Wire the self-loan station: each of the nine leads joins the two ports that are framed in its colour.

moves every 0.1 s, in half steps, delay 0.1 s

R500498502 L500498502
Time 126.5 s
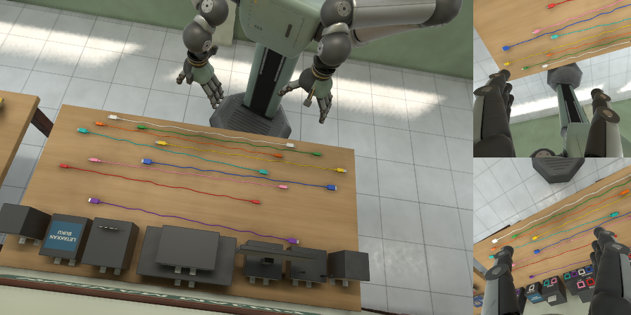C567 R489706397500600499588500453126t500425645i523574647m500574647r477574647e466625471 L570687378500600500412500547126t500576645i523426647m500426647r477426647e638619411

Li500498499r500498499
Li500490495r500490495
Li500486493r500486493
Li500480489r500480489
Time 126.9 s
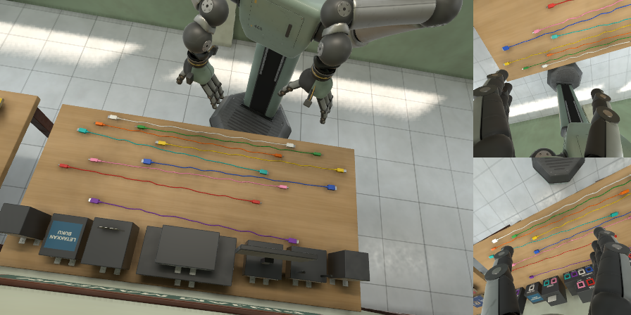C567 R489706397500600500588500453126t500425645i523574647m500574647r477574647e467625471 L570687378500600500412500547126t500576645i523418643m500426647r477418643e638619411

Li500485491r500485491
Li500487491r500487491
Li500491493r500491493
hold
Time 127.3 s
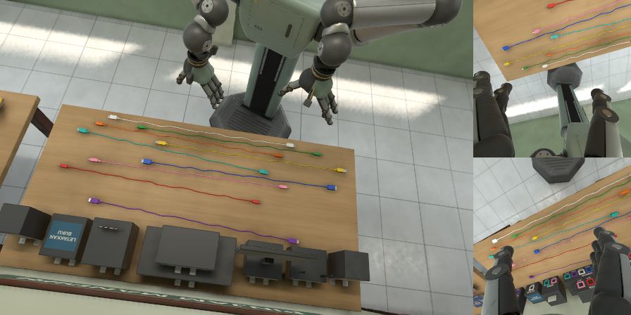C567 R489706397500600500588500453126t500425645i523574647m500574647r477574647e467625471 L570687378500600500412500547126t500576645i523400632m500426647r477400632e638619411

hold
Ri500503499r500503499
Ri500511495r500511495
Ri500517491r500517491
Ri500521487r500521487
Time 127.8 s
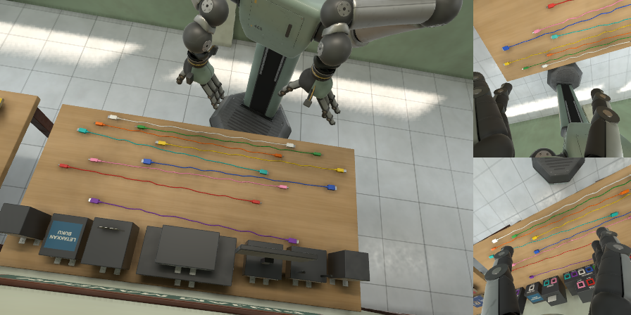C567 R489706397500600500588500453126t500425645i523583643m500574647r477583643e467625471 L570687378500600500412500547126t500576645i523398630m500426647r477398630e638619411

Ri500517489r500517489
Ri500511492r500511492
Ri500507494r500507494
hold
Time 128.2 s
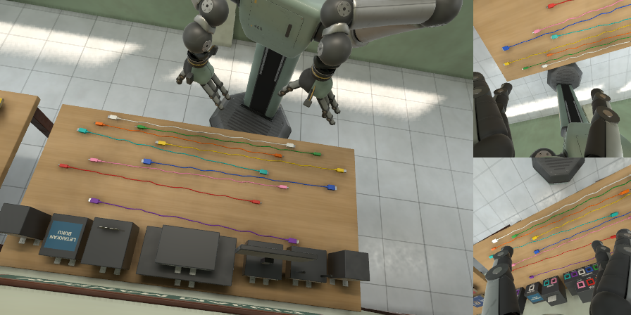C567 R489706397500600500588500453126t500424645i523600631m500574647r477600631e467625471 L570687378500600500412500547126t500576645i523398630m500426647r477398630e638619411

hold
R499496504 L499496504
R499488504e500490498 L499486504e498488499
R501474504e499476496 L501474504e497474497
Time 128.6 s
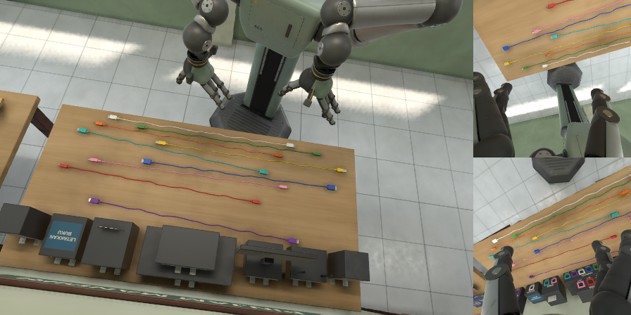C567 R489705397500600500588500453126t500424645i523602629m500574647r477602629e467624471 L570686378500600500412500547126t500576645i523398630m500426647r477398630e638618411

R500462502e501464496 L501462504e497462497
R500454502e503460497 L501454504e496458499
R500446502e506456499 L500446502e491454504
R501450504e504458499 L499450502e492454502
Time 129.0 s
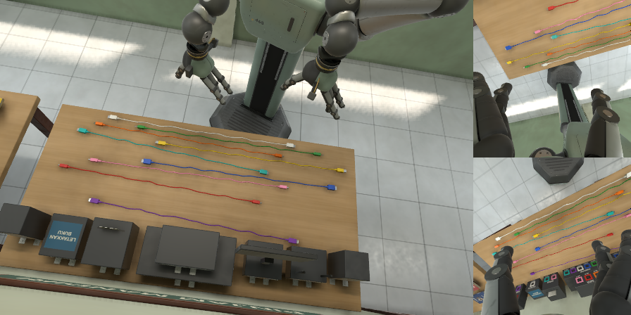C567 R489695397500600499588500453126t500424645i523602629m500574647r477602629e467615471 L570676378500600500412500547126t500576645i523398630m500426647r477398630e637609412

R499456504e501460498 L499456502e496458499
R499460502e501462496 L500460502e495460497
R500456502e501460496 L500458502e495458497
R502456501e501460496 L501456504e495458497
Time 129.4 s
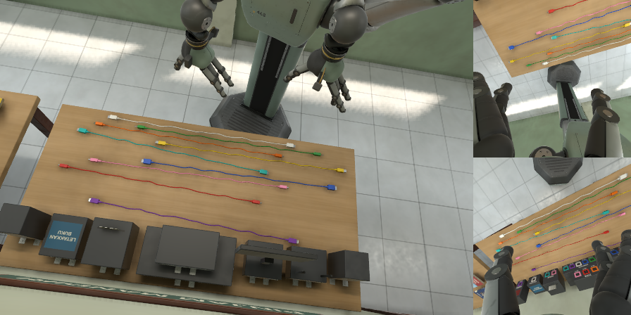C567 R489686397500600499588500453126t500424645i523602629m500574647r477602629e467606471 L570667378500600500412500547126t500576645i523398630m500426647r477398630e637600412

R501460504e501460496 L501460504e497460497
R501460504e501460496 L499458504e497460497
R500460502e501462496 L499460504e497460497
R499456502e501460498 L500456502e496458499
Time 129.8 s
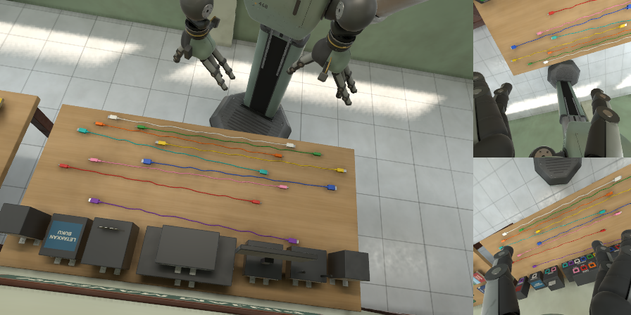C567 R489677397500600499588500453126t500424645i523602629m500574647r477602629e467597471 L570658378500600500412500547126t500576645i523398630m500426647r477398630e637591412

R499458502e501460498 L500458502e495460497
R501460504e499462496 L501460504e497460497
R501460504e501462496 L501458504e495460497
R500458502e501460496 L499458502e495458497
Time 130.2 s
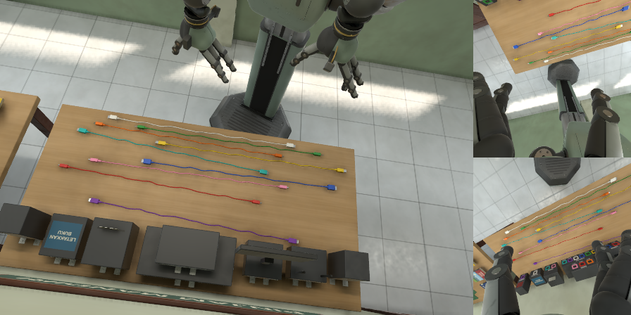C567 R489668397500600500588500453126t500424645i523602629m500574647r477602629e467588471 L570649378500600500412500547126t500576645i523398630m500426647r477398630e637582412

R500464502e499462494 L499464504e498462492
R501474504e497468495 L501474504e500468490
R499486504e497484497 L500486502e499482494
hold
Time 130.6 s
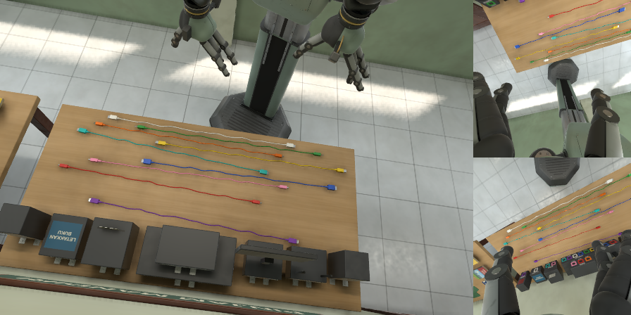C567 R489663397500600499588500453126t500424645i523602629m500574647r477602629e466581471 L570644378500600500412500547126t500576645i523398630m500426647r477398630e638576411

hold
hold
hold
R497502505498500500500
R482524511493496504500t500504500m500496500 Lt500496500m500504500
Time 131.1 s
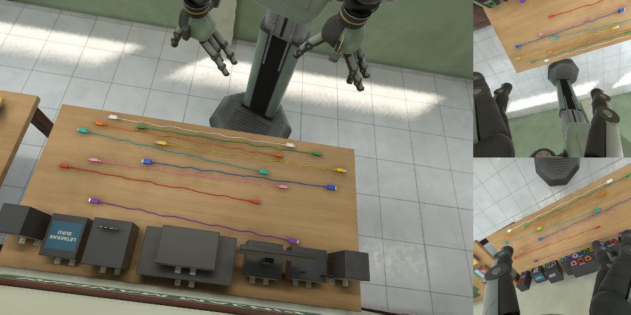C567 R489663397500600499588500453126t500424645i523602629m500574647r477602629e466582471 L570643378500600500412500547126t500576645i523398630m500426647r477398630e638576411

R463552515489492505500t500507500m500493500 Lt500493500m500507500
R444574522483488508500t500510500m500490500 Lt500490500m500510500
R434584524480488509500t500510500m500490500 Lt500490500m500510500
R431592527478488510500t500509500m500490500e429544544 Lt500491500m500511500
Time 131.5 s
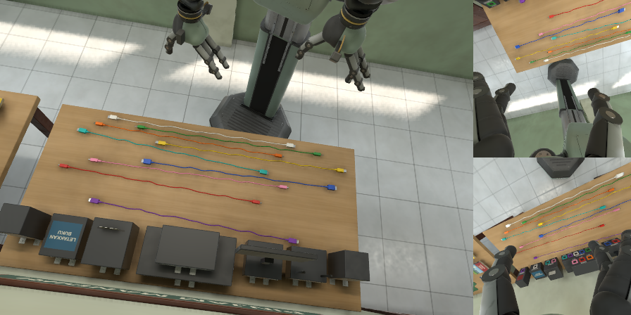C567 R479675400495599490591500459114t500433645i523602629m500565647r477602629e453588477 L570643378500600500412500547114t500567645i523398630m500435647r477398630e638576411

R432592527477486508500t500508499m500490499e422564544 Lt500492500m500511500
R434592526475486508500t500506499m500489499e415586548 Lt500494500m500511500
R434590524475486508500t500506500m500489500e419596555 Lt500494499m500511500
R434590524477486508500t500507500m500489500e425610562 Lt500494499m500511500
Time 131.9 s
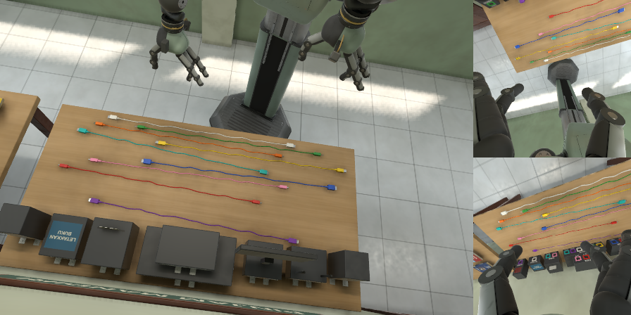C567 R464695404491596472595499468092t500442645i523602629m500552646r477602629e436605488 L570643378500600500412500547092t500558646i523398630m500448647r477398630e638576411

R434592524477486508500t500508500m500489500e429626573 Lt500493499m500511500
R441578521479490507500t500509500m500489500e450606572 Lt500492500m500511500
R451562520483492506500t500509500m500488500e471574565 Lt500491500m500512500
R474532511488494503500t500509500m500488500e487538540 Lt500491500m500512500
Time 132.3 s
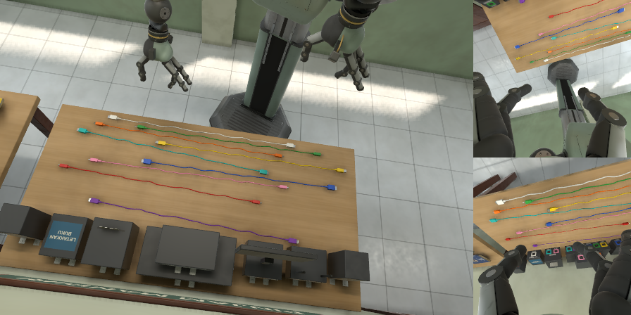C567 R450714408490590457597500477072t500450645i523602629m500539646r477602629e425627503 L569643378500600500412500547072t500551645i523398630m500461647r477398630e638576411

R495510503t500509500m500488500 Lt500491500m500512500
Rt500509500m500490500 Lt500491500m500507500
Rt500509500m500495500 Lt500491500m500506500
Rt500510500m500496500 Lt500490500m500504500
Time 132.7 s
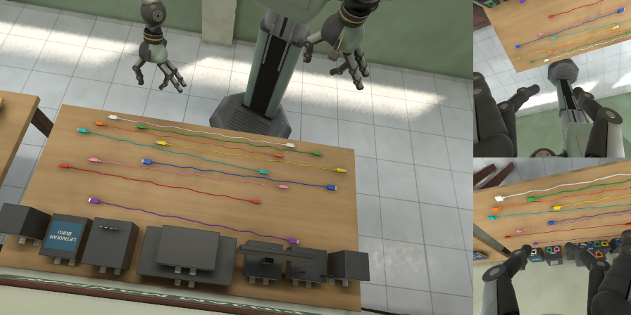C567 R448717409490588454598500479049t500459645i523602629m500526647r477602629e424629505 L570643378500600500412500547050t500541645i523398630m500473647r477398630e638576411

Rt500511499 Lt500489500
R503496503t500512499 L503498505t500488500
R505494503t500505499i500499501m500492498r500499501 L504498507t500495499m500509498
Rt500519494i500497503m500470487r500497503 Lt500481494i500502502m500530487r500502502
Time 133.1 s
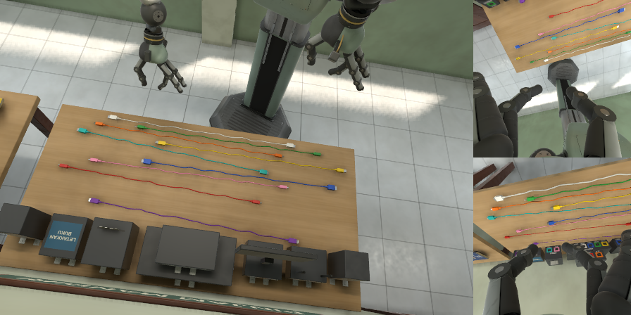C567 R448717409490588454598500479034t500471645i523602629m500523646r477602629e424628505 L570643379501600500412500547035t500530645i523398630m500477647r477398630e638576411

Rt500501500i500501500m500501500r500501500 Lt500498500i500500499m500499500r500500499
Rt500501501m500504502 Lt500496500m500498501
Rm500517506 Lt500503502i500498498m500483505r500498498
L502498501i500498498m500491502r500498498
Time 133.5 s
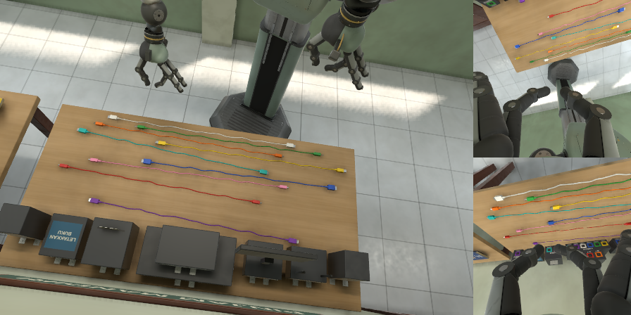C567 R448716409490588454598500479022t500476644i523603629m500516645r477603629e424628505 L570643379500600500412500547021t500523644i523401632m500485645r477401632e638576411

L506496499499496502500
L511496495499492502500
L520496489497486503500
L525494484497480505500i500497498r500497498e518502508
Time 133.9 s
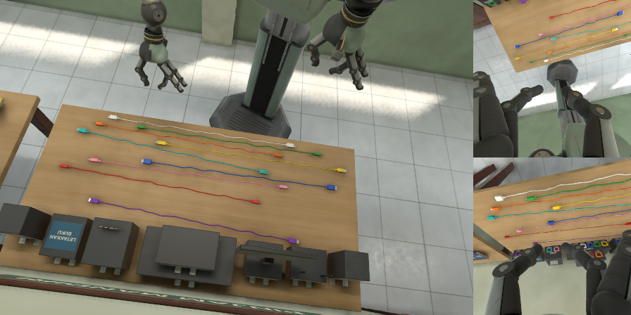C567 R448716409490588454598500479030t500475645i523603629m500523647r477603629e424628505 L571643378499600499410500543029t500524645i523402633m500478646r477402633e640576411

L532492480496476507500e526502512
L539490476494470508500i500496496r500496496e532506513
L545492474494464510500e538510513
L551494471497458511500e543512516
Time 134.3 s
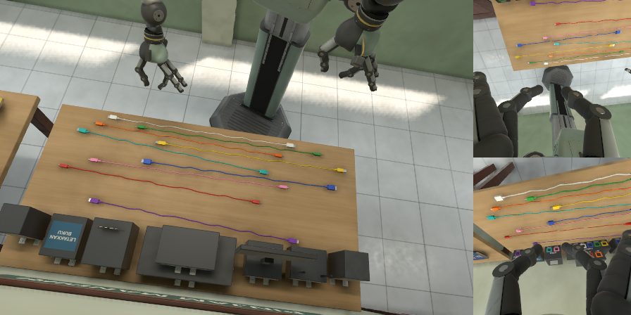C567 R448717409490588454598500479030t500475645i523603629m500523647r477603629e424628505 L578641372495600495403496525029t500524645i523399630m500477646r477399630e648578415

L556494468497454513500e547516517
L560496467496450516500e552522518
L562500468496446517500e556526519
L565504470498444519500e558532519
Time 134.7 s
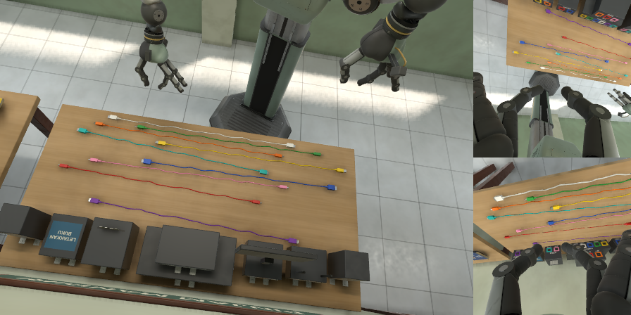C567 R448717409490588454598500479030t500475645i523603629m500523647r477603629e424628505 L590641365486598489402485489029t500524645i523398629m500477646r477397629e660583419

L567510469503440522500e560538518
L567518469506438525500e562546518
L563526470507436527500e562554516
L555534474509436529500e559562512
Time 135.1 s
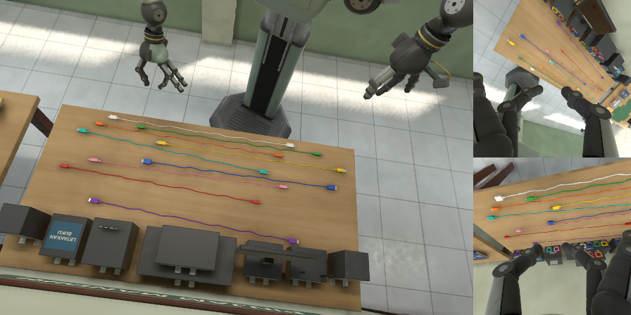C567 R448716409490588454598500479030t500475645i523603629m500523647r477603629e424628505 L603644358475595483421470447029t500524645i523397629m500477646r477397629e675593423

L546540476514436532500e553568507
L536548477518436533500e550574502
L523556478523438534500e542576494
L510564481527438533500e536582489
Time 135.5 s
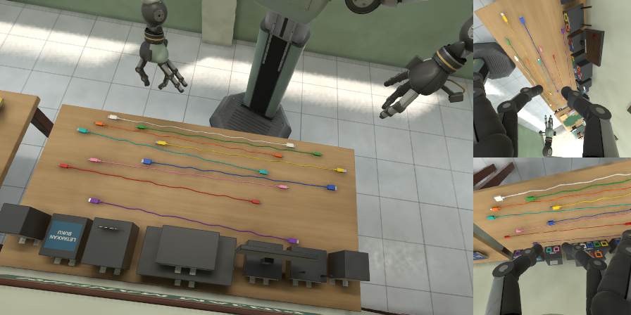C567 R448716409490588454598500479030t500475645i523603629m500523647r477603629e424628505 L612653352462590478463464414029t500524645i523397629m500477646r477397629e686610424

L496572484528440532500e526586481
L483578488532444529500
L471580491535448526500e508584467
L458584496537452524500e499584461
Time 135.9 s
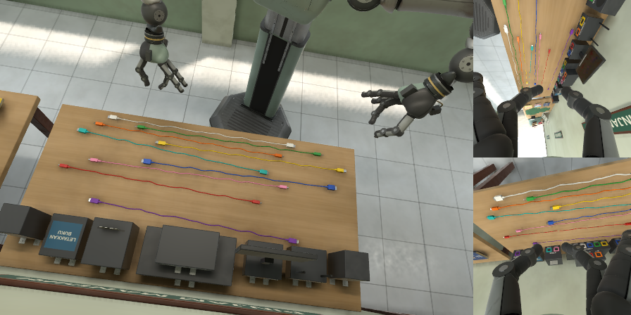C567 R449716409490588454598500479030t500475645i523603629m500523647r477603629e424628505 L610669348450584479510482402029t500524645i523397629m500477646r477397629e690628420

L445586503538458520500e487578454
L434584508538462513500e478572446
L425580512537464509500e469566442
Re500500500 L420572518534468504500e463556441
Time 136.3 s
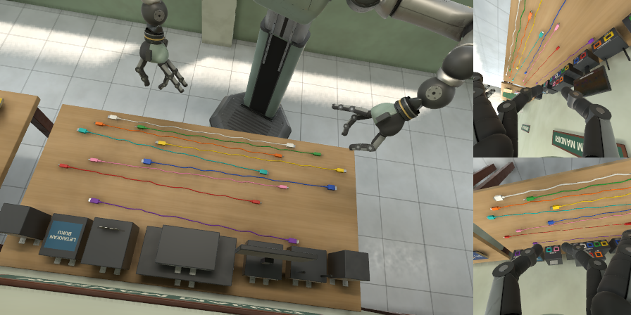C567 R448716409490588454598500479030t500475645i523603629m500523647r477603629e424628505 L598687348444582486541513410029t500524645i523397629m500477646r477397629e687644409

L415564525531470501500e456548439
L408560529531470499500e446540433
L411556532528474495500e440526432
L417548533525476492500e437514437
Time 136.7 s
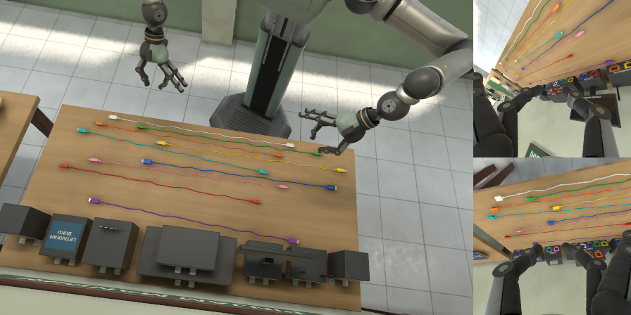C567 R448716409490588454598500479030t500475645i523603629m500523647r477603629e424628505 L579702352446584494559533426029t500524645i523397629m500477646r477397629e677652396

L422544534520476489500e434506440
L432540533515476486500e433496444
L440534531511476485500e431480447
L450530525506476484500e436474456
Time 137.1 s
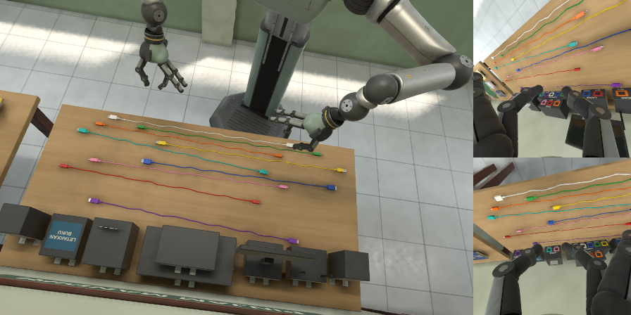C567 R448716409490588454598500479030t500475645i523603629m500523647r477603629e424628505 L563711358454589497574536443029t500524645i523397629m500477646r477397629e663650384

L462526520502478483500e434470459
L471524515498478482500e436466464
L480520509494476483500e437460470
L488514503490476484500e440460476
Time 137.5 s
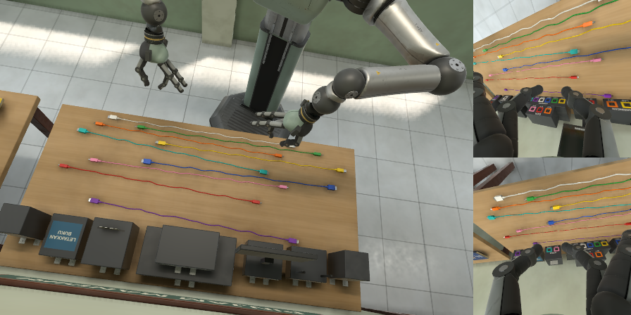C567 R448717409490588454598500479030t500475645i523603629m500523647r477603629e424629506 L555718361467594491587526458029t500524645i523397629m500477646r477397629e649643377

L497510497488478486500e446456482
L504510491488478486500e447454486
L509504485486478487500e448452490
L512498483485480489500e455456494
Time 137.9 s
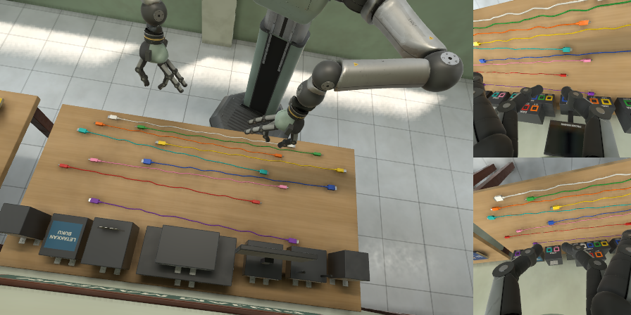C567 R448717409490588454598500479030t500475645i523603629m500523647r477603629e424628505 L555720360480596479595513472029t500524645i523397629m500477646r477397629e638633374

L516496480484482492500e463456499
L517494477484482494500e465460500
L517492477484484494500e467462502
L518490479484486496500e470468503
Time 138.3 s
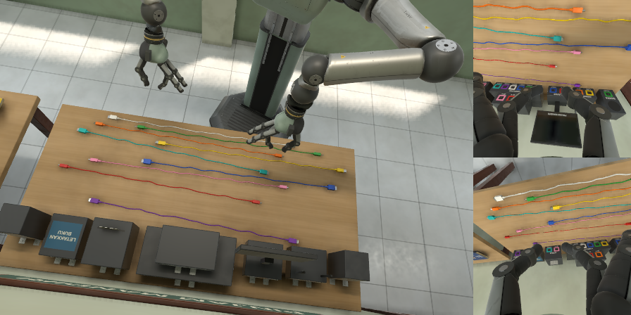C567 R448716409490588454598500479030t500475645i523603629m500523647r477603629e424628505 L558720354490593465599505485029t500524645i523397629m500477646r477397629e631624374

L516490482487488497500e476472504
L514488482489490497500e478474503
L513490486491492496500e480480503
L512492489491494498500e488486503
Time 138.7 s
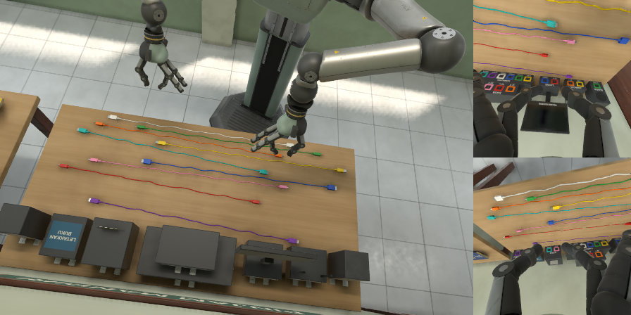C567 R448716409490588454598500479030t500475645i523603629m500523647r477603629e424628505 L561718350496590456600501493029t500524645i523397629m500477646r477397629e627618375

L509494494494496499500e490492502
L506496499
hold
hold
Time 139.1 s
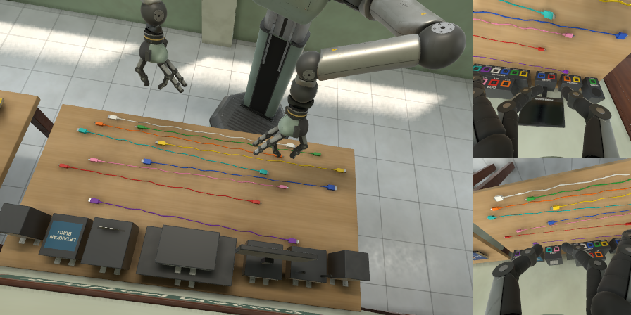C567 R448716409490588454598500479030t500475645i523603629m500523647r477603629e424628506 L562717348498588453600500495029t500524645i523397629m500477646r477397629e627617375

hold
B501499501
B504495504
B509487508
B516478514
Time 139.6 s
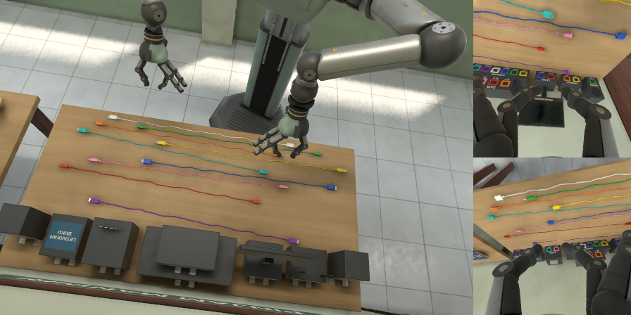C567 R448716408490588454598500480030t500475645i523603629m500523647r477603629e421628503 L563717348498588453600500496029t500524645i523397629m500477646r477397629e625617375

B523470520
B528464524
B532459528
B536454531
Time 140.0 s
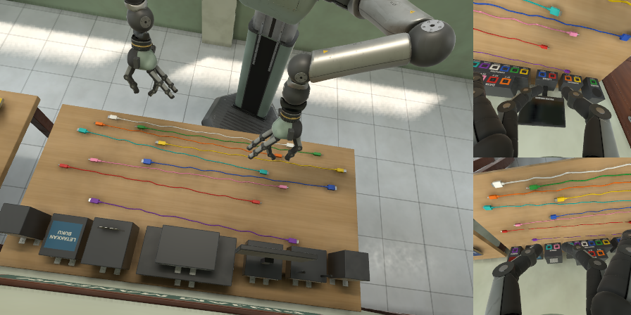C567 R436717397494588453599500486030t500475645i523603629m500523647r477603629e402628489 L555717345501588453600500502029t500524645i523397629m500477646r477397629e615617376

B539451534
B541448536
B542446537
B542446536
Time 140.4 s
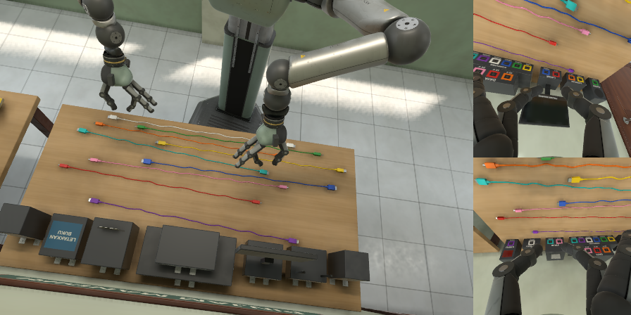C567 R421716378498588453600500496030t500475645i523603629m500523647r477603629e377628466 L544717339506588454599500513029t500524645i523397629m500477646r477397629e600617376

B541448535
B539450534
B536454532
B532460528
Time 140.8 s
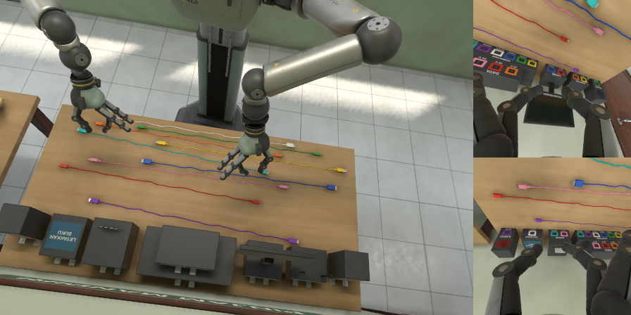C567 R406717358504588453600499507030t500475645i523603629m500523647r477603629e354628441 L532717331511588455597500523029t500524645i523397629m500477646r477397629e586617375

B527465524
B522471520
B516479514
B510486509
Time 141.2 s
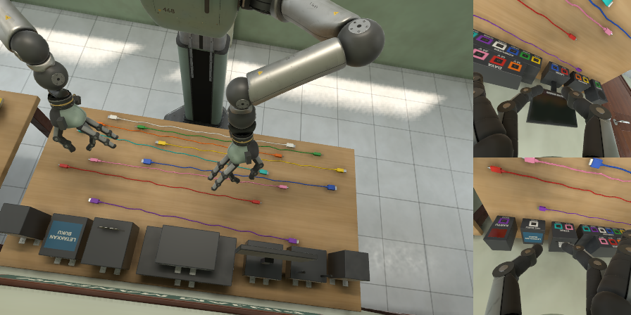C567 R398717343507588453599499514030t500475645i523603629m500523647r477603629e342628425 L526717326514588456595500530029t500524645i523397629m500477646r477397629e578617373

B504494504
L505498503
hold
hold
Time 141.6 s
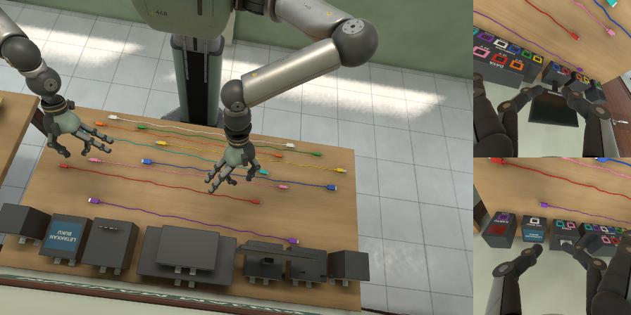C567 R397716342507588453599500515030t500475645i523603629m500523647r477603629e341628423 L526717325514588455595500531029t500524645i523397629m500477646r477397629e577617373

hold
hold
hold
hold
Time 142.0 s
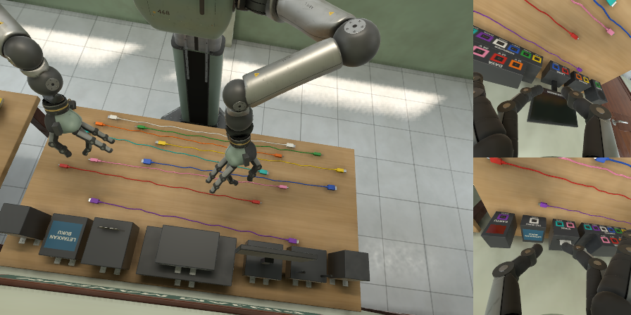C567 R397717341507588453599500515030t500475645i523603629m500523647r477603629e341628423 L526717324514588456595500531029t500524645i523397629m500477646r477397629e576617373

hold
hold
R497504511509510502500 L511504510507506502500
R488510519519520502500 L518510516517512504500
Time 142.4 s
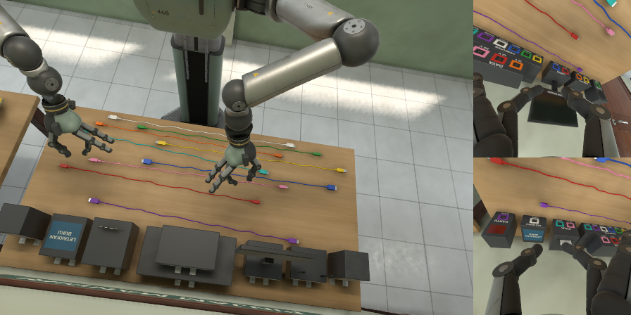C567 R397717342507588454599500514030t500475645i523603629m500523647r477603629e341628422 L526717325514589456595500530029t500524645i523397629m500477646r477397629e578617373

R484514527527528502500 L530516523526516506500
R481518533531534501500 L536520528531520509500
R478520536535536500500 L536522530535522508500
R476520535534536498500 L536520530534520506500e532532515
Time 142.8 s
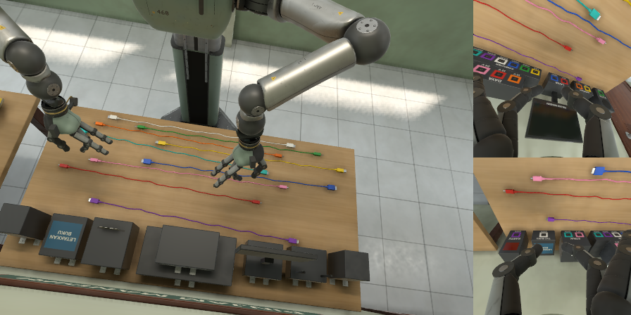C567 R393721348498596473600499491030t500475645i523603629m500523647r477603629e345625415 L532721330505596474598500517029t500524645i523397629m500477646r477397629e589621379

R479518530530530495500 L527516526530518503500e520532505
R483514525523524494500 L522514521523514501500e508520500
R489508515512514497500 L511506512e497504497
hold
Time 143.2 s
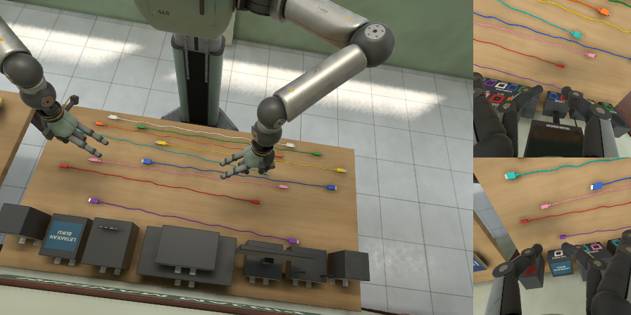C567 R389725354498600493596500471030t500475645i523603629m500523647r477603629e347626413 L537725335500600492600500505029t500524645i523397629m500477646r477397629e592626381

L499498504500500500500
hold
R506498501500498500500 L497500503500502500500
R526506498500488500500 L476506504500510500500
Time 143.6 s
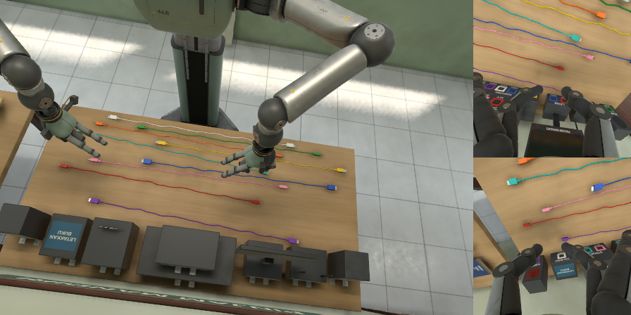C567 R389725354498600493596500470030t500475645i523603629m500523647r477603629e347626412 L537725336500600493600500505029t500524645i523397629m500477646r477397629e592625381

R550514494498476500500 L449514509498522500500
R574522492498466500500e540498447 L423522513498534500500
R593526492498460500500e549498439 L407526515498540500500
R597526491496458501500e555504437 L403526516498542500500
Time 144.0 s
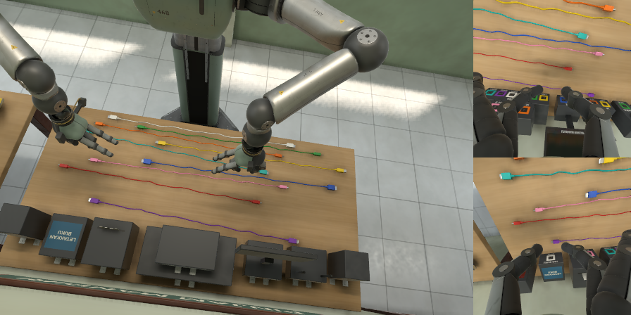C567 R401729352499600492599500490030t500475645i523603629m500523647r477603629e355626402 L524729337499600492599500486029t500524645i523397629m500477646r477397629e582626373

R595526491496458499500e556508441 L403526518497542503500
R584522492498462499500 L416524517497538503500
R565518494498472499500 L437516511498528500500
R537508499498484499500 L463508507500516500500
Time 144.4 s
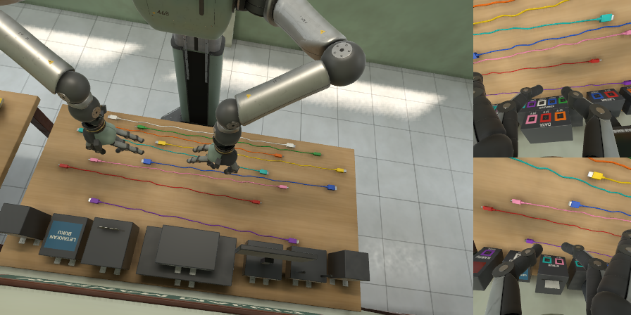C567 R420734350501600490598501519030t500475645i523603629m500523647r477603629e366627392 L505734340496600491591500458029t500524645i523397629m500477646r477397629e569628365

Le488500495
hold
R499498502 L503498503
hold
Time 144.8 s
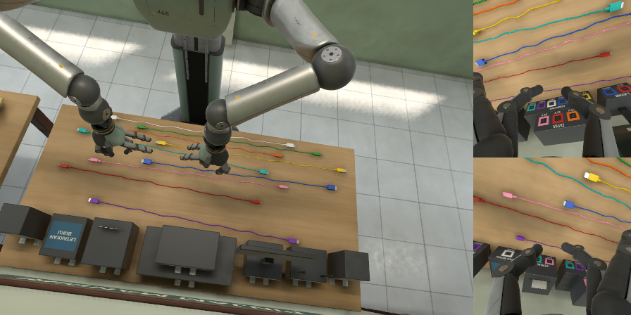C567 R423735350502599490597500523030t500475645i523603629m500523647r477603629e366628391 L502735340496600491589500454029t500524645i523397629m500477646r477397629e567628365

hold
hold
R499500502 L500500500
R499500502
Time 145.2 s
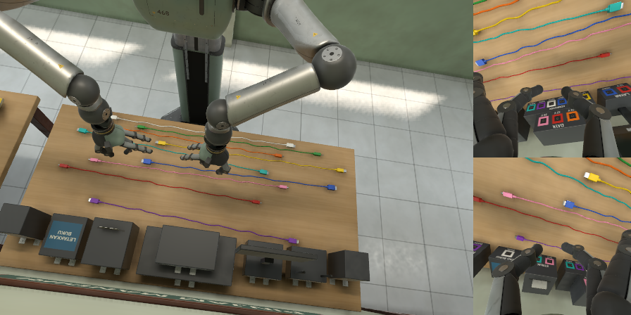C567 R423735350502599490597500523030t500475645i523603629m500523647r477603629e366628391 L502735340495600491589500454029t500524645i523397629m500477646r477397629e567628365

L500498502
hold
hold
R497508495498500500500t500502499i500499501m500497499r500499501 L532512486497498503500t500498500m500503500
R493518487496502499500t500509497i500497503m500485495r500497503 L565526470493498504500t500490497i500503503m500515495r500503503
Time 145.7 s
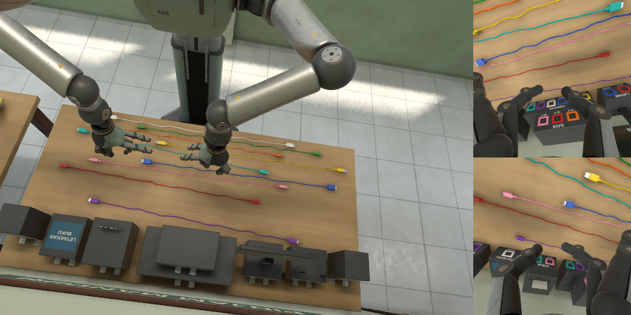C567 R422736349502599489597500523030t500475645i523603629m500523646r477603629e366628391 L504736339495599490589500455029t500524645i523397629m500478646r477397629e570629365

R491530480494502499500t500503500i500499500m500498500r500499500 L590536457493498504500t500498500i500500501m500502500r500500501
R489538474491502498500t500510497i500499501m500485495r500499501 L599538451491498504500t500491497i500502502m500512496r500502502e572540534
R484544469489504499500t500498502i500501499m500504503r500501499 L604542448491496504500t500480492i500504504m500526487r500504504e576548539
R482546467489504497500t500500501m500502502 L603544450491496504500t500500501i500499499m500498502r500499499e570554542
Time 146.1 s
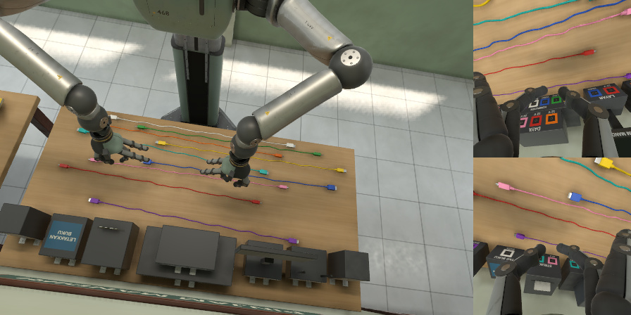C567 R420744343503599484598500521011t500482643i523600631m500511644r477600631e365634391 L525745328492598484590501456003t500514642i523401632m500494641r477401632e586637373

R484544467489504497500t500503500i500502498m500496500r500502498e488548503 L601542450489496505500t500501502i500498498m500498503r500498498
R482546467487504497500t500515494i500499501m500477489r500499501e490552502 L601542450489496505500t500506504i500496497m500489507r500496497
R482546467487504499500t500501501i500502498m500500501r500502498e498544499 L599538449491496504500t500502502m500498502
R482546467489502499500t500500502m500506503e503526497 L599542451490498502500t500494498i500502501m500509496r500502501e527540526
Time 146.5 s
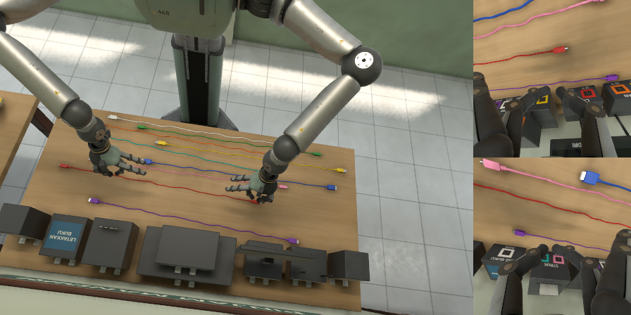C567 R416754335504597476598500518000t500488642i523600632m500503641r477600632e363643391 L547754317489597478591501459010t500516644i523398629m500488646r477398629e596644381

R483546465489502497500t500497502i500501499m500505504r500501499e501536498 L601542448488498503500t500499500i500500499m500499500r500500499e523544525
R486544466487504499500t500509497i500499501m500485494r500499501 L599542451489496505500t500493498i500499499m500509497r500500499e511534512
R483544471487504499500t500501501i500503497m500500501r500503497 L599538451491496504500t500502502i500496496m500495503r500496496
R483542473489502499500t500503499i500503497m500497499r500503497 L597540451491496504500t500499501m500498502
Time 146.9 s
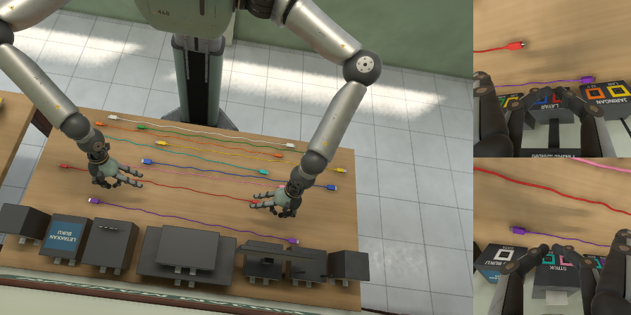C567 R413764327505595468599500516000t500488643i523599633m500504643r477599633e364651391 L569764305487595471592501461000t500512644i523401633m500494644r477403634e599652385

R484532477491502498500t500507498i500498501m500492497r500498501 L587536454490496502500t500493497i500497497m500509496r500496497
R492522483493502498500t500500501i500503497m500504502r500503497 L570528464490498502500t500500501i500496496m500499501r500495495
R494512493t500506498i500504497m500491496r500504497 L541514482t500496499i500496496m500506498r500496496
Rt500499501i500508493m500506502r500508493 Lt500493498i500501501m500509496r500503502
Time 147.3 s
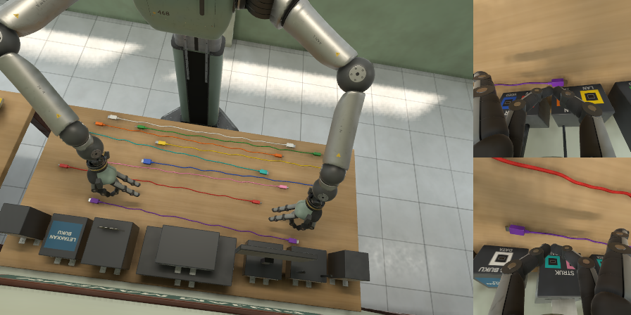C567 R411770323505593464599500514000t500489644i523597634m500505645r477597634e364655391 L585770297485593465593501462000t500511644i523402633m500494645r477399630e598658384

R499498502t500499501i500504496r500504496 L496496501t500501501i500498498m500496502r500498499
Ri500502498r500502498
Ri500501499r500501499 Li500496497m500495502 B500499500
Li500497498 B502491501
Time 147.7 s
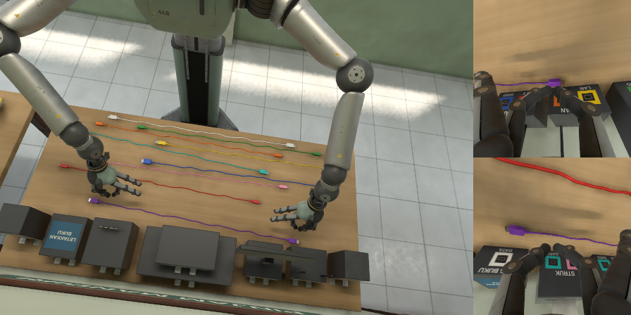C567 R411770323505593463599500514004t500488645i523602630m500510646r477602630e364655391 L585770297485593465593500462002t500511645i523403634m500491647r477398629e598658384

B505479502
Li500496496 B507472503
Li500496496 B506476502
hold
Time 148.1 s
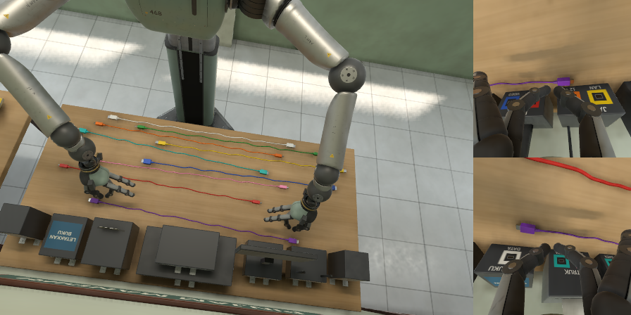C567 R401770321506593463599500515004t500488645i523602629m500510646r477602629e355655389 L575770297486593465593500463004t500511645i523400631m500490647r477397629e588658384

hold
hold
hold
hold
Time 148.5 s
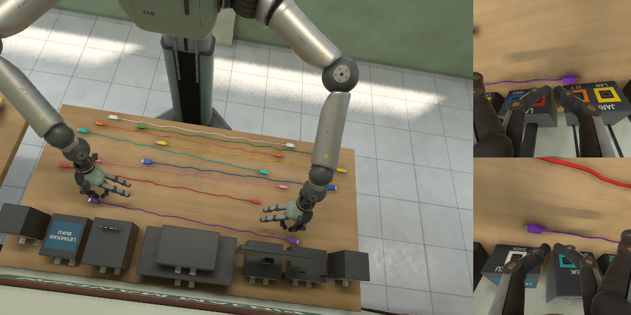C567 R403769322505593463599500515004t500488645i523602629m500510646r477602629e355655389 L577771297486592465593501463004t500511645i523398629m500490647r477397629e588658384

hold
hold
hold
hold
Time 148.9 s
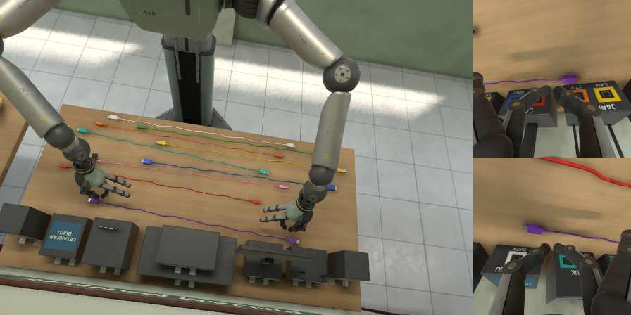C567 R401770322506593464599500515004t500488645i523602629m500510646r477602629e355655389 L575770296486593465593500463004t500511645i523397629m500490647r477397629e588658384

hold
L499498486
R499496502498502500500 L493496473
R496498501 L492496477
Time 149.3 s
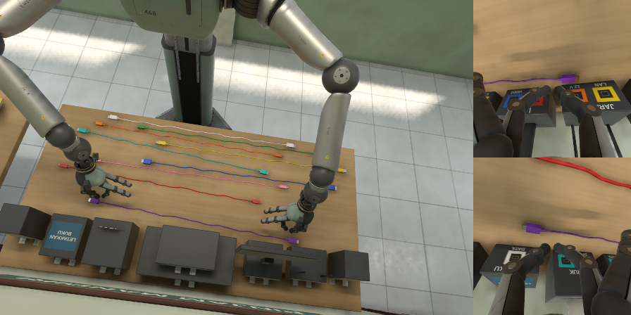C567 R402770322505593463599500514004t500488645i523602629m500510646r477602629e355655389 L575770294486592465593501463004t500511645i523397629m500490647r477397629e586659382

hold
L499496502
hold
hold
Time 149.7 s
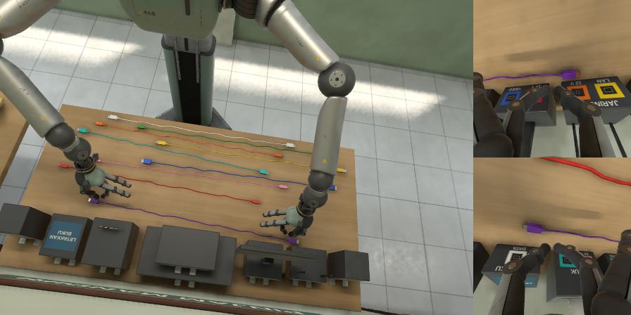C567 R402770322505593463599500514004t500488645i523602629m500510646r477602629e355655389 L575770292486593465593500463004t500511645i523397629m500490647r477397629e585659381

hold
hold
hold
L497496503
R497498505 L495496505
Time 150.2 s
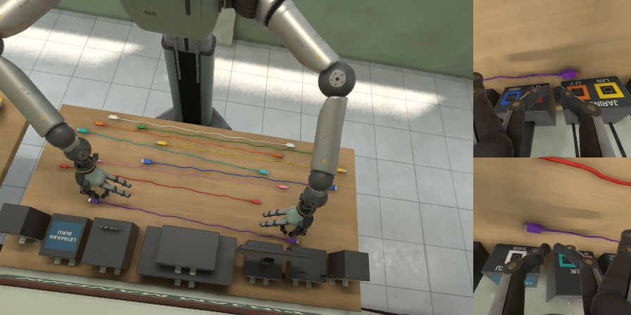C567 R402770321505593463599500514004t500488645i523602629m500510646r477602629e355655389 L575770292486593465593500463004t500511645i523397629m500490647r477397629e585659381

hold
hold
hold
R497514486 L495512487
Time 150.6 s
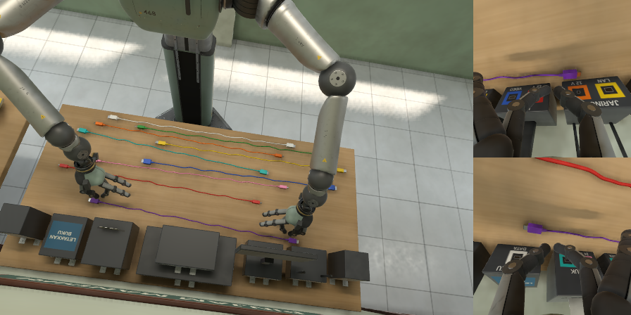C567 R402770322505593463599500514004t500488645i523602629m500510646r477602629e354655389 L575770293486593465593500463004t500511645i523397629m500490647r477397629e585659381

R493530473 L491526473
R492542467500498500500 L490540469501500498500
R493546471 L491544473
R496538483 L495536487
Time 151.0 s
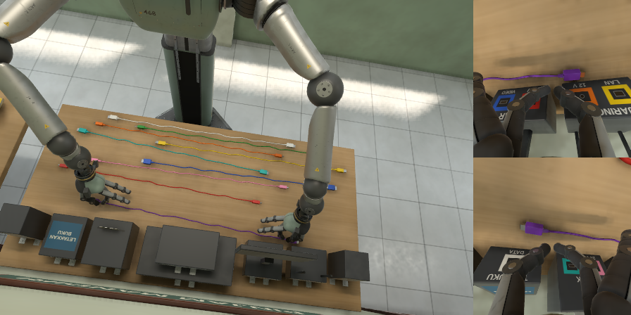C567 R400778315505593463599500515004t500488645i523602629m500510646r477602629e360661386 L573778286486593466593500463004t500511645i523397629m500490647r477397629e575667374

R497524497 L498522499
R499510504 L499510504
R499504506 L500502508
R502500518 L503500528
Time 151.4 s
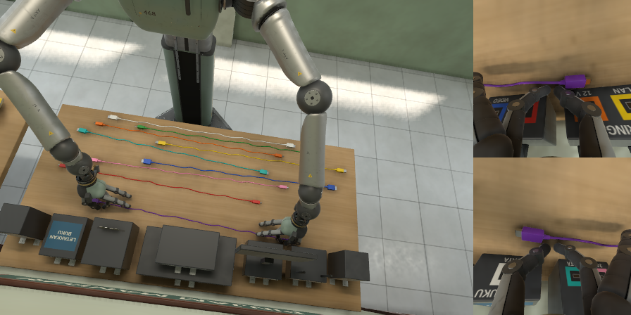C567 R400782314505593463599500515004t500488645i523602629m500510646r477602629e361664386 L573782286487593466593500463004t500511645i523397629m500490647r477397629e572670374

R507500535 L509498551
R508500548e476510520 L513498569
R507500552 L512498575
R507500552 L510498574
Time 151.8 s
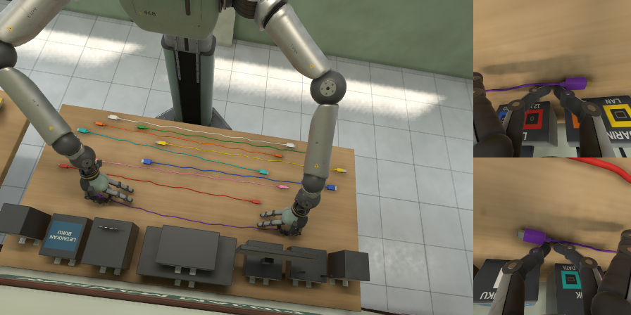C567 R402782323505593463599501515004t500488645i523602629m500510646r477602629e356665390 L575782298487593465593499463004t500511645i523397629m500490647r477397629e585665382

R508500550 L511498571
R507500546 L510498567e538484536
R506496542 L509494562e530478532
R503478528 L506476540e526480529
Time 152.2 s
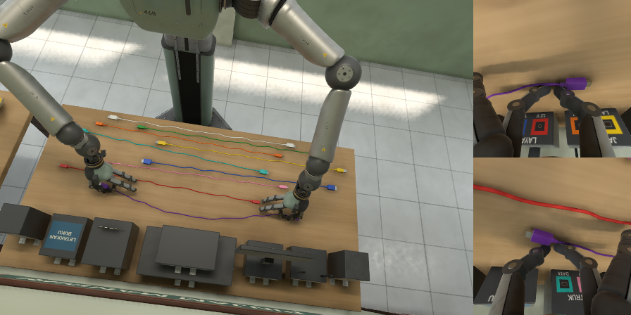C567 R403782332505593463599501515004t500488645i523602629m500510646r477602629e352665393 L577782312487593465593499463004t500511645i523397629m500490647r477397629e594661392

R501458512 L502456518e519476520
R499448506 L500448508e516476517
R499450504 L499448504
R499468504 L497466505
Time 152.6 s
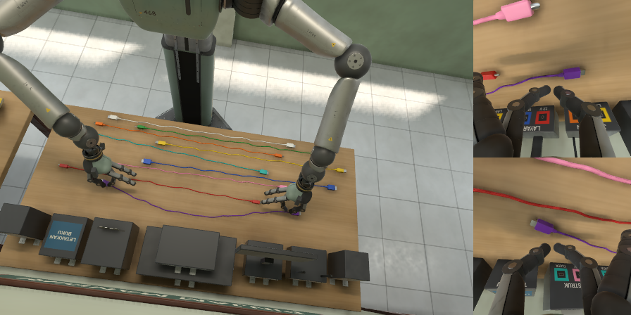C567 R404772334505593463599500515004t500488645i523602629m500510646r477602629e349659394 L578772315487593465593499463004t500511645i523397629m500490647r477397629e599656397

hold
hold
hold
hold
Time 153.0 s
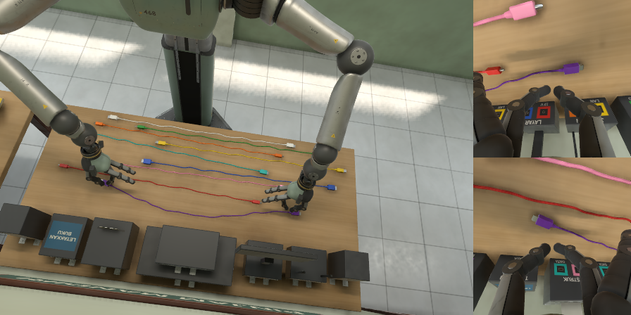C567 R404771334505593463599500515004t500488645i523602629m500510646r477602629e349659395 L578771315487593465593500463004t500511645i523397629m500490647r477397629e599655398

R500498502502518500500t500499500m500501500 L500496502500486500500t500501500m500499500
R501498504502538500500t500498500m500502500 L500496502502472500500
R503500503502550500500m500503500e529514476 L500498502502460500500t500503500m500497500
R502500501502556500500t500498500 L500500500502452500500t500501500m500499500
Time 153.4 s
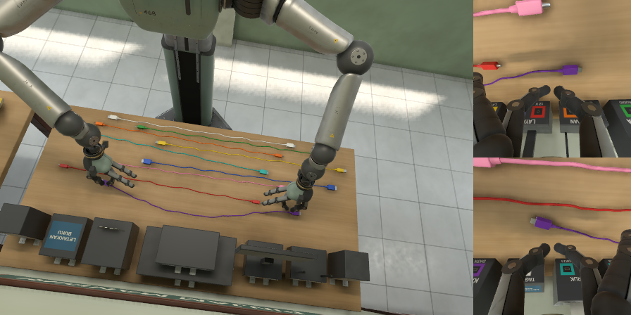C567 R404771335497593464600500492007t500487645i523602629m500511646r477602629e352660392 L578771315493593465598500481006t500513645i523397629m500489647r477397629e599656397

R502500500504560499500t500497500m500503500 L500500500502448500500t500503500m500497500
R502502501504560499500 L500500502502448500500t500501500m500499500
R502500501502562500500t500497500m500503500e548518470 L499498502502448500500t500504500m500496500
R502500501502562500500 L500498502502448501500t500501500m500499500
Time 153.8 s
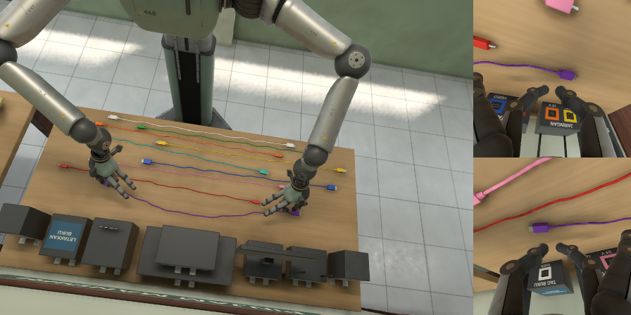C567 R405772335483594470586499449012t500484645i523602629m500514646r477602629e360665386 L579771315507594466598500520010t500515645i523397629m500487647r477397629e597657395

R502498501502560500500t500497500m500503500 L500498500502448501500t500504500m500496500
R502500501502560500500 L502498500502448501500t500501500m500499500e473506465
R500500502501562498500t500496500m500503500e546514478 L502498500502448501500t500504500m500496500
R500500502501560498500t500498500e549494474 L502496500502448500500t500501500m500499500
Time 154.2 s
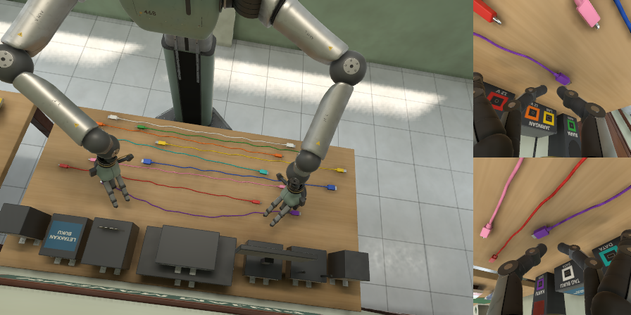C567 R405772335473595482555499416018t500481645i523602629m500517646r477602629e370668382 L580771314517595473583501555016t500517645i523397629m500484647r477397629e593658389

R500500502501560498500t500496500m500503500e554478468 L500498502502448500500t500504500m500496500
R500498500501560498500t500498500e551474471 L500498500500448502500t500501500m500499500
R498498500500560498500t500496500m500503500e546482476 L502498501500448502500t500504500m500496500
R498498500500558498500t500498500e535490485 L502498500500450502500t500501500m500499500
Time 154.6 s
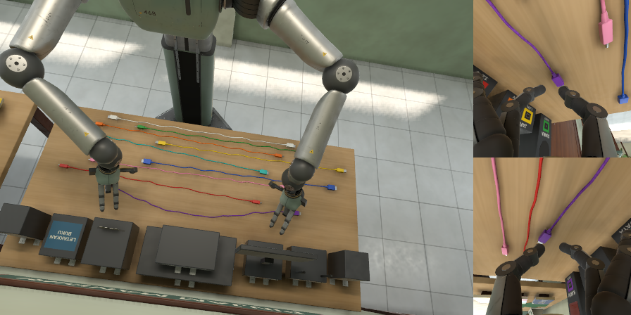C567 R405772335470595496513500401024t500478645i523602629m500520646r477602629e379664377 L581772314525595482556501583021t500520645i523397629m500481647r477397629e587661384

R498500500500552498500t500497500m500503500 L500498500500456502500t500504500m500496500
R499500502500540498500 L500498502500468502500t500504500
R499500504500524498500 L500496502500480500500
R497498503500510500500 L500496502500492500500
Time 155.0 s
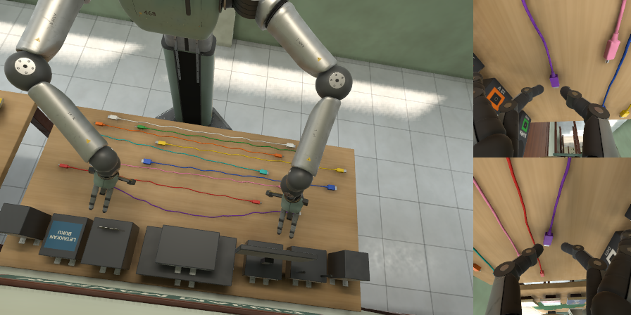C567 R405772335472596505483500402029t500476645i523602629m500523646r477602629e383665376 L582772314527596489533501594028t500524645i523397629m500478647r477397629e584663380

L499496502500498500500
hold
L499498502
hold
R499502502 L500502502
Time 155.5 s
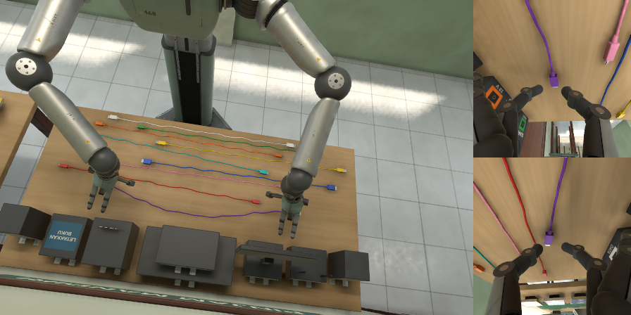C567 R405772335471596505481500402030t500476645i523602629m500523646r477602629e383665376 L582772314527596490532501595030t500525645i523397629m500477647r477397629e583663380

R492526508498502500500 L510526500
R483552514498504500500 L518552500500498500500
R484556512 L515556501
R491542506 L506544501
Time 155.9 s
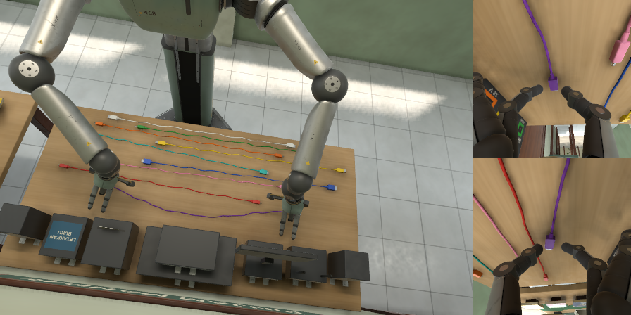C567 R403780336471596505480499402030t500476645i523602629m500523646r477602629e383670377 L584780314527596490531501595030t500525645i523397629m500477647r477397629e580668379

R497522505 L500524502500500498500
R497514505t500501500m500499500 L501514504t500498500m500502500
Rt500504501m500495500 Lt500495500m500506500
Rt500507501m500491500 Lt500492500m500510500
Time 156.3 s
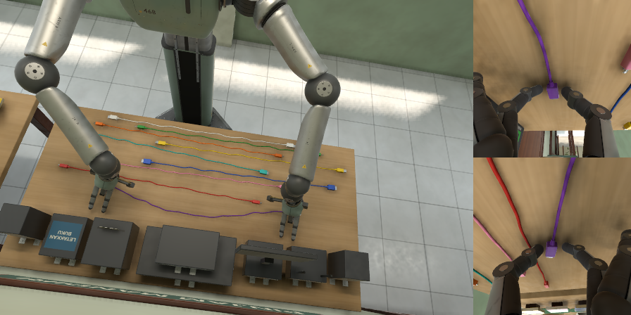C567 R403782337471596505480499402029t500477644i523602629m500524646r477602629e384671377 L585782314528595490531501595029t500524644i523397629m500477647r477397629e578669378

Rt500510501m500489500 Lt500489500m500512500
Rt500508500 Lt500489500m500507500
Rt500518493i500497502m500475488r500497502 Lt500482493i500503503m500525488r500503502
Rt500533481i500494505m500456468r500494505 Lt500467481i500505504m500545467r500505504
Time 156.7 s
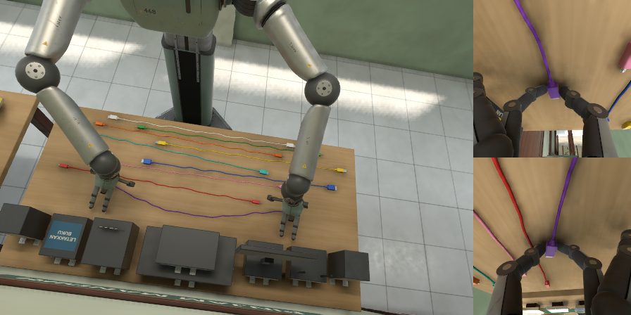C567 R403782338472596506480500402016t500481645i523602629m500515646r477602629e385672377 L585782314528595491531500595016t500519645i523397629m500485647r477398629e578670378

Rt500543469i500494505m500448448r500494505 Lt500457469i500506505m500554446r500506505
Ri500494505m500449451r500494505 Lt500459471i500506505m500552449r500506505
Rt500541471i500494505r500494505 Li500506505r500506505
Rt500540472i500493505r500493505 Li500507505r500507505
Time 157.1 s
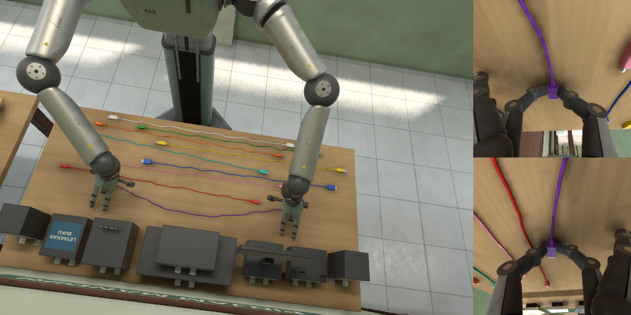C567 R403783338472596506480501402010t500484642i523595635m500512644r477595635e385672377 L586783314529595491531499595010t500516643i523404634m500488645r477404635e578670378

Rt500539473i500493504r500493504 Li500507504r500507504
Ri500493504r500493504 Li500507504r500507504
R497506497i500493504r500493504 L493506496i500507504r500507504
R491488496496496501500i500493504r500493504e487482499 L486480495499504502500i500507504r500507504
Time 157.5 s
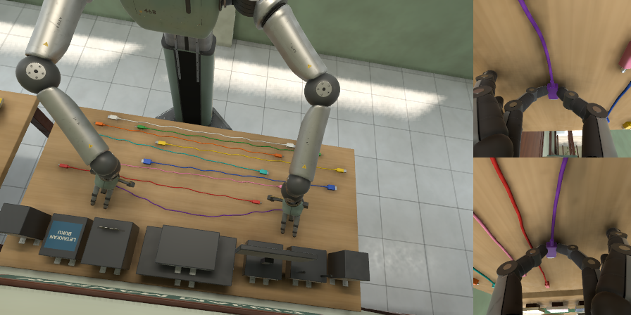C567 R403783338471596506480500402010t500484642i523588640m500512644r477587640e384672377 L586783314528595491531500595010t500516643i523412640m500488645r477413640e578670378

R483464498496488501500i500493504r500493504 L473452498499510502500i500507504r500507504
R470440503498472500500t500538475i500494503m500449455r500494503 L446432507498520500500t500462475i500507504m500552453r500506503
R457432509498460500500t500534480i500494503m500453463r500494503 L417434516498530499500t500467480i500507503m500548461r500506503e513464501
R446452507498452500500t500529484i500493503m500459471r500494503 L395456516498538499500t500471484i500507503m500543469r500507503e496476491
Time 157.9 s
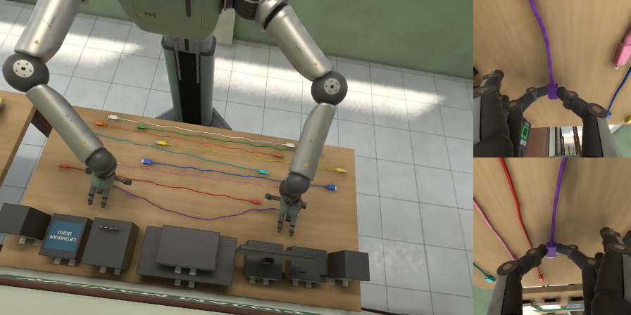C567 R399774336470596500494499400010t500485642i523580644m500513645r477579645e374662378 L577774313526596487541501591010t500516643i523420644m500488645r477420644e583663380

R443480504500448498500t500524488i500494503m500465478r500495502 L384484514498544500500t500476489i500507503m500537477r500506503e481492482
R445498501500448500500t500526487i500497501m500463476r500498500 L381500511500544500500t500481492m500530483r500504501
R446500499498448500500t500530483m500458470r500500499 L379502509500546500500i500501500r500501500
R447500501498448499500i500501499 L381500511500546500500i500498499r500498499
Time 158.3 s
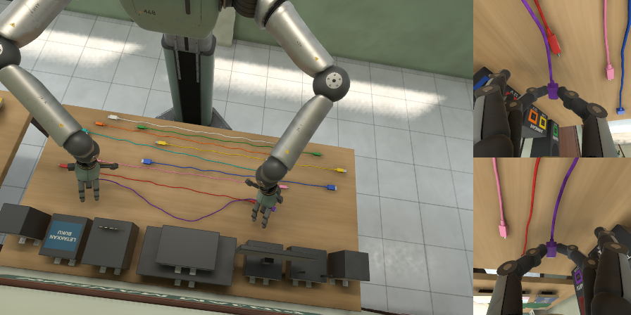C567 R387770336472595488532498405011t500484643i523574647m500513645r477574647e361656385 L552770316521595478568502573012t500517643i523427647m500488645r477427647e579662376

R445498503498448499500i500502499r500502499 L384498514498544500500i500496498m500529483r500497499e460504471
R443498504498448499500t500534480i500503499m500454464e442492547 L380498515499544502500e455504470
R445500503498448499500i500502499e443500553 L384498514499544502500r500498499e452506471
R445500501498448499500r500501500e444506557 L383498510499544502500e445506470
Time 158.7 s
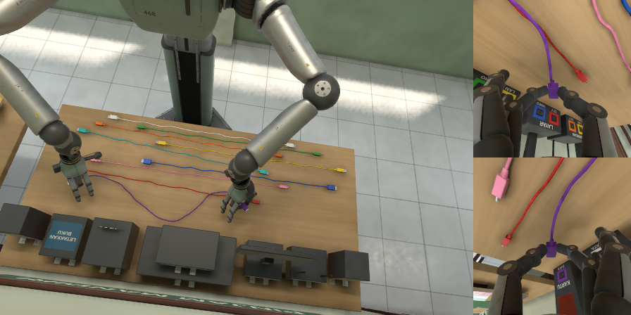C567 R375770336480595478566496425011t500484643i523576646m500513645r477576646e347653395 L527770318512595472588502547012t500517644i523424646m500488645r477425646e571663370

R443500502498446500500t500537476m500451457e448502558 L383500510500546502500
R445498501498448500500t500540472m500448451r500501500e459502551 L385500512500546500500
R447498501498448499500i500501500e460506555 L385500510499544502500
R445498501498446499500e468506547 L383500510499546502500
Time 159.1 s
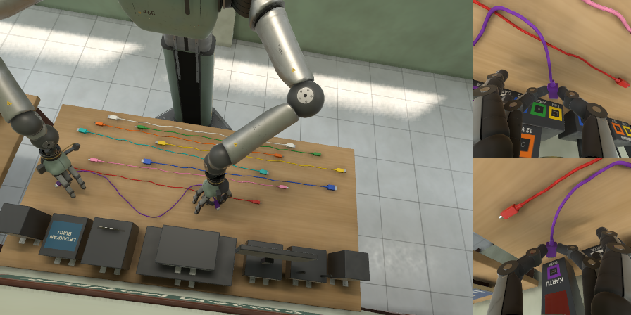C567 R363770335490595471589496455010t500485643i523577645m500513645r477577645e337654408 L501770319502595469599503514012t500517644i523424645m500488645r477423646e558664364

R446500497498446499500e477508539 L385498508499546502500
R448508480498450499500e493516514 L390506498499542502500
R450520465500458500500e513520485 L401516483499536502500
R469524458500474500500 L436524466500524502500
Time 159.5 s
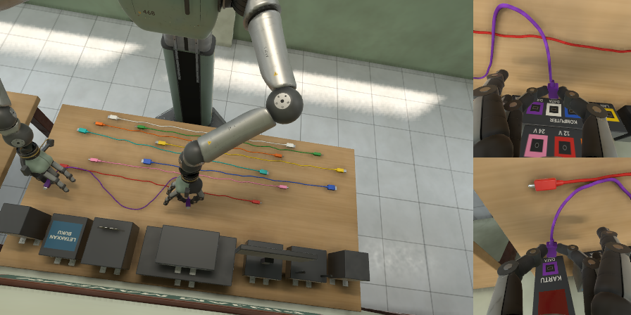C567 R351772333503595468599494492010t500485643i523578645m500513645r477577645e334656412 L476771319490595470598504481012t500517644i523424645m500488645r477423646e542665360

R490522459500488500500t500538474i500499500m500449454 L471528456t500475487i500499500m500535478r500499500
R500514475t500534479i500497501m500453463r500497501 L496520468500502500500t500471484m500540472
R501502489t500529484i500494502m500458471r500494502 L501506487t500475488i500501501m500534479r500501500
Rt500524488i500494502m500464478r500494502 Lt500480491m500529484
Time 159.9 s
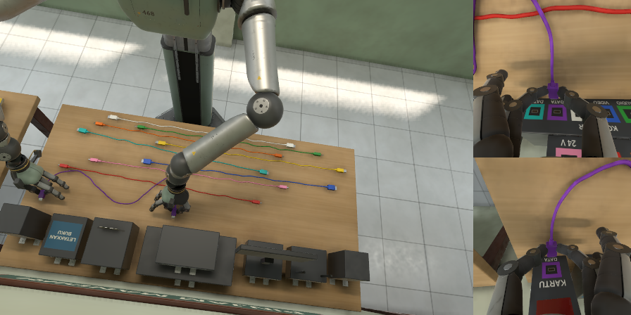C567 R348776325506595469600494501011t500485643i523576646m500513645r477576646e338659407 L469776311488595471596504474011t500517643i523422645m500488645r477422645e536668359

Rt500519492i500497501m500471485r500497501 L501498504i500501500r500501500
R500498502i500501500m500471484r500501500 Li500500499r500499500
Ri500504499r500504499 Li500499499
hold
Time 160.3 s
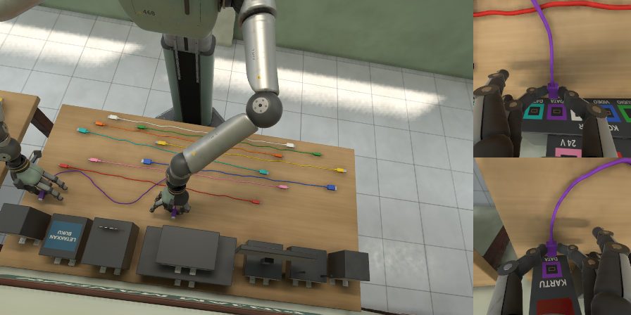C567 R348776325506595469600494500012t500484643i523573647m500513645r477573647e338659407 L469776311488595471596504474012t500517643i523424646m500488645r477423646e536668359

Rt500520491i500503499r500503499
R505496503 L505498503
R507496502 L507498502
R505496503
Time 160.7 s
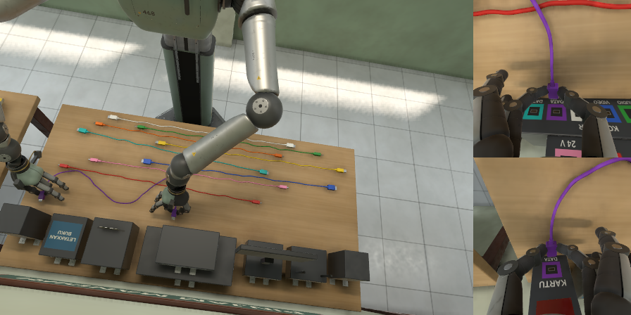C567 R348776325506595469600494500012t500484644i523576646m500513645r477576646e338659406 L469776311488595471596504474012t500517643i523423645m500488645r477423646e536668359

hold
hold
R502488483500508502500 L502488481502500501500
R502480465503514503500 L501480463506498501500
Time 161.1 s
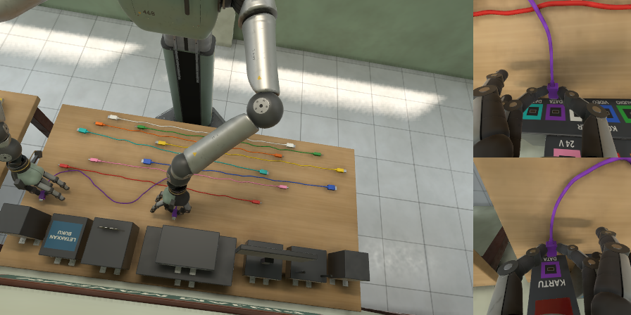C567 R348775324505595469600494498012t500484644i523576646m500513645r477576646e339659406 L470776310488595471596504474012t500517643i523423645m500488645r477423646e536668359

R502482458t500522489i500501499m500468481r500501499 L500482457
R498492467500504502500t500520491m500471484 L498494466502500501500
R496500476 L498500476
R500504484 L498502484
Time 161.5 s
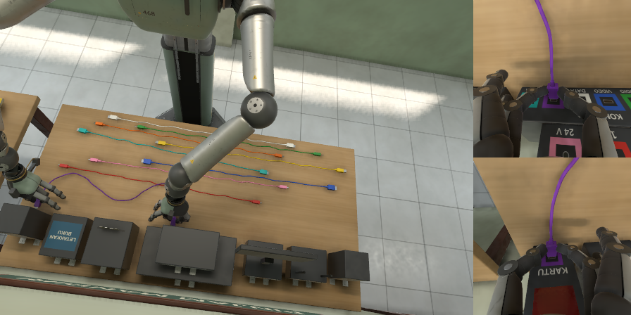C567 R348774316502595470600496493012t500484644i523577645m500513645r477577645e344660400 L469774302487596474596506474012t500517643i523423645m500488645r477423646e531667359

R501502487 L499502488
R501498487t500522489m500468481 L501500489
Rt500526486m500462475 L502498491t500477489i500499500m500532481
Rt500530482m500458469 Lt500473486m500538475
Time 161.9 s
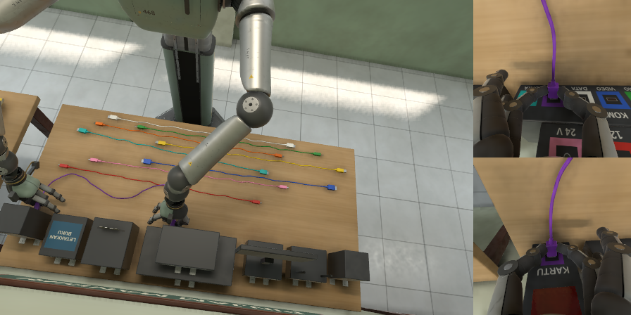C567 R348774314502595470600496493011t500484643i523577645m500513645r477577645e346662398 L469774300488596474596506474011t500517643i523423645m500488645r477423646e529668359

Rt500534479m500454463 Lt500469483m500543469
Rt500537475m500450456 Lt500466479m500547462
Rt500539472m500447449 L499498496t500463475m500550456
L499498496498500500500t500460471m500553449
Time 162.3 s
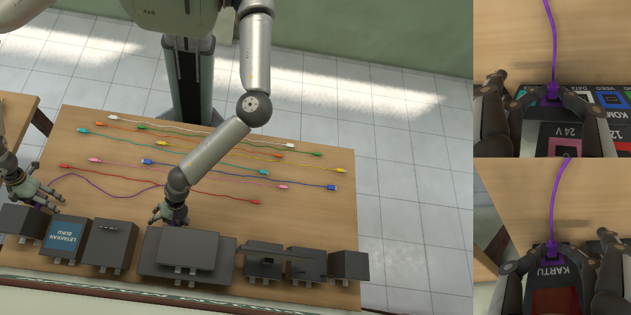C567 R347775314502595470600496493010t500485643i523577645m500513645r477577645e346662398 L469775300488596474597505474010t500516643i523422645m500488645r477423646e529668359

hold
Lt500461472
Lt500462473m500553448
hold
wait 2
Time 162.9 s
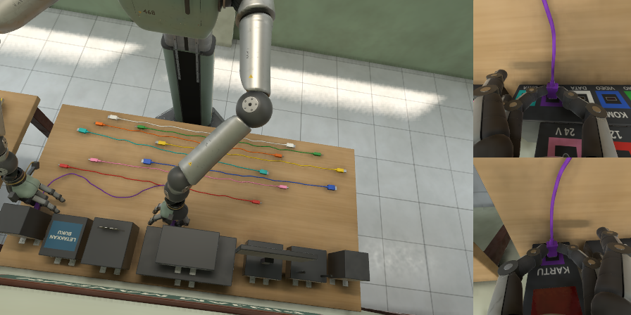C567 R347775314502595470600496493010t500486642i523577645m500513645r477577645e346662398 L469775300488596474597505474010t500515642i523422645m500487645r477423646e529668359

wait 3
R503496489497500497500 L498498492497500505500
R504496484495500495500 L499498488496500507500
R505496480495500495500 L499496486498500507500
R505496478 L496498483
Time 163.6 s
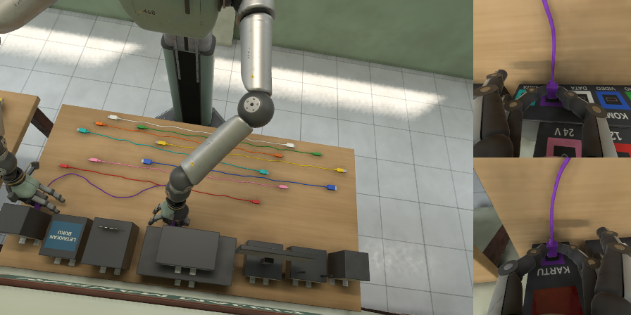C567 R347775314504595469600494493010t500486642i523577645m500513645r477577645e346662398 L469775299485595473596507474010t500514642i523422645m500487645r477423646e530669359

R504496476 L495498481
R506498476498498499500 L494498483499500502500
R506496474 L493498481
R505496472 L493498481
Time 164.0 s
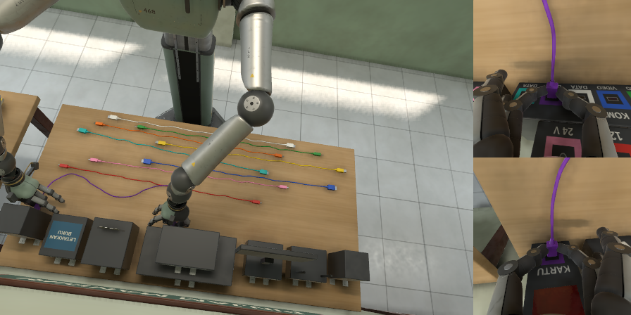C567 R347775314505595470599492493010t500486642i523577645m500514645r477577645e348663397 L469775298484595473596509475010t500514642i523422645m500487645r477423646e529669359

R505494472 L494496483
R505494470496500499500 L495496481
R504496468 L495498479
R506494466 L494498477
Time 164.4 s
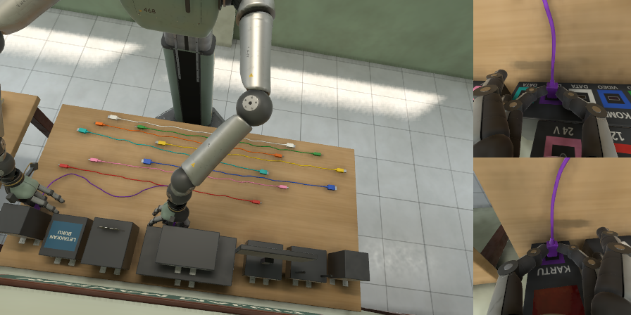C567 R347775313505595470599492493010t500486642i523577645m500514645r477578645e348664396 L469775298484595474596509474010t500515642i523422645m500487645r477423646e528669359

R506494468 L494496477
hold
hold
R509494477496502499500
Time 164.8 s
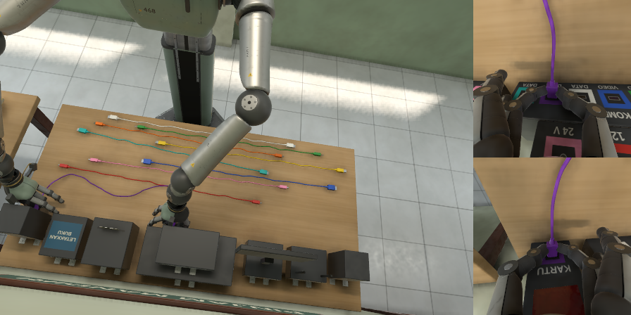C567 R347775313506595470600492495010t500486642i523577645m500514645r477578645e349664396 L469775298484595474596509474010t500515642i523422645m500487645r477423646e528669359

R508494482496500499500
hold
R509494479
R509494477
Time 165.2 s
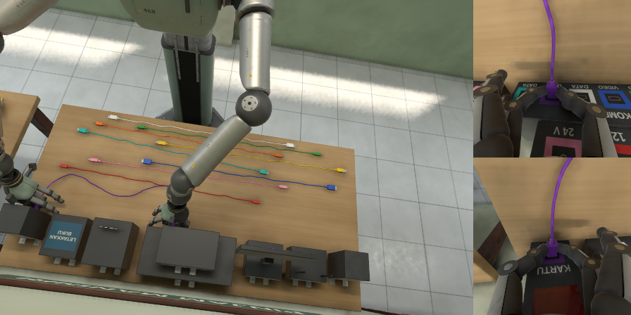C567 R347775313507595469600492496010t500486642i523577645m500514645r477577645e348663396 L469775298484595474596509474010t500514642i523422645m500487645r477423646e528669359

R508494473
hold
R507494471
R507494469
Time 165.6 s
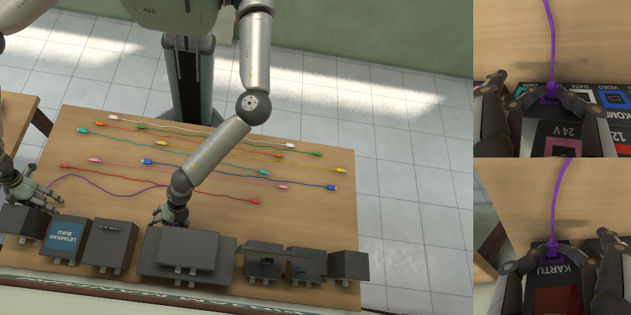C567 R347775313507595470600492497010t500486642i523577645m500514645r477577645e349664396 L469775298484595474596509474010t500514642i523422645m500487645r477423646e528669359

R506494468
hold
hold
R504496483498502500500 L497496488
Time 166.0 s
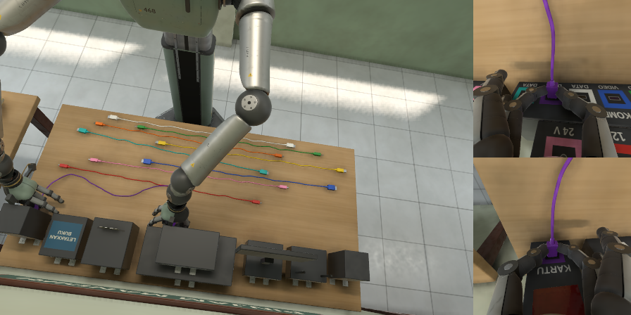C567 R347775313507595470600492497010t500486642i523577645m500514645r477577645e349664396 L469775298484595474596509474010t500514642i523422645m500487645r477423646e528670359

R501498496500500500500t500530482m500454466 L500498498498500500500t500470482m500546465
R502498501t500511495m500481492 L502498501t500489496m500519492
R503498503t500499500m500499500 L503498505t500501500m500501500
Rm500499500 L503498503500500500500m500501500
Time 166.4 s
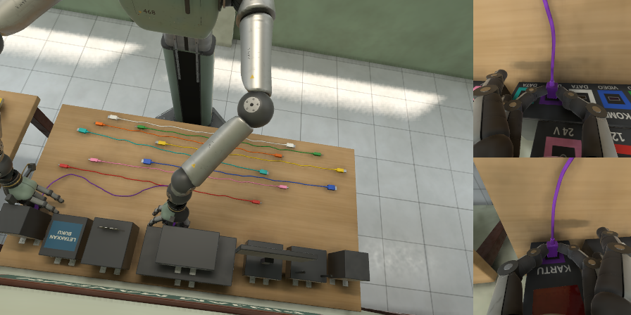C567 R347775313507595470600492497012t500485642i523577645m500515646r477577645e347663397 L469775298484595473596509474012t500515642i523422645m500486646r477423646e531669359

Rm500499500 Lt500501500m500501500
Rt500499500m500499500 L502498501m500501499
R504492501t500497500i500502499m500502499r500502499 L503494503t500502500m500499499
R506478517500502502500t500493501i500509495m500506499r500509496e489480507 L508476523500498500500t500506500i500492496m500494499r500492496e517482496
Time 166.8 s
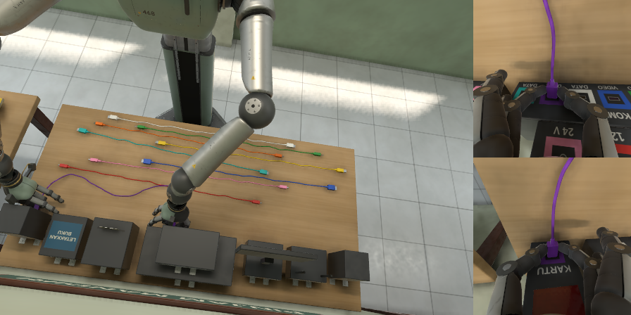C567 R347775313507595470600492497016t500483642i523577645m500517646r477577645e346663398 L469775298484595474596509474016t500517643i523422645m500484646r477423646e531669359

R509464537500506502500i500512494m500504500r500512494e469466526 L515458546500494500500t500505501i500487493m500496500r500487493e543470498
R517458568500514500500t500493502i500514493m500505501r500514492e453464551 L531456577500482500500t500507501i500487493m500494500r500486492e562474501
R526460588500524500500i500513492m500504501r500513491 L543464599500470500500t500505502i500487492m500496501r500487492
R530468598500532502500i500511492r500512492 L556474604500460500500t500504501i500489492r500488492
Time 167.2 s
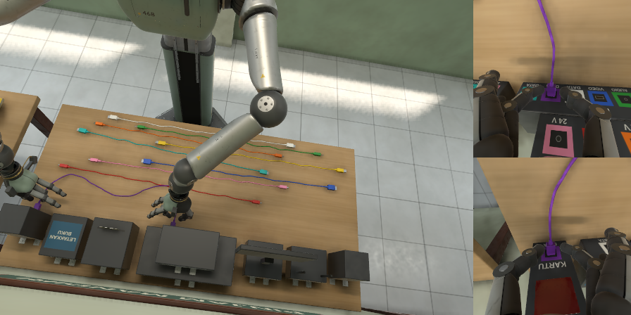C567 R349768323504595470599492490027t500477644i523592638m500522646r477590638e336655409 L473768310487595472598509484027t500523643i523410639m500479646r477410639e544663360

R534478597500538502500i500505496r500509493 L568480592500456498500t500502501i500491493r500491493
R537486584500544502500r500506495 L587490569501452498500m500499500e556498517
R537490565502550501500i500504497 L600496546501448498500m500499500r500496496e552496518
R537496551503554503500i500504496 L613500532503444497500i500497497e555498522
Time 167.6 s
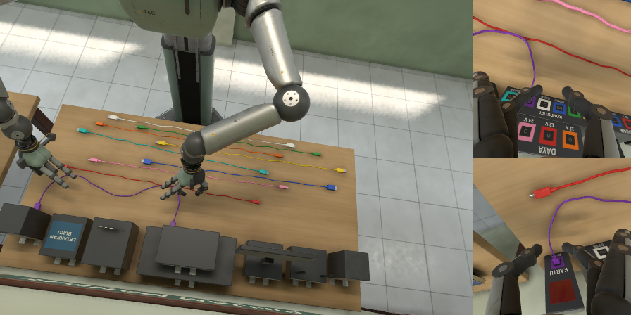C567 R356764342493595470591494460032t500475645i523598633m500524647r477601630e330654419 L490764328498595469598508518032t500526645i523400631m500476647r477401632e558663364

R536498538503552503500r500501499 L614500528503444497500r500496497e553500524
R535498535502552501500i500504496 L613498526501444498500e552496526
R532498537502554501500i500504496 L613498526501444496500i500497497
R531498536502554501500i500504496e528504454 L614500528503444497500
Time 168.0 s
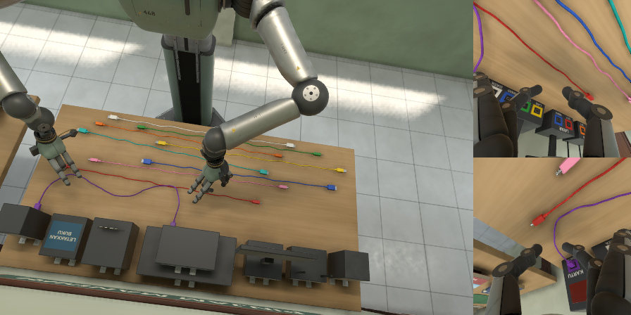C567 R363764350481595476569496428032t500475645i523598633m500524647r477602629e333655413 L514764334512595473583506556032t500526645i523400632m500476647r477398630e570662370

R531500536504556501500e531508451 L616500527503444497500
R531498534504554501500 L615500525503446497500
R531498534502554501500 L615500523503446497500e545476530
R526498531502546501500i500504496e531502459 L600500521501452498500e538476528
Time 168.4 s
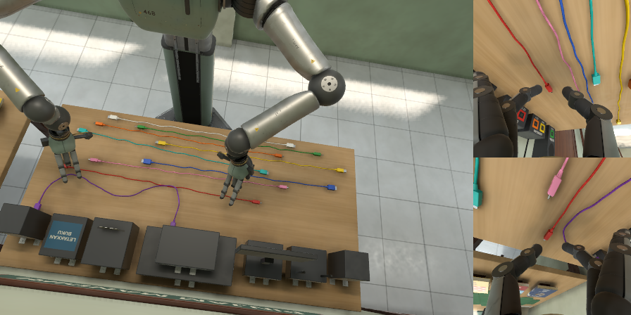C567 R369764358473596488535498406032t500475645i523598633m500524647r477602629e339657405 L539764339523596483553503585032t500526645i523400632m500476647r477397629e582660378

R520500524502536501500e528490462 L580498517501462498500e529486524
R510498514502520501500i500506494 L547498513502478500500
hold
R499500502500502500500
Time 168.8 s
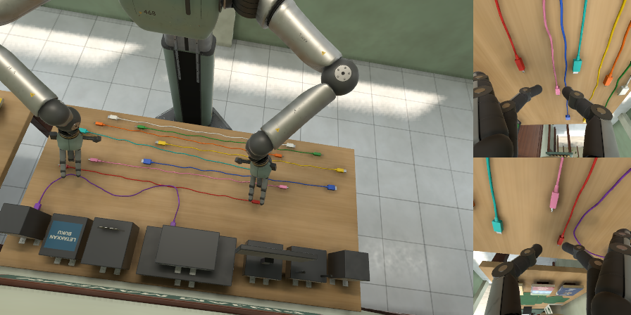C567 R373764362470595495514499401032t500475645i523598633m500524647r477602629e343656400 L554764343527596490531501595032t500526645i523400632m500476647r477397629e587657383

Ri500504496 L496498501500500498500
hold
hold
hold
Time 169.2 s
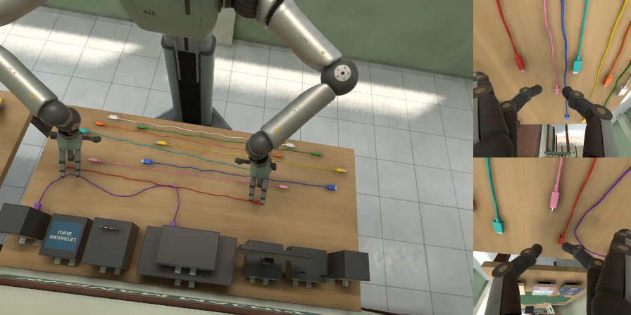C567 R372764362471595495514499401032t500475645i523599633m500524647r477602629e343656400 L553764343527596490531501595032t500526645i523400632m500476647r477397629e587658382

hold
R499500502i500504496 L498498500
L496498501
hold
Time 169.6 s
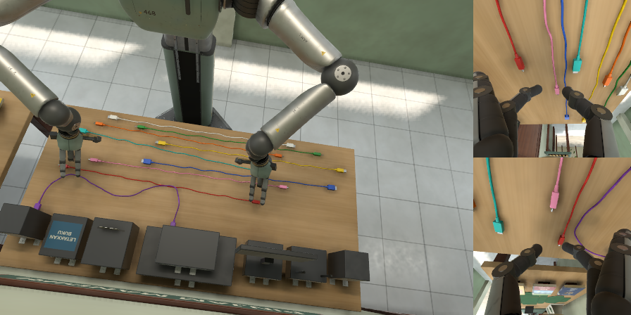C567 R372764362471595495514499401032t500475645i523598633m500524647r477602629e343656400 L553764342527596490531501595032t500526645i523400632m500476647r477397629e586658382

R499498502
Ri500504496
hold
B500503500
B499511500
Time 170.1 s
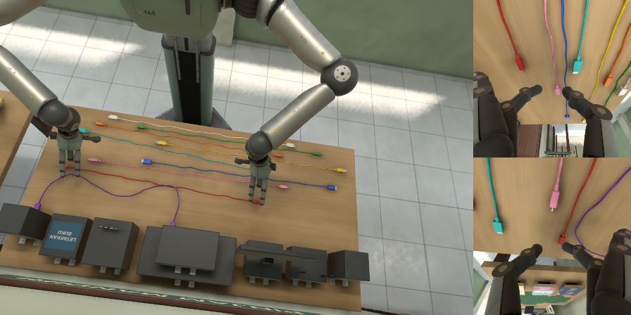C567 R372764362471595495514499401032t500475645i523598633m500524647r477602629e343656400 L553764343527596490531501595032t500526645i523400632m500476647r477397629e587658382

Ri500504496 B497523500
B496536500
R511494501 B495547500
B494555500
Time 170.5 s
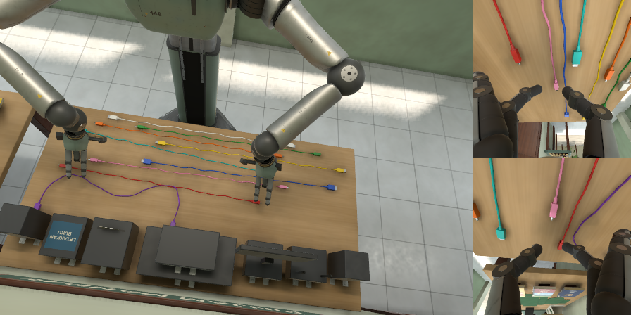C567 R383764362471596495514499401032t500475645i523598633m500524647r477602629e357656400 L563764342528595490532501595032t500526645i523400632m500476647r477397629e601658382

Ri500504496 B493561500
B492563500
B492564500
B493561500
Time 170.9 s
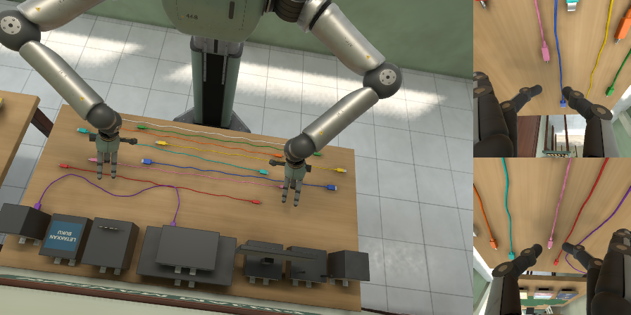C567 R410764362471595495514499401032t500475645i523597634m500524647r477602629e384656400 L591764342527596490532501595032t500526645i523400632m500476647r477397629e628658382

Ri500504496 B494558500
B494552500
B495544501
B496533501
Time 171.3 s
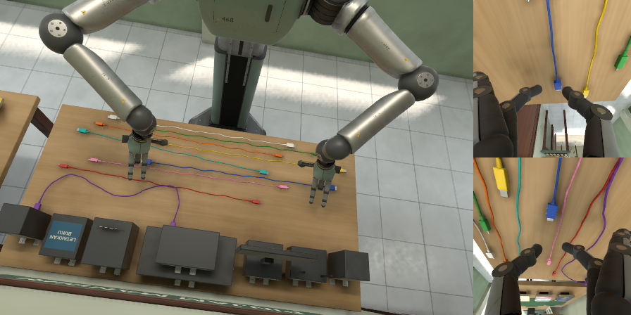C567 R435764361470595495514499401032t500475645i523597634m500524647r477602629e408656400 L616764342527596490531501595032t500526645i523400632m500476647r477397629e651658382

Ri500504497 B498521500
R493502504500500498500 B499509499
hold
Ri500504496
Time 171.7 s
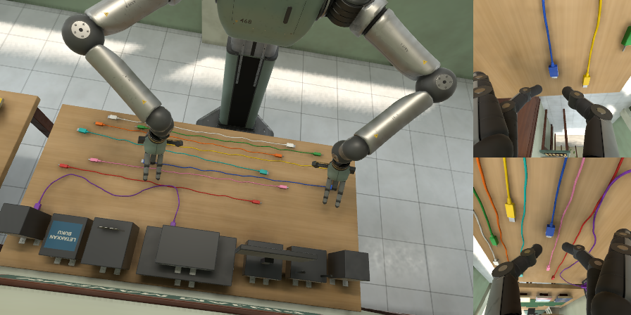C567 R443764362470595495514499401032t500475645i523599632m500524647r477602629e413656400 L624764342527596490532501595032t500526645i523400632m500476647r477397629e656658381

hold
R504496501i500504497
Ri500503498
Ri500504497
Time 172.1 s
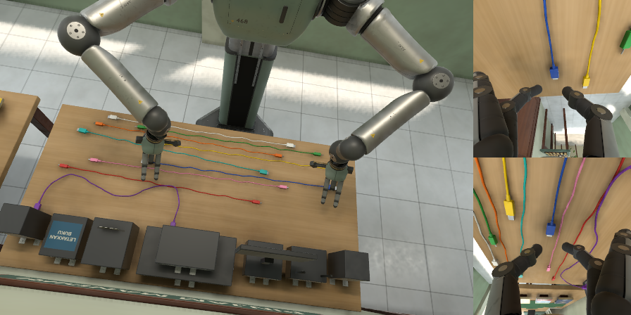C567 R442764362471596495514499401032t500475645i523601631m500524647r477602629e413656400 L623764342528596490531501595032t500526645i523400632m500476647r477397629e657658382

Ri500501499
hold
hold
R494524501500502500500 L502524501
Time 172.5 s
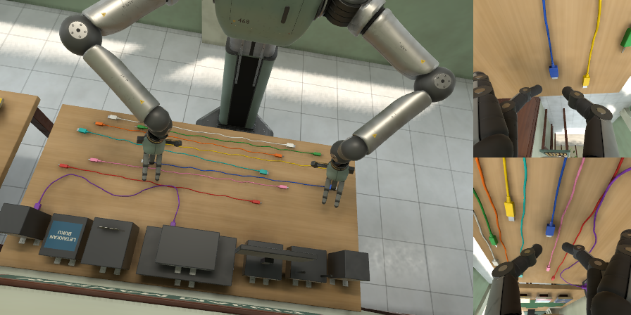C567 R442764362471596495514499401032t500475645i523602629m500524647r477602629e413656400 L623764342527596490531501595032t500526645i523400632m500476647r477397629e657658382

R490550500500504500500 L508550500
R488572501500506500500 L512572499
R487576499500506498500 L510574498
R490562502 L507560502
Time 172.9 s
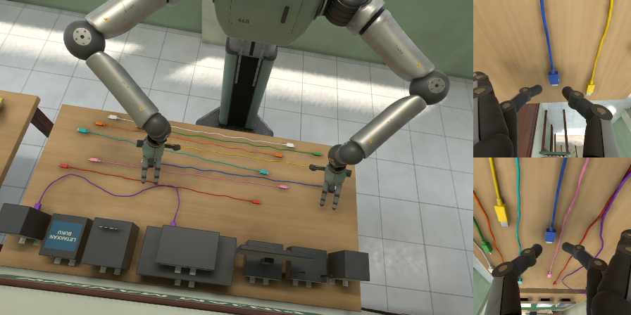C567 R440776361471596497510500401032t500475645i523602629m500524647r477602629e415664400 L625776342528596490531501595032t500526645i523400632m500476647r477397629e654665381

R496538501 L501536504
R499516502498500500500 L501516504
hold
Rt500502500m500499501 Lt500498501i500497497m500504500
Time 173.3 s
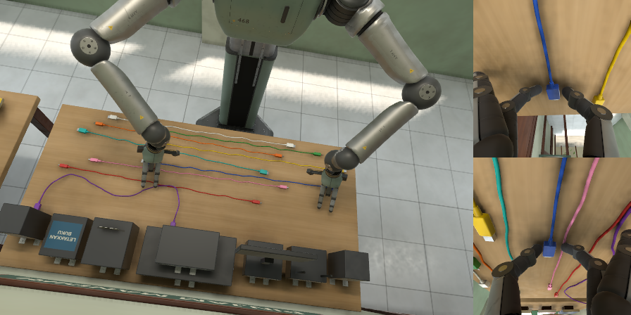C567 R439782361471596496509498400030t500475644i523602629m500523645r477602629e416666399 L625782342528596490531501595032t500525644i523400632m500475647r477397629e653667380

Rt500506500m500494501 Lt500495501m500508500
Rt500509500m500491501 Lt500491501m500511500
Rt500511500m500502501 Lt500489500m500510500
Rt500510497i500498502m500484495r500498502 Lt500482493i500499499m500525488r500503503
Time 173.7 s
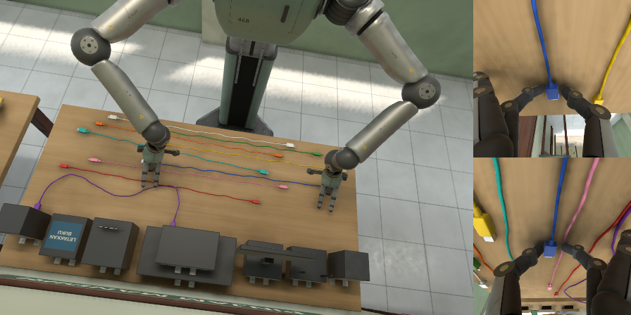C567 R439782360471596495510498400023t500480644i523602629m500521646r477602629e416666399 L626782342528596491531500595022t500523645i523400632m500483647r477397629e653667380

Rt500524488i500496504m500461479r500496504 L499508496t500465481i500501501m500545467r500506505
Rt500535476i500494505m500444458r500494505 Lt500456469i500504503m500554447r500506505
Rt500537472i500493505m500444451r500494505 Li500506504m500552450r500506505
Ri500494505m500445452r500494505 Lt500458471i500506505r500506505
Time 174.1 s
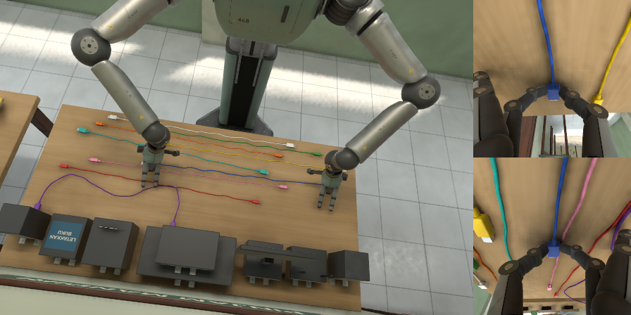C567 R439782360471596495510498400014t500486643i523598633m500518644r477598633e416667399 L626782342528596491531500595013t500518643i523404635m500487645r477402633e653667380

Rt500536474i500493505r500494505 Lt500459472i500507504r500506505
Rt500535475i500493504r500493505 Li500507504r500507505
Ri500494504 Li500507504
Ri500493504 Li500507504
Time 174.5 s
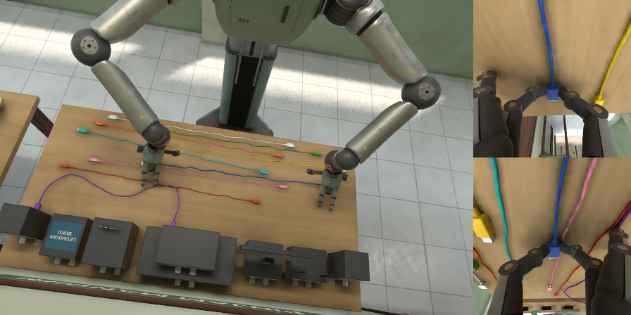C567 R439782360471596495509498400013t500487642i523590639m500518644r477591639e416667399 L626783342528596490531500595013t500518643i523413640m500487645r477409639e653667380

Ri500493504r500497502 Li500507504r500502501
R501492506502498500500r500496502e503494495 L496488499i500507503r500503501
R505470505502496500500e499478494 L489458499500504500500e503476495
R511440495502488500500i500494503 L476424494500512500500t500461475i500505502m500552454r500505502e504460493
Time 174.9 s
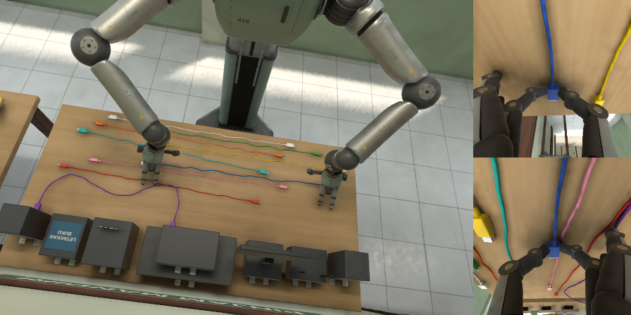C567 R440781361471596495511498401013t500487642i523585642m500518644r477586642e415664399 L625781341527596490532501595013t500518643i523420644m500487645r477414641e654665380

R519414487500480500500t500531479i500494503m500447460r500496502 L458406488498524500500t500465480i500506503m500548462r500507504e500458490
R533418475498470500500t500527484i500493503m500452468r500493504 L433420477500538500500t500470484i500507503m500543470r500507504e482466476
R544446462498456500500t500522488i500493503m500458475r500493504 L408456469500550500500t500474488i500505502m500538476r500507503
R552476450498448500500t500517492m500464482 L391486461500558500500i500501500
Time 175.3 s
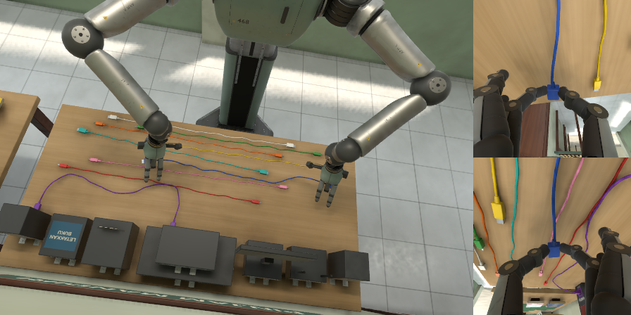C567 R445766357473596489529497404014t500487642i523577645m500519645r477581644e415656398 L614764337524596484552501585014t500518643i523426647m500487645r477420645e650658376

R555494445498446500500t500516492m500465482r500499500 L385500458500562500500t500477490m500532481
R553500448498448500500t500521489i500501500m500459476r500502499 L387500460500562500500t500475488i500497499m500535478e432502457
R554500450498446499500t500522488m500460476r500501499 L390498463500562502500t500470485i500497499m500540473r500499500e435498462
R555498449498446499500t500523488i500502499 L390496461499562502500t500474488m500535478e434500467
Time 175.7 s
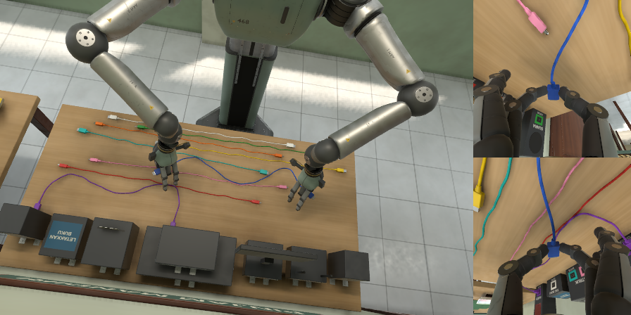C567 R457764344479595479564497423014t500486642i523575647m500518645r477579645e420655393 L589764327515596475585501553014t500519644i523426646m500487645r477424646e637658367

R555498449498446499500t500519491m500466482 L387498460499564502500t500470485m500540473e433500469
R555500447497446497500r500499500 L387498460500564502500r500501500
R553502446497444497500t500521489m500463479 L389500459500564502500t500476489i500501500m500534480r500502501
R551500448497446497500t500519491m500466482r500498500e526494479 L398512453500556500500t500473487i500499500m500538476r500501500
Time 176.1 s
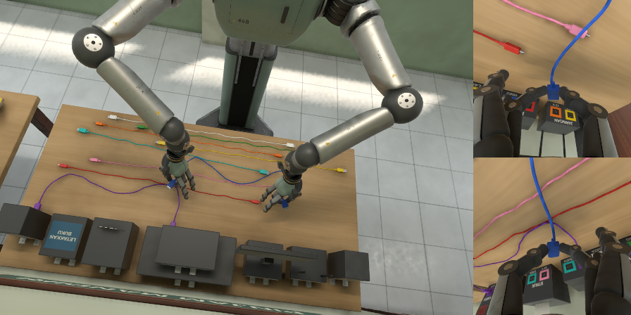C567 R469764333490595471589495455014t500486643i523576646m500518645r477578645e425655388 L565764318501596472600502509014t500518644i523424646m500487645r477424646e623658361

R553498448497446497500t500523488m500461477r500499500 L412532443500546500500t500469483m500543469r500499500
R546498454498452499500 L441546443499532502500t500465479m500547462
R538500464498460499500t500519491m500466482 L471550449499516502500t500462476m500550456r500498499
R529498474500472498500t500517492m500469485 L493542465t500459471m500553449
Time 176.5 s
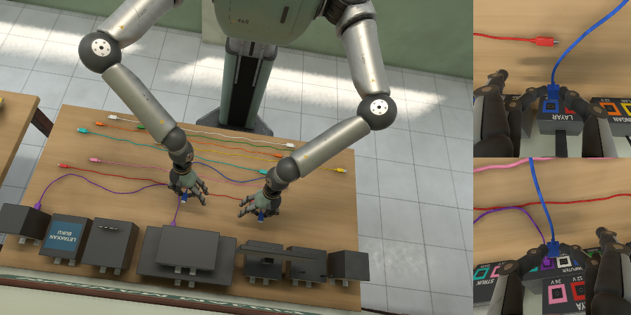C567 R480765322503595469599494491014t500486643i523576646m500518645r477576645e430654384 L548771306492596473598502478014t500518644i523423646m500487645r477423646e607664358

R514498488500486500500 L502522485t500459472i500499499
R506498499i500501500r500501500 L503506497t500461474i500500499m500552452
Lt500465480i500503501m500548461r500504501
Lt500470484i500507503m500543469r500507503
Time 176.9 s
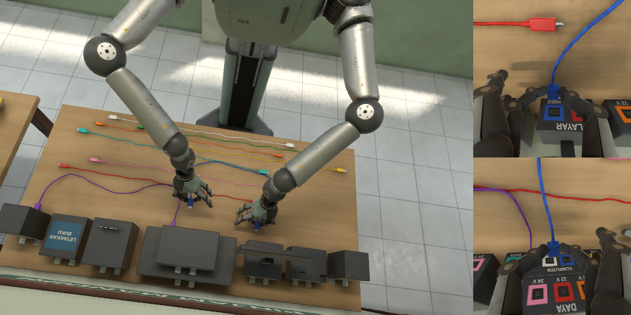C567 R483765319507595469600493501015t500486643i523577646m500518646r477577645e432654383 L547776302491596473597502478013t500518643i523423645m500487645r477423645e605666358

Lt500475489m500537477r500507503
Lt500480492i500503501m500530483r500503501
Li500498499r500498499
Li500495498r500495498
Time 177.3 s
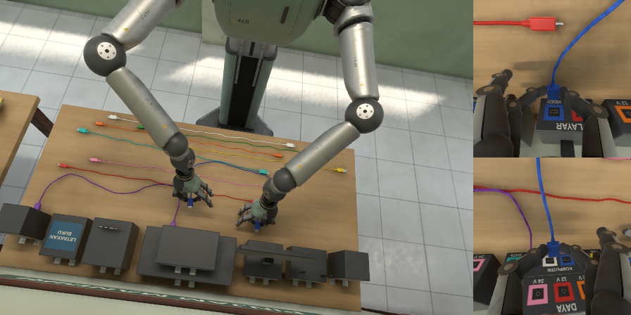C567 R483765319507595469600493500015t500486643i523578646m500518646r477578645e432654383 L547776302491596473597502478014t500519644i523429648m500487645r477429648e605666358

R502498501 L503498503
hold
L503498503i500498499m500529484r500498499
hold
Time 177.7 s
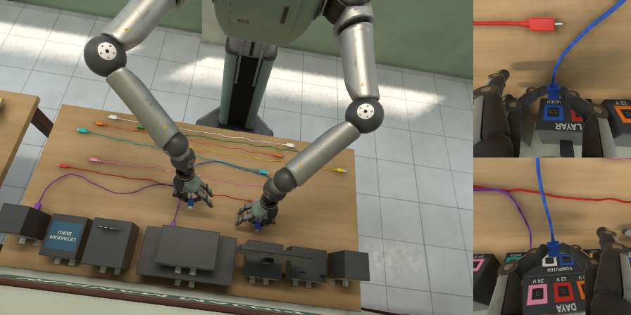C567 R483765319507595469600493500015t500486643i523578646m500518646r477578645e432654383 L548776302491596473597502478015t500519644i523425646m500487645r477425646e605666358

hold
hold
hold
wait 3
L496490484
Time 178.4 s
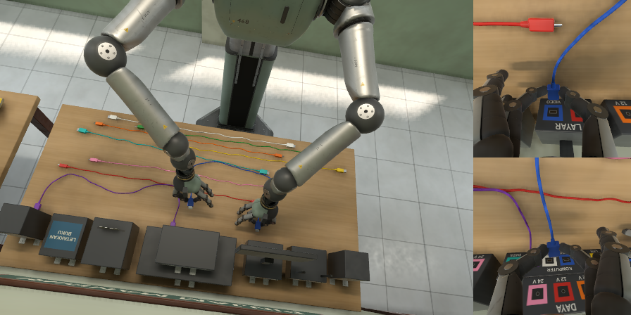C567 R483765319507595469600493500015t500486643i523578646m500518646r477578645e432654383 L548776302491596473597502478015t500519644i523423645m500487645r477423645e605666358

L492482469
L493482465
L497492470
L498500476
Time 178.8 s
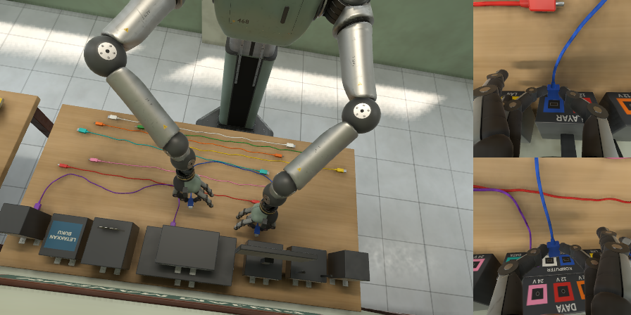C567 R483765319507595469600493500015t500486643i523578646m500518646r477577645e432654383 L547774296491596473597502478015t500519644i523423645m500487645r477423645e600666358

L498504482
L499502488
L500500490
L498498492t500476489i500499500m500532481r500499500
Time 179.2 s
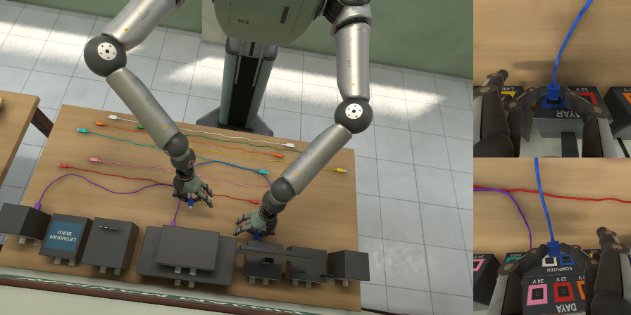C567 R483765319507595469600493500015t500486643i523578646m500518646r477577645e432654383 L546775292492596473597502478015t500519644i523423645m500487645r477423645e597667358

Lt500472486m500538475
Lt500468482m500543469
Lt500464479m500547463
L501498498498500500500t500461475m500550456
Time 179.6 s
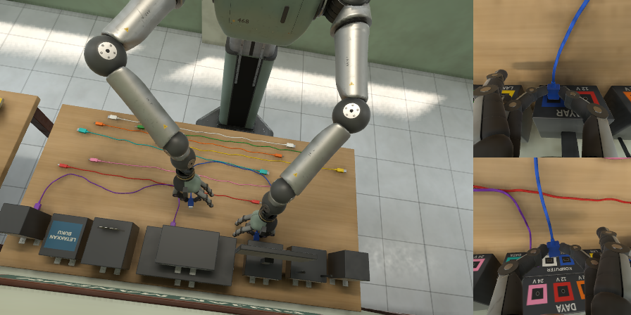C567 R483765319507595469600493500015t500486643i523578646m500518646r477577645e432654383 L546775291492596473598502478014t500518644i523422645m500487645r477422645e596667358

Lt500458471m500553449
L500496498
Lt500459472
hold
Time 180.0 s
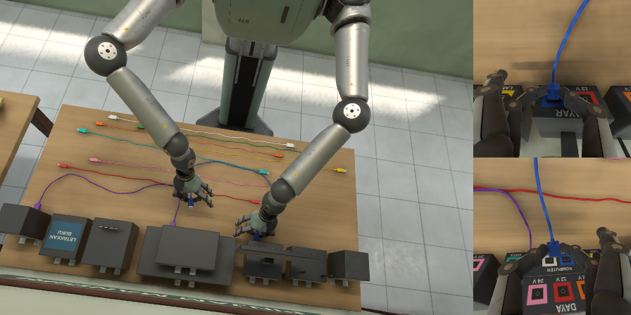C567 R483765319507595469600493500015t500486643i523578646m500518646r477577645e432654383 L546775291492596473598502478013t500518643i523422645m500487645r477422645e596667358

L499496496498500500500
L499496494497500503500
L496496491495500505500
L497498486
L496498484499500502500
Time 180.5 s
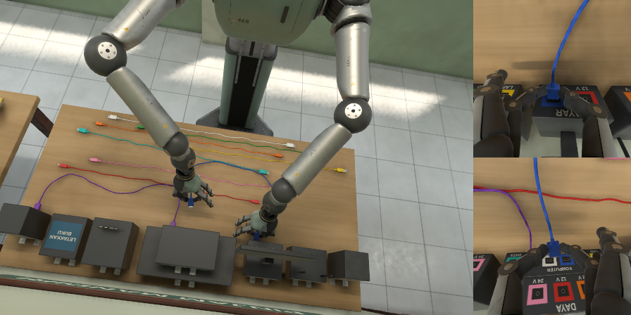C567 R483765319507595469600493500015t500486643i523578646m500518646r477577645e432654383 L546775291490595472598504478013t500517643i523422645m500487645r477422645e597668358

R500500500 L496496483499500502500
L495496481
L496496483
L494494483
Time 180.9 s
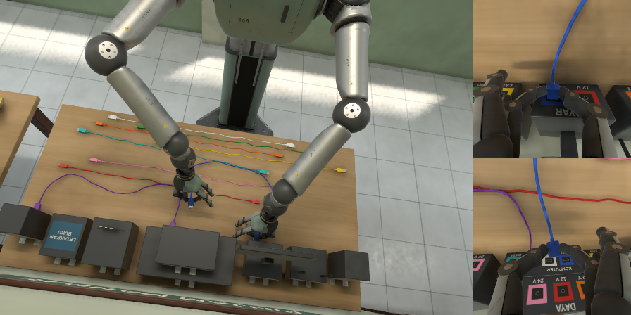C567 R483765319507595469600493500015t500486643i523578646m500518646r477577645e432654383 L546775290490596472598504478013t500517643i523422645m500486645r477422645e596668358

L495494481
L495494479
L494494477
hold
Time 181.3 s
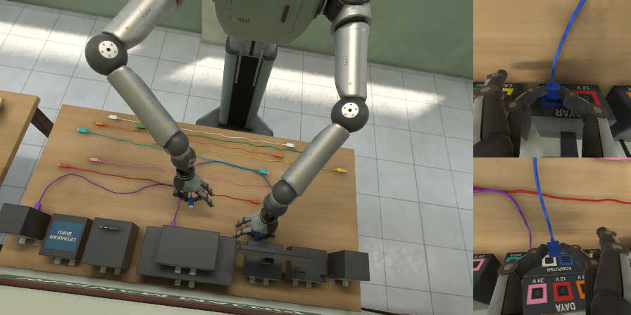C567 R483764319507595469600493500015t500486643i523578646m500518646r477577645e432654383 L546775290490596473598504478013t500517643i523422645m500486645r477422645e595669358

L494494477
hold
Rt500516493i500500499m500468483
hold
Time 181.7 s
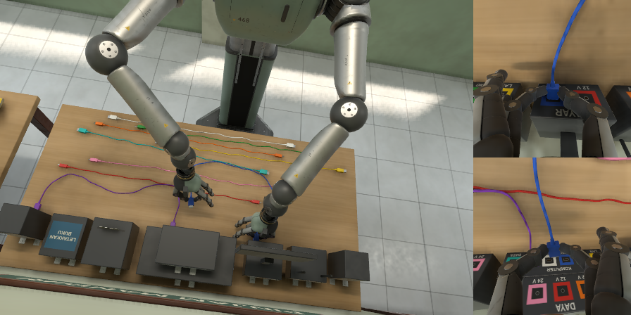C567 R483764319507595469600493500015t500486643i523577646m500518646r477578645e432654383 L546775290490596473597504478013t500517643i523422645m500486645r477422645e595669358

hold
hold
hold
hold
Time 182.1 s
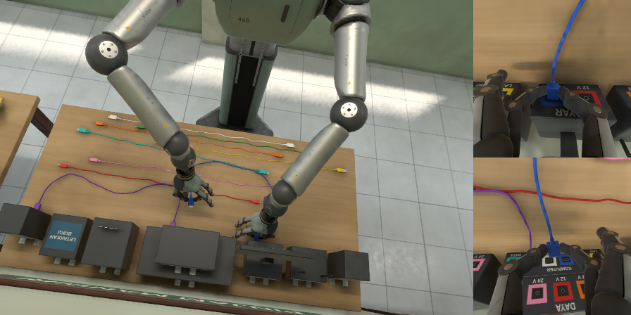C567 R483764319507595469600493500015t500485643i523577645m500517646r477577645e432654383 L546775289490596473597504478013t500517643i523422645m500486645r477422645e595669358

hold
L497494488498500500500
L500496498t500468481m500546465e499492496
L500498502t500488495m500519492
L499496504t500501500m500501500
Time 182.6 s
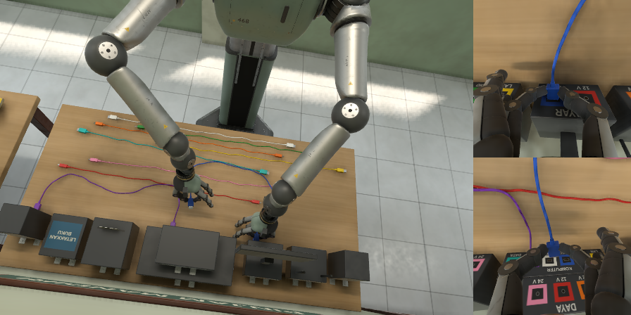C567 R483765319507595469600493500015t500485643i523577645m500517646r477577645e432654383 L546775290490596473598504478014t500518643i523422645m500486645r477422645e596667358

L499498504500500500500m500500501
L500498502m500499500
Lt500500499
R504498501 L501494504t500502500m500498499
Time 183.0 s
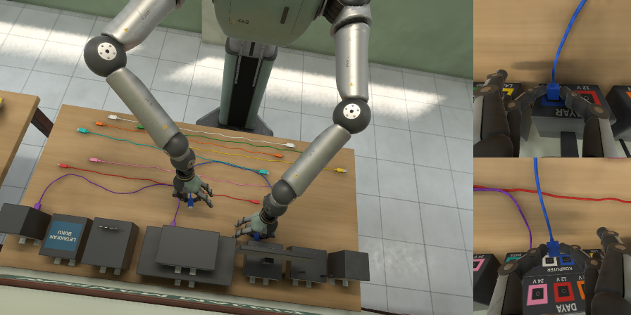C567 R483765319507595469600493500015t500485643i523577645m500517646r477577645e432654383 L546775290490596473598504478019t500520643i523422645m500484646r477422645e596667358

R523498492500498500500 L510474522500498500500t500506500i500492496m500493499r500492496
R543502483 L524454546500494500500t500508501i500486492m500492500r500486492
R556520468e564522468 L551450566500486500500t500506501i500486492r500486492
R555538458e576534467 L573458579500476502500t500502501i500487491m500497501r500487491
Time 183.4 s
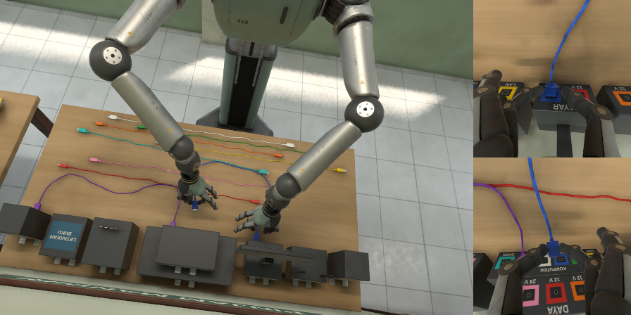C567 R491767315507595469600493501015t500485643i523577645m500517646r477577645e440656379 L551767298491596472599504484032t500527644i523411639m500477646r477411639e609661358

R534544461t500520490m500466481e563538478 L571468569500476502500i500489492r500488492
R510542473t500524487m500461476e543536489 L557476554500480500500i500490493r500490493
R496528484t500528484m500456470e524524496 L533486533501488498500
R495512495i500499501e514512497 L510494516
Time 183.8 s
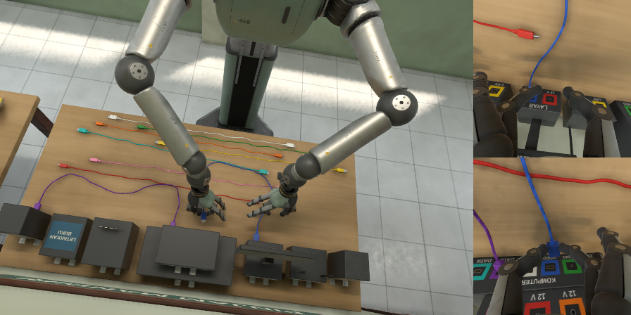C567 R495775308507595469600493501014t500485643i523577645m500517646r477577645e449663376 L564762310495596471600505498033t500527645i523399630m500476646r477398630e625658361

Rt500522488i500496502m500462477r500496501 Lr500499499
Rt500517492i500497502m500470484r500497501 L500498502500498500500i500499499r500498498
Ri500499500r500499500
Ri500501499m500469484r500502500
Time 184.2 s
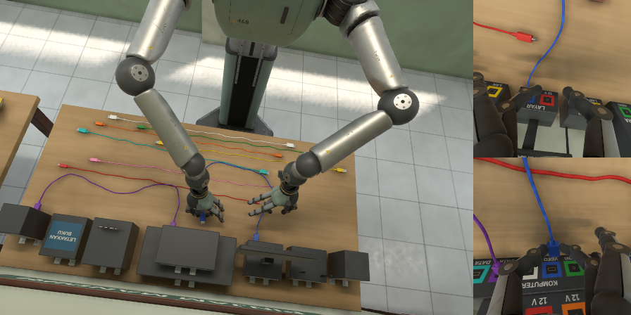C567 R495776308507595469600493501015t500485643i523575646m500517646r477575646e449663376 L564762310495596471600504499033t500527645i523398629m500476646r477399631e625658361

Lr500497497
hold
hold
Ri500502500r500500499
hold
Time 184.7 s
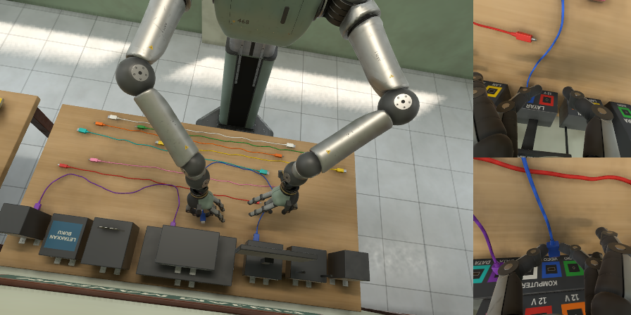C567 R495776308507595469600493501015t500485643i523577645m500517646r477577646e449663376 L564762310495596471600504499033t500527645i523397629m500476646r477399631e625658361

R499496496500506498500
R498488476501522498500
R497484464503528497500
R497488464502518500500
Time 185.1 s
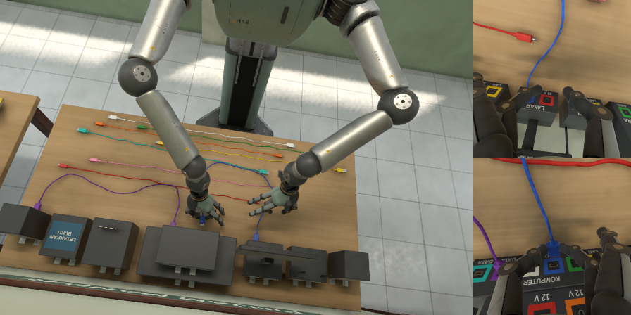C567 R495774303505595470599491489015t500485643i523578645m500517646r477577645e453664375 L564762310496596471600504499033t500527645i523397629m500476646r477399631e625658361

R497496470
R497502478
R496504484
R497502486 L499498502
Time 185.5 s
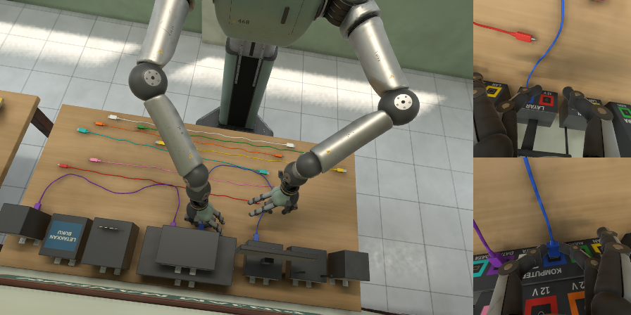C567 R494775298504595470599492486015t500485643i523578645m500517646r477577645e458666374 L564762310495596471600504499033t500527645i523397629m500476646r477399631e625658361

R497498488t500519491m500467482r500501500
R497496488t500523487m500461476
Rt500528484m500456470
Rt500531480m500452463
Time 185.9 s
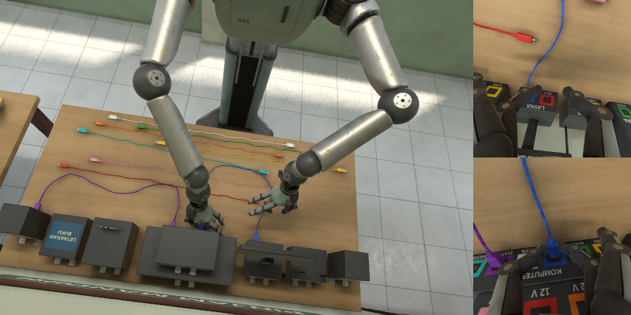C567 R494775297504596471599492486014t500485643i523578645m500517646r477578645e460666374 L564762310495596471600504499033t500527645i523397629m500476646r477399631e625658361

Rt500534477m500448457
Rt500537473m500445450
Rt500536474
hold
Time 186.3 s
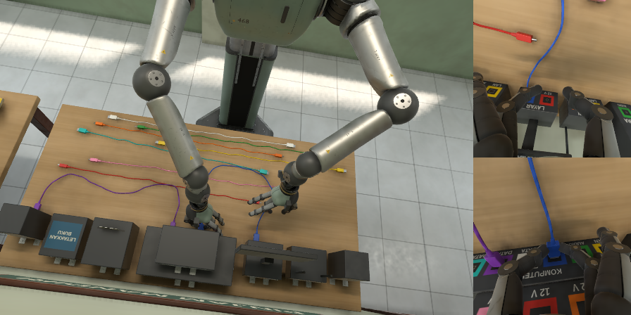C567 R494775297504595470599492487013t500487642i523578645m500517645r477578645e459666374 L564762310495596471600504499033t500527645i523397629m500476646r477399631e625658361

hold
hold
R501498514
R505500536
R507502552t500533478i500499500m500446453r500499501
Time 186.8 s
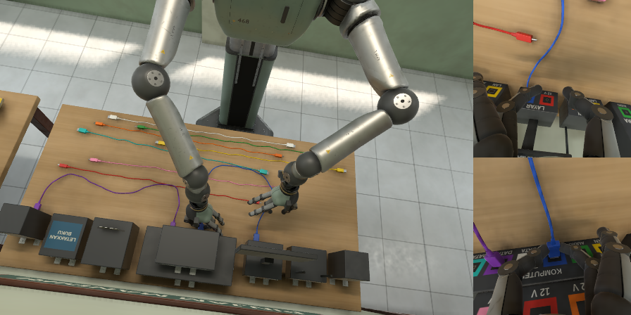C567 R494775299504595470599492487013t500487642i523578645m500518646r477578645e456666375 L564762310495596471600504499033t500527645i523397629m500476646r477399631e625658361

R507500552t500529482i500497501m500450461r500496502
R505498536t500525486i500494502m500455469r500493503e488494503
R502498518t500520491i500494502m500461477
Rt500515494i500497501m500468483r500497501
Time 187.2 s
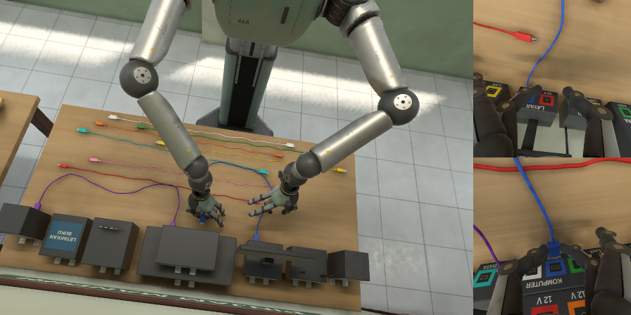C567 R495775307504595469599492486014t500486642i523574647m500518646r477574647e451664376 L564762310495596471600504499033t500527645i523397629m500476646r477399631e625657361

R499500502502500500500i500501500r500501499
Ri500504499m500469484r500504498
hold
hold
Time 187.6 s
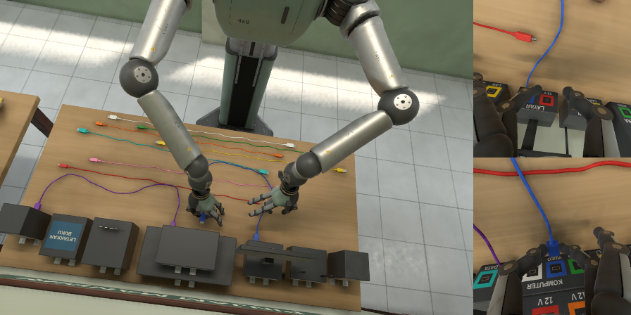C567 R495776307504595470599492486015t500485643i523575647m500517646r477574646e451664376 L564762310495596471600504499033t500527645i523397629m500476646r477399631e625658361

Rt500518492i500502499r500502499
hold
hold
hold
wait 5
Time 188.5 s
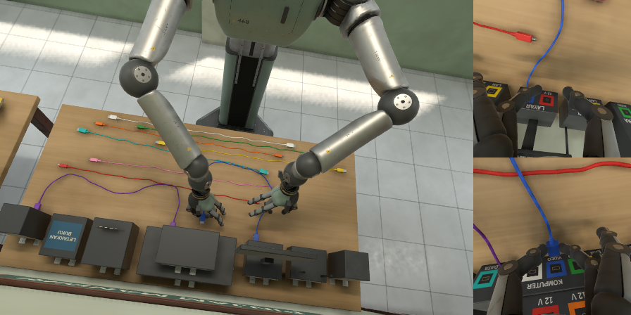C567 R495776307504595470599492486015t500485643i523577645m500517646r477577645e451664376 L564762310495596471600504499033t500527645i523397629m500476646r477399631e625658361

hold
hold
hold
hold
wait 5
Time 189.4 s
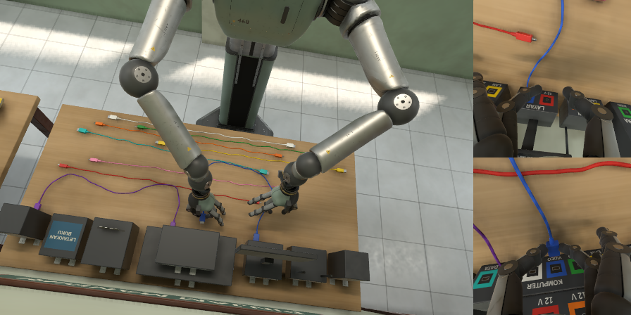C567 R495776307504595470599492486015t500485643i523577645m500517646r477577645e451664376 L564762310495596471600504499033t500527645i523397629m500476646r477399631e625658361

hold
hold
hold
hold
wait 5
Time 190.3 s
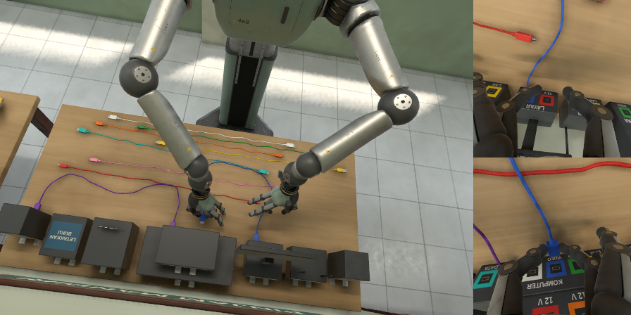C567 R495776307504595470599492486015t500485643i523577645m500517646r477577645e451664376 L564762310495596471600504499033t500527645i523397629m500476646r477399631e625658361

hold
hold
hold
hold
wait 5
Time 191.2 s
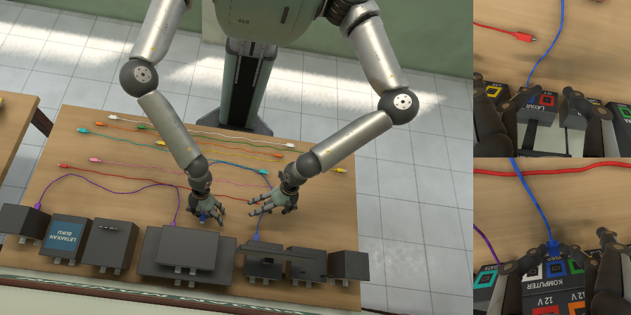C567 R495776307504595470599492486015t500485643i523577645m500517646r477577645e451664376 L564762310495596471600504499033t500527645i523397629m500476646r477399631e625658361

hold
hold
R503498538499500502500
R508498576499500504500
R513498604501500506500
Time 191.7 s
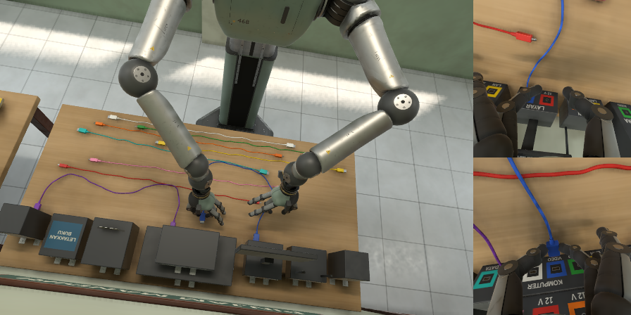C567 R496776312503595470599493486015t500485643i523577645m500517646r477577645e447664377 L564762310495596471600504499033t500527645i523397629m500476646r477399631e625658361

R515498618502500508500e474498511
R515506610502500508500t500520490m500467482r500501500e487500505
R513516594501502506500e497514505
R508528556t500518491m500470484e505520503
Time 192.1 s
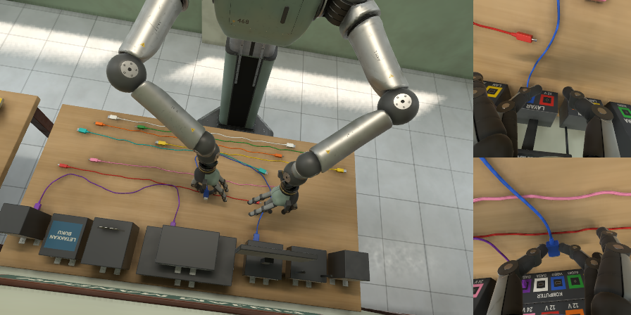C567 R498777335498595470599498486015t500485643i523577645m500517646r477577645e443665379 L564762310496596471600504499033t500527645i523397629m500476646r477399631e625658361

R503534528500500502500t500514494m500477489e509522502
R500520508t500505498m500492497
R500504502t500499500m500499500
Rm500499500
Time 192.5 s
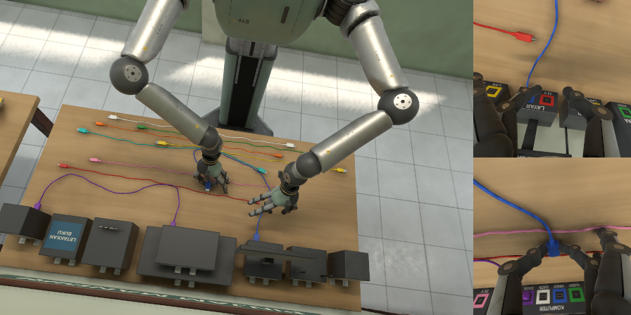C567 R499782340497595470599499485016t500484643i523577645m500518646r477578645e444667380 L564762310495596471600504499033t500527645i523397629m500476646r477399631e625658361

Rt500499500m500500499
Rt500499500
Rt500497500m500502500
Rt500492500i500507497m500507500r500508496
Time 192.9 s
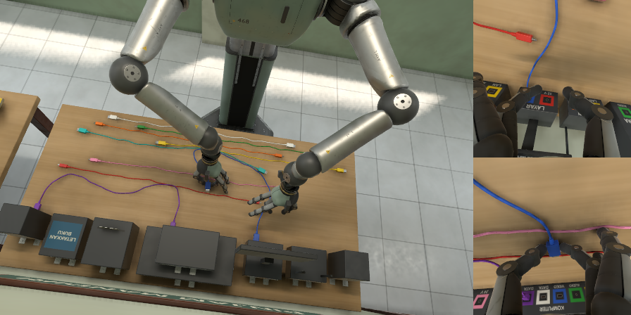C567 R499782340497595470599499486020t500482643i523578645m500520646r477578645e444667380 L564762310495596471600504499033t500527645i523397629m500476646r477399631e625658361

Rt500489501i500512494m500508501r500514492
Rt500492501i500521487m500505500r500514492
Ri500519487r500513491
R500498502i500511491r500511492
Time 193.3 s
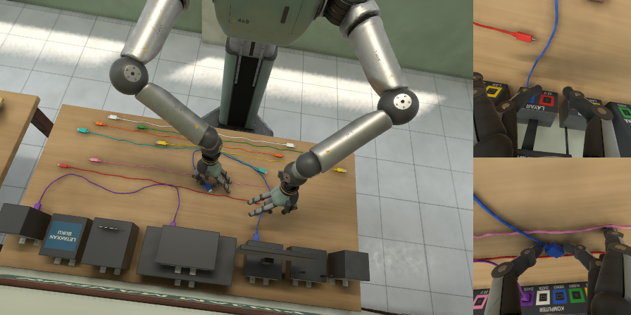C567 R499782340497596471599499486035t500473644i523593637m500526646r477591638e444667379 L564762310495596471600504499033t500527645i523397629m500476646r477399631e625658361

R500494502i500506495r500509493
R501478504
R500458508i500504496r500504497
R503450514i500502498
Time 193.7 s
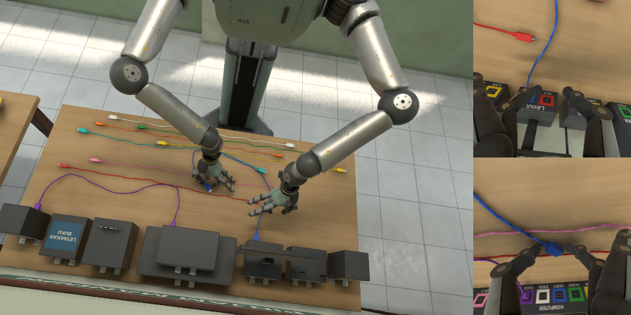C567 R499779341497595471599499486037t500472644i523601631m500526646r477601631e443665379 L564762310495596471600504499033t500527645i523397629m500476646r477399631e625658361

R504454517
R501472512i500503497
R499490506
hold
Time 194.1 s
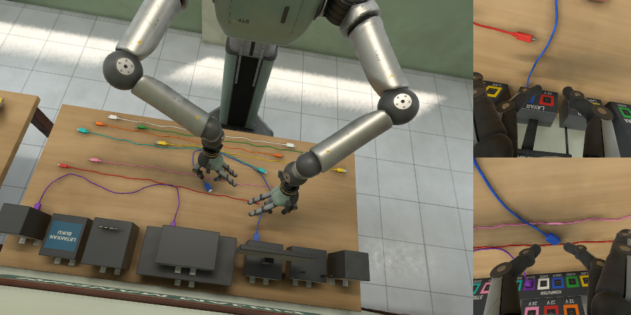C567 R500771343497595470599499486037t500472644i523600631m500526646r477603629e441662380 L564762310495596471600504499033t500527645i523397629m500476646r477399631e625658361

hold
hold
hold
R500500502500498500500 L517490518500496500500r500498498
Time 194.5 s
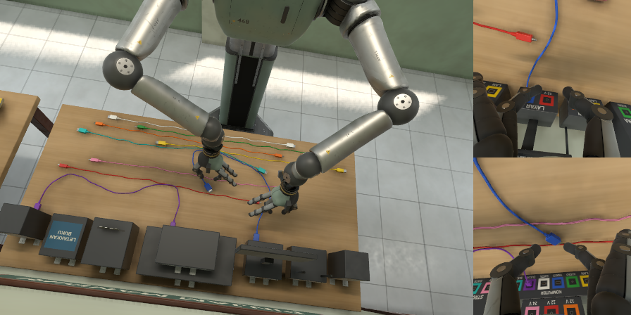C567 R500772343497595470599499486037t500472644i523600631m500526646r477603629e441662379 L564762310495596471600504499033t500527645i523397629m500476646r477399631e625658361

Ri500502498m500499500 L538480536500490498500t500492498i500502502m500513496r500499499
R500498502500496500500t500505499m500492498r500499501 L558470550500484498500t500499500i500500501m500501500r500498498
R500498502500494500500t500500501m500500501r500500499 L570464559500482498500t500496499m500506498e562476526
R500500502500494500500t500504499m500494499r500499501 L575462564500480498500t500501501m500496502r500496497
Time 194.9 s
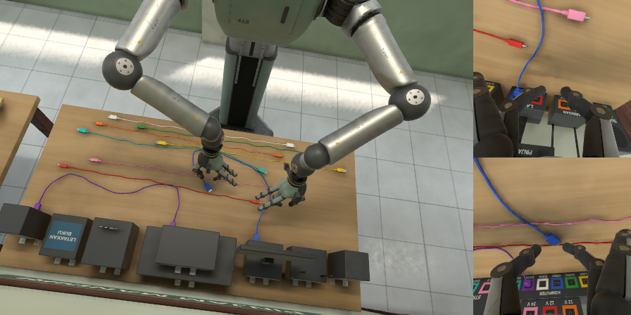C567 R500772343497596471599499489031t500474644i523600632m500523645r477602630e441662380 L575757320499596471600503509025t500523644i523398630m500481645r477400632e636654366

R500500502500494500500t500499501i500504496m500502501r500501499 L576460566501480496500
R499500502500494500500 L573460564501480496500i500499499r500498498
L571460563501480498500
R499498502500496500500 L558468552501482498500
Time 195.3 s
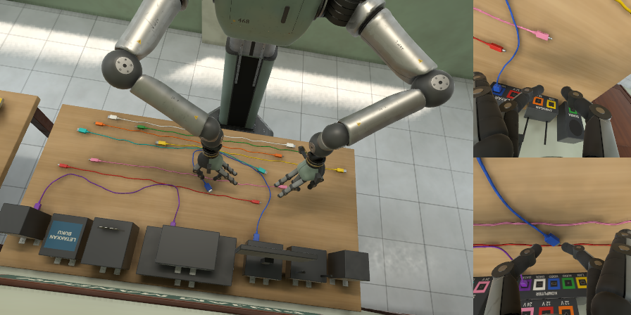C567 R500772343498596471600499492033t500473645i523600632m500524646r477603629e440662380 L591748333505596471597502524028t500524645i523399631m500479647r477398629e650650375

R500498502 L543476539501488498500i500498498
L524486523501494498500
L511492512
hold
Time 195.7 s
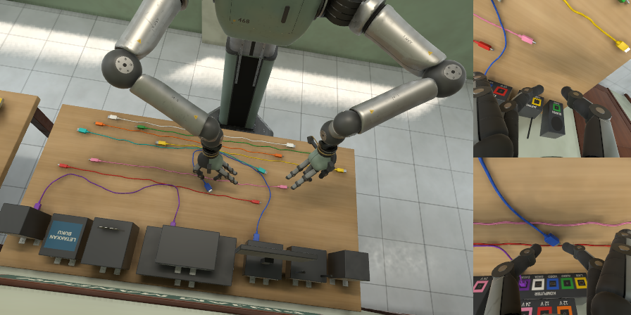C567 R500772343499596471600500494034t500473645i523600632m500524646r477603629e440662380 L597745339508596472596501530028t500524645i523399631m500479647r477398629e655648379

L499498502500498500500
hold
hold
hold
hold
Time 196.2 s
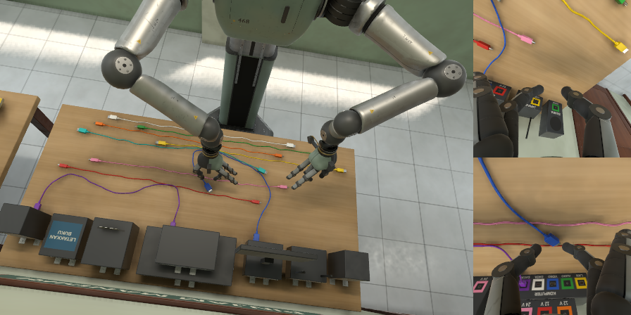C567 R500772343499596471600499494034t500473645i523600632m500524646r477603629e440662380 L597745339508596472595501530028t500524645i523399631m500479647r477398629e655648379

L497498503
hold
L497498503
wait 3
R498504499500482500500e494490499
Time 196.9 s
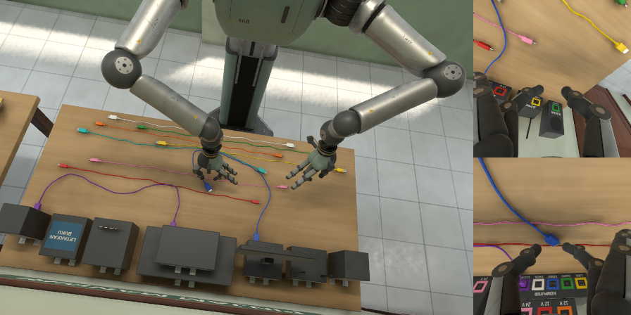C567 R500772343499596471600499494034t500473645i523600632m500524646r477603629e440662380 L597745339508596472595501530028t500524645i523399631m500479647r477398629e655648379

R495508497500464498500 Le497494495
R492512494500450498500
R490514494500442500500
R491514490500438500500
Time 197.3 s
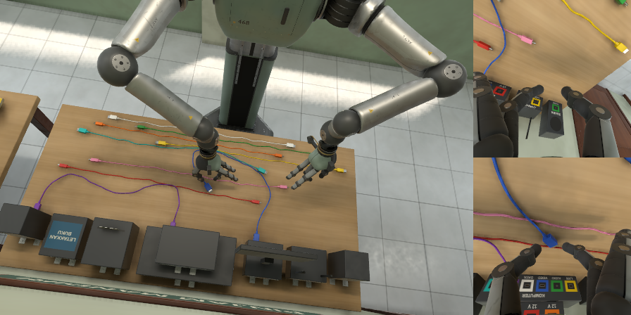C567 R499774342507596472597499523034t500473645i523600632m500524646r477603629e436660381 L597745339508596472595501530028t500524645i523399631m500479647r477398629e655647379

R493516489500438498500e482504513
R493516489500438498500e486508512
R492520492500442498500e494514508
R495526495500458500500e499526506 L499500502
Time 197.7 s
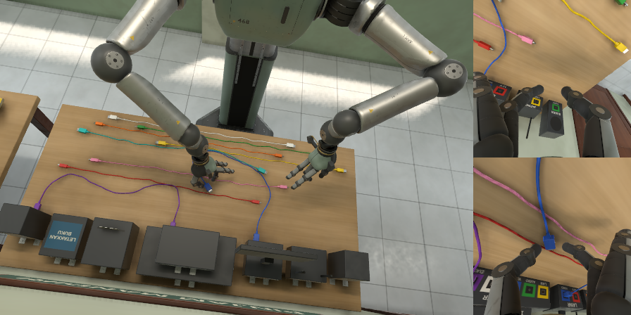C567 R498778339519596478578499563034t500473645i523600632m500524646r477603629e433661383 L597745339508596472595501530028t500524645i523399631m500479647r477398629e655647379

R498530499498476500500t500502500i500503497m500499500
R499520502t500506500m500495500
R501508504500498500500t500509500m500492500
R501508504t500511500m500490500
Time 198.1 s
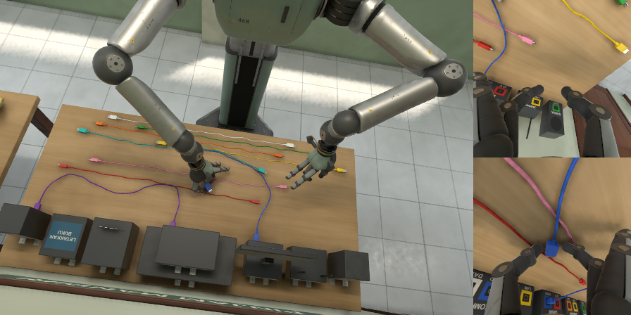C567 R498782338522595480567500574029t500475645i523599632m500522646r477603629e434664384 L597745339508596472595501530028t500524645i523399631m500479647r477398629e655647378

Rt500506498i500503497m500493498r500499501
Rt500521491i500501499m500472486r500495504
Rt500536480i500498501m500454466r500494505
Rt500543470i500496503m500447450r500494505
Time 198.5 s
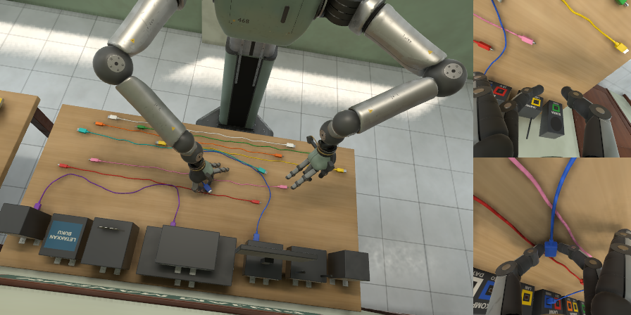C567 R497782338522596480567500575015t500481644i523598633m500514645r477600631e434664384 L597745339508596472595501530028t500524645i523399631m500479647r477398629e655647378

R502502510i500495504m500448452r500494505
R502486508t500541472i500497502r500494505
R499462504i500498501r500493505
R497432503t500538475i500498501m500449455r500493504
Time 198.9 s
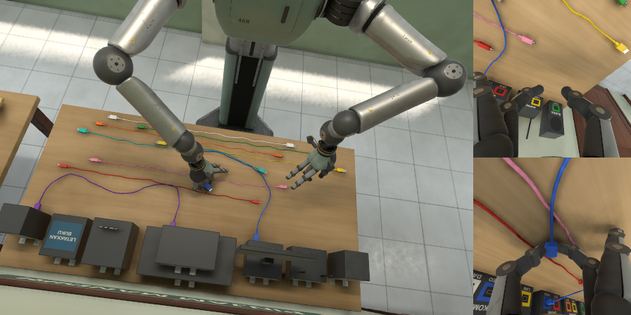C567 R498781339522596481567499575013t500483643i523591639m500514644r477594637e432662384 L597745339508596472595501530028t500524645i523399631m500479647r477398629e655647378

R494420510t500534480i500494504m500453463r500493504
R493428514t500530484i500493504m500458471r500493504
R491450515t500525489i500493504m500464479r500493504
R492472510t500524489i500496502m500465480r500493504
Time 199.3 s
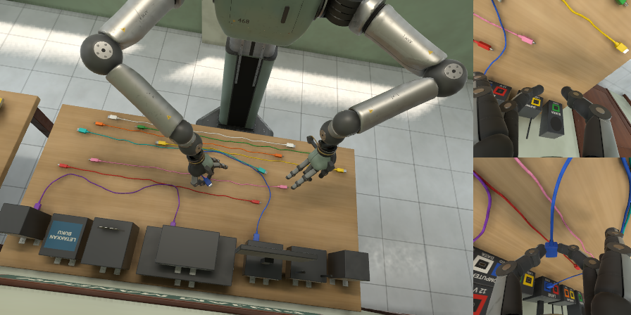C567 R497766340522596481567499575014t500482643i523585642m500514645r477585642e427654387 L597745339508596472595501530028t500524645i523399631m500479647r477398629e655647379

Rt500520492i500497501m500471485r500494503
hold
hold
Ri500497501
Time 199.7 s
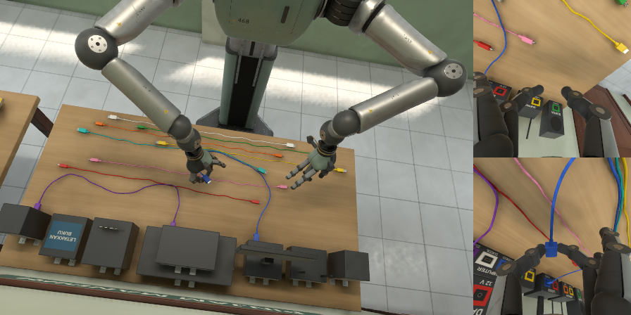C567 R496764341522596481567499574015t500482644i523580644m500514645r477578645e426653387 L597745339508596472595501530028t500524645i523399631m500478647r477398629e655647378

hold
B503500501
B512501502
B520501503
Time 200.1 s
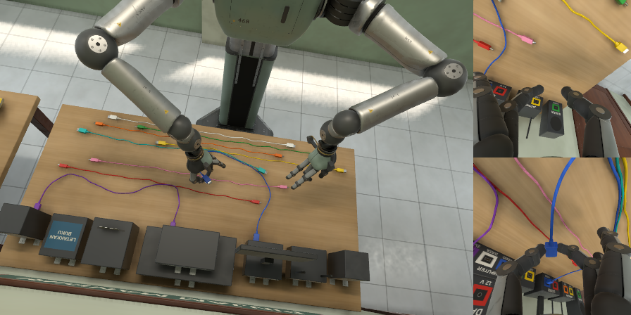C567 R496763340522596481566499575015t500482644i523578645m500514645r477578645e426653385 L597745338508596472595501531028t500524645i523399631m500479647r477398629e655647377

B521501502
B513500501
hold
hold
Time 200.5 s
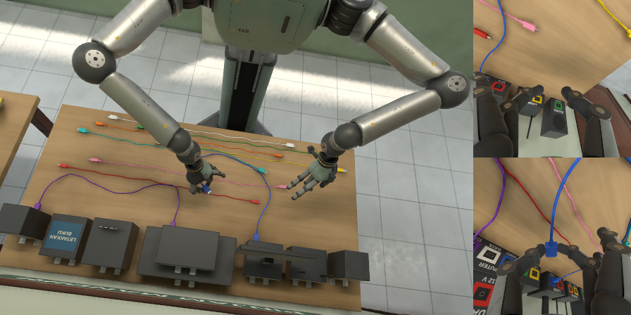C567 R496765331522596482566499575015t500482644i523578645m500514645r477578645e426653378 L597746330508596473595500531028t500524645i523399631m500478647r477398629e655647371

hold
hold
hold
hold
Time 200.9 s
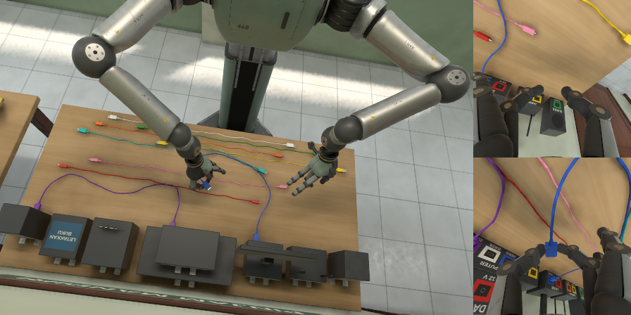C567 R496764334522596481566499575015t500482644i523578645m500514645r477578645e426653379 L597745333508596472595501531028t500524645i523399631m500478647r477398629e655647372

hold
hold
hold
hold
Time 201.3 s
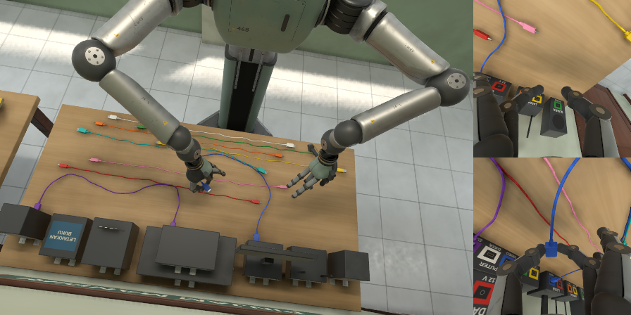C567 R496764333522596481566499575015t500482644i523578645m500514645r477578645e426653379 L597745332508596472595501531028t500524645i523399631m500478647r477398629e655647372

R500498490500518500500
R501500477500538498500
R503500468500554498500
R504500466500562498500
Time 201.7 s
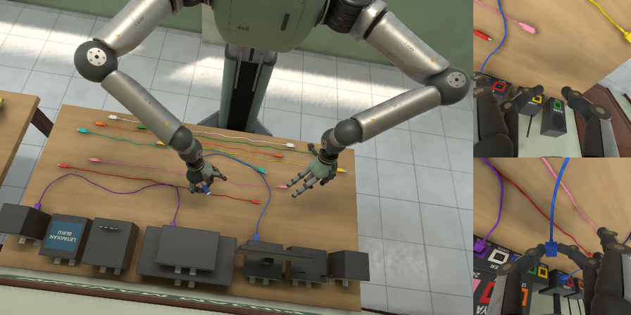C567 R496764329518595476582498557015t500482644i523578645m500514645r477578645e428655378 L597745332508596472595501531028t500524645i523399631m500478647r477398629e655647372

R503496462498566499500t500523490m500468482
R503500460498566499500t500527487m500462476e538518478
R502518448498562499500t500531483m500457470e551524473
R499540436498554499500t500535479m500453463e561536473
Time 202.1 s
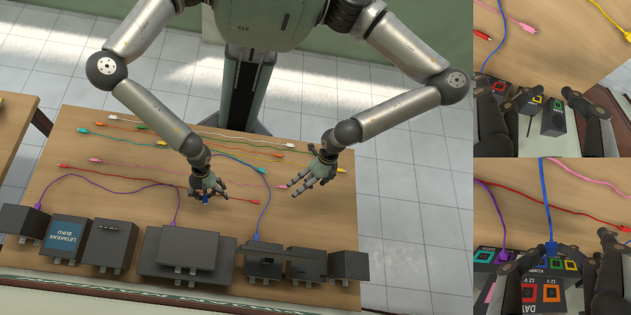C567 R497765319506595469599497511014t500482644i523578645m500514645r477578645e436660374 L597745332508596472595501531028t500524645i523399631m500478647r477398629e655647372

R495550439498532500500t500538476m500450457
R494550452500512500500t500541472m500447450
R495534472t500540472
R496512491
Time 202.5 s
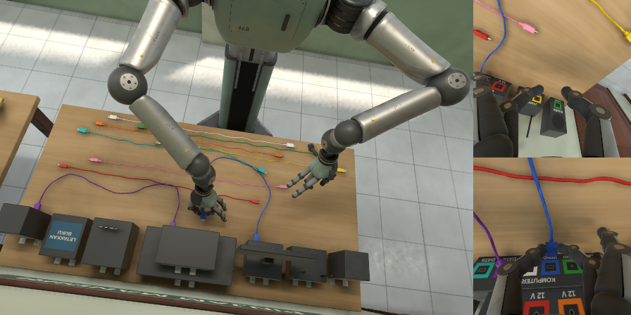C567 R496776308502595469600497496013t500483643i523578645m500514645r477578645e445667371 L597745332508596472595501531028t500524645i523399631m500478647r477398629e655647372

Rt500538474i500499500m500448453
R499498502498500500500t500534480i500496502m500452462r500498501
Rt500529484i500493503m500457470r500495502
Rt500524488i500493503m500463477
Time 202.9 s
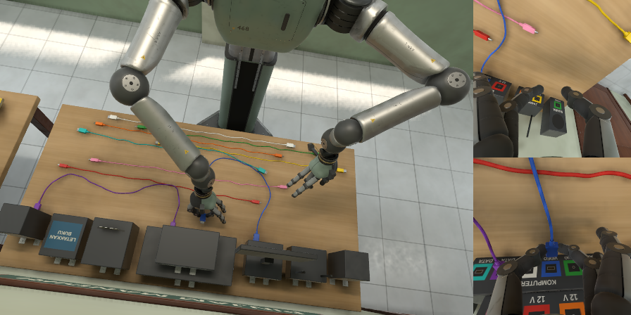C567 R496776307501595468600497496014t500483643i523575646m500514645r477576646e445667371 L597745332508596472595501531028t500524645i523399631m500478647r477398629e655647372

Rt500518492i500497501m500470484r500498501
Ri500502499
R496494493500500498500t500519492i500504498r500501499
R492488475497502497500i500505498r500502499 L499498502
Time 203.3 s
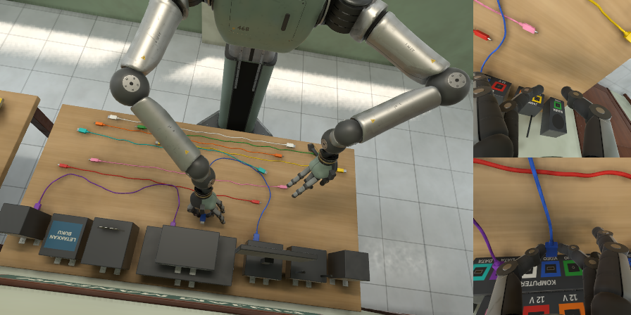C567 R496776307502595468600497497015t500482644i523573647m500514645r477574647e445667371 L597745332508596472595501531028t500524645i523399631m500478647r477398629e655647372

R491488465
R494492467498502499500
R495496472
R497502478t500520491i500501499r500501499
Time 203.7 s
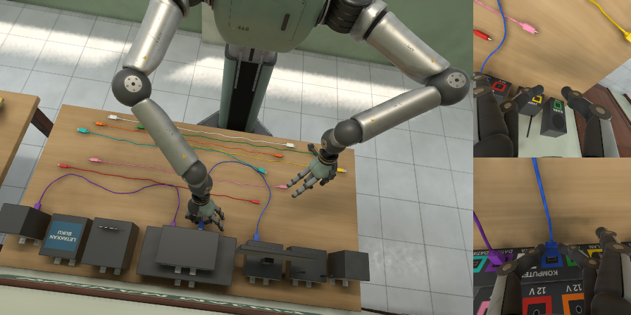C567 R495774299503594466600495495015t500482644i523576646m500514645r477576646e447667370 L597745332508596472595501531028t500524645i523399631m500478647r477398629e655647372

R498504484
R497500486
R497496488t500523489i500501500m500467481
Rt500527487m500462476r500501500
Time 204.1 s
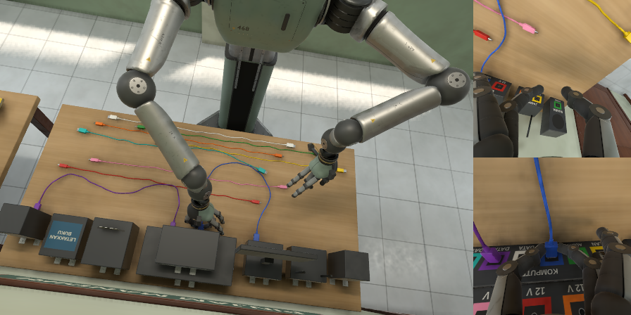C567 R494775297503594467600495495015t500482644i523577645m500514645r477577645e450668369 L597745332508596472595501531028t500524645i523399631m500478647r477398629e655647372

Rt500531483m500457469
Rt500534479m500453463
Rt500537476m500450457
R498498490t500540472m500447450
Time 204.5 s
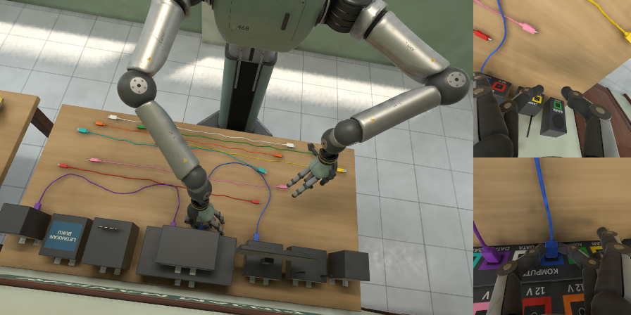C567 R494775297503594467600495495014t500483643i523578645m500514645r477578645e450668369 L597745332508596472595501531028t500524645i523399631m500478647r477398629e654647372

R499498488496500499500
R499496486495500497500t500539473
R498496482
R499496480
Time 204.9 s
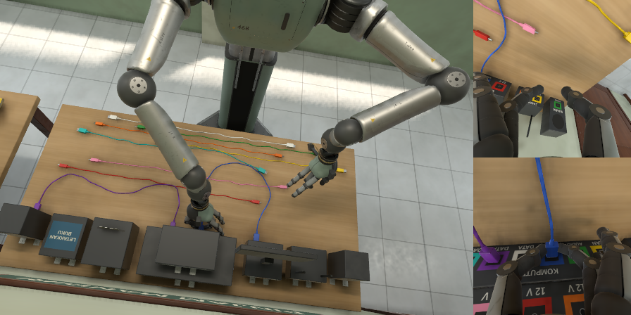C567 R494775296504594466600494495013t500484643i523578645m500515645r477578645e450669369 L597745332508596472595501531028t500524645i523399631m500478647r477398629e654647372

R499496478
R499494478
R500496482
R499496480
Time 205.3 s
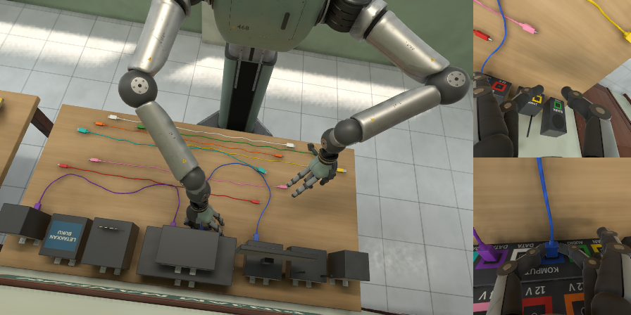C567 R494775295504594466600494496013t500484643i523578645m500515645r477578645e451669369 L597745332508596472595501531028t500524645i523399631m500478647r477398629e654647372

R499496478
R498496476
R498496474496502499500
hold
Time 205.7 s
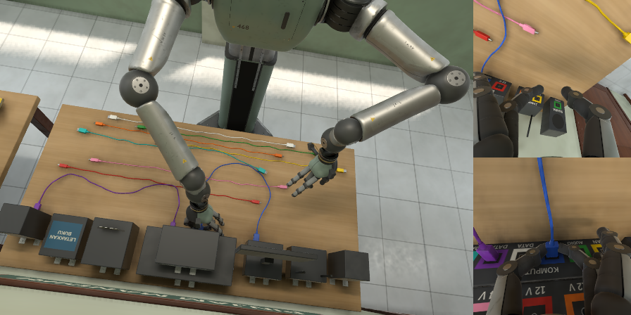C567 R494775295504594467600494496013t500484643i523578645m500515645r477578645e451669369 L597745332508596472595501531028t500524645i523399631m500478647r477398629e654647371

R500496473
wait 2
R499496486498502500500 L498502499500498500500
R497498497500500500500t500531482m500454467 L496506499500494500500
R499498502t500512495m500481492 L492508500500490500500
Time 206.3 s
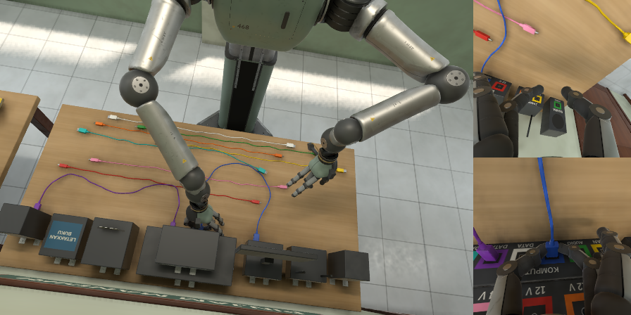C567 R494775295504594467600494497013t500484643i523578645m500515645r477578645e450669369 L597746332509596472595501532028t500524645i523399631m500478647r477398629e654647371

R499498504t500499500m500499500 L490506502500490500500
Rm500499500 L489506505500488500500
Rm500499500 L489508507500486500500
Rt500500499m500500499 L487510507500484500500
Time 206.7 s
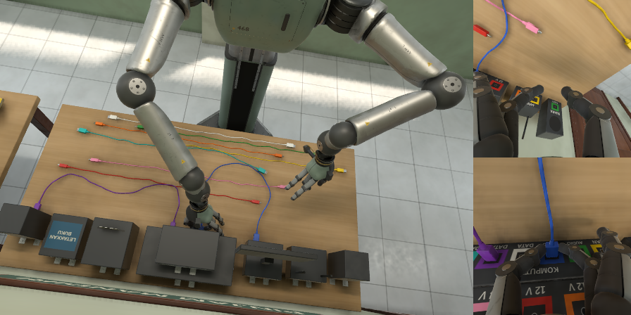C567 R494775295504594467600494497018t500481643i523578645m500517646r477578645e449668369 L595748332511596473592501540028t500524645i523399631m500478647r477398629e650648368

R499494504t500498500m500502500e503494497 L487512505500482500500
R498476527500504500500t500494501i500508496m500506500r500506497e482480502 L486512503498482500500e470504479
R497456556500510500500i500513493m500505500r500513493e457472511 L484512504498482500500m500499500e468498477
R488454592500522500500i500513492r500514492e439476521 L485512506500482500500e466494478
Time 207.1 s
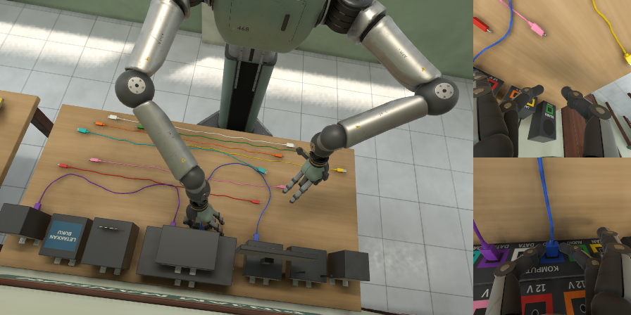C567 R494772299504594466600494495024t500479643i523581643m500520646r477581644e444665370 L593751332514596475585501552028t500524645i523399631m500478647r477398629e645649364

R476462613500534500500t500499501i500513492r500513491e439484527 L485512508500484500500e466498479
R461474617502540500500t500499501i500511493m500500501r500512491 L485512506500484498500
R442482609502544501500i500509493m500500501r500510493 L486512503500482498500
R418490592502548501500i500505495r500507495 L486514501500482500500
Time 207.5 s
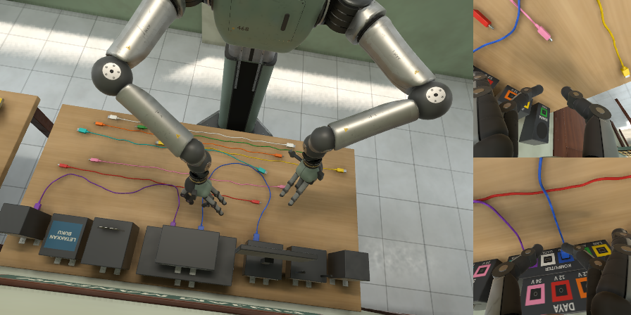C567 R487765322495594467595494470030t500476644i523598633m500523646r477597633e430662378 L590754333518596477578500563029t500524645i523399631m500478647r477398629e638650360

R398496572504548501500i500504496 L486512503498482500500e471502484
R390500564504546501500i500504496r500501499 L486512503498482500500e467496483
R385500561502546501500i500507494 L486512503500482500500e467496483
R387500559502544501500i500504496 L487512505500482500500e472504486
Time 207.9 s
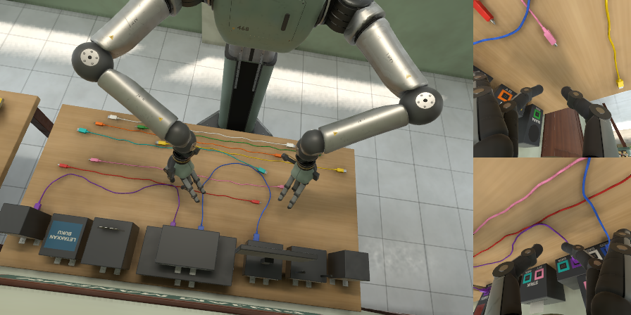C567 R465764337484595472579495439030t500475645i523598633m500523647r477602630e416662389 L587757333521596479569501573029t500524645i523399631m500478647r477398629e632650356

R387498561504544501500i500504496 L489512505500482500500
R389498560504544501500e448486564 L489514505500482500500
R391498558502544500500i500501499e456482564 L488512503500484500500
R389498558502546500500 L488512503500484500500
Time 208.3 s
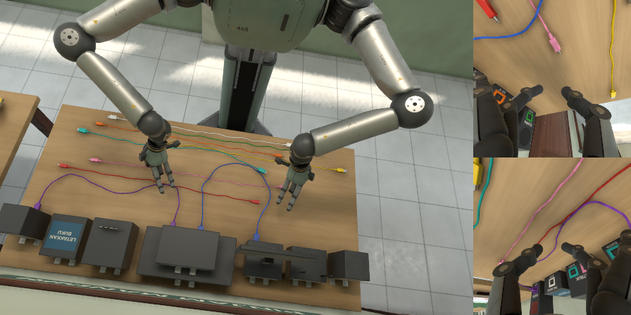C567 R440764350476595481555497416030t500475645i523602629m500523647r477602629e404659404 L584760334524596482558501581029t500524645i523399631m500478647r477398629e626652354

R389500558502544500500 L489512505500486500500
R389500558504544501500 L493510504498488500500
R391498558504544501500 L494508501498488500500e480496493
R401498551502540500500 L495506503500490500500e477488491
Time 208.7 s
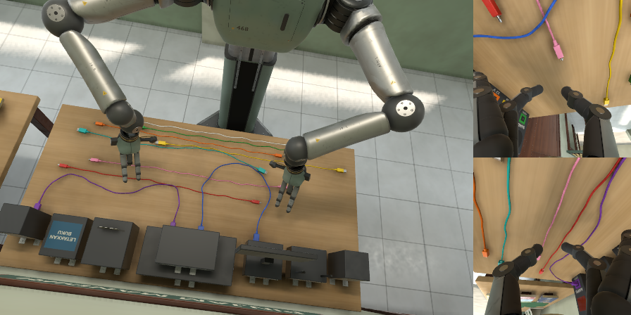C567 R415764362472596492523498403030t500475645i523602629m500523647r477602629e396656420 L582763334525595484549501587029t500524645i523399631m500478647r477398629e622653353

R420498542500532500500 L497504503500494500500e482494494
R455498526500518500500 Le493498498
hold
R502496501
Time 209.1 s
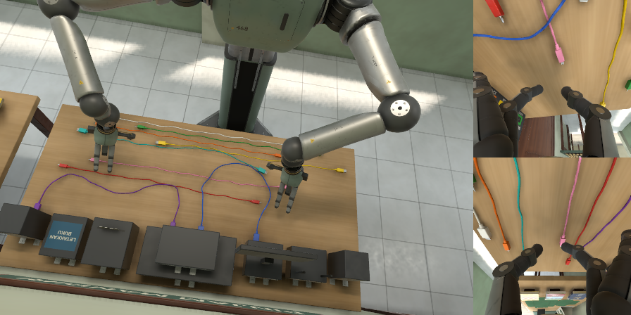C567 R400764369472596497504499400030t500475645i523602629m500523647r477602629e394655427 L580763335526595486546501589029t500524645i523399631m500478647r477398629e620652352

hold
hold
L500498502
hold
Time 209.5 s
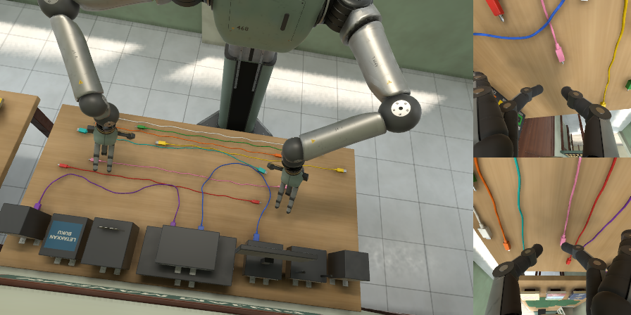C567 R401764369471596498504499400030t500475645i523602629m500523647r477602629e394655427 L581764334526596486546501589029t500524645i523399631m500478647r477398629e620652352

R502498500
hold
hold
hold
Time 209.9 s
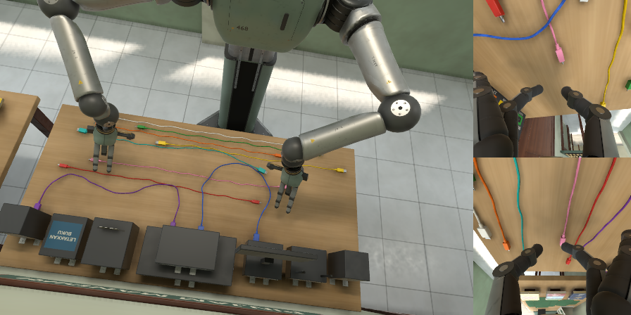C567 R401764369471596498504499400030t500475645i523602629m500523647r477602629e394655427 L581764334526596486546501589029t500524645i523399631m500478647r477398629e620652352

R503498503 B500499500
B496493500
B488480500
B480467500
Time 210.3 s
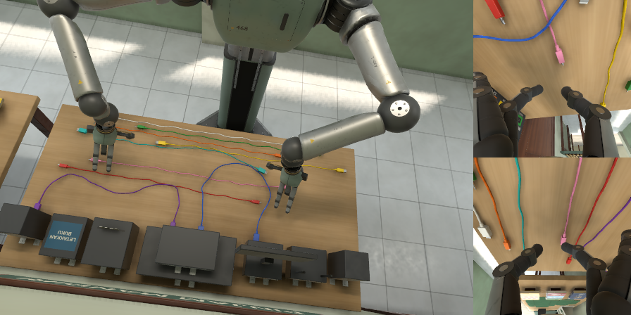C567 R399764371471596498504499400030t500475645i523602629m500523647r477602629e391655429 L579764336525596486546501589029t500524645i523399631m500478647r477398629e617652355

B474457500
B471453499
B472453499
L503502497500498500500 B476459499
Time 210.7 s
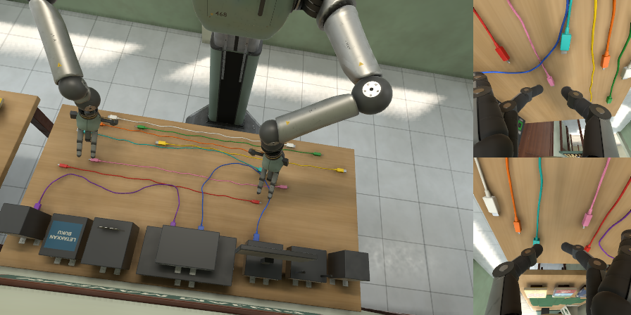C567 R379764387471596497504499400030t500475645i523602629m500523647r477602629e373655444 L558763351526595485546501589029t500524645i523399631m500478647r477398629e599652368

B482470500
L509504496 B491485500
hold
hold
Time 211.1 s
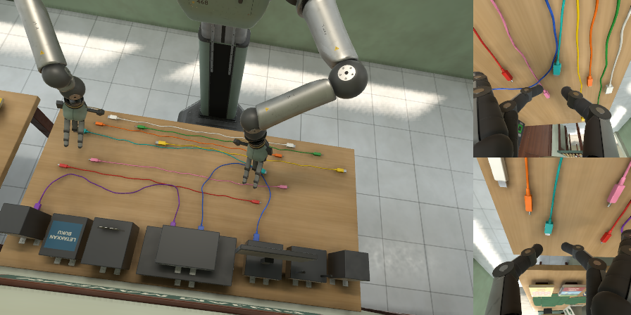C567 R371764392471596497504499400030t500475645i523602629m500523647r477602629e365655449 L551763357526595486545501589029t500524645i523399631m500478647r477398629e591652374

hold
hold
R492500508500502500500
R496500507
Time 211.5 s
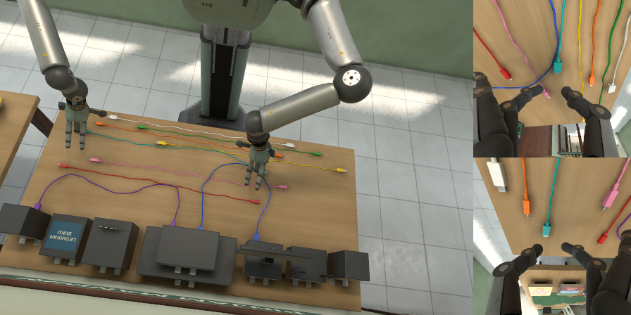C567 R372764391471596498504499400030t500475645i523602629m500523647r477602629e365655449 L552764356526596486545501589029t500524645i523399631m500478647r477398629e591652374

hold
hold
hold
hold
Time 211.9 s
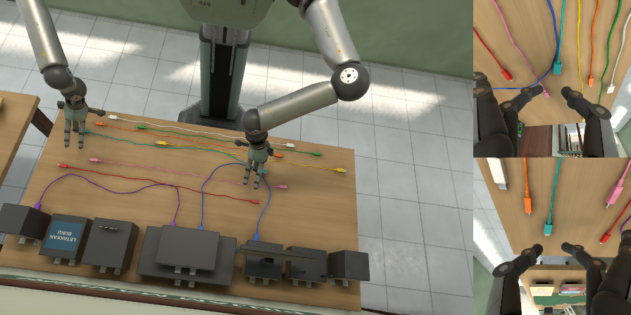C567 R372764392471596498504499400030t500475645i523602629m500523647r477602629e365655449 L552764356526595486545501589029t500524645i523399631m500478647r477398629e591652374

R499522504 L501524506500508500500
R496550507500502500500 L505550511500516500500
R496570507500504500500 L507572513500522500500
R498574507 L509580510500524502500
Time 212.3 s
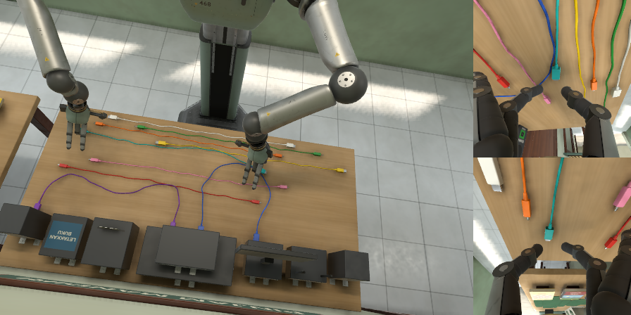C567 R371774392471596499502499400030t500475645i523602629m500523647r477602629e367659446 L552773358525595483554501584029t500524645i523399631m500478647r477398629e591658374

R499560506 L506566509500516502500
R501536504t500501500m500498500 L503540505t500499500i500498498m500502500
R502516501t500505500m500494500 L501518504498502500500t500495500m500506500
Rt500508500m500491500 Lt500492500m500509500
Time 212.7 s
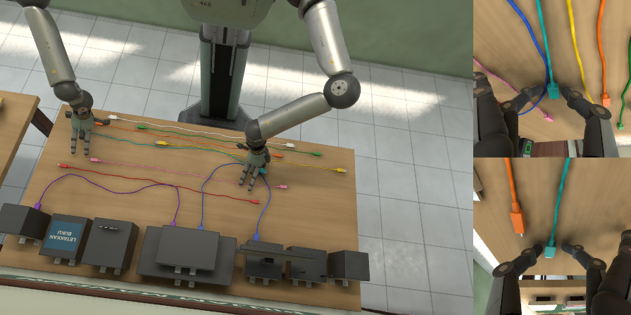C567 R370782393471596499502499400028t500476645i523602629m500522647r477602629e368663443 L553782358523595482560501580027t500523644i523400631m500479647r477398629e590664375

R500508502500502500500t500511500m500488500 Lt500489501m500511500
Rt500511500m500494500 Lm500505500
Rt500505500m500494500 Lt500495500m500505500
Rt500508497i500499501m500487495r500499501 Lt500490496i500498498m500516494r500501501
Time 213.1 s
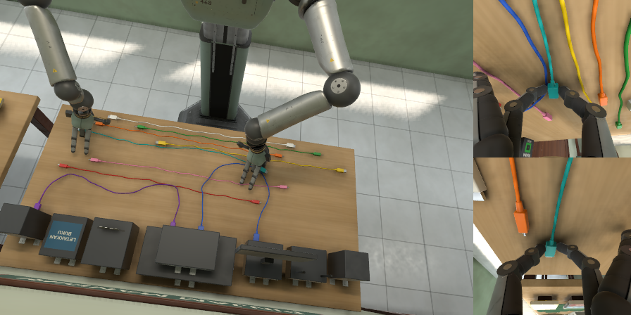C567 R370782394470596500501500400016t500481646i523602629m500514647r477602629e368663443 L553782359524595482560500580016t500519646i523400631m500485647r477398629e590664375

Rt500525487i500496504m500462476r500496503 Lt500472485i500501501m500540474r500505504
Rt500540474i500494505m500448453r500494505 Lt500458472i500504503m500553450r500506505
Rt500544469i500494505m500448447r500494505 Lt500455468i500506505m500554443r500506505
R503502495i500494505m500448447r500494505 L498506499t500457469i500507505m500554444r500506505
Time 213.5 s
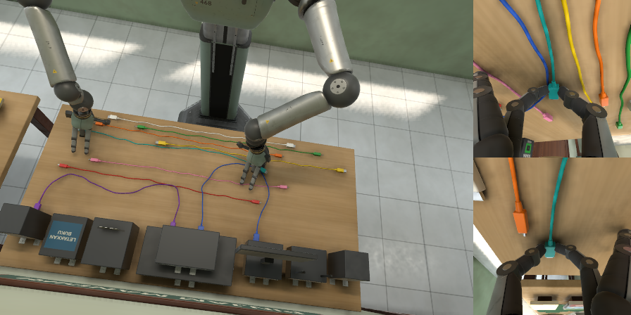C567 R370782394471596500501501400011t500482644i523597634m500511645r477597634e368663443 L553782359524595482560500580010t500517644i523404634m500489646r477403634e590664375

R503472497t500541471i500494505r500494505 L498494499i500507505r500506505
R501436498i500493505m500447447r500493505 L500478498t500458470i500506504r500507505
R500398500t500537477i500494504m500450455r500493504e483452531 L502456501t500460473i500507504m500554448r500507504
R503376505t500532481i500494504m500454463r500494504 L501440506t500464478i500507504m500550457r500506504
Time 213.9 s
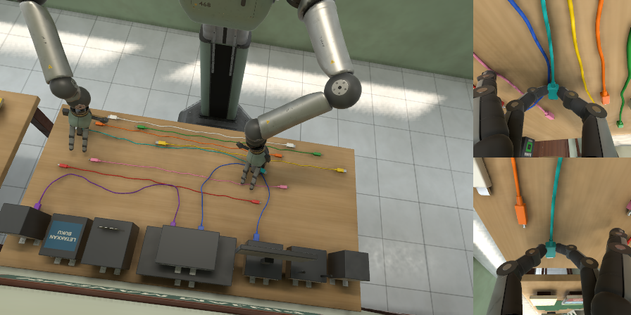C567 R370771392471596499501499400010t500483643i523590639m500511645r477589640e366658447 L552778358523596482560501580010t500516643i523411640m500488646r477411640e592661375

R505372505t500528486i500493504m500459471r500493504 L498436509t500468482i500507504m500545465r500507504
R507376502t500526487m500461473r500493504 L493438506t500473487i500507504m500540474r500507504
R510404500t500530484i500497501m500456467r500497502 L491454504t500478491i500507503m500533481r500505503
R516428496t500535479i500498501m500452460r500498501e499476494 L491472504i500504502r500503501
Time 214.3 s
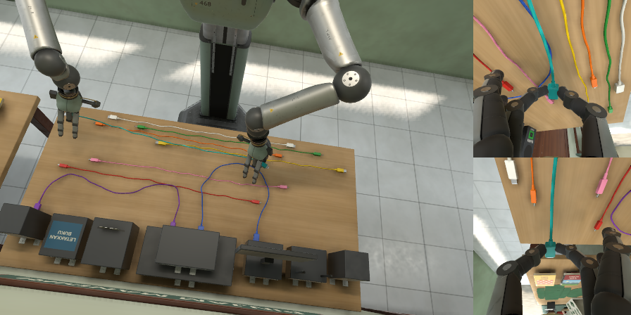C567 R372746393471596498501498400011t500482644i523583643m500511646r477583644e364650455 L551766359523596481560501580011t500517644i523420645m500488647r477418644e594655375

R516454496t500538475i500498501m500449453r500500499e501476485 L493484504
R510476498i500496502r500501499e501482485 Li500501500r500500499
Rt500534481i500495502m500454462r500497501e502496491 L503498503r500501500
Rt500528485i500494503m500459470r500493503 Lt500477489r500503501
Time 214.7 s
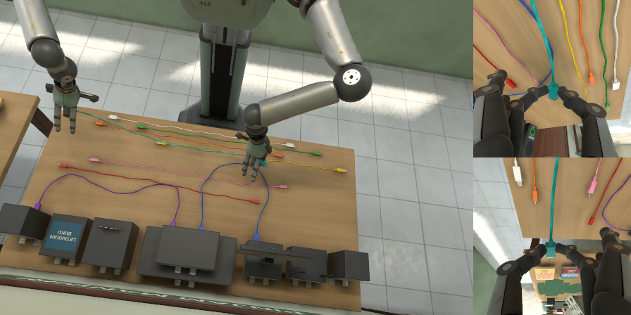C567 R373740392471596499501499400011t500483643i523580645m500511646r477582643e364647453 L550764360523596481560501580011t500517644i523423645m500488647r477420644e593654375

Rt500523490i500495502m500465478
Rt500520492m500469482
Ri500500499
hold
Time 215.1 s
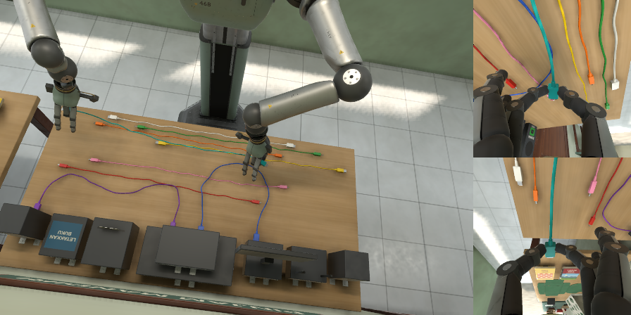C567 R373740392471596499501499400012t500482644i523575646m500511646r477576646e364647453 L550764360523596481560501580011t500517644i523423645m500488647r477422645e593654375

Rt500522491r500501499 L504500501
hold
L502500501
hold
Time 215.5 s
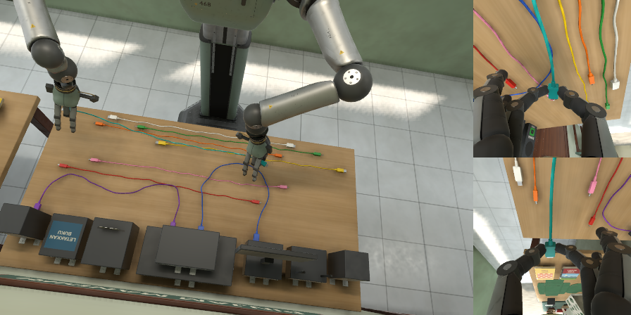C567 R373740392471596499501499400012t500482644i523576645m500511646r477576645e364647453 L550764360523596481560501580011t500517644i523423645m500488647r477422645e593654375

hold
B500499500
B502493500
B507481499
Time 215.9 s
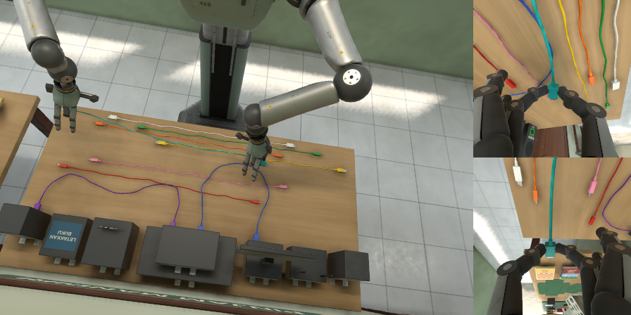C567 R373740392471596499501499400012t500482644i523576645m500511646r477576645e363647453 L550764360523596481560501580011t500517644i523423645m500488647r477422645e592654374

B512468499
B516456499
B518448499
B520444499
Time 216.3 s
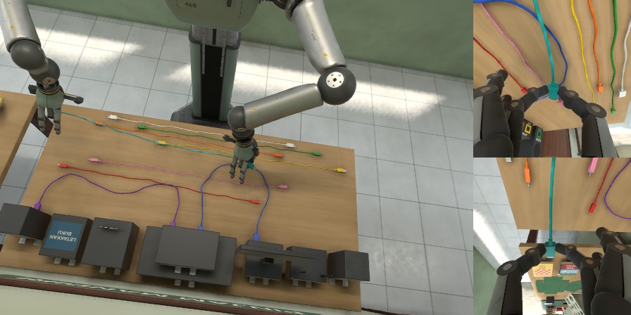C567 R354740388471596499500499400012t500482644i523576645m500511646r477576645e345647449 L531764355523596481560501580011t500517644i523423645m500488647r477422645e574654370

B520443499
B519446499
B517452499
B513462499
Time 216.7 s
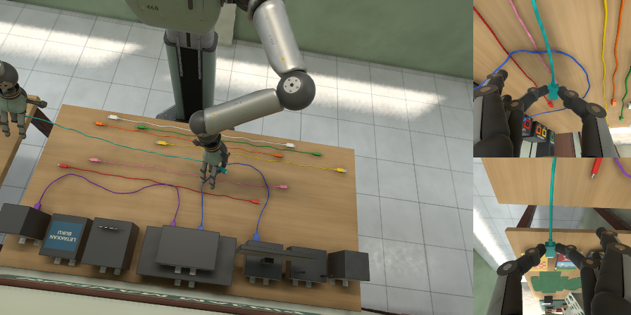C567 R329740383471596499500499400012t500482644i523576645m500511646r477576645e320647444 L505764350523595481561501579011t500517644i523423645m500488647r477422645e549654364

B509474499
B505487499
L509498504500500502500
hold
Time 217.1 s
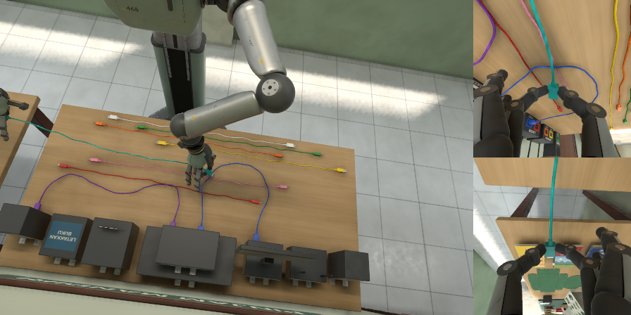C567 R321740382471596499500499400012t500482644i523576645m500511646r477576645e313647443 L498764348523596481561501579011t500517644i523423645m500488647r477422645e542654363

hold
hold
hold
hold
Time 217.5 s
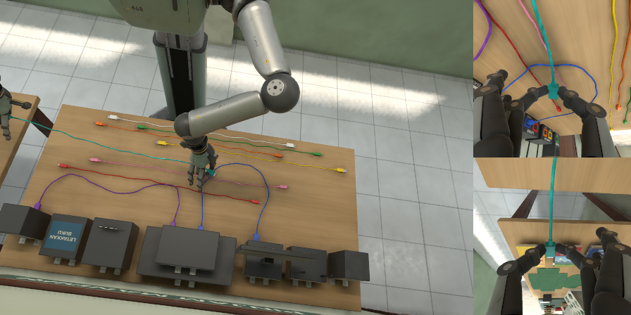C567 R322740382471596499500499400012t500482644i523576645m500511646r477576645e313647443 L499764348522596482561501579011t500517644i523423645m500488647r477422645e542654363

L500500502
hold
hold
hold
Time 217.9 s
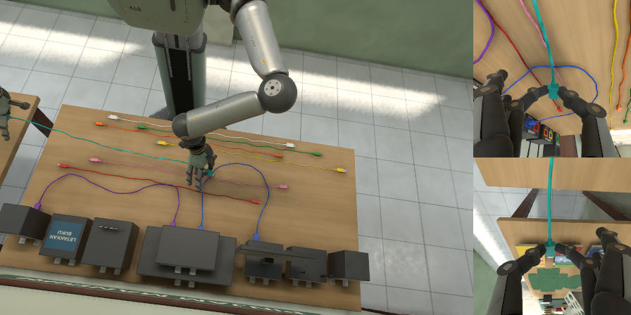C567 R322740382471596499500499400012t500482644i523576645m500511646r477576645e313647443 L498764348522596482561501579011t500517644i523423645m500488647r477422645e542654362

hold
R532502480500480500500e505492470 L481498490500516500500
R567504455500460500500 L459498477500532500500
R591504436498446500500e522480422 L444498466499546502500
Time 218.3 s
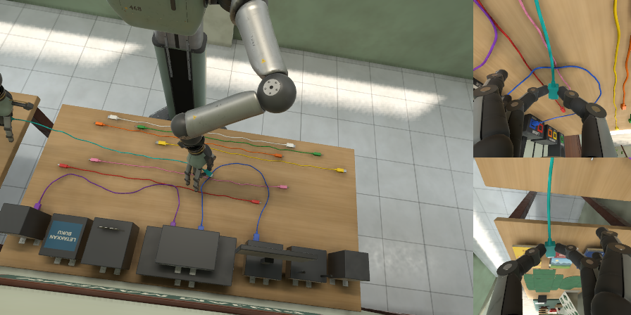C567 R329740377471596495514499401012t500482644i523576645m500511646r477576645e314646438 L494764345520596479570501572011t500517644i523423645m500488647r477422645e539653362

R600506430500440500500e527480417 L437500460499554502500
R604502427500436500500t500524488i500501500m500467479r500501500e530490421 L434498457499556502500t500474487m500535478
R606504429500434498500t500528485m500462474e533500424 L430498458499558502500t500470484m500541472
R602506430498436499500t500532481m500457467e537498425 L430496459499558502500t500466480m500545465
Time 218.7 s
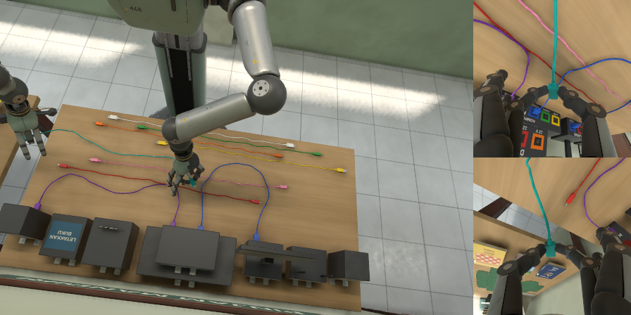C567 R350742361476596483557499418011t500482644i523577645m500511646r477577645e320643421 L479764336509596472592502538011t500517644i523423645m500488647r477422645e532652360

R602506430498436499500t500532482e540500428 L430498459500558502500t500467480
R603504425498436499500e541510432 L431498455500558502500t500472485i500503501m500540474r500503501
R603506425500436498500t500535479m500452460 L433504453501556504500t500471484i500502501m500541472r500502501
R606506427500434498500t500530483i500497501m500457468r500497501 L441524444501548504500t500476488m500536478
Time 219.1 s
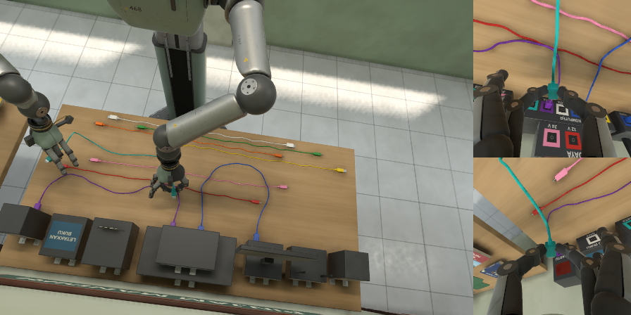C567 R373744345488596474589499454011t500483644i523578645m500511646r477578645e330644406 L464764325495596472600504496011t500516644i523424646m500488647r477424646e525651359

R598506429498438499500t500525488i500496502m500463476r500496502 L456544439500536502500t500471485i500499500m500541472
R588504437498446499500t500520491i500497501m500470482r500497501 L472548445498520500500t500476488m500536478e462552503
R572502447498454499500i500500501m500469482r500500499e545500456 L488544460t500471485m500541472r500499500e470552505
R542500471500472500500i500502499r500502499 L500528482t500468481m500546465r500499499e487534505
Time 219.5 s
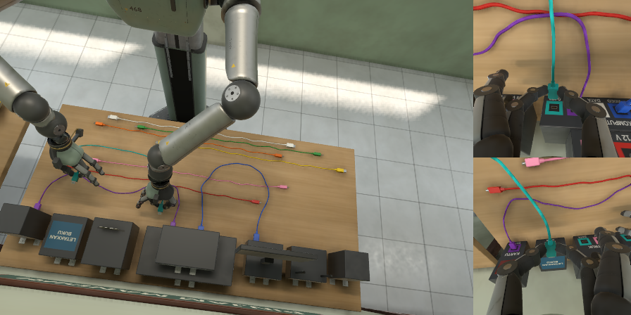C567 R392746331500596471600498494011t500483644i523575646m500512646r477574646e340646395 L457775313491596473598504479011t500516644i523423646m500488647r477424646e517660359

R518496491500490500500 L501508494t500472485i500502500m500541472r500501500e490514502
Lt500477489m500534480
R501498504498500499500i500501499r500501500 L500498502t500478490i500501500m500533481r500500501
Li500498500r500499500
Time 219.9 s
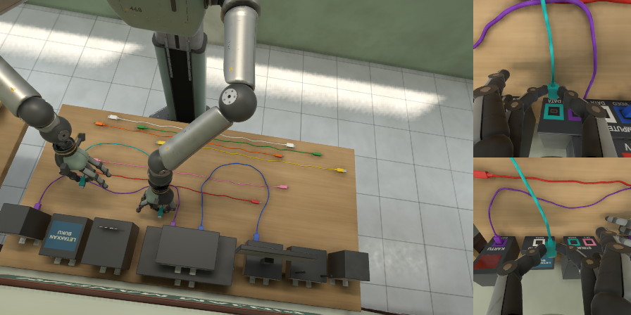C567 R394745329501595470600498499011t500483644i523576646m500512646r477577645e341645394 L457776312490596473598504479011t500516644i523425646m500488647r477424646e517661359

R500500502500500500500
hold
hold
hold
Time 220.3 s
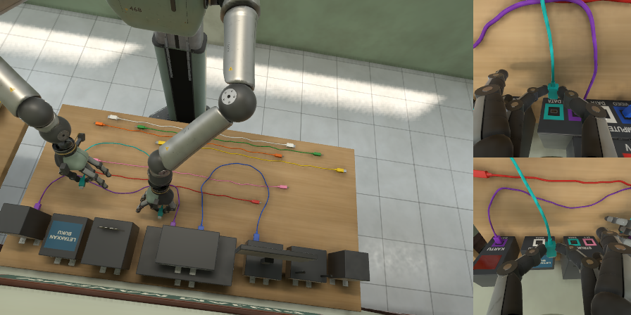C567 R394746329502595470600498499011t500483644i523577645m500512646r477577645e341645394 L457776312490596473598504479011t500517644i523423646m500488647r477424646e517661359

hold
Li500499499r500499499
hold
L502498501
L501492489500500502500
L502486473
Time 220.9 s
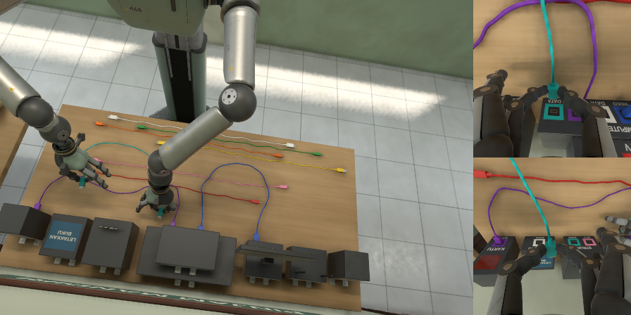C567 R394746329502595470600498499011t500483644i523577645m500512646r477577645e341645394 L457776311490596473598505479011t500517644i523422645m500488647r477423645e517661359

L500486465499500502500
L498490467
L498498474
L497504480
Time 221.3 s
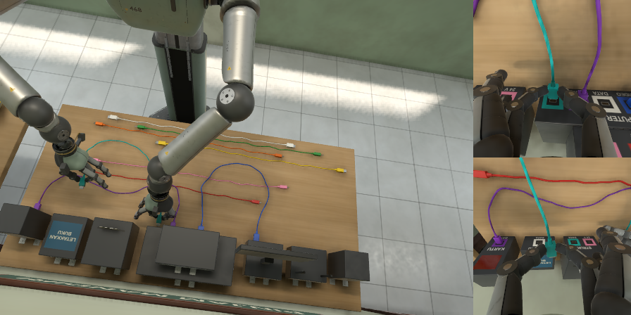C567 R394746329502595470600498499011t500483644i523577645m500512646r477577645e341645394 L456774304489596473598505479011t500517644i523422645m500488647r477423645e514661359

L499504486
L501500487
Ri500501500m500468480 L501496489t500474487m500537477
Lt500470483m500543470
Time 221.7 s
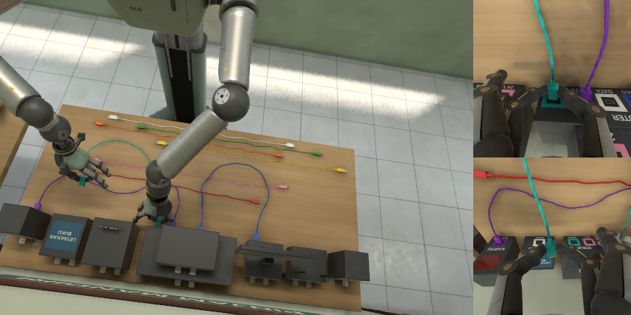C567 R394745330502595470600498499011t500483644i523577645m500512646r477577645e341645394 L456775302489596473598505479011t500517644i523422645m500488647r477423645e512663360

Lt500466479m500547463
Lt500463476m500551456
Lt500460471m500555447
Lt500459470m500556444
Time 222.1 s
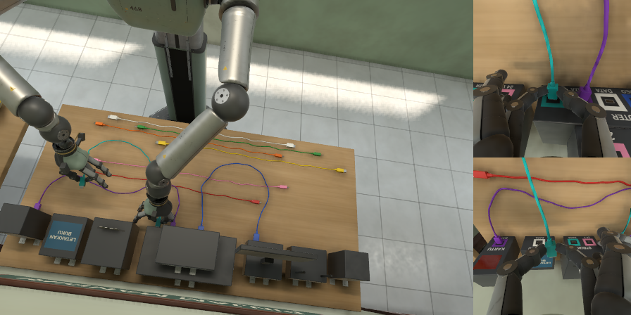C567 R394745329502595470600498499011t500483644i523578645m500512646r477577645e342645394 L456775302489596473598505479010t500515643i523422645m500488647r477423645e512663360

hold
Lm500556443
hold
L500498492499498502500
L501498487497498505500
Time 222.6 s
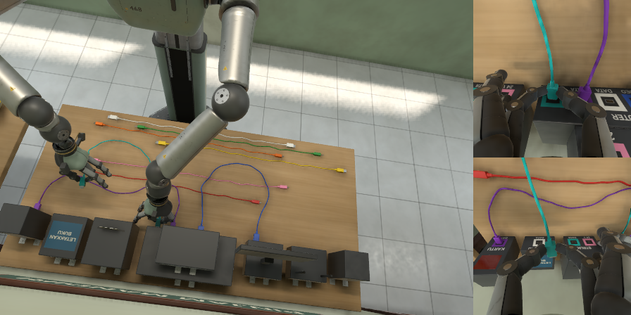C567 R394745329502595470600498499011t500483644i523578645m500512646r477577645e341645394 L456775302489596473598506480010t500515643i523422645m500487647r477423645e512663360

L500498484498500507500
L500496482498500507500
L499496478
L499498478
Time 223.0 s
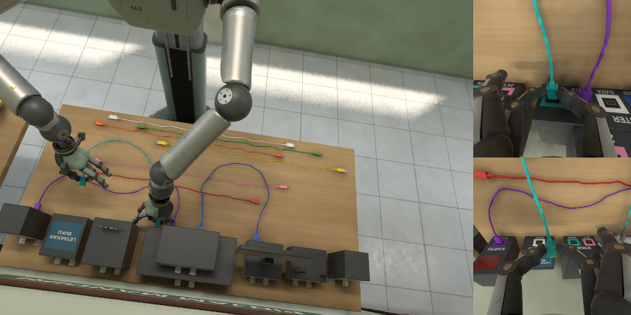C567 R395745330501595470600498499011t500483644i523578645m500512646r477577645e342645394 L456775301485595474597509479010t500514643i523422645m500487647r477423645e514664360

L499496478
L498496476497498503500
L498496474
L497496472
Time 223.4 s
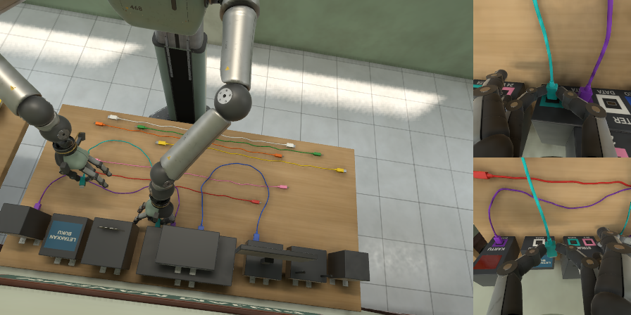C567 R395745330502595470600498499011t500483644i523578645m500512646r477577645e342645394 L456775301485595474597510480010t500514642i523422645m500487647r477423645e514664360

L496496474
L496494474
hold
R500500498
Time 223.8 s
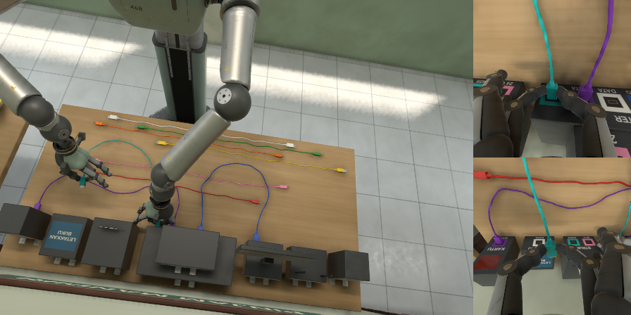C567 R395745330501595470600498499011t500483644i523578645m500512646r477577645e342645393 L456775300484595474597510479010t500514642i523422645m500487647r477422645e513664360

hold
hold
hold
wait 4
Rt500519492m500467479 L499498486498498500500
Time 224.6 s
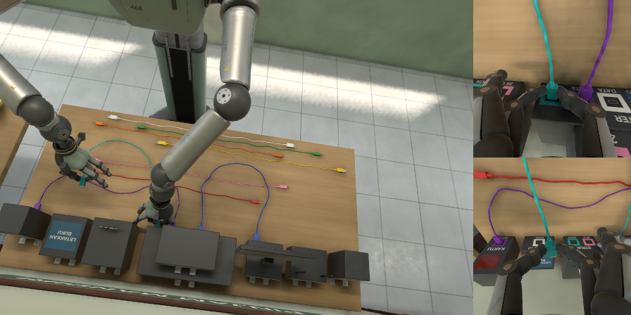C567 R395745330501595470600498499011t500483644i523578645m500512646r477577645e342645393 L456775300484595474597510479010t500514642i523422645m500487647r477422645e513664360

L501498496500500500500t500469481m500549461
L502500500t500488495m500521491
L503500503t500501500m500501500
Lm500501500
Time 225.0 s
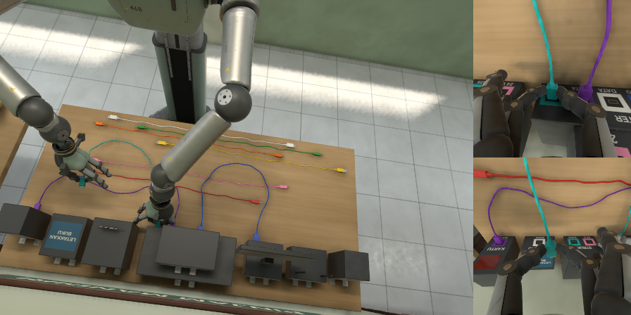C567 R394746329502595470600498498012t500482644i523578645m500511646r477577645e341645393 L456775300484595475597510478011t500515643i523422645m500486647r477423645e514664360

R507496502 Lm500501500
R530498495 L502500500t500501500m500500499
R556498486 L503496503t500503500i500498499m500498499r500498499
R583500476 L510478516t500509501i500491495m500492499r500491496
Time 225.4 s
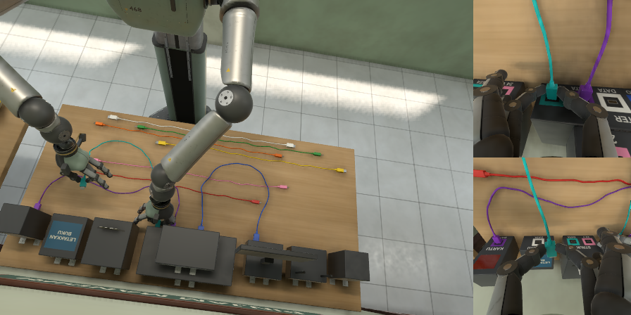C567 R398745328502595470600498499012t500482644i523578645m500511646r477577645e346646390 L456775300484595474597510478016t500517643i523422645m500484648r477422645e515664360

R598510470 L523462534500496500500t500511502i500484491m500491499r500485493e538462495
R581542470 L553456549500490500500t500507501i500483490m500494499r500483490
R549576474500500502500 L579462555500484500500t500503501i500485490m500498500r500487491
R519600477t500522490m500465477e551562481 L594468555500480502500t500500501i500490493m500501500r500495496
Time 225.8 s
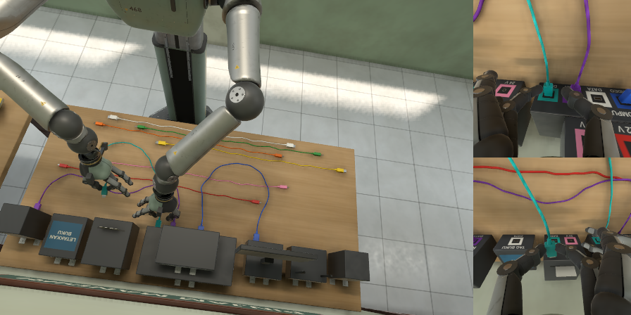C567 R415752322501596471600498498012t500482644i523578645m500511646r477577645e361653381 L464768308486595473598510483032t500526644i523406636m500476646r477406636e529655360

R501604479t500527487m500460471e543562489 L593474551502480500500t500499501i500494495r500495496
R494590485t500531483m500455464e532554496 L578482543502482500500
R493568489t500535480m500452458e528544497 L557486531500486500500i500498498
R495540495t500538476m500449451 L533492519r500496496
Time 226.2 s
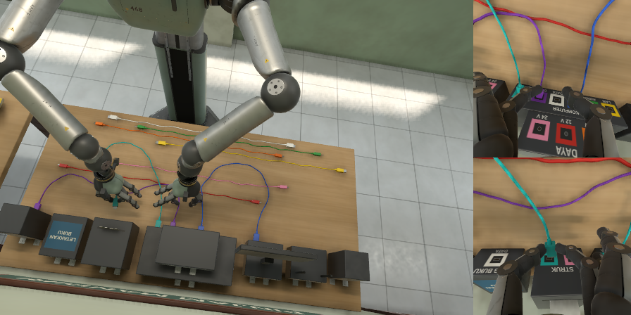C567 R417772317501596471600499498011t500482644i523578645m500511646r477577645e369664380 L482763318489595472599511497031t500525645i523399631m500477646r477402633e547651364

R498516499i500499500 L515496509r500496496
Rt500534480m500452458r500499500
Rt500529485i500496502m500456466r500496502 L499498502i500497497r500498498
Rt500523489i500495502m500462474r500495502
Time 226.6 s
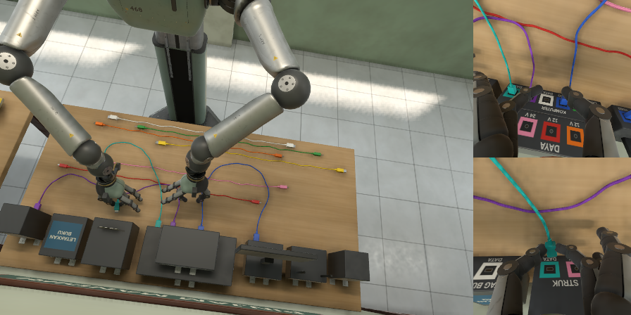C567 R417776316501596471600499499011t500483644i523577645m500511646r477577646e370665380 L485763319489595471599511499030t500525645i523399631m500477646r477402633e549651365

Rt500519492i500497501m500468480r500497501
Ri500501500r500501499 Lr500497498
hold
R497498505i500503499r500503499 L499496502r500496496
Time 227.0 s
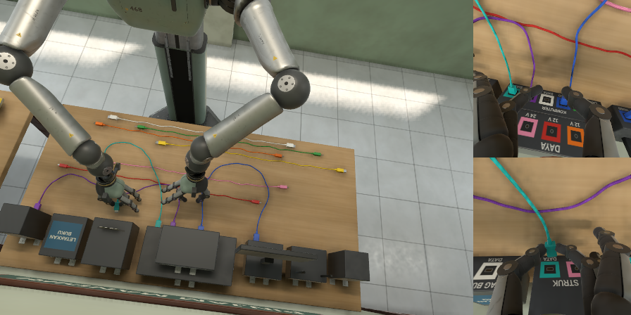C567 R416776316501596471600499498011t500482644i523575646m500511646r477574646e370665380 L485763319489595472599511499030t500525645i523399631m500477646r477402633e549651365

Lr500496496
L497496503500498500500r500497497
L499498502
Ri500501499r500501499
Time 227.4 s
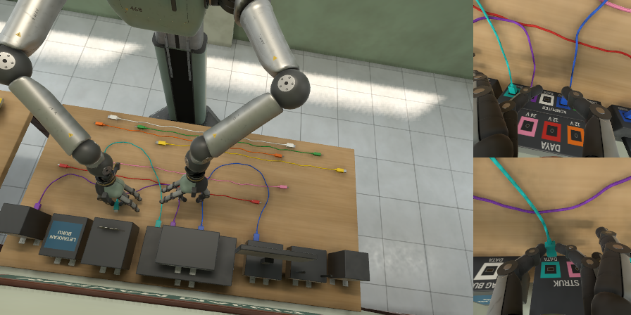C567 R416776317501596471600499498012t500482644i523576646m500511646r477576646e369665380 L485762319490595472599511499030t500525645i523399631m500477646r477398629e548651365

hold
hold
hold
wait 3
R496490484501510498500
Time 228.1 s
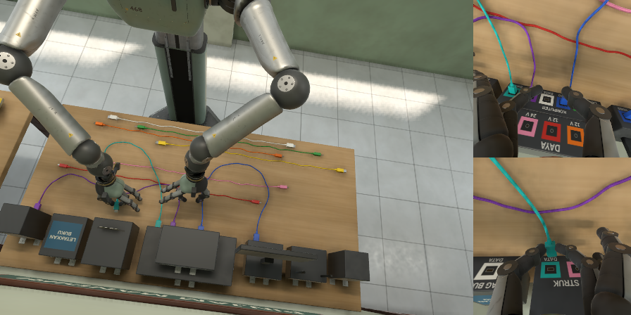C567 R416776317501596471600499498012t500482644i523577645m500511646r477577645e369665380 L485762319490595472599511500030t500525645i523399631m500477646r477398629e549651365

R494482467503518495500
R493484463501514498500
R495492470
R496500476
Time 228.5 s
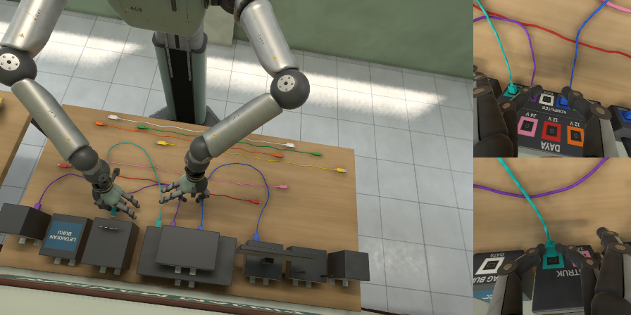C567 R415774309500596472599497490012t500482644i523577645m500511646r477577645e373665378 L485762319490595472599511500030t500525645i523399631m500477646r477398629e549651365

R497504480
R497504486
R497498488
R498496492t500525488m500463474
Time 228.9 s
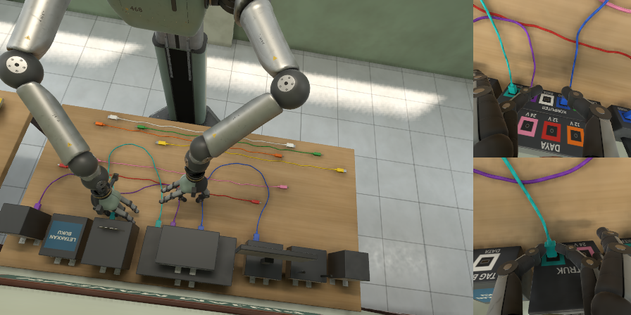C567 R415775306500596473599497490012t500482644i523577645m500511646r477577645e377667378 L485762319490595472599511500030t500525645i523399631m500477646r477398629e549651365

Rt500529485m500458468
R499498494t500533481m500454462
Rt500537477m500451455
Rt500540473m500448448
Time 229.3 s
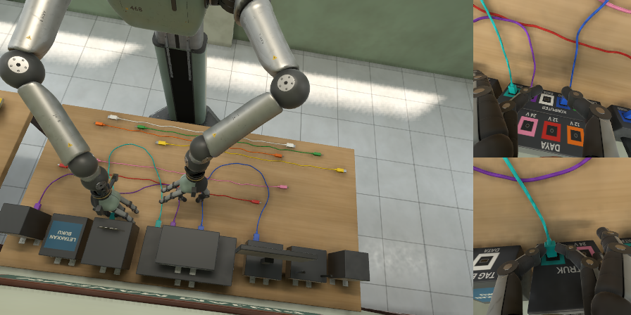C567 R415775306500596473599497490011t500483644i523577645m500511645r477577645e377667378 L485762319490595472599511500030t500525645i523399631m500477646r477398629e548651365

Rt500541472m500447445
hold
hold
hold
R501498494498504499500
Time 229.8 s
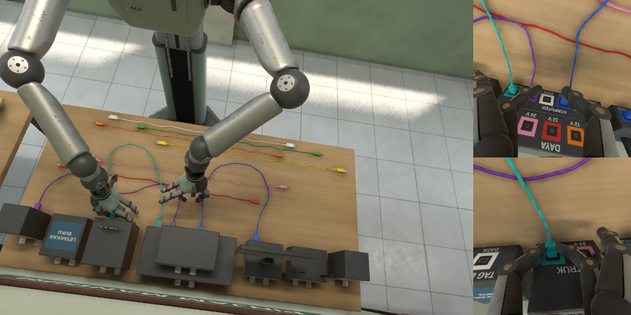C567 R414775306500596472600497491010t500483644i523577645m500511645r477577645e377667378 L485762319490595472599511500030t500525645i523399631m500477646r477398629e548651365

R501498489497504497500
R502496485
R502496483498504499500
R502496481
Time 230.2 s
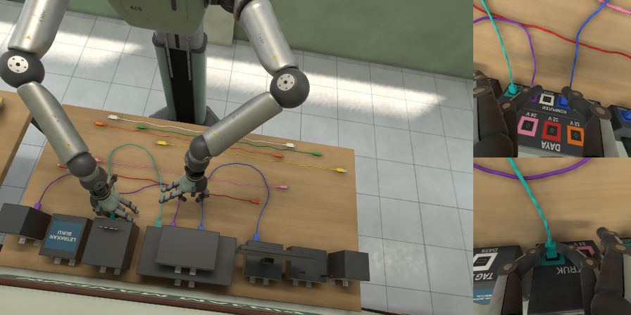C567 R415775305502596472600496492010t500483644i523577645m500511645r477577645e377667378 L485762320490595471599511500030t500525645i523399631m500477646r477398629e548651365

R501496479
R503496477t500540471m500447447
R503496477
R502496475
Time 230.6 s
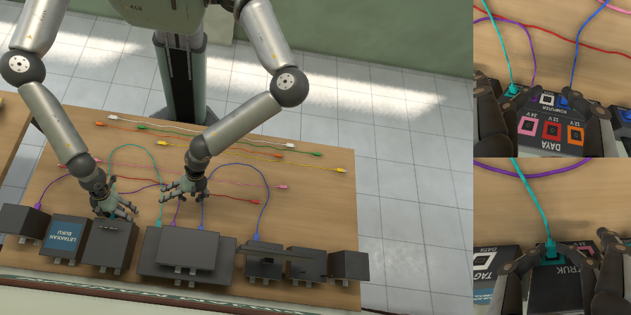C567 R414775305503596472600495493010t500484643i523577645m500511645r477577645e377667378 L485762320490595471599511499030t500525645i523399631m500477646r477398629e548651365

R502496473
R501496471
R503494468496510499500
hold
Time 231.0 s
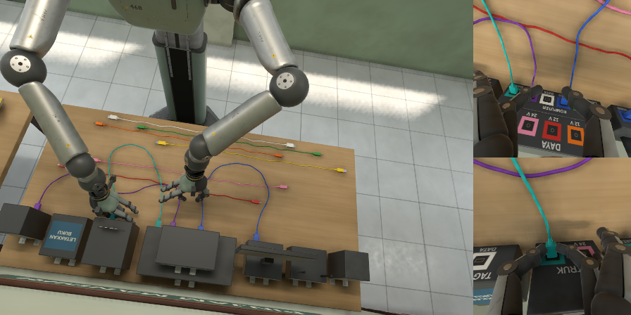C567 R414775305503596473600495494010t500484643i523577645m500511645r477577645e378668378 L485762320490595471599511500030t500525645i523399631m500477646r477398629e548651365

hold
R506494476496506499500
R510494481498502499500
hold
R509494479
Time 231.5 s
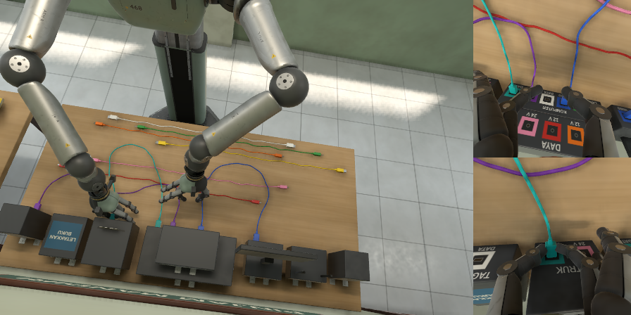C567 R415775305504596473600495496010t500484643i523577645m500511645r477576645e377667378 L485762319490595472599511500030t500525645i523399631m500477646r477398629e548651365

R508494475
R508494473
R507494471
R507494469
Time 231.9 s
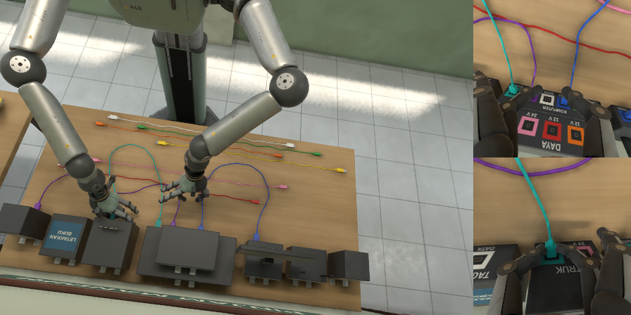C567 R415775305504596473600495496010t500484643i523577645m500511645r477576645e378667378 L485762320490595471599511500030t500525645i523399631m500477646r477398629e548651365

R506494468
hold
R506494468
hold
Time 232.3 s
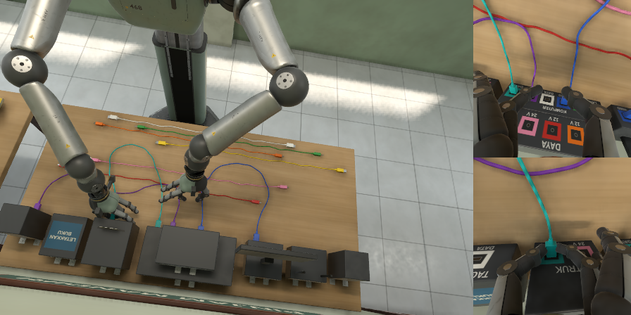C567 R415775305504596474600495497010t500484643i523577645m500512645r477576645e379668378 L485762320490595471599511500030t500525645i523399631m500477646r477398629e548651365

hold
R502496483498504500500 L513498503500492500500
R499498496500500500500t500532481m500454463r500501500 L527494510500482498500
R500498502t500512495m500481491 L544490518500470498500
R501498504t500499500m500499500r500499500 L556486527500464498500
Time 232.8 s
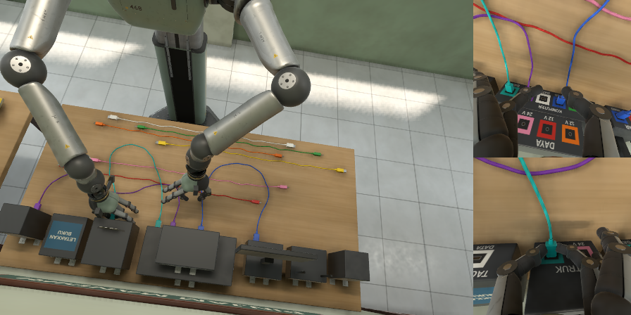C567 R415775305505597474600495498010t500484643i523577645m500512646r477576645e377667378 L489761321493595471599510509030t500525645i523399631m500477646r477398629e552651366

Rm500499500r500499500 L569488530501462498500e539492517
Rm500499500 L575492527501464498500e537490518
Rt500500499m500500499 L578498524500468498500
R501494504t500497500i500505498m500503499r500504498 L580502524501470496500
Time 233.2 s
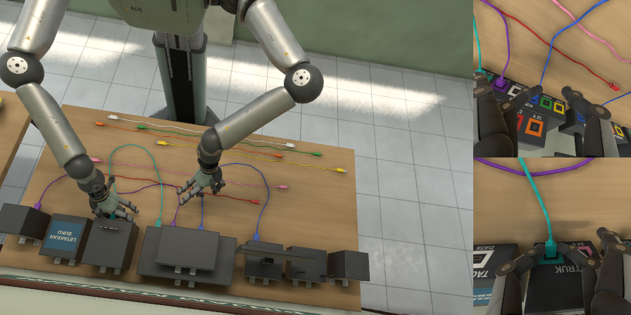C567 R415775305504596474600495497015t500481643i523577645m500514647r477575645e376667378 L504760326502595470593509536030t500525645i523399631m500477646r477398629e561649371

R501478522500504498500t500493501i500511495m500509500r500512495e482482500 L578504522501472496500
R501460547500508498500t500491501i500517491m500510500r500522488 L577504520501472498500
R497456581500518500500i500516490m500506501r500516491 L578502524501470498500
R496462608500530502500t500497501i500512491r500513491 L576500525501470498500e535498526
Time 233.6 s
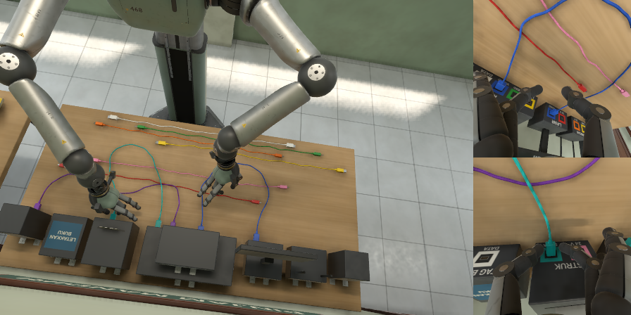C567 R415769311504596473600494493030t500475644i523591639m500522646r477591638e367662380 L521761331510596473583507555030t500525645i523399631m500477646r477398629e570650378

R490472620500542502500t500500501i500509493r500508494 L579502522501472496500e533496525
R486480612500550502500t500502501i500506495r500506495 L579502520501472496500e533500527
R478490596500556502500t500503500r500503497 L579502520501472498500e528502530
R473496581500560502500t500502500r500501499 L579502520501472498500e530498530
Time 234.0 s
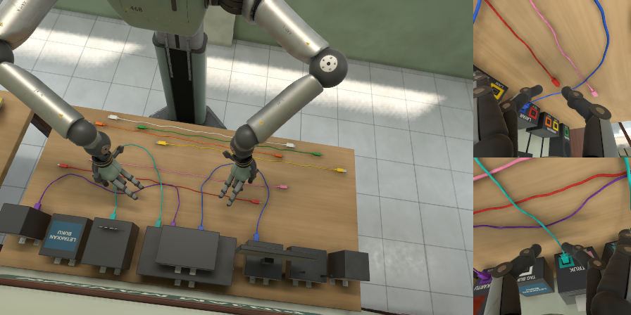C567 R412764335494596473592495461032t500474645i523602630m500523647r477601631e357662384 L538761336518596477570504572030t500525645i523399631m500477646r477398629e578649385

R470498571503560503500i500502498r500504496e499508502 L579502520501472498500
R469500567503562503500r500504496e512488491 L577502520501470498500
R469500565501562504500e518466483 L577502520501470498500
R465498566501562504500r500503498e520460483 L579502522501472498500
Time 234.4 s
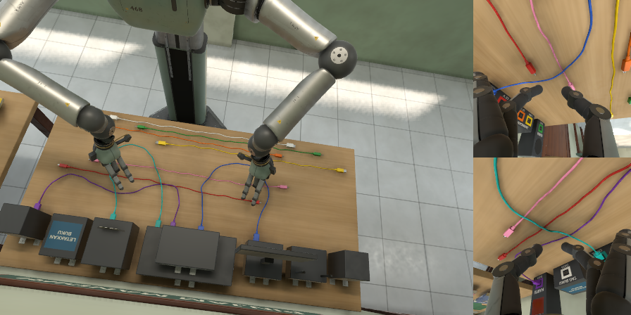C567 R406764350482596479566496425030t500475645i523600632m500523647r477600632e358659384 L556762340523596483552503585030t500525645i523399631m500477646r477398629e584649392

R466498564503562503500r500502498e515464486 L577502520501472498500
R466500562502562501500r500503497e509480494 L573502519501474498500
R470500555502554501500e496492501 L560500516502478500500e517514527
R475500547502544501500i500503497e496492501 L547500515502482500500
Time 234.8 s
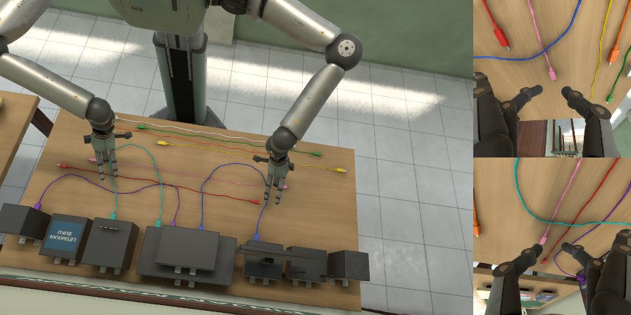C567 R399764363473596491527498404030t500475645i523600631m500523647r477602630e359654382 L572763344527596489535501594030t500525645i523399631m500477646r477398629e589650399

R484498529502524501500 L527498510
R494498510500508500500 L507498504500496498500
hold
R498500500500500500500i500504497
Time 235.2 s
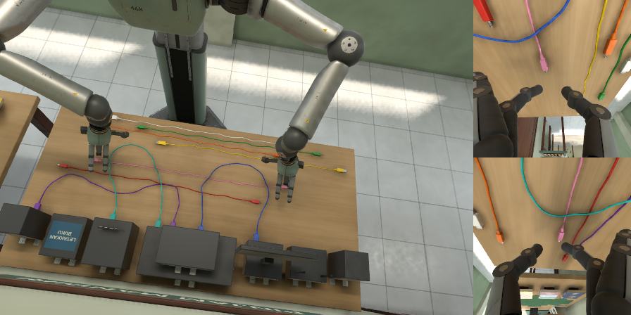C567 R396764368472596495511499401030t500475645i523600631m500523647r477603629e358653383 L577764345528596491528500596030t500525645i523399631m500477646r477398629e590651401

hold
Ri500502498
B496500500
B486499500
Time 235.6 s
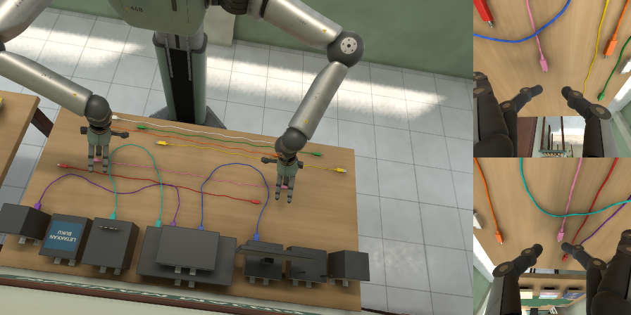C567 R396764368471596496511499401030t500475645i523603629m500523647r477603629e359653383 L577764345528596492528500596030t500525645i523399631m500477646r477398629e590651401

B471499500
B457499500
B447499501
B443498501
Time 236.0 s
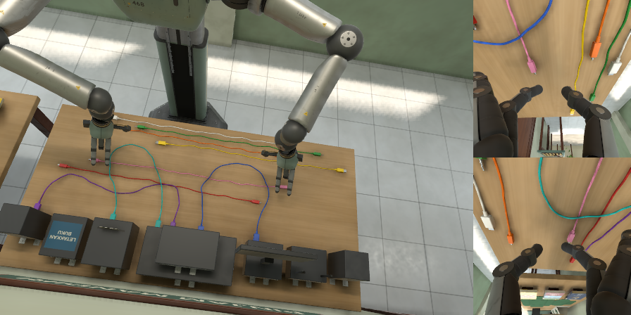C567 R397764381471596496511499401030t500475645i523603629m500523647r477603629e360653399 L578764359528596492528500596030t500525645i523399631m500477646r477398629e592651419

B442498501
B448499500
L497500495 B459499500
B473499500
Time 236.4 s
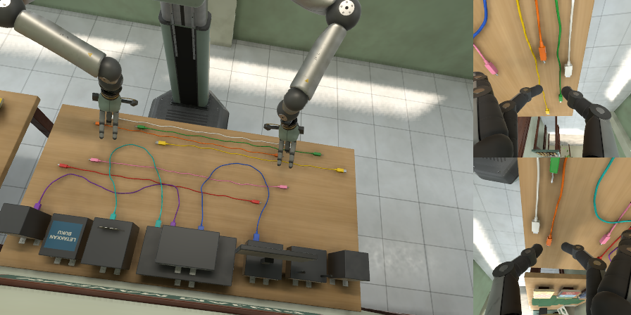C567 R400763406471596495512499401030t500475645i523603629m500523647r477603629e363653422 L581763384528595491528501596030t500525645i523399631m500477646r477398629e594651440

B488500500
hold
R499502496
hold
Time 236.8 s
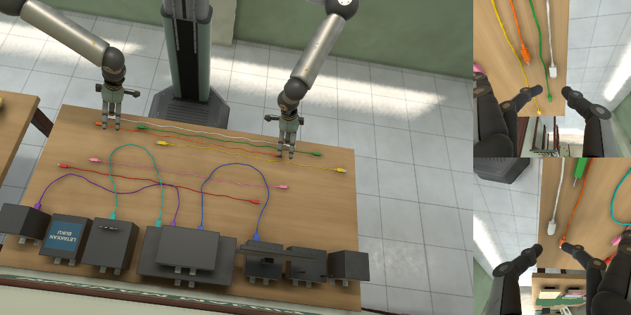C567 R400764410471596496512499401030t500475645i523603629m500523647r477603629e363653425 L582764388528596491528500596030t500525645i523399631m500477646r477398629e594651443

hold
hold
hold
hold
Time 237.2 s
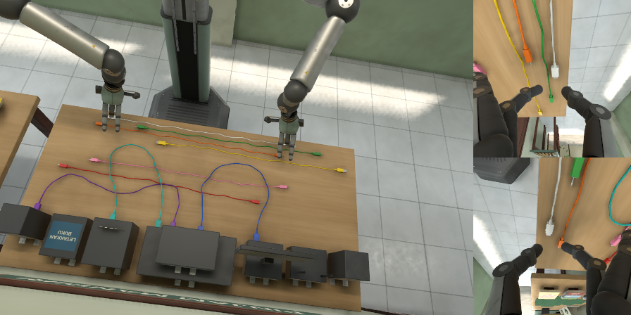C567 R401764410471596495512499401030t500475645i523603629m500523647r477603629e363653425 L582763388528596491528500596030t500525645i523399631m500477646r477398629e594651444

hold
hold
R496524501500502500500 L502524501500502500500
R495552503 L507550504500506500500
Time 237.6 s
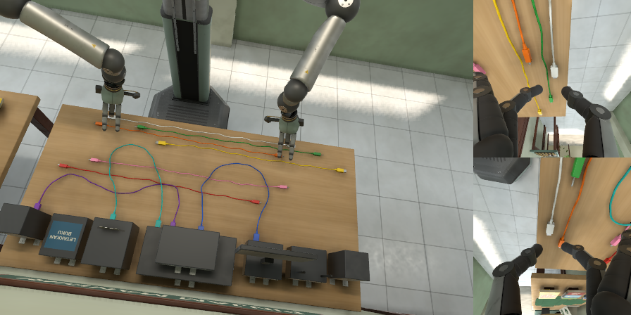C567 R401764410471596496512499401030t500475645i523603629m500523647r477603629e363654425 L582764388528596491528500596030t500525645i523399631m500477646r477398629e594652443

R492572502500504500500 L509572504498506500500
R494576499500504500500 L508576500498506500500
R494564501e516540500 L506564501
R496540501e512522499 L502538501
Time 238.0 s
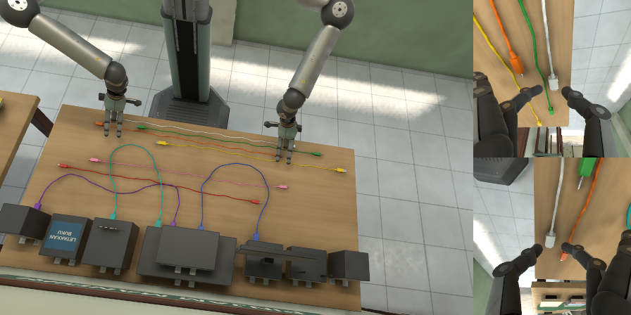C567 R399780410471596497509500400030t500475645i523603629m500523647r477603629e366665425 L584780388528596490532500595030t500525645i523399631m500477646r477398629e591658439

R497518503 L499516504498502500500
Rt500502500m500499500 L499508504t500498500i500498498m500501500
Rt500505500m500495500 Lt500495500m500505500
R499510502t500508500m500491500 Lt500493500m500508500
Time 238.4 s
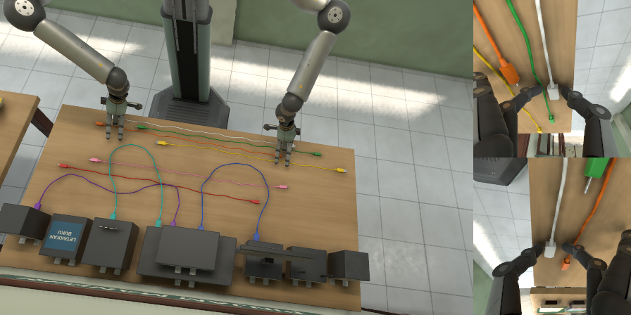C567 R399782410471596497509499400030t500476644i523603629m500524646r477603629e367665425 L584782388528595490533501594029t500523644i523400631m500477646r477398629e590659439

Rt500511500m500488500 Lt500489500m500511500
Rt500511500m500489500 Lt500492498i500498498m500511496r500501501
Rt500510497i500499501m500487495r500499501 Lt500474488i500501500m500536480r500504503
Rt500527487i500495504m500464478r500495504 Lt500460474i500503503m500550457r500506505
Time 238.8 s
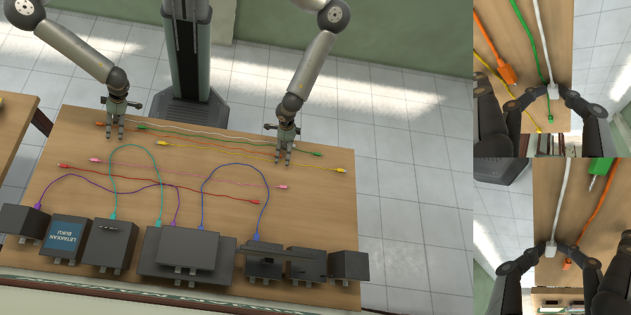C567 R399782411471596498509500400016t500480645i523603629m500514647r477603629e367665425 L584782389528595490533500594015t500519645i523400632m500487645r477398629e590659439

Rt500541473i500494505m500450454r500494505 Lt500457470i500505504m500552451r500506505
R499506496t500543469i500494505m500449449r500494505 L495502497i500505504r500506505
R499488496t500542471i500494505m500449450r500494505 L495484497t500459472i500505504m500551452r500506505
R500464498i500494505r500494505 L496460499i500505503r500507504e511478512
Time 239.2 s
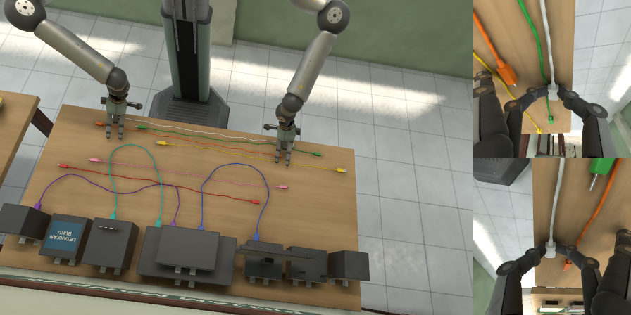C567 R399783410471596498509501400010t500483643i523597634m500511644r477597634e366665425 L584783388528596490533500594010t500516643i523406637m500488644r477405635e591659439

R502434501t500539474i500493505m500450453r500493505 L497432503t500462474i500504503m500551454r500507504e517466518
R505418505t500535479i500493504m500453461r500493504 L491416506t500466479i500505503m500547462r500507504
R511424503t500530484i500493504m500458470r500493504 L485424508t500471484i500507504m500542471r500507504
R513448503t500525488i500493504m500464477r500493504 L483448506t500475488i500505503m500536478r500507504
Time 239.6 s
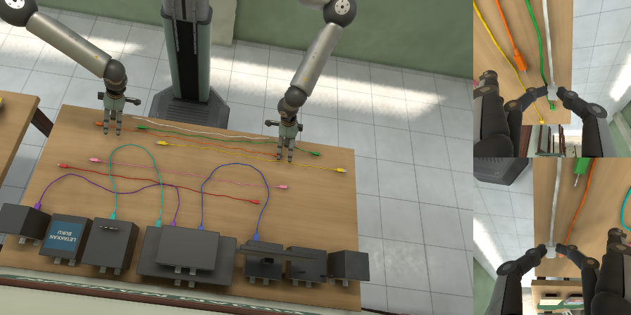C567 R400769410471596497509499400011t500483643i523588640m500512645r477588640e364656425 L583769388527596489533501594011t500516643i523412641m500487645r477413640e595652445

R508474498t500524489i500493504m500465478r500493504 L488472501t500476489i500504502m500534479r500507504
R502494500t500520492i500493504m500471484r500493504 Lt500480492i500503502m500529485r500507503
Ri500496502r500494503 Li500502501m500529484r500506503
Rt500521491 Lr500503501
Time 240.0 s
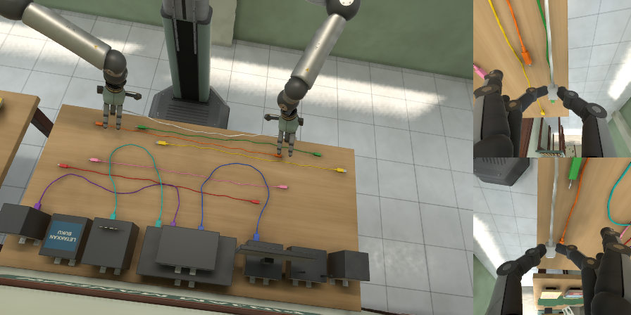C567 R402764410471596497509499400012t500482644i523581644m500511645r477581644e364654424 L581764388528596489533501594012t500516644i523417644m500487645r477422645e595651445

Li500498499
R499498502 Li500499499r500499500
hold
L499498502
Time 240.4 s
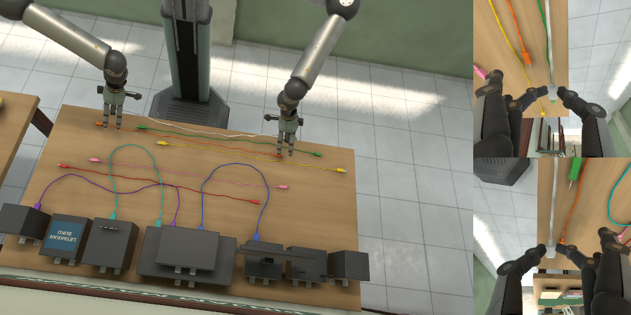C567 R402764410471596497509499400012t500482644i523579645m500512645r477578645e364654424 L581764388528596489533501594012t500516644i523417643m500487645r477423645e595651445

Li500501500
Li500502501
hold
Li500503501
B502501500
B510505500
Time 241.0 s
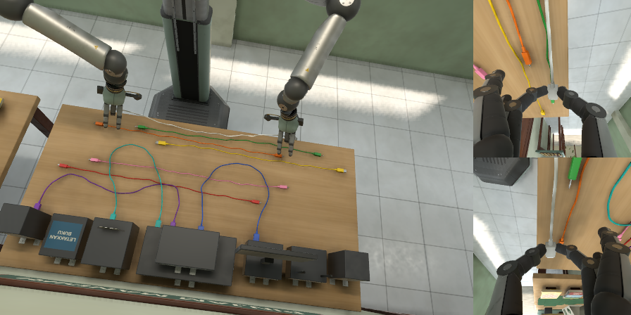C567 R402764410471596497509499400012t500482644i523579645m500512645r477578645e364654424 L581764389528596489533501594012t500516644i523421645m500487645r477422646e595651445

B522510500
B533514501
B541518501
B547521501
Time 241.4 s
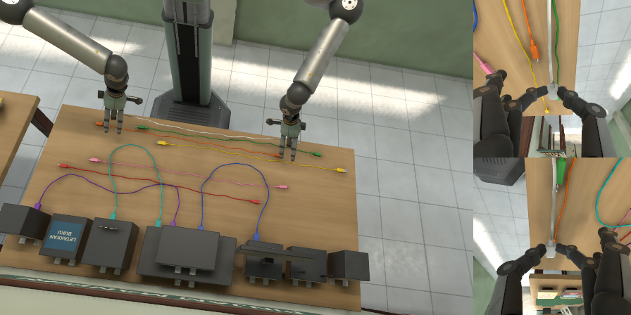C567 R405764399471596496509499400012t500482644i523579645m500512645r477578645e369654411 L584763378528595489533501594012t500516644i523422645m500487645r477422646e599651432

B550522500
B549521500
B546520501
B541518501
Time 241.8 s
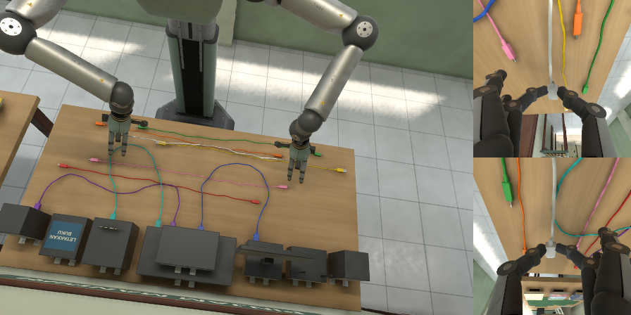C567 R413764376471596497509500400012t500482644i523579645m500512645r477578645e375654388 L592764355528596490533501594012t500516644i523422645m500487645r477422646e606651410

L497496505 B532515500
B522510500
B511505500
hold
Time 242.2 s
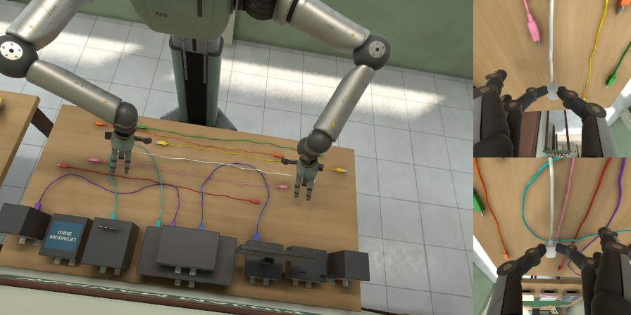C567 R417764362471596497509500400012t500482644i523579645m500512645r477578645e379654378 L596764342528596490533501594012t500516644i523422645m500487645r477422646e610651400

hold
hold
hold
hold
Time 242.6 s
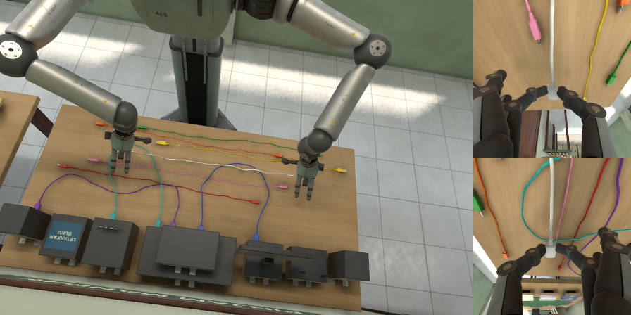C567 R416764364471596496509499400012t500482644i523579645m500512645r477578645e379654378 L595763344528595489533501594012t500516644i523422645m500487645r477422646e610651400

hold
hold
hold
hold
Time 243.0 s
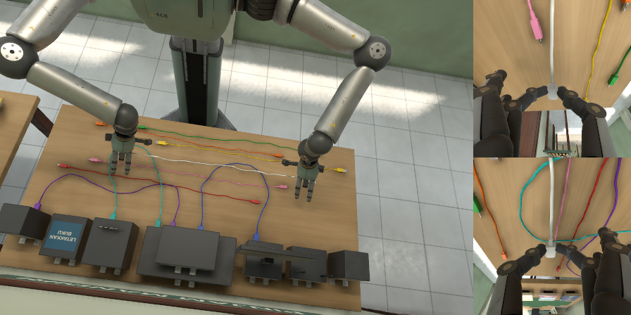C567 R417764363471596497509500400012t500482644i523579645m500512645r477578645e379654378 L596764343528596490533501594012t500516644i523422645m500487645r477422646e610651399

hold
R490500492500488500500 L462498495500514500500
R479500482500474498500 L421498487500528500500
R469498473499464496500 L395498483500538500500
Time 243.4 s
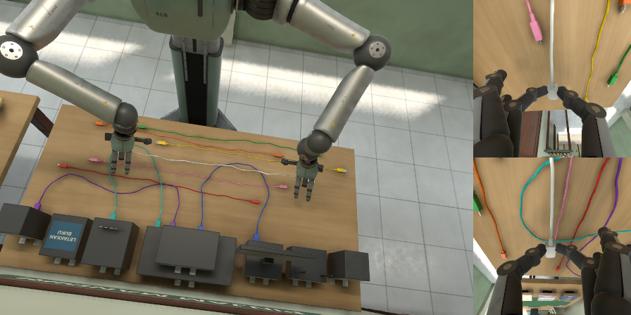C567 R416764362471596495516499401012t500482644i523579645m500512645r477578645e377653379 L590764342527596488539501592012t500516644i523422645m500487645r477422646e608652396

R464498470499456496500t500523489m500468480 L380498480500544500500e459504442
R461498468501452498500t500528486m500463474 L376498481500546500500e449502436
R463500466501452498500t500532483m500458468 L378496481498546500500e448504441
R462498464499452496500t500535479m500454462 L378498481498546500500e442506440
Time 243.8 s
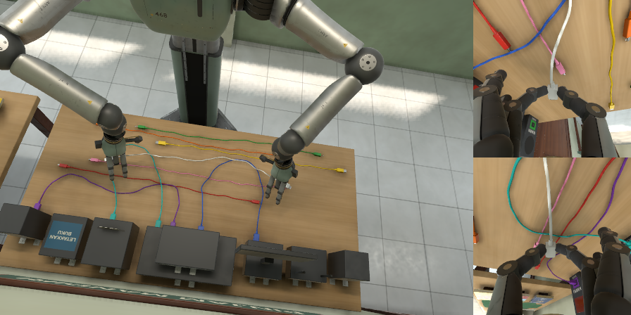C567 R408764354476596487547500412011t500483644i523579645m500512645r477578645e369650383 L565764337522595480567501575012t500516644i523422645m500487645r477422646e598652384

R463498466499450496500t500538475m500451455e455494534 L375498479498546500500e436506440
R463498466501450498500t500541471m500448448e455504536 L377498479500546502500e432504442
R460498464501450498500 L375498479500546502500
R461500466501452498500t500540472 L377498479500546500500
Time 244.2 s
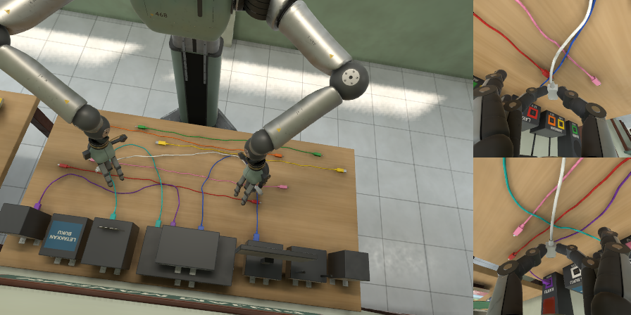C567 R400764346484597480575499434010t500484643i523579645m500512645r477578645e359649390 L539764331513595473588501548012t500516644i523422645m500487645r477422646e585653372

R462498464500452498500e465506533 L377498479498546500500
R462498464501450498500e472510529 L377498479499546502500
R463500466501450498500t500538474i500499500m500449451r500499500e482498519 L381496478499546502500t500477488i500501500m500532482
R464502462501450498500t500534480i500498500m500453460r500498500e492502510 L379496478500546500500t500479490m500528485
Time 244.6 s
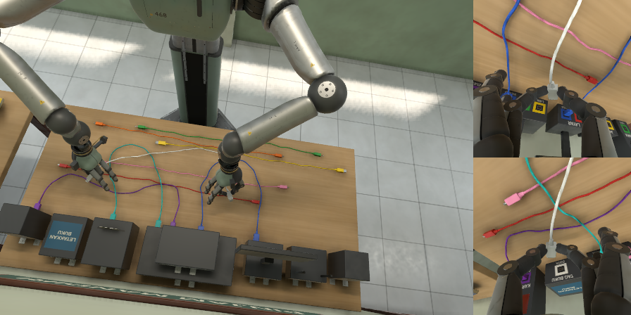C567 R392764338493597478594498465010t500484643i523579645m500512645r477578645e353649396 L512764326502595470599502514012t500516644i523422645m500487645r477422646e568655362

R464510455501454498500t500535478m500452458e497518505 L385502475500544500500
R471530447500464500500t500538474i500499500m500449451e515532486 L396520464499538502500
R478548444500476500500t500540472m500448447r500501500e535540467 L414540453499532502500t500477489m500532482
R490546453500488500500e540534463 L451550450500518500500
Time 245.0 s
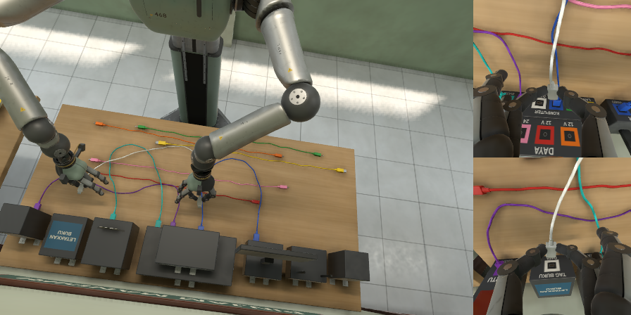C567 R385769327501598478600498495010t500484643i523577645m500512645r477576645e355655394 L487767318493595470599502483012t500516644i523423645m500487645r477422646e550658357

R496534468m500448448 L481550455500506500500t500473485m500537476
R501518485t500538474m500449451 L498532474t500469482m500542470
R501506496t500534480i500497502m500453460r500497501 L502512491499500502500t500466478m500546464
Rt500529484i500493503m500457468r500494502 Li500500501r500501500
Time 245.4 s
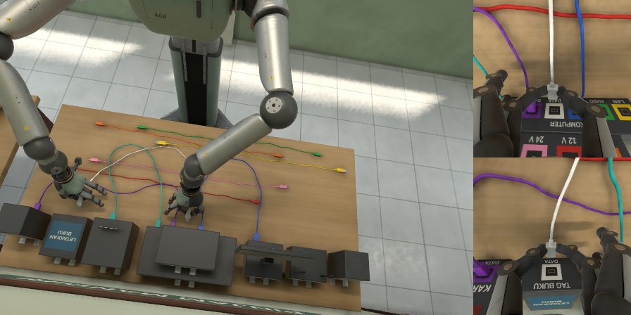C567 R384776320502598478600497498010t500484643i523577645m500512645r477577645e360658391 L482776310492595471598502478011t500516644i523423645m500487645r477422646e544663357

Rt500524488i500493503m500463475r500494502 Lt500471483i500504502m500541471r500503501
Rt500519492i500497501m500470482r500497501 Lt500477488i500506502m500535479r500504501
Ri500502499r500501500 Lt500481491i500503501m500529484
Ri500504498r500504499 Li500499500r500500499
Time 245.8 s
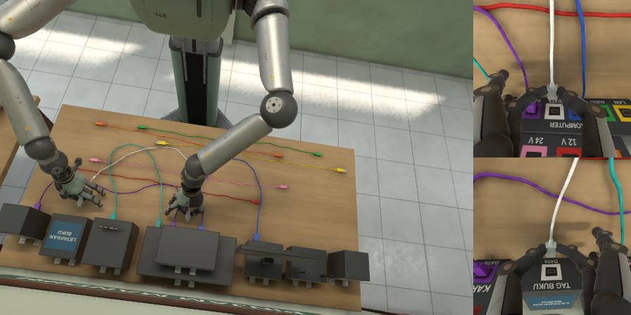C567 R383776320502598478600497498012t500483644i523571648m500512645r477572647e360658391 L482776310491595471597502478011t500515643i523427647m500487645r477426646e544663357

hold
R503496503i500504499r500503499 L504498501i500497499m500530484r500497499
R505496503
L504498501
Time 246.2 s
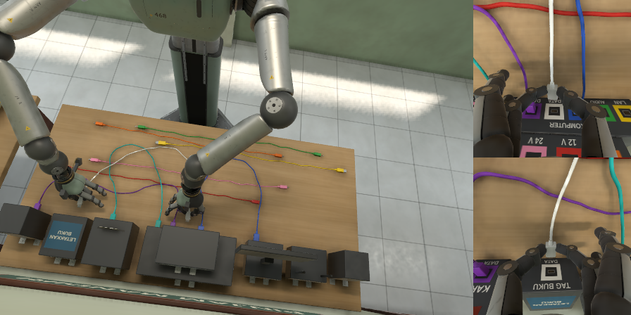C567 R384776320502598478600497498012t500482644i523576646m500512645r477576646e360658391 L483776310491595471598502478012t500516643i523424646m500486645r477424645e544663357

hold
hold
hold
R500490484 L500490484501500504500
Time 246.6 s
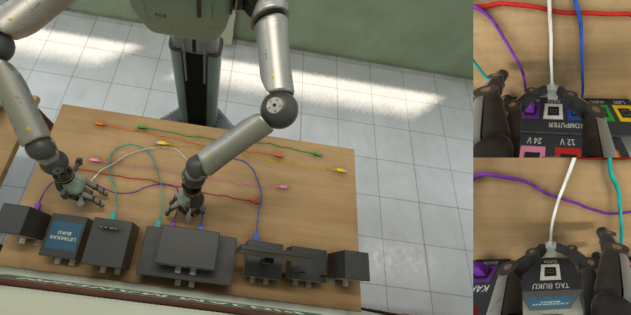C567 R384776320502598478600498498012t500482644i523577646m500512645r477576646e360658391 L483776310491595471598502478012t500516643i523423646m500486645r477423645e545663357

R498482467 L502484467502502508500
R499482463 L501486461
R499490469500500502500 L501494469
R500500475 L496500476
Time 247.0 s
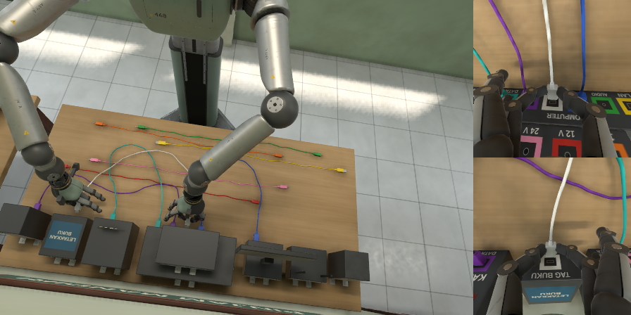C567 R383773313502598478600498498012t500482644i523577646m500512645r477576646e364658387 L483774302488595472597506477012t500516643i523423646m500486645r477423645e544663357

R500506482 L496504484
R499504486 L499502486
R499498488 L501500487
Rt500525488i500501499m500465477r500501499 Lt500476488m500536478r500499500
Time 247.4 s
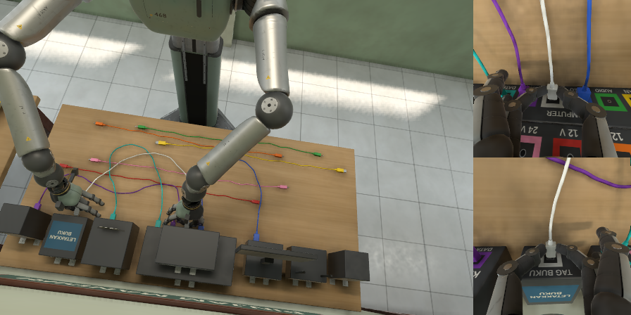C567 R383774311501598479600498498012t500482644i523577646m500512645r477576646e367660385 L482774299488595472597506477011t500515643i523423646m500486645r477423645e541664357

Rt500529485m500460471 Lt500472485m500541472
R500500490t500533481m500456465 Lt500468481m500545466
Rt500537477m500452458 Lt500465477m500549459
Rt500540473m500450451 L501498494t500462473m500552452
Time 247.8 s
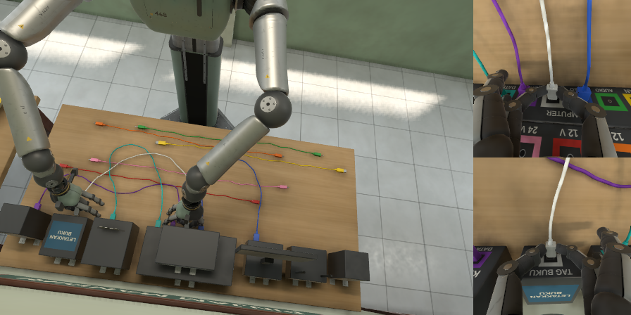C567 R383774311501598479600498498011t500483644i523578645m500511645r477577645e368660385 L482775299488595472597506477011t500515643i523423646m500486645r477422645e540665357

Rt500541471m500448448 Lt500461472m500553449
Rt500540472
Ri500499500 Lm500554449
hold
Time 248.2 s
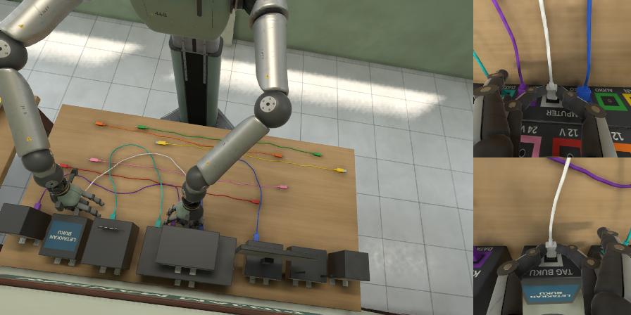C567 R383774311501598479600498498010t500484643i523577645m500512644r477577645e368660385 L482775299488595472597506477010t500514643i523423646m500486645r477422645e540665357

hold
hold
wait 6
L500498490497498503500e496496499
L497498486495498505500
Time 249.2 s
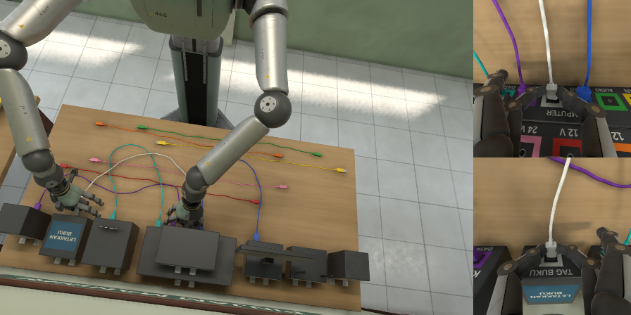C567 R383774311501598479600498498010t500484643i523577645m500512644r477577645e368660385 L482775299487595472597506477010t500514643i523423646m500486645r477422645e540664357

L496498484497500505500
L497500486499500504500
L495498487
L495498487t500463474m500554448
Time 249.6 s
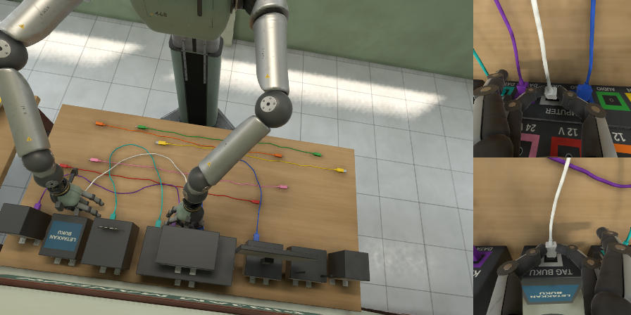C567 R383774311501598479600498498010t500484643i523577645m500512644r477577645e368660385 L482775297485595471597508478010t500514642i523423646m500486645r477422645e540664357

L495498487
L495496487499500502500
L494496485
L494496485
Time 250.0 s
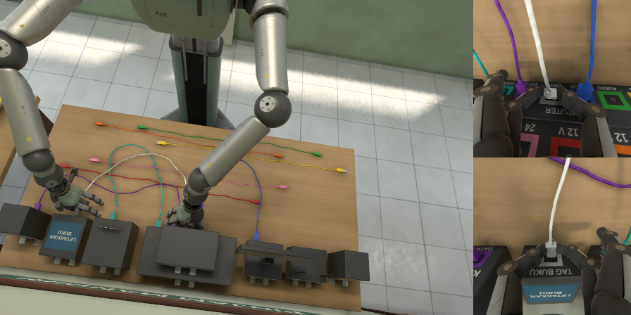C567 R383774311501598479600498498010t500484643i523577645m500512644r477577645e368660385 L482775297484595471597509477010t500514642i523423646m500486645r477422645e540665357

L494496483
L493496481
Lt500462473m500553449
hold
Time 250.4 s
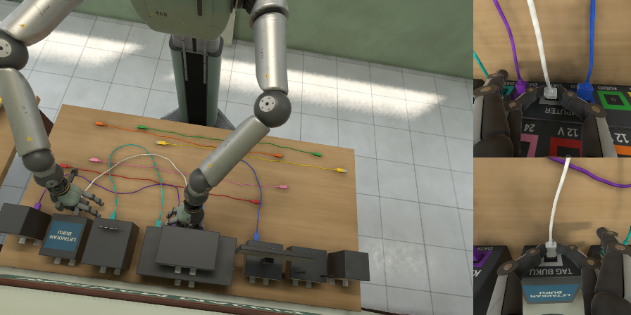C567 R383774311501598479600498498010t500484643i523577645m500512644r477577645e368660385 L482775296484595472597509476010t500514642i523423646m500486645r477421645e540665357

hold
hold
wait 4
R505502511492500502500 L499498513498496499500
R506504533486500503500 L504498542500498498500
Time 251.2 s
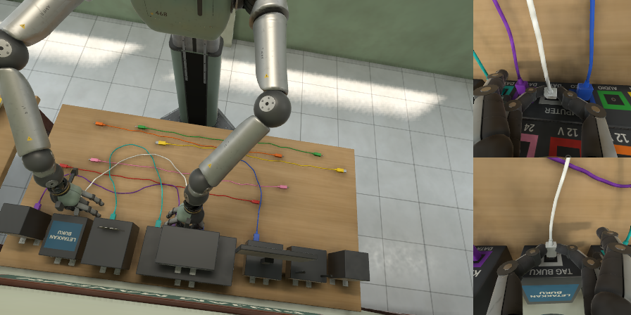C567 R383774311501598478600499498010t500484643i523577645m500512644r477577645e366660386 L482775297484595471597509476010t500514642i523423646m500486645r477421645e541665357

R507504552486500503500t500538475m500449452 L508502564501498496500
R508498556488500503500t500534480i500497502m500453460r500497502 L511498569501498496500t500466478i500501500m500550457r500502501
R508496541492500502500t500529484i500494503m500458468r500493503e478494520 L508496550t500470482i500505502m500546465r500505502
R507498519t500524489i500493503m500463476r500493503 L508498523t500475487i500507502m500540473r500506502
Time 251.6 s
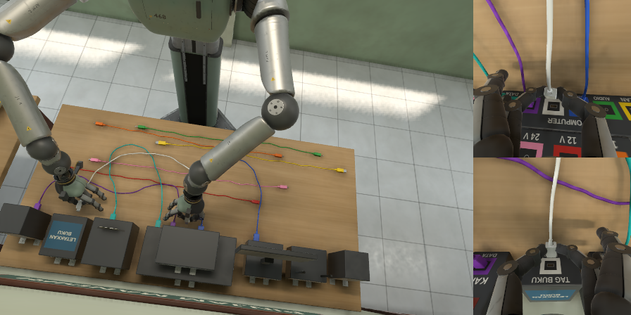C567 R384775319499595470600501498011t500483644i523576646m500512645r477576646e357658393 L483775308487595472597506478010t500514642i523424646m500486645r477423646e547664357

Rt500519492i500497501m500470482r500497501 Lt500480490i500505502m500534480
Ri500502499m500470483r500502499 Lt500483492i500500501m500530483r500501500
Ri500504498r500504498 Lt500482492i500496499r500498499
Li500496498r500496499
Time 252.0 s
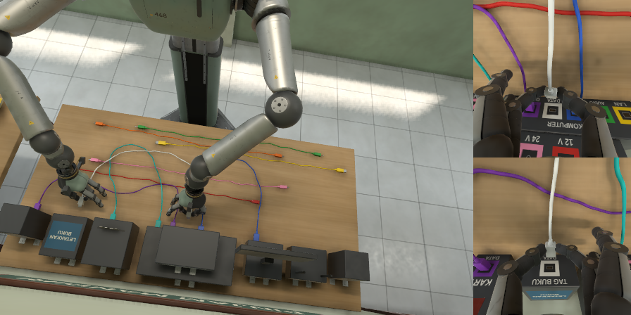C567 R384776320498595469600501498012t500482644i523573647m500511645r477573647e357658393 L483776309487595472597506478011t500515643i523428648m500486646r477428647e547664358

Ri500503499r500504499
R501496504 Li500497499r500497499
hold
R500498502
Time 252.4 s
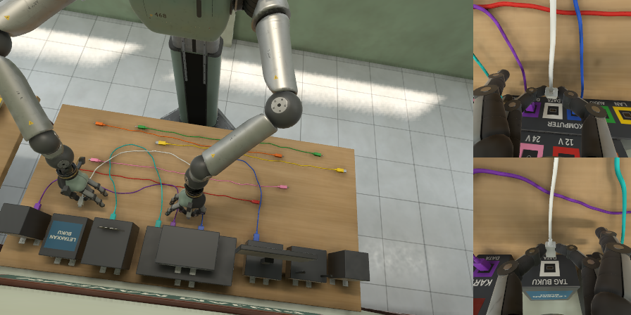C567 R384776320498595469600501498012t500482644i523576646m500511645r477577646e357658394 L483776310487595472597506478011t500515643i523424646m500486646r477423646e548664358

hold
Rt500521491i500501499r500500499
hold
hold
R499490486498504499500
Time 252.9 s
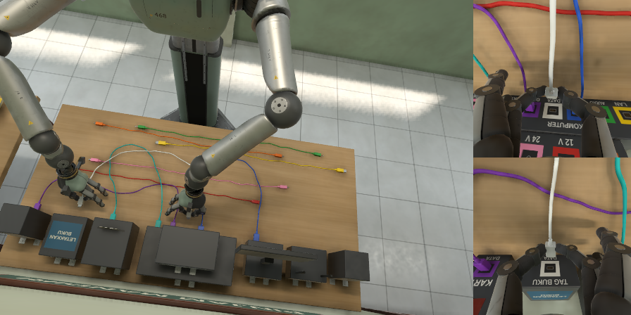C567 R384776320498595469600501498012t500482644i523577645m500511645r477577645e357658394 L483776309487595472597506478011t500515643i523423646m500486646r477423646e547664358

R495484470498506499500
R495486464
R496492468
R498500476
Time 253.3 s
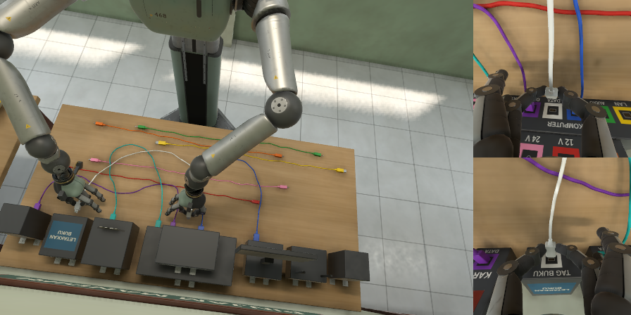C567 R383773313499595468600500495012t500482644i523577645m500511645r477577645e359658391 L483776309487595472597506478011t500515643i523423646m500486646r477423646e547664358

R500504482
R499504488
R500500490
R500496492t500523489m500468480
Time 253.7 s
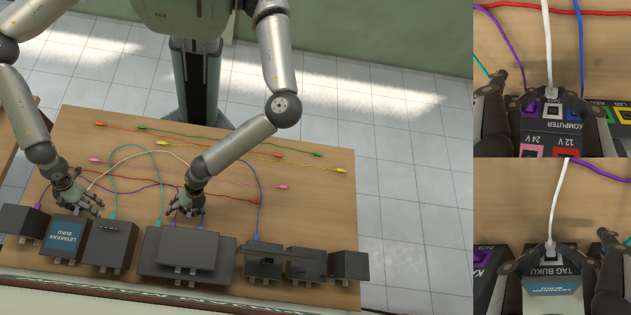C567 R383775310499595469600500495012t500482644i523577645m500511645r477577645e362660389 L483776310487595472597506478011t500515643i523423646m500486646r477423646e547664358

Rt500528486m500463474
Rt500532482m500458468
Rt500535478m500455462
Rt500539474m500452456
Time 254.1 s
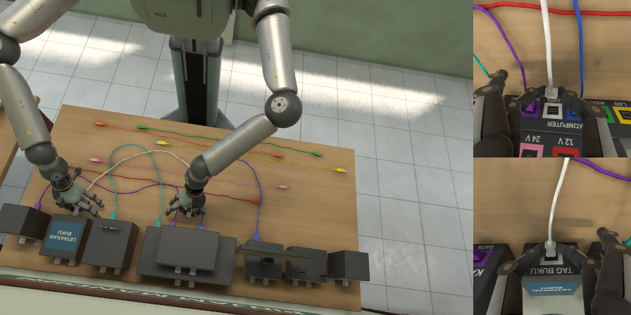C567 R383775310498595469600500495011t500483644i523577645m500511644r477577645e362660389 L483776309487595472597506478011t500515643i523423646m500486646r477423646e547664358

Rt500541471m500449450 Lt500480491i500500499m500529484
hold
R501496496
hold
R501496494
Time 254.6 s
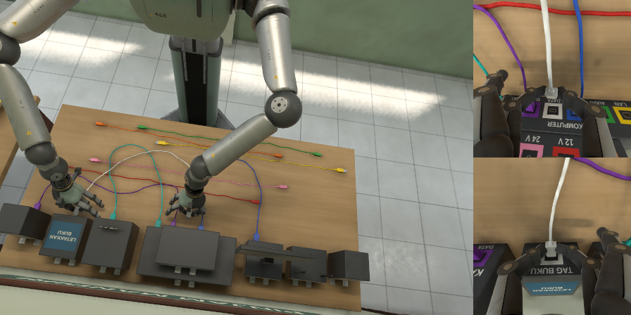C567 R383775310498595469600500495010t500483644i523577645m500511644r477577645e362660389 L483776310487595472597506478011t500515643i523423645m500486646r477423646e547664358

R501496489498500499500
R503496489495500497500
R505494486495500497500
R504494484
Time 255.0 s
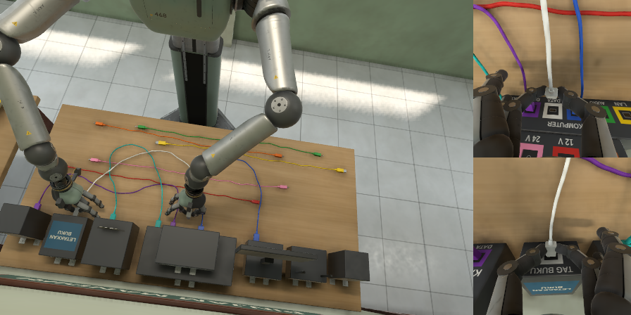C567 R383775309500595467600498495010t500483644i523577645m500511644r477577645e362661389 L483776310487595472597506478011t500515643i523423645m500486646r477423646e547664358

R505496486500500498500
R505494486
R505494486
R505494488
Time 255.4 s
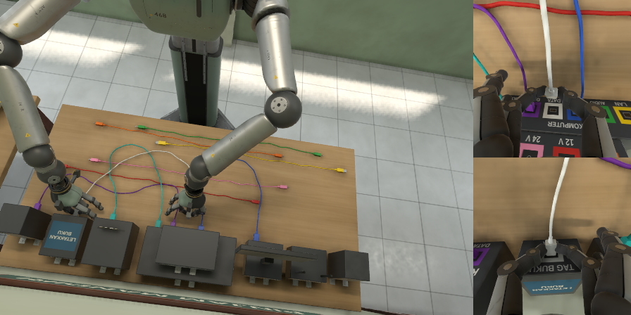C567 R382775307500595468600498494010t500483644i523577645m500511644r477577645e364661388 L483776310487595472597506478011t500515643i523423645m500486646r477423646e547664358

R505494488
R504494484
R504494483
hold
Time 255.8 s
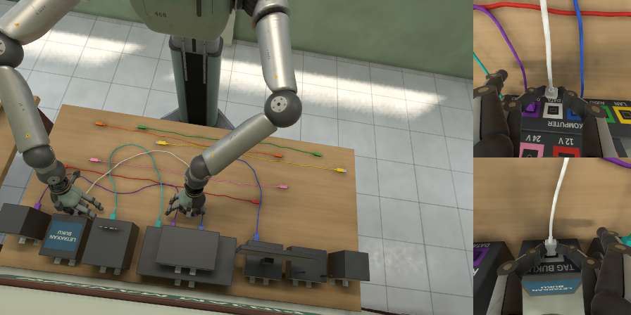C567 R382775307500595469600498494010t500484643i523577645m500511644r477577645e364661388 L483775310487595472597506478011t500515643i523423645m500486646r477423646e547664358

hold
L506500533500500498500e504492499
L511500571501500496500
L515500601501500494500
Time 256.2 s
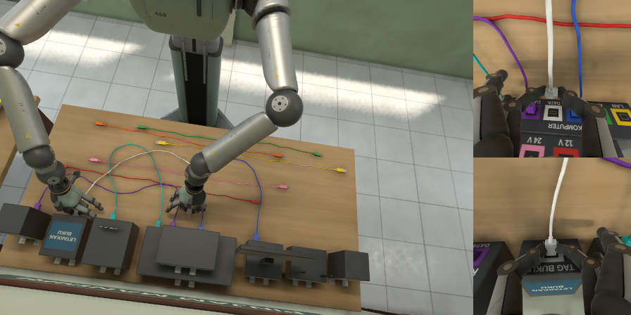C567 R382775307500595469600498494010t500484643i523577645m500511644r477577645e364661388 L484775317489595472597505478011t500515643i523423645m500486646r477423646e549662358

R506494482 L518502613501500494500
L516510607e516506504
L513518585499500496500t500478489m500532482e503512503
L508528550
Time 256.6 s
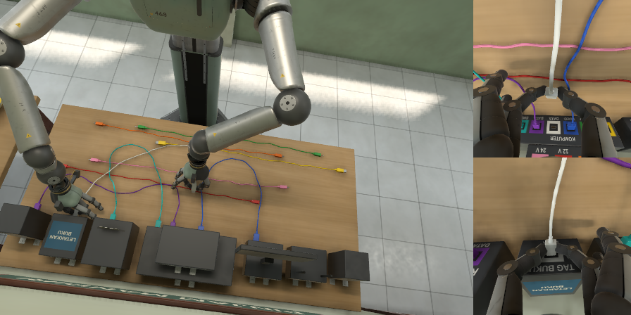C567 R382775307500595469600498494010t500484643i523577645m500511644r477577645e365661388 L487777339492595471597501478011t500515643i523423645m500486646r477423646e553664359

L504532524t500485493m500523489
L503522505t500495498m500508497
Lt500501500m500501500
Lm500500499
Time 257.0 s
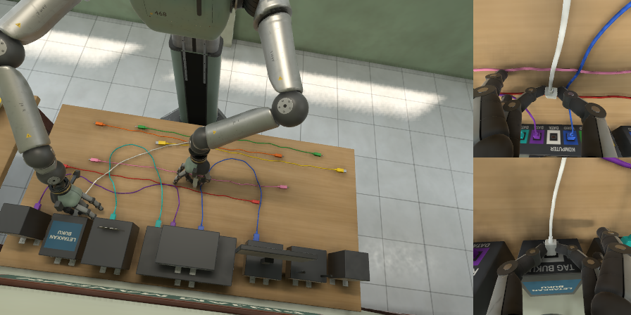C567 R382775307500595469600498494010t500484643i523577645m500511644r477577645e365661388 L487781342492595471597501478014t500516644i523422645m500485646r477423646e553667360

Lt500501500
Lt500501500m500500499
Lt500503500i500497499m500497500r500497499
Lt500508500i500489495m500492500r500489495
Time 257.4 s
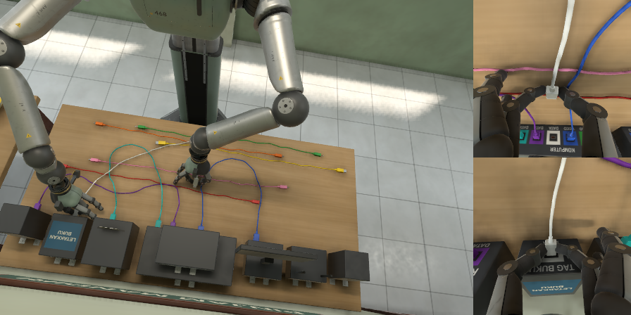C567 R382775307500595469600498494010t500484643i523577645m500511644r477577645e365661388 L487781342492596471597501478017t500518644i523422644m500483646r477422645e553667360

Lt500510501i500480489m500491501r500486492
Lt500507501i500480487m500494501r500484489
L500500500i500482486r500487490
Li500492493r500489492
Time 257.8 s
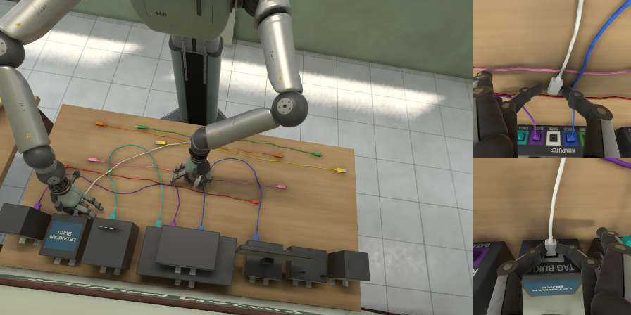C567 R382775307500595469600498494010t500484643i523577645m500511644r477577645e365661388 L487782342493596471597501478033t500526645i523401632m500475647r477405635e553668360

L502496500r500493495
L502480501r500496497
L501460506
L503452512
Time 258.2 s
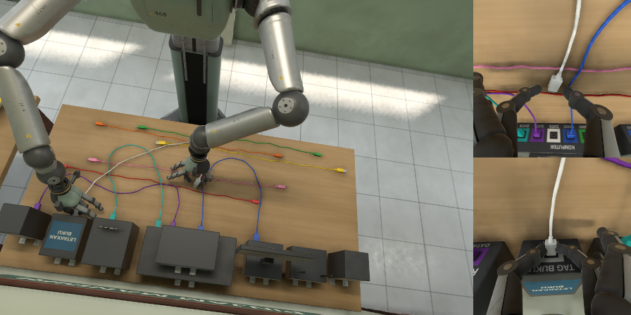C567 R382775307500595469600498494010t500484643i523577645m500511644r477577645e365661388 L487777343493596471597501478034t500526645i523398629m500475647r477398630e554665359

L504456516
L503474512
hold
L502500500
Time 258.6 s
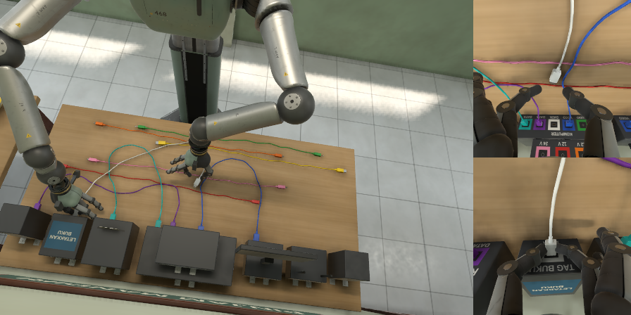C567 R382775307500595469600498494010t500484643i523577645m500511644r477577645e365661388 L488771345493595471597501478034t500526645i523398629m500475647r477398629e555662359

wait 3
L501502498
hold
hold
L500500500
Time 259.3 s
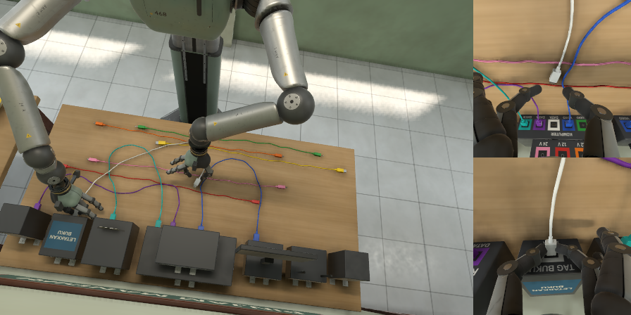C567 R382775307500595469600498494010t500484643i523577645m500511644r477577645e365661388 L488772345493596471597501478034t500526645i523398629m500475647r477398629e555662359

Le495494497
hold
R505494486
R502494493498500500500 L502500500502502500500
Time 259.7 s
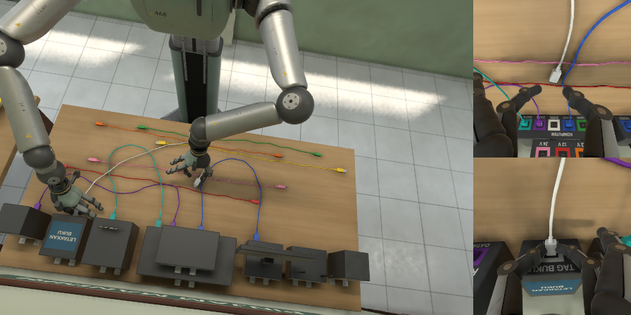C567 R382775307500595469600498494010t500484643i523577645m500511644r477577645e364661388 L487772345493596471597501478034t500526645i523398629m500475647r477398629e555661359

R502496500t500523489m500467481
R501496504t500500499m500499500 L502500500500502500500
R501496504t500499500m500499500
Rm500500499 L501498504500502500500
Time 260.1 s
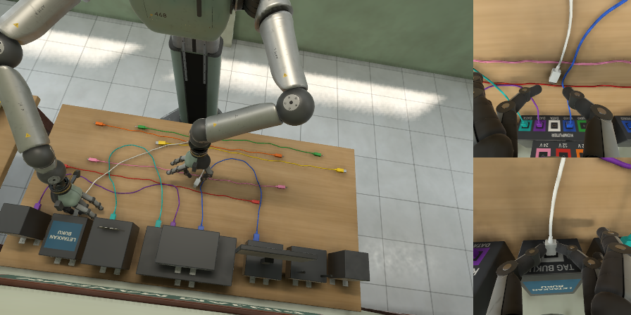C567 R382775307500595468600498494014t500481644i523577645m500513645r477577645e363661388 L488772344493596472597500476034t500526645i523398629m500475647r477398629e555661359

Rt500501500m500499500 L501498504500504500500t500499500m500501500
R500496502t500500499i500502499m500501500r500502499
R501484514t500496500i500505498m500505500r500505498 L502498501500502500500m500503499
R504464540500502500500t500493500i500514493m500508500r500514493e471472517 L502498501500504500500m500501500
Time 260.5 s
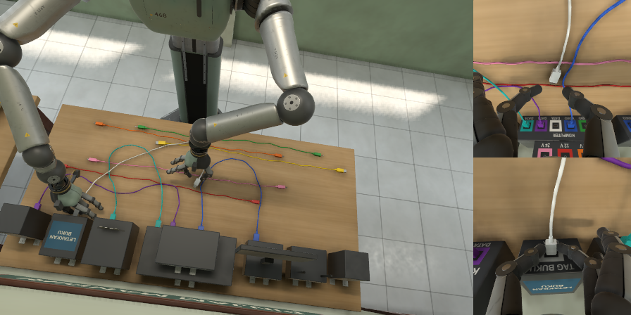C567 R382774308500595468600498494018t500480644i523579644m500516645r477579644e362660389 L488772344492596472597500474032t500526645i523398629m500476647r477398629e555661359

R508454574500506500500t500495501i500514493m500506501r500514493e450460539 L500500502
R513460604502510500500t500498501i500514491r500514491e443468553 L500500502500504500500m500499500
R517462621502516500500i500511492r500511492e444474559 L500498502
R519458619502522500500i500509493r500509493e456478554 L500498502500502500500
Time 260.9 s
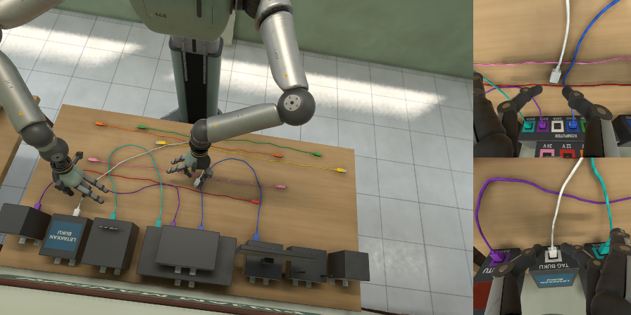C567 R384765328498595468599498487028t500476645i523596635m500522646r477596635e349652401 L487772344492596473596500472032t500526645i523398629m500476646r477398629e555661359

R518446613502532501500i500506495r500506495e462474546
R517430603502544501500 L502500500500502500500
R515426585504546501500i500502498r500502498 Lt500498500m500503500
R511434569504540501500 L502500501500502502500t500491498i500502502m500515496r500502502
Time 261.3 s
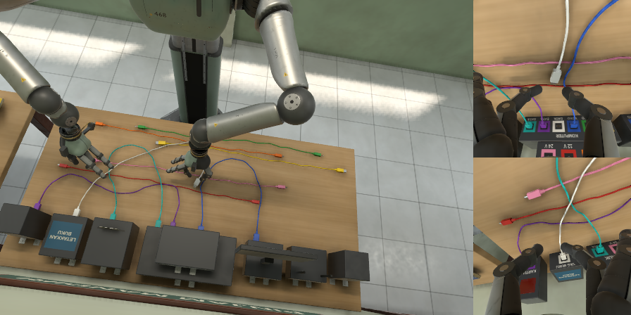C567 R387751351489595471591498459028t500476645i523601630m500522646r477601630e343647410 L487772344491596473596500470031t500525645i523398629m500477646r477398629e555661359

R508452548502528501500 Lt500497500i500500501m500505499r500500499
R504476524502516501500 Lt500501501m500497501
R502492508 Lt500504501r500498498
Lr500498498
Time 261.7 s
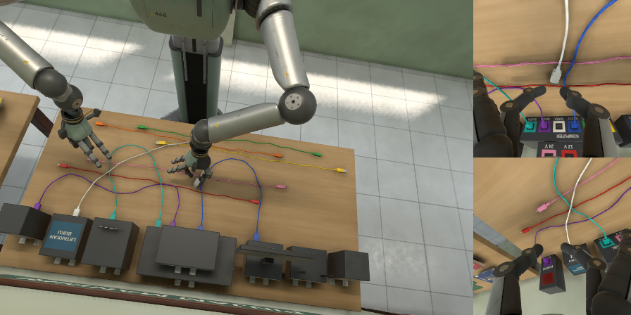C567 R388745357485595474585499447028t500476645i523602629m500522646r477602629e342644410 L487772344490596473595501470026t500523645i523398629m500479646r477401632e556661359

L502498501
Lr500496496
Lr500496496
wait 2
R502500501 L500498502
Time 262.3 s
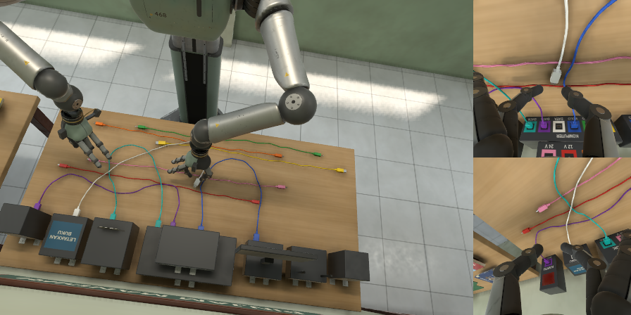C567 R388745357485595474585499447028t500476645i523602629m500522646r477602629e343644410 L487772344490596473595501470029t500525645i523398629m500478647r477401632e556661359

hold
hold
R502498501 L503498503
hold
L502500501498502500500
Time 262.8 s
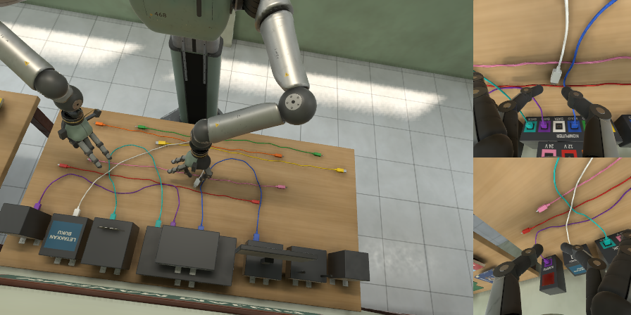C567 R388745357485595474585499447028t500476645i523602629m500522646r477602629e343644410 L487772345490596473595501470030t500525645i523398629m500478647r477401632e556661359

L504508501498514500500
L509520502498528500500
L513530503498542500500
L513538503500548500500
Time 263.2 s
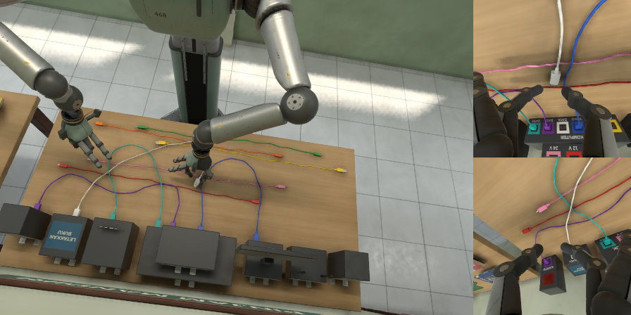C567 R388745357485595474585499447028t500476645i523602629m500522646r477602629e343644410 L488775345487596474590501456030t500525645i523398629m500478647r477401632e560662360

L511538501500532500500e520532514
L505534503500516500500t500498500m500502500r500496497
L502520501t500495500m500505500
Lt500492500m500509500
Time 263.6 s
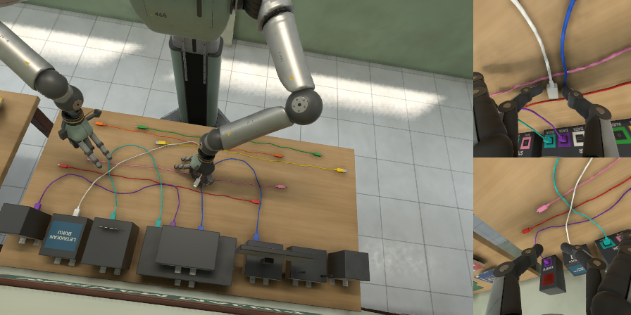C567 R388745357485595474585499447028t500476645i523602629m500522646r477602629e343644410 L490782345482596477579500439029t500524645i523398630m500478647r477400631e562666362

R500500500 Lt500489500m500512500
Lt500491497m500513495r500501500
Lt500472487i500503503m500536478r500503503
L498508507t500459473i500506505m500551454r500506505
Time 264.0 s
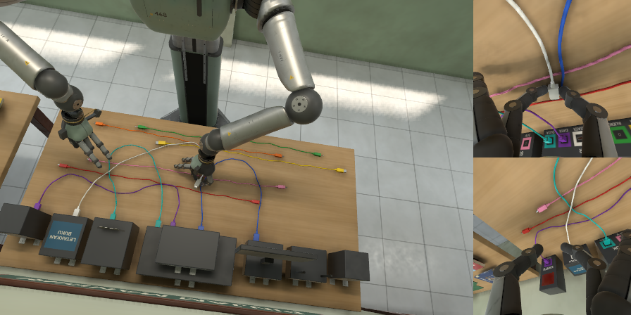C567 R388745357485595474585499447028t500476645i523602629m500522646r477602629e343644410 L490782344482596476579499439014t500520645i523398630m500488645r477399630e562666362

Lt500456469i500506505m500552449r500506505
Li500506505m500551450r500508506
Li500506505r500506504
Lt500458471i500507505
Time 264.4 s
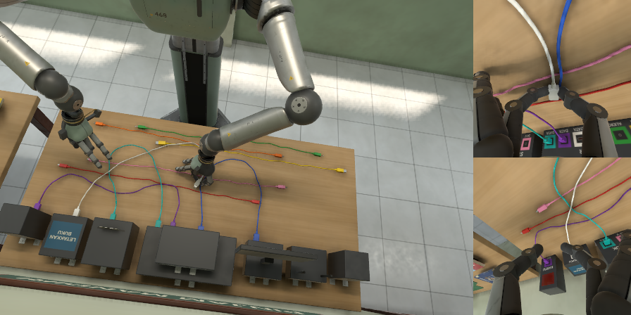C567 R388745357485595474585499447028t500476645i523602629m500522646r477602629e343644410 L490783344482595476579499439010t500517643i523404635m500489644r477409639e562666362

hold
Lr500498498
L499500506i500504502
L499476502500496502500
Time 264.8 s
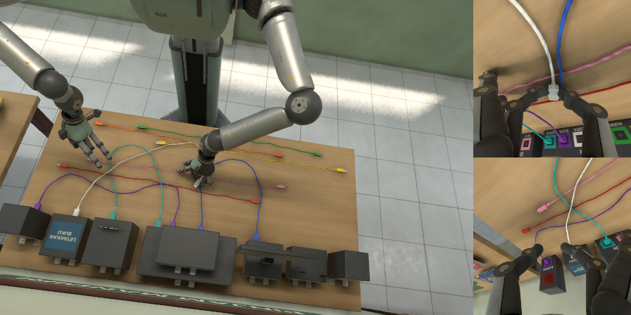C567 R388745357485595474585499447028t500476645i523602629m500522646r477602629e343644410 L490782344482596477579500439010t500517643i523411640m500489644r477416643e562666362

L496444493500492502500i500505503
L491416471500484502500t500460473i500506503m500551454r500496497
L487412454500476500500t500464478i500507504m500547462r500497498e486452487
L479434425498462500500t500468483i500507504m500542470r500499499e460462481
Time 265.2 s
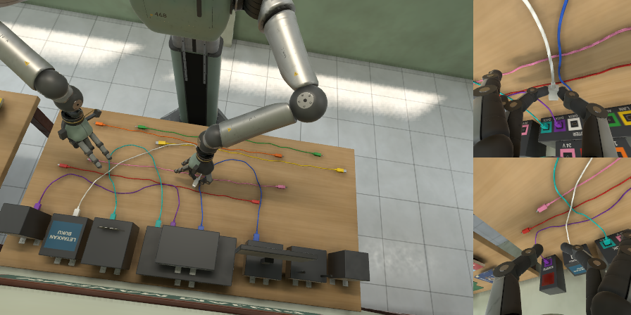C567 R388745357485595474585499447028t500476645i523602629m500522646r477602629e343644410 L488768338484595474585501448010t500517643i523418644m500489644r477417643e563658361

L475474405500452500500t500473487i500507503m500536477
L475516399500456500500t500479491i500503501m500529484r500497498
L479542406498470500500i500500499r500494497
L489550429498484500500t500474488i500499499m500535478r500493496
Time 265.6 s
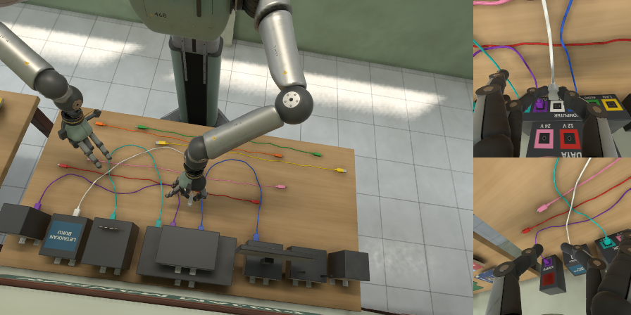C567 R388745357485596475585499447028t500476645i523602629m500522646r477602629e343644410 L483769317492595471597501475012t500517644i523424646m500488645r477418645e550661357

L495544454t500469484m500540472
L501528477t500466480m500545465r500496498
L500512492t500462476m500549458
L501502498t500463476
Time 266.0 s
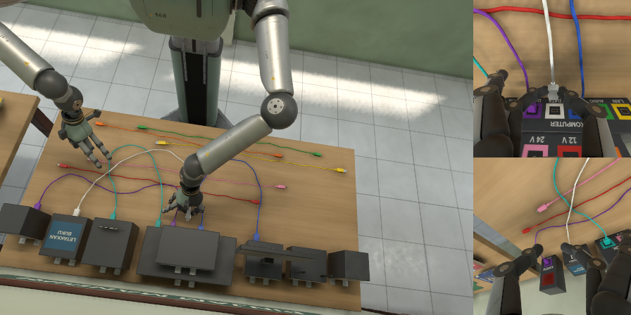C567 R388745357485595474585499447028t500476645i523602629m500522646r477602629e343644410 L482776310493595470598501478011t500517644i523423645m500488645r477413641e545666358

Lt500467481i500504501m500544467r500501500
Lt500472486i500506502m500538475r500502501
Lt500478490i500504502m500531482
L502498500t500479491i500499500m500530483r500496498
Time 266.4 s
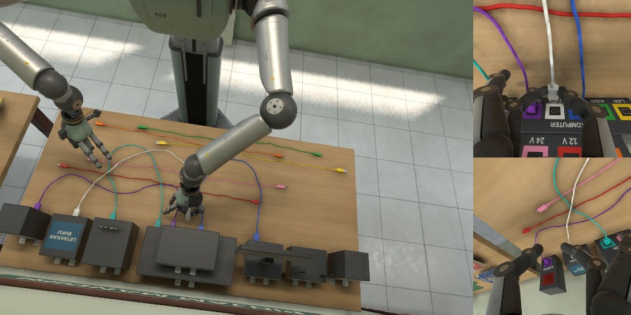C567 R388745357485595474585499447028t500476645i523602629m500522646r477602629e343644410 L482776310493595470597501478011t500517644i523428647m500488645r477418644e545666358

L502492483502498500500
L500486467504498501500t500478490i500496499r500494496
L499486463e474494496
L498492467e472494496
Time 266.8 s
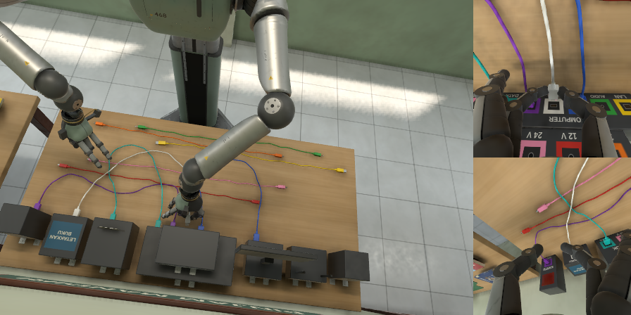C567 R388745357485595474585499447028t500476645i523602629m500522646r477602629e343644410 L482774304492596472598501479012t500517644i523423646m500488645r477416643e542665357

L498500476
L500504484i500499499r500495497
L501504487
L500500490
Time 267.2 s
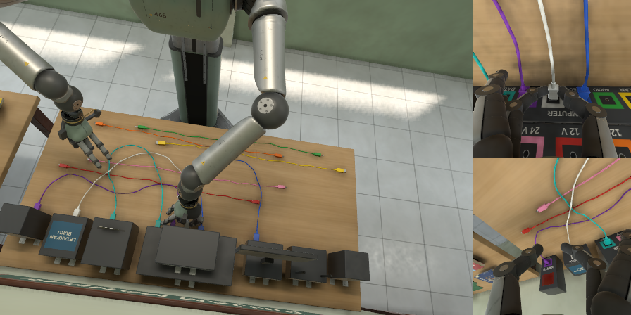C567 R388745357485595474585499447028t500476645i523602629m500522646r477602629e343644410 L482775300492596472598501479011t500517644i523423646m500488645r477414642e538665357

L500498492t500476488m500533480
Lt500471485m500538474
Lt500467481m500543468
Lt500464478m500547462
Lt500461474m500550455
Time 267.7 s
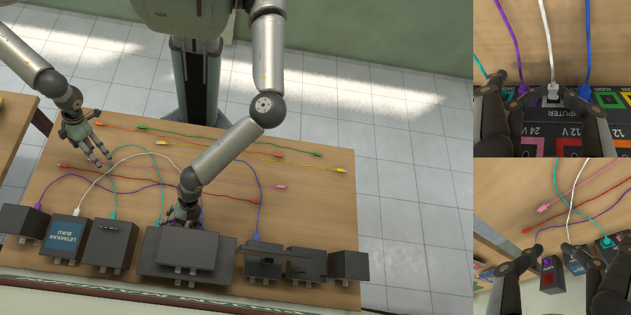C567 R388745357485595474585499447028t500476645i523602629m500522646r477602629e343644410 L481775299493596473598501478011t500517644i523422645m500488645r477412641e537666357

Lt500458470m500553448
Lt500459470
hold
hold
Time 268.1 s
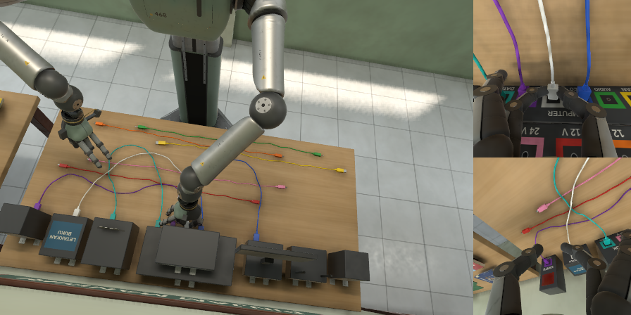C567 R388745357485595474585499447028t500476645i523602629m500522646r477602629e343644410 L482775299493596473598501479010t500516643i523422645m500488645r477412641e537666357

L500498492499500502500
L499498488497500505500
L498496484497500505500
L498496484
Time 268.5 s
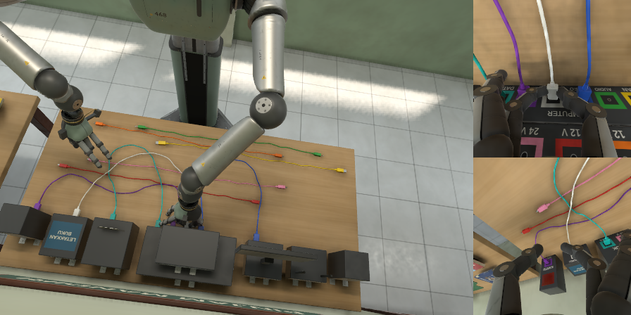C567 R388745357485595474585499447028t500476645i523602629m500522646r477602629e343644410 L481775299491596472598503478010t500515643i523422645m500487645r477412641e538666357

L497498486499500502500
L497496486t500461472
L497496486499500502500
L496496484
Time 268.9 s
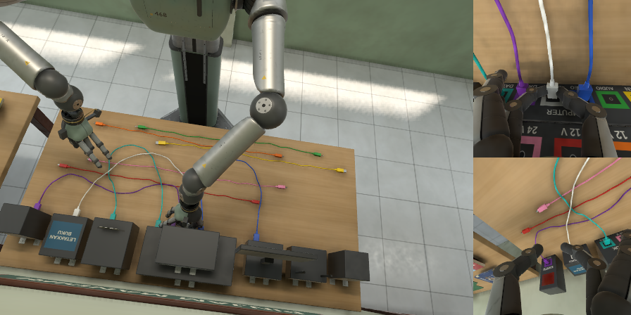C567 R388745357485595474585499447028t500476645i523602629m500522646r477602629e343644410 L481775297490596472598504479010t500515643i523422645m500487645r477412641e537666357

L497496486
L496496484
L496496483
L496496483
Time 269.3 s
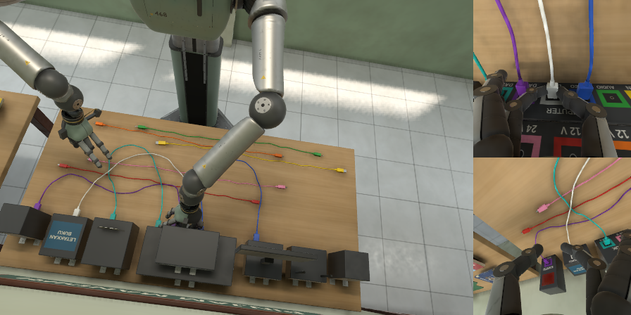C567 R388745357485595474585499447028t500476645i523602629m500522646r477602629e343644410 L481775297490596473598504478010t500515643i523422645m500487645r477412641e537667357

hold
hold
R502504500500504500500 L498498490
R502508501500508500500 L501498498498500500500t500468481m500546465r500498499
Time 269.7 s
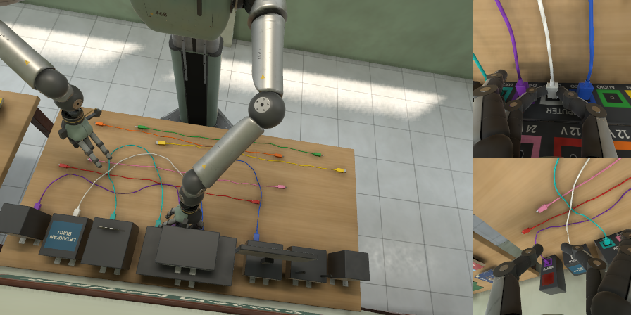C567 R388745357485595474584499446028t500476645i523602629m500522646r477602629e343644409 L481775297490596473597504478010t500515643i523422645m500487645r477412641e537667357

R502510501500510500500 L502498501500500500500t500488495m500519492r500499500
R502512501500514500500 L501498504t500501500m500501500
R503514505500516500500 L501498504m500501500r500501500
R506516507500518500500e515502476 Lm500500499
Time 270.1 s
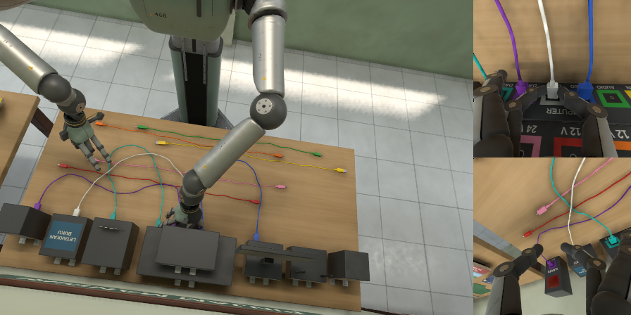C567 R388749357482596476579499438028t500476645i523602629m500522646r477602629e344646407 L481775297490596473597504478014t500518643i523422645m500485646r477412641e538666357

R506520507500520502500e518508471 L502498501t500500499m500500499
R505520503500520502500e520514474 L503494503500498500500t500502499m500498499r500498499
R505520505500520500500e514514480 L508476525500496500500t500506500i500492496m500493500r500490493
R505520505500520500500t500501500e514514480 L517456551500492500500t500505501i500487493m500495500r500491494
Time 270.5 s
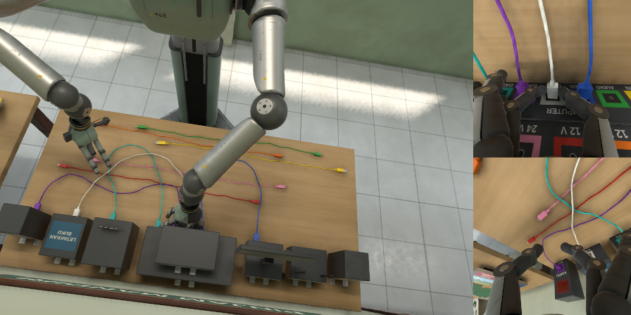C567 R389753358479596480569500427028t500476645i523602629m500522646r477602629e348648402 L482773299490596473598504479019t500520643i523421644m500482646r477413642e540665357

R506520507500520500500t500505499i500499501m500493498r500499501e516512480 L533454583500480500500i500487493m500496501
R505518505498522500500t500501500i500501500m500500501r500501500 L550464603500466500500t500502502i500482487m500499501r500487489
R505518505498522500500 L564474602500458500500t500499500i500487490m500505499r500489491e567490512
R505520505500520500500m500503501 L580482592500452498500t500486496i500495496m500523491r500493494e563496515
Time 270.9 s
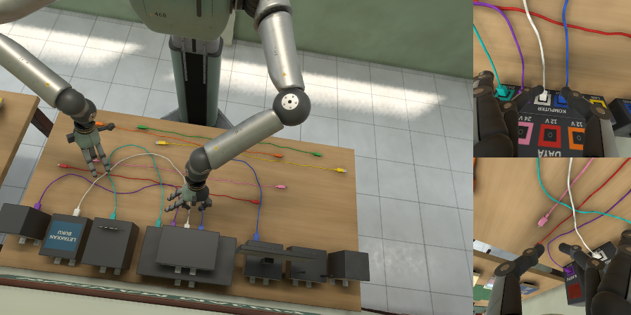C567 R390758359476595483556499417024t500478644i523603629m500520647r477603629e351651399 L491765318496595470600504501026t500523644i523402633m500480646r477403634e556660359

R505522503500520500500 L601490568501448498500t500499500i500496496m500500501r500494495e564496519
R503522503500520500500 L614496544501446498500t500502501i500497498m500494502
R503520503500520500500 L625498531501444498500m500488504
R505520505500520500500 L625500529502446500500
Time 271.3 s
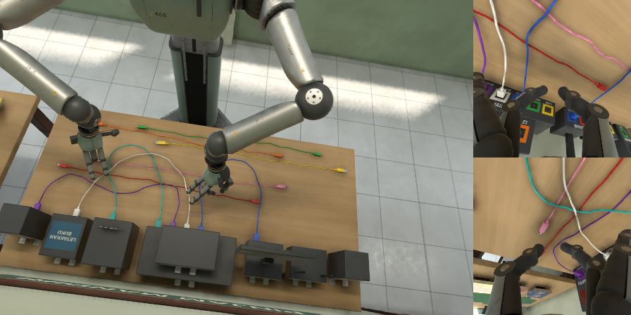C567 R390763359474596487543499410026t500478645i523601630m500521647r477602630e354654396 L515764329509596472592503540021t500521644i523397629m500482646r477398630e572660365

R505520505500520500500 L624500527502446500500e564496536
R505520505500520500500 L626500527501446498500e563494538
R503520503500520500500 L621498524500446498500e561492541
R501518504500520500500m500499500r500501499 L622500526500446498500e558492543
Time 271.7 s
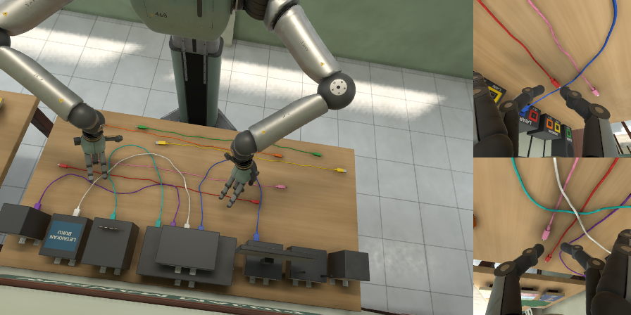C567 R391768360472596491529500404026t500478645i523601630m500521647r477602630e357658393 L542764335520596478569502573024t500522644i523397629m500480646r477398630e587658374

R501516504500518500500 L624510525501446498500
R503514503498514500500 L615522523502450500500
R501510504498510500500r500502498 L592532521502460500500
R501508504500506500500 L567536514500472498500
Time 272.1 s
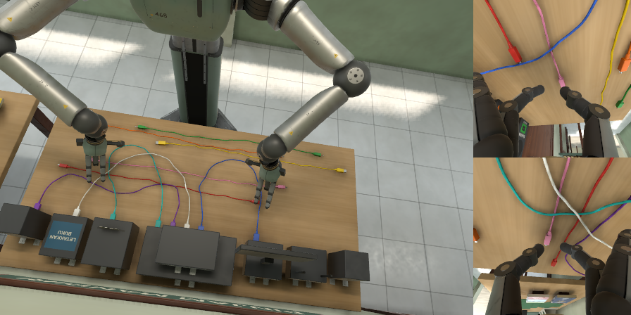C567 R391771360471596494518499402025t500478645i523601630m500521647r477601631e359661392 L566768340526596488537501593025t500522644i523397629m500480646r477398629e597659384

R499504502500504500500 L535524508500486498500
L514510505500492500500
R499500502 L500500502500498500500
hold
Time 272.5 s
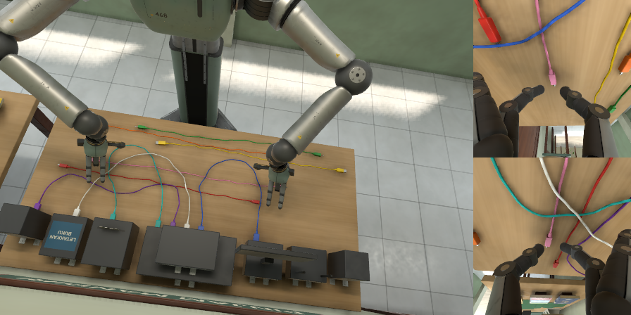C567 R391772360471596495516499401025t500478645i523601630m500520647r477601631e359661392 L571772341527596490530501595025t500522644i523397629m500480646r477398629e598660385

hold
hold
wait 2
R496498501 L496496501
hold
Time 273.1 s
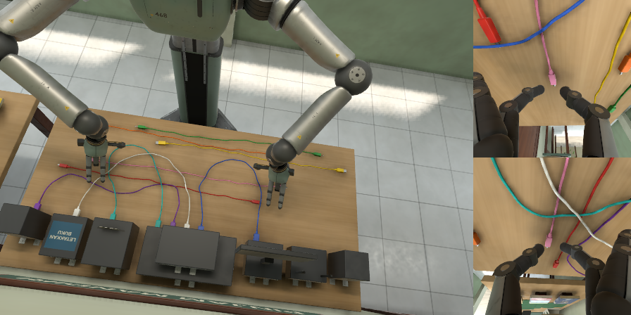C567 R391772360471596494516499401025t500478645i523601630m500520647r477601631e359661392 L571772341528596490531501595025t500522644i523397629m500480646r477398629e598660385

hold
hold
R484524504500508500500 L504526499500496500500
R470550505500512500500 L505552497500492500500
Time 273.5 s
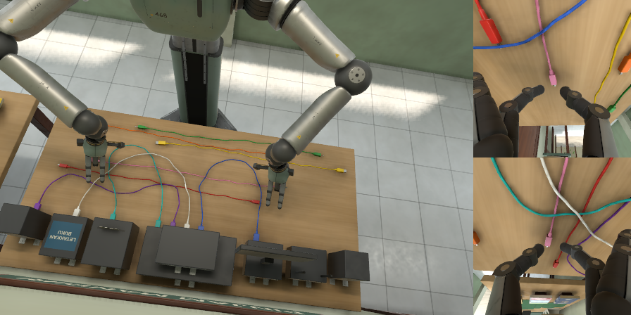C567 R390774360471596495514499401025t500478645i523601630m500520647r477601631e359662392 L571774341528596490530501595025t500522644i523397629m500480646r477398629e598661385

R472556505500510500500e503526505 L504556499500492500500e477524483
R484542504500506498500e506518501 L501540498
R495522503 L502520501
L501506504
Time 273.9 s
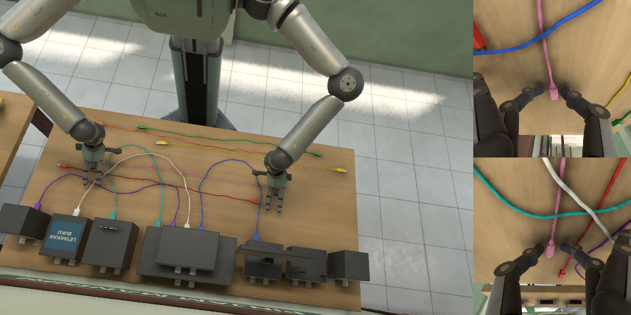C567 R386782361471596497509499400025t500478644i523601630m500520646r477601631e359666393 L572782340528596492526501596024t500522644i523397629m500480646r477398629e594665382

Rt500502500m500497500r500502498 Lt500498501m500503500
Rt500503501m500495500 Lt500497501m500504500
hold
Rt500503500m500495500 Lt500497500m500504500
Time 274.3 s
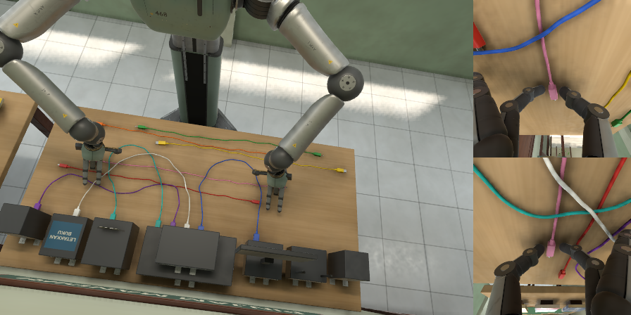C567 R386782361471596497509500400021t500479645i523601630m500518646r477600631e359666393 L572782340528596492526500596020t500520644i523397629m500482646r477398629e594665382

Rt500504500m500495500 Lt500496500m500504500
Rm500495500 Lm500504500
Rm500495500 Lm500504500
Rt500504500m500495500 Lm500504500
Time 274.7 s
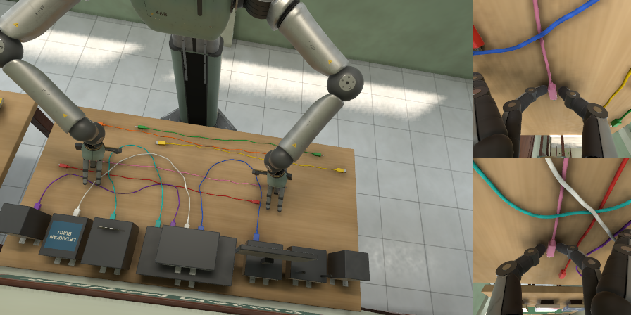C567 R386782361471596497509500400015t500480645i523601630m500513646r477600631e359666393 L572782341528596492526500596015t500519644i523397629m500486646r477398629e594665382

Rm500495500 Lt500496500m500504500
Rt500504500m500495500 Lm500504500
R500508498t500501500m500499500 Lm500505500
Rt500518493i500499500m500475486r500501499 Lt500498500m500501500
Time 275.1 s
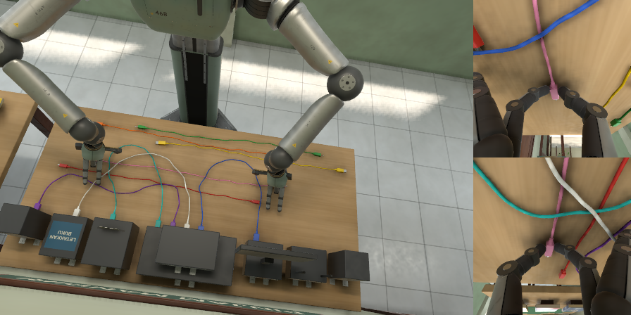C567 R386782361471596498509500400012t500480645i523601630m500510647r477600631e359666393 L572782341528596492526500596012t500519645i523397629m500489647r477398629e594665382

Rt500534481i500497503m500456464r500498502 Lt500483493i500502501m500524487r500501501
Rt500544468i500494505m500449445r500495504 Lt500467481i500504504m500544465r500504503
Rt500543470i500494505m500450446r500493505 Lt500457469i500506505m500551446r500507506
Ri500493505m500450447r500493505 Li500506505m500550448r500506505
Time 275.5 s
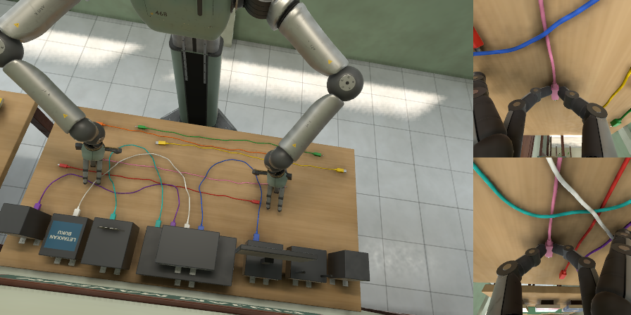C567 R386783361471596498509500400005t500483643i523596635m500506644r477595636e360666393 L572783341528596492526500596006t500517643i523401632m500493645r477401633e594665382

Rr500493505 Lt500459471i500506505r500506505
Rt500541472i500496503r500493504 Lt500461472i500506505r500506505
Rr500494504 Lt500461473i500507505r500506504
hold
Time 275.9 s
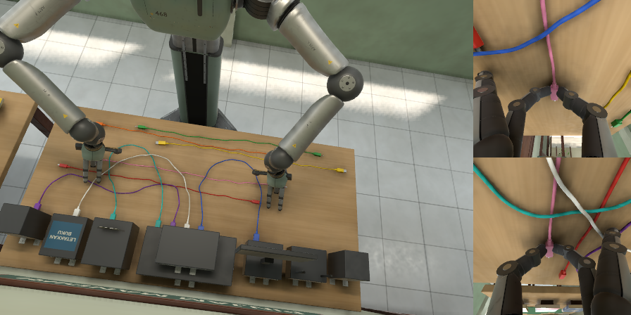C567 R386783361471596498509500400005t500483643i523589640m500506644r477587641e359666393 L572783340528596492526500596005t500516643i523408638m500493645r477409638e594665382

Rr500495503 Lr500504502
R503488497498498500500r500497501 L496490499498502500500i500503502r500505503
R507460494498494500500 L491464498498504500500i500503502r500506503
R516428488498484500500t500539474i500499500m500451451r500498501 L483432498498510500500t500462475m500550451r500506503
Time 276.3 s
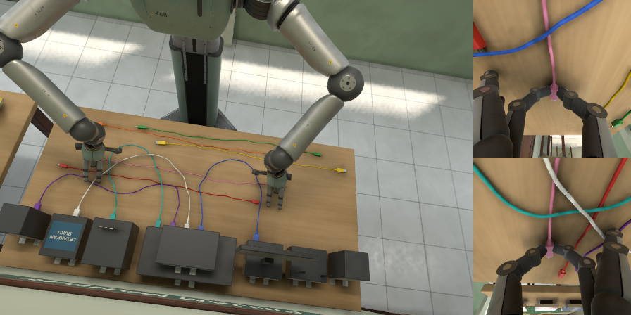C567 R387779360471596497511500401005t500483643i523589640m500506645r477583643e359664393 L571780340528596491528501596005t500516643i523412641m500493645r477414642e595664383

R530408480500472500500t500535479i500497502m500454459r500494503 L469408499498516500500t500466480i500503502m500546460r500506503
R544420471500460500500t500530483i500496503m500459467r500493503e513454478 L450412496500528500500t500471484i500504502m500541468r500507503
R556458459500450500500t500526488i500494503m500465476e529470468 L428434485500542498500t500475488i500502501m500536475r500507503
R564486451500442500500t500525489i500498501m500466477r500496501 L410454477500550498500t500470484i500499499m500541468
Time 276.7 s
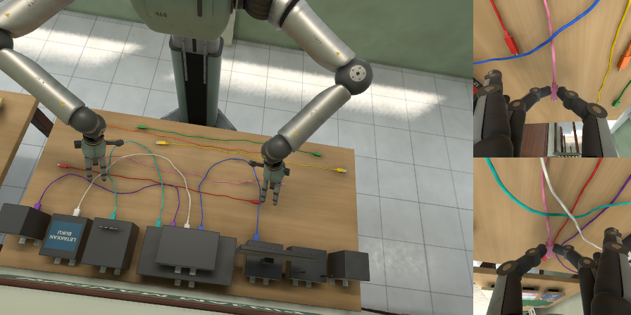C567 R396764354473596488538499408006t500483643i523585643m500507645r477576646e361655390 L561763338525596484547502588006t500516643i523417643m500493645r477422645e596657382

R563498447500440500500t500525488 L401468473502554500500t500475487i500501500m500536475r500504502e457488457
R564498449500440498500t500530484i500499500m500461470r500501500 L401472473502556500500t500478490i500502501m500531480r500502501e455486458
R564498451500440498500t500533480i500499500m500457463r500502499 L399472475500556500500t500474487i500503501m500536474r500499500e453488460
R563498454500440498500t500537476m500453456r500502499 L402472479498554500500t500470483m500541467r500498499e456490465
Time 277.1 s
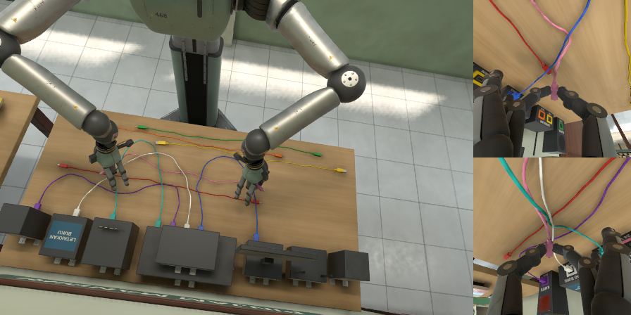C567 R410764342481596478575499433006t500483644i523582643m500506645r477576646e368654384 L540756331518596476579501562006t500517643i523418644m500493645r477425647e587654373

R565500453500438498500t500540473i500498501m500451450 L402472477498556500500t500466479i500502501m500545461r500498499e453488466
R562500452498440500500t500541471i500497501m500449446 L404474476500556500500t500463475i500503501m500548454
R566500449498440500500r500501500 L401474473500558502500t500460471m500551447r500499499
R556512443500446498500i500497501 L403474474500556502500t500460472
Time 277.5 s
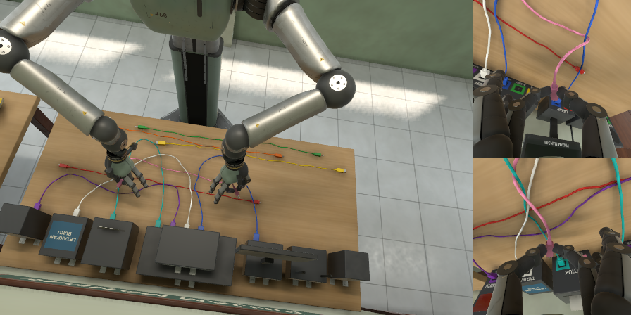C567 R425764331493596472596500474005t500484643i523580644m500507645r477577645e375654379 L518751325505595471597501523005t500516643i523421645m500493645r477424646e577652367

R545534431500454498500e548518478 L405472474500554500500i500501500
R527548434500468498500e552530479 L414474478498550500500t500461473r500499500
R511552446498482500500e548534484 L425478481498542500500t500464477i500501500m500548454
R498538467 L452488489500528500500t500461473m500551447
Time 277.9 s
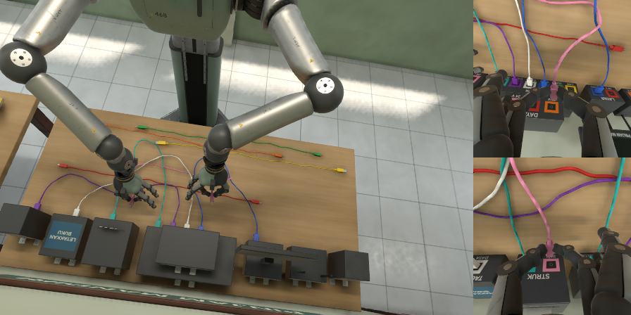C567 R432773317500596471600499498005t500484643i523579645m500507645r477578645e385659375 L499746319495595470599501486005t500515643i523423645m500492645r477422645e568650362

R499520486 L474490494500514502500t500464477i500502501m500548455r500502501
Rt500539474i500498501m500450450 L492494500500504502500t500469482i500505502m500544463r500505502
R501500504500500498500t500535479i500495502m500454459r500496501 Lt500474487i500506503m500539472r500506502
Rt500530483i500493503m500458467r500494502 Lt500479490i500505502m500532479
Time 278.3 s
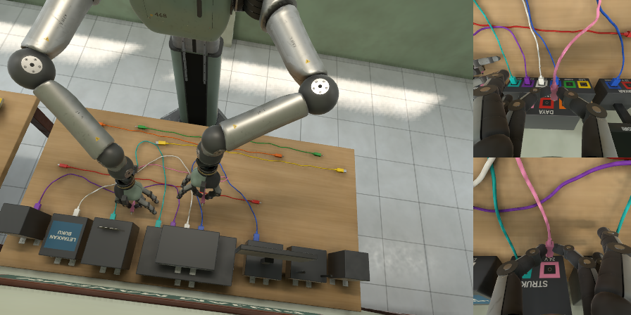C567 R432776315501596471600499499005t500484643i523577645m500507645r477577646e387661375 L496745318492595471598502480006t500516643i523427647m500492645r477426647e566649361

Rt500525488i500493503m500464475r500494502 Lt500481492i500501500m500529482r500501500
Rt500520492i500497501m500471482r500497501 Li500497499r500498499
R499498502i500501499r500501500 Li500495498r500496499
Rt500521491i500504498r500504499
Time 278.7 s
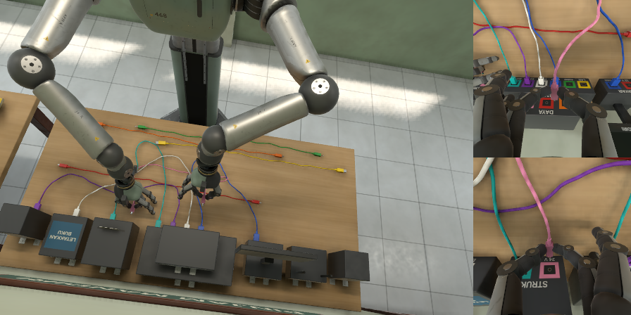C567 R432776314501596471600499499007t500482644i523572647m500507645r477572647e387661375 L496745318492595471598502480007t500517644i523426647m500493645r477426646e566649361

L501500504
Ri500504499r500503499 Li500498499r500499499
hold
hold
R500490484500504500500
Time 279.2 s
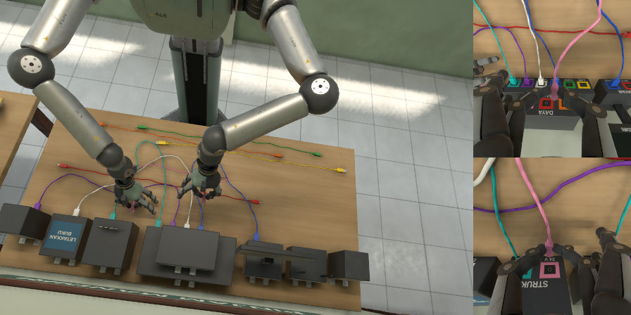C567 R432776315501596471600499499007t500482644i523577646m500507645r477576646e386661375 L496745318492595471598502480007t500517644i523423645m500493645r477424646e566649361

R500482467500508498500
R499484463
R497492470
R496500476 L501498504500502498500
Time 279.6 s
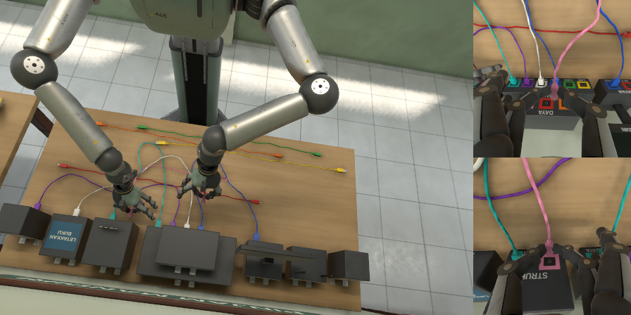C567 R431774308501596471600498495007t500482644i523577646m500507645r477576646e390661374 L496745318492595471598502480007t500517644i523423645m500493645r477423645e566649361

R496504483
R495504487 L499498502500500500500
R497498488
R498496490t500526487i500501499m500466476r500501499
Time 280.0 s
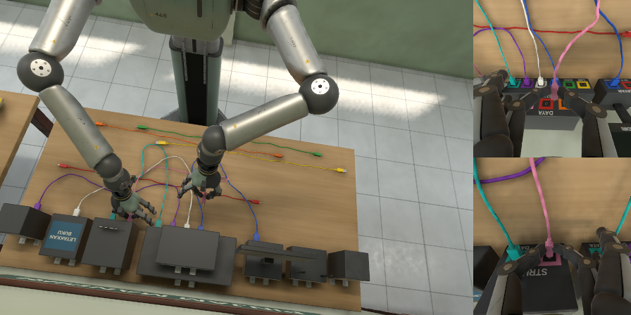C567 R431775304501596471600498495007t500483644i523577646m500507645r477576646e392662374 L496745319492595471598502479007t500517644i523423645m500493645r477423645e566649361

Rt500530484m500461470
Rt500534480m500456463
Rt500537476m500453456
R499498494t500541470m500449445r500501500
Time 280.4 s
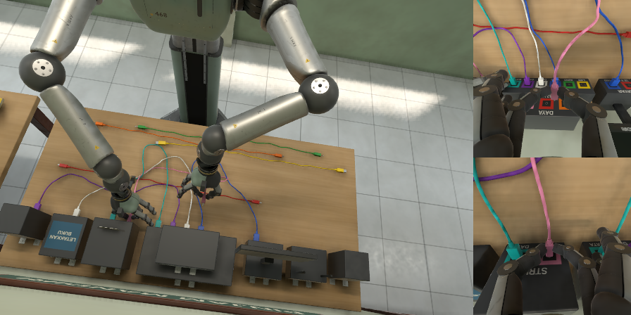C567 R431775304501596471600498495006t500483644i523578645m500507645r477577645e393662374 L496745319492595471598502479007t500517644i523423645m500493645r477423645e566649361

R498498490496500499500 L500498502
R499498488495500495500t500540471
R498496484t500539472
R498496482
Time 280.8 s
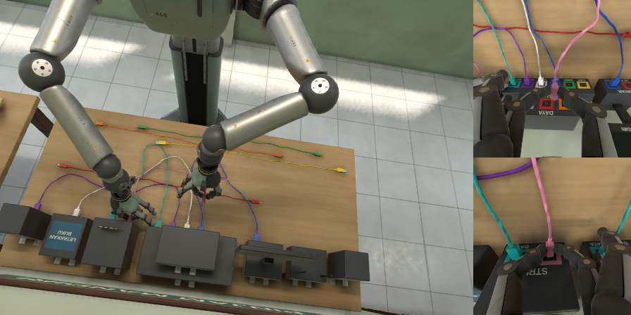C567 R431775304502595470600496495005t500485643i523578645m500507645r477578645e392663374 L496745319492595471598502479007t500517644i523423645m500493645r477423645e566649361

R497496480498500499500
R500496482
R500496482498502499500
R499496480
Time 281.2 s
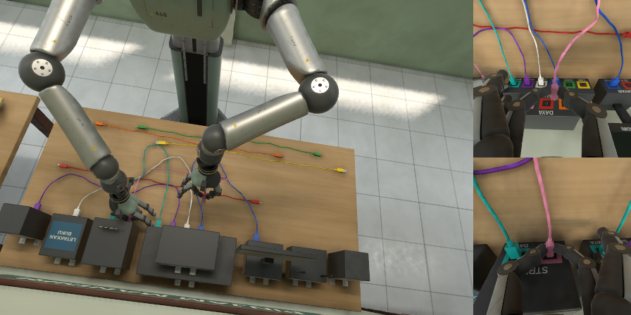C567 R430775303503596471600495496005t500485643i523578645m500507645r477579645e392663374 L496745319492595471598502479007t500517644i523423645m500493645r477423645e566649361

R499496478
R498496476
R498496474
hold
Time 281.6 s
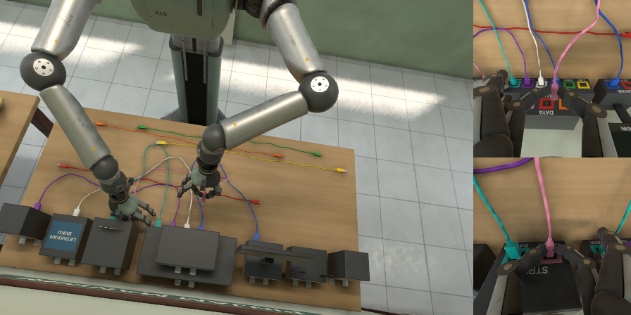C567 R430775303504596471600495497005t500485643i523578645m500507645r477579645e393663374 L496745319492595471598502479007t500517644i523423645m500493645r477423645e566649361

R500496473
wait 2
R499496486498504500500
R499498496500502500500t500531481m500455463
R499498502500500500500t500512495m500481491
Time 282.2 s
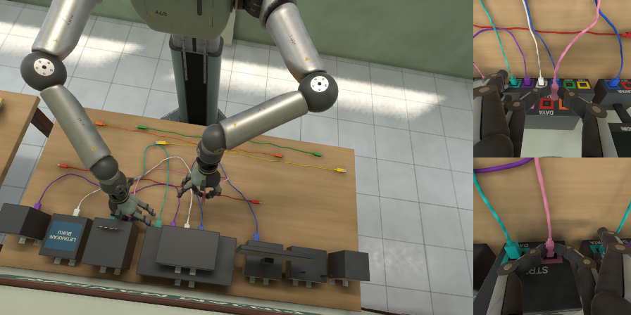C567 R430775303503596471600495497005t500485643i523578645m500507645r477579645e392663374 L496745319492595471598502479007t500517644i523423645m500493645r477423645e566649361

R499498504t500499500m500499500r500501500
Rm500500499r500501500
R499500502m500500499
R496500501t500500499
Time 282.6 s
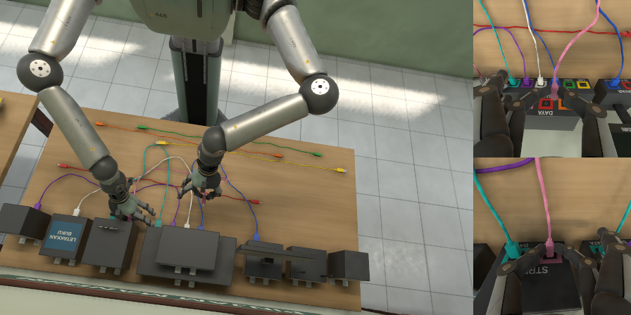C567 R430775303504596471600495497010t500482643i523578645m500510646r477579645e391663374 L496745318492595471598502479007t500517644i523423645m500493645r477423645e566649361

R497496503t500498500m500501500 Lm500528483r500499500
R494480518500502500500t500493501i500508496m500506500r500504498e489484499
R489462538500506500500t500492501i500514493m500511500r500514491e468468504 L494498501
R469456559500510500500t500494501i500514492m500511500r500517489e442464516 L466496502
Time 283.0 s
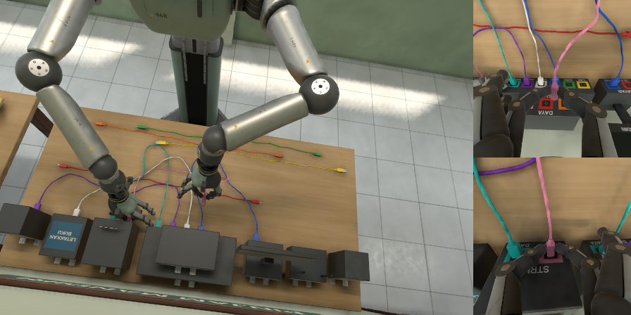C567 R429772305503596471600496496017t500479643i523582643m500514646r477582644e387659375 L496745318492595471598502479007t500517644i523423645m500493645r477422645e566649361

R448460573500516500500t500497501i500513491m500506500r500516489e427466528 L430498499
R430468577500520500500t500500501i500512491m500501501r500511492 L403512491
R427476573500520500500t500501501r500506495 L397530482500502498500e389522478
R441482560502516500500t500502501r500503497 L430546474e415528488
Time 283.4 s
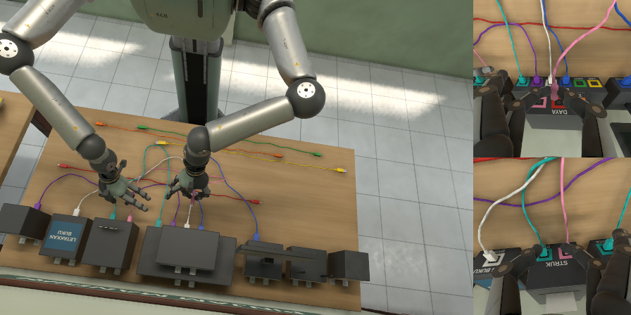C567 R418765320500596470599496484029t500475644i523599632m500521646r477600631e370652383 L481747317493596471598501479007t500517644i523423645m500493645r477422645e548652356

R460486545502514500500t500502500i500503498 L472552470t500477489i500499500m500531480e454528497
R480490528t500502500r500503497 L502538481t500473486m500536474e482522500
R495492514 L506514492t500469483m500541468e496510501
Rr500504496 L504502499i500501500r500501500
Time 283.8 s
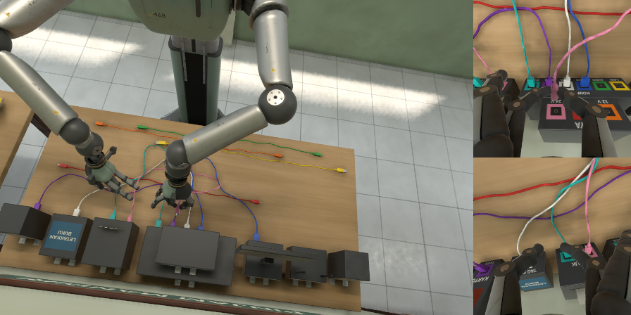C567 R409762327498596471597495476026t500477645i523602630m500521647r477599632e363650387 L474756311493596471598501478006t500516644i523422645m500492645r477422645e542656356

Ri500501499 Lt500475487i500504502m500535475r500504501
Rr500504496 Lt500481491i500503501m500528483r500503501
Rr500504496 Li500501500r500501500
L502496500i500499499r500498500
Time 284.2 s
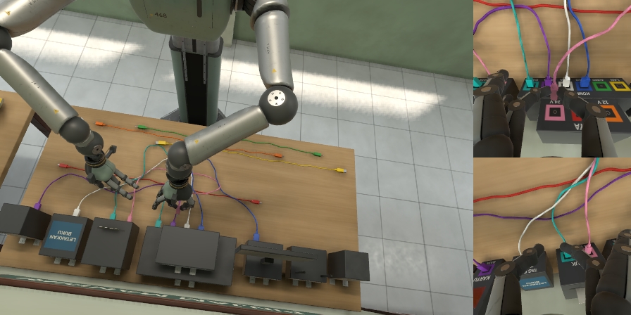C567 R409762328498596471597495476025t500478645i523601630m500521647r477599632e363650387 L474756311493596471598501478006t500516643i523425646m500492645r477425646e542656356

L501490485498496500500
L499484469499494502500
Rr500504496 L496486466
L497490470
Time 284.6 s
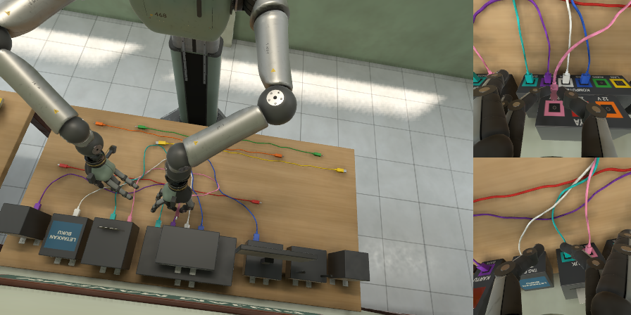C567 R409762328497596471597495476025t500478645i523601630m500521647r477599633e363650387 L474754306493595470598502481006t500516643i523424645m500492645r477423646e540656355

L498498476
R500498502r500504496 L500504482
L501504485
L500500490
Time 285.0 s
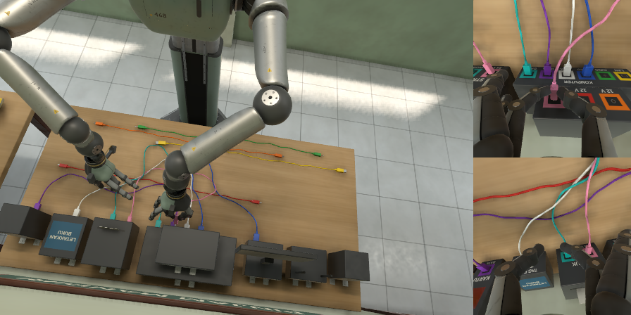C567 R409762328498596471597495476025t500478645i523601630m500521647r477598633e363650387 L473755301493595471598502481006t500516643i523424645m500492645r477423646e537656355

Rr500504496 L500498492t500478490i500499500m500532480r500499499
L501498494t500474486m500537473
Lt500470483m500542467
Lt500466479m500546460
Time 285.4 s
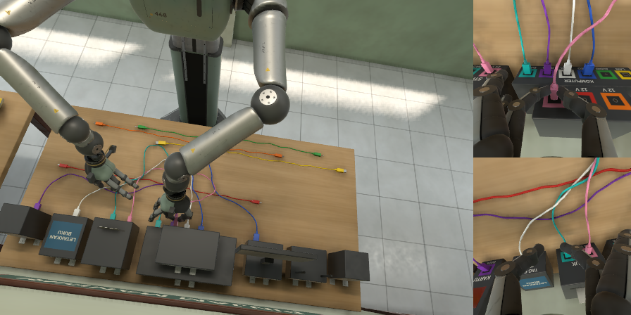C567 R409762328498596471597495476025t500478645i523601630m500521647r477598633e363650387 L473755300493595471598502481006t500516643i523423645m500492645r477422645e537656355

Rr500504496 Lt500462473m500550450
L500498492499500502500t500461472m500551447
L499498488497500505500
Rr500506494 L499496486497500505500m500552446
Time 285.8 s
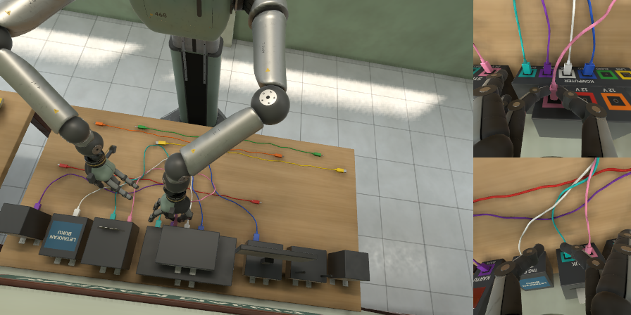C567 R409762328498596471597495476025t500478645i523601630m500521647r477598633e363650387 L473755300492595471598503481005t500515642i523423645m500492645r477422645e537657355

L498496484497500505500
R500500500500502500500r500504496 L498498482
Rr500504496 L497498480
L496498483499500502500
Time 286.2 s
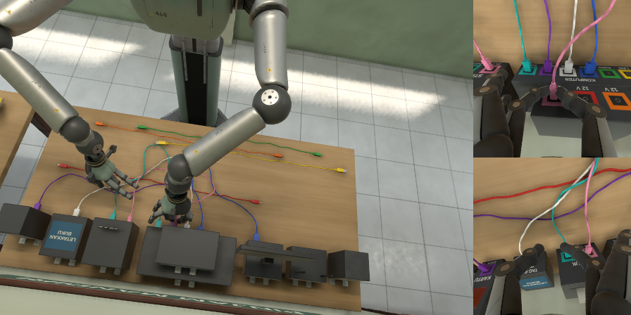C567 R409762328497596471597495476025t500478645i523601630m500521647r477598633e363650387 L473755299490595471598504481005t500514642i523423645m500492645r477422645e538657355

Rr500504496 L496494483
L497494480
L496496476
hold
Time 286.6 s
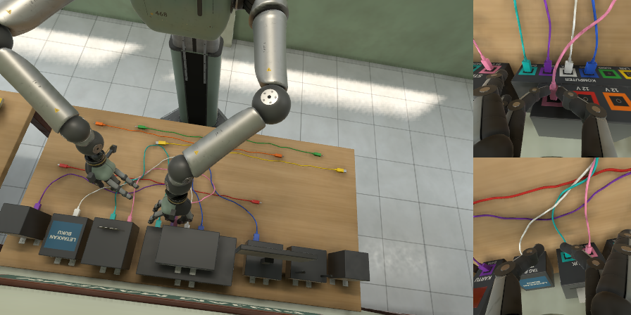C567 R409762328497596471597495476025t500478645i523601630m500521647r477598633e363650387 L473755299490595471598505481005t500514642i523423645m500491645r477422645e537657355

Rr500504496 L494494475
hold
hold
R499498502500504500500 L499496486498498500500
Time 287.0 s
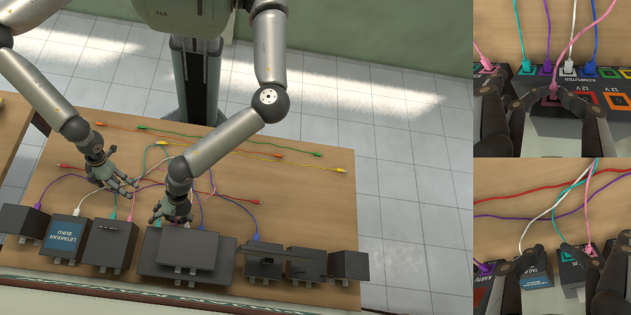C567 R409762328497596471597495476025t500478645i523601630m500521647r477598633e363650387 L473755298490595471598505480005t500514642i523423645m500491645r477422645e537657356

R496494507500510500500r500506494 L501498498t500470482m500545463
R495488514500516502500 L502498501498500500500t500489495m500519491
R495486520500520502500r500504496 L501498504t500501500m500501500
R496484524500522500500r500504496 L501498504m500501500
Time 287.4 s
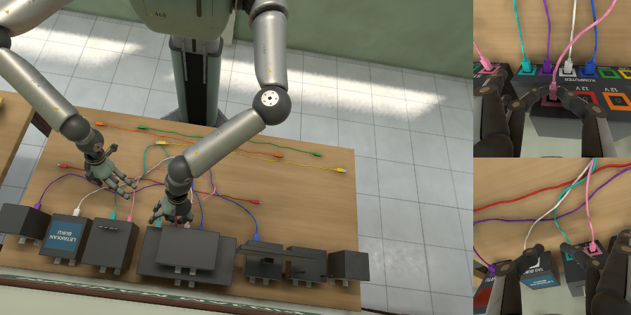C567 R408760330493596472594496465025t500478645i523601630m500521647r477599632e362650387 L473755299490595471598504481007t500516642i523423645m500490646r477422645e538657355

R492484527500526500500 L502498501500500500500m500500499
R491488529500528502500r500504496 Lt500500499
R491492529500528502500 L503494503t500502500m500499499
R492496527500528502500 L510476524500498500500t500507501i500492496m500494500r500492496
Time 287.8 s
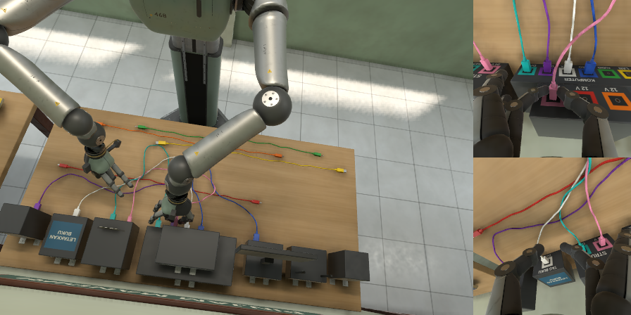C567 R406758336488596474585496447025t500478645i523601630m500521647r477598633e361650388 L473755299490595471598504481011t500517642i523423645m500488646r477422645e539657355

R492500525500528502500 L519458551500492500500t500509502i500484491m500490500r500484491
R494502526500528502500r500504496 L535458582500480500500t500507502i500483490r500483490e548476503
R494502526500528502500 L552472601500468500500t500503502i500484489m500495501r500485490e557484507
R492504525500528500500 L569482598500460500500t500500501m500499501r500490493e558496510
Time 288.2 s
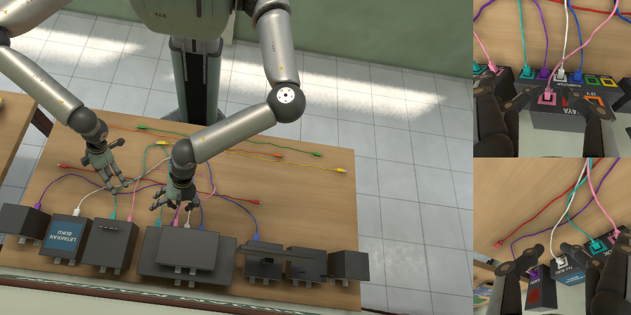C567 R404758341482596477572497431025t500478645i523601630m500521647r477598633e362651388 L480747314494595470600504494028t500524644i523405635m500479646r477405635e550652356

R490506525500528500500r500506494 L585492586500456500500i500493494r500493495e557494513
R490506525500528502500 L603502559501456498500t500498500i500496497e557478513
R491504523500528502500r500504496 L616508535501456498500i500497498e562480518
R493504522500528502500r500504496e507504494 L621510522502456500500r500498498e568488525
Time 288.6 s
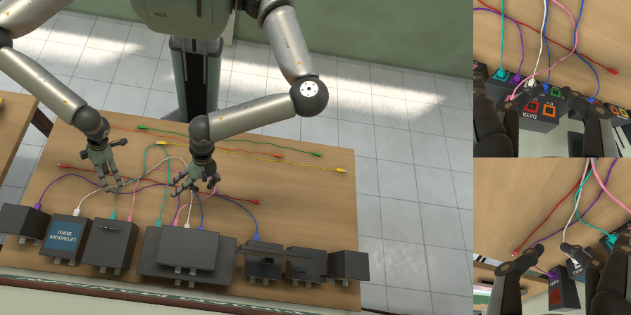C567 R401760346477596482556497417025t500478645i523601630m500521647r477599632e362653388 L501747328505595469596504527026t500523645i523397629m500479647r477399631e564649360

R491504523500528502500e509504494 L624510519502456500500e571482528
R492504525500528502500r500504496e505508497 L622510519501456498500e565488529
R490506525500526500500e502508500 L620510520501456498500e566498535
R490506525502526500500e505494495 L620510518501456498500
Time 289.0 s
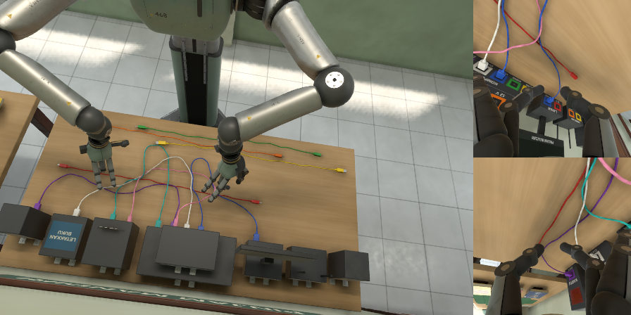C567 R399761351473595487537498407025t500478645i523601630m500521647r477598633e363654388 L528750332515595474582503557025t500523645i523397629m500479647r477399631e579647368

R490506525502528500500e510490491 L620510518502458500500
R489504523500528502500r500504496e507498494 L624510519502456500500
R489504523500528502500e500506500 L622512519502456500500
R489506523500526500500e497508503 L620526520501458498500
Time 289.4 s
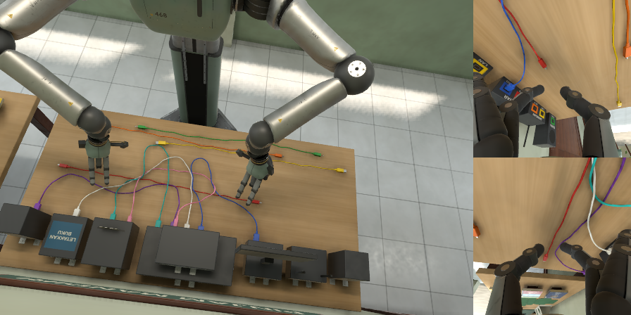C567 R397763356471595494517499401025t500478645i523601630m500521647r477598633e363653387 L555752336522596481559502581025t500522645i523397629m500479647r477399631e595647379

R490504519500522500500e497506503 L605540517500462498500
R492504516502516500500r500504496e500504500 L586550514500470498500e526526531
R495502512502512500500 L562550509500478500500e515530521
L532532506500488500500e504520507
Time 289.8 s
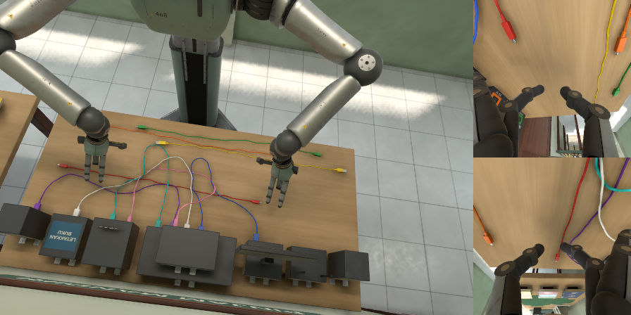C567 R395764359471596498504499400025t500478645i523601630m500521647r477598633e363654388 L574763339526596488539501592025t500522645i523397629m500479647r477399631e601653387

hold
Rr500504496
hold
hold
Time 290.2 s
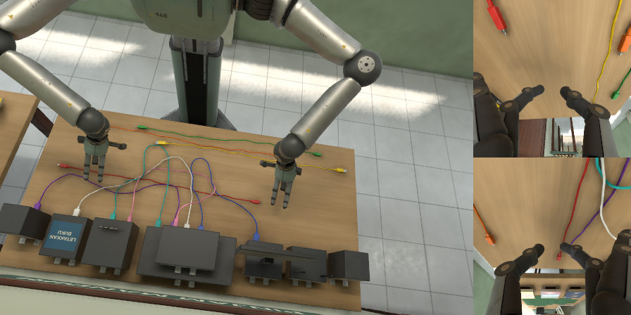C567 R395764359471596499503499400025t500478645i523601630m500521647r477597634e363654388 L575764339527596488537501593025t500522645i523397629m500479647r477399631e601653387

hold
hold
Rr500504496 L498498500
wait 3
Rr500504497 B497502500
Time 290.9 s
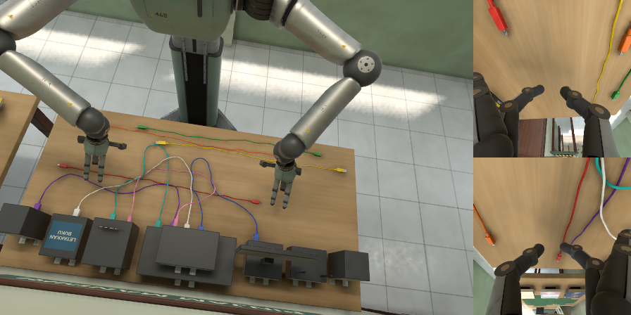C567 R395764359471596499503499400025t500478645i523601630m500521647r477597634e363654388 L575764339527596488537501593025t500522645i523397629m500479647r477399631e601653387

B490508500
B479516500
R504494509r500504496 L504496507 B468523500
B458529501
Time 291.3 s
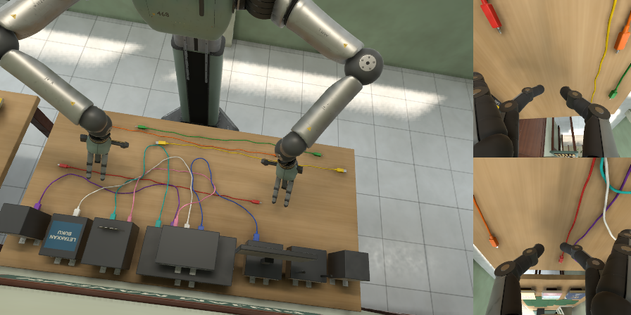C567 R399765364471596499503500400025t500478645i523601630m500521647r477599632e369654395 L579764344527596488537501593025t500522645i523397629m500479647r477399631e608653395

Rr500504497 B452534501
Rr500502498 B450536501
R500500498r500504497 B450536500
B454533500
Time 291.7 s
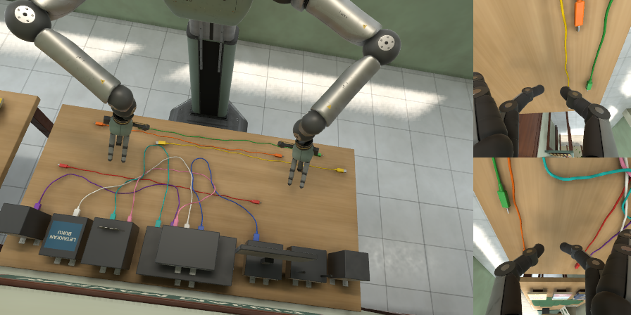C567 R418763384471596498504499400025t500478645i523601630m500521647r477601631e387654414 L597764364526596488537502593025t500522645i523397629m500479647r477399631e626653414

Rr500501499 B460529500
B469522500
Rr500501499 B479515500
B491507500
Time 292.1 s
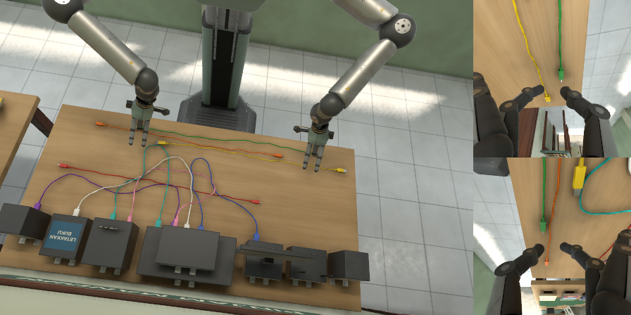C567 R431763398470595498504499400025t500478645i523601630m500521647r477601631e399654427 L611764378526596488537502593025t500522645i523397629m500479647r477399631e637653427

hold
hold
hold
R502496508498500500500
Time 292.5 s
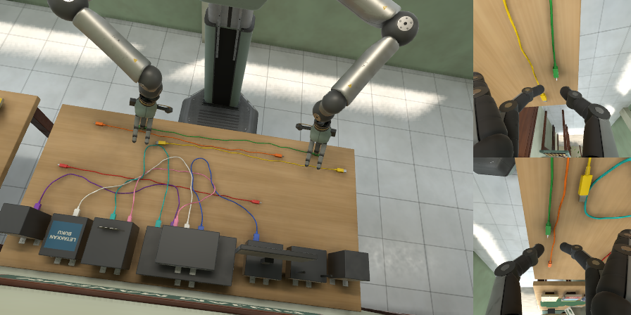C567 R431764398471596499503500400025t500478645i523601630m500521647r477601631e399654427 L611764378527596488537501593025t500522645i523397629m500479647r477399631e638653427

hold
hold
hold
hold
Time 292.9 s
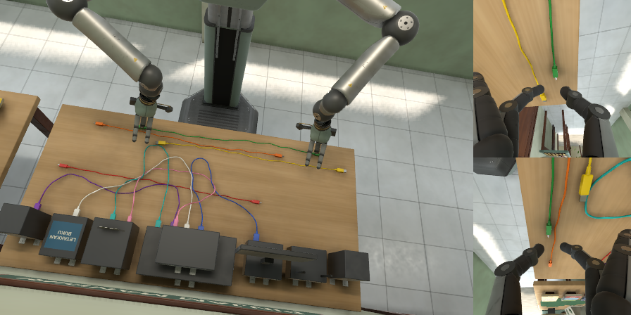C567 R432764399470596498503499400025t500478645i523601630m500521647r477601631e399654427 L612764379527596488537502593025t500522645i523397629m500479647r477399631e638653427

hold
R495524503500498500500 L502522501
R492550508500494500500 L509550504500502500500
R488572509500492500500 L513570503500504500500
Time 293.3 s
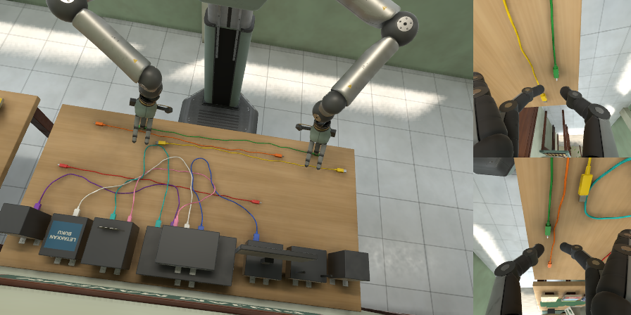C567 R431768399470595498504499400025t500478645i523601630m500521647r477601631e400657427 L612767379527596488537501593025t500522645i523397629m500479647r477399631e637655427

R489578507500494498500 L511576501500504500500
R491562506500496498500 L506560501
R495540503e510520498 L502538501
R499518502 L501516504
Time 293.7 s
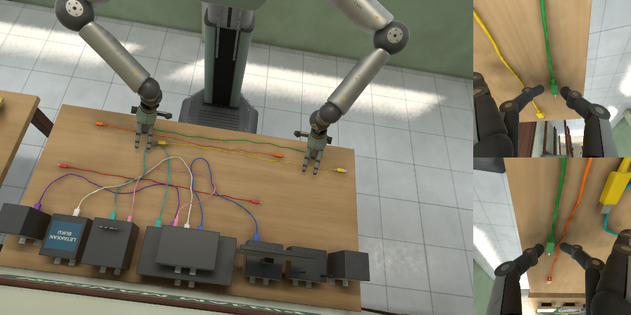C567 R429782400471596497509500400025t500478645i523601630m500521647r477601631e401665428 L614782379527596488539501592025t500522645i523397629m500479647r477399631e634662425

hold
Rt500503500m500497500 Lt500498501m500504500r500498498
R500510502500500500500t500504500m500495500 Lt500497501m500505500
hold
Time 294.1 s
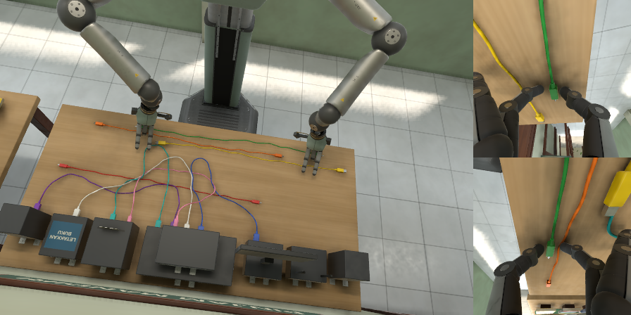C567 R429782400471596497509499400025t500478644i523601630m500520646r477601631e401665428 L614782379527596487539501592024t500521644i523397629m500480647r477399631e634662425

Rm500495500 Lt500496501m500505500
Rt500504500m500495500 L498506500500500500500t500496500m500505500
Rm500495500 Lt500495500m500505500
Rt500504500m500495500 Lt500495500m500505500
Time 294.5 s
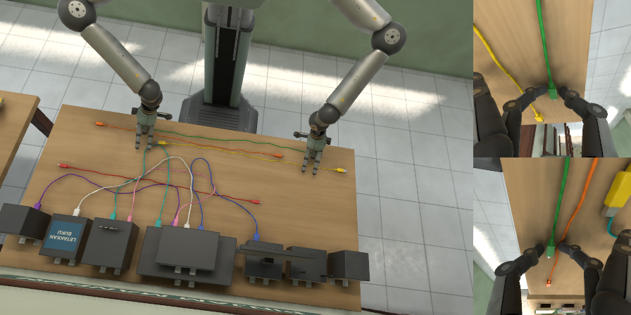C567 R429782400471596497509500400021t500479645i523601630m500517647r477601631e402665427 L614782379527596488539500592016t500519645i523397629m500486647r477400631e634662424

Rm500495500 Lm500505500
Rt500505500m500495500 Lt500495500m500506500
R500510500m500495500 Lt500499500m500501500
Rm500495500 Lt500481492i500502501m500526486r500499499
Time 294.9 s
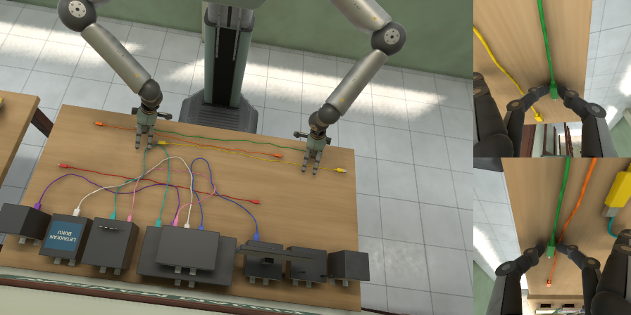C567 R429782400471596497509500400016t500479645i523601630m500513647r477601631e402665427 L614782379527596489539500592011t500518646i523397629m500490647r477400631e634662424

Rt500505500m500495500 Lt500465479i500504504m500545463r500502502
Rm500495500 Lt500456467i500506505m500552444r500505504
Rm500494500 Lt500457468i500506505m500551446r500507505
Rt500503500m500499500 Lt500458470i500506505r500507505
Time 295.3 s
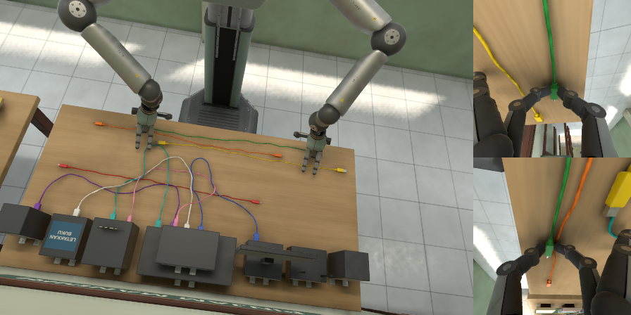C567 R429782400470596498509500400012t500479645i523601630m500509647r477601631e402665427 L615783379527596489539500592005t500515643i523402633m500492645r477404635e634662424

Rt500519492i500499500m500474485r500500499 Lt500460471i500506505r500507505
Rt500536480i500497502m500454462r500497502 Li500507505m500552446r500507504
Rt500546467i500494505m500448441r500494505 Li500505503r500506504
R500496498t500544469i500495504m500449443r500494504 L496496499
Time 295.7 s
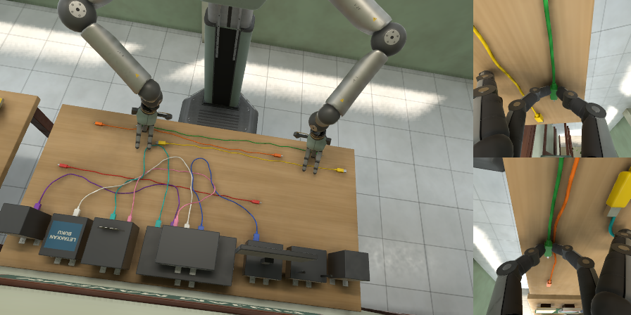C567 R429782401471596498509501400006t500482644i523596635m500505645r477597634e402665427 L615783379527596488539500592005t500515643i523409639m500492645r477413641e634662424

R500470498i500496503m500449444r500496503 L496484499i500503502r500505503e502488500
R498436500t500540472i500496503m500449447r500497502 L498464500t500461473i500506503m500551449r500503501e507478502
R499406504t500536478i500495503m500452456r500497502 L499444504t500465478i500507504m500547458r500503502
R501396506t500532483i500494504m500457465r500496503 L498436507t500470483i500507504m500542466r500506503
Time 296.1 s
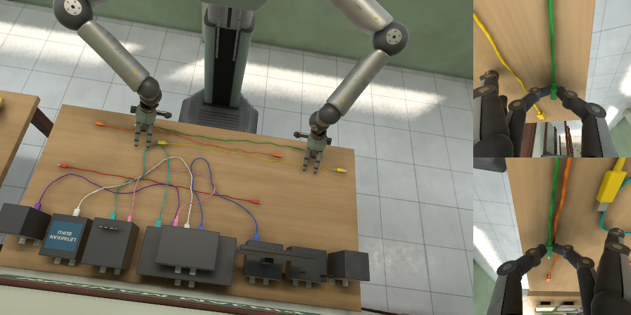C567 R429774400471596497509499400005t500483643i523590639m500506645r477589640e398658429 L614778378527596488539500592005t500515643i523415642m500492645r477417643e636658426

R503392503t500527487m500463473e490426500 L491436504t500475487i500507504m500537474
R508404500t500528486m500461471r500500499e504420491 L489446505t500480491i500505502m500530481r500502501e500488502
R514426497t500532482i500501499m500457464r500502499e517426486 L486460503i500501500r500500499e499484496
R514454499r500500499e523446484 L488476503
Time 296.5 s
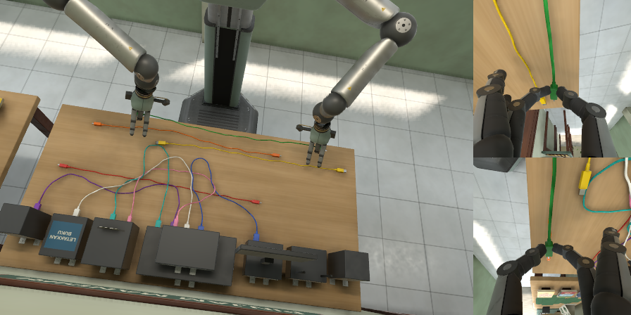C567 R431752400471596496509499400006t500482644i523585642m500506646r477585642e397642429 L612766379527596488539501592006t500516644i523423646m500492646r477421645e638654428

R506480501t500527487i500501499m500463473r500496502 Li500500499r500499499
Rt500522490m500469480r500499500 Li500501500r500502500
Ri500504497r500504497
Ri500506496r500508495
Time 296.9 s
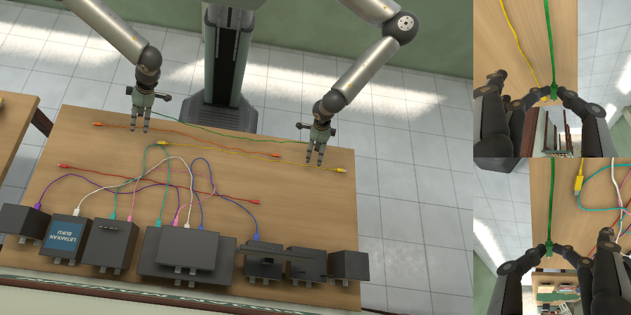C567 R432748400471596497509499400006t500482644i523582644m500506646r477580645e399638428 L611764379527596488539501592006t500516644i523422645m500492646r477422645e638653427

hold
hold
R500502502
hold
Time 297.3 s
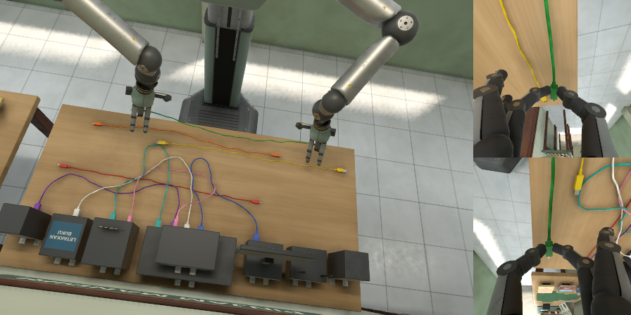C567 R432748400471596497509499400006t500482644i523583644m500506646r477583644e399639428 L611764379527596488539501592006t500516644i523422645m500492646r477424645e638653427

hold
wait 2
B503502500
L500498502 B510507500
B521515500
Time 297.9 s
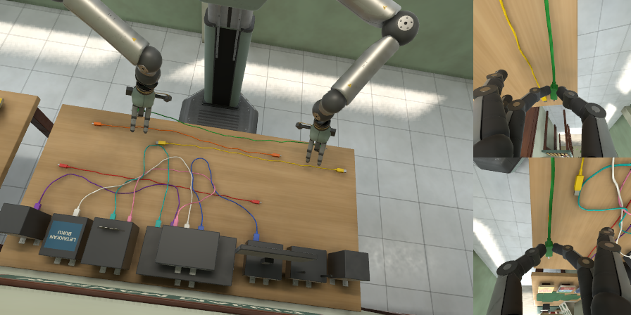C567 R432748399471596496509499400006t500482644i523583644m500506646r477583644e400639426 L611763379527596488539501592006t500516644i523422645m500492646r477424645e639653425

B533522499
L505506495 B542528499
R505500495 B547531499
B548533499
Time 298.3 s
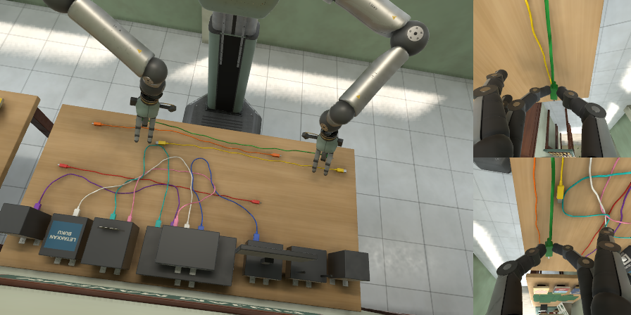C567 R440749383471596497509499400006t500482644i523583644m500506646r477583644e409639408 L619764363527596488539501592006t500516644i523422645m500492646r477424645e647653407

B548533499
B544530499
B537525500
B528519500
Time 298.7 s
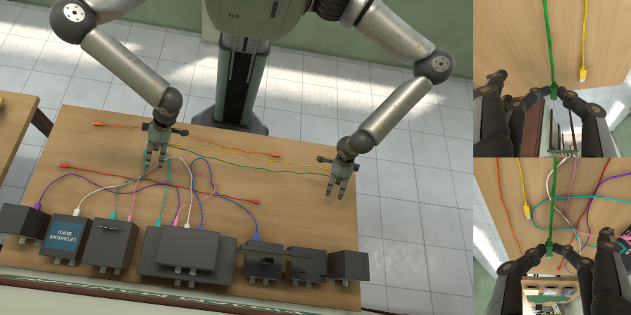C567 R452748362471596497508499400006t500482644i523583644m500506646r477583644e419639388 L631764341526596488540501592006t500516644i523422645m500492646r477424645e659653387

B518512500
hold
hold
B500500500
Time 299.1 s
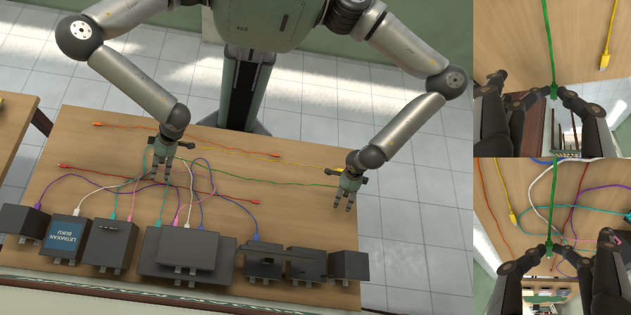C567 R455749354471596497508499400006t500482644i523583644m500506646r477583643e421639384 L634764334526596488540501592006t500516644i523422645m500492646r477424645e661653382

hold
R514500488500492500500 L502502491500506500500
R536500471500476500500 L502504481500518500500
R556498461498458500500 L496500476498532500500
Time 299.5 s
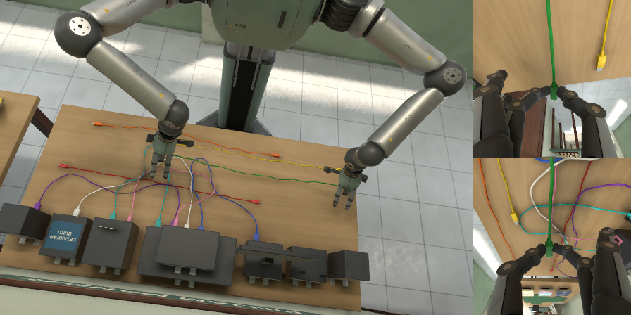C567 R457748354471596495513499401006t500482644i523583644m500506646r477583643e424639381 L634764333526596487543501590006t500516644i523422645m500492646r477424645e661653382

R568496457498446500500 L495496472496542501500
R575496453498440499500e552494467 L494494468496550501500
R580496447498438499500t500524489i500506496m500466477r500505497e554492468 L495494464497552503500t500477489m500534478r500499500
R577496446496438499500t500529485m500461470e547496474 L495498462499552502500t500473486m500539472
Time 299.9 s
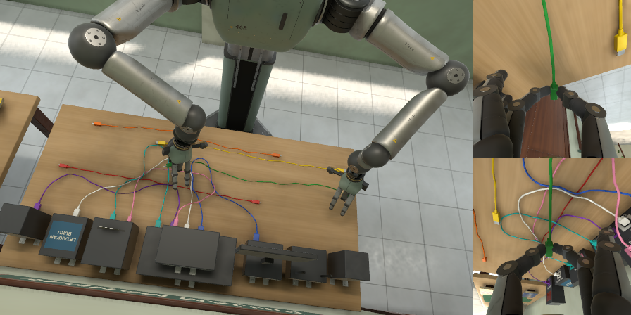C567 R472748343476596483551498414006t500482644i523583644m500506646r477583643e435637374 L633764326520595477570503572006t500516644i523422645m500492646r477424645e664652385

R579498444497438497500t500533482m500457464e538498480 L493498463499552502500t500469482m500543465r500499500
R577498444497440497500t500536478m500453457e537498483 L493496463497552503500t500473486i500501500m500539472
R577498444498438499500t500539474m500450450e541500482 L495496462497552503500t500477489i500502501m500533478r500501501
R575496446498438499500t500539474i500505497m500450449e535500485 L495496464497552503500m500534477
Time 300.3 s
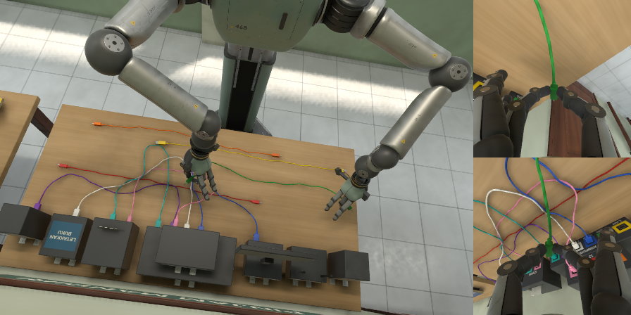C567 R490748330487595473584496446006t500483644i523584643m500506646r477587641e444637370 L632764317507595470591505540006t500515644i523423645m500492646r477422645e665651387

R577496446497438497500t500535479i500504498m500453458e537502485 L495496462499552502500t500475488i500500501m500536475
R571512444499442496500m500453457e539514484 L494498460499552502500t500480491m500531481
R556542441500450498500t500538475i500502498m500450450e543532483 L494500458499552502500t500475488i500499499m500536475
R538574443500464498500t500542471m500448442e537568485 L492514452499548502500t500479491i500499499m500531481
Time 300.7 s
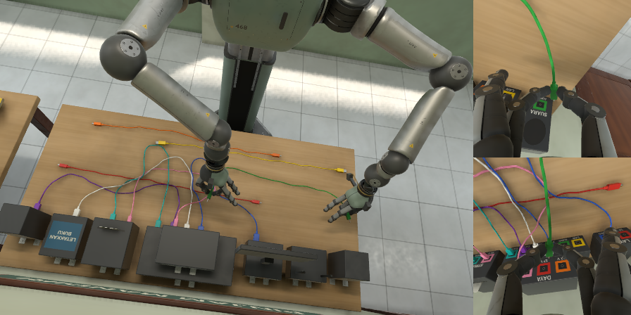C567 R507750318500595470599495486006t500483644i523587641m500506646r477587641e453640367 L631764308494595469600508503006t500516644i523423646m500492646r477423646e663651384

R515596451498482499500i500499500 L489536439499538502500t500477489m500534478
R497600464i500496502 L490550441500524502500i500500499m500534477
R493584473t500541471i500494503e521584503 L490544453m500534478r500500499
R494556483e514570505 L493530473498502500500t500473486m500539472r500499499
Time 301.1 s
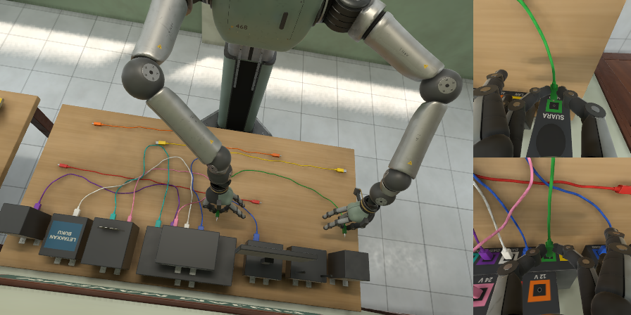C567 R510770307504595470600495499005t500484643i523585642m500507646r477587641e459657366 L629772295484595472597510478006t500516644i523423645m500492646r477424646e653657373

R495528497i500496502 L498512492t500472485m500539471
R499508502t500537475i500495502m500449449 L500502500t500478489i500501501m500533478r500501500
Rt500533481i500493503m500453458r500498501 L500498502t500480491i500500501m500531481r500501500
Rt500528485i500493503m500458467r500497502 Lr500500501
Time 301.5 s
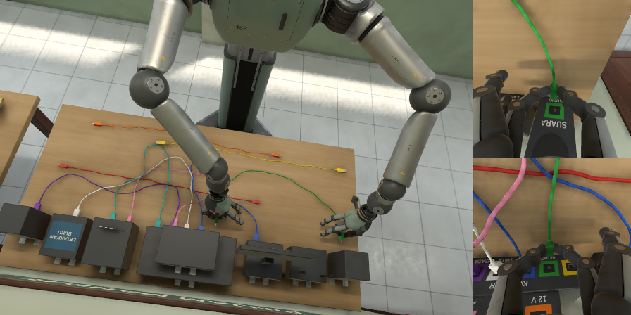C567 R510775306504595469600495499005t500484643i523579645m500507646r477587641e459662366 L629775293484594471597510478006t500516644i523423645m500492646r477424645e651659372

Rt500523489i500493503m500464475 Lr500499500
Rt500520491i500497501m500468479r500502499
Ri500501499r500503498
hold
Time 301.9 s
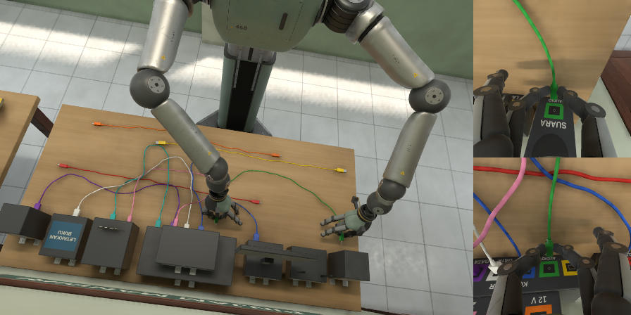C567 R510776306504595469600495498006t500483644i523572647m500507646r477585643e459662366 L629775293484594471597509478006t500516644i523423646m500492646r477423646e651659372

R497494505t500521491i500504498r500503498 L499496504
hold
L497496503
hold
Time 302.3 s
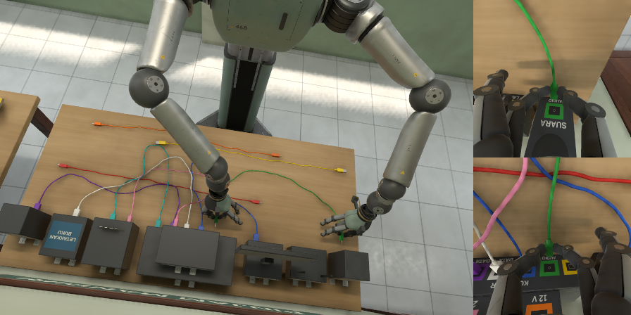C567 R509775306504595469600495498006t500482644i523576645m500507646r477585642e459662366 L629775293484594471597509478006t500516644i523423646m500492646r477423646e651659372

L499496502
R498498500 L498496500
R497494488501502498500 L497492488501500498500
R497490472501506498500 L494488475501498498500
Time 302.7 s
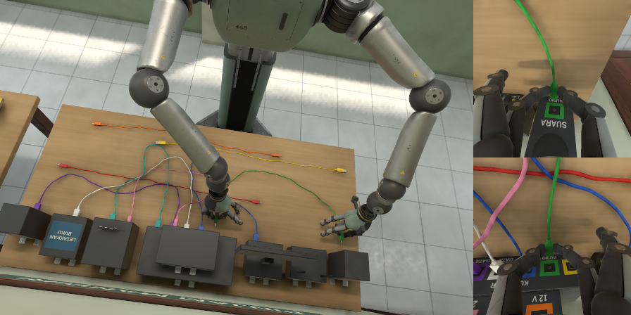C567 R509775305505595470600494498006t500482644i523576645m500507646r477586642e459662366 L629775292485595472597509478006t500516644i523423646m500492646r477423646e650659371

R495490464 L491488465
R494494468 L494492468
R494498477 L496498476
R498502482 L494502483500500500500
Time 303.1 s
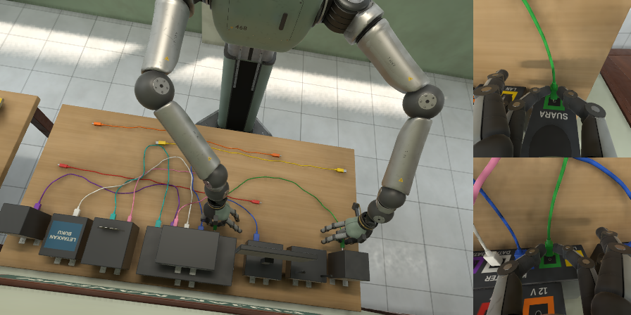C567 R509774297505595470600494496006t500482644i523576645m500507646r477586642e463663366 L628774284485595472597509479006t500516644i523423646m500492646r477423646e645660367

R497502486 L495502489
R495500489 L495498489
R496498493t500524489i500501500m500465476r500503498 L496496491t500475487i500499499m500536474r500499500
Rt500528485m500460469 Lt500471484m500541468
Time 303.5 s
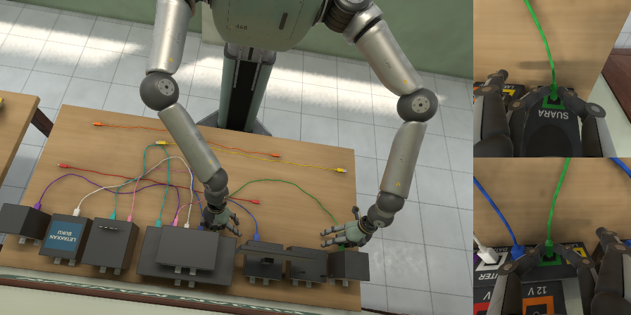C567 R509774296505595470600494496006t500483644i523577645m500506646r477586642e465664366 L628774283486595472597509479006t500516644i523423646m500492646r477423645e642662365

Rt500532482i500501500m500456463 Lt500467480m500545461
Rt500536478m500453456 Lt500464476m500549454
R497498495t500540472m500448445 Lt500459471m500552444
R498498490498500499500t500541470m500447441 L494496491499500502500t500460471
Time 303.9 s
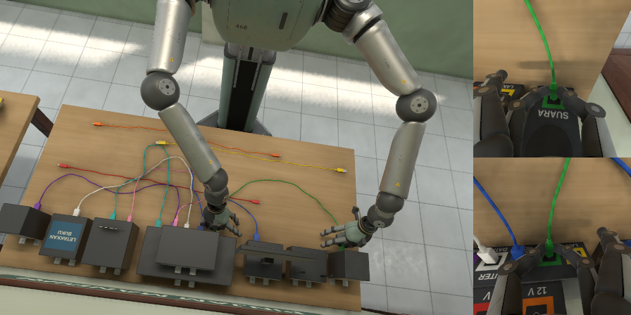C567 R508775295504595470600494496005t500483644i523578645m500507646r477586642e466664366 L628775283486595473597509479005t500515643i523422645m500492646r477422645e641662365

R498500490497500497500t500541471 L493496487497500505500
R497498488497500497500t500540472 L491496488
R496496484497500497500 L490496486497500503500
R496496483 L489496482
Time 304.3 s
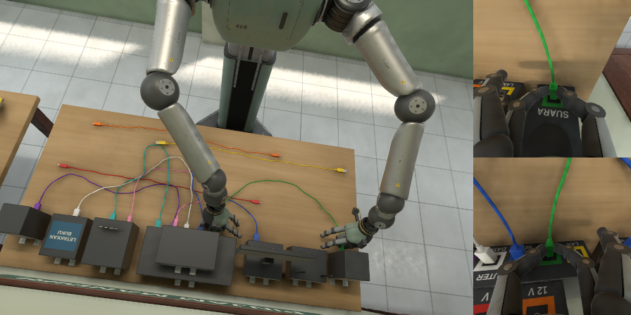C567 R508775294506595469600492496005t500484643i523578645m500507646r477586642e465665366 L628775282484595472597511480005t500514643i523422645m500491646r477422645e640663365

R495498481 L489496480
R497498478498500499500 L489496480
R497498480 L488496478
R497496480t500540472m500447443 L488496478
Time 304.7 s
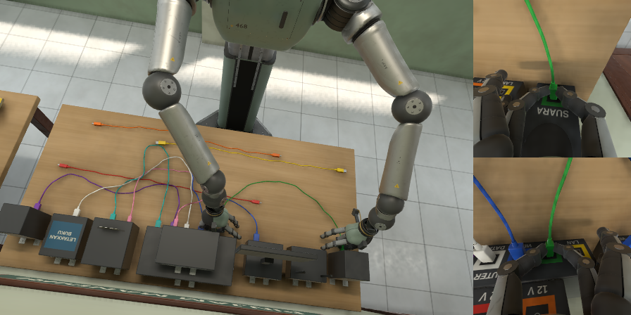C567 R508775293507595470600491496005t500484643i523578645m500507646r477586642e466665366 L628775280484595472597511480005t500514643i523422645m500491646r477422645e639664364

R497496478 L487494479
R496496476 L486494477497502503500
R498496474 L486494475
hold
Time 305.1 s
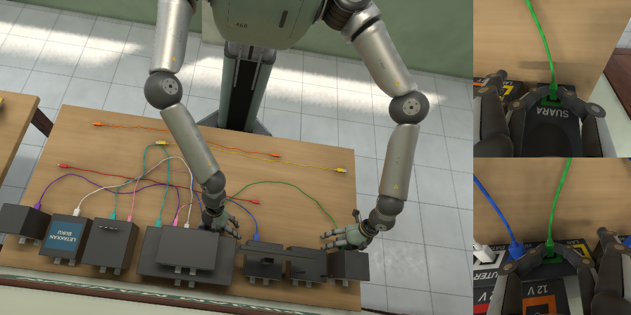C567 R508775293507595470600492496005t500484643i523578645m500507646r477587642e468666366 L628775280483595472597511480005t500514643i523422645m500491646r477422645e637665363

R498496474
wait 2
R499498486498500499500 L493494487498500500500
R499500496500498498500t500532481m500454461r500502499 L498496499500500500500t500468481m500546462
R499500502t500512495m500480490r500501500 L499496502t500488495m500519491
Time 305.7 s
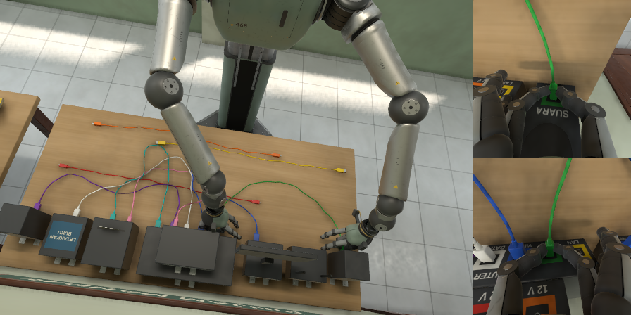C567 R508775293507595470600491496005t500484643i523578645m500507646r477587642e466666366 L628775280483595473597511480005t500514643i523422645m500491646r477422645e638664363

R499498504500500500500t500499500m500499500 L497496505t500501500m500501500
R497500503m500499500 Lm500501500
Rm500500499 Lm500500499
R494498501t500500499m500500499 L498496500t500500499m500500499
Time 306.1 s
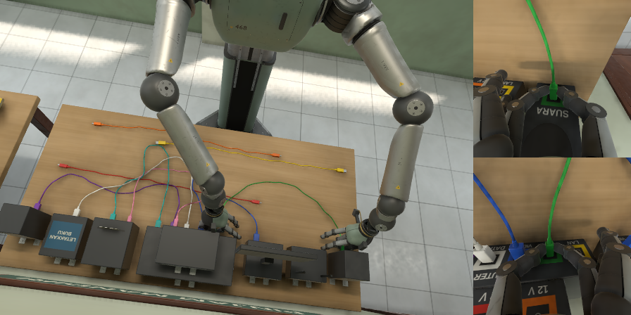C567 R508775293507595471600491496010t500482643i523578645m500509647r477586642e465665366 L628775280483595473597511480010t500516643i523422645m500489647r477422645e640663364

R493494506t500497500i500502499m500502499 L499494502t500502500i500498499m500498499r500498499e490494492
R494472524500502500500t500492501i500509495m500507500r500506496 L499482511t500507501i500491496m500493500r500491495e504484499
R493448547500506500500t500491501i500516491m500512499e455454501 L498470525t500509501i500487493m500490500r500486492
R487428573500516500500t500494501i500517490r500511492e435444506 L498460544500494498500t500507501i500483490m500492500r500484491
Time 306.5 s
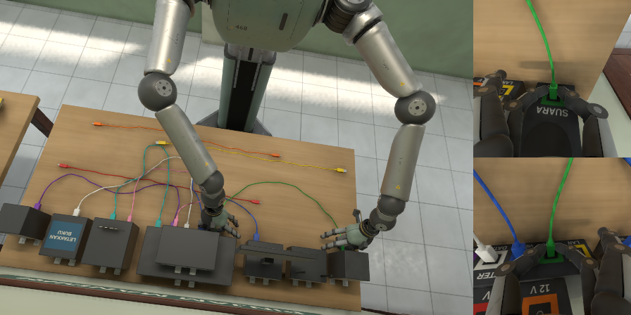C567 R507771296507595471599491495018t500478643i523582643m500514647r477588641e459660366 L628773281483595473597511480017t500520644i523417643m500485646r477418643e643659366

R483420591500524500500t500498501i500515490m500505500r500507495e434446510 L494456559500488498500t500503501i500485490m500496500r500485490
R476418596500530500500i500510493 L486456567500484500500r500489492
R466424595502532501500t500502501i500506495r500504496 L480462571502480500500t500499501i500493495r500493494e545474540
R440440581502534501500r500504496 L478466569502478500500t500498500e535476533
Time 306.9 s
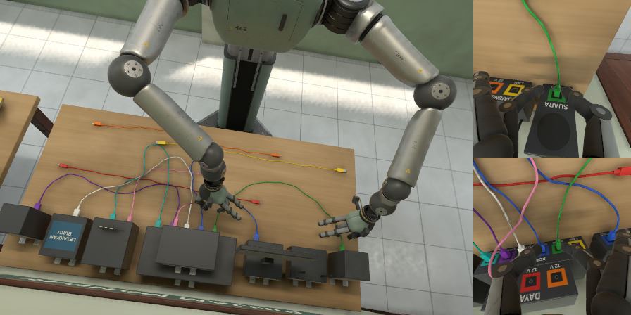C567 R503755315501595469597491477029t500474644i523601631m500521646r477596635e444648370 L626764294487595471599511489028t500524645i523401632m500479646r477400632e656652376

R413462565502536501500t500503500i500502498m500499500 L471470567500476498500t500498500i500498498r500498498e530482532
R390484548502534501500 L458476564500474498500i500499499r500497497e517492518
R381494533502532501500i500503497r500505496 L443478553500470498500i500497497e500496500
R378502530503532503500t500501500 L432486541501470498500e478502477
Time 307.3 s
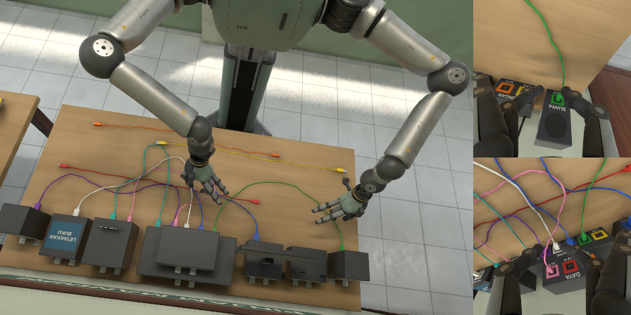C567 R483747327493595471588492453026t500477645i523600631m500521646r477596635e427644378 L619758307493595469599510508026t500523645i523400631m500479646r477400631e661649381

R377502528503530503500 L425494529501470498500e463504460
R381500525500528502500r500504496 L421498522501470498500e448504447
R379502528500530502500 L420500520501468498500e441506443
R380500530502530501500r500503497 L420498518501468498500e434508442
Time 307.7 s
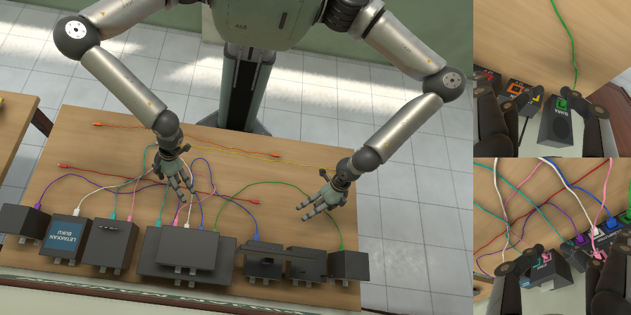C567 R456748332485595474575494435025t500478645i523600631m500520646r477600631e413643391 L603758313503595469595507531026t500522645i523400631m500479646r477400631e651650371

R380500530502530501500r500503498 L420498518501470498500e424508442
R379500528502530501500 L420498520501470498500
R379500528500530502500r500503497 L420498520501468498500
R381500525500530502500 L422500519501468498500
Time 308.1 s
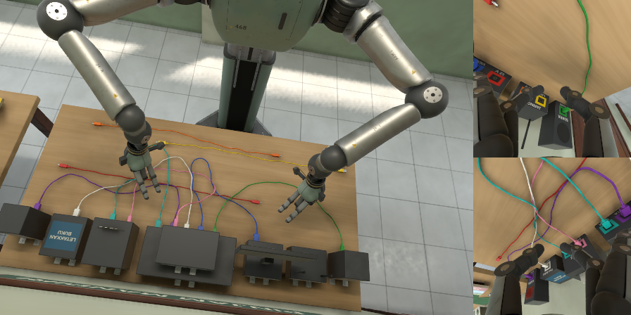C567 R430749338480596480559496419025t500478645i523600631m500520646r477601630e402644404 L586757317511595472585506552026t500522645i523400631m500479646r477400631e635653360

R379500528502530501500r500501499 L420498518501468498500e406514459
R383500527502530501500 L422500519501470498500e398498463
R381498527501530504500 L422500517502470500500e391480467
R381498525500530502500 L424500517502470500500e385478475
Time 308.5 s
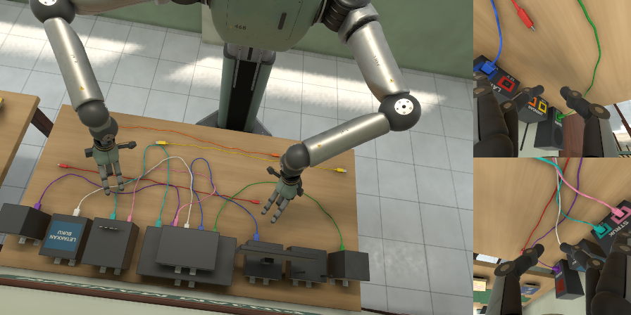C567 R403749344475596486539497408025t500478645i523600631m500520646r477603629e397645415 L568758320519595477571503570026t500522645i523400631m500479646r477400631e613652352

R381500525502530501500 L424504517501470498500e385484483
R385514526502530501500 L428518518501470498500e395508493
R393530524500528502500 L436530516500472500500e414532501
R409560522500522502500 L444544514500476500500e428544507
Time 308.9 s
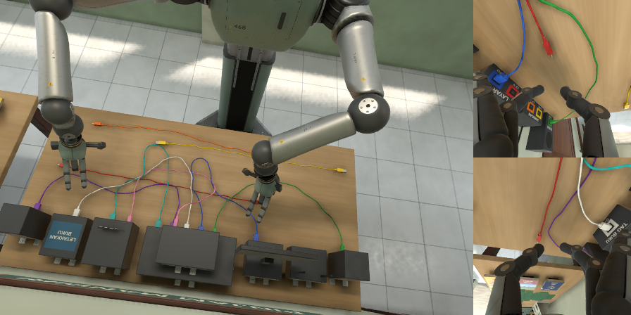C567 R377752349472596494517498401025t500478645i523600631m500520646r477603629e395647418 L552761323525595483554501584026t500522645i523400631m500479646r477400631e591653349

R434584516500516502500 L455550511502482500500e435546512
R455584511500512502500e521554462 L467544510502488501500
R471568509500508502500 L479532507500492502500
R485540508 L491516504498494500500
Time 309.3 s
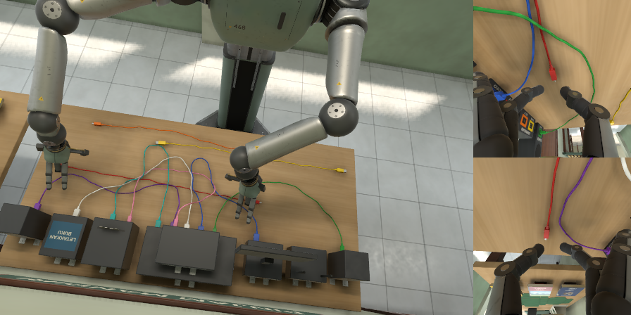C567 R363769352472596498505500400025t500478645i523600631m500520646r477603629e399657412 L543770325527596487543500590026t500522645i523400631m500479646r477400631e581661351

R497514503 L499506502
L502500501
hold
R502498501
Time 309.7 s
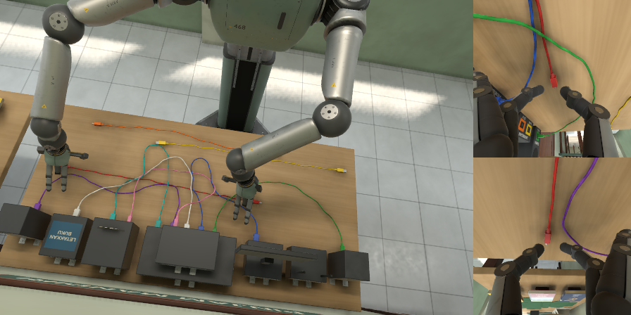C567 R361772352471596498505500400025t500478645i523600631m500520646r477603629e400658411 L542772325527595487541501591026t500522645i523400631m500479646r477400631e580662352

hold
hold
hold
R505496503
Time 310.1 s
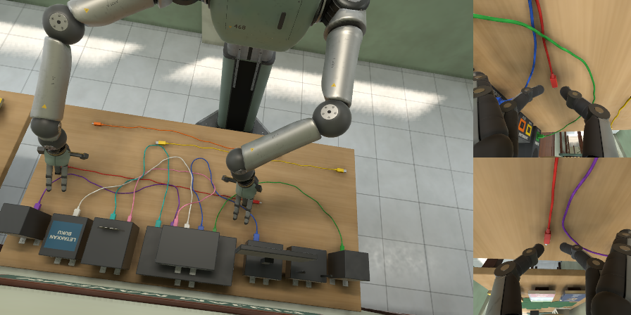C567 R361773352471596498505500400025t500478645i523600631m500520646r477603629e400658411 L542772325527595487541501591026t500522645i523400631m500479646r477400631e580662352

R507494502 L506498501
R506494501500502500500
hold
R502498501
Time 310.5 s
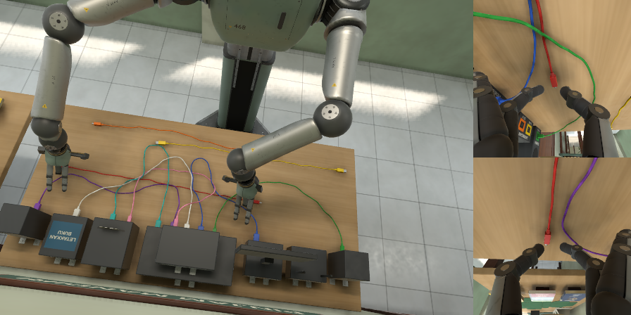C567 R362772352471596498504500400025t500478645i523600631m500520646r477603629e400658411 L542772325527595487541501591026t500522645i523400631m500479646r477400631e580662351

hold
R501504504 L504506501
R494528510498498500500 L514530499500496500500
R491548515 L520552497500492502500
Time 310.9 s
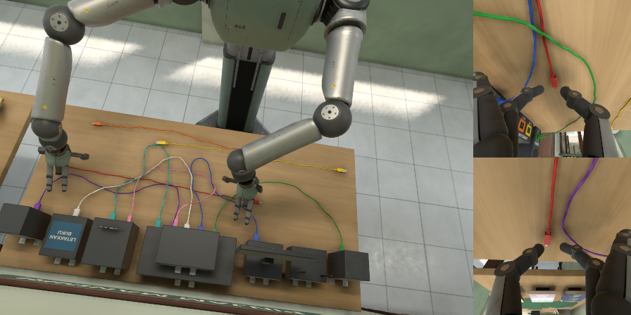C567 R361775352471596498504499400025t500478645i523600631m500520646r477603629e400660411 L543775325527595487540501592026t500522645i523400631m500479646r477400631e580664352

R493548512 L516552498
R497534505 L508538498
R501516504 L504518501500500500500
Ri500502498 Li500498498r500498498
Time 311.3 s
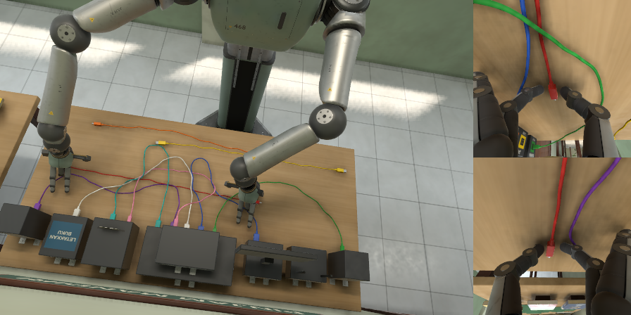C567 R360782354471596498504499400024t500479644i523600631m500520646r477603629e402665409 L545782324527596489538500593025t500522644i523400631m500479646r477400631e579669353

Rt500502501m500497500 Lt500498501m500503501
Rt500503501m500496500 Lt500497501m500504501
Lr500497497
Rt500503501m500496501 Lt500496500m500505500
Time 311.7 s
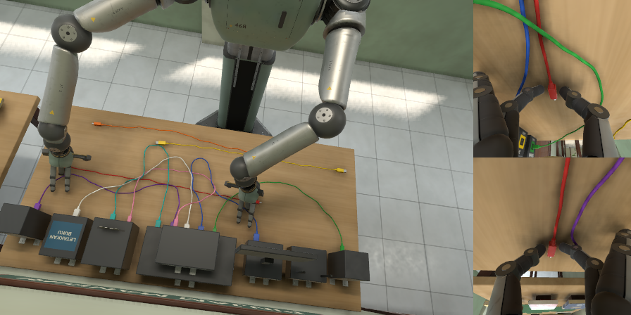C567 R360782354471596498504499400019t500481644i523600632m500518646r477603629e402665409 L545782324527596489537500593023t500521645i523400632m500480647r477401632e579669353

Rt500503500m500496500 Lt500495500m500506500
Rt500504500m500495500 Lm500506500
Rm500495500 Lt500495500m500506500
Rm500495500 Lt500495500m500506500
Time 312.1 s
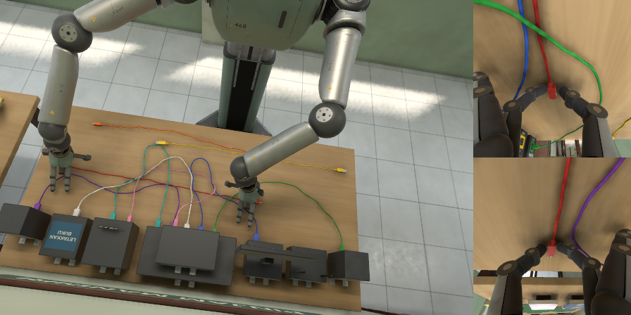C567 R360782355471596498504500400014t500482645i523600632m500513647r477603629e402665409 L545782325527596489537500593016t500520645i523400632m500486647r477401632e579669353

Rt500504500m500495500 Lt500494500m500506500
Rm500495500 Lm500506500
Rt500502499m500496498 Lt500494499m500506499
Rt500521490i500501499m500470482r500496503 Lt500486494i500498498m500519490r500497498
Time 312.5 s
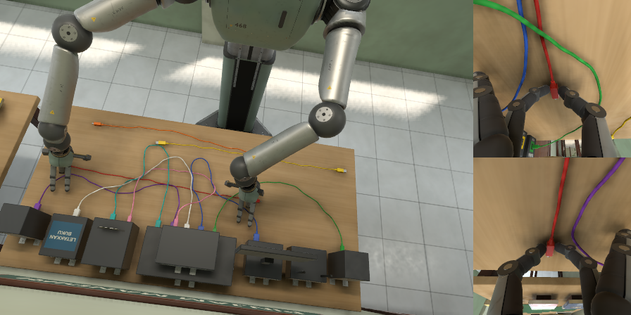C567 R360782354471596498504500400011t500481645i523600632m500510647r477603629e402665408 L545782325527596489537500593011t500519646i523400632m500490648r477401632e579669353

Rt500536478i500498502m500453460r500494505 Lt500470483i500501500m500540470r500500499
Rt500543469i500495504m500449446r500494505 Lt500457469i500504503m500552446r500504503
Ri500494505m500450448r500494505 Lt500457468i500505504m500552444r500506505
Rt500540472i500494505r500494505 Lt500459470i500504503r500506505
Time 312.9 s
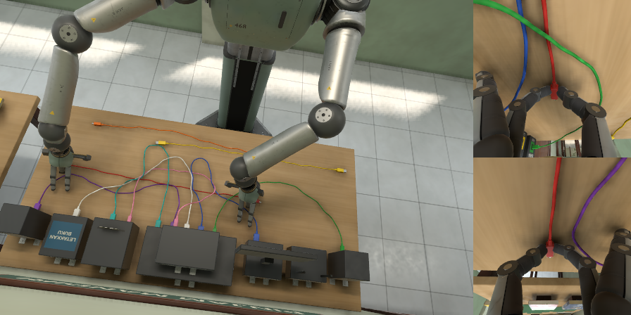C567 R360783354471596499504500400005t500485643i523595636m500508645r477596634e402665408 L545783325527596490537499593005t500515643i523407637m500492646r477403634e579670353

R503504497498500500500i500495504r500493505 Lt500460471i500503502r500506505
Rr500493504 Lr500507505
Ri500498502r500493504 Li500501500
R505480497r500493504 L501496498498502500500
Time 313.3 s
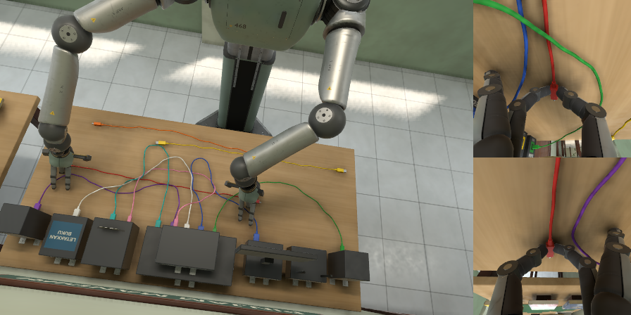C567 R360783354471596498504500400005t500485642i523590639m500508645r477588640e402665408 L545783325527596489538500593005t500515643i523413641m500492646r477410640e579670353

R509448496498498500500r500493504 L503480497498506500500
R510410500498496500500t500537476i500499501m500451453r500493504e472442529 L505458497498510500500t500461472i500497498m500552445r500502501
R517384502t500533480i500498501m500455461r500493503 L510436500498514500500t500465477i500497498m500549454r500503502e523450486
R525378502500494500500t500528485i500497502m500460469r500493503 L512428499498518500500t500469482i500499500m500545463r500506503e523442486
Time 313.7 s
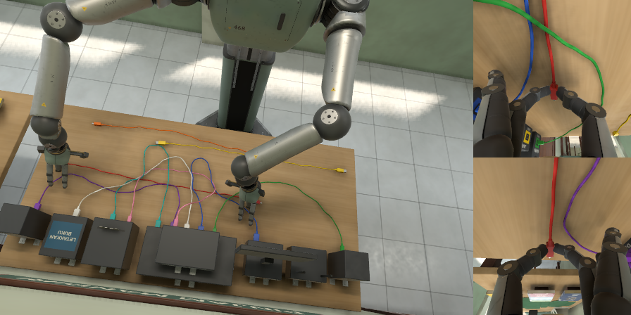C567 R362766353471596497507499400005t500485643i523587641m500508645r477580644e397654416 L546775323526596486544501590005t500515643i523415643m500492646r477413641e584663351

R536384495500488500500t500526487i500499501m500462473 L513426495500522500500t500474487i500501500m500539471r500506503
R562416485500480500500t500530483i500499500m500457466 L515436492500528500500t500479491i500499499m500533479r500503502
R594450473500470500500t500535479i500501499m500454459r500499500 L518446487498534500500t500480491i500499499m500531480r500503501
R614480470502464500500t500538475i500503498m500451452r500501499 L519468487499538502500i500502501r500501500
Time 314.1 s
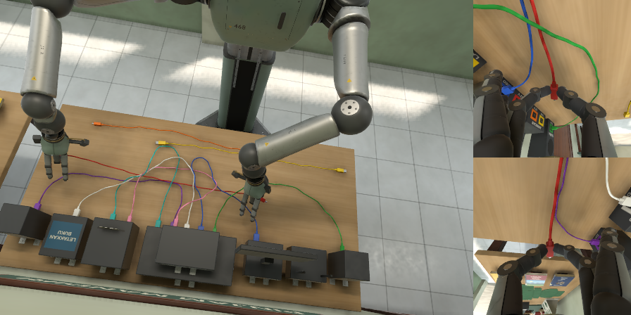C567 R375748350472595492522498402006t500484643i523583644m500508645r477575646e394647422 L548761321522595480562502579006t500516644i523415642m500492646r477418644e591652349

R618492469500462500500t500536477i500505497m500452456r500501500e510494475 L520484489499538502500i500502501r500498498
R620498470500460500500t500531482i500503498m500457464r500497501e513494468 L520492489498538500500i500502501r500500499
R620498470500460500500t500526486i500500499m500462472r500494502e515498459 L518496491498538500500r500502501
R617500471500462498500t500521490m500469480r500495502e518498456 L518498489499538502500i500501500r500504502
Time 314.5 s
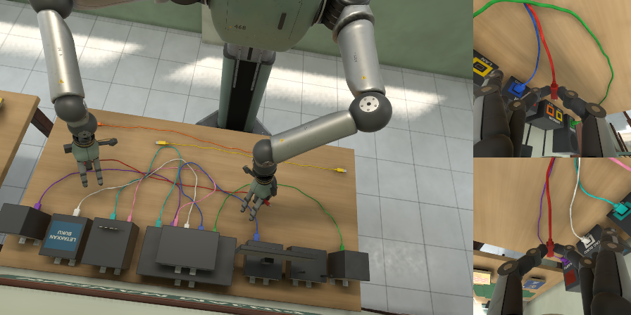C567 R400747343474595484549499413006t500485643i523583644m500508645r477573647e396646417 L552759319515595473581504558006t500516644i523418644m500492646r477419644e600647349

R618498471500462498500t500519492i500503498m500471483r500501500e521500452 L520500489499538502500
R618498471500462498500i500506496r500504499e527498450 L522500488499538502500t500477489i500502500m500533478
R617500471500462498500e529498443 L520500489499538502500t500479491i500503501m500531481
R614498470498462499500i500507496m500471482r500503498 L520500489499538502500i500504501r500501500
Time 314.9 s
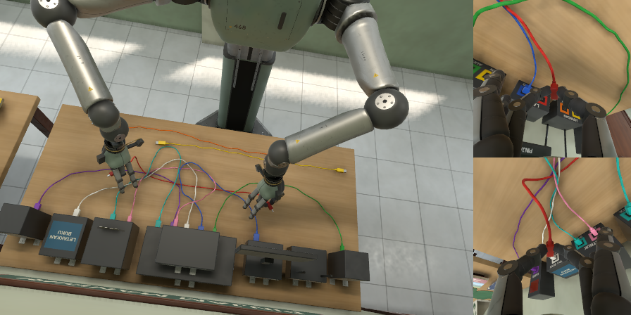C567 R425748336481596477571498430007t500484644i523582644m500508646r477575647e401645406 L555759316505595470594506532006t500516644i523420644m500492646r477422645e609644350

R616498469498460499500 L520500489499538502500m500531480e554512509
R616498469500460498500 L518498487499538502500e554516511
R620498468500460498500 L520498489500538502500e556518517
R618496469500462498500e556498435 L519502487500538502500e549516517
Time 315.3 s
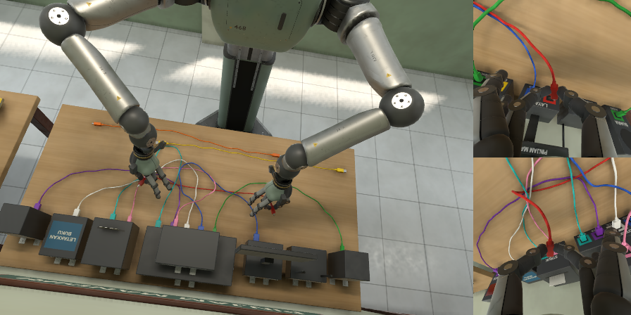C567 R451748329489595472589497454007t500484644i523588641m500508645r477576645e410646394 L559759313494595469600507504006t500516644i523423645m500492646r477423645e620646353

R616498469500462500500e560498436 L520510483499538502500e536510512
R614498470498462499500 L514522474499534504500
R614500470500462498500 L510542467500528502500e507540504
R607508459500462498500 L504554464500518502500e494556501
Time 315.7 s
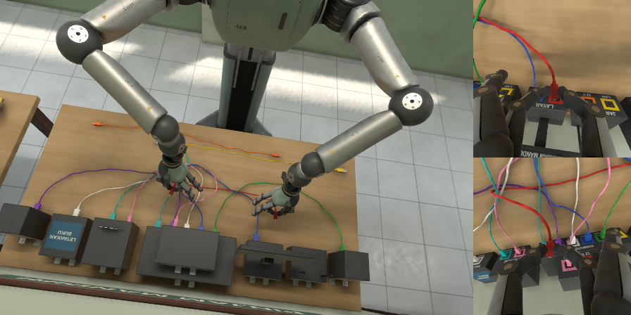C567 R476748322498595470598496481007t500484644i523588641m500508645r477576645e423646382 L562765307485595472597509480006t500516644i523423645m500492646r477423645e626651355

R596520448500466498500 L500556465500508500500e474550496
R562532443500476498500 L498548474498504500500t500478489i500499500m500532479e469536493
R524538447t500521490m500470481r500501500 L496534483t500474486m500538473
R502528465498498500500t500525487m500464475 L498518492t500471484m500541469
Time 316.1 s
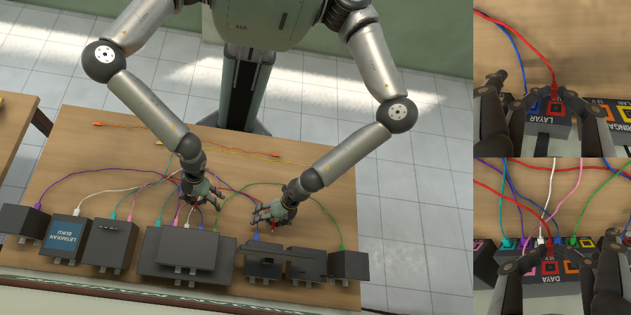C567 R491754310504596471600496499007t500484644i523588641m500508645r477577645e436650373 L562775301483595472596510475006t500516644i523422645m500492646r477423645e621659355

R496510484t500528485m500461471 L497504497t500476489i500502501m500534477r500502501
R497502497t500523489i500499500m500467479r500498501 Lt500479490m500531480r500501501
R499500502t500519491m500471482r500499501 Li500501501
Ri500501500 Lr500499500
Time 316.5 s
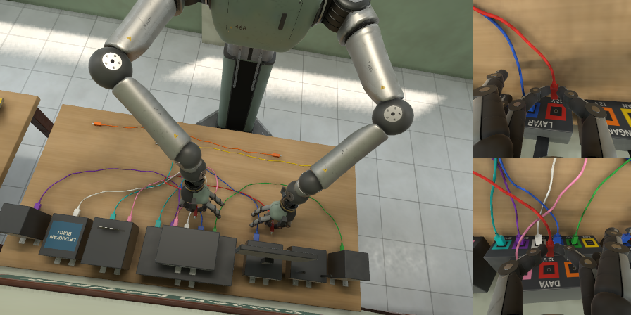C567 R490756308504595470600496499006t500484644i523587641m500508646r477576646e438652372 L562776300484594472596509475006t500516644i523423645m500492646r477423646e621660354

Ri500497502r500501500 L500500502
hold
hold
Ri500499500
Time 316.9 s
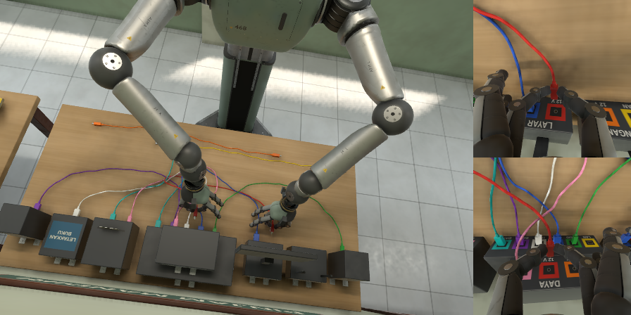C567 R490756308504595470600496499007t500484644i523584643m500508646r477577646e438652373 L562776300484594472596510476006t500516644i523423646m500492646r477422646e621660354

R497498505 L499496502
hold
R499500502i500498501 L499498502
Ri500496502
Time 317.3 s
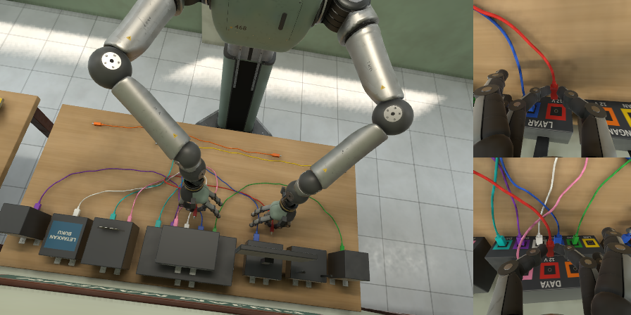C567 R490756308504595470600496499007t500484644i523584643m500508646r477577646e437652373 L561776300484594472597509476006t500516644i523423646m500492646r477422646e621660354

hold
hold
R498488482500504502500 L501490485500498500500
R497482464501506504500 L501482469501498498500
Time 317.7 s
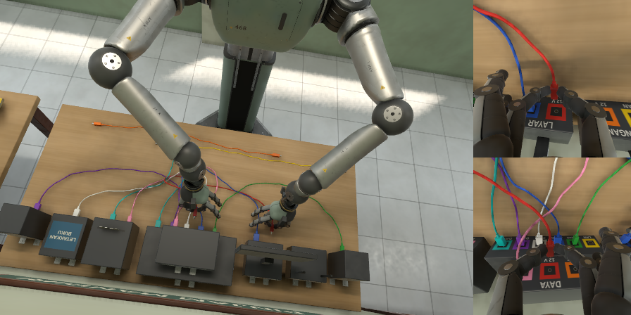C567 R490756307503595470600496498007t500484644i523580644m500508646r477577646e438652372 L561776299484594472597510476006t500516644i523423646m500492646r477422646e620660354

R496484460 L499484463
R496494468e530494487 L497494470
R496498474e524500490 L496500476
R498502482 L496502483
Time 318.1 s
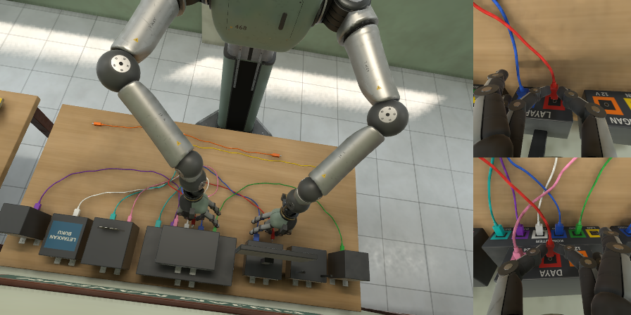C567 R489754299501596471600498496007t500484644i523580644m500508646r477577646e444650370 L561774291485595472597509476006t500516644i523423646m500492646r477422646e615659353

R497504488 L499504488
R497500488 L497498488498498500500
R498498490t500524488i500498500m500465476 L498496490t500475488i500499499m500537474
Rt500528485m500460470 Lt500471484m500542467
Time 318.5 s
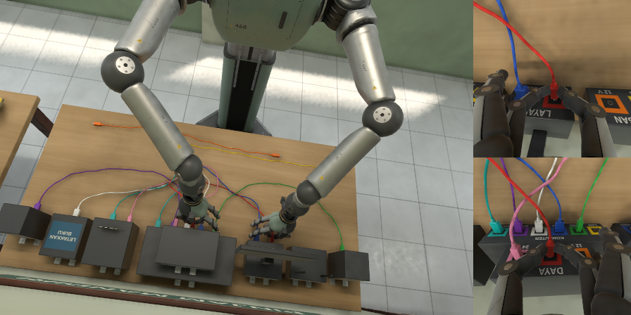C567 R489755297501596471600498497006t500484643i523579645m500508645r477577646e445652369 L561775290485595472597509477006t500516644i523423646m500492646r477422646e614661353

Rt500532481i500498500m500456463 Lt500467480m500546460
Rt500535477m500452457 Lt500464477m500549454
Rt500540471m500448446 L500498492t500459471m500553443
R500498490497502497500t500539472 L497498488497500503500t500460471
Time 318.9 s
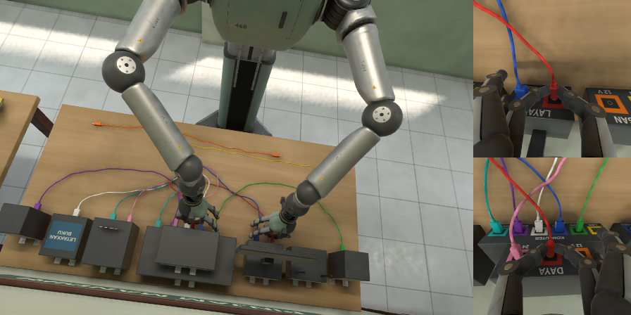C567 R489755297501596471600498496005t500485643i523577645m500508645r477577646e445652369 L561775290485595472597509477005t500515643i523422645m500492646r477422646e613661353

R499496486497502495500 L494498485495500505500
R498496484 L494498483t500461472
R500498482497500497500 L493496481
R499498480 L493498479499500502500
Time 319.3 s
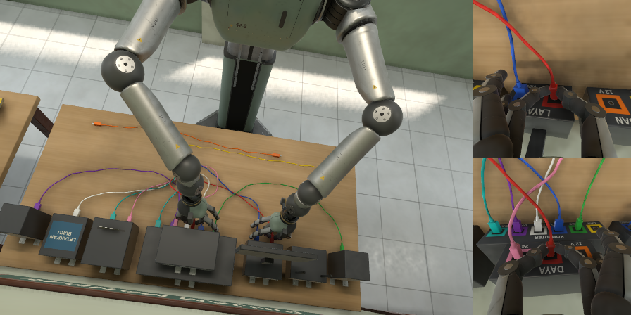C567 R489755297504595471600495496005t500486642i523577645m500509645r477577646e445652369 L561775289483594471597510477005t500514643i523422645m500491646r477422646e614662353

R499498478 L492498477
R499498480498500499500 L492496477
R499496480 L491496482
R501496477 L491498480
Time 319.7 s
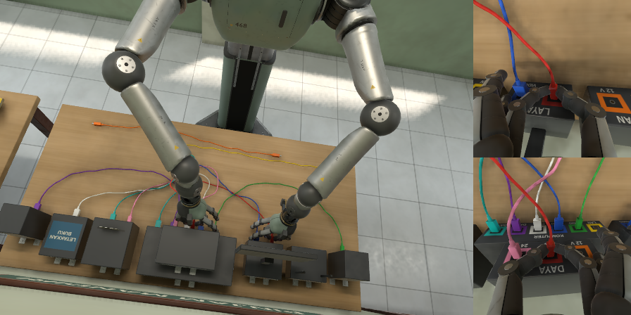C567 R488755296504596471600494497005t500486642i523577645m500509645r477578645e445653369 L561775288483594472597511478005t500514643i523422645m500491646r477422646e613662353

R500496475 L490498478
R500496473 L490498476
R499496471 L491498473
hold
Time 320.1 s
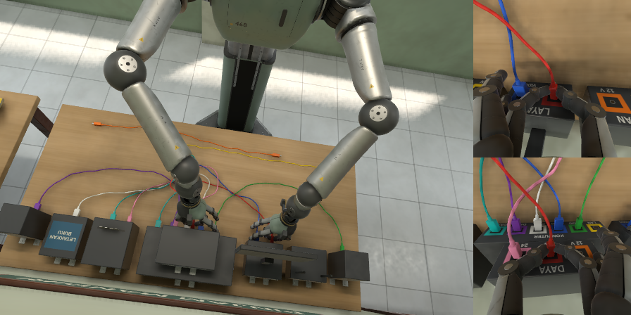C567 R488755296504596471600494497005t500486642i523577645m500509645r477578645e446653369 L561775288483594472597511478005t500514643i523422645m500491646r477422646e612663353

hold
R501498485498502499500 L495498487498500500500
R500498498500500500500t500530482m500455463 L497498497500500500500t500469481m500546461
R499498502t500511495m500481491 L499498502t500488495m500520491
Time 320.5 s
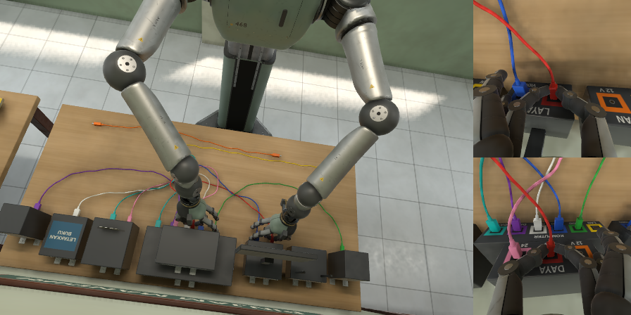C567 R488755296505596471600494498005t500486642i523577645m500509645r477578645e445653369 L561775288484595472597510478005t500514643i523422645m500491646r477422646e613662353

R499498506t500499500m500499500r500501500 L499498504t500501500m500501500
Rm500499500r500501500 Lm500501500
R499498502m500500499r500499500 Lm500500499
R498496500t500500499m500500499r500500499 L500498500t500500499m500500499
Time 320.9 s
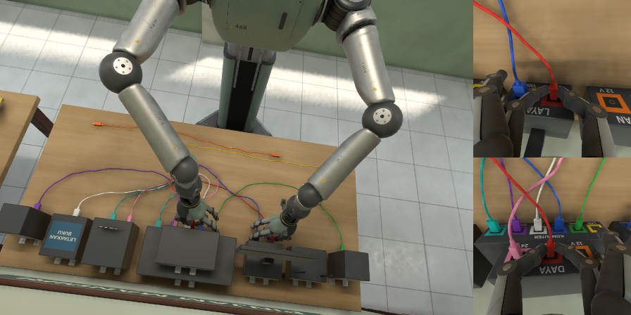C567 R488755296504596471600495497010t500484643i523577645m500511646r477579645e444652370 L561775288483595472597511478010t500516643i523422645m500489647r477422646e614661353

R497492505t500497500i500503499m500503499r500503498 L503494503t500502500m500498499
R498476525500504500500t500493501i500510495m500507500r500506497 L506474523500496500500t500507501i500492496m500493500r500492496
R496460552500508500500t500494501i500512494m500507500r500513493 L512452550500492500500t500505501i500488494r500487493e545464506
R493458588500520500500t500493501i500512493m500508500r500513492e450472523 L528442580500480498500t500507502i500485491m500491500r500486492e565456515
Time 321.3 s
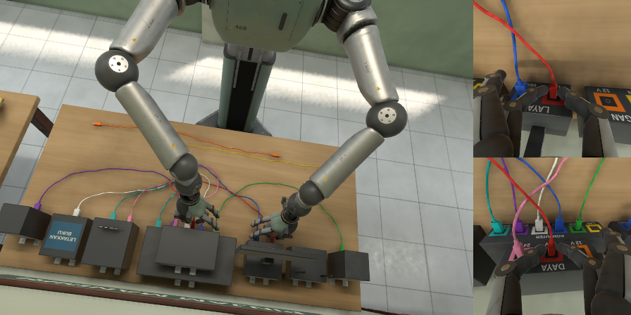C567 R488751301504596471600495495020t500479643i523585641m500517646r477585642e439649372 L562770293484594472597511480019t500521643i523416642m500484647r477416643e620657354

R485468613500532500500t500495501i500511493m500505500r500513491e447476527 L541446601501466498500i500486491m500495500r500488492e567464521
R469478617500542502500t500497501i500510493r500511492 L550454601501454498500t500505501i500489492m500496500r500489492e562478524
R453490610502550501500t500499501i500508494m500501501r500508494 L558470595501448496500t500503500i500492494r500490492e548486521
R433498589502558501500t500501501i500507495r500506496 L565486571501442496500t500501500i500494495e529496516
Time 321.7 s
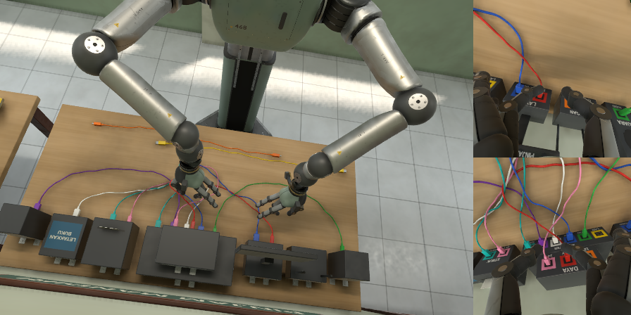C567 R481745324495595471594495466029t500475644i523597633m500522646r477599632e427645379 L573761314495595468599509511030t500526645i523402632m500478647r477402633e634651359

R414504570503562503500i500505496 L570498549503436495500t500499500e521504509
R407506558503564503500 L571506536503434495500t500498500r500498498e512510505
R406504554502564501500e469486526 L572508532503436495500e505510505
R405504556502566501500i500503497r500502498e468482528 L574506533503434497500e510510508
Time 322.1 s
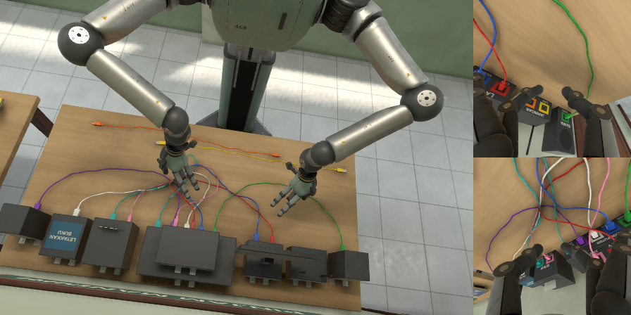C567 R461747338481596478568497427028t500476645i523599632m500522647r477601631e418645386 L588761323512595472583506556029t500524645i523398629m500478647r477398630e638652362

R407504556503564503500i500504496e470482530 L576506533503434497500e515508509
R405512556503564503500i500504496e472490529 L574506531505434497500
R406520554502562501500e469500534 L573506529505436497500
R420530544502552501500e474514529 L562506526503446497500
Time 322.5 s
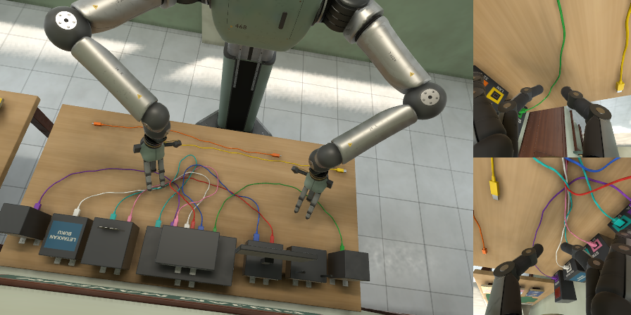C567 R441749349473596491527498404028t500476645i523599632m500522647r477601631e410642394 L605763329525596485547502588029t500524644i523398629m500478647r477398629e642653364

R439534536502540501500 L551506523502456500500
R467520518500522502500 L528500512502476500500
R490508509 L510500506502492500500
R500498502
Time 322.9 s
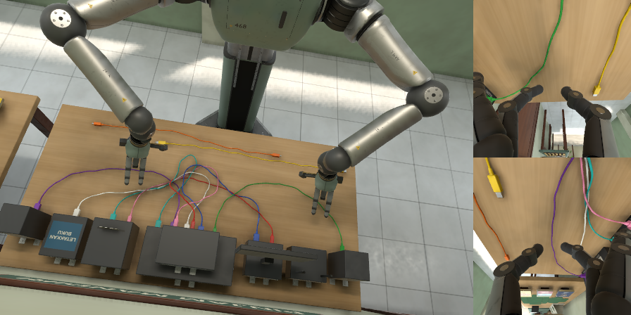C567 R432754354471596497508499400028t500476645i523599632m500522647r477601631e408645397 L611764332528596492528500596029t500524644i523398629m500478647r477398629e645654366

R500498502500500500500
B499501500
B493504500
B481512501
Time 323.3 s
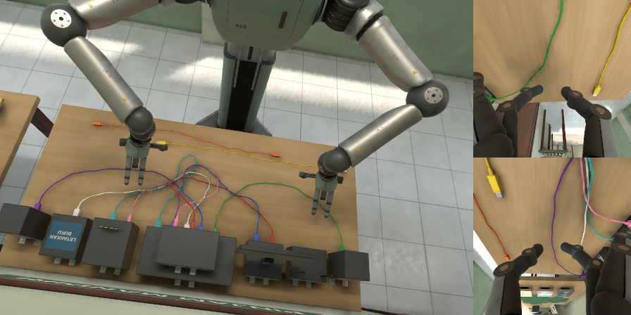C567 R432755354471596497508500400028t500476645i523599632m500522647r477601631e408645398 L612764333528596492528500596029t500524644i523398629m500478647r477398629e645654367

B467520501
L509496510498500500500 B458526501
L511496512 B454528501
B454528502
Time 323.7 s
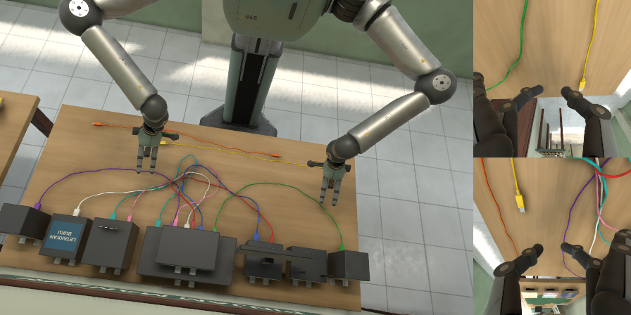C567 R445754370471596497508499400028t500476645i523599632m500522647r477601631e420645413 L625763349528596491527501596029t500524644i523398629m500478647r477398629e658654383

L497502497 B459525501
B469519501
B482511500
hold
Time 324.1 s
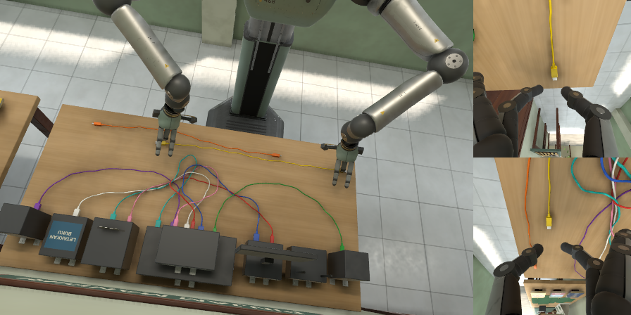C567 R456753383470595497509499400028t500476645i523599632m500522647r477601631e431645425 L636764363528596491527501596029t500524644i523398629m500478647r477398629e668654396

hold
hold
hold
hold
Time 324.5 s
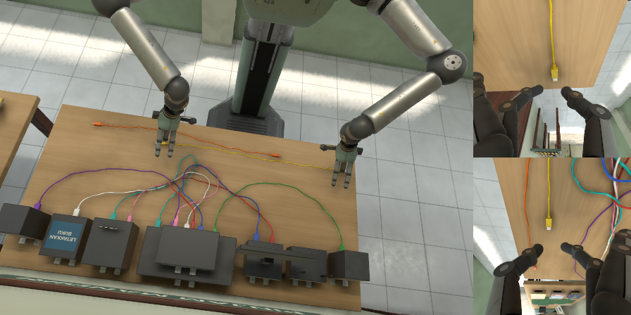C567 R455755382471596497508500400028t500476645i523599632m500522647r477601631e431645425 L634764361528596492527500596029t500524644i523398629m500478647r477398629e668654395

hold
hold
hold
hold
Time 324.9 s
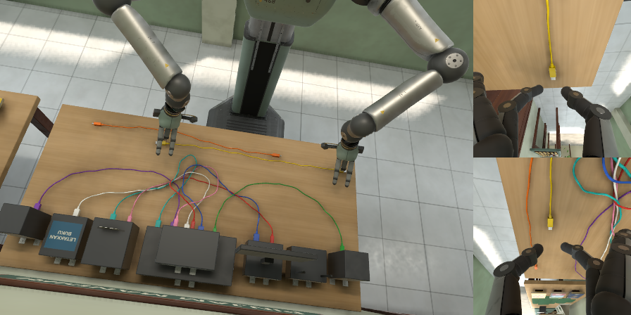C567 R456754383471596497508499400028t500476645i523599632m500522647r477601631e431645425 L635764362528596492527501596029t500524644i523398629m500478647r477398629e668654396

hold
R500532502 L500514502
R500566502 L500530502
R500578502 L500536500
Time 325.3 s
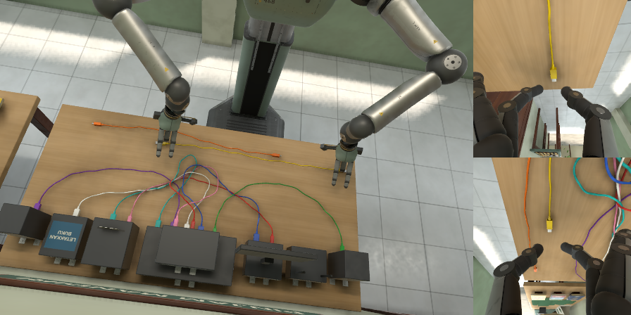C567 R455761382471596497508500400028t500476645i523599632m500522647r477601631e432649424 L635767362528596492527500596029t500524644i523398629m500478647r477398629e667656395

R500570500 L499530496
R500546502 L500520500
R500518502498500499500 L500506502
L501500504
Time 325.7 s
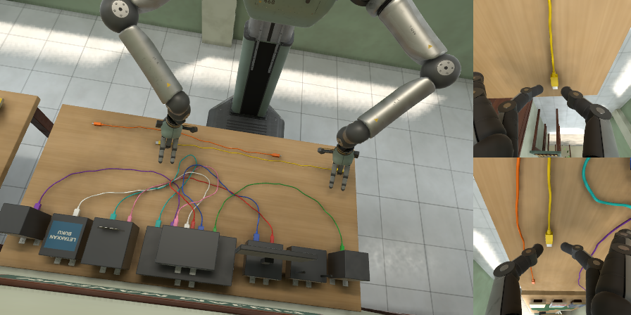C567 R455772382471596497508499400028t500476645i523599632m500522647r477601631e434656422 L635772361528596492527500596029t500524644i523398629m500478647r477398629e666659395

hold
hold
hold
hold
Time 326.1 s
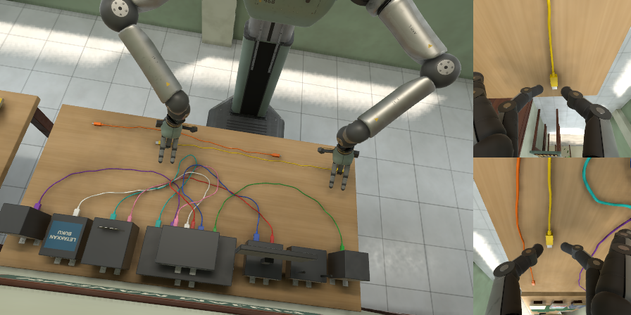C567 R455772382471596496508499400028t500476645i523599632m500522647r477601631e434656422 L635772361528596492527500596029t500524644i523398629m500478647r477398629e666659395

hold
hold
R502498501
hold
hold
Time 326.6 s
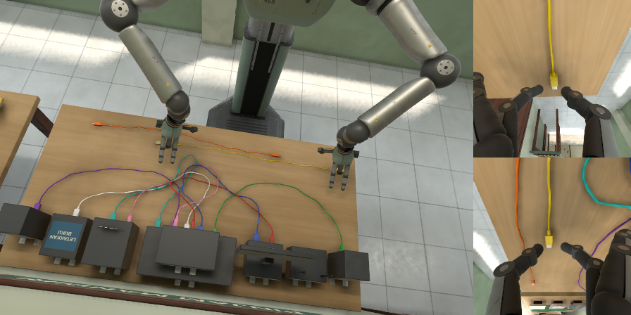C567 R456772382471596496508499400028t500476645i523599632m500522647r477601631e434656422 L635772361528596492527500596029t500524644i523398629m500478647r477398629e666659395

hold
R489526507500488500500e502508500 L511526501498506500500
R482550511500480500500e499524506 L519552502498510500500
R483552508500484500500e499538511 L517554502
R491542504500490500500e502536508 L509542502500504500500
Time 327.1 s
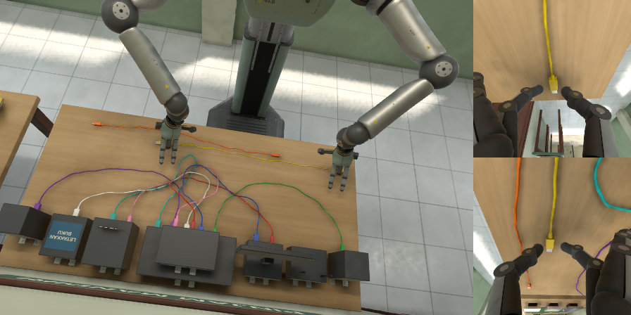C567 R453779383471596494517499401028t500476645i523599632m500522647r477601631e434660424 L637779361528596490531501595029t500524644i523398629m500478647r477398629e666663396

R497524503 L502524501
hold
Rt500503500i500503497m500496500r500502498 Lt500498501m500503500
Rt500504500m500495500 Lt500497501m500505500
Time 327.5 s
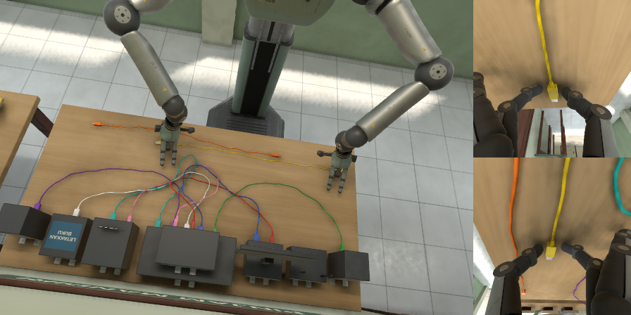C567 R452782383471596493520499402028t500477644i523599632m500522647r477601631e434662424 L638782361528596490532501595028t500524644i523398629m500478646r477398629e665664395

hold
Rm500495500 Lt500496500m500505500
Rt500504500m500495500 Lt500496500m500505500
Rt500504500m500495500
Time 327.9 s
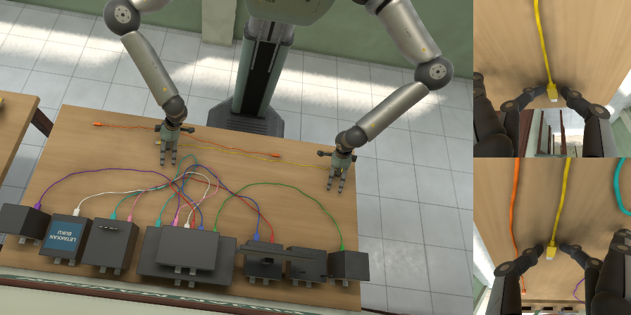C567 R452782383471596494520500402024t500477645i523598633m500519647r477600631e434662424 L638782362528596490532500595022t500522645i523398629m500482646r477398629e665664395

Rm500495500 Lt500496500m500505500
Rt500505500m500495500 Lm500505500
Rm500495500 Lt500496500m500505500
Rm500495500 Lm500505500
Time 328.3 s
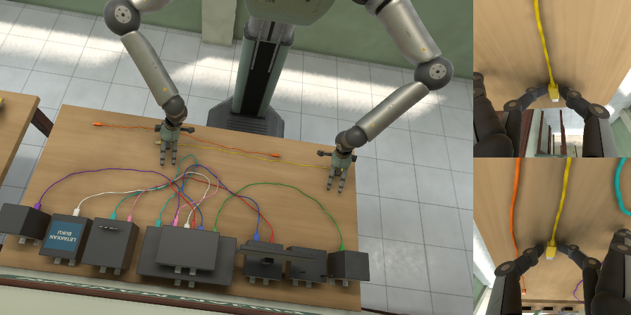C567 R452782383471596494520500402018t500478645i523598633m500514647r477600631e434662424 L638782362528596491532500595017t500522645i523398629m500487646r477398629e665664395

Rt500505500m500495500 Lt500496500m500505500
Rm500495500 Lt500501500m500502500
Rt500501500m500499500 Lt500482493i500502502m500524487r500502502
Rt500518492i500503498m500475486r500501499 Lt500466482i500504504m500544465r500505504
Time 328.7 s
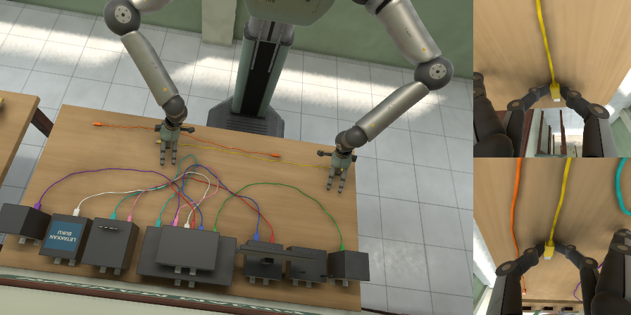C567 R452782383471596494520500402015t500478645i523598633m500511647r477600631e434662424 L638782361528596491532500595015t500523645i523398629m500490647r477398629e665664395

Rt500535481i500499500m500455464r500498502 Lt500455470i500506505m500551446r500506505
Rt500545469i500496503m500448445r500495504 Li500506505m500549449r500506505
R501494496t500543470i500494505m500449447r500493505 L498500499t500457471i500506505r500506505
R501468496t500542471i500494505r500493505 L498486499t500459472i500507505r500507505
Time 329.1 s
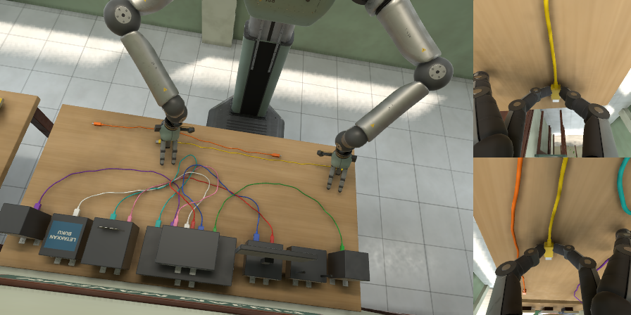C567 R452782384471596495520500402009t500481643i523597634m500508645r477597634e434662424 L638783362528596491532500595008t500519643i523404635m500493645r477404634e665664395

R500432500t500539474i500493505m500450451r500493505 L500466500i500507505r500507504
R501404504t500535479i500493505m500453459r500493504 L501446504t500463477i500507504m500547457r500507504
R503392505t500530484i500493504m500458468r500493504e482444513 L498436507498500500500t500467482i500507504m500543465r500507504e513466503
R505392505t500526487i500495503m500463474r500493504e488444509 L493434504t500472486i500507504m500537473r500507504e506466499
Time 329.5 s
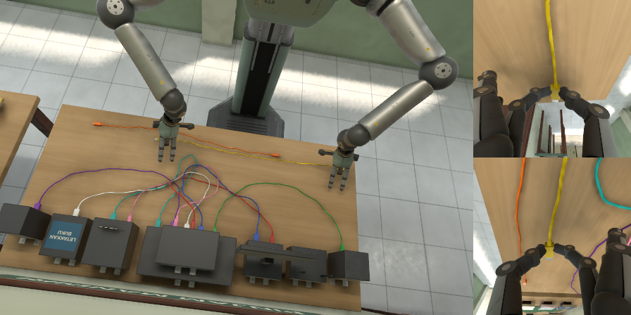C567 R452767383472596493520499402009t500482643i523589640m500508645r477587640e429652428 L638775361527596490532501595008t500519643i523412640m500493645r477412640e668659397

R508406500t500530484i500498501m500458467r500493504e495454503 L488446503t500477490i500507504m500531480r500507504e501470496
R516428498t500534480i500497501m500454460e503464495 L488462501t500480492i500507503m500527483r500507503
R515454501t500538477i500498501m500451453e507472488 L490476500i500504502m500528483r500507503
R509478502i500497501 L494490501
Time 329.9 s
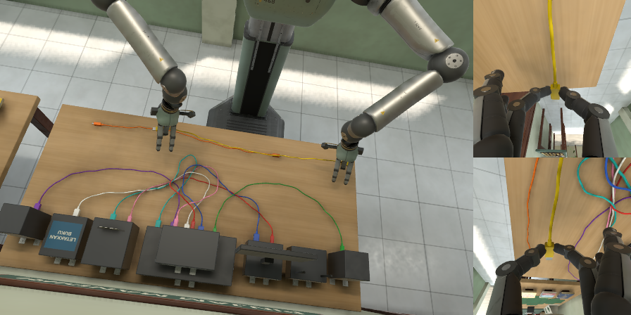C567 R455749383472596493520499402009t500482643i523584643m500508645r477580644e428643429 L635764362527596489532502595010t500520643i523421645m500492645r477421644e669654396

R502494501t500533481i500494503m500455462r500497501 Li500502501r500502501
Rt500528486i500493503m500460470r500496502 Li500501500
Rt500523490i500493503m500466478
Rt500519492i500496501m500470482
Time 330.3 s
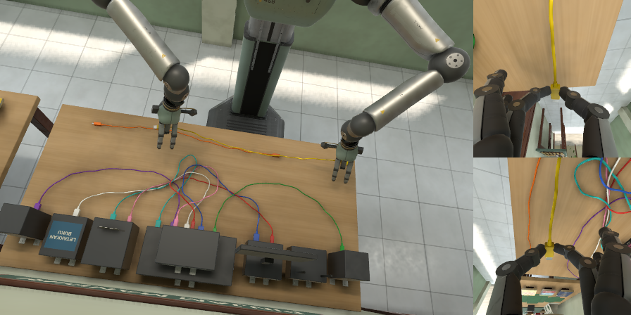C567 R456747383472596493520499402009t500482643i523578645m500508645r477577646e428643429 L635764362527596489532501595010t500520643i523422645m500492645r477424646e668653396

Rt500520492r500501499
R500500502 Lr500499500
Ri500502499
hold
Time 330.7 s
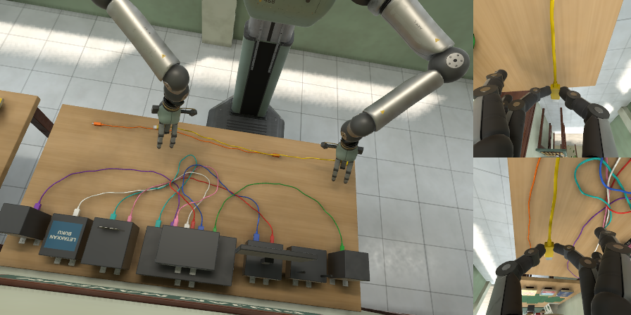C567 R456748383472596494520499402010t500481644i523575646m500508646r477577646e428643429 L635764362527596489532501595010t500520643i523422645m500492645r477423645e668653396

hold
B503501500
B511504500
B523508500
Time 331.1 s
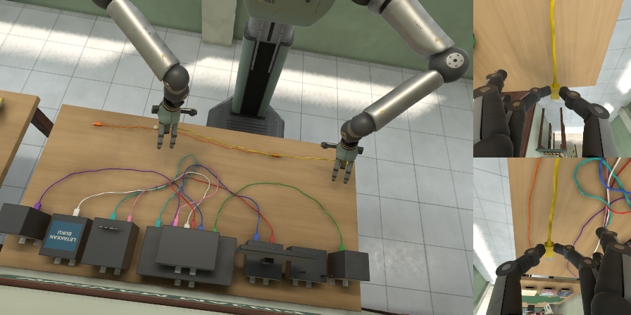C567 R456747382472596493520499402010t500481644i523576645m500508646r477578645e429643427 L635764361528596489532501595010t500520643i523422645m500492645r477423645e669653394

R503502495 L503504495 B535512499
B543515499
B546516499
B544516500
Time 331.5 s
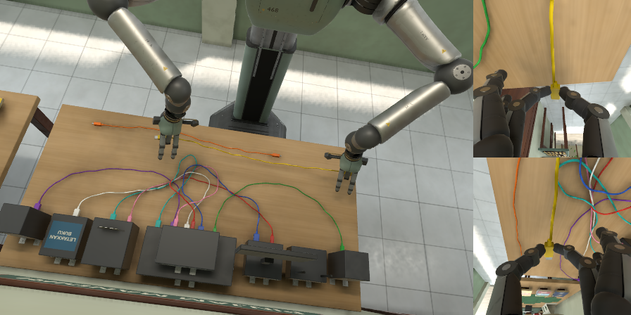C567 R459748366472596494520499402010t500481644i523576645m500508646r477578645e433643409 L638764344528596489533501595010t500520643i523422645m500492645r477423645e672654376

B540514500
B532511499
B520507499
B507503500
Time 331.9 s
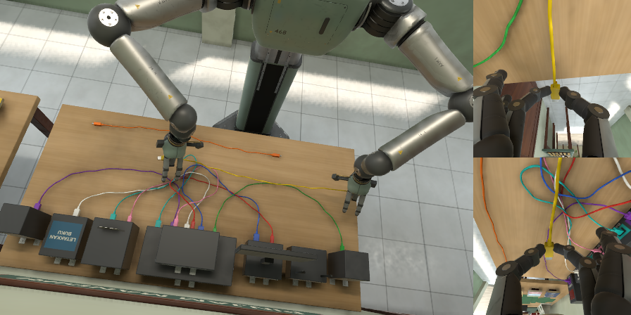C567 R463748349471596494519499402010t500481644i523576645m500508646r477578645e435643396 L642764327527596490533501594010t500520643i523422645m500492645r477423645e676653362

hold
hold
hold
hold
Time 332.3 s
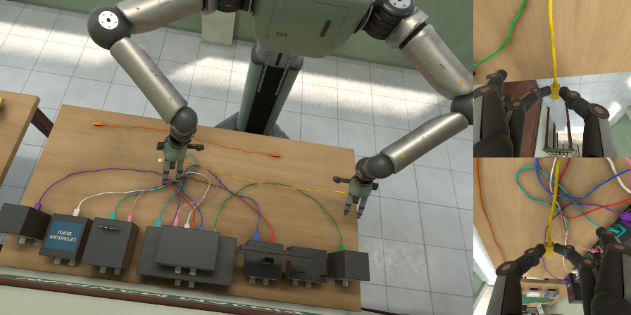C567 R463747350472596493519499402010t500481644i523576645m500508646r477578645e436643396 L642764328527596489533502594010t500520643i523422645m500492645r477423645e676653362

hold
hold
hold
hold
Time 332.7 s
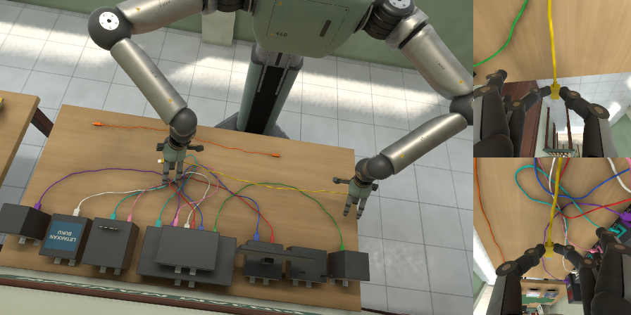C567 R463748349472596494520499402010t500481644i523576645m500508646r477578645e436643395 L642764327527596489533501594010t500520643i523422645m500492645r477423645e676653362

hold
R531498484500480500500 L484498494500518500500
R564500466500460500500 L465500484500536500500
R585500452498446500500 L453500477500548500500
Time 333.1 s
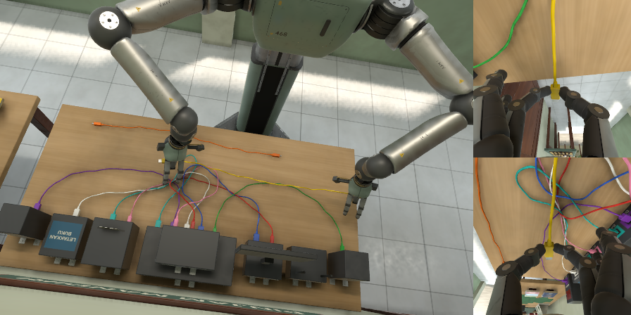C567 R467748347472596491529499404010t500481644i523576645m500508646r477578645e439643391 L640764326526596487541501591010t500520643i523422645m500492645r477423645e674653361

R594498448498438500500e546498445 L446498474498556500500
R602496444498434499500e549494447 L442496475498560500500t500477490m500531480
R600496447498434499500t500526488i500501500m500465476e548498451 L444496475498560500500t500473487m500536474
R600498447498434499500t500530484m500460470e547500457 L444496473498560500500t500469484m500541468
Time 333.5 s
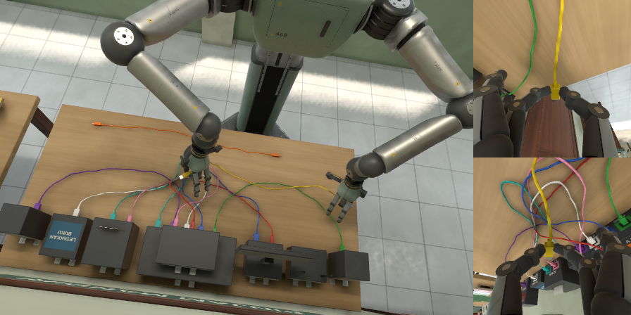C567 R488748335479595478569499428010t500481644i523576645m500508646r477578645e449642380 L628764320519595477575502566009t500520643i523422645m500492645r477423645e671652358

R598498445498434499500r500499500e548500459 L444498475498560500500t500465480m500545461
R599496443498434499500 L444498473498562500500t500462476m500548454e481488488
R599502441498434499500t500533481m500456463 L444498473500562500500t500459472m500551447e483490488
R588524439497440497500t500529485i500499500m500460470 L441496471500562500500e481494488
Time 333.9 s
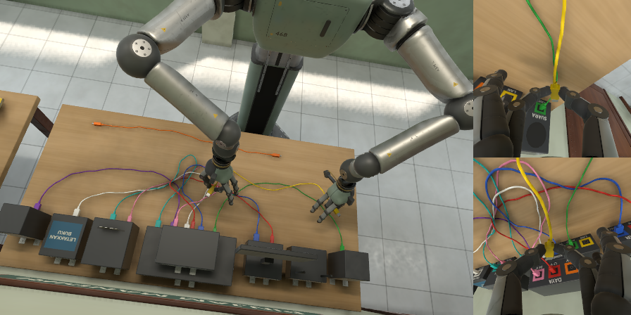C567 R510748322492595470595498469009t500482644i523577645m500508645r477577645e460642372 L616764313506595470596502527008t500518643i523422645m500492645r477423645e667651356

R570552440500450498500t500533481m500456463 L445502468500560500500t500460473e478496487
R539582447500470498500t500536478m500452457r500501500 L450522455499552502500
R511604454t500539474i500501500m500449450 L453544442499544502500
R494600467498498499500t500541472m500448446 L468550446498528500500
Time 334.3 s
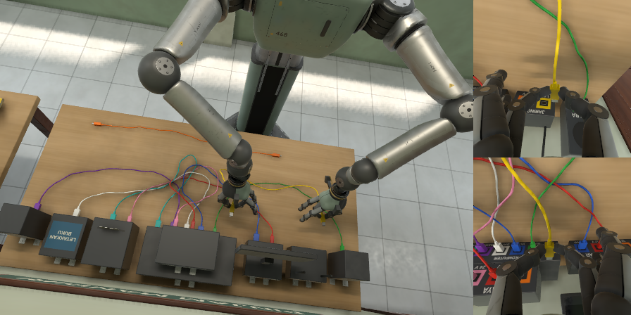C567 R524761310503595470600497499009t500482644i523576645m500508645r477577645e471653366 L604767304493595470599503486008t500518643i523422645m500492645r477423645e660653352

R492578475 L484544459
R493542489 L497528480
R496518499t500538475i500499500m500449450r500499500e514510497 L501512494t500462475i500501500m500550450
Rt500535479m500452457e511500495 Lt500465479i500502501m500547458r500501500
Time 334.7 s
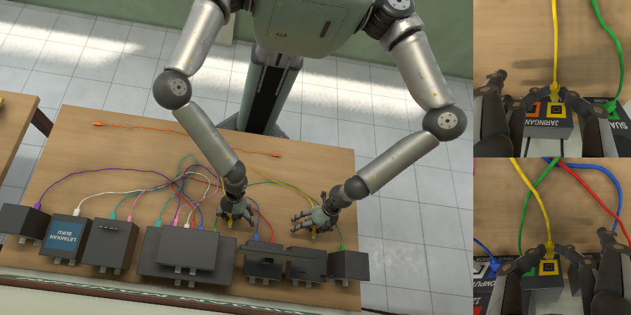C567 R522776304503595469600496499008t500482643i523578645m500508645r477578645e475661366 L601776296490595470597503477008t500518643i523422645m500492645r477423645e655658351

Rt500531483i500496502m500457465r500496502 L501498504500500500500t500470484i500505502m500542466r500504501
R499498502500500500500t500526488i500494502m500462473r500494502 Lt500475488i500506503m500537474r500505502
Rt500520491i500496502m500469480r500496502 Lt500480492i500504502m500530482
Rt500519492i500500499m500470482r500500499 Lt500481493i500499500m500529483r500500501
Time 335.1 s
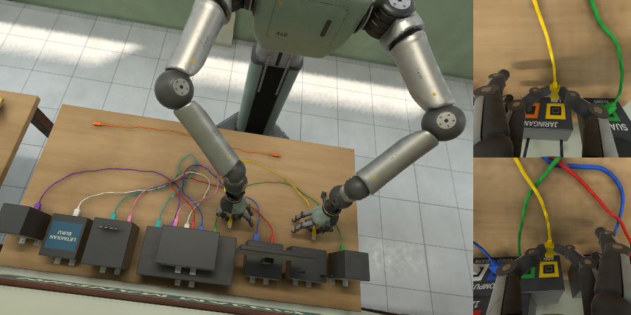C567 R523776304503595469600496499009t500482644i523573647m500508646r477573647e475660366 L601776296490595470597503477009t500519643i523427647m500492645r477426647e655658351

Ri500503499r500503499 Lt500480492i500497498r500498499
R499496502 L499496502i500496498r500497498
R497496503t500520491i500503499r500503499
hold
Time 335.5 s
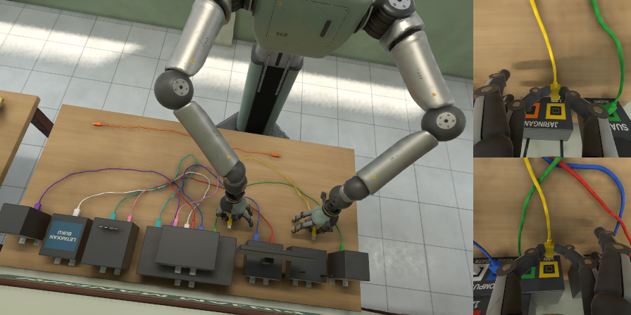C567 R522776304503595469600496499010t500481644i523575646m500508646r477575646e475660366 L601776296490595470597503478010t500519644i523425646m500492646r477425646e655658351

hold
hold
R499490486500502502500 L499492488500496502500
R499484469503504503500 L498486474499494504500i500499500r500499500
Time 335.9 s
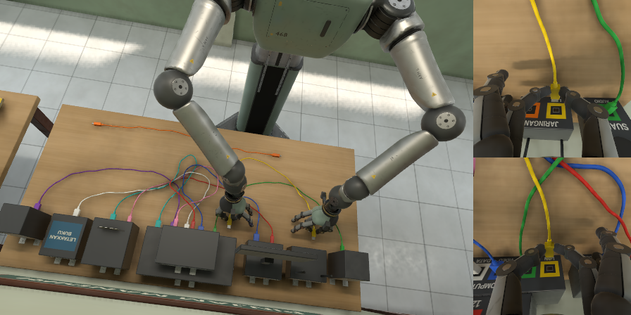C567 R522776304503595469600497499010t500481644i523576646m500508646r477576646e476660365 L601776295490595470597503478010t500519644i523424646m500492646r477424645e654658351

R498486466 L496488468499496504500
R497492470 L497494470
R494500477 L496498476
R496506484 L496502484
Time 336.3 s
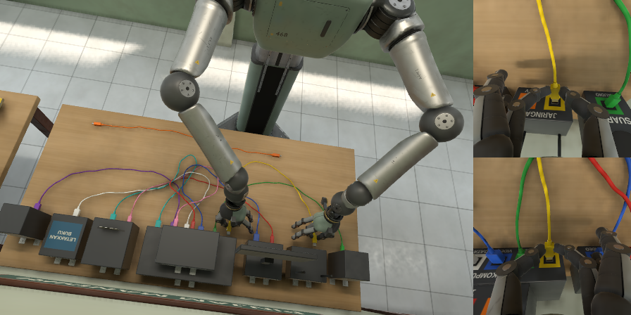C567 R521773297501596470600498497010t500481644i523576646m500508646r477576646e480660364 L600774288489595470598505480010t500519644i523422646m500492646r477423645e652658350

R499504488 L497502486e478502495
R497500488 L497500488
R498496492 L498496492
Ri500501500r500501500 Lt500475488m500534476r500499500
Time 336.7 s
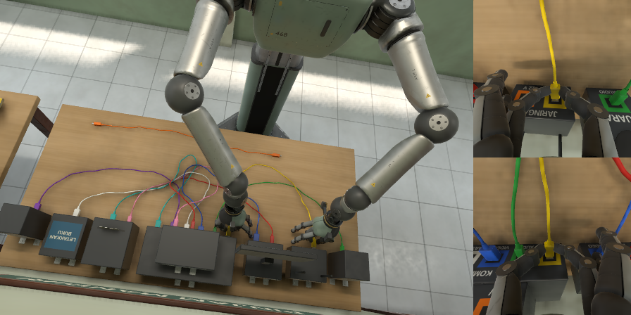C567 R521774294501596471600498497010t500481644i523576646m500508646r477576646e482661363 L600775286489595470598505480010t500519644i523422646m500492645r477423645e649659349

Rt500525488m500465475 Lt500471485m500539470
Rt500529485m500460469 Lt500467482m500544464
Rt500533482m500456463 Lt500464478m500547457
Rt500536478m500452457 Lt500461474m500550450
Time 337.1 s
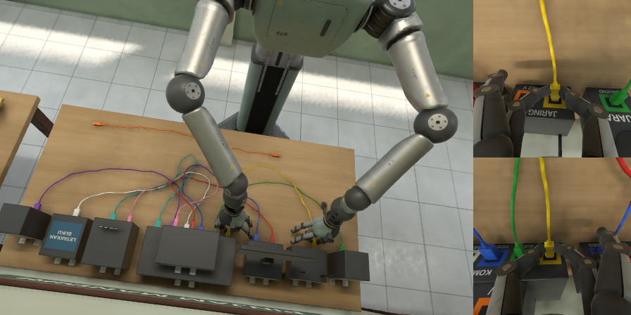C567 R521774294501596471600498497009t500481644i523577646m500508645r477578645e482661363 L600775286489595470598505480009t500519644i523422646m500492645r477422645e649659349

Rt500540474m500450450 Lt500460472m500551446
Rt500541471m500449446 Lr500501500
Rt500541472 Lt500461473
hold
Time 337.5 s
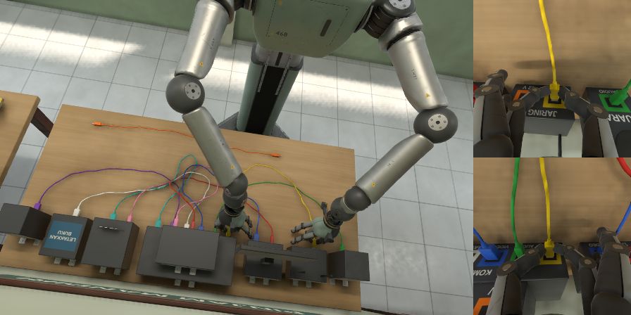C567 R521774294501596470600498497008t500482643i523577646m500508645r477577646e482661363 L600775286489595470598505480008t500518643i523422646m500492645r477423645e649659349

hold
hold
hold
hold
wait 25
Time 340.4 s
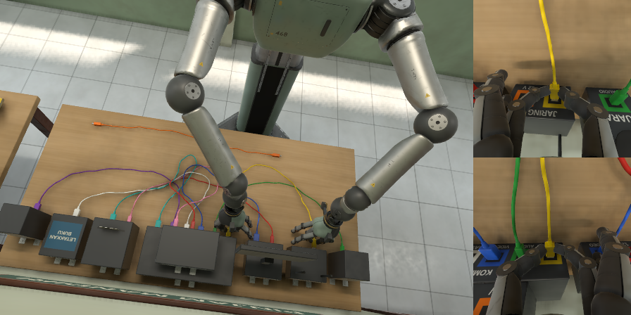C567 R521774294501596470600498497007t500483643i523577646m500508645r477577646e482661363 L600775286489595470598505480008t500518643i523422646m500492645r477423645e649659349

hold
R501498496498498499500 L496496493497500503500
R502498491495500497500 L495498487497500505500
R501498489 L494496483
R501498485 L494496485499500502500
R502496485500498498500 L493496481
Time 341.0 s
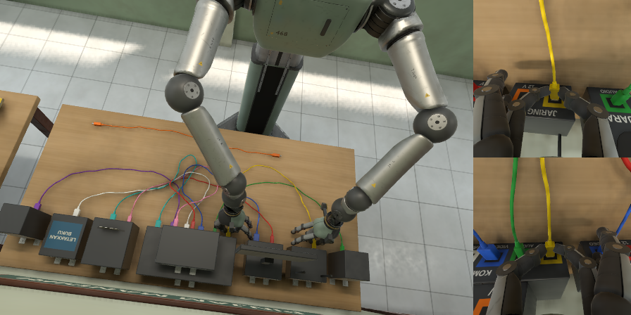C567 R521774293502595469600497497007t500483643i523577646m500508645r477577646e482662364 L600775285488594469598507481008t500518643i523422646m500492645r477423645e649660349

R502496485 L493496479
R502496483 L493494479t500462475m500552445
R502496481498500499500 L492494477t500461473m500552446
R501496479 L492496475
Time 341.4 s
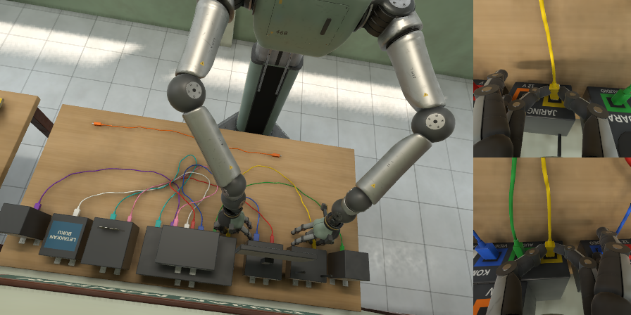C567 R521775292503595470600496497007t500483643i523577646m500508645r477577646e483663363 L600775284487594470598507481008t500517643i523422646m500492645r477423645e648660349

R501496479 L491496471497500503500
R501496477 L491496473
R500496475 L491494473
hold
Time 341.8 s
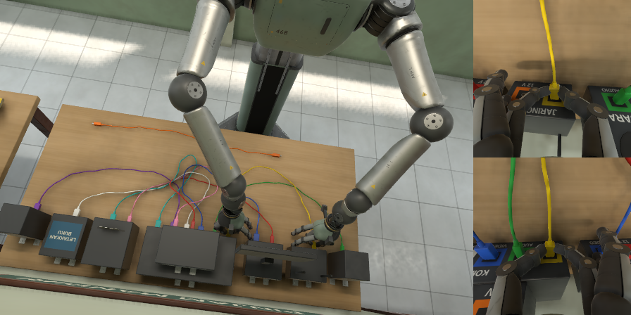C567 R521775292503595470600496497008t500483643i523577646m500508645r477578646e484663363 L600775283487594470598507480008t500517643i523422646m500492645r477422645e647661349

hold
R499496486 L495496487498500500500
R500498498500500500500t500532481m500455463 L499498496500500500500t500469482m500545463
R500498502t500512495m500481491 L500498502t500489496m500519491
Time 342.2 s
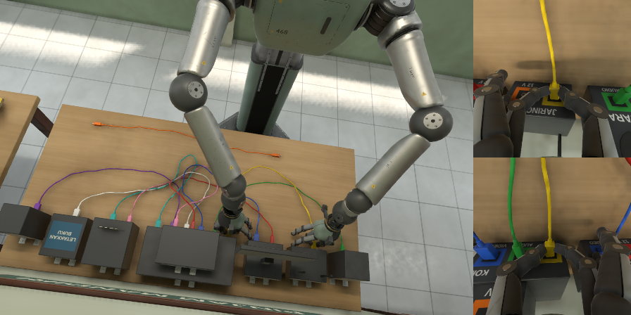C567 R521775292503595470600496497008t500483643i523577646m500509645r477577646e483663363 L600775283487595470598507480008t500517643i523422646m500492645r477422645e648660349

R501498504t500499500m500499500 L499498504t500501500m500501500
R499498504m500499500 L501498504m500501500
R499498502m500499500 L502498501m500500499
R496498501t500500499m500499499 L504498499t500500499m500500499
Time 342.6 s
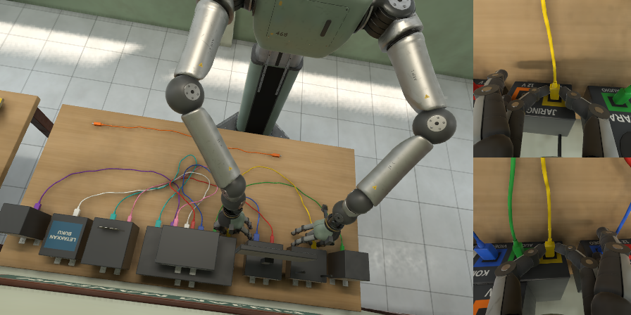C567 R521775292503595470600496497013t500481643i523577646m500511646r477578646e482662363 L600775283487595470598508480013t500520643i523422646m500489646r477422645e649660349

R495492503t500498500m500501499 L504496501t500502500m500499499
R495472522500502500500t500493501i500508496m500507499r500505497 L504484509t500507501i500492496m500494500r500493497
R497450546500506500500t500496501i500513493r500510495e459462508 L504472524500498500500t500505501i500487493m500493500r500489495
R491432572500514500500t500495501i500514492m500508500r500515492e444448514 L503464547500492500500t500505501i500486492m500490500r500484491
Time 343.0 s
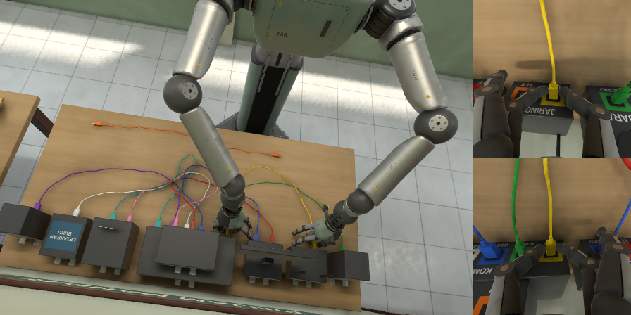C567 R520771295503595470600496496020t500478643i523581644m500515646r477580644e476658365 L601773284487595470598507480020t500523643i523419644m500485646r477419644e653658350

R485424588500524500500t500498501i500513491m500504501r500514491 L504464565500484498500t500502501i500487491m500495500r500487492e533474508
R478420594500530500500t500499501i500512491r500511492 L502468574500478498500t500501501i500489492r500491493e527478508
R470424594502534501500i500511491r500510492 L499476579502474500500i500489491r500491492e520488507
R448442583502538501500 L498484577502468500500t500497501m500501501e507500504
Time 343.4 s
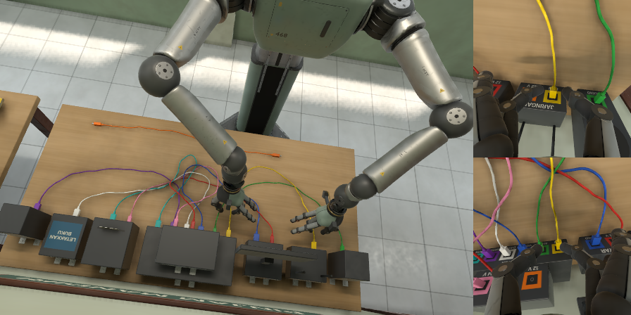C567 R516755313498595469597496478028t500475644i523597633m500520646r477594637e463647370 L602766298491595469600507493029t500526644i523403634m500479646r477404635e660653352

R423460572502540501500t500508498i500502499m500487496r500507494 L497486571501464498500t500496499i500497497m500507498e500502500
R401480559502542501500t500501500i500502499m500500501r500504496 L492490560501462498500t500481493i500503503m500529487r500497497e484506494
R388492546502542501500t500502499m500497499 L489492548501460498500t500499500i500499500m500499500r500495495
R386500540502540501500t500499501m500506502r500504496 L486496536501458498500t500502502
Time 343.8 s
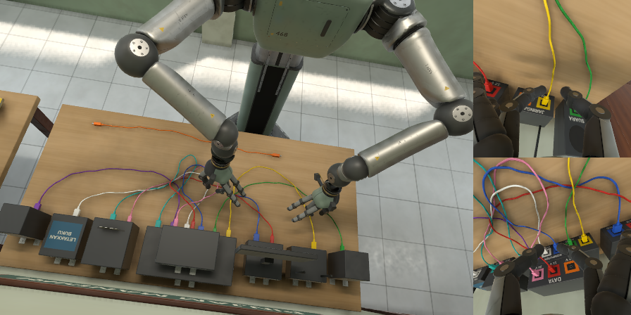C567 R498747327488595472587496450020t500478644i523603629m500516646r477600632e449643381 L601764312501595468598506520005t500517642i523399631m500494641r477403634e659654352

R386500540500540502500t500500501r500502498 L488498528501458498500m500484506
R384500541500540502500m500504501 L489498523501458498500
R386498540502540500500e453494559 L489498523501458498500i500498498
R388498540502540500500 L489498523502458500500t500501500
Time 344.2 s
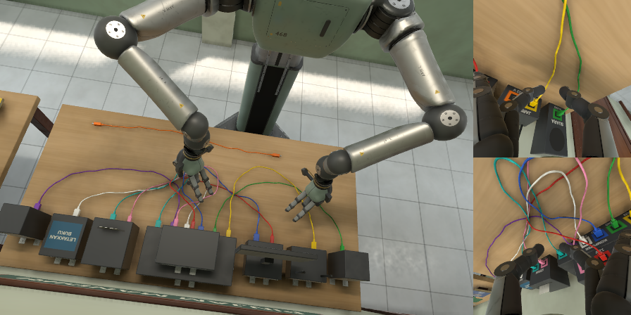C567 R473748335480595478568497427025t500478645i523602630m500520647r477598633e436643395 L598764318512595472587504549024t500522645i523399631m500480646r477402634e650657349

R388498538500540502500r500503498 L489500523502458500500e458508490
R388498540500540502500 L491500523502458500500e452492487
R388498538500540502500r500504496 L491498521500458498500e445476485
R386500538502540501500r500503497 L491498521501458498500e450480488
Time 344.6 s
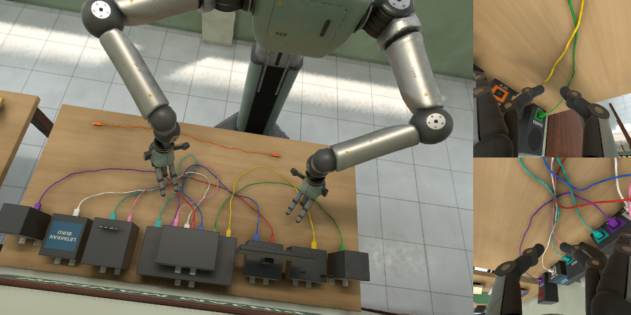C567 R447748343475596485543498410025t500478645i523602630m500520647r477600632e428643409 L596764322520595478567503574025t500522645i523399631m500480646r477402634e640655346

R390504537502538501500 L491498521502460500500e461494493
R394522536500538502500 L493498520502458501500e464492495
R405544534500534502500 L495498520502460500500e466494496
R426556526500526502500 L496498516502468500500e475502498
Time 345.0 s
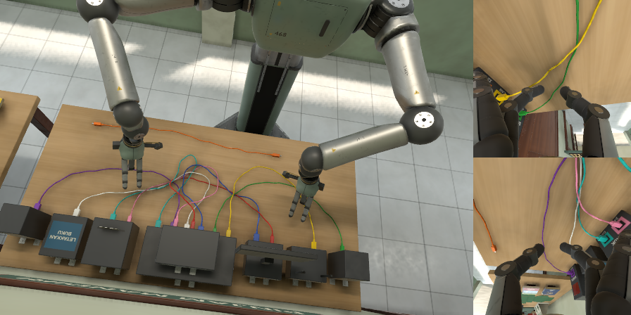C567 R423752351471596494515499401025t500478645i523602630m500520647r477602629e425646416 L594764327526596487542501591025t500522645i523399631m500480646r477402634e633653345

R449554519500518500500 L496500516500476500500e490508500
R478532510 L498500509500486500500e492504500
hold
R502496501499500502500
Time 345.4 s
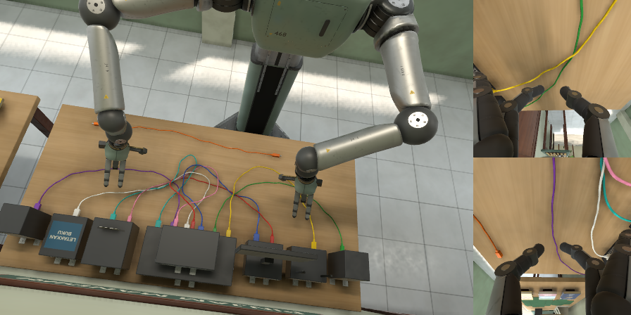C567 R414761354471596498504499400025t500478645i523602630m500520647r477602629e425649415 L593764329528595491527501596025t500522645i523399631m500479646r477402634e631654345

hold
R502498501
hold
hold
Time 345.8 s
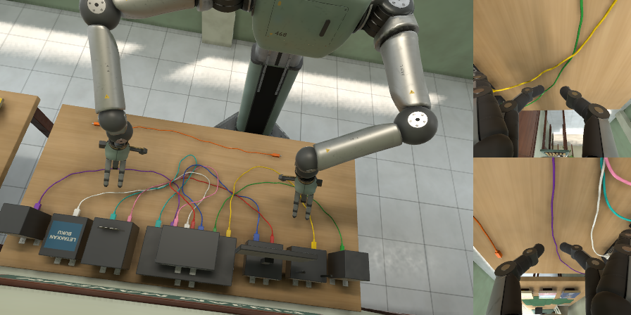C567 R414761354471596498504499400025t500478645i523602630m500520647r477602629e425649415 L593764329528595491527501596025t500522645i523399631m500480646r477402634e631654345

R504498501 L504500501
R506498501
hold
hold
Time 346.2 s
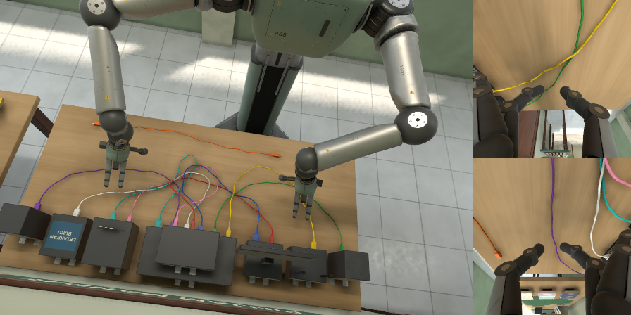C567 R414761354470596498504499400025t500478645i523602630m500520647r477602629e425649415 L593764329528595491527501596025t500522645i523399631m500479646r477402634e631654345

hold
B497498500
B489492500
B478485500
B467477500
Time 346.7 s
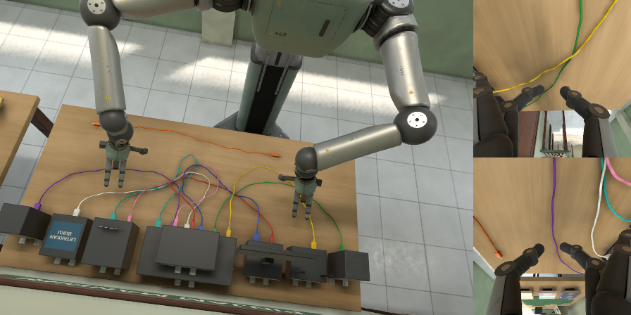C567 R413761356470595498504499400025t500478645i523602630m500520647r477602629e423649420 L592765331528596492527500596025t500522645i523399631m500479646r477402634e629654350

L497492511498500500500 B459471500
B452466500
R499498504 B451465500
B452465500
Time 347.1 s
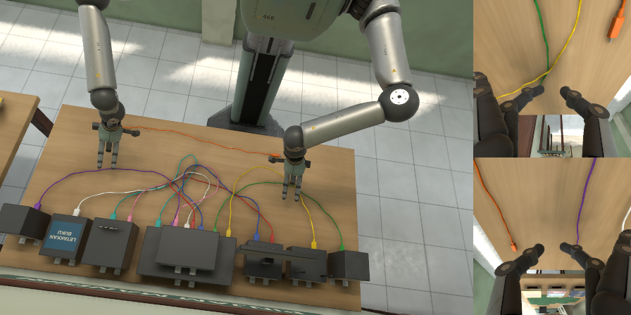C567 R402761378471596498504499400025t500478645i523602630m500520647r477602629e411649441 L580763352528596491527501596025t500522645i523399631m500480646r477402634e618654370

B454467500
B460472500
B469479499
B480486500
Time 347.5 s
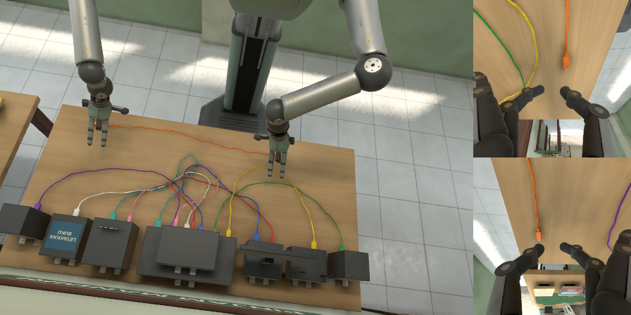C567 R390761398471596498504499400025t500478645i523602630m500520647r477602629e401649460 L569764372528596491527501596025t500522645i523399631m500480646r477402634e607654389

hold
hold
hold
hold
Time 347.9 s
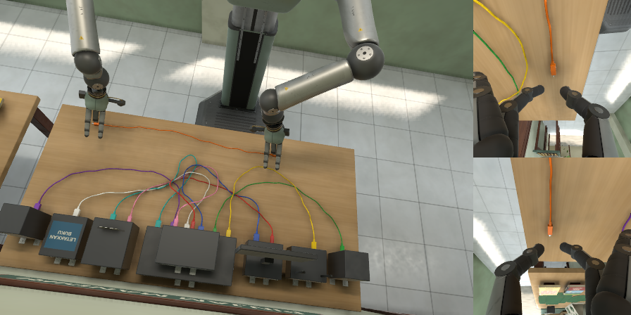C567 R389761400470596498504499400025t500478645i523602630m500520647r477602629e400649461 L568764375528596491527501596025t500522645i523399631m500479646r477402634e606654392

hold
hold
hold
hold
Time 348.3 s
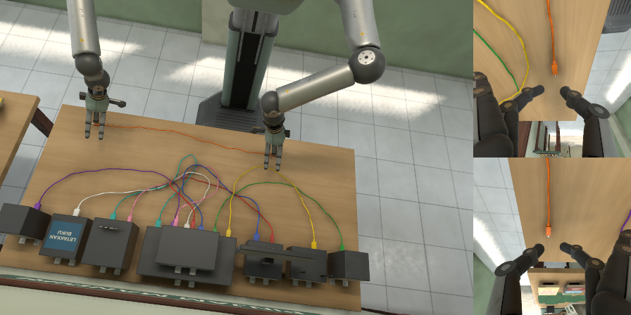C567 R389761401471596498504499400025t500478645i523602630m500520647r477602629e400649462 L567764376528596491528501596025t500522645i523399631m500479646r477402634e606654392

hold
hold
R495524503501496496500 L502524501500502500500
R485554508500492492500 L503550503500504500500
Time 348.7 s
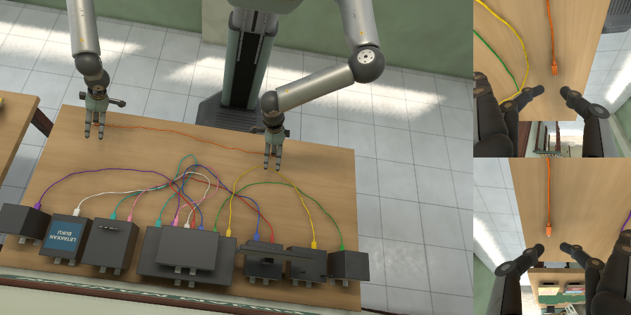C567 R389762400471596498504499400025t500478645i523602630m500520647r477602629e400650461 L568764375528596491527501596025t500522645i523399631m500479646r477402634e606656392

R480576509501490487500 L505572505500506500500
R481582505501488487500 L505576503498506500500
R488568503500492492500 L505564503
R497542503 L504540501500502502500
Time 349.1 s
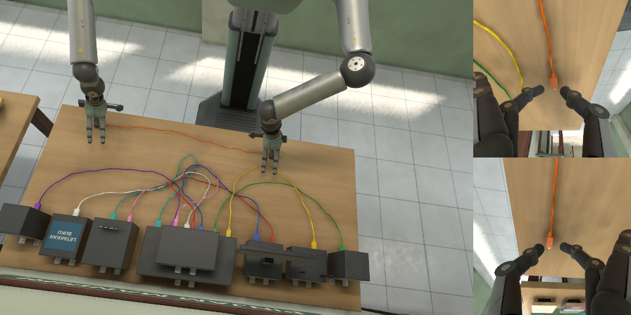C567 R384778401479598497512500401025t500478645i523602630m500520647r477602629e402657458 L568780376528595490531501595025t500522645i523399631m500479646r477402633e603665393

R501518504 L502518501
L502508501
hold
R502500500t500501500m500498500 Lt500500501i500498498m500501501
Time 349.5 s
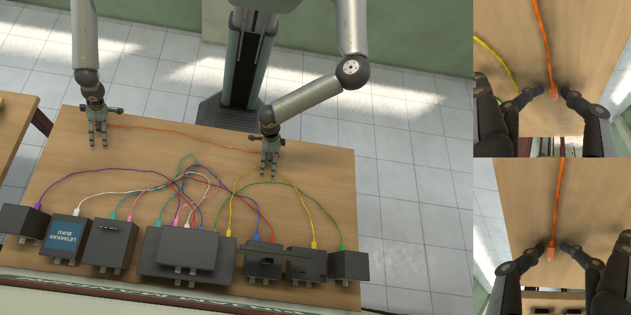C567 R384782402480598497512499401024t500479645i523602630m500520647r477602629e403658457 L568782376528596491532500595025t500522644i523399631m500479646r477402633e603667394

Rt500504500m500495500 Lt500497501m500504501
Lm500504500
Rm500495500 Lt500496500m500505500
Rt500505500m500495500 Lt500495500m500506500
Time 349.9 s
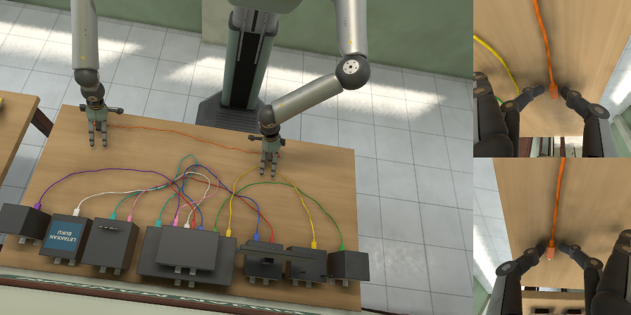C567 R384782402480598497512499401019t500481645i523602630m500517647r477602629e403658457 L568782376528596491532500595022t500521645i523400631m500482647r477402633e603667394

Rm500495500 Lt500495500m500505500
Rt500505500m500495500 Lm500505500
Rt500505500m500494500 Lt500495500m500505500
Rt500501500m500498499 Lt500495500m500505500
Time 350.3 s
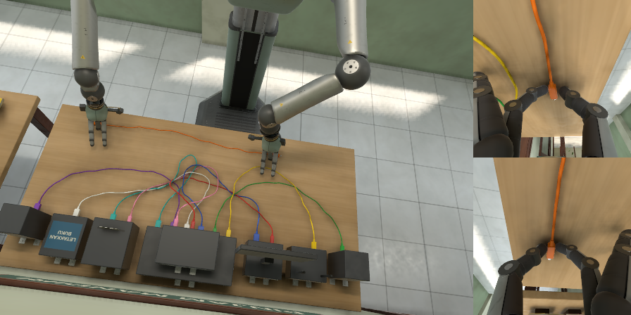C567 R384782402480598497512500401011t500483645i523602630m500512647r477602629e403658457 L568782376528596491532499595015t500520645i523400631m500487647r477402633e603667394

Rt500517492i500499501m500473485r500497502 Lt500494500m500506500
Rt500533479i500496503m500454463r500494505 Lm500506500
Rt500542467i500493506m500447444r500494505 Lt500491496i500498498m500513494
Rt500541469i500493505m500448446r500494505 Lt500473486i500501500m500536475r500498498
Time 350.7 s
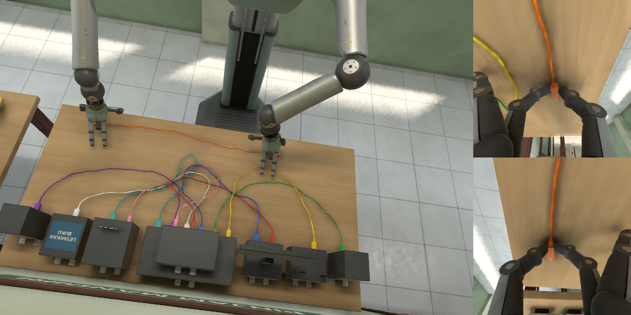C567 R384782402480598497512499401006t500486644i523599632m500509646r477599632e403659457 L568782376528596491532499595011t500520646i523400631m500491648r477402633e603667394

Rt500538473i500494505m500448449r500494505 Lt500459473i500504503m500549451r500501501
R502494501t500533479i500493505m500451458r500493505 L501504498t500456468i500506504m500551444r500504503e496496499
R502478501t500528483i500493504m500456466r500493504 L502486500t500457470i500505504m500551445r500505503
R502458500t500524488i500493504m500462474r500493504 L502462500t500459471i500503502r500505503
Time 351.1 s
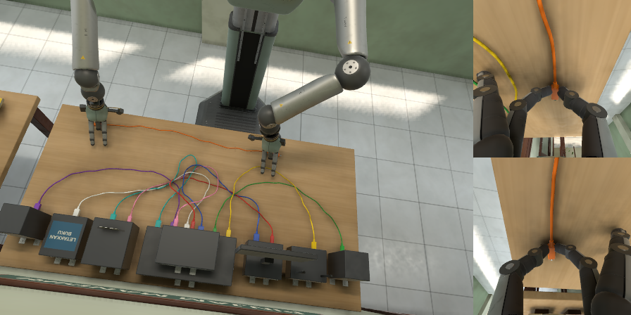C567 R384782402480598497512499401005t500487643i523591638m500510646r477591638e403658458 L568782376528596491532500595005t500517643i523408638m500494645r477406636e603665393

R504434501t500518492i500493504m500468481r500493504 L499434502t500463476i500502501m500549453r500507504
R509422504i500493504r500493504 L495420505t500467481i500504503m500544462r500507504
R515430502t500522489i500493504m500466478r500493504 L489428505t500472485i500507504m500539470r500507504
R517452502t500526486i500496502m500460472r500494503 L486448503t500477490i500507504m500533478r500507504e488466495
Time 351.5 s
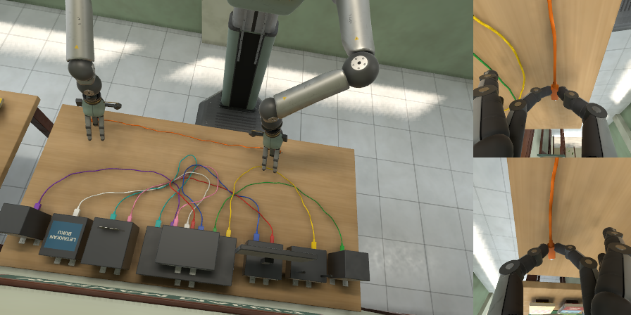C567 R385768401480598496512499401006t500486644i523583643m500510646r477583643e399652464 L567769376527596490532501595006t500517643i523412641m500493645r477414641e606657392

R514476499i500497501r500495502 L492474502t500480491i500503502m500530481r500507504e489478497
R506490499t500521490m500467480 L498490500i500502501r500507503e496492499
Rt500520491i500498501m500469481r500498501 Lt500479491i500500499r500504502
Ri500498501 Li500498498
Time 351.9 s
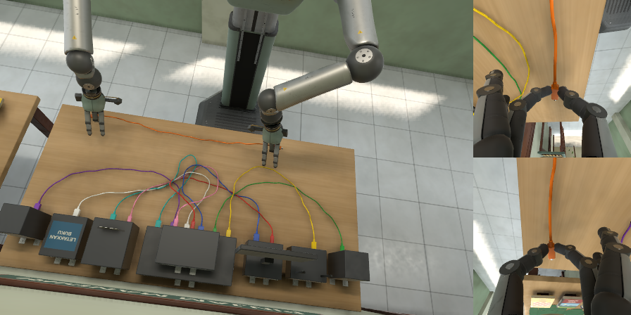C567 R387764401480598497512499401006t500486644i523579645m500510646r477577645e399650465 L565764376527596490532501595006t500517644i523418644m500493646r477422645e605654391

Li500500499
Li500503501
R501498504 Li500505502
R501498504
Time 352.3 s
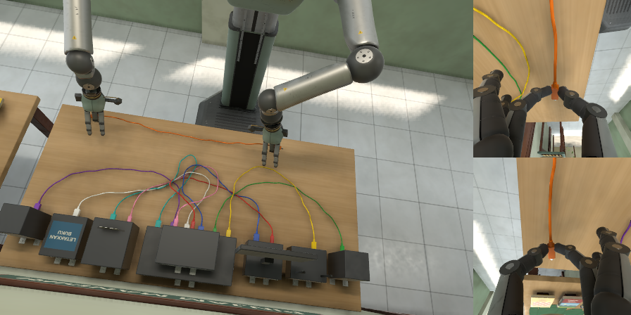C567 R387764401480598497512499401006t500486644i523577646m500510646r477577646e399650465 L565764376527596490532501595006t500518644i523419643m500493646r477422646e605654391

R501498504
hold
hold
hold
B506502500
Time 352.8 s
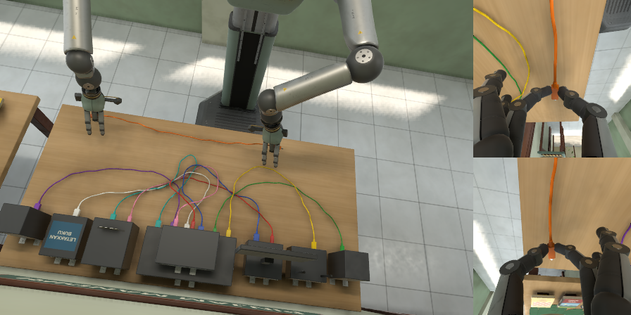C567 R387764402480598497512499401006t500486644i523577646m500510646r477577646e399650465 L565764376527596490532500595006t500518644i523421644m500493646r477422646e605654391

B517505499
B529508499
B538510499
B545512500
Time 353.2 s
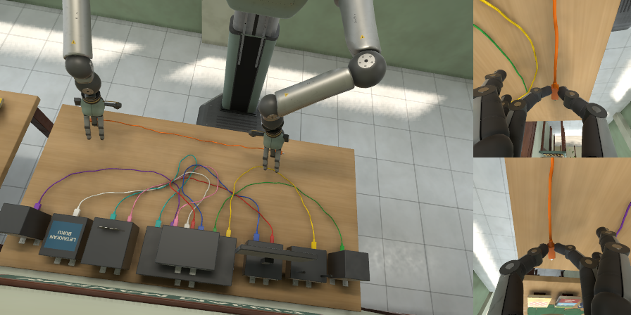C567 R389763391480598497512499401006t500486644i523577646m500510646r477577646e401651453 L567763365527596490532501595006t500518644i523421644m500493646r477422646e606654380

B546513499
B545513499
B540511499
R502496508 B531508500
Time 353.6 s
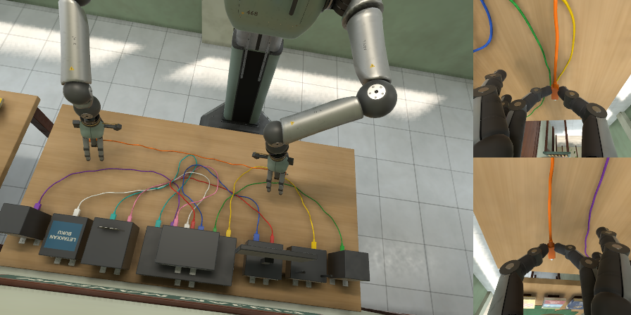C567 R391764371480598497512500401006t500486644i523577646m500510646r477577646e404650435 L570764344527596491532500595006t500518644i523421644m500493646r477422646e609654360

B520506500
B509503500
hold
hold
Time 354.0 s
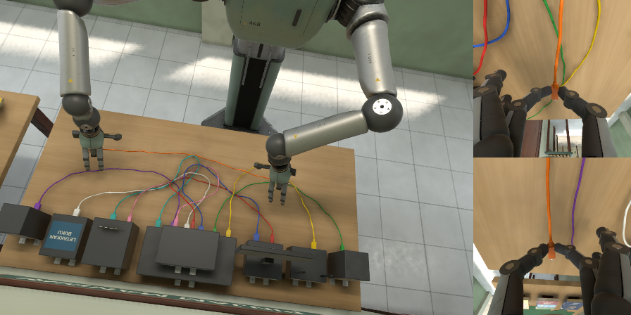C567 R392764366480598497512499401006t500486644i523577646m500510646r477577646e404650430 L570764339527596490532500595006t500518644i523421644m500493646r477422646e610654355

hold
hold
hold
hold
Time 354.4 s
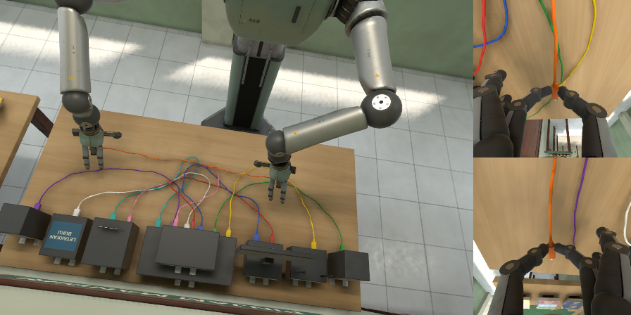C567 R392764366480598497512499401006t500486644i523577646m500510646r477577646e404651429 L570764339527596490532500595006t500518644i523421644m500493646r477422646e610654355

hold
hold
hold
R504492501 L502498501500502500500
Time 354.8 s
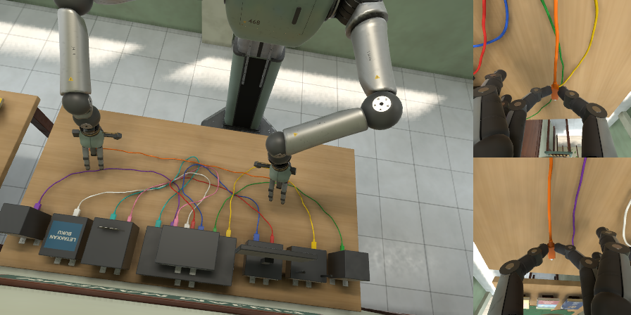C567 R392764366480598497512499401006t500486644i523577646m500510646r477577646e404650429 L570764340527596490532501595006t500518644i523421644m500493646r477422646e610654355

R511464495500496500500 L506500492500510500500
R522434490500492500500 L511500485500520500500
R551422481499484502500 L515498478500532500500
R581428470499474502500t500522489i500501499m500466478r500501499 L518498473498540500500
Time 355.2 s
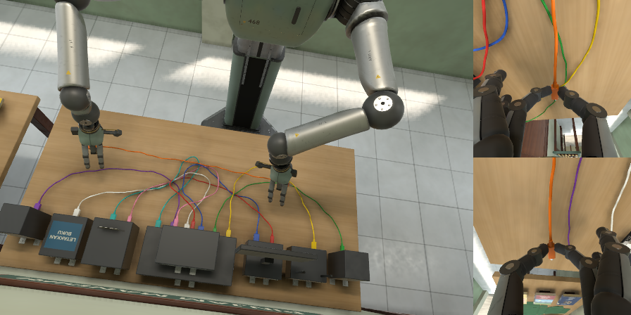C567 R398753364480598495518499402006t500486644i523577646m500510646r477577646e404647432 L572764336526596487546500589006t500518644i523421644m500493646r477422646e612653355

R603456458499466502500t500526485m500460471 L520498470499542502500t500476489i500501501m500532478
R614484453499460502500i500500499e521492441 L521498468500542502500t500478490m500529481
R618498450499460502500t500522489i500499500m500466478r500499500e524494430 L521498468500542500500t500474487m500535475
R620498450498458500500t500519491m500468481r500499500e527496427 L521498468498544500500t500476489i500501500m500532478
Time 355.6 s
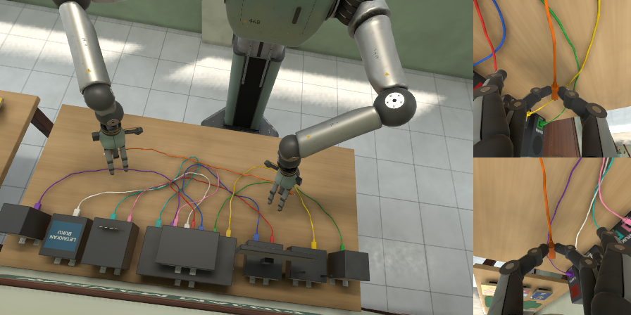C567 R421747353480597488545498411006t500486644i523577645m500510646r477577645e407645422 L576764329520596479571501570006t500517644i523422645m500493646r477422646e618650355

R618498452498458500500e533498426 L519498469499544502500i500501500r500501500
R619498454496460501500i500501500r500501500e538500427 L520498470500544502500t500474487m500535475e539498509
R620498452496460499500e543502425 L521498470500544500500t500476489m500533478e544502510
R620498450496458499500e550504426 L521498468498544500500t500472486m500538472e542502512
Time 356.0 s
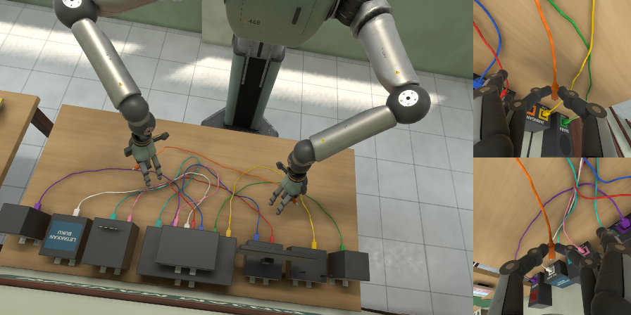C567 R447747343484597480570497429006t500486644i523578645m500510646r477577645e415645407 L580764322511596473590502543006t500517644i523423645m500493646r477424646e627648357

R614498451496460501500e555502429 L519498469498544500500i500501500e543510514
R616498453496460499500e559502430 L519498469500544500500e543508514
R616496453496460499500 L521500470500544502500t500468482i500499500m500542465r500499500e534498512
R618496450496458499500 L521500466500544502500t500472486i500499500m500538472r500501500e532504513
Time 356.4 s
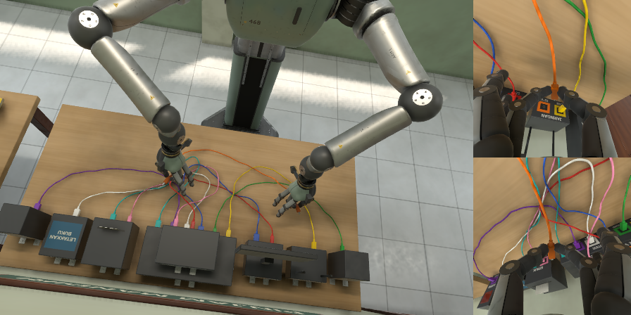C567 R472747332491596474588496453006t500486644i523578645m500510646r477577645e427645392 L584764314501596471599502512006t500517644i523424645m500493646r477423646e636648360

R613496450496458499500 L519506460500542500500i500500501r500501500e523518511
R613500450496460499500 L516516455500540500500t500473486i500501500e510522506
R605510441498462499500t500522489m500465477 L508534451499530502500e489538499
R591524434498466499500i500499500 L502548448498518500500t500478490i500502500m500531480e474554496
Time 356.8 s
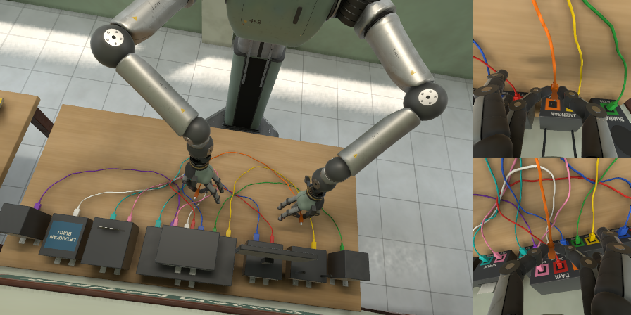C567 R497748320500596471598495482006t500486644i523578645m500510646r477577645e443646380 L587768304493596472599503484006t500517644i523424646m500493646r477424646e639653362

R552532434498478499500 L496544460500508500500t500477489i500499500m500533478e463544491
R517538444t500526486m500460471 L494530475t500473486m500538472r500499500e465528490
R496526468t500530482i500501500m500455464 L495514489
R495508489498500499500i500500501 L498504499t500478490i500502501m500531480r500501500
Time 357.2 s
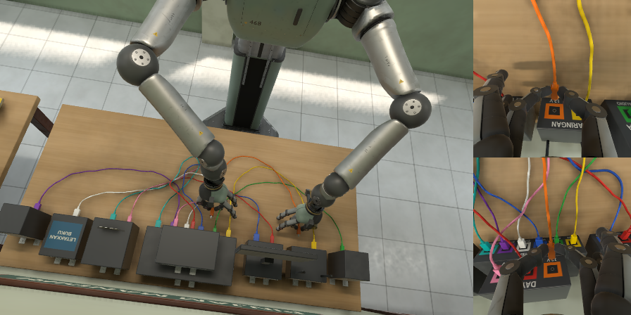C567 R504755308503596471599494491006t500486644i523577645m500510646r477577645e454651375 L586776297492596473598503480006t500517644i523423645m500493646r477423645e633660360

Rt500525486i500499501m500460471r500499501 Lt500479491i500501500m500530481r500501500
Rt500520491i500498501m500467479r500498501 Lr500499500
R500498502t500519491i500499500m500468480r500499500 Li500499499
hold
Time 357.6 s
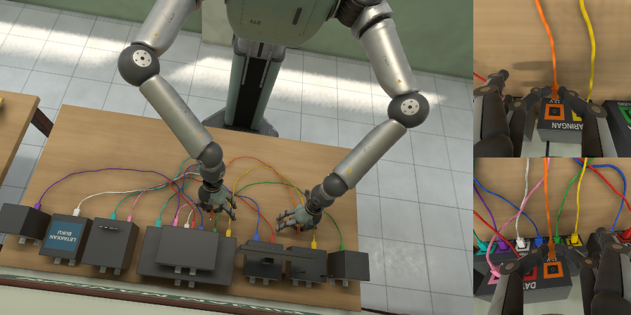C567 R504755308503595470599494492006t500486644i523576646m500510646r477576646e454651375 L586776297492596472598503481006t500517644i523424646m500493646r477423645e633660360

Ri500501499r500501499
hold
R499498502
R496498501 L499496502
L499496502
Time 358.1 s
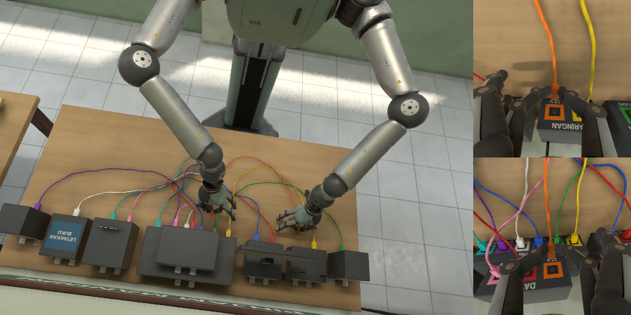C567 R504756307504595470599494492006t500486644i523577645m500510646r477577645e454651375 L586776297492596472598503481006t500517644i523423645m500493646r477423646e633660360

R499498502
hold
hold
R497490480513500511500 L499490486500504500500
R496484460523502519500 L498484467
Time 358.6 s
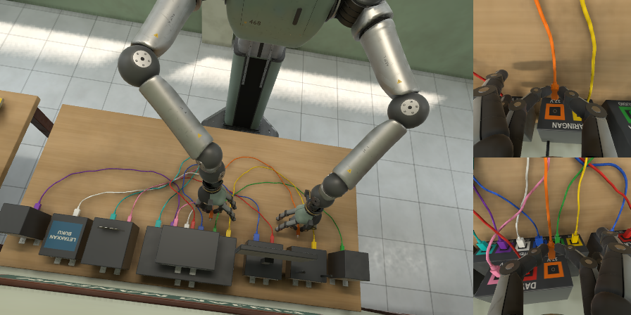C567 R503756307503596471600495492006t500486644i523577645m500510646r477577645e458651374 L586776297491596472598503480006t500517644i523423645m500493646r477423646e633660360

R504484456517502512500t500521489i500501500m500465477r500501500 L499488461
R500492465t500519491m500468480 L498494467
R494500477500500502500 L492498477
R492504485 L492500485498502499500
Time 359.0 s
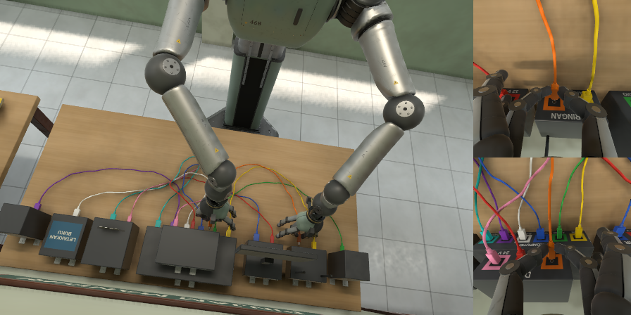C567 R503754298495598481599503490006t500486644i523578645m500510646r477578645e472652370 L586774289491596473598503479006t500517644i523423645m500493646r477423646e628660359

R495504489 L495502489
R497498486t500521490m500465477 L499500488
Rt500526486m500460470 L499498486t500474487i500499500m500535475
Rt500530483m500455464 Lt500470484m500540469
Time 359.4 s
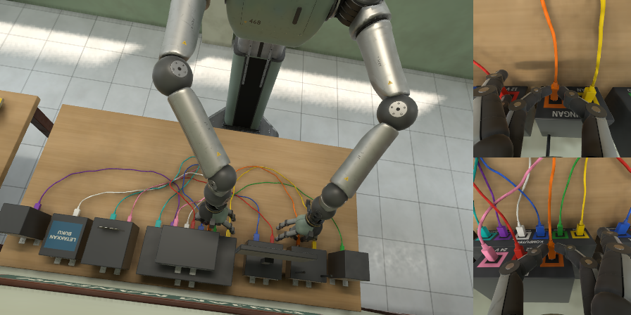C567 R503754296495598481600504491006t500486644i523578645m500510646r477578645e476653370 L585774288491596473598503478006t500517644i523423645m500493646r477423646e625662358

Rt500533479m500452457 Lt500466480m500545462
Rt500536475m500449451 Lt500463476m500548455
Rt500539471m500447443 Lt500460473m500551448
Lt500459471m500552444
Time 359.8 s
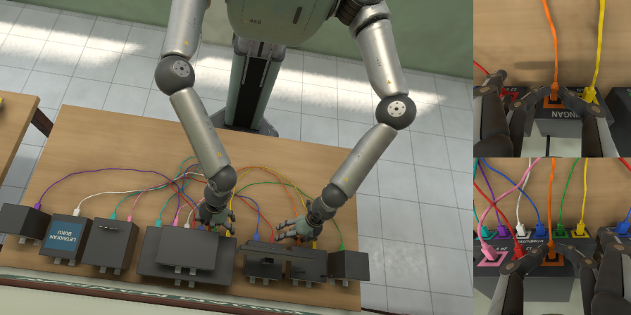C567 R503754296495598482600504491005t500487643i523578645m500510646r477578645e476653370 L585775288491596473597503478005t500516644i523422645m500493646r477423646e625662358

R498498490498500499500t500538472 Lt500460471
R499496486497500497500
R498496484 L495496489
R498496484497500497500
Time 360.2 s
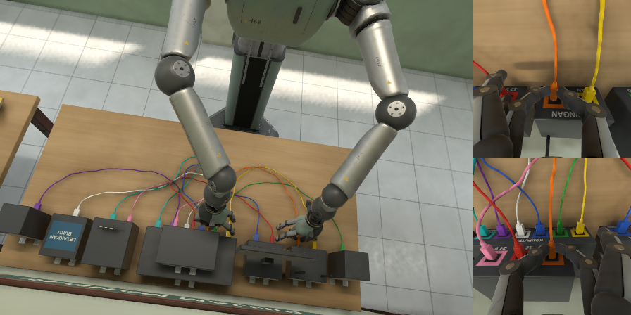C567 R503754295496598481600502491005t500488643i523578645m500510646r477578645e476654370 L585775288491596473598503478005t500515643i523422645m500493646r477423646e625662358

R498496482
R497496480
R497496478t500538472m500446445
R496496476
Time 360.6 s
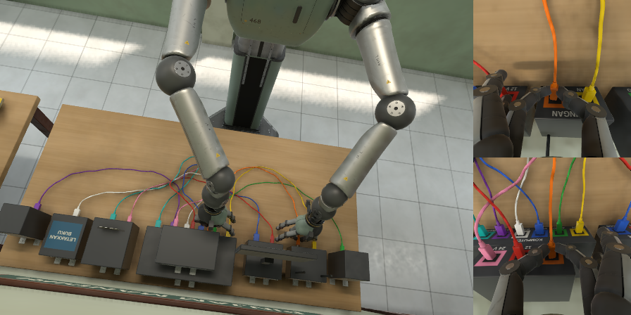C567 R503754295497598482600502491005t500488643i523578645m500510646r477578645e477654370 L585774288491596473598502478005t500515643i523422645m500493646r477423646e624662358

R496496474
R495496472
R497496472
R497496472
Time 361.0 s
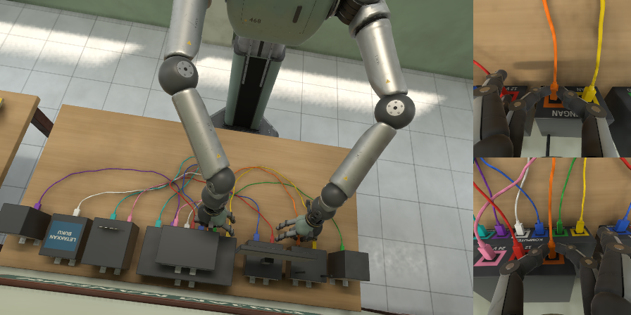C567 R503754294497598482600501491005t500488643i523578645m500510646r477578645e478655370 L585774288491596473598502478005t500515643i523422645m500493646r477423646e624662358

R498494474
hold
hold
R499496488496500499500
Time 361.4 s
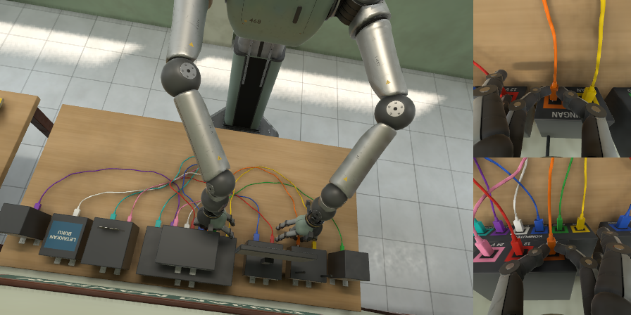C567 R502754293497598482600502491005t500488643i523578645m500510646r477578645e479655369 L585775288492596473598502478005t500515643i523422645m500493646r477423646e624662358

hold
hold
R501496494498500500500 L500498510
R500496498 L504500532t500461473m500553443
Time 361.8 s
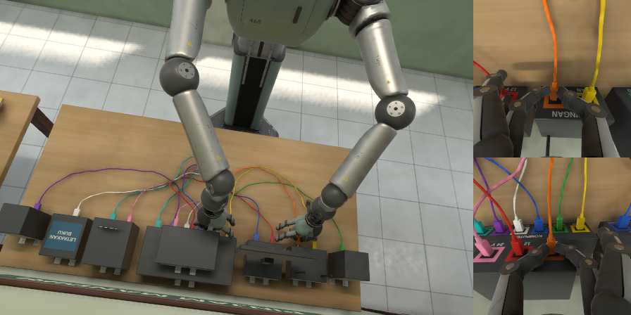C567 R502754293497598481600501491005t500488643i523578645m500510646r477578645e478655369 L585774288491596473598502478005t500515643i523422645m500493646r477423646e626661358

R500496500499500502500 L508506548t500463475i500501500m500552447
L508502548t500467480i500504502m500548456r500503501
L504500534t500471484i500507503m500544464r500505502
L502498518t500476488i500507503m500538472r500505502
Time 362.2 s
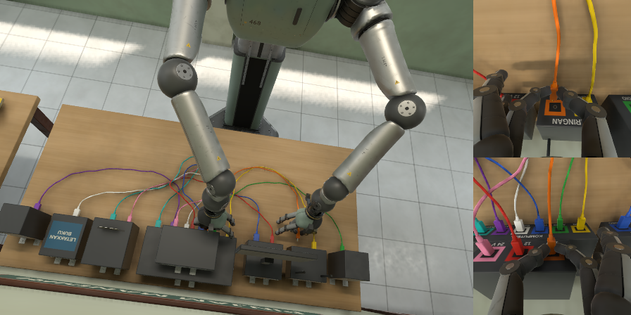C567 R502754293496598481600503491005t500488643i523578645m500510646r477578645e478654369 L586775296491596472598503478005t500516643i523424646m500493646r477424646e634660360

Lt500481492i500503501m500531480
Li500498499r500500499
Li500496498r500497499
hold
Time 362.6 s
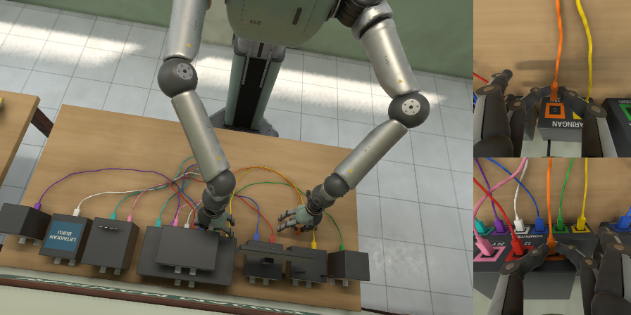C567 R502754293496598481600503491005t500488643i523578645m500510646r477578645e478654369 L586775297491596472598503478006t500517644i523428647m500493646r477427647e634660361

L500498500500498502500i500496499r500496499
L499494488504492507500
L498490474505486513500e487506497
L496490468503488512500e480504495
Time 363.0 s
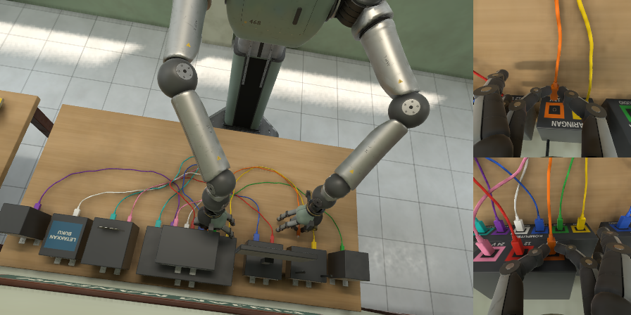C567 R502754293496598481600503491005t500488643i523578645m500510646r477578645e478654369 L586775295489596473598507482006t500517644i523423646m500493646r477423646e633661361

L495494470
L494500477
L496504483
L497502486
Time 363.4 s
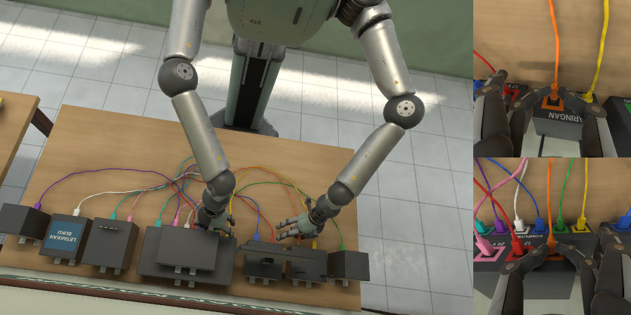C567 R502754293496598481600503491005t500488643i523578645m500510646r477578645e478654370 L586774289486595474598511486006t500517644i523423646m500493646r477423646e629662359

L499498486
hold
Lt500475488i500500499m500537474r500499499
Lt500471484m500541467
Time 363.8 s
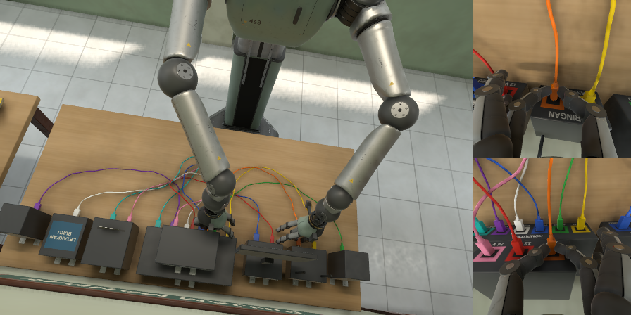C567 R502754293496598481600503491005t500488643i523578645m500510646r477578645e478654369 L586775287486596474598510486006t500517644i523423646m500493646r477423646e628663359

Lt500467481m500545461
L499498496t500462475m500550450
L496498493496500501500t500459471m500552443
L495498489
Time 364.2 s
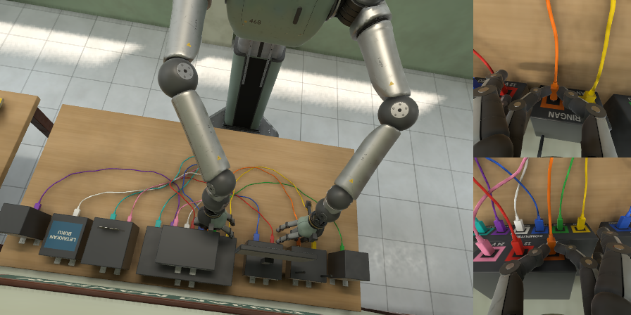C567 R502754293496598481600503491005t500488643i523578645m500510646r477578645e478654369 L585775287486595473598511486005t500516644i523423645m500493646r477422645e628663359

L497498486t500460472
L494496485499500502500
R500498500500500498500 L494496483
L495496481
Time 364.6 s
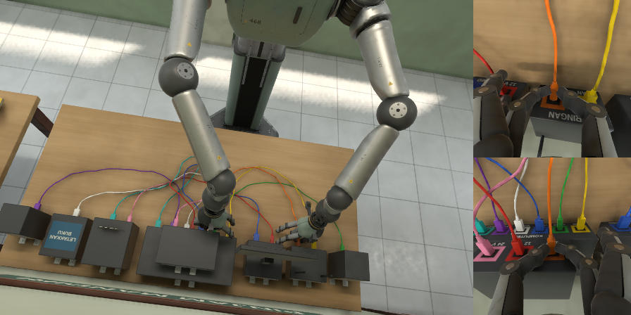C567 R502754293496598481600502491005t500488643i523578645m500510646r477578645e478654370 L585775286485595474598511486005t500515643i523423645m500492646r477422645e627664359

L495494479
L494494477
L494494475
L491494473
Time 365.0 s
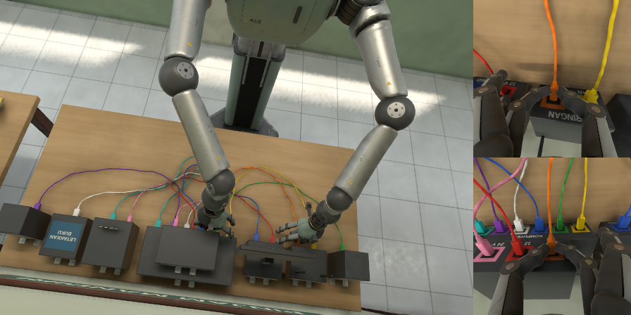C567 R502754293496598481600502491005t500488643i523578645m500510646r477578645e478654370 L586775286485595474598511484005t500515643i523423645m500492646r477421645e626664359

L491494473
L491494471
hold
hold
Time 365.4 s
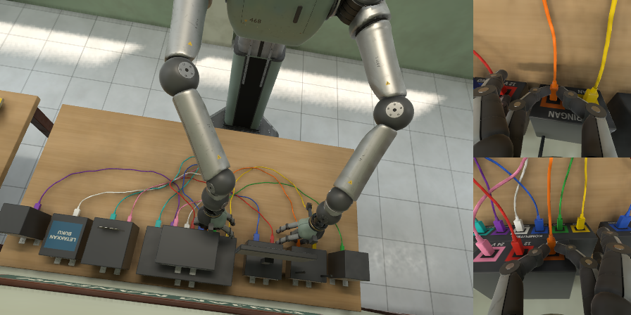C567 R502754293496598481600502491005t500488643i523578645m500510646r477578645e478655370 L586776285485595475598511483005t500515643i523423645m500492645r477421645e625664359

L493496479494496501500
L492496485492498502500
L492496483494498501500
L491496482
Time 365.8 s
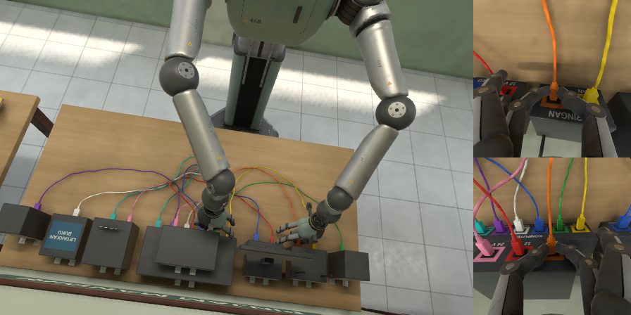C567 R502754293496598481600502491005t500488643i523578645m500510646r477578645e478654370 L586776285484595473598511482005t500515643i523423645m500492645r477422645e627664359

L491496480
L490496476
hold
L491496473
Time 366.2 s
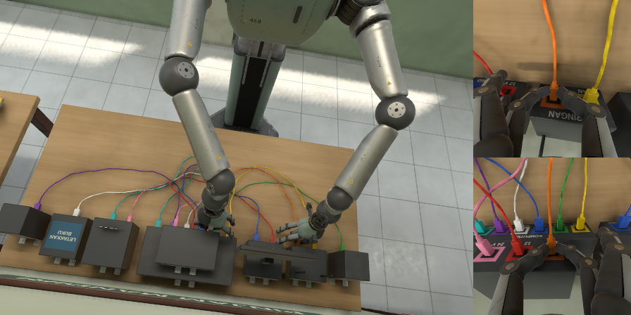C567 R502754293496598481600502491005t500488643i523578645m500510646r477578645e478654369 L586776285484595473598511483005t500515643i523423645m500492645r477421645e626664359

L491496471
L490496469
hold
hold
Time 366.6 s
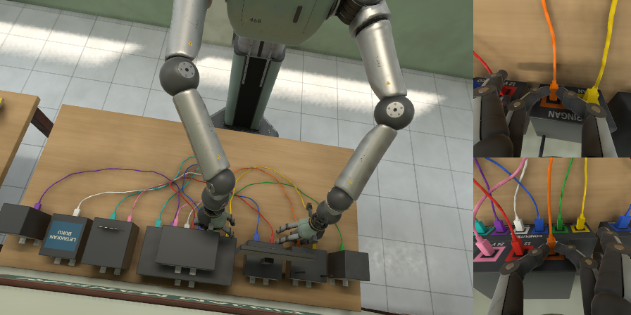C567 R502754293496598480600502491005t500488643i523578645m500510646r477578645e479655370 L586776285484595473598511482005t500515643i523423645m500492645r477421644e625664359

L490494478
L491494482
hold
L491496480
L490496476
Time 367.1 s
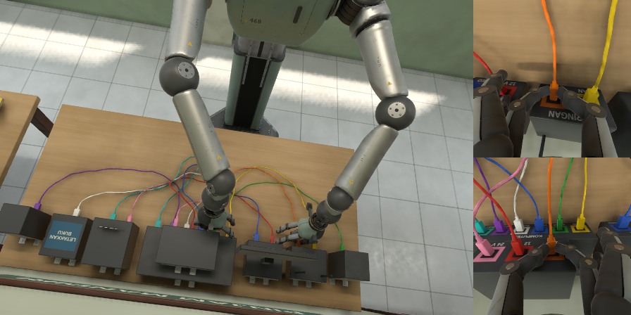C567 R502754293496598481600502491005t500488643i523578645m500510646r477578645e478654370 L586776285484595473598511482005t500515643i523423645m500492646r477421645e626664359

hold
L492496475
L494496475
L494494475
L490492476
L486494475
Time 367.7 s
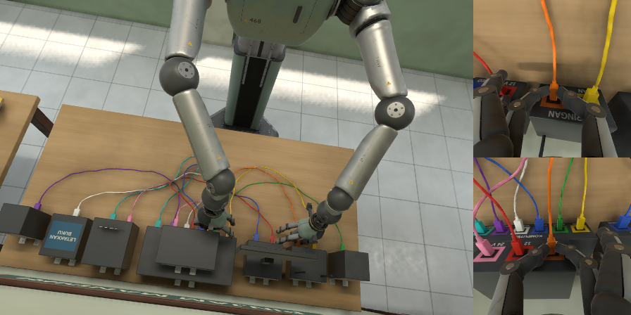C567 R502754293496598481600502491005t500488643i523578645m500510646r477578645e478654370 L586776285484595473598511482005t500515643i523423645m500492646r477421644e626664359

L486496475
L488498476
L490498476
L491498473
L491496471
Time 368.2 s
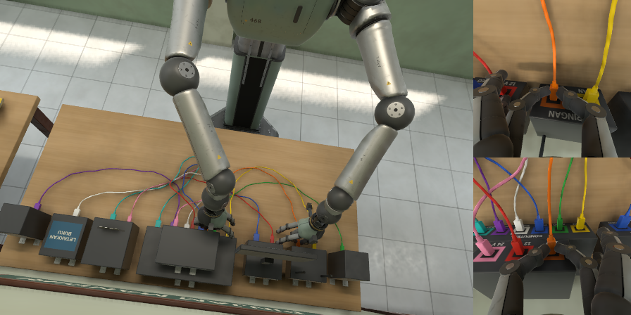C567 R502754293496598481600502491005t500488643i523578645m500510646r477578645e479654369 L586776285484595473598511482005t500515643i523423645m500492646r477421644e626665359

L488496470
L488496468
hold
hold
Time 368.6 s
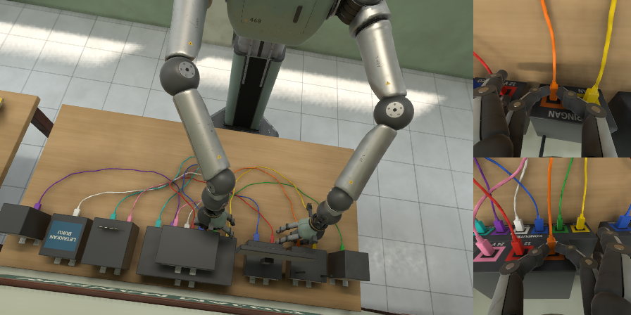C567 R502754293496598480600502491005t500488643i523578645m500510646r477578645e479655369 L586776285484595474598511481005t500515643i523423645m500492646r477421644e625665359

L494498483498496500500t500469481m500546462
L499498494500498500500t500488495m500519491
L500500498t500501500m500501500r500499500
L500500500m500501500r500499500
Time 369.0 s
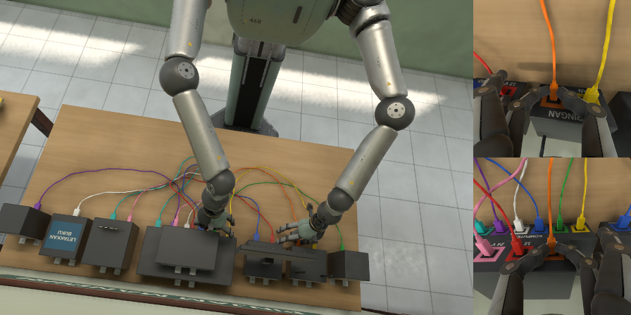C567 R502754293496598481600502491005t500488643i523578645m500511646r477578645e478654370 L586776285484595474597512481007t500516643i523423645m500491646r477421645e626664359

L500500500m500500499
L500500502500498498500t500501500m500500499
L501498504499502494500t500503500i500497499m500498499r500497498
L499496506497504488500t500508501i500490495m500493500r500490494
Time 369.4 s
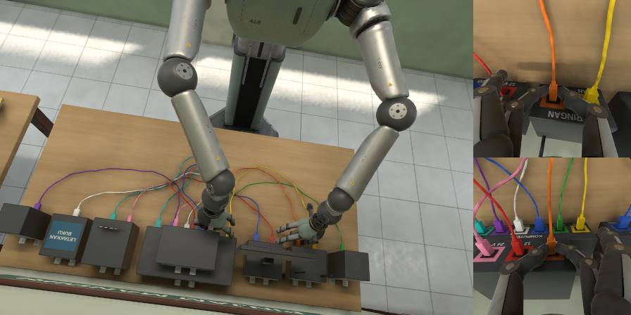C567 R502754293496598481600502491005t500488643i523578645m500510646r477578645e477654369 L586776285485595473597510480012t500518643i523422645m500488646r477420644e627664359

L500496508497506486500t500508502i500486493m500489500r500488493
L498496509497506486500i500486492m500491500r500483489
Lt500502501i500487492m500496500r500486491
L499498504499502496500i500489492r500490493
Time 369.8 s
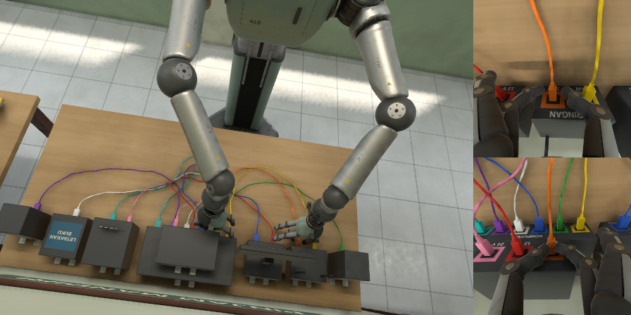C567 R502754293496598481600502491005t500488643i523578645m500510646r477578645e477654370 L586775286492596472597501476028t500525645i523406636m500479646r477402633e625662358

Lt500499500i500492493
Lm500501500r500498498
Lt500495500i500497497m500504500
hold
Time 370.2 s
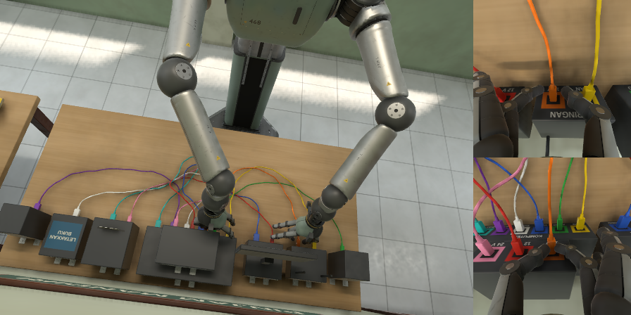C567 R502754293496598481600502491005t500488643i523578645m500510646r477578645e477654370 L586775286492596472597501476026t500523645i523402633m500480646r477398630e625662358

Lm500504500
Lt500495500m500504500
Lm500504500
Rm500446443 Lt500496500m500504500
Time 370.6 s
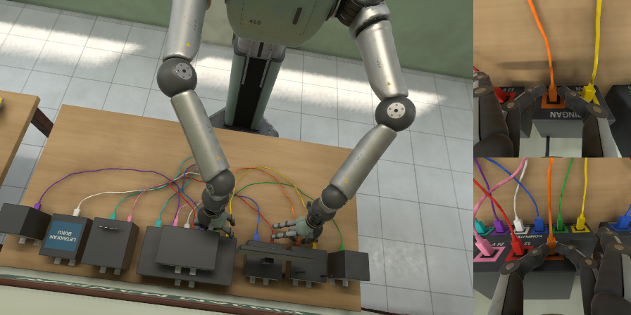C567 R502754293496598481600502491005t500488643i523578645m500510646r477578645e477654370 L586775286492596472597501476015t500518645i523401632m500485646r477398629e625662358

Lt500496500m500504500
Lt500496500m500504500
Lt500501500m500504500
Lt500484493i500498498m500524488r500502502
Lt500468481i500501501m500544466r500506505
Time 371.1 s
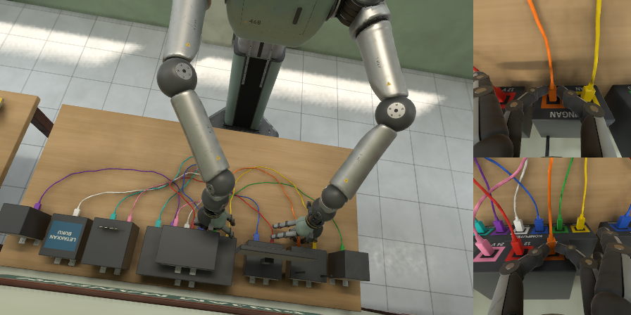C567 R502754293496598481600502491005t500488643i523578645m500510646r477578645e477654370 L586775286492596472597501476010t500516645i523401632m500488647r477398629e625662358

Lt500458468i500504503m500553445
Li500506504m500552447r500506505
Lt500459469i500506505m500552447r500506505
Lt500460470i500507504m500553446r500507505
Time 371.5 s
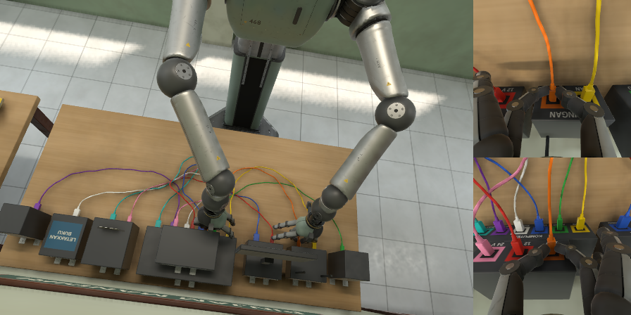C567 R502754293496598481600502491005t500488643i523578645m500510646r477578645e477654370 L586775286492596472597501476005t500513643i523406636m500490645r477404635e625662358

Li500507504r500507505
Li500507504
L496498499499500502500i500507504r500505503
L495498495499500504500i500507504r500503502
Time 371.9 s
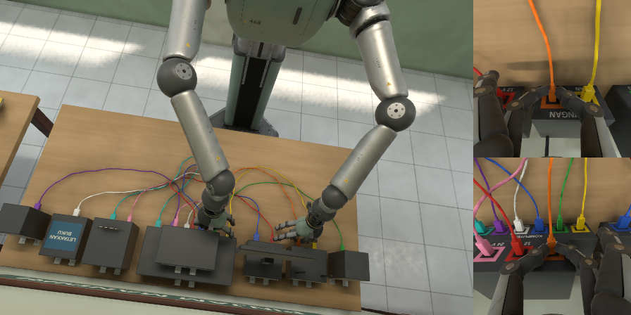C567 R502754293496598481600502491005t500488643i523578645m500510646r477578645e477654370 L586775286492596472597501476005t500513643i523414641m500490645r477411640e625662358

L494496491499500504500
L493496489499500504500t500461471i500504502r500502501
L492496485
L494496483
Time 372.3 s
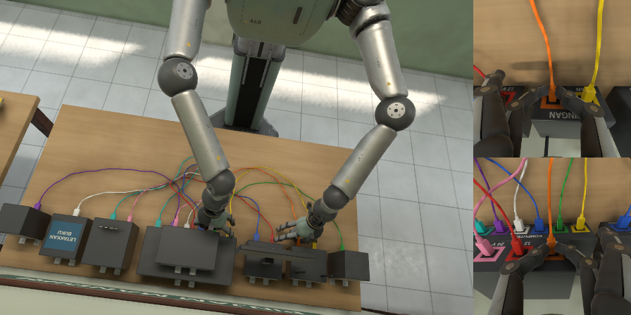C567 R502754293496598481600502491005t500488643i523578645m500510646r477578645e478654370 L586776286490596472597504477005t500512643i523420645m500490645r477414642e625663359

L491496482i500502500r500502501
L491496480
L492496477
L492496475t500461471r500502501
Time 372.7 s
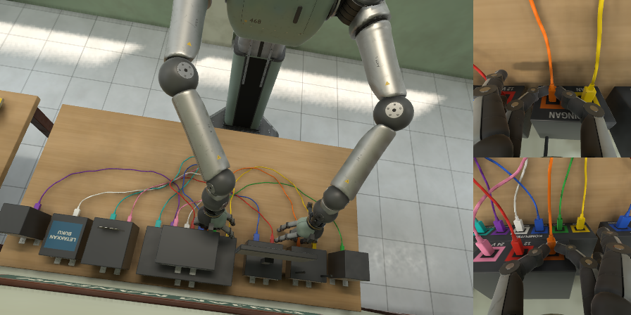C567 R502754293496598481600502491005t500488643i523578645m500510646r477578645e478654370 L586776286490596473597504477005t500512643i523423645m500489645r477416643e624664359

L491496473
hold
L489496474
hold
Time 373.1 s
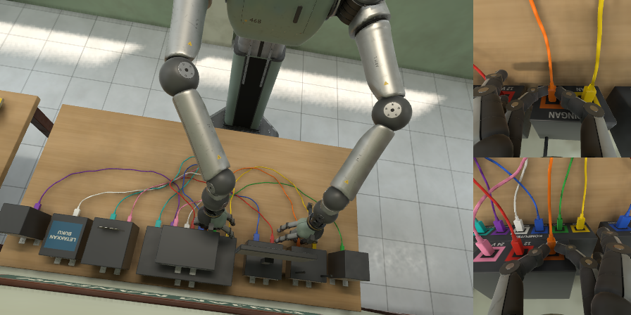C567 R502754293496598481600502491005t500488643i523578645m500510646r477578645e478654370 L586776285490596473597504477005t500512643i523423645m500489645r477418643e623664358

L490494476
hold
hold
L491494482
L490494484e489498497
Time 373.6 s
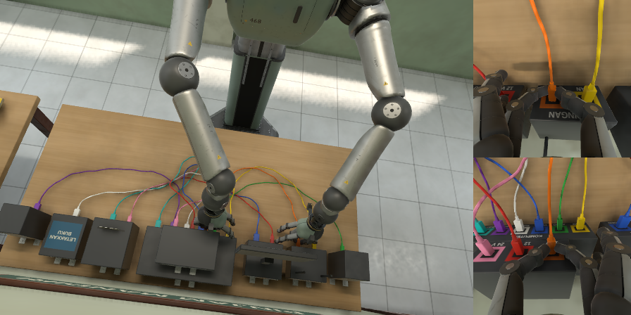C567 R502754293496598481600502491005t500488643i523578645m500510646r477578645e478654369 L586776285490596473597504477005t500512643i523423645m500489645r477418643e623664358

L489494482e485496498
L488492478
L489492474
L489492472
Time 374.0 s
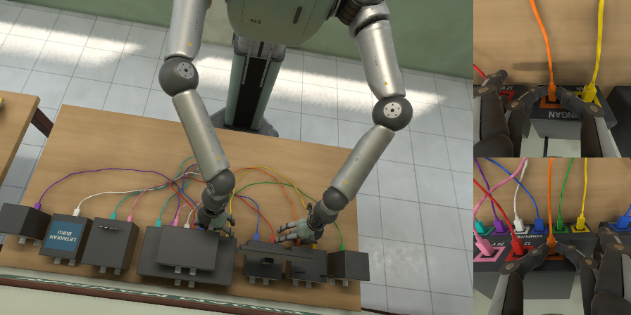C567 R502754293496598481600502491005t500488643i523578645m500510646r477578645e478654369 L586776285490596473597504477005t500512643i523423645m500489645r477418643e623663358

L488494470
L488494468
hold
hold
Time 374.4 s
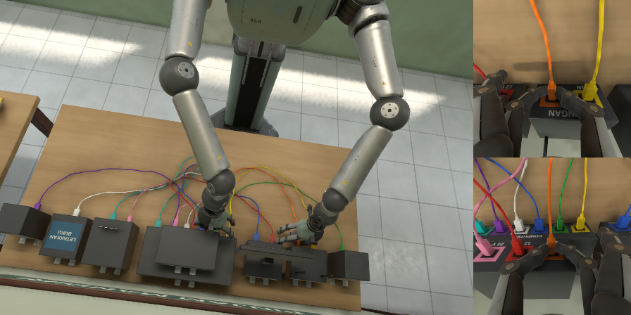C567 R502754293496598481600502491005t500488643i523578645m500510646r477578645e478654369 L586776284490596473597504476005t500512643i523423645m500489645r477418643e621663358

L493496487499500502500
R500498500500500502500t500530481m500453461 L497496497500500500500t500469480m500546463r500501500
R500496502t500511495m500480491 L497498503500500500500t500488495m500519491
R499496506t500499500m500500501 L497498505t500501500m500501500r500499500
Lm500500501r500499500
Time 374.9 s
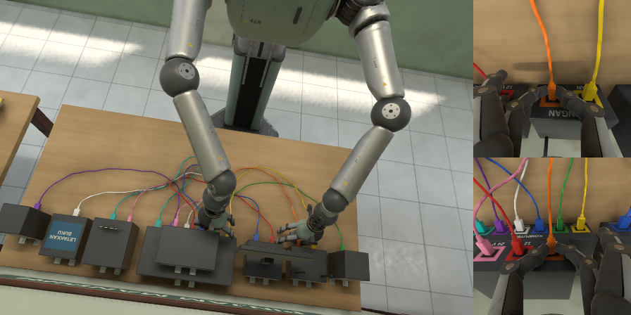C567 R503754293495598481600503491007t500487643i523578645m500511647r477578645e478654369 L586776284490596474597504477007t500513643i523423645m500489646r477418644e623663358

Rm500500499 Lm500500499
Rt500500499m500500499 L496498501t500500499m500500499
R496494507t500501500 L497494503t500502500i500497499m500497499r500498499
R496478528t500498500m500503499 L499484511t500506501i500490495m500492500r500492495
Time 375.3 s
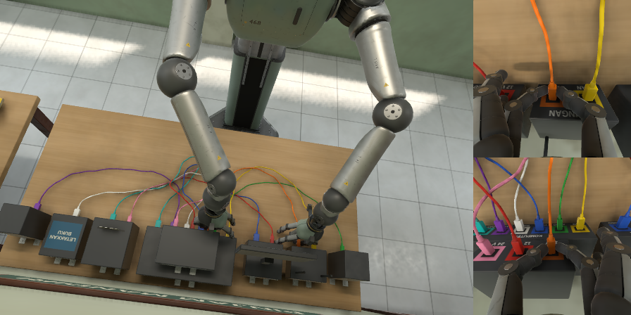C567 R503754293495598481600503491011t500484643i523578645m500513647r477578645e477653369 L586776284490596474597504476011t500515643i523423645m500487646r477417643e623662358

R495462555i500506497r500506497 L502472524i500488494m500495500r500490494
R489460587498500499500t500494500i500509495m500507499r500509495e404474520 L507464546t500508501i500487493m500494501r500490493
R478468611496500499500t500496501i500514492m500504500r500516491e389482534 L510462566498500500500t500505501i500489493r500491494
R462474614496500499500t500492501i500514492m500506500r500516490e389486544 L510468574498502500500t500505501i500489492m500496501
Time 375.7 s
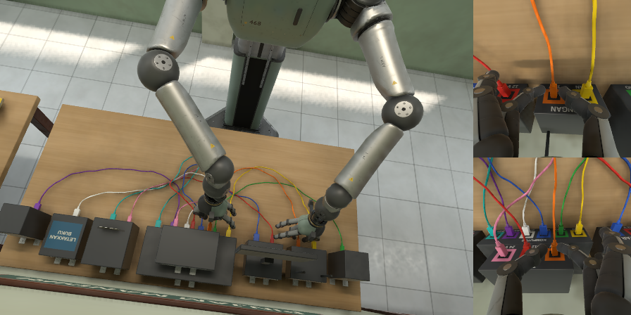C567 R501747306495598479600503491018t500482643i523584642m500517646r477584642e456647374 L587770291490596473597504476024t500522644i523409638m500480646r477407637e634656360

R446476606496500499500i500512492m500503501r500514491 L510472576498502499500i500491493m500497500r500494496
R422476583494502499500t500491501i500510492m500506501r500509493 L513472577496502499500i500493495m500497500e557474523
R403472557494502499500t500494501i500505496 L511462569494502501500i500496497r500496496e549470523
R391472543492500500500t500497501r500503497 L510450559496504501500t500502500m500498500r500494495
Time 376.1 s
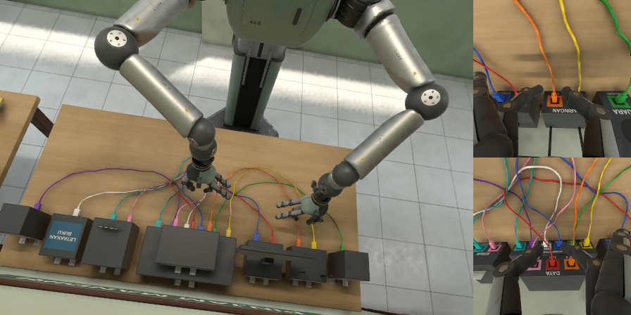C567 R487741325496596474599502490031t500474644i523597634m500522647r477600631e433643387 L589764307489595470597503475030t500525645i523399630m500477647r477403634e647650365

R385470536492500500500t500500501 L510436549494504499500
R385470534492500500500t500501500i500504496 L509428535494504499500
R386468532490500500500 L506424525494506501500
R388468530490502500500 L507420519492506502500
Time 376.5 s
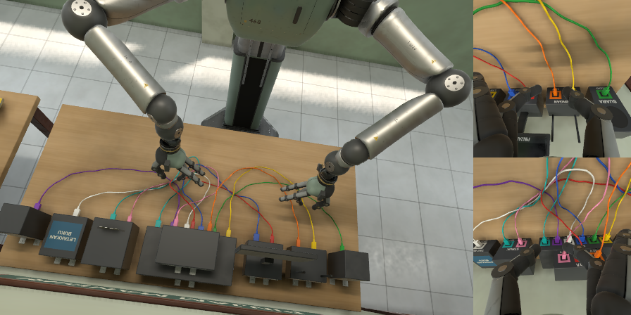C567 R462735332495594468599501490034t500473645i523600631m500525647r477602629e414641408 L591750316488593466596502472033t500527645i523398629m500475647r477397629e657643372

R388468530490502500500i500503498 L509420518492504500500e529462526
R390468531490500500500e455498602 L507422519492504500500e522462523
R390470531490500500500i500503497 L507428519494504501500e520468522
R403472526490502500500 L506440515496504501500
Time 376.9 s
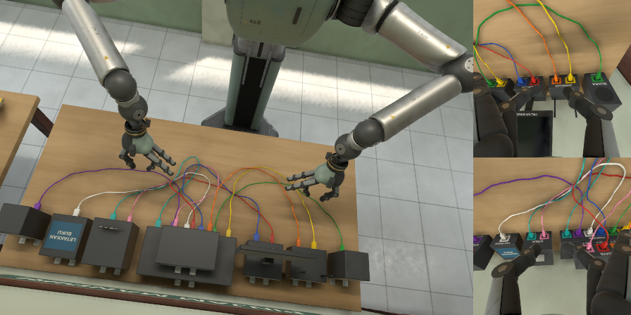C567 R437728338495592460599500489034t500473645i523601630m500525647r477602629e404641431 L592733320486591461595501468034t500527645i523398629m500475647r477397629e664635378

R427480522492502502500 L504458509496502501500
R457486511 L503478505
R483492504 L502490501
hold
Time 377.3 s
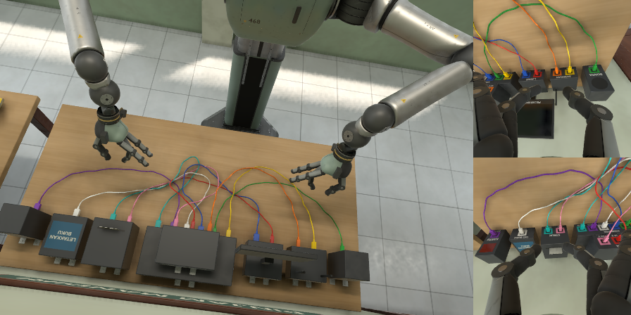C567 R423725342495590456599500488034t500473645i523602629m500525647r477602629e401642441 L592725322485590459594501467034t500527645i523398629m500475647r477397629e666633381

hold
hold
hold
R500498502 L501498504
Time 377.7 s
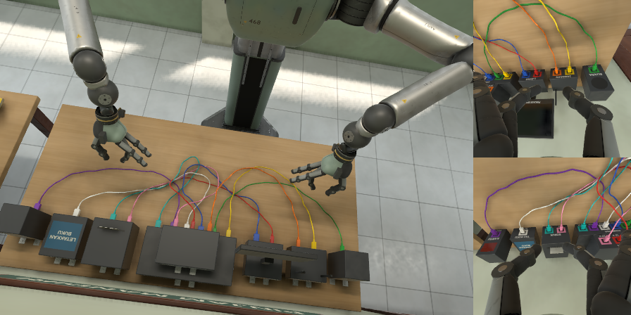C567 R423725342494590457599501488034t500473645i523603629m500525647r477602629e401642441 L592725322485590459594501467034t500527645i523398629m500475647r477397629e666633381

hold
L502500501
hold
hold
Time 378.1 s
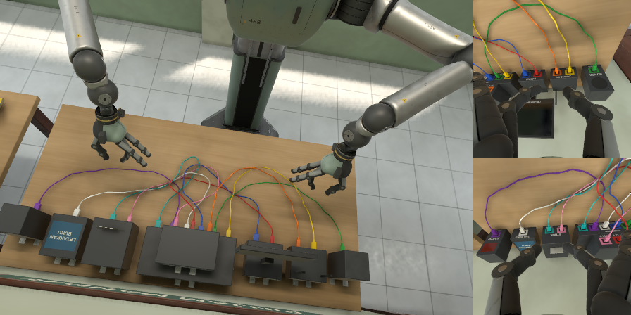C567 R423725342494590457599501488034t500473645i523603629m500525647r477602629e401642441 L592725322485590459594501467034t500527645i523398629m500475647r477397629e666633381

hold
hold
hold
hold
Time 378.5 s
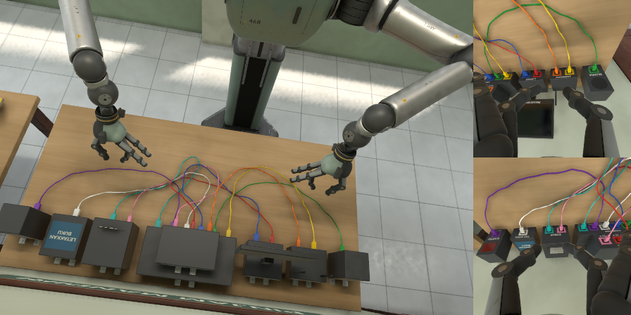C567 R423725342494590457599501488034t500473645i523603629m500525647r477602629e401642441 L593725322485590459594501467034t500527645i523398629m500475647r477397629e666633381

hold
hold
hold
hold
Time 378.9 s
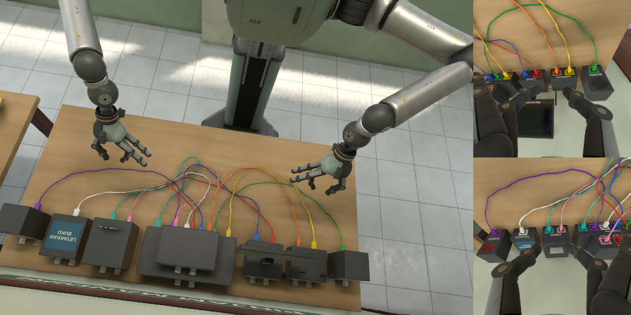C567 R423725342494590457599501488034t500473645i523603629m500525647r477602629e401642441 L593725322485590459594501467034t500527645i523398629m500475647r477397629e666633381

done
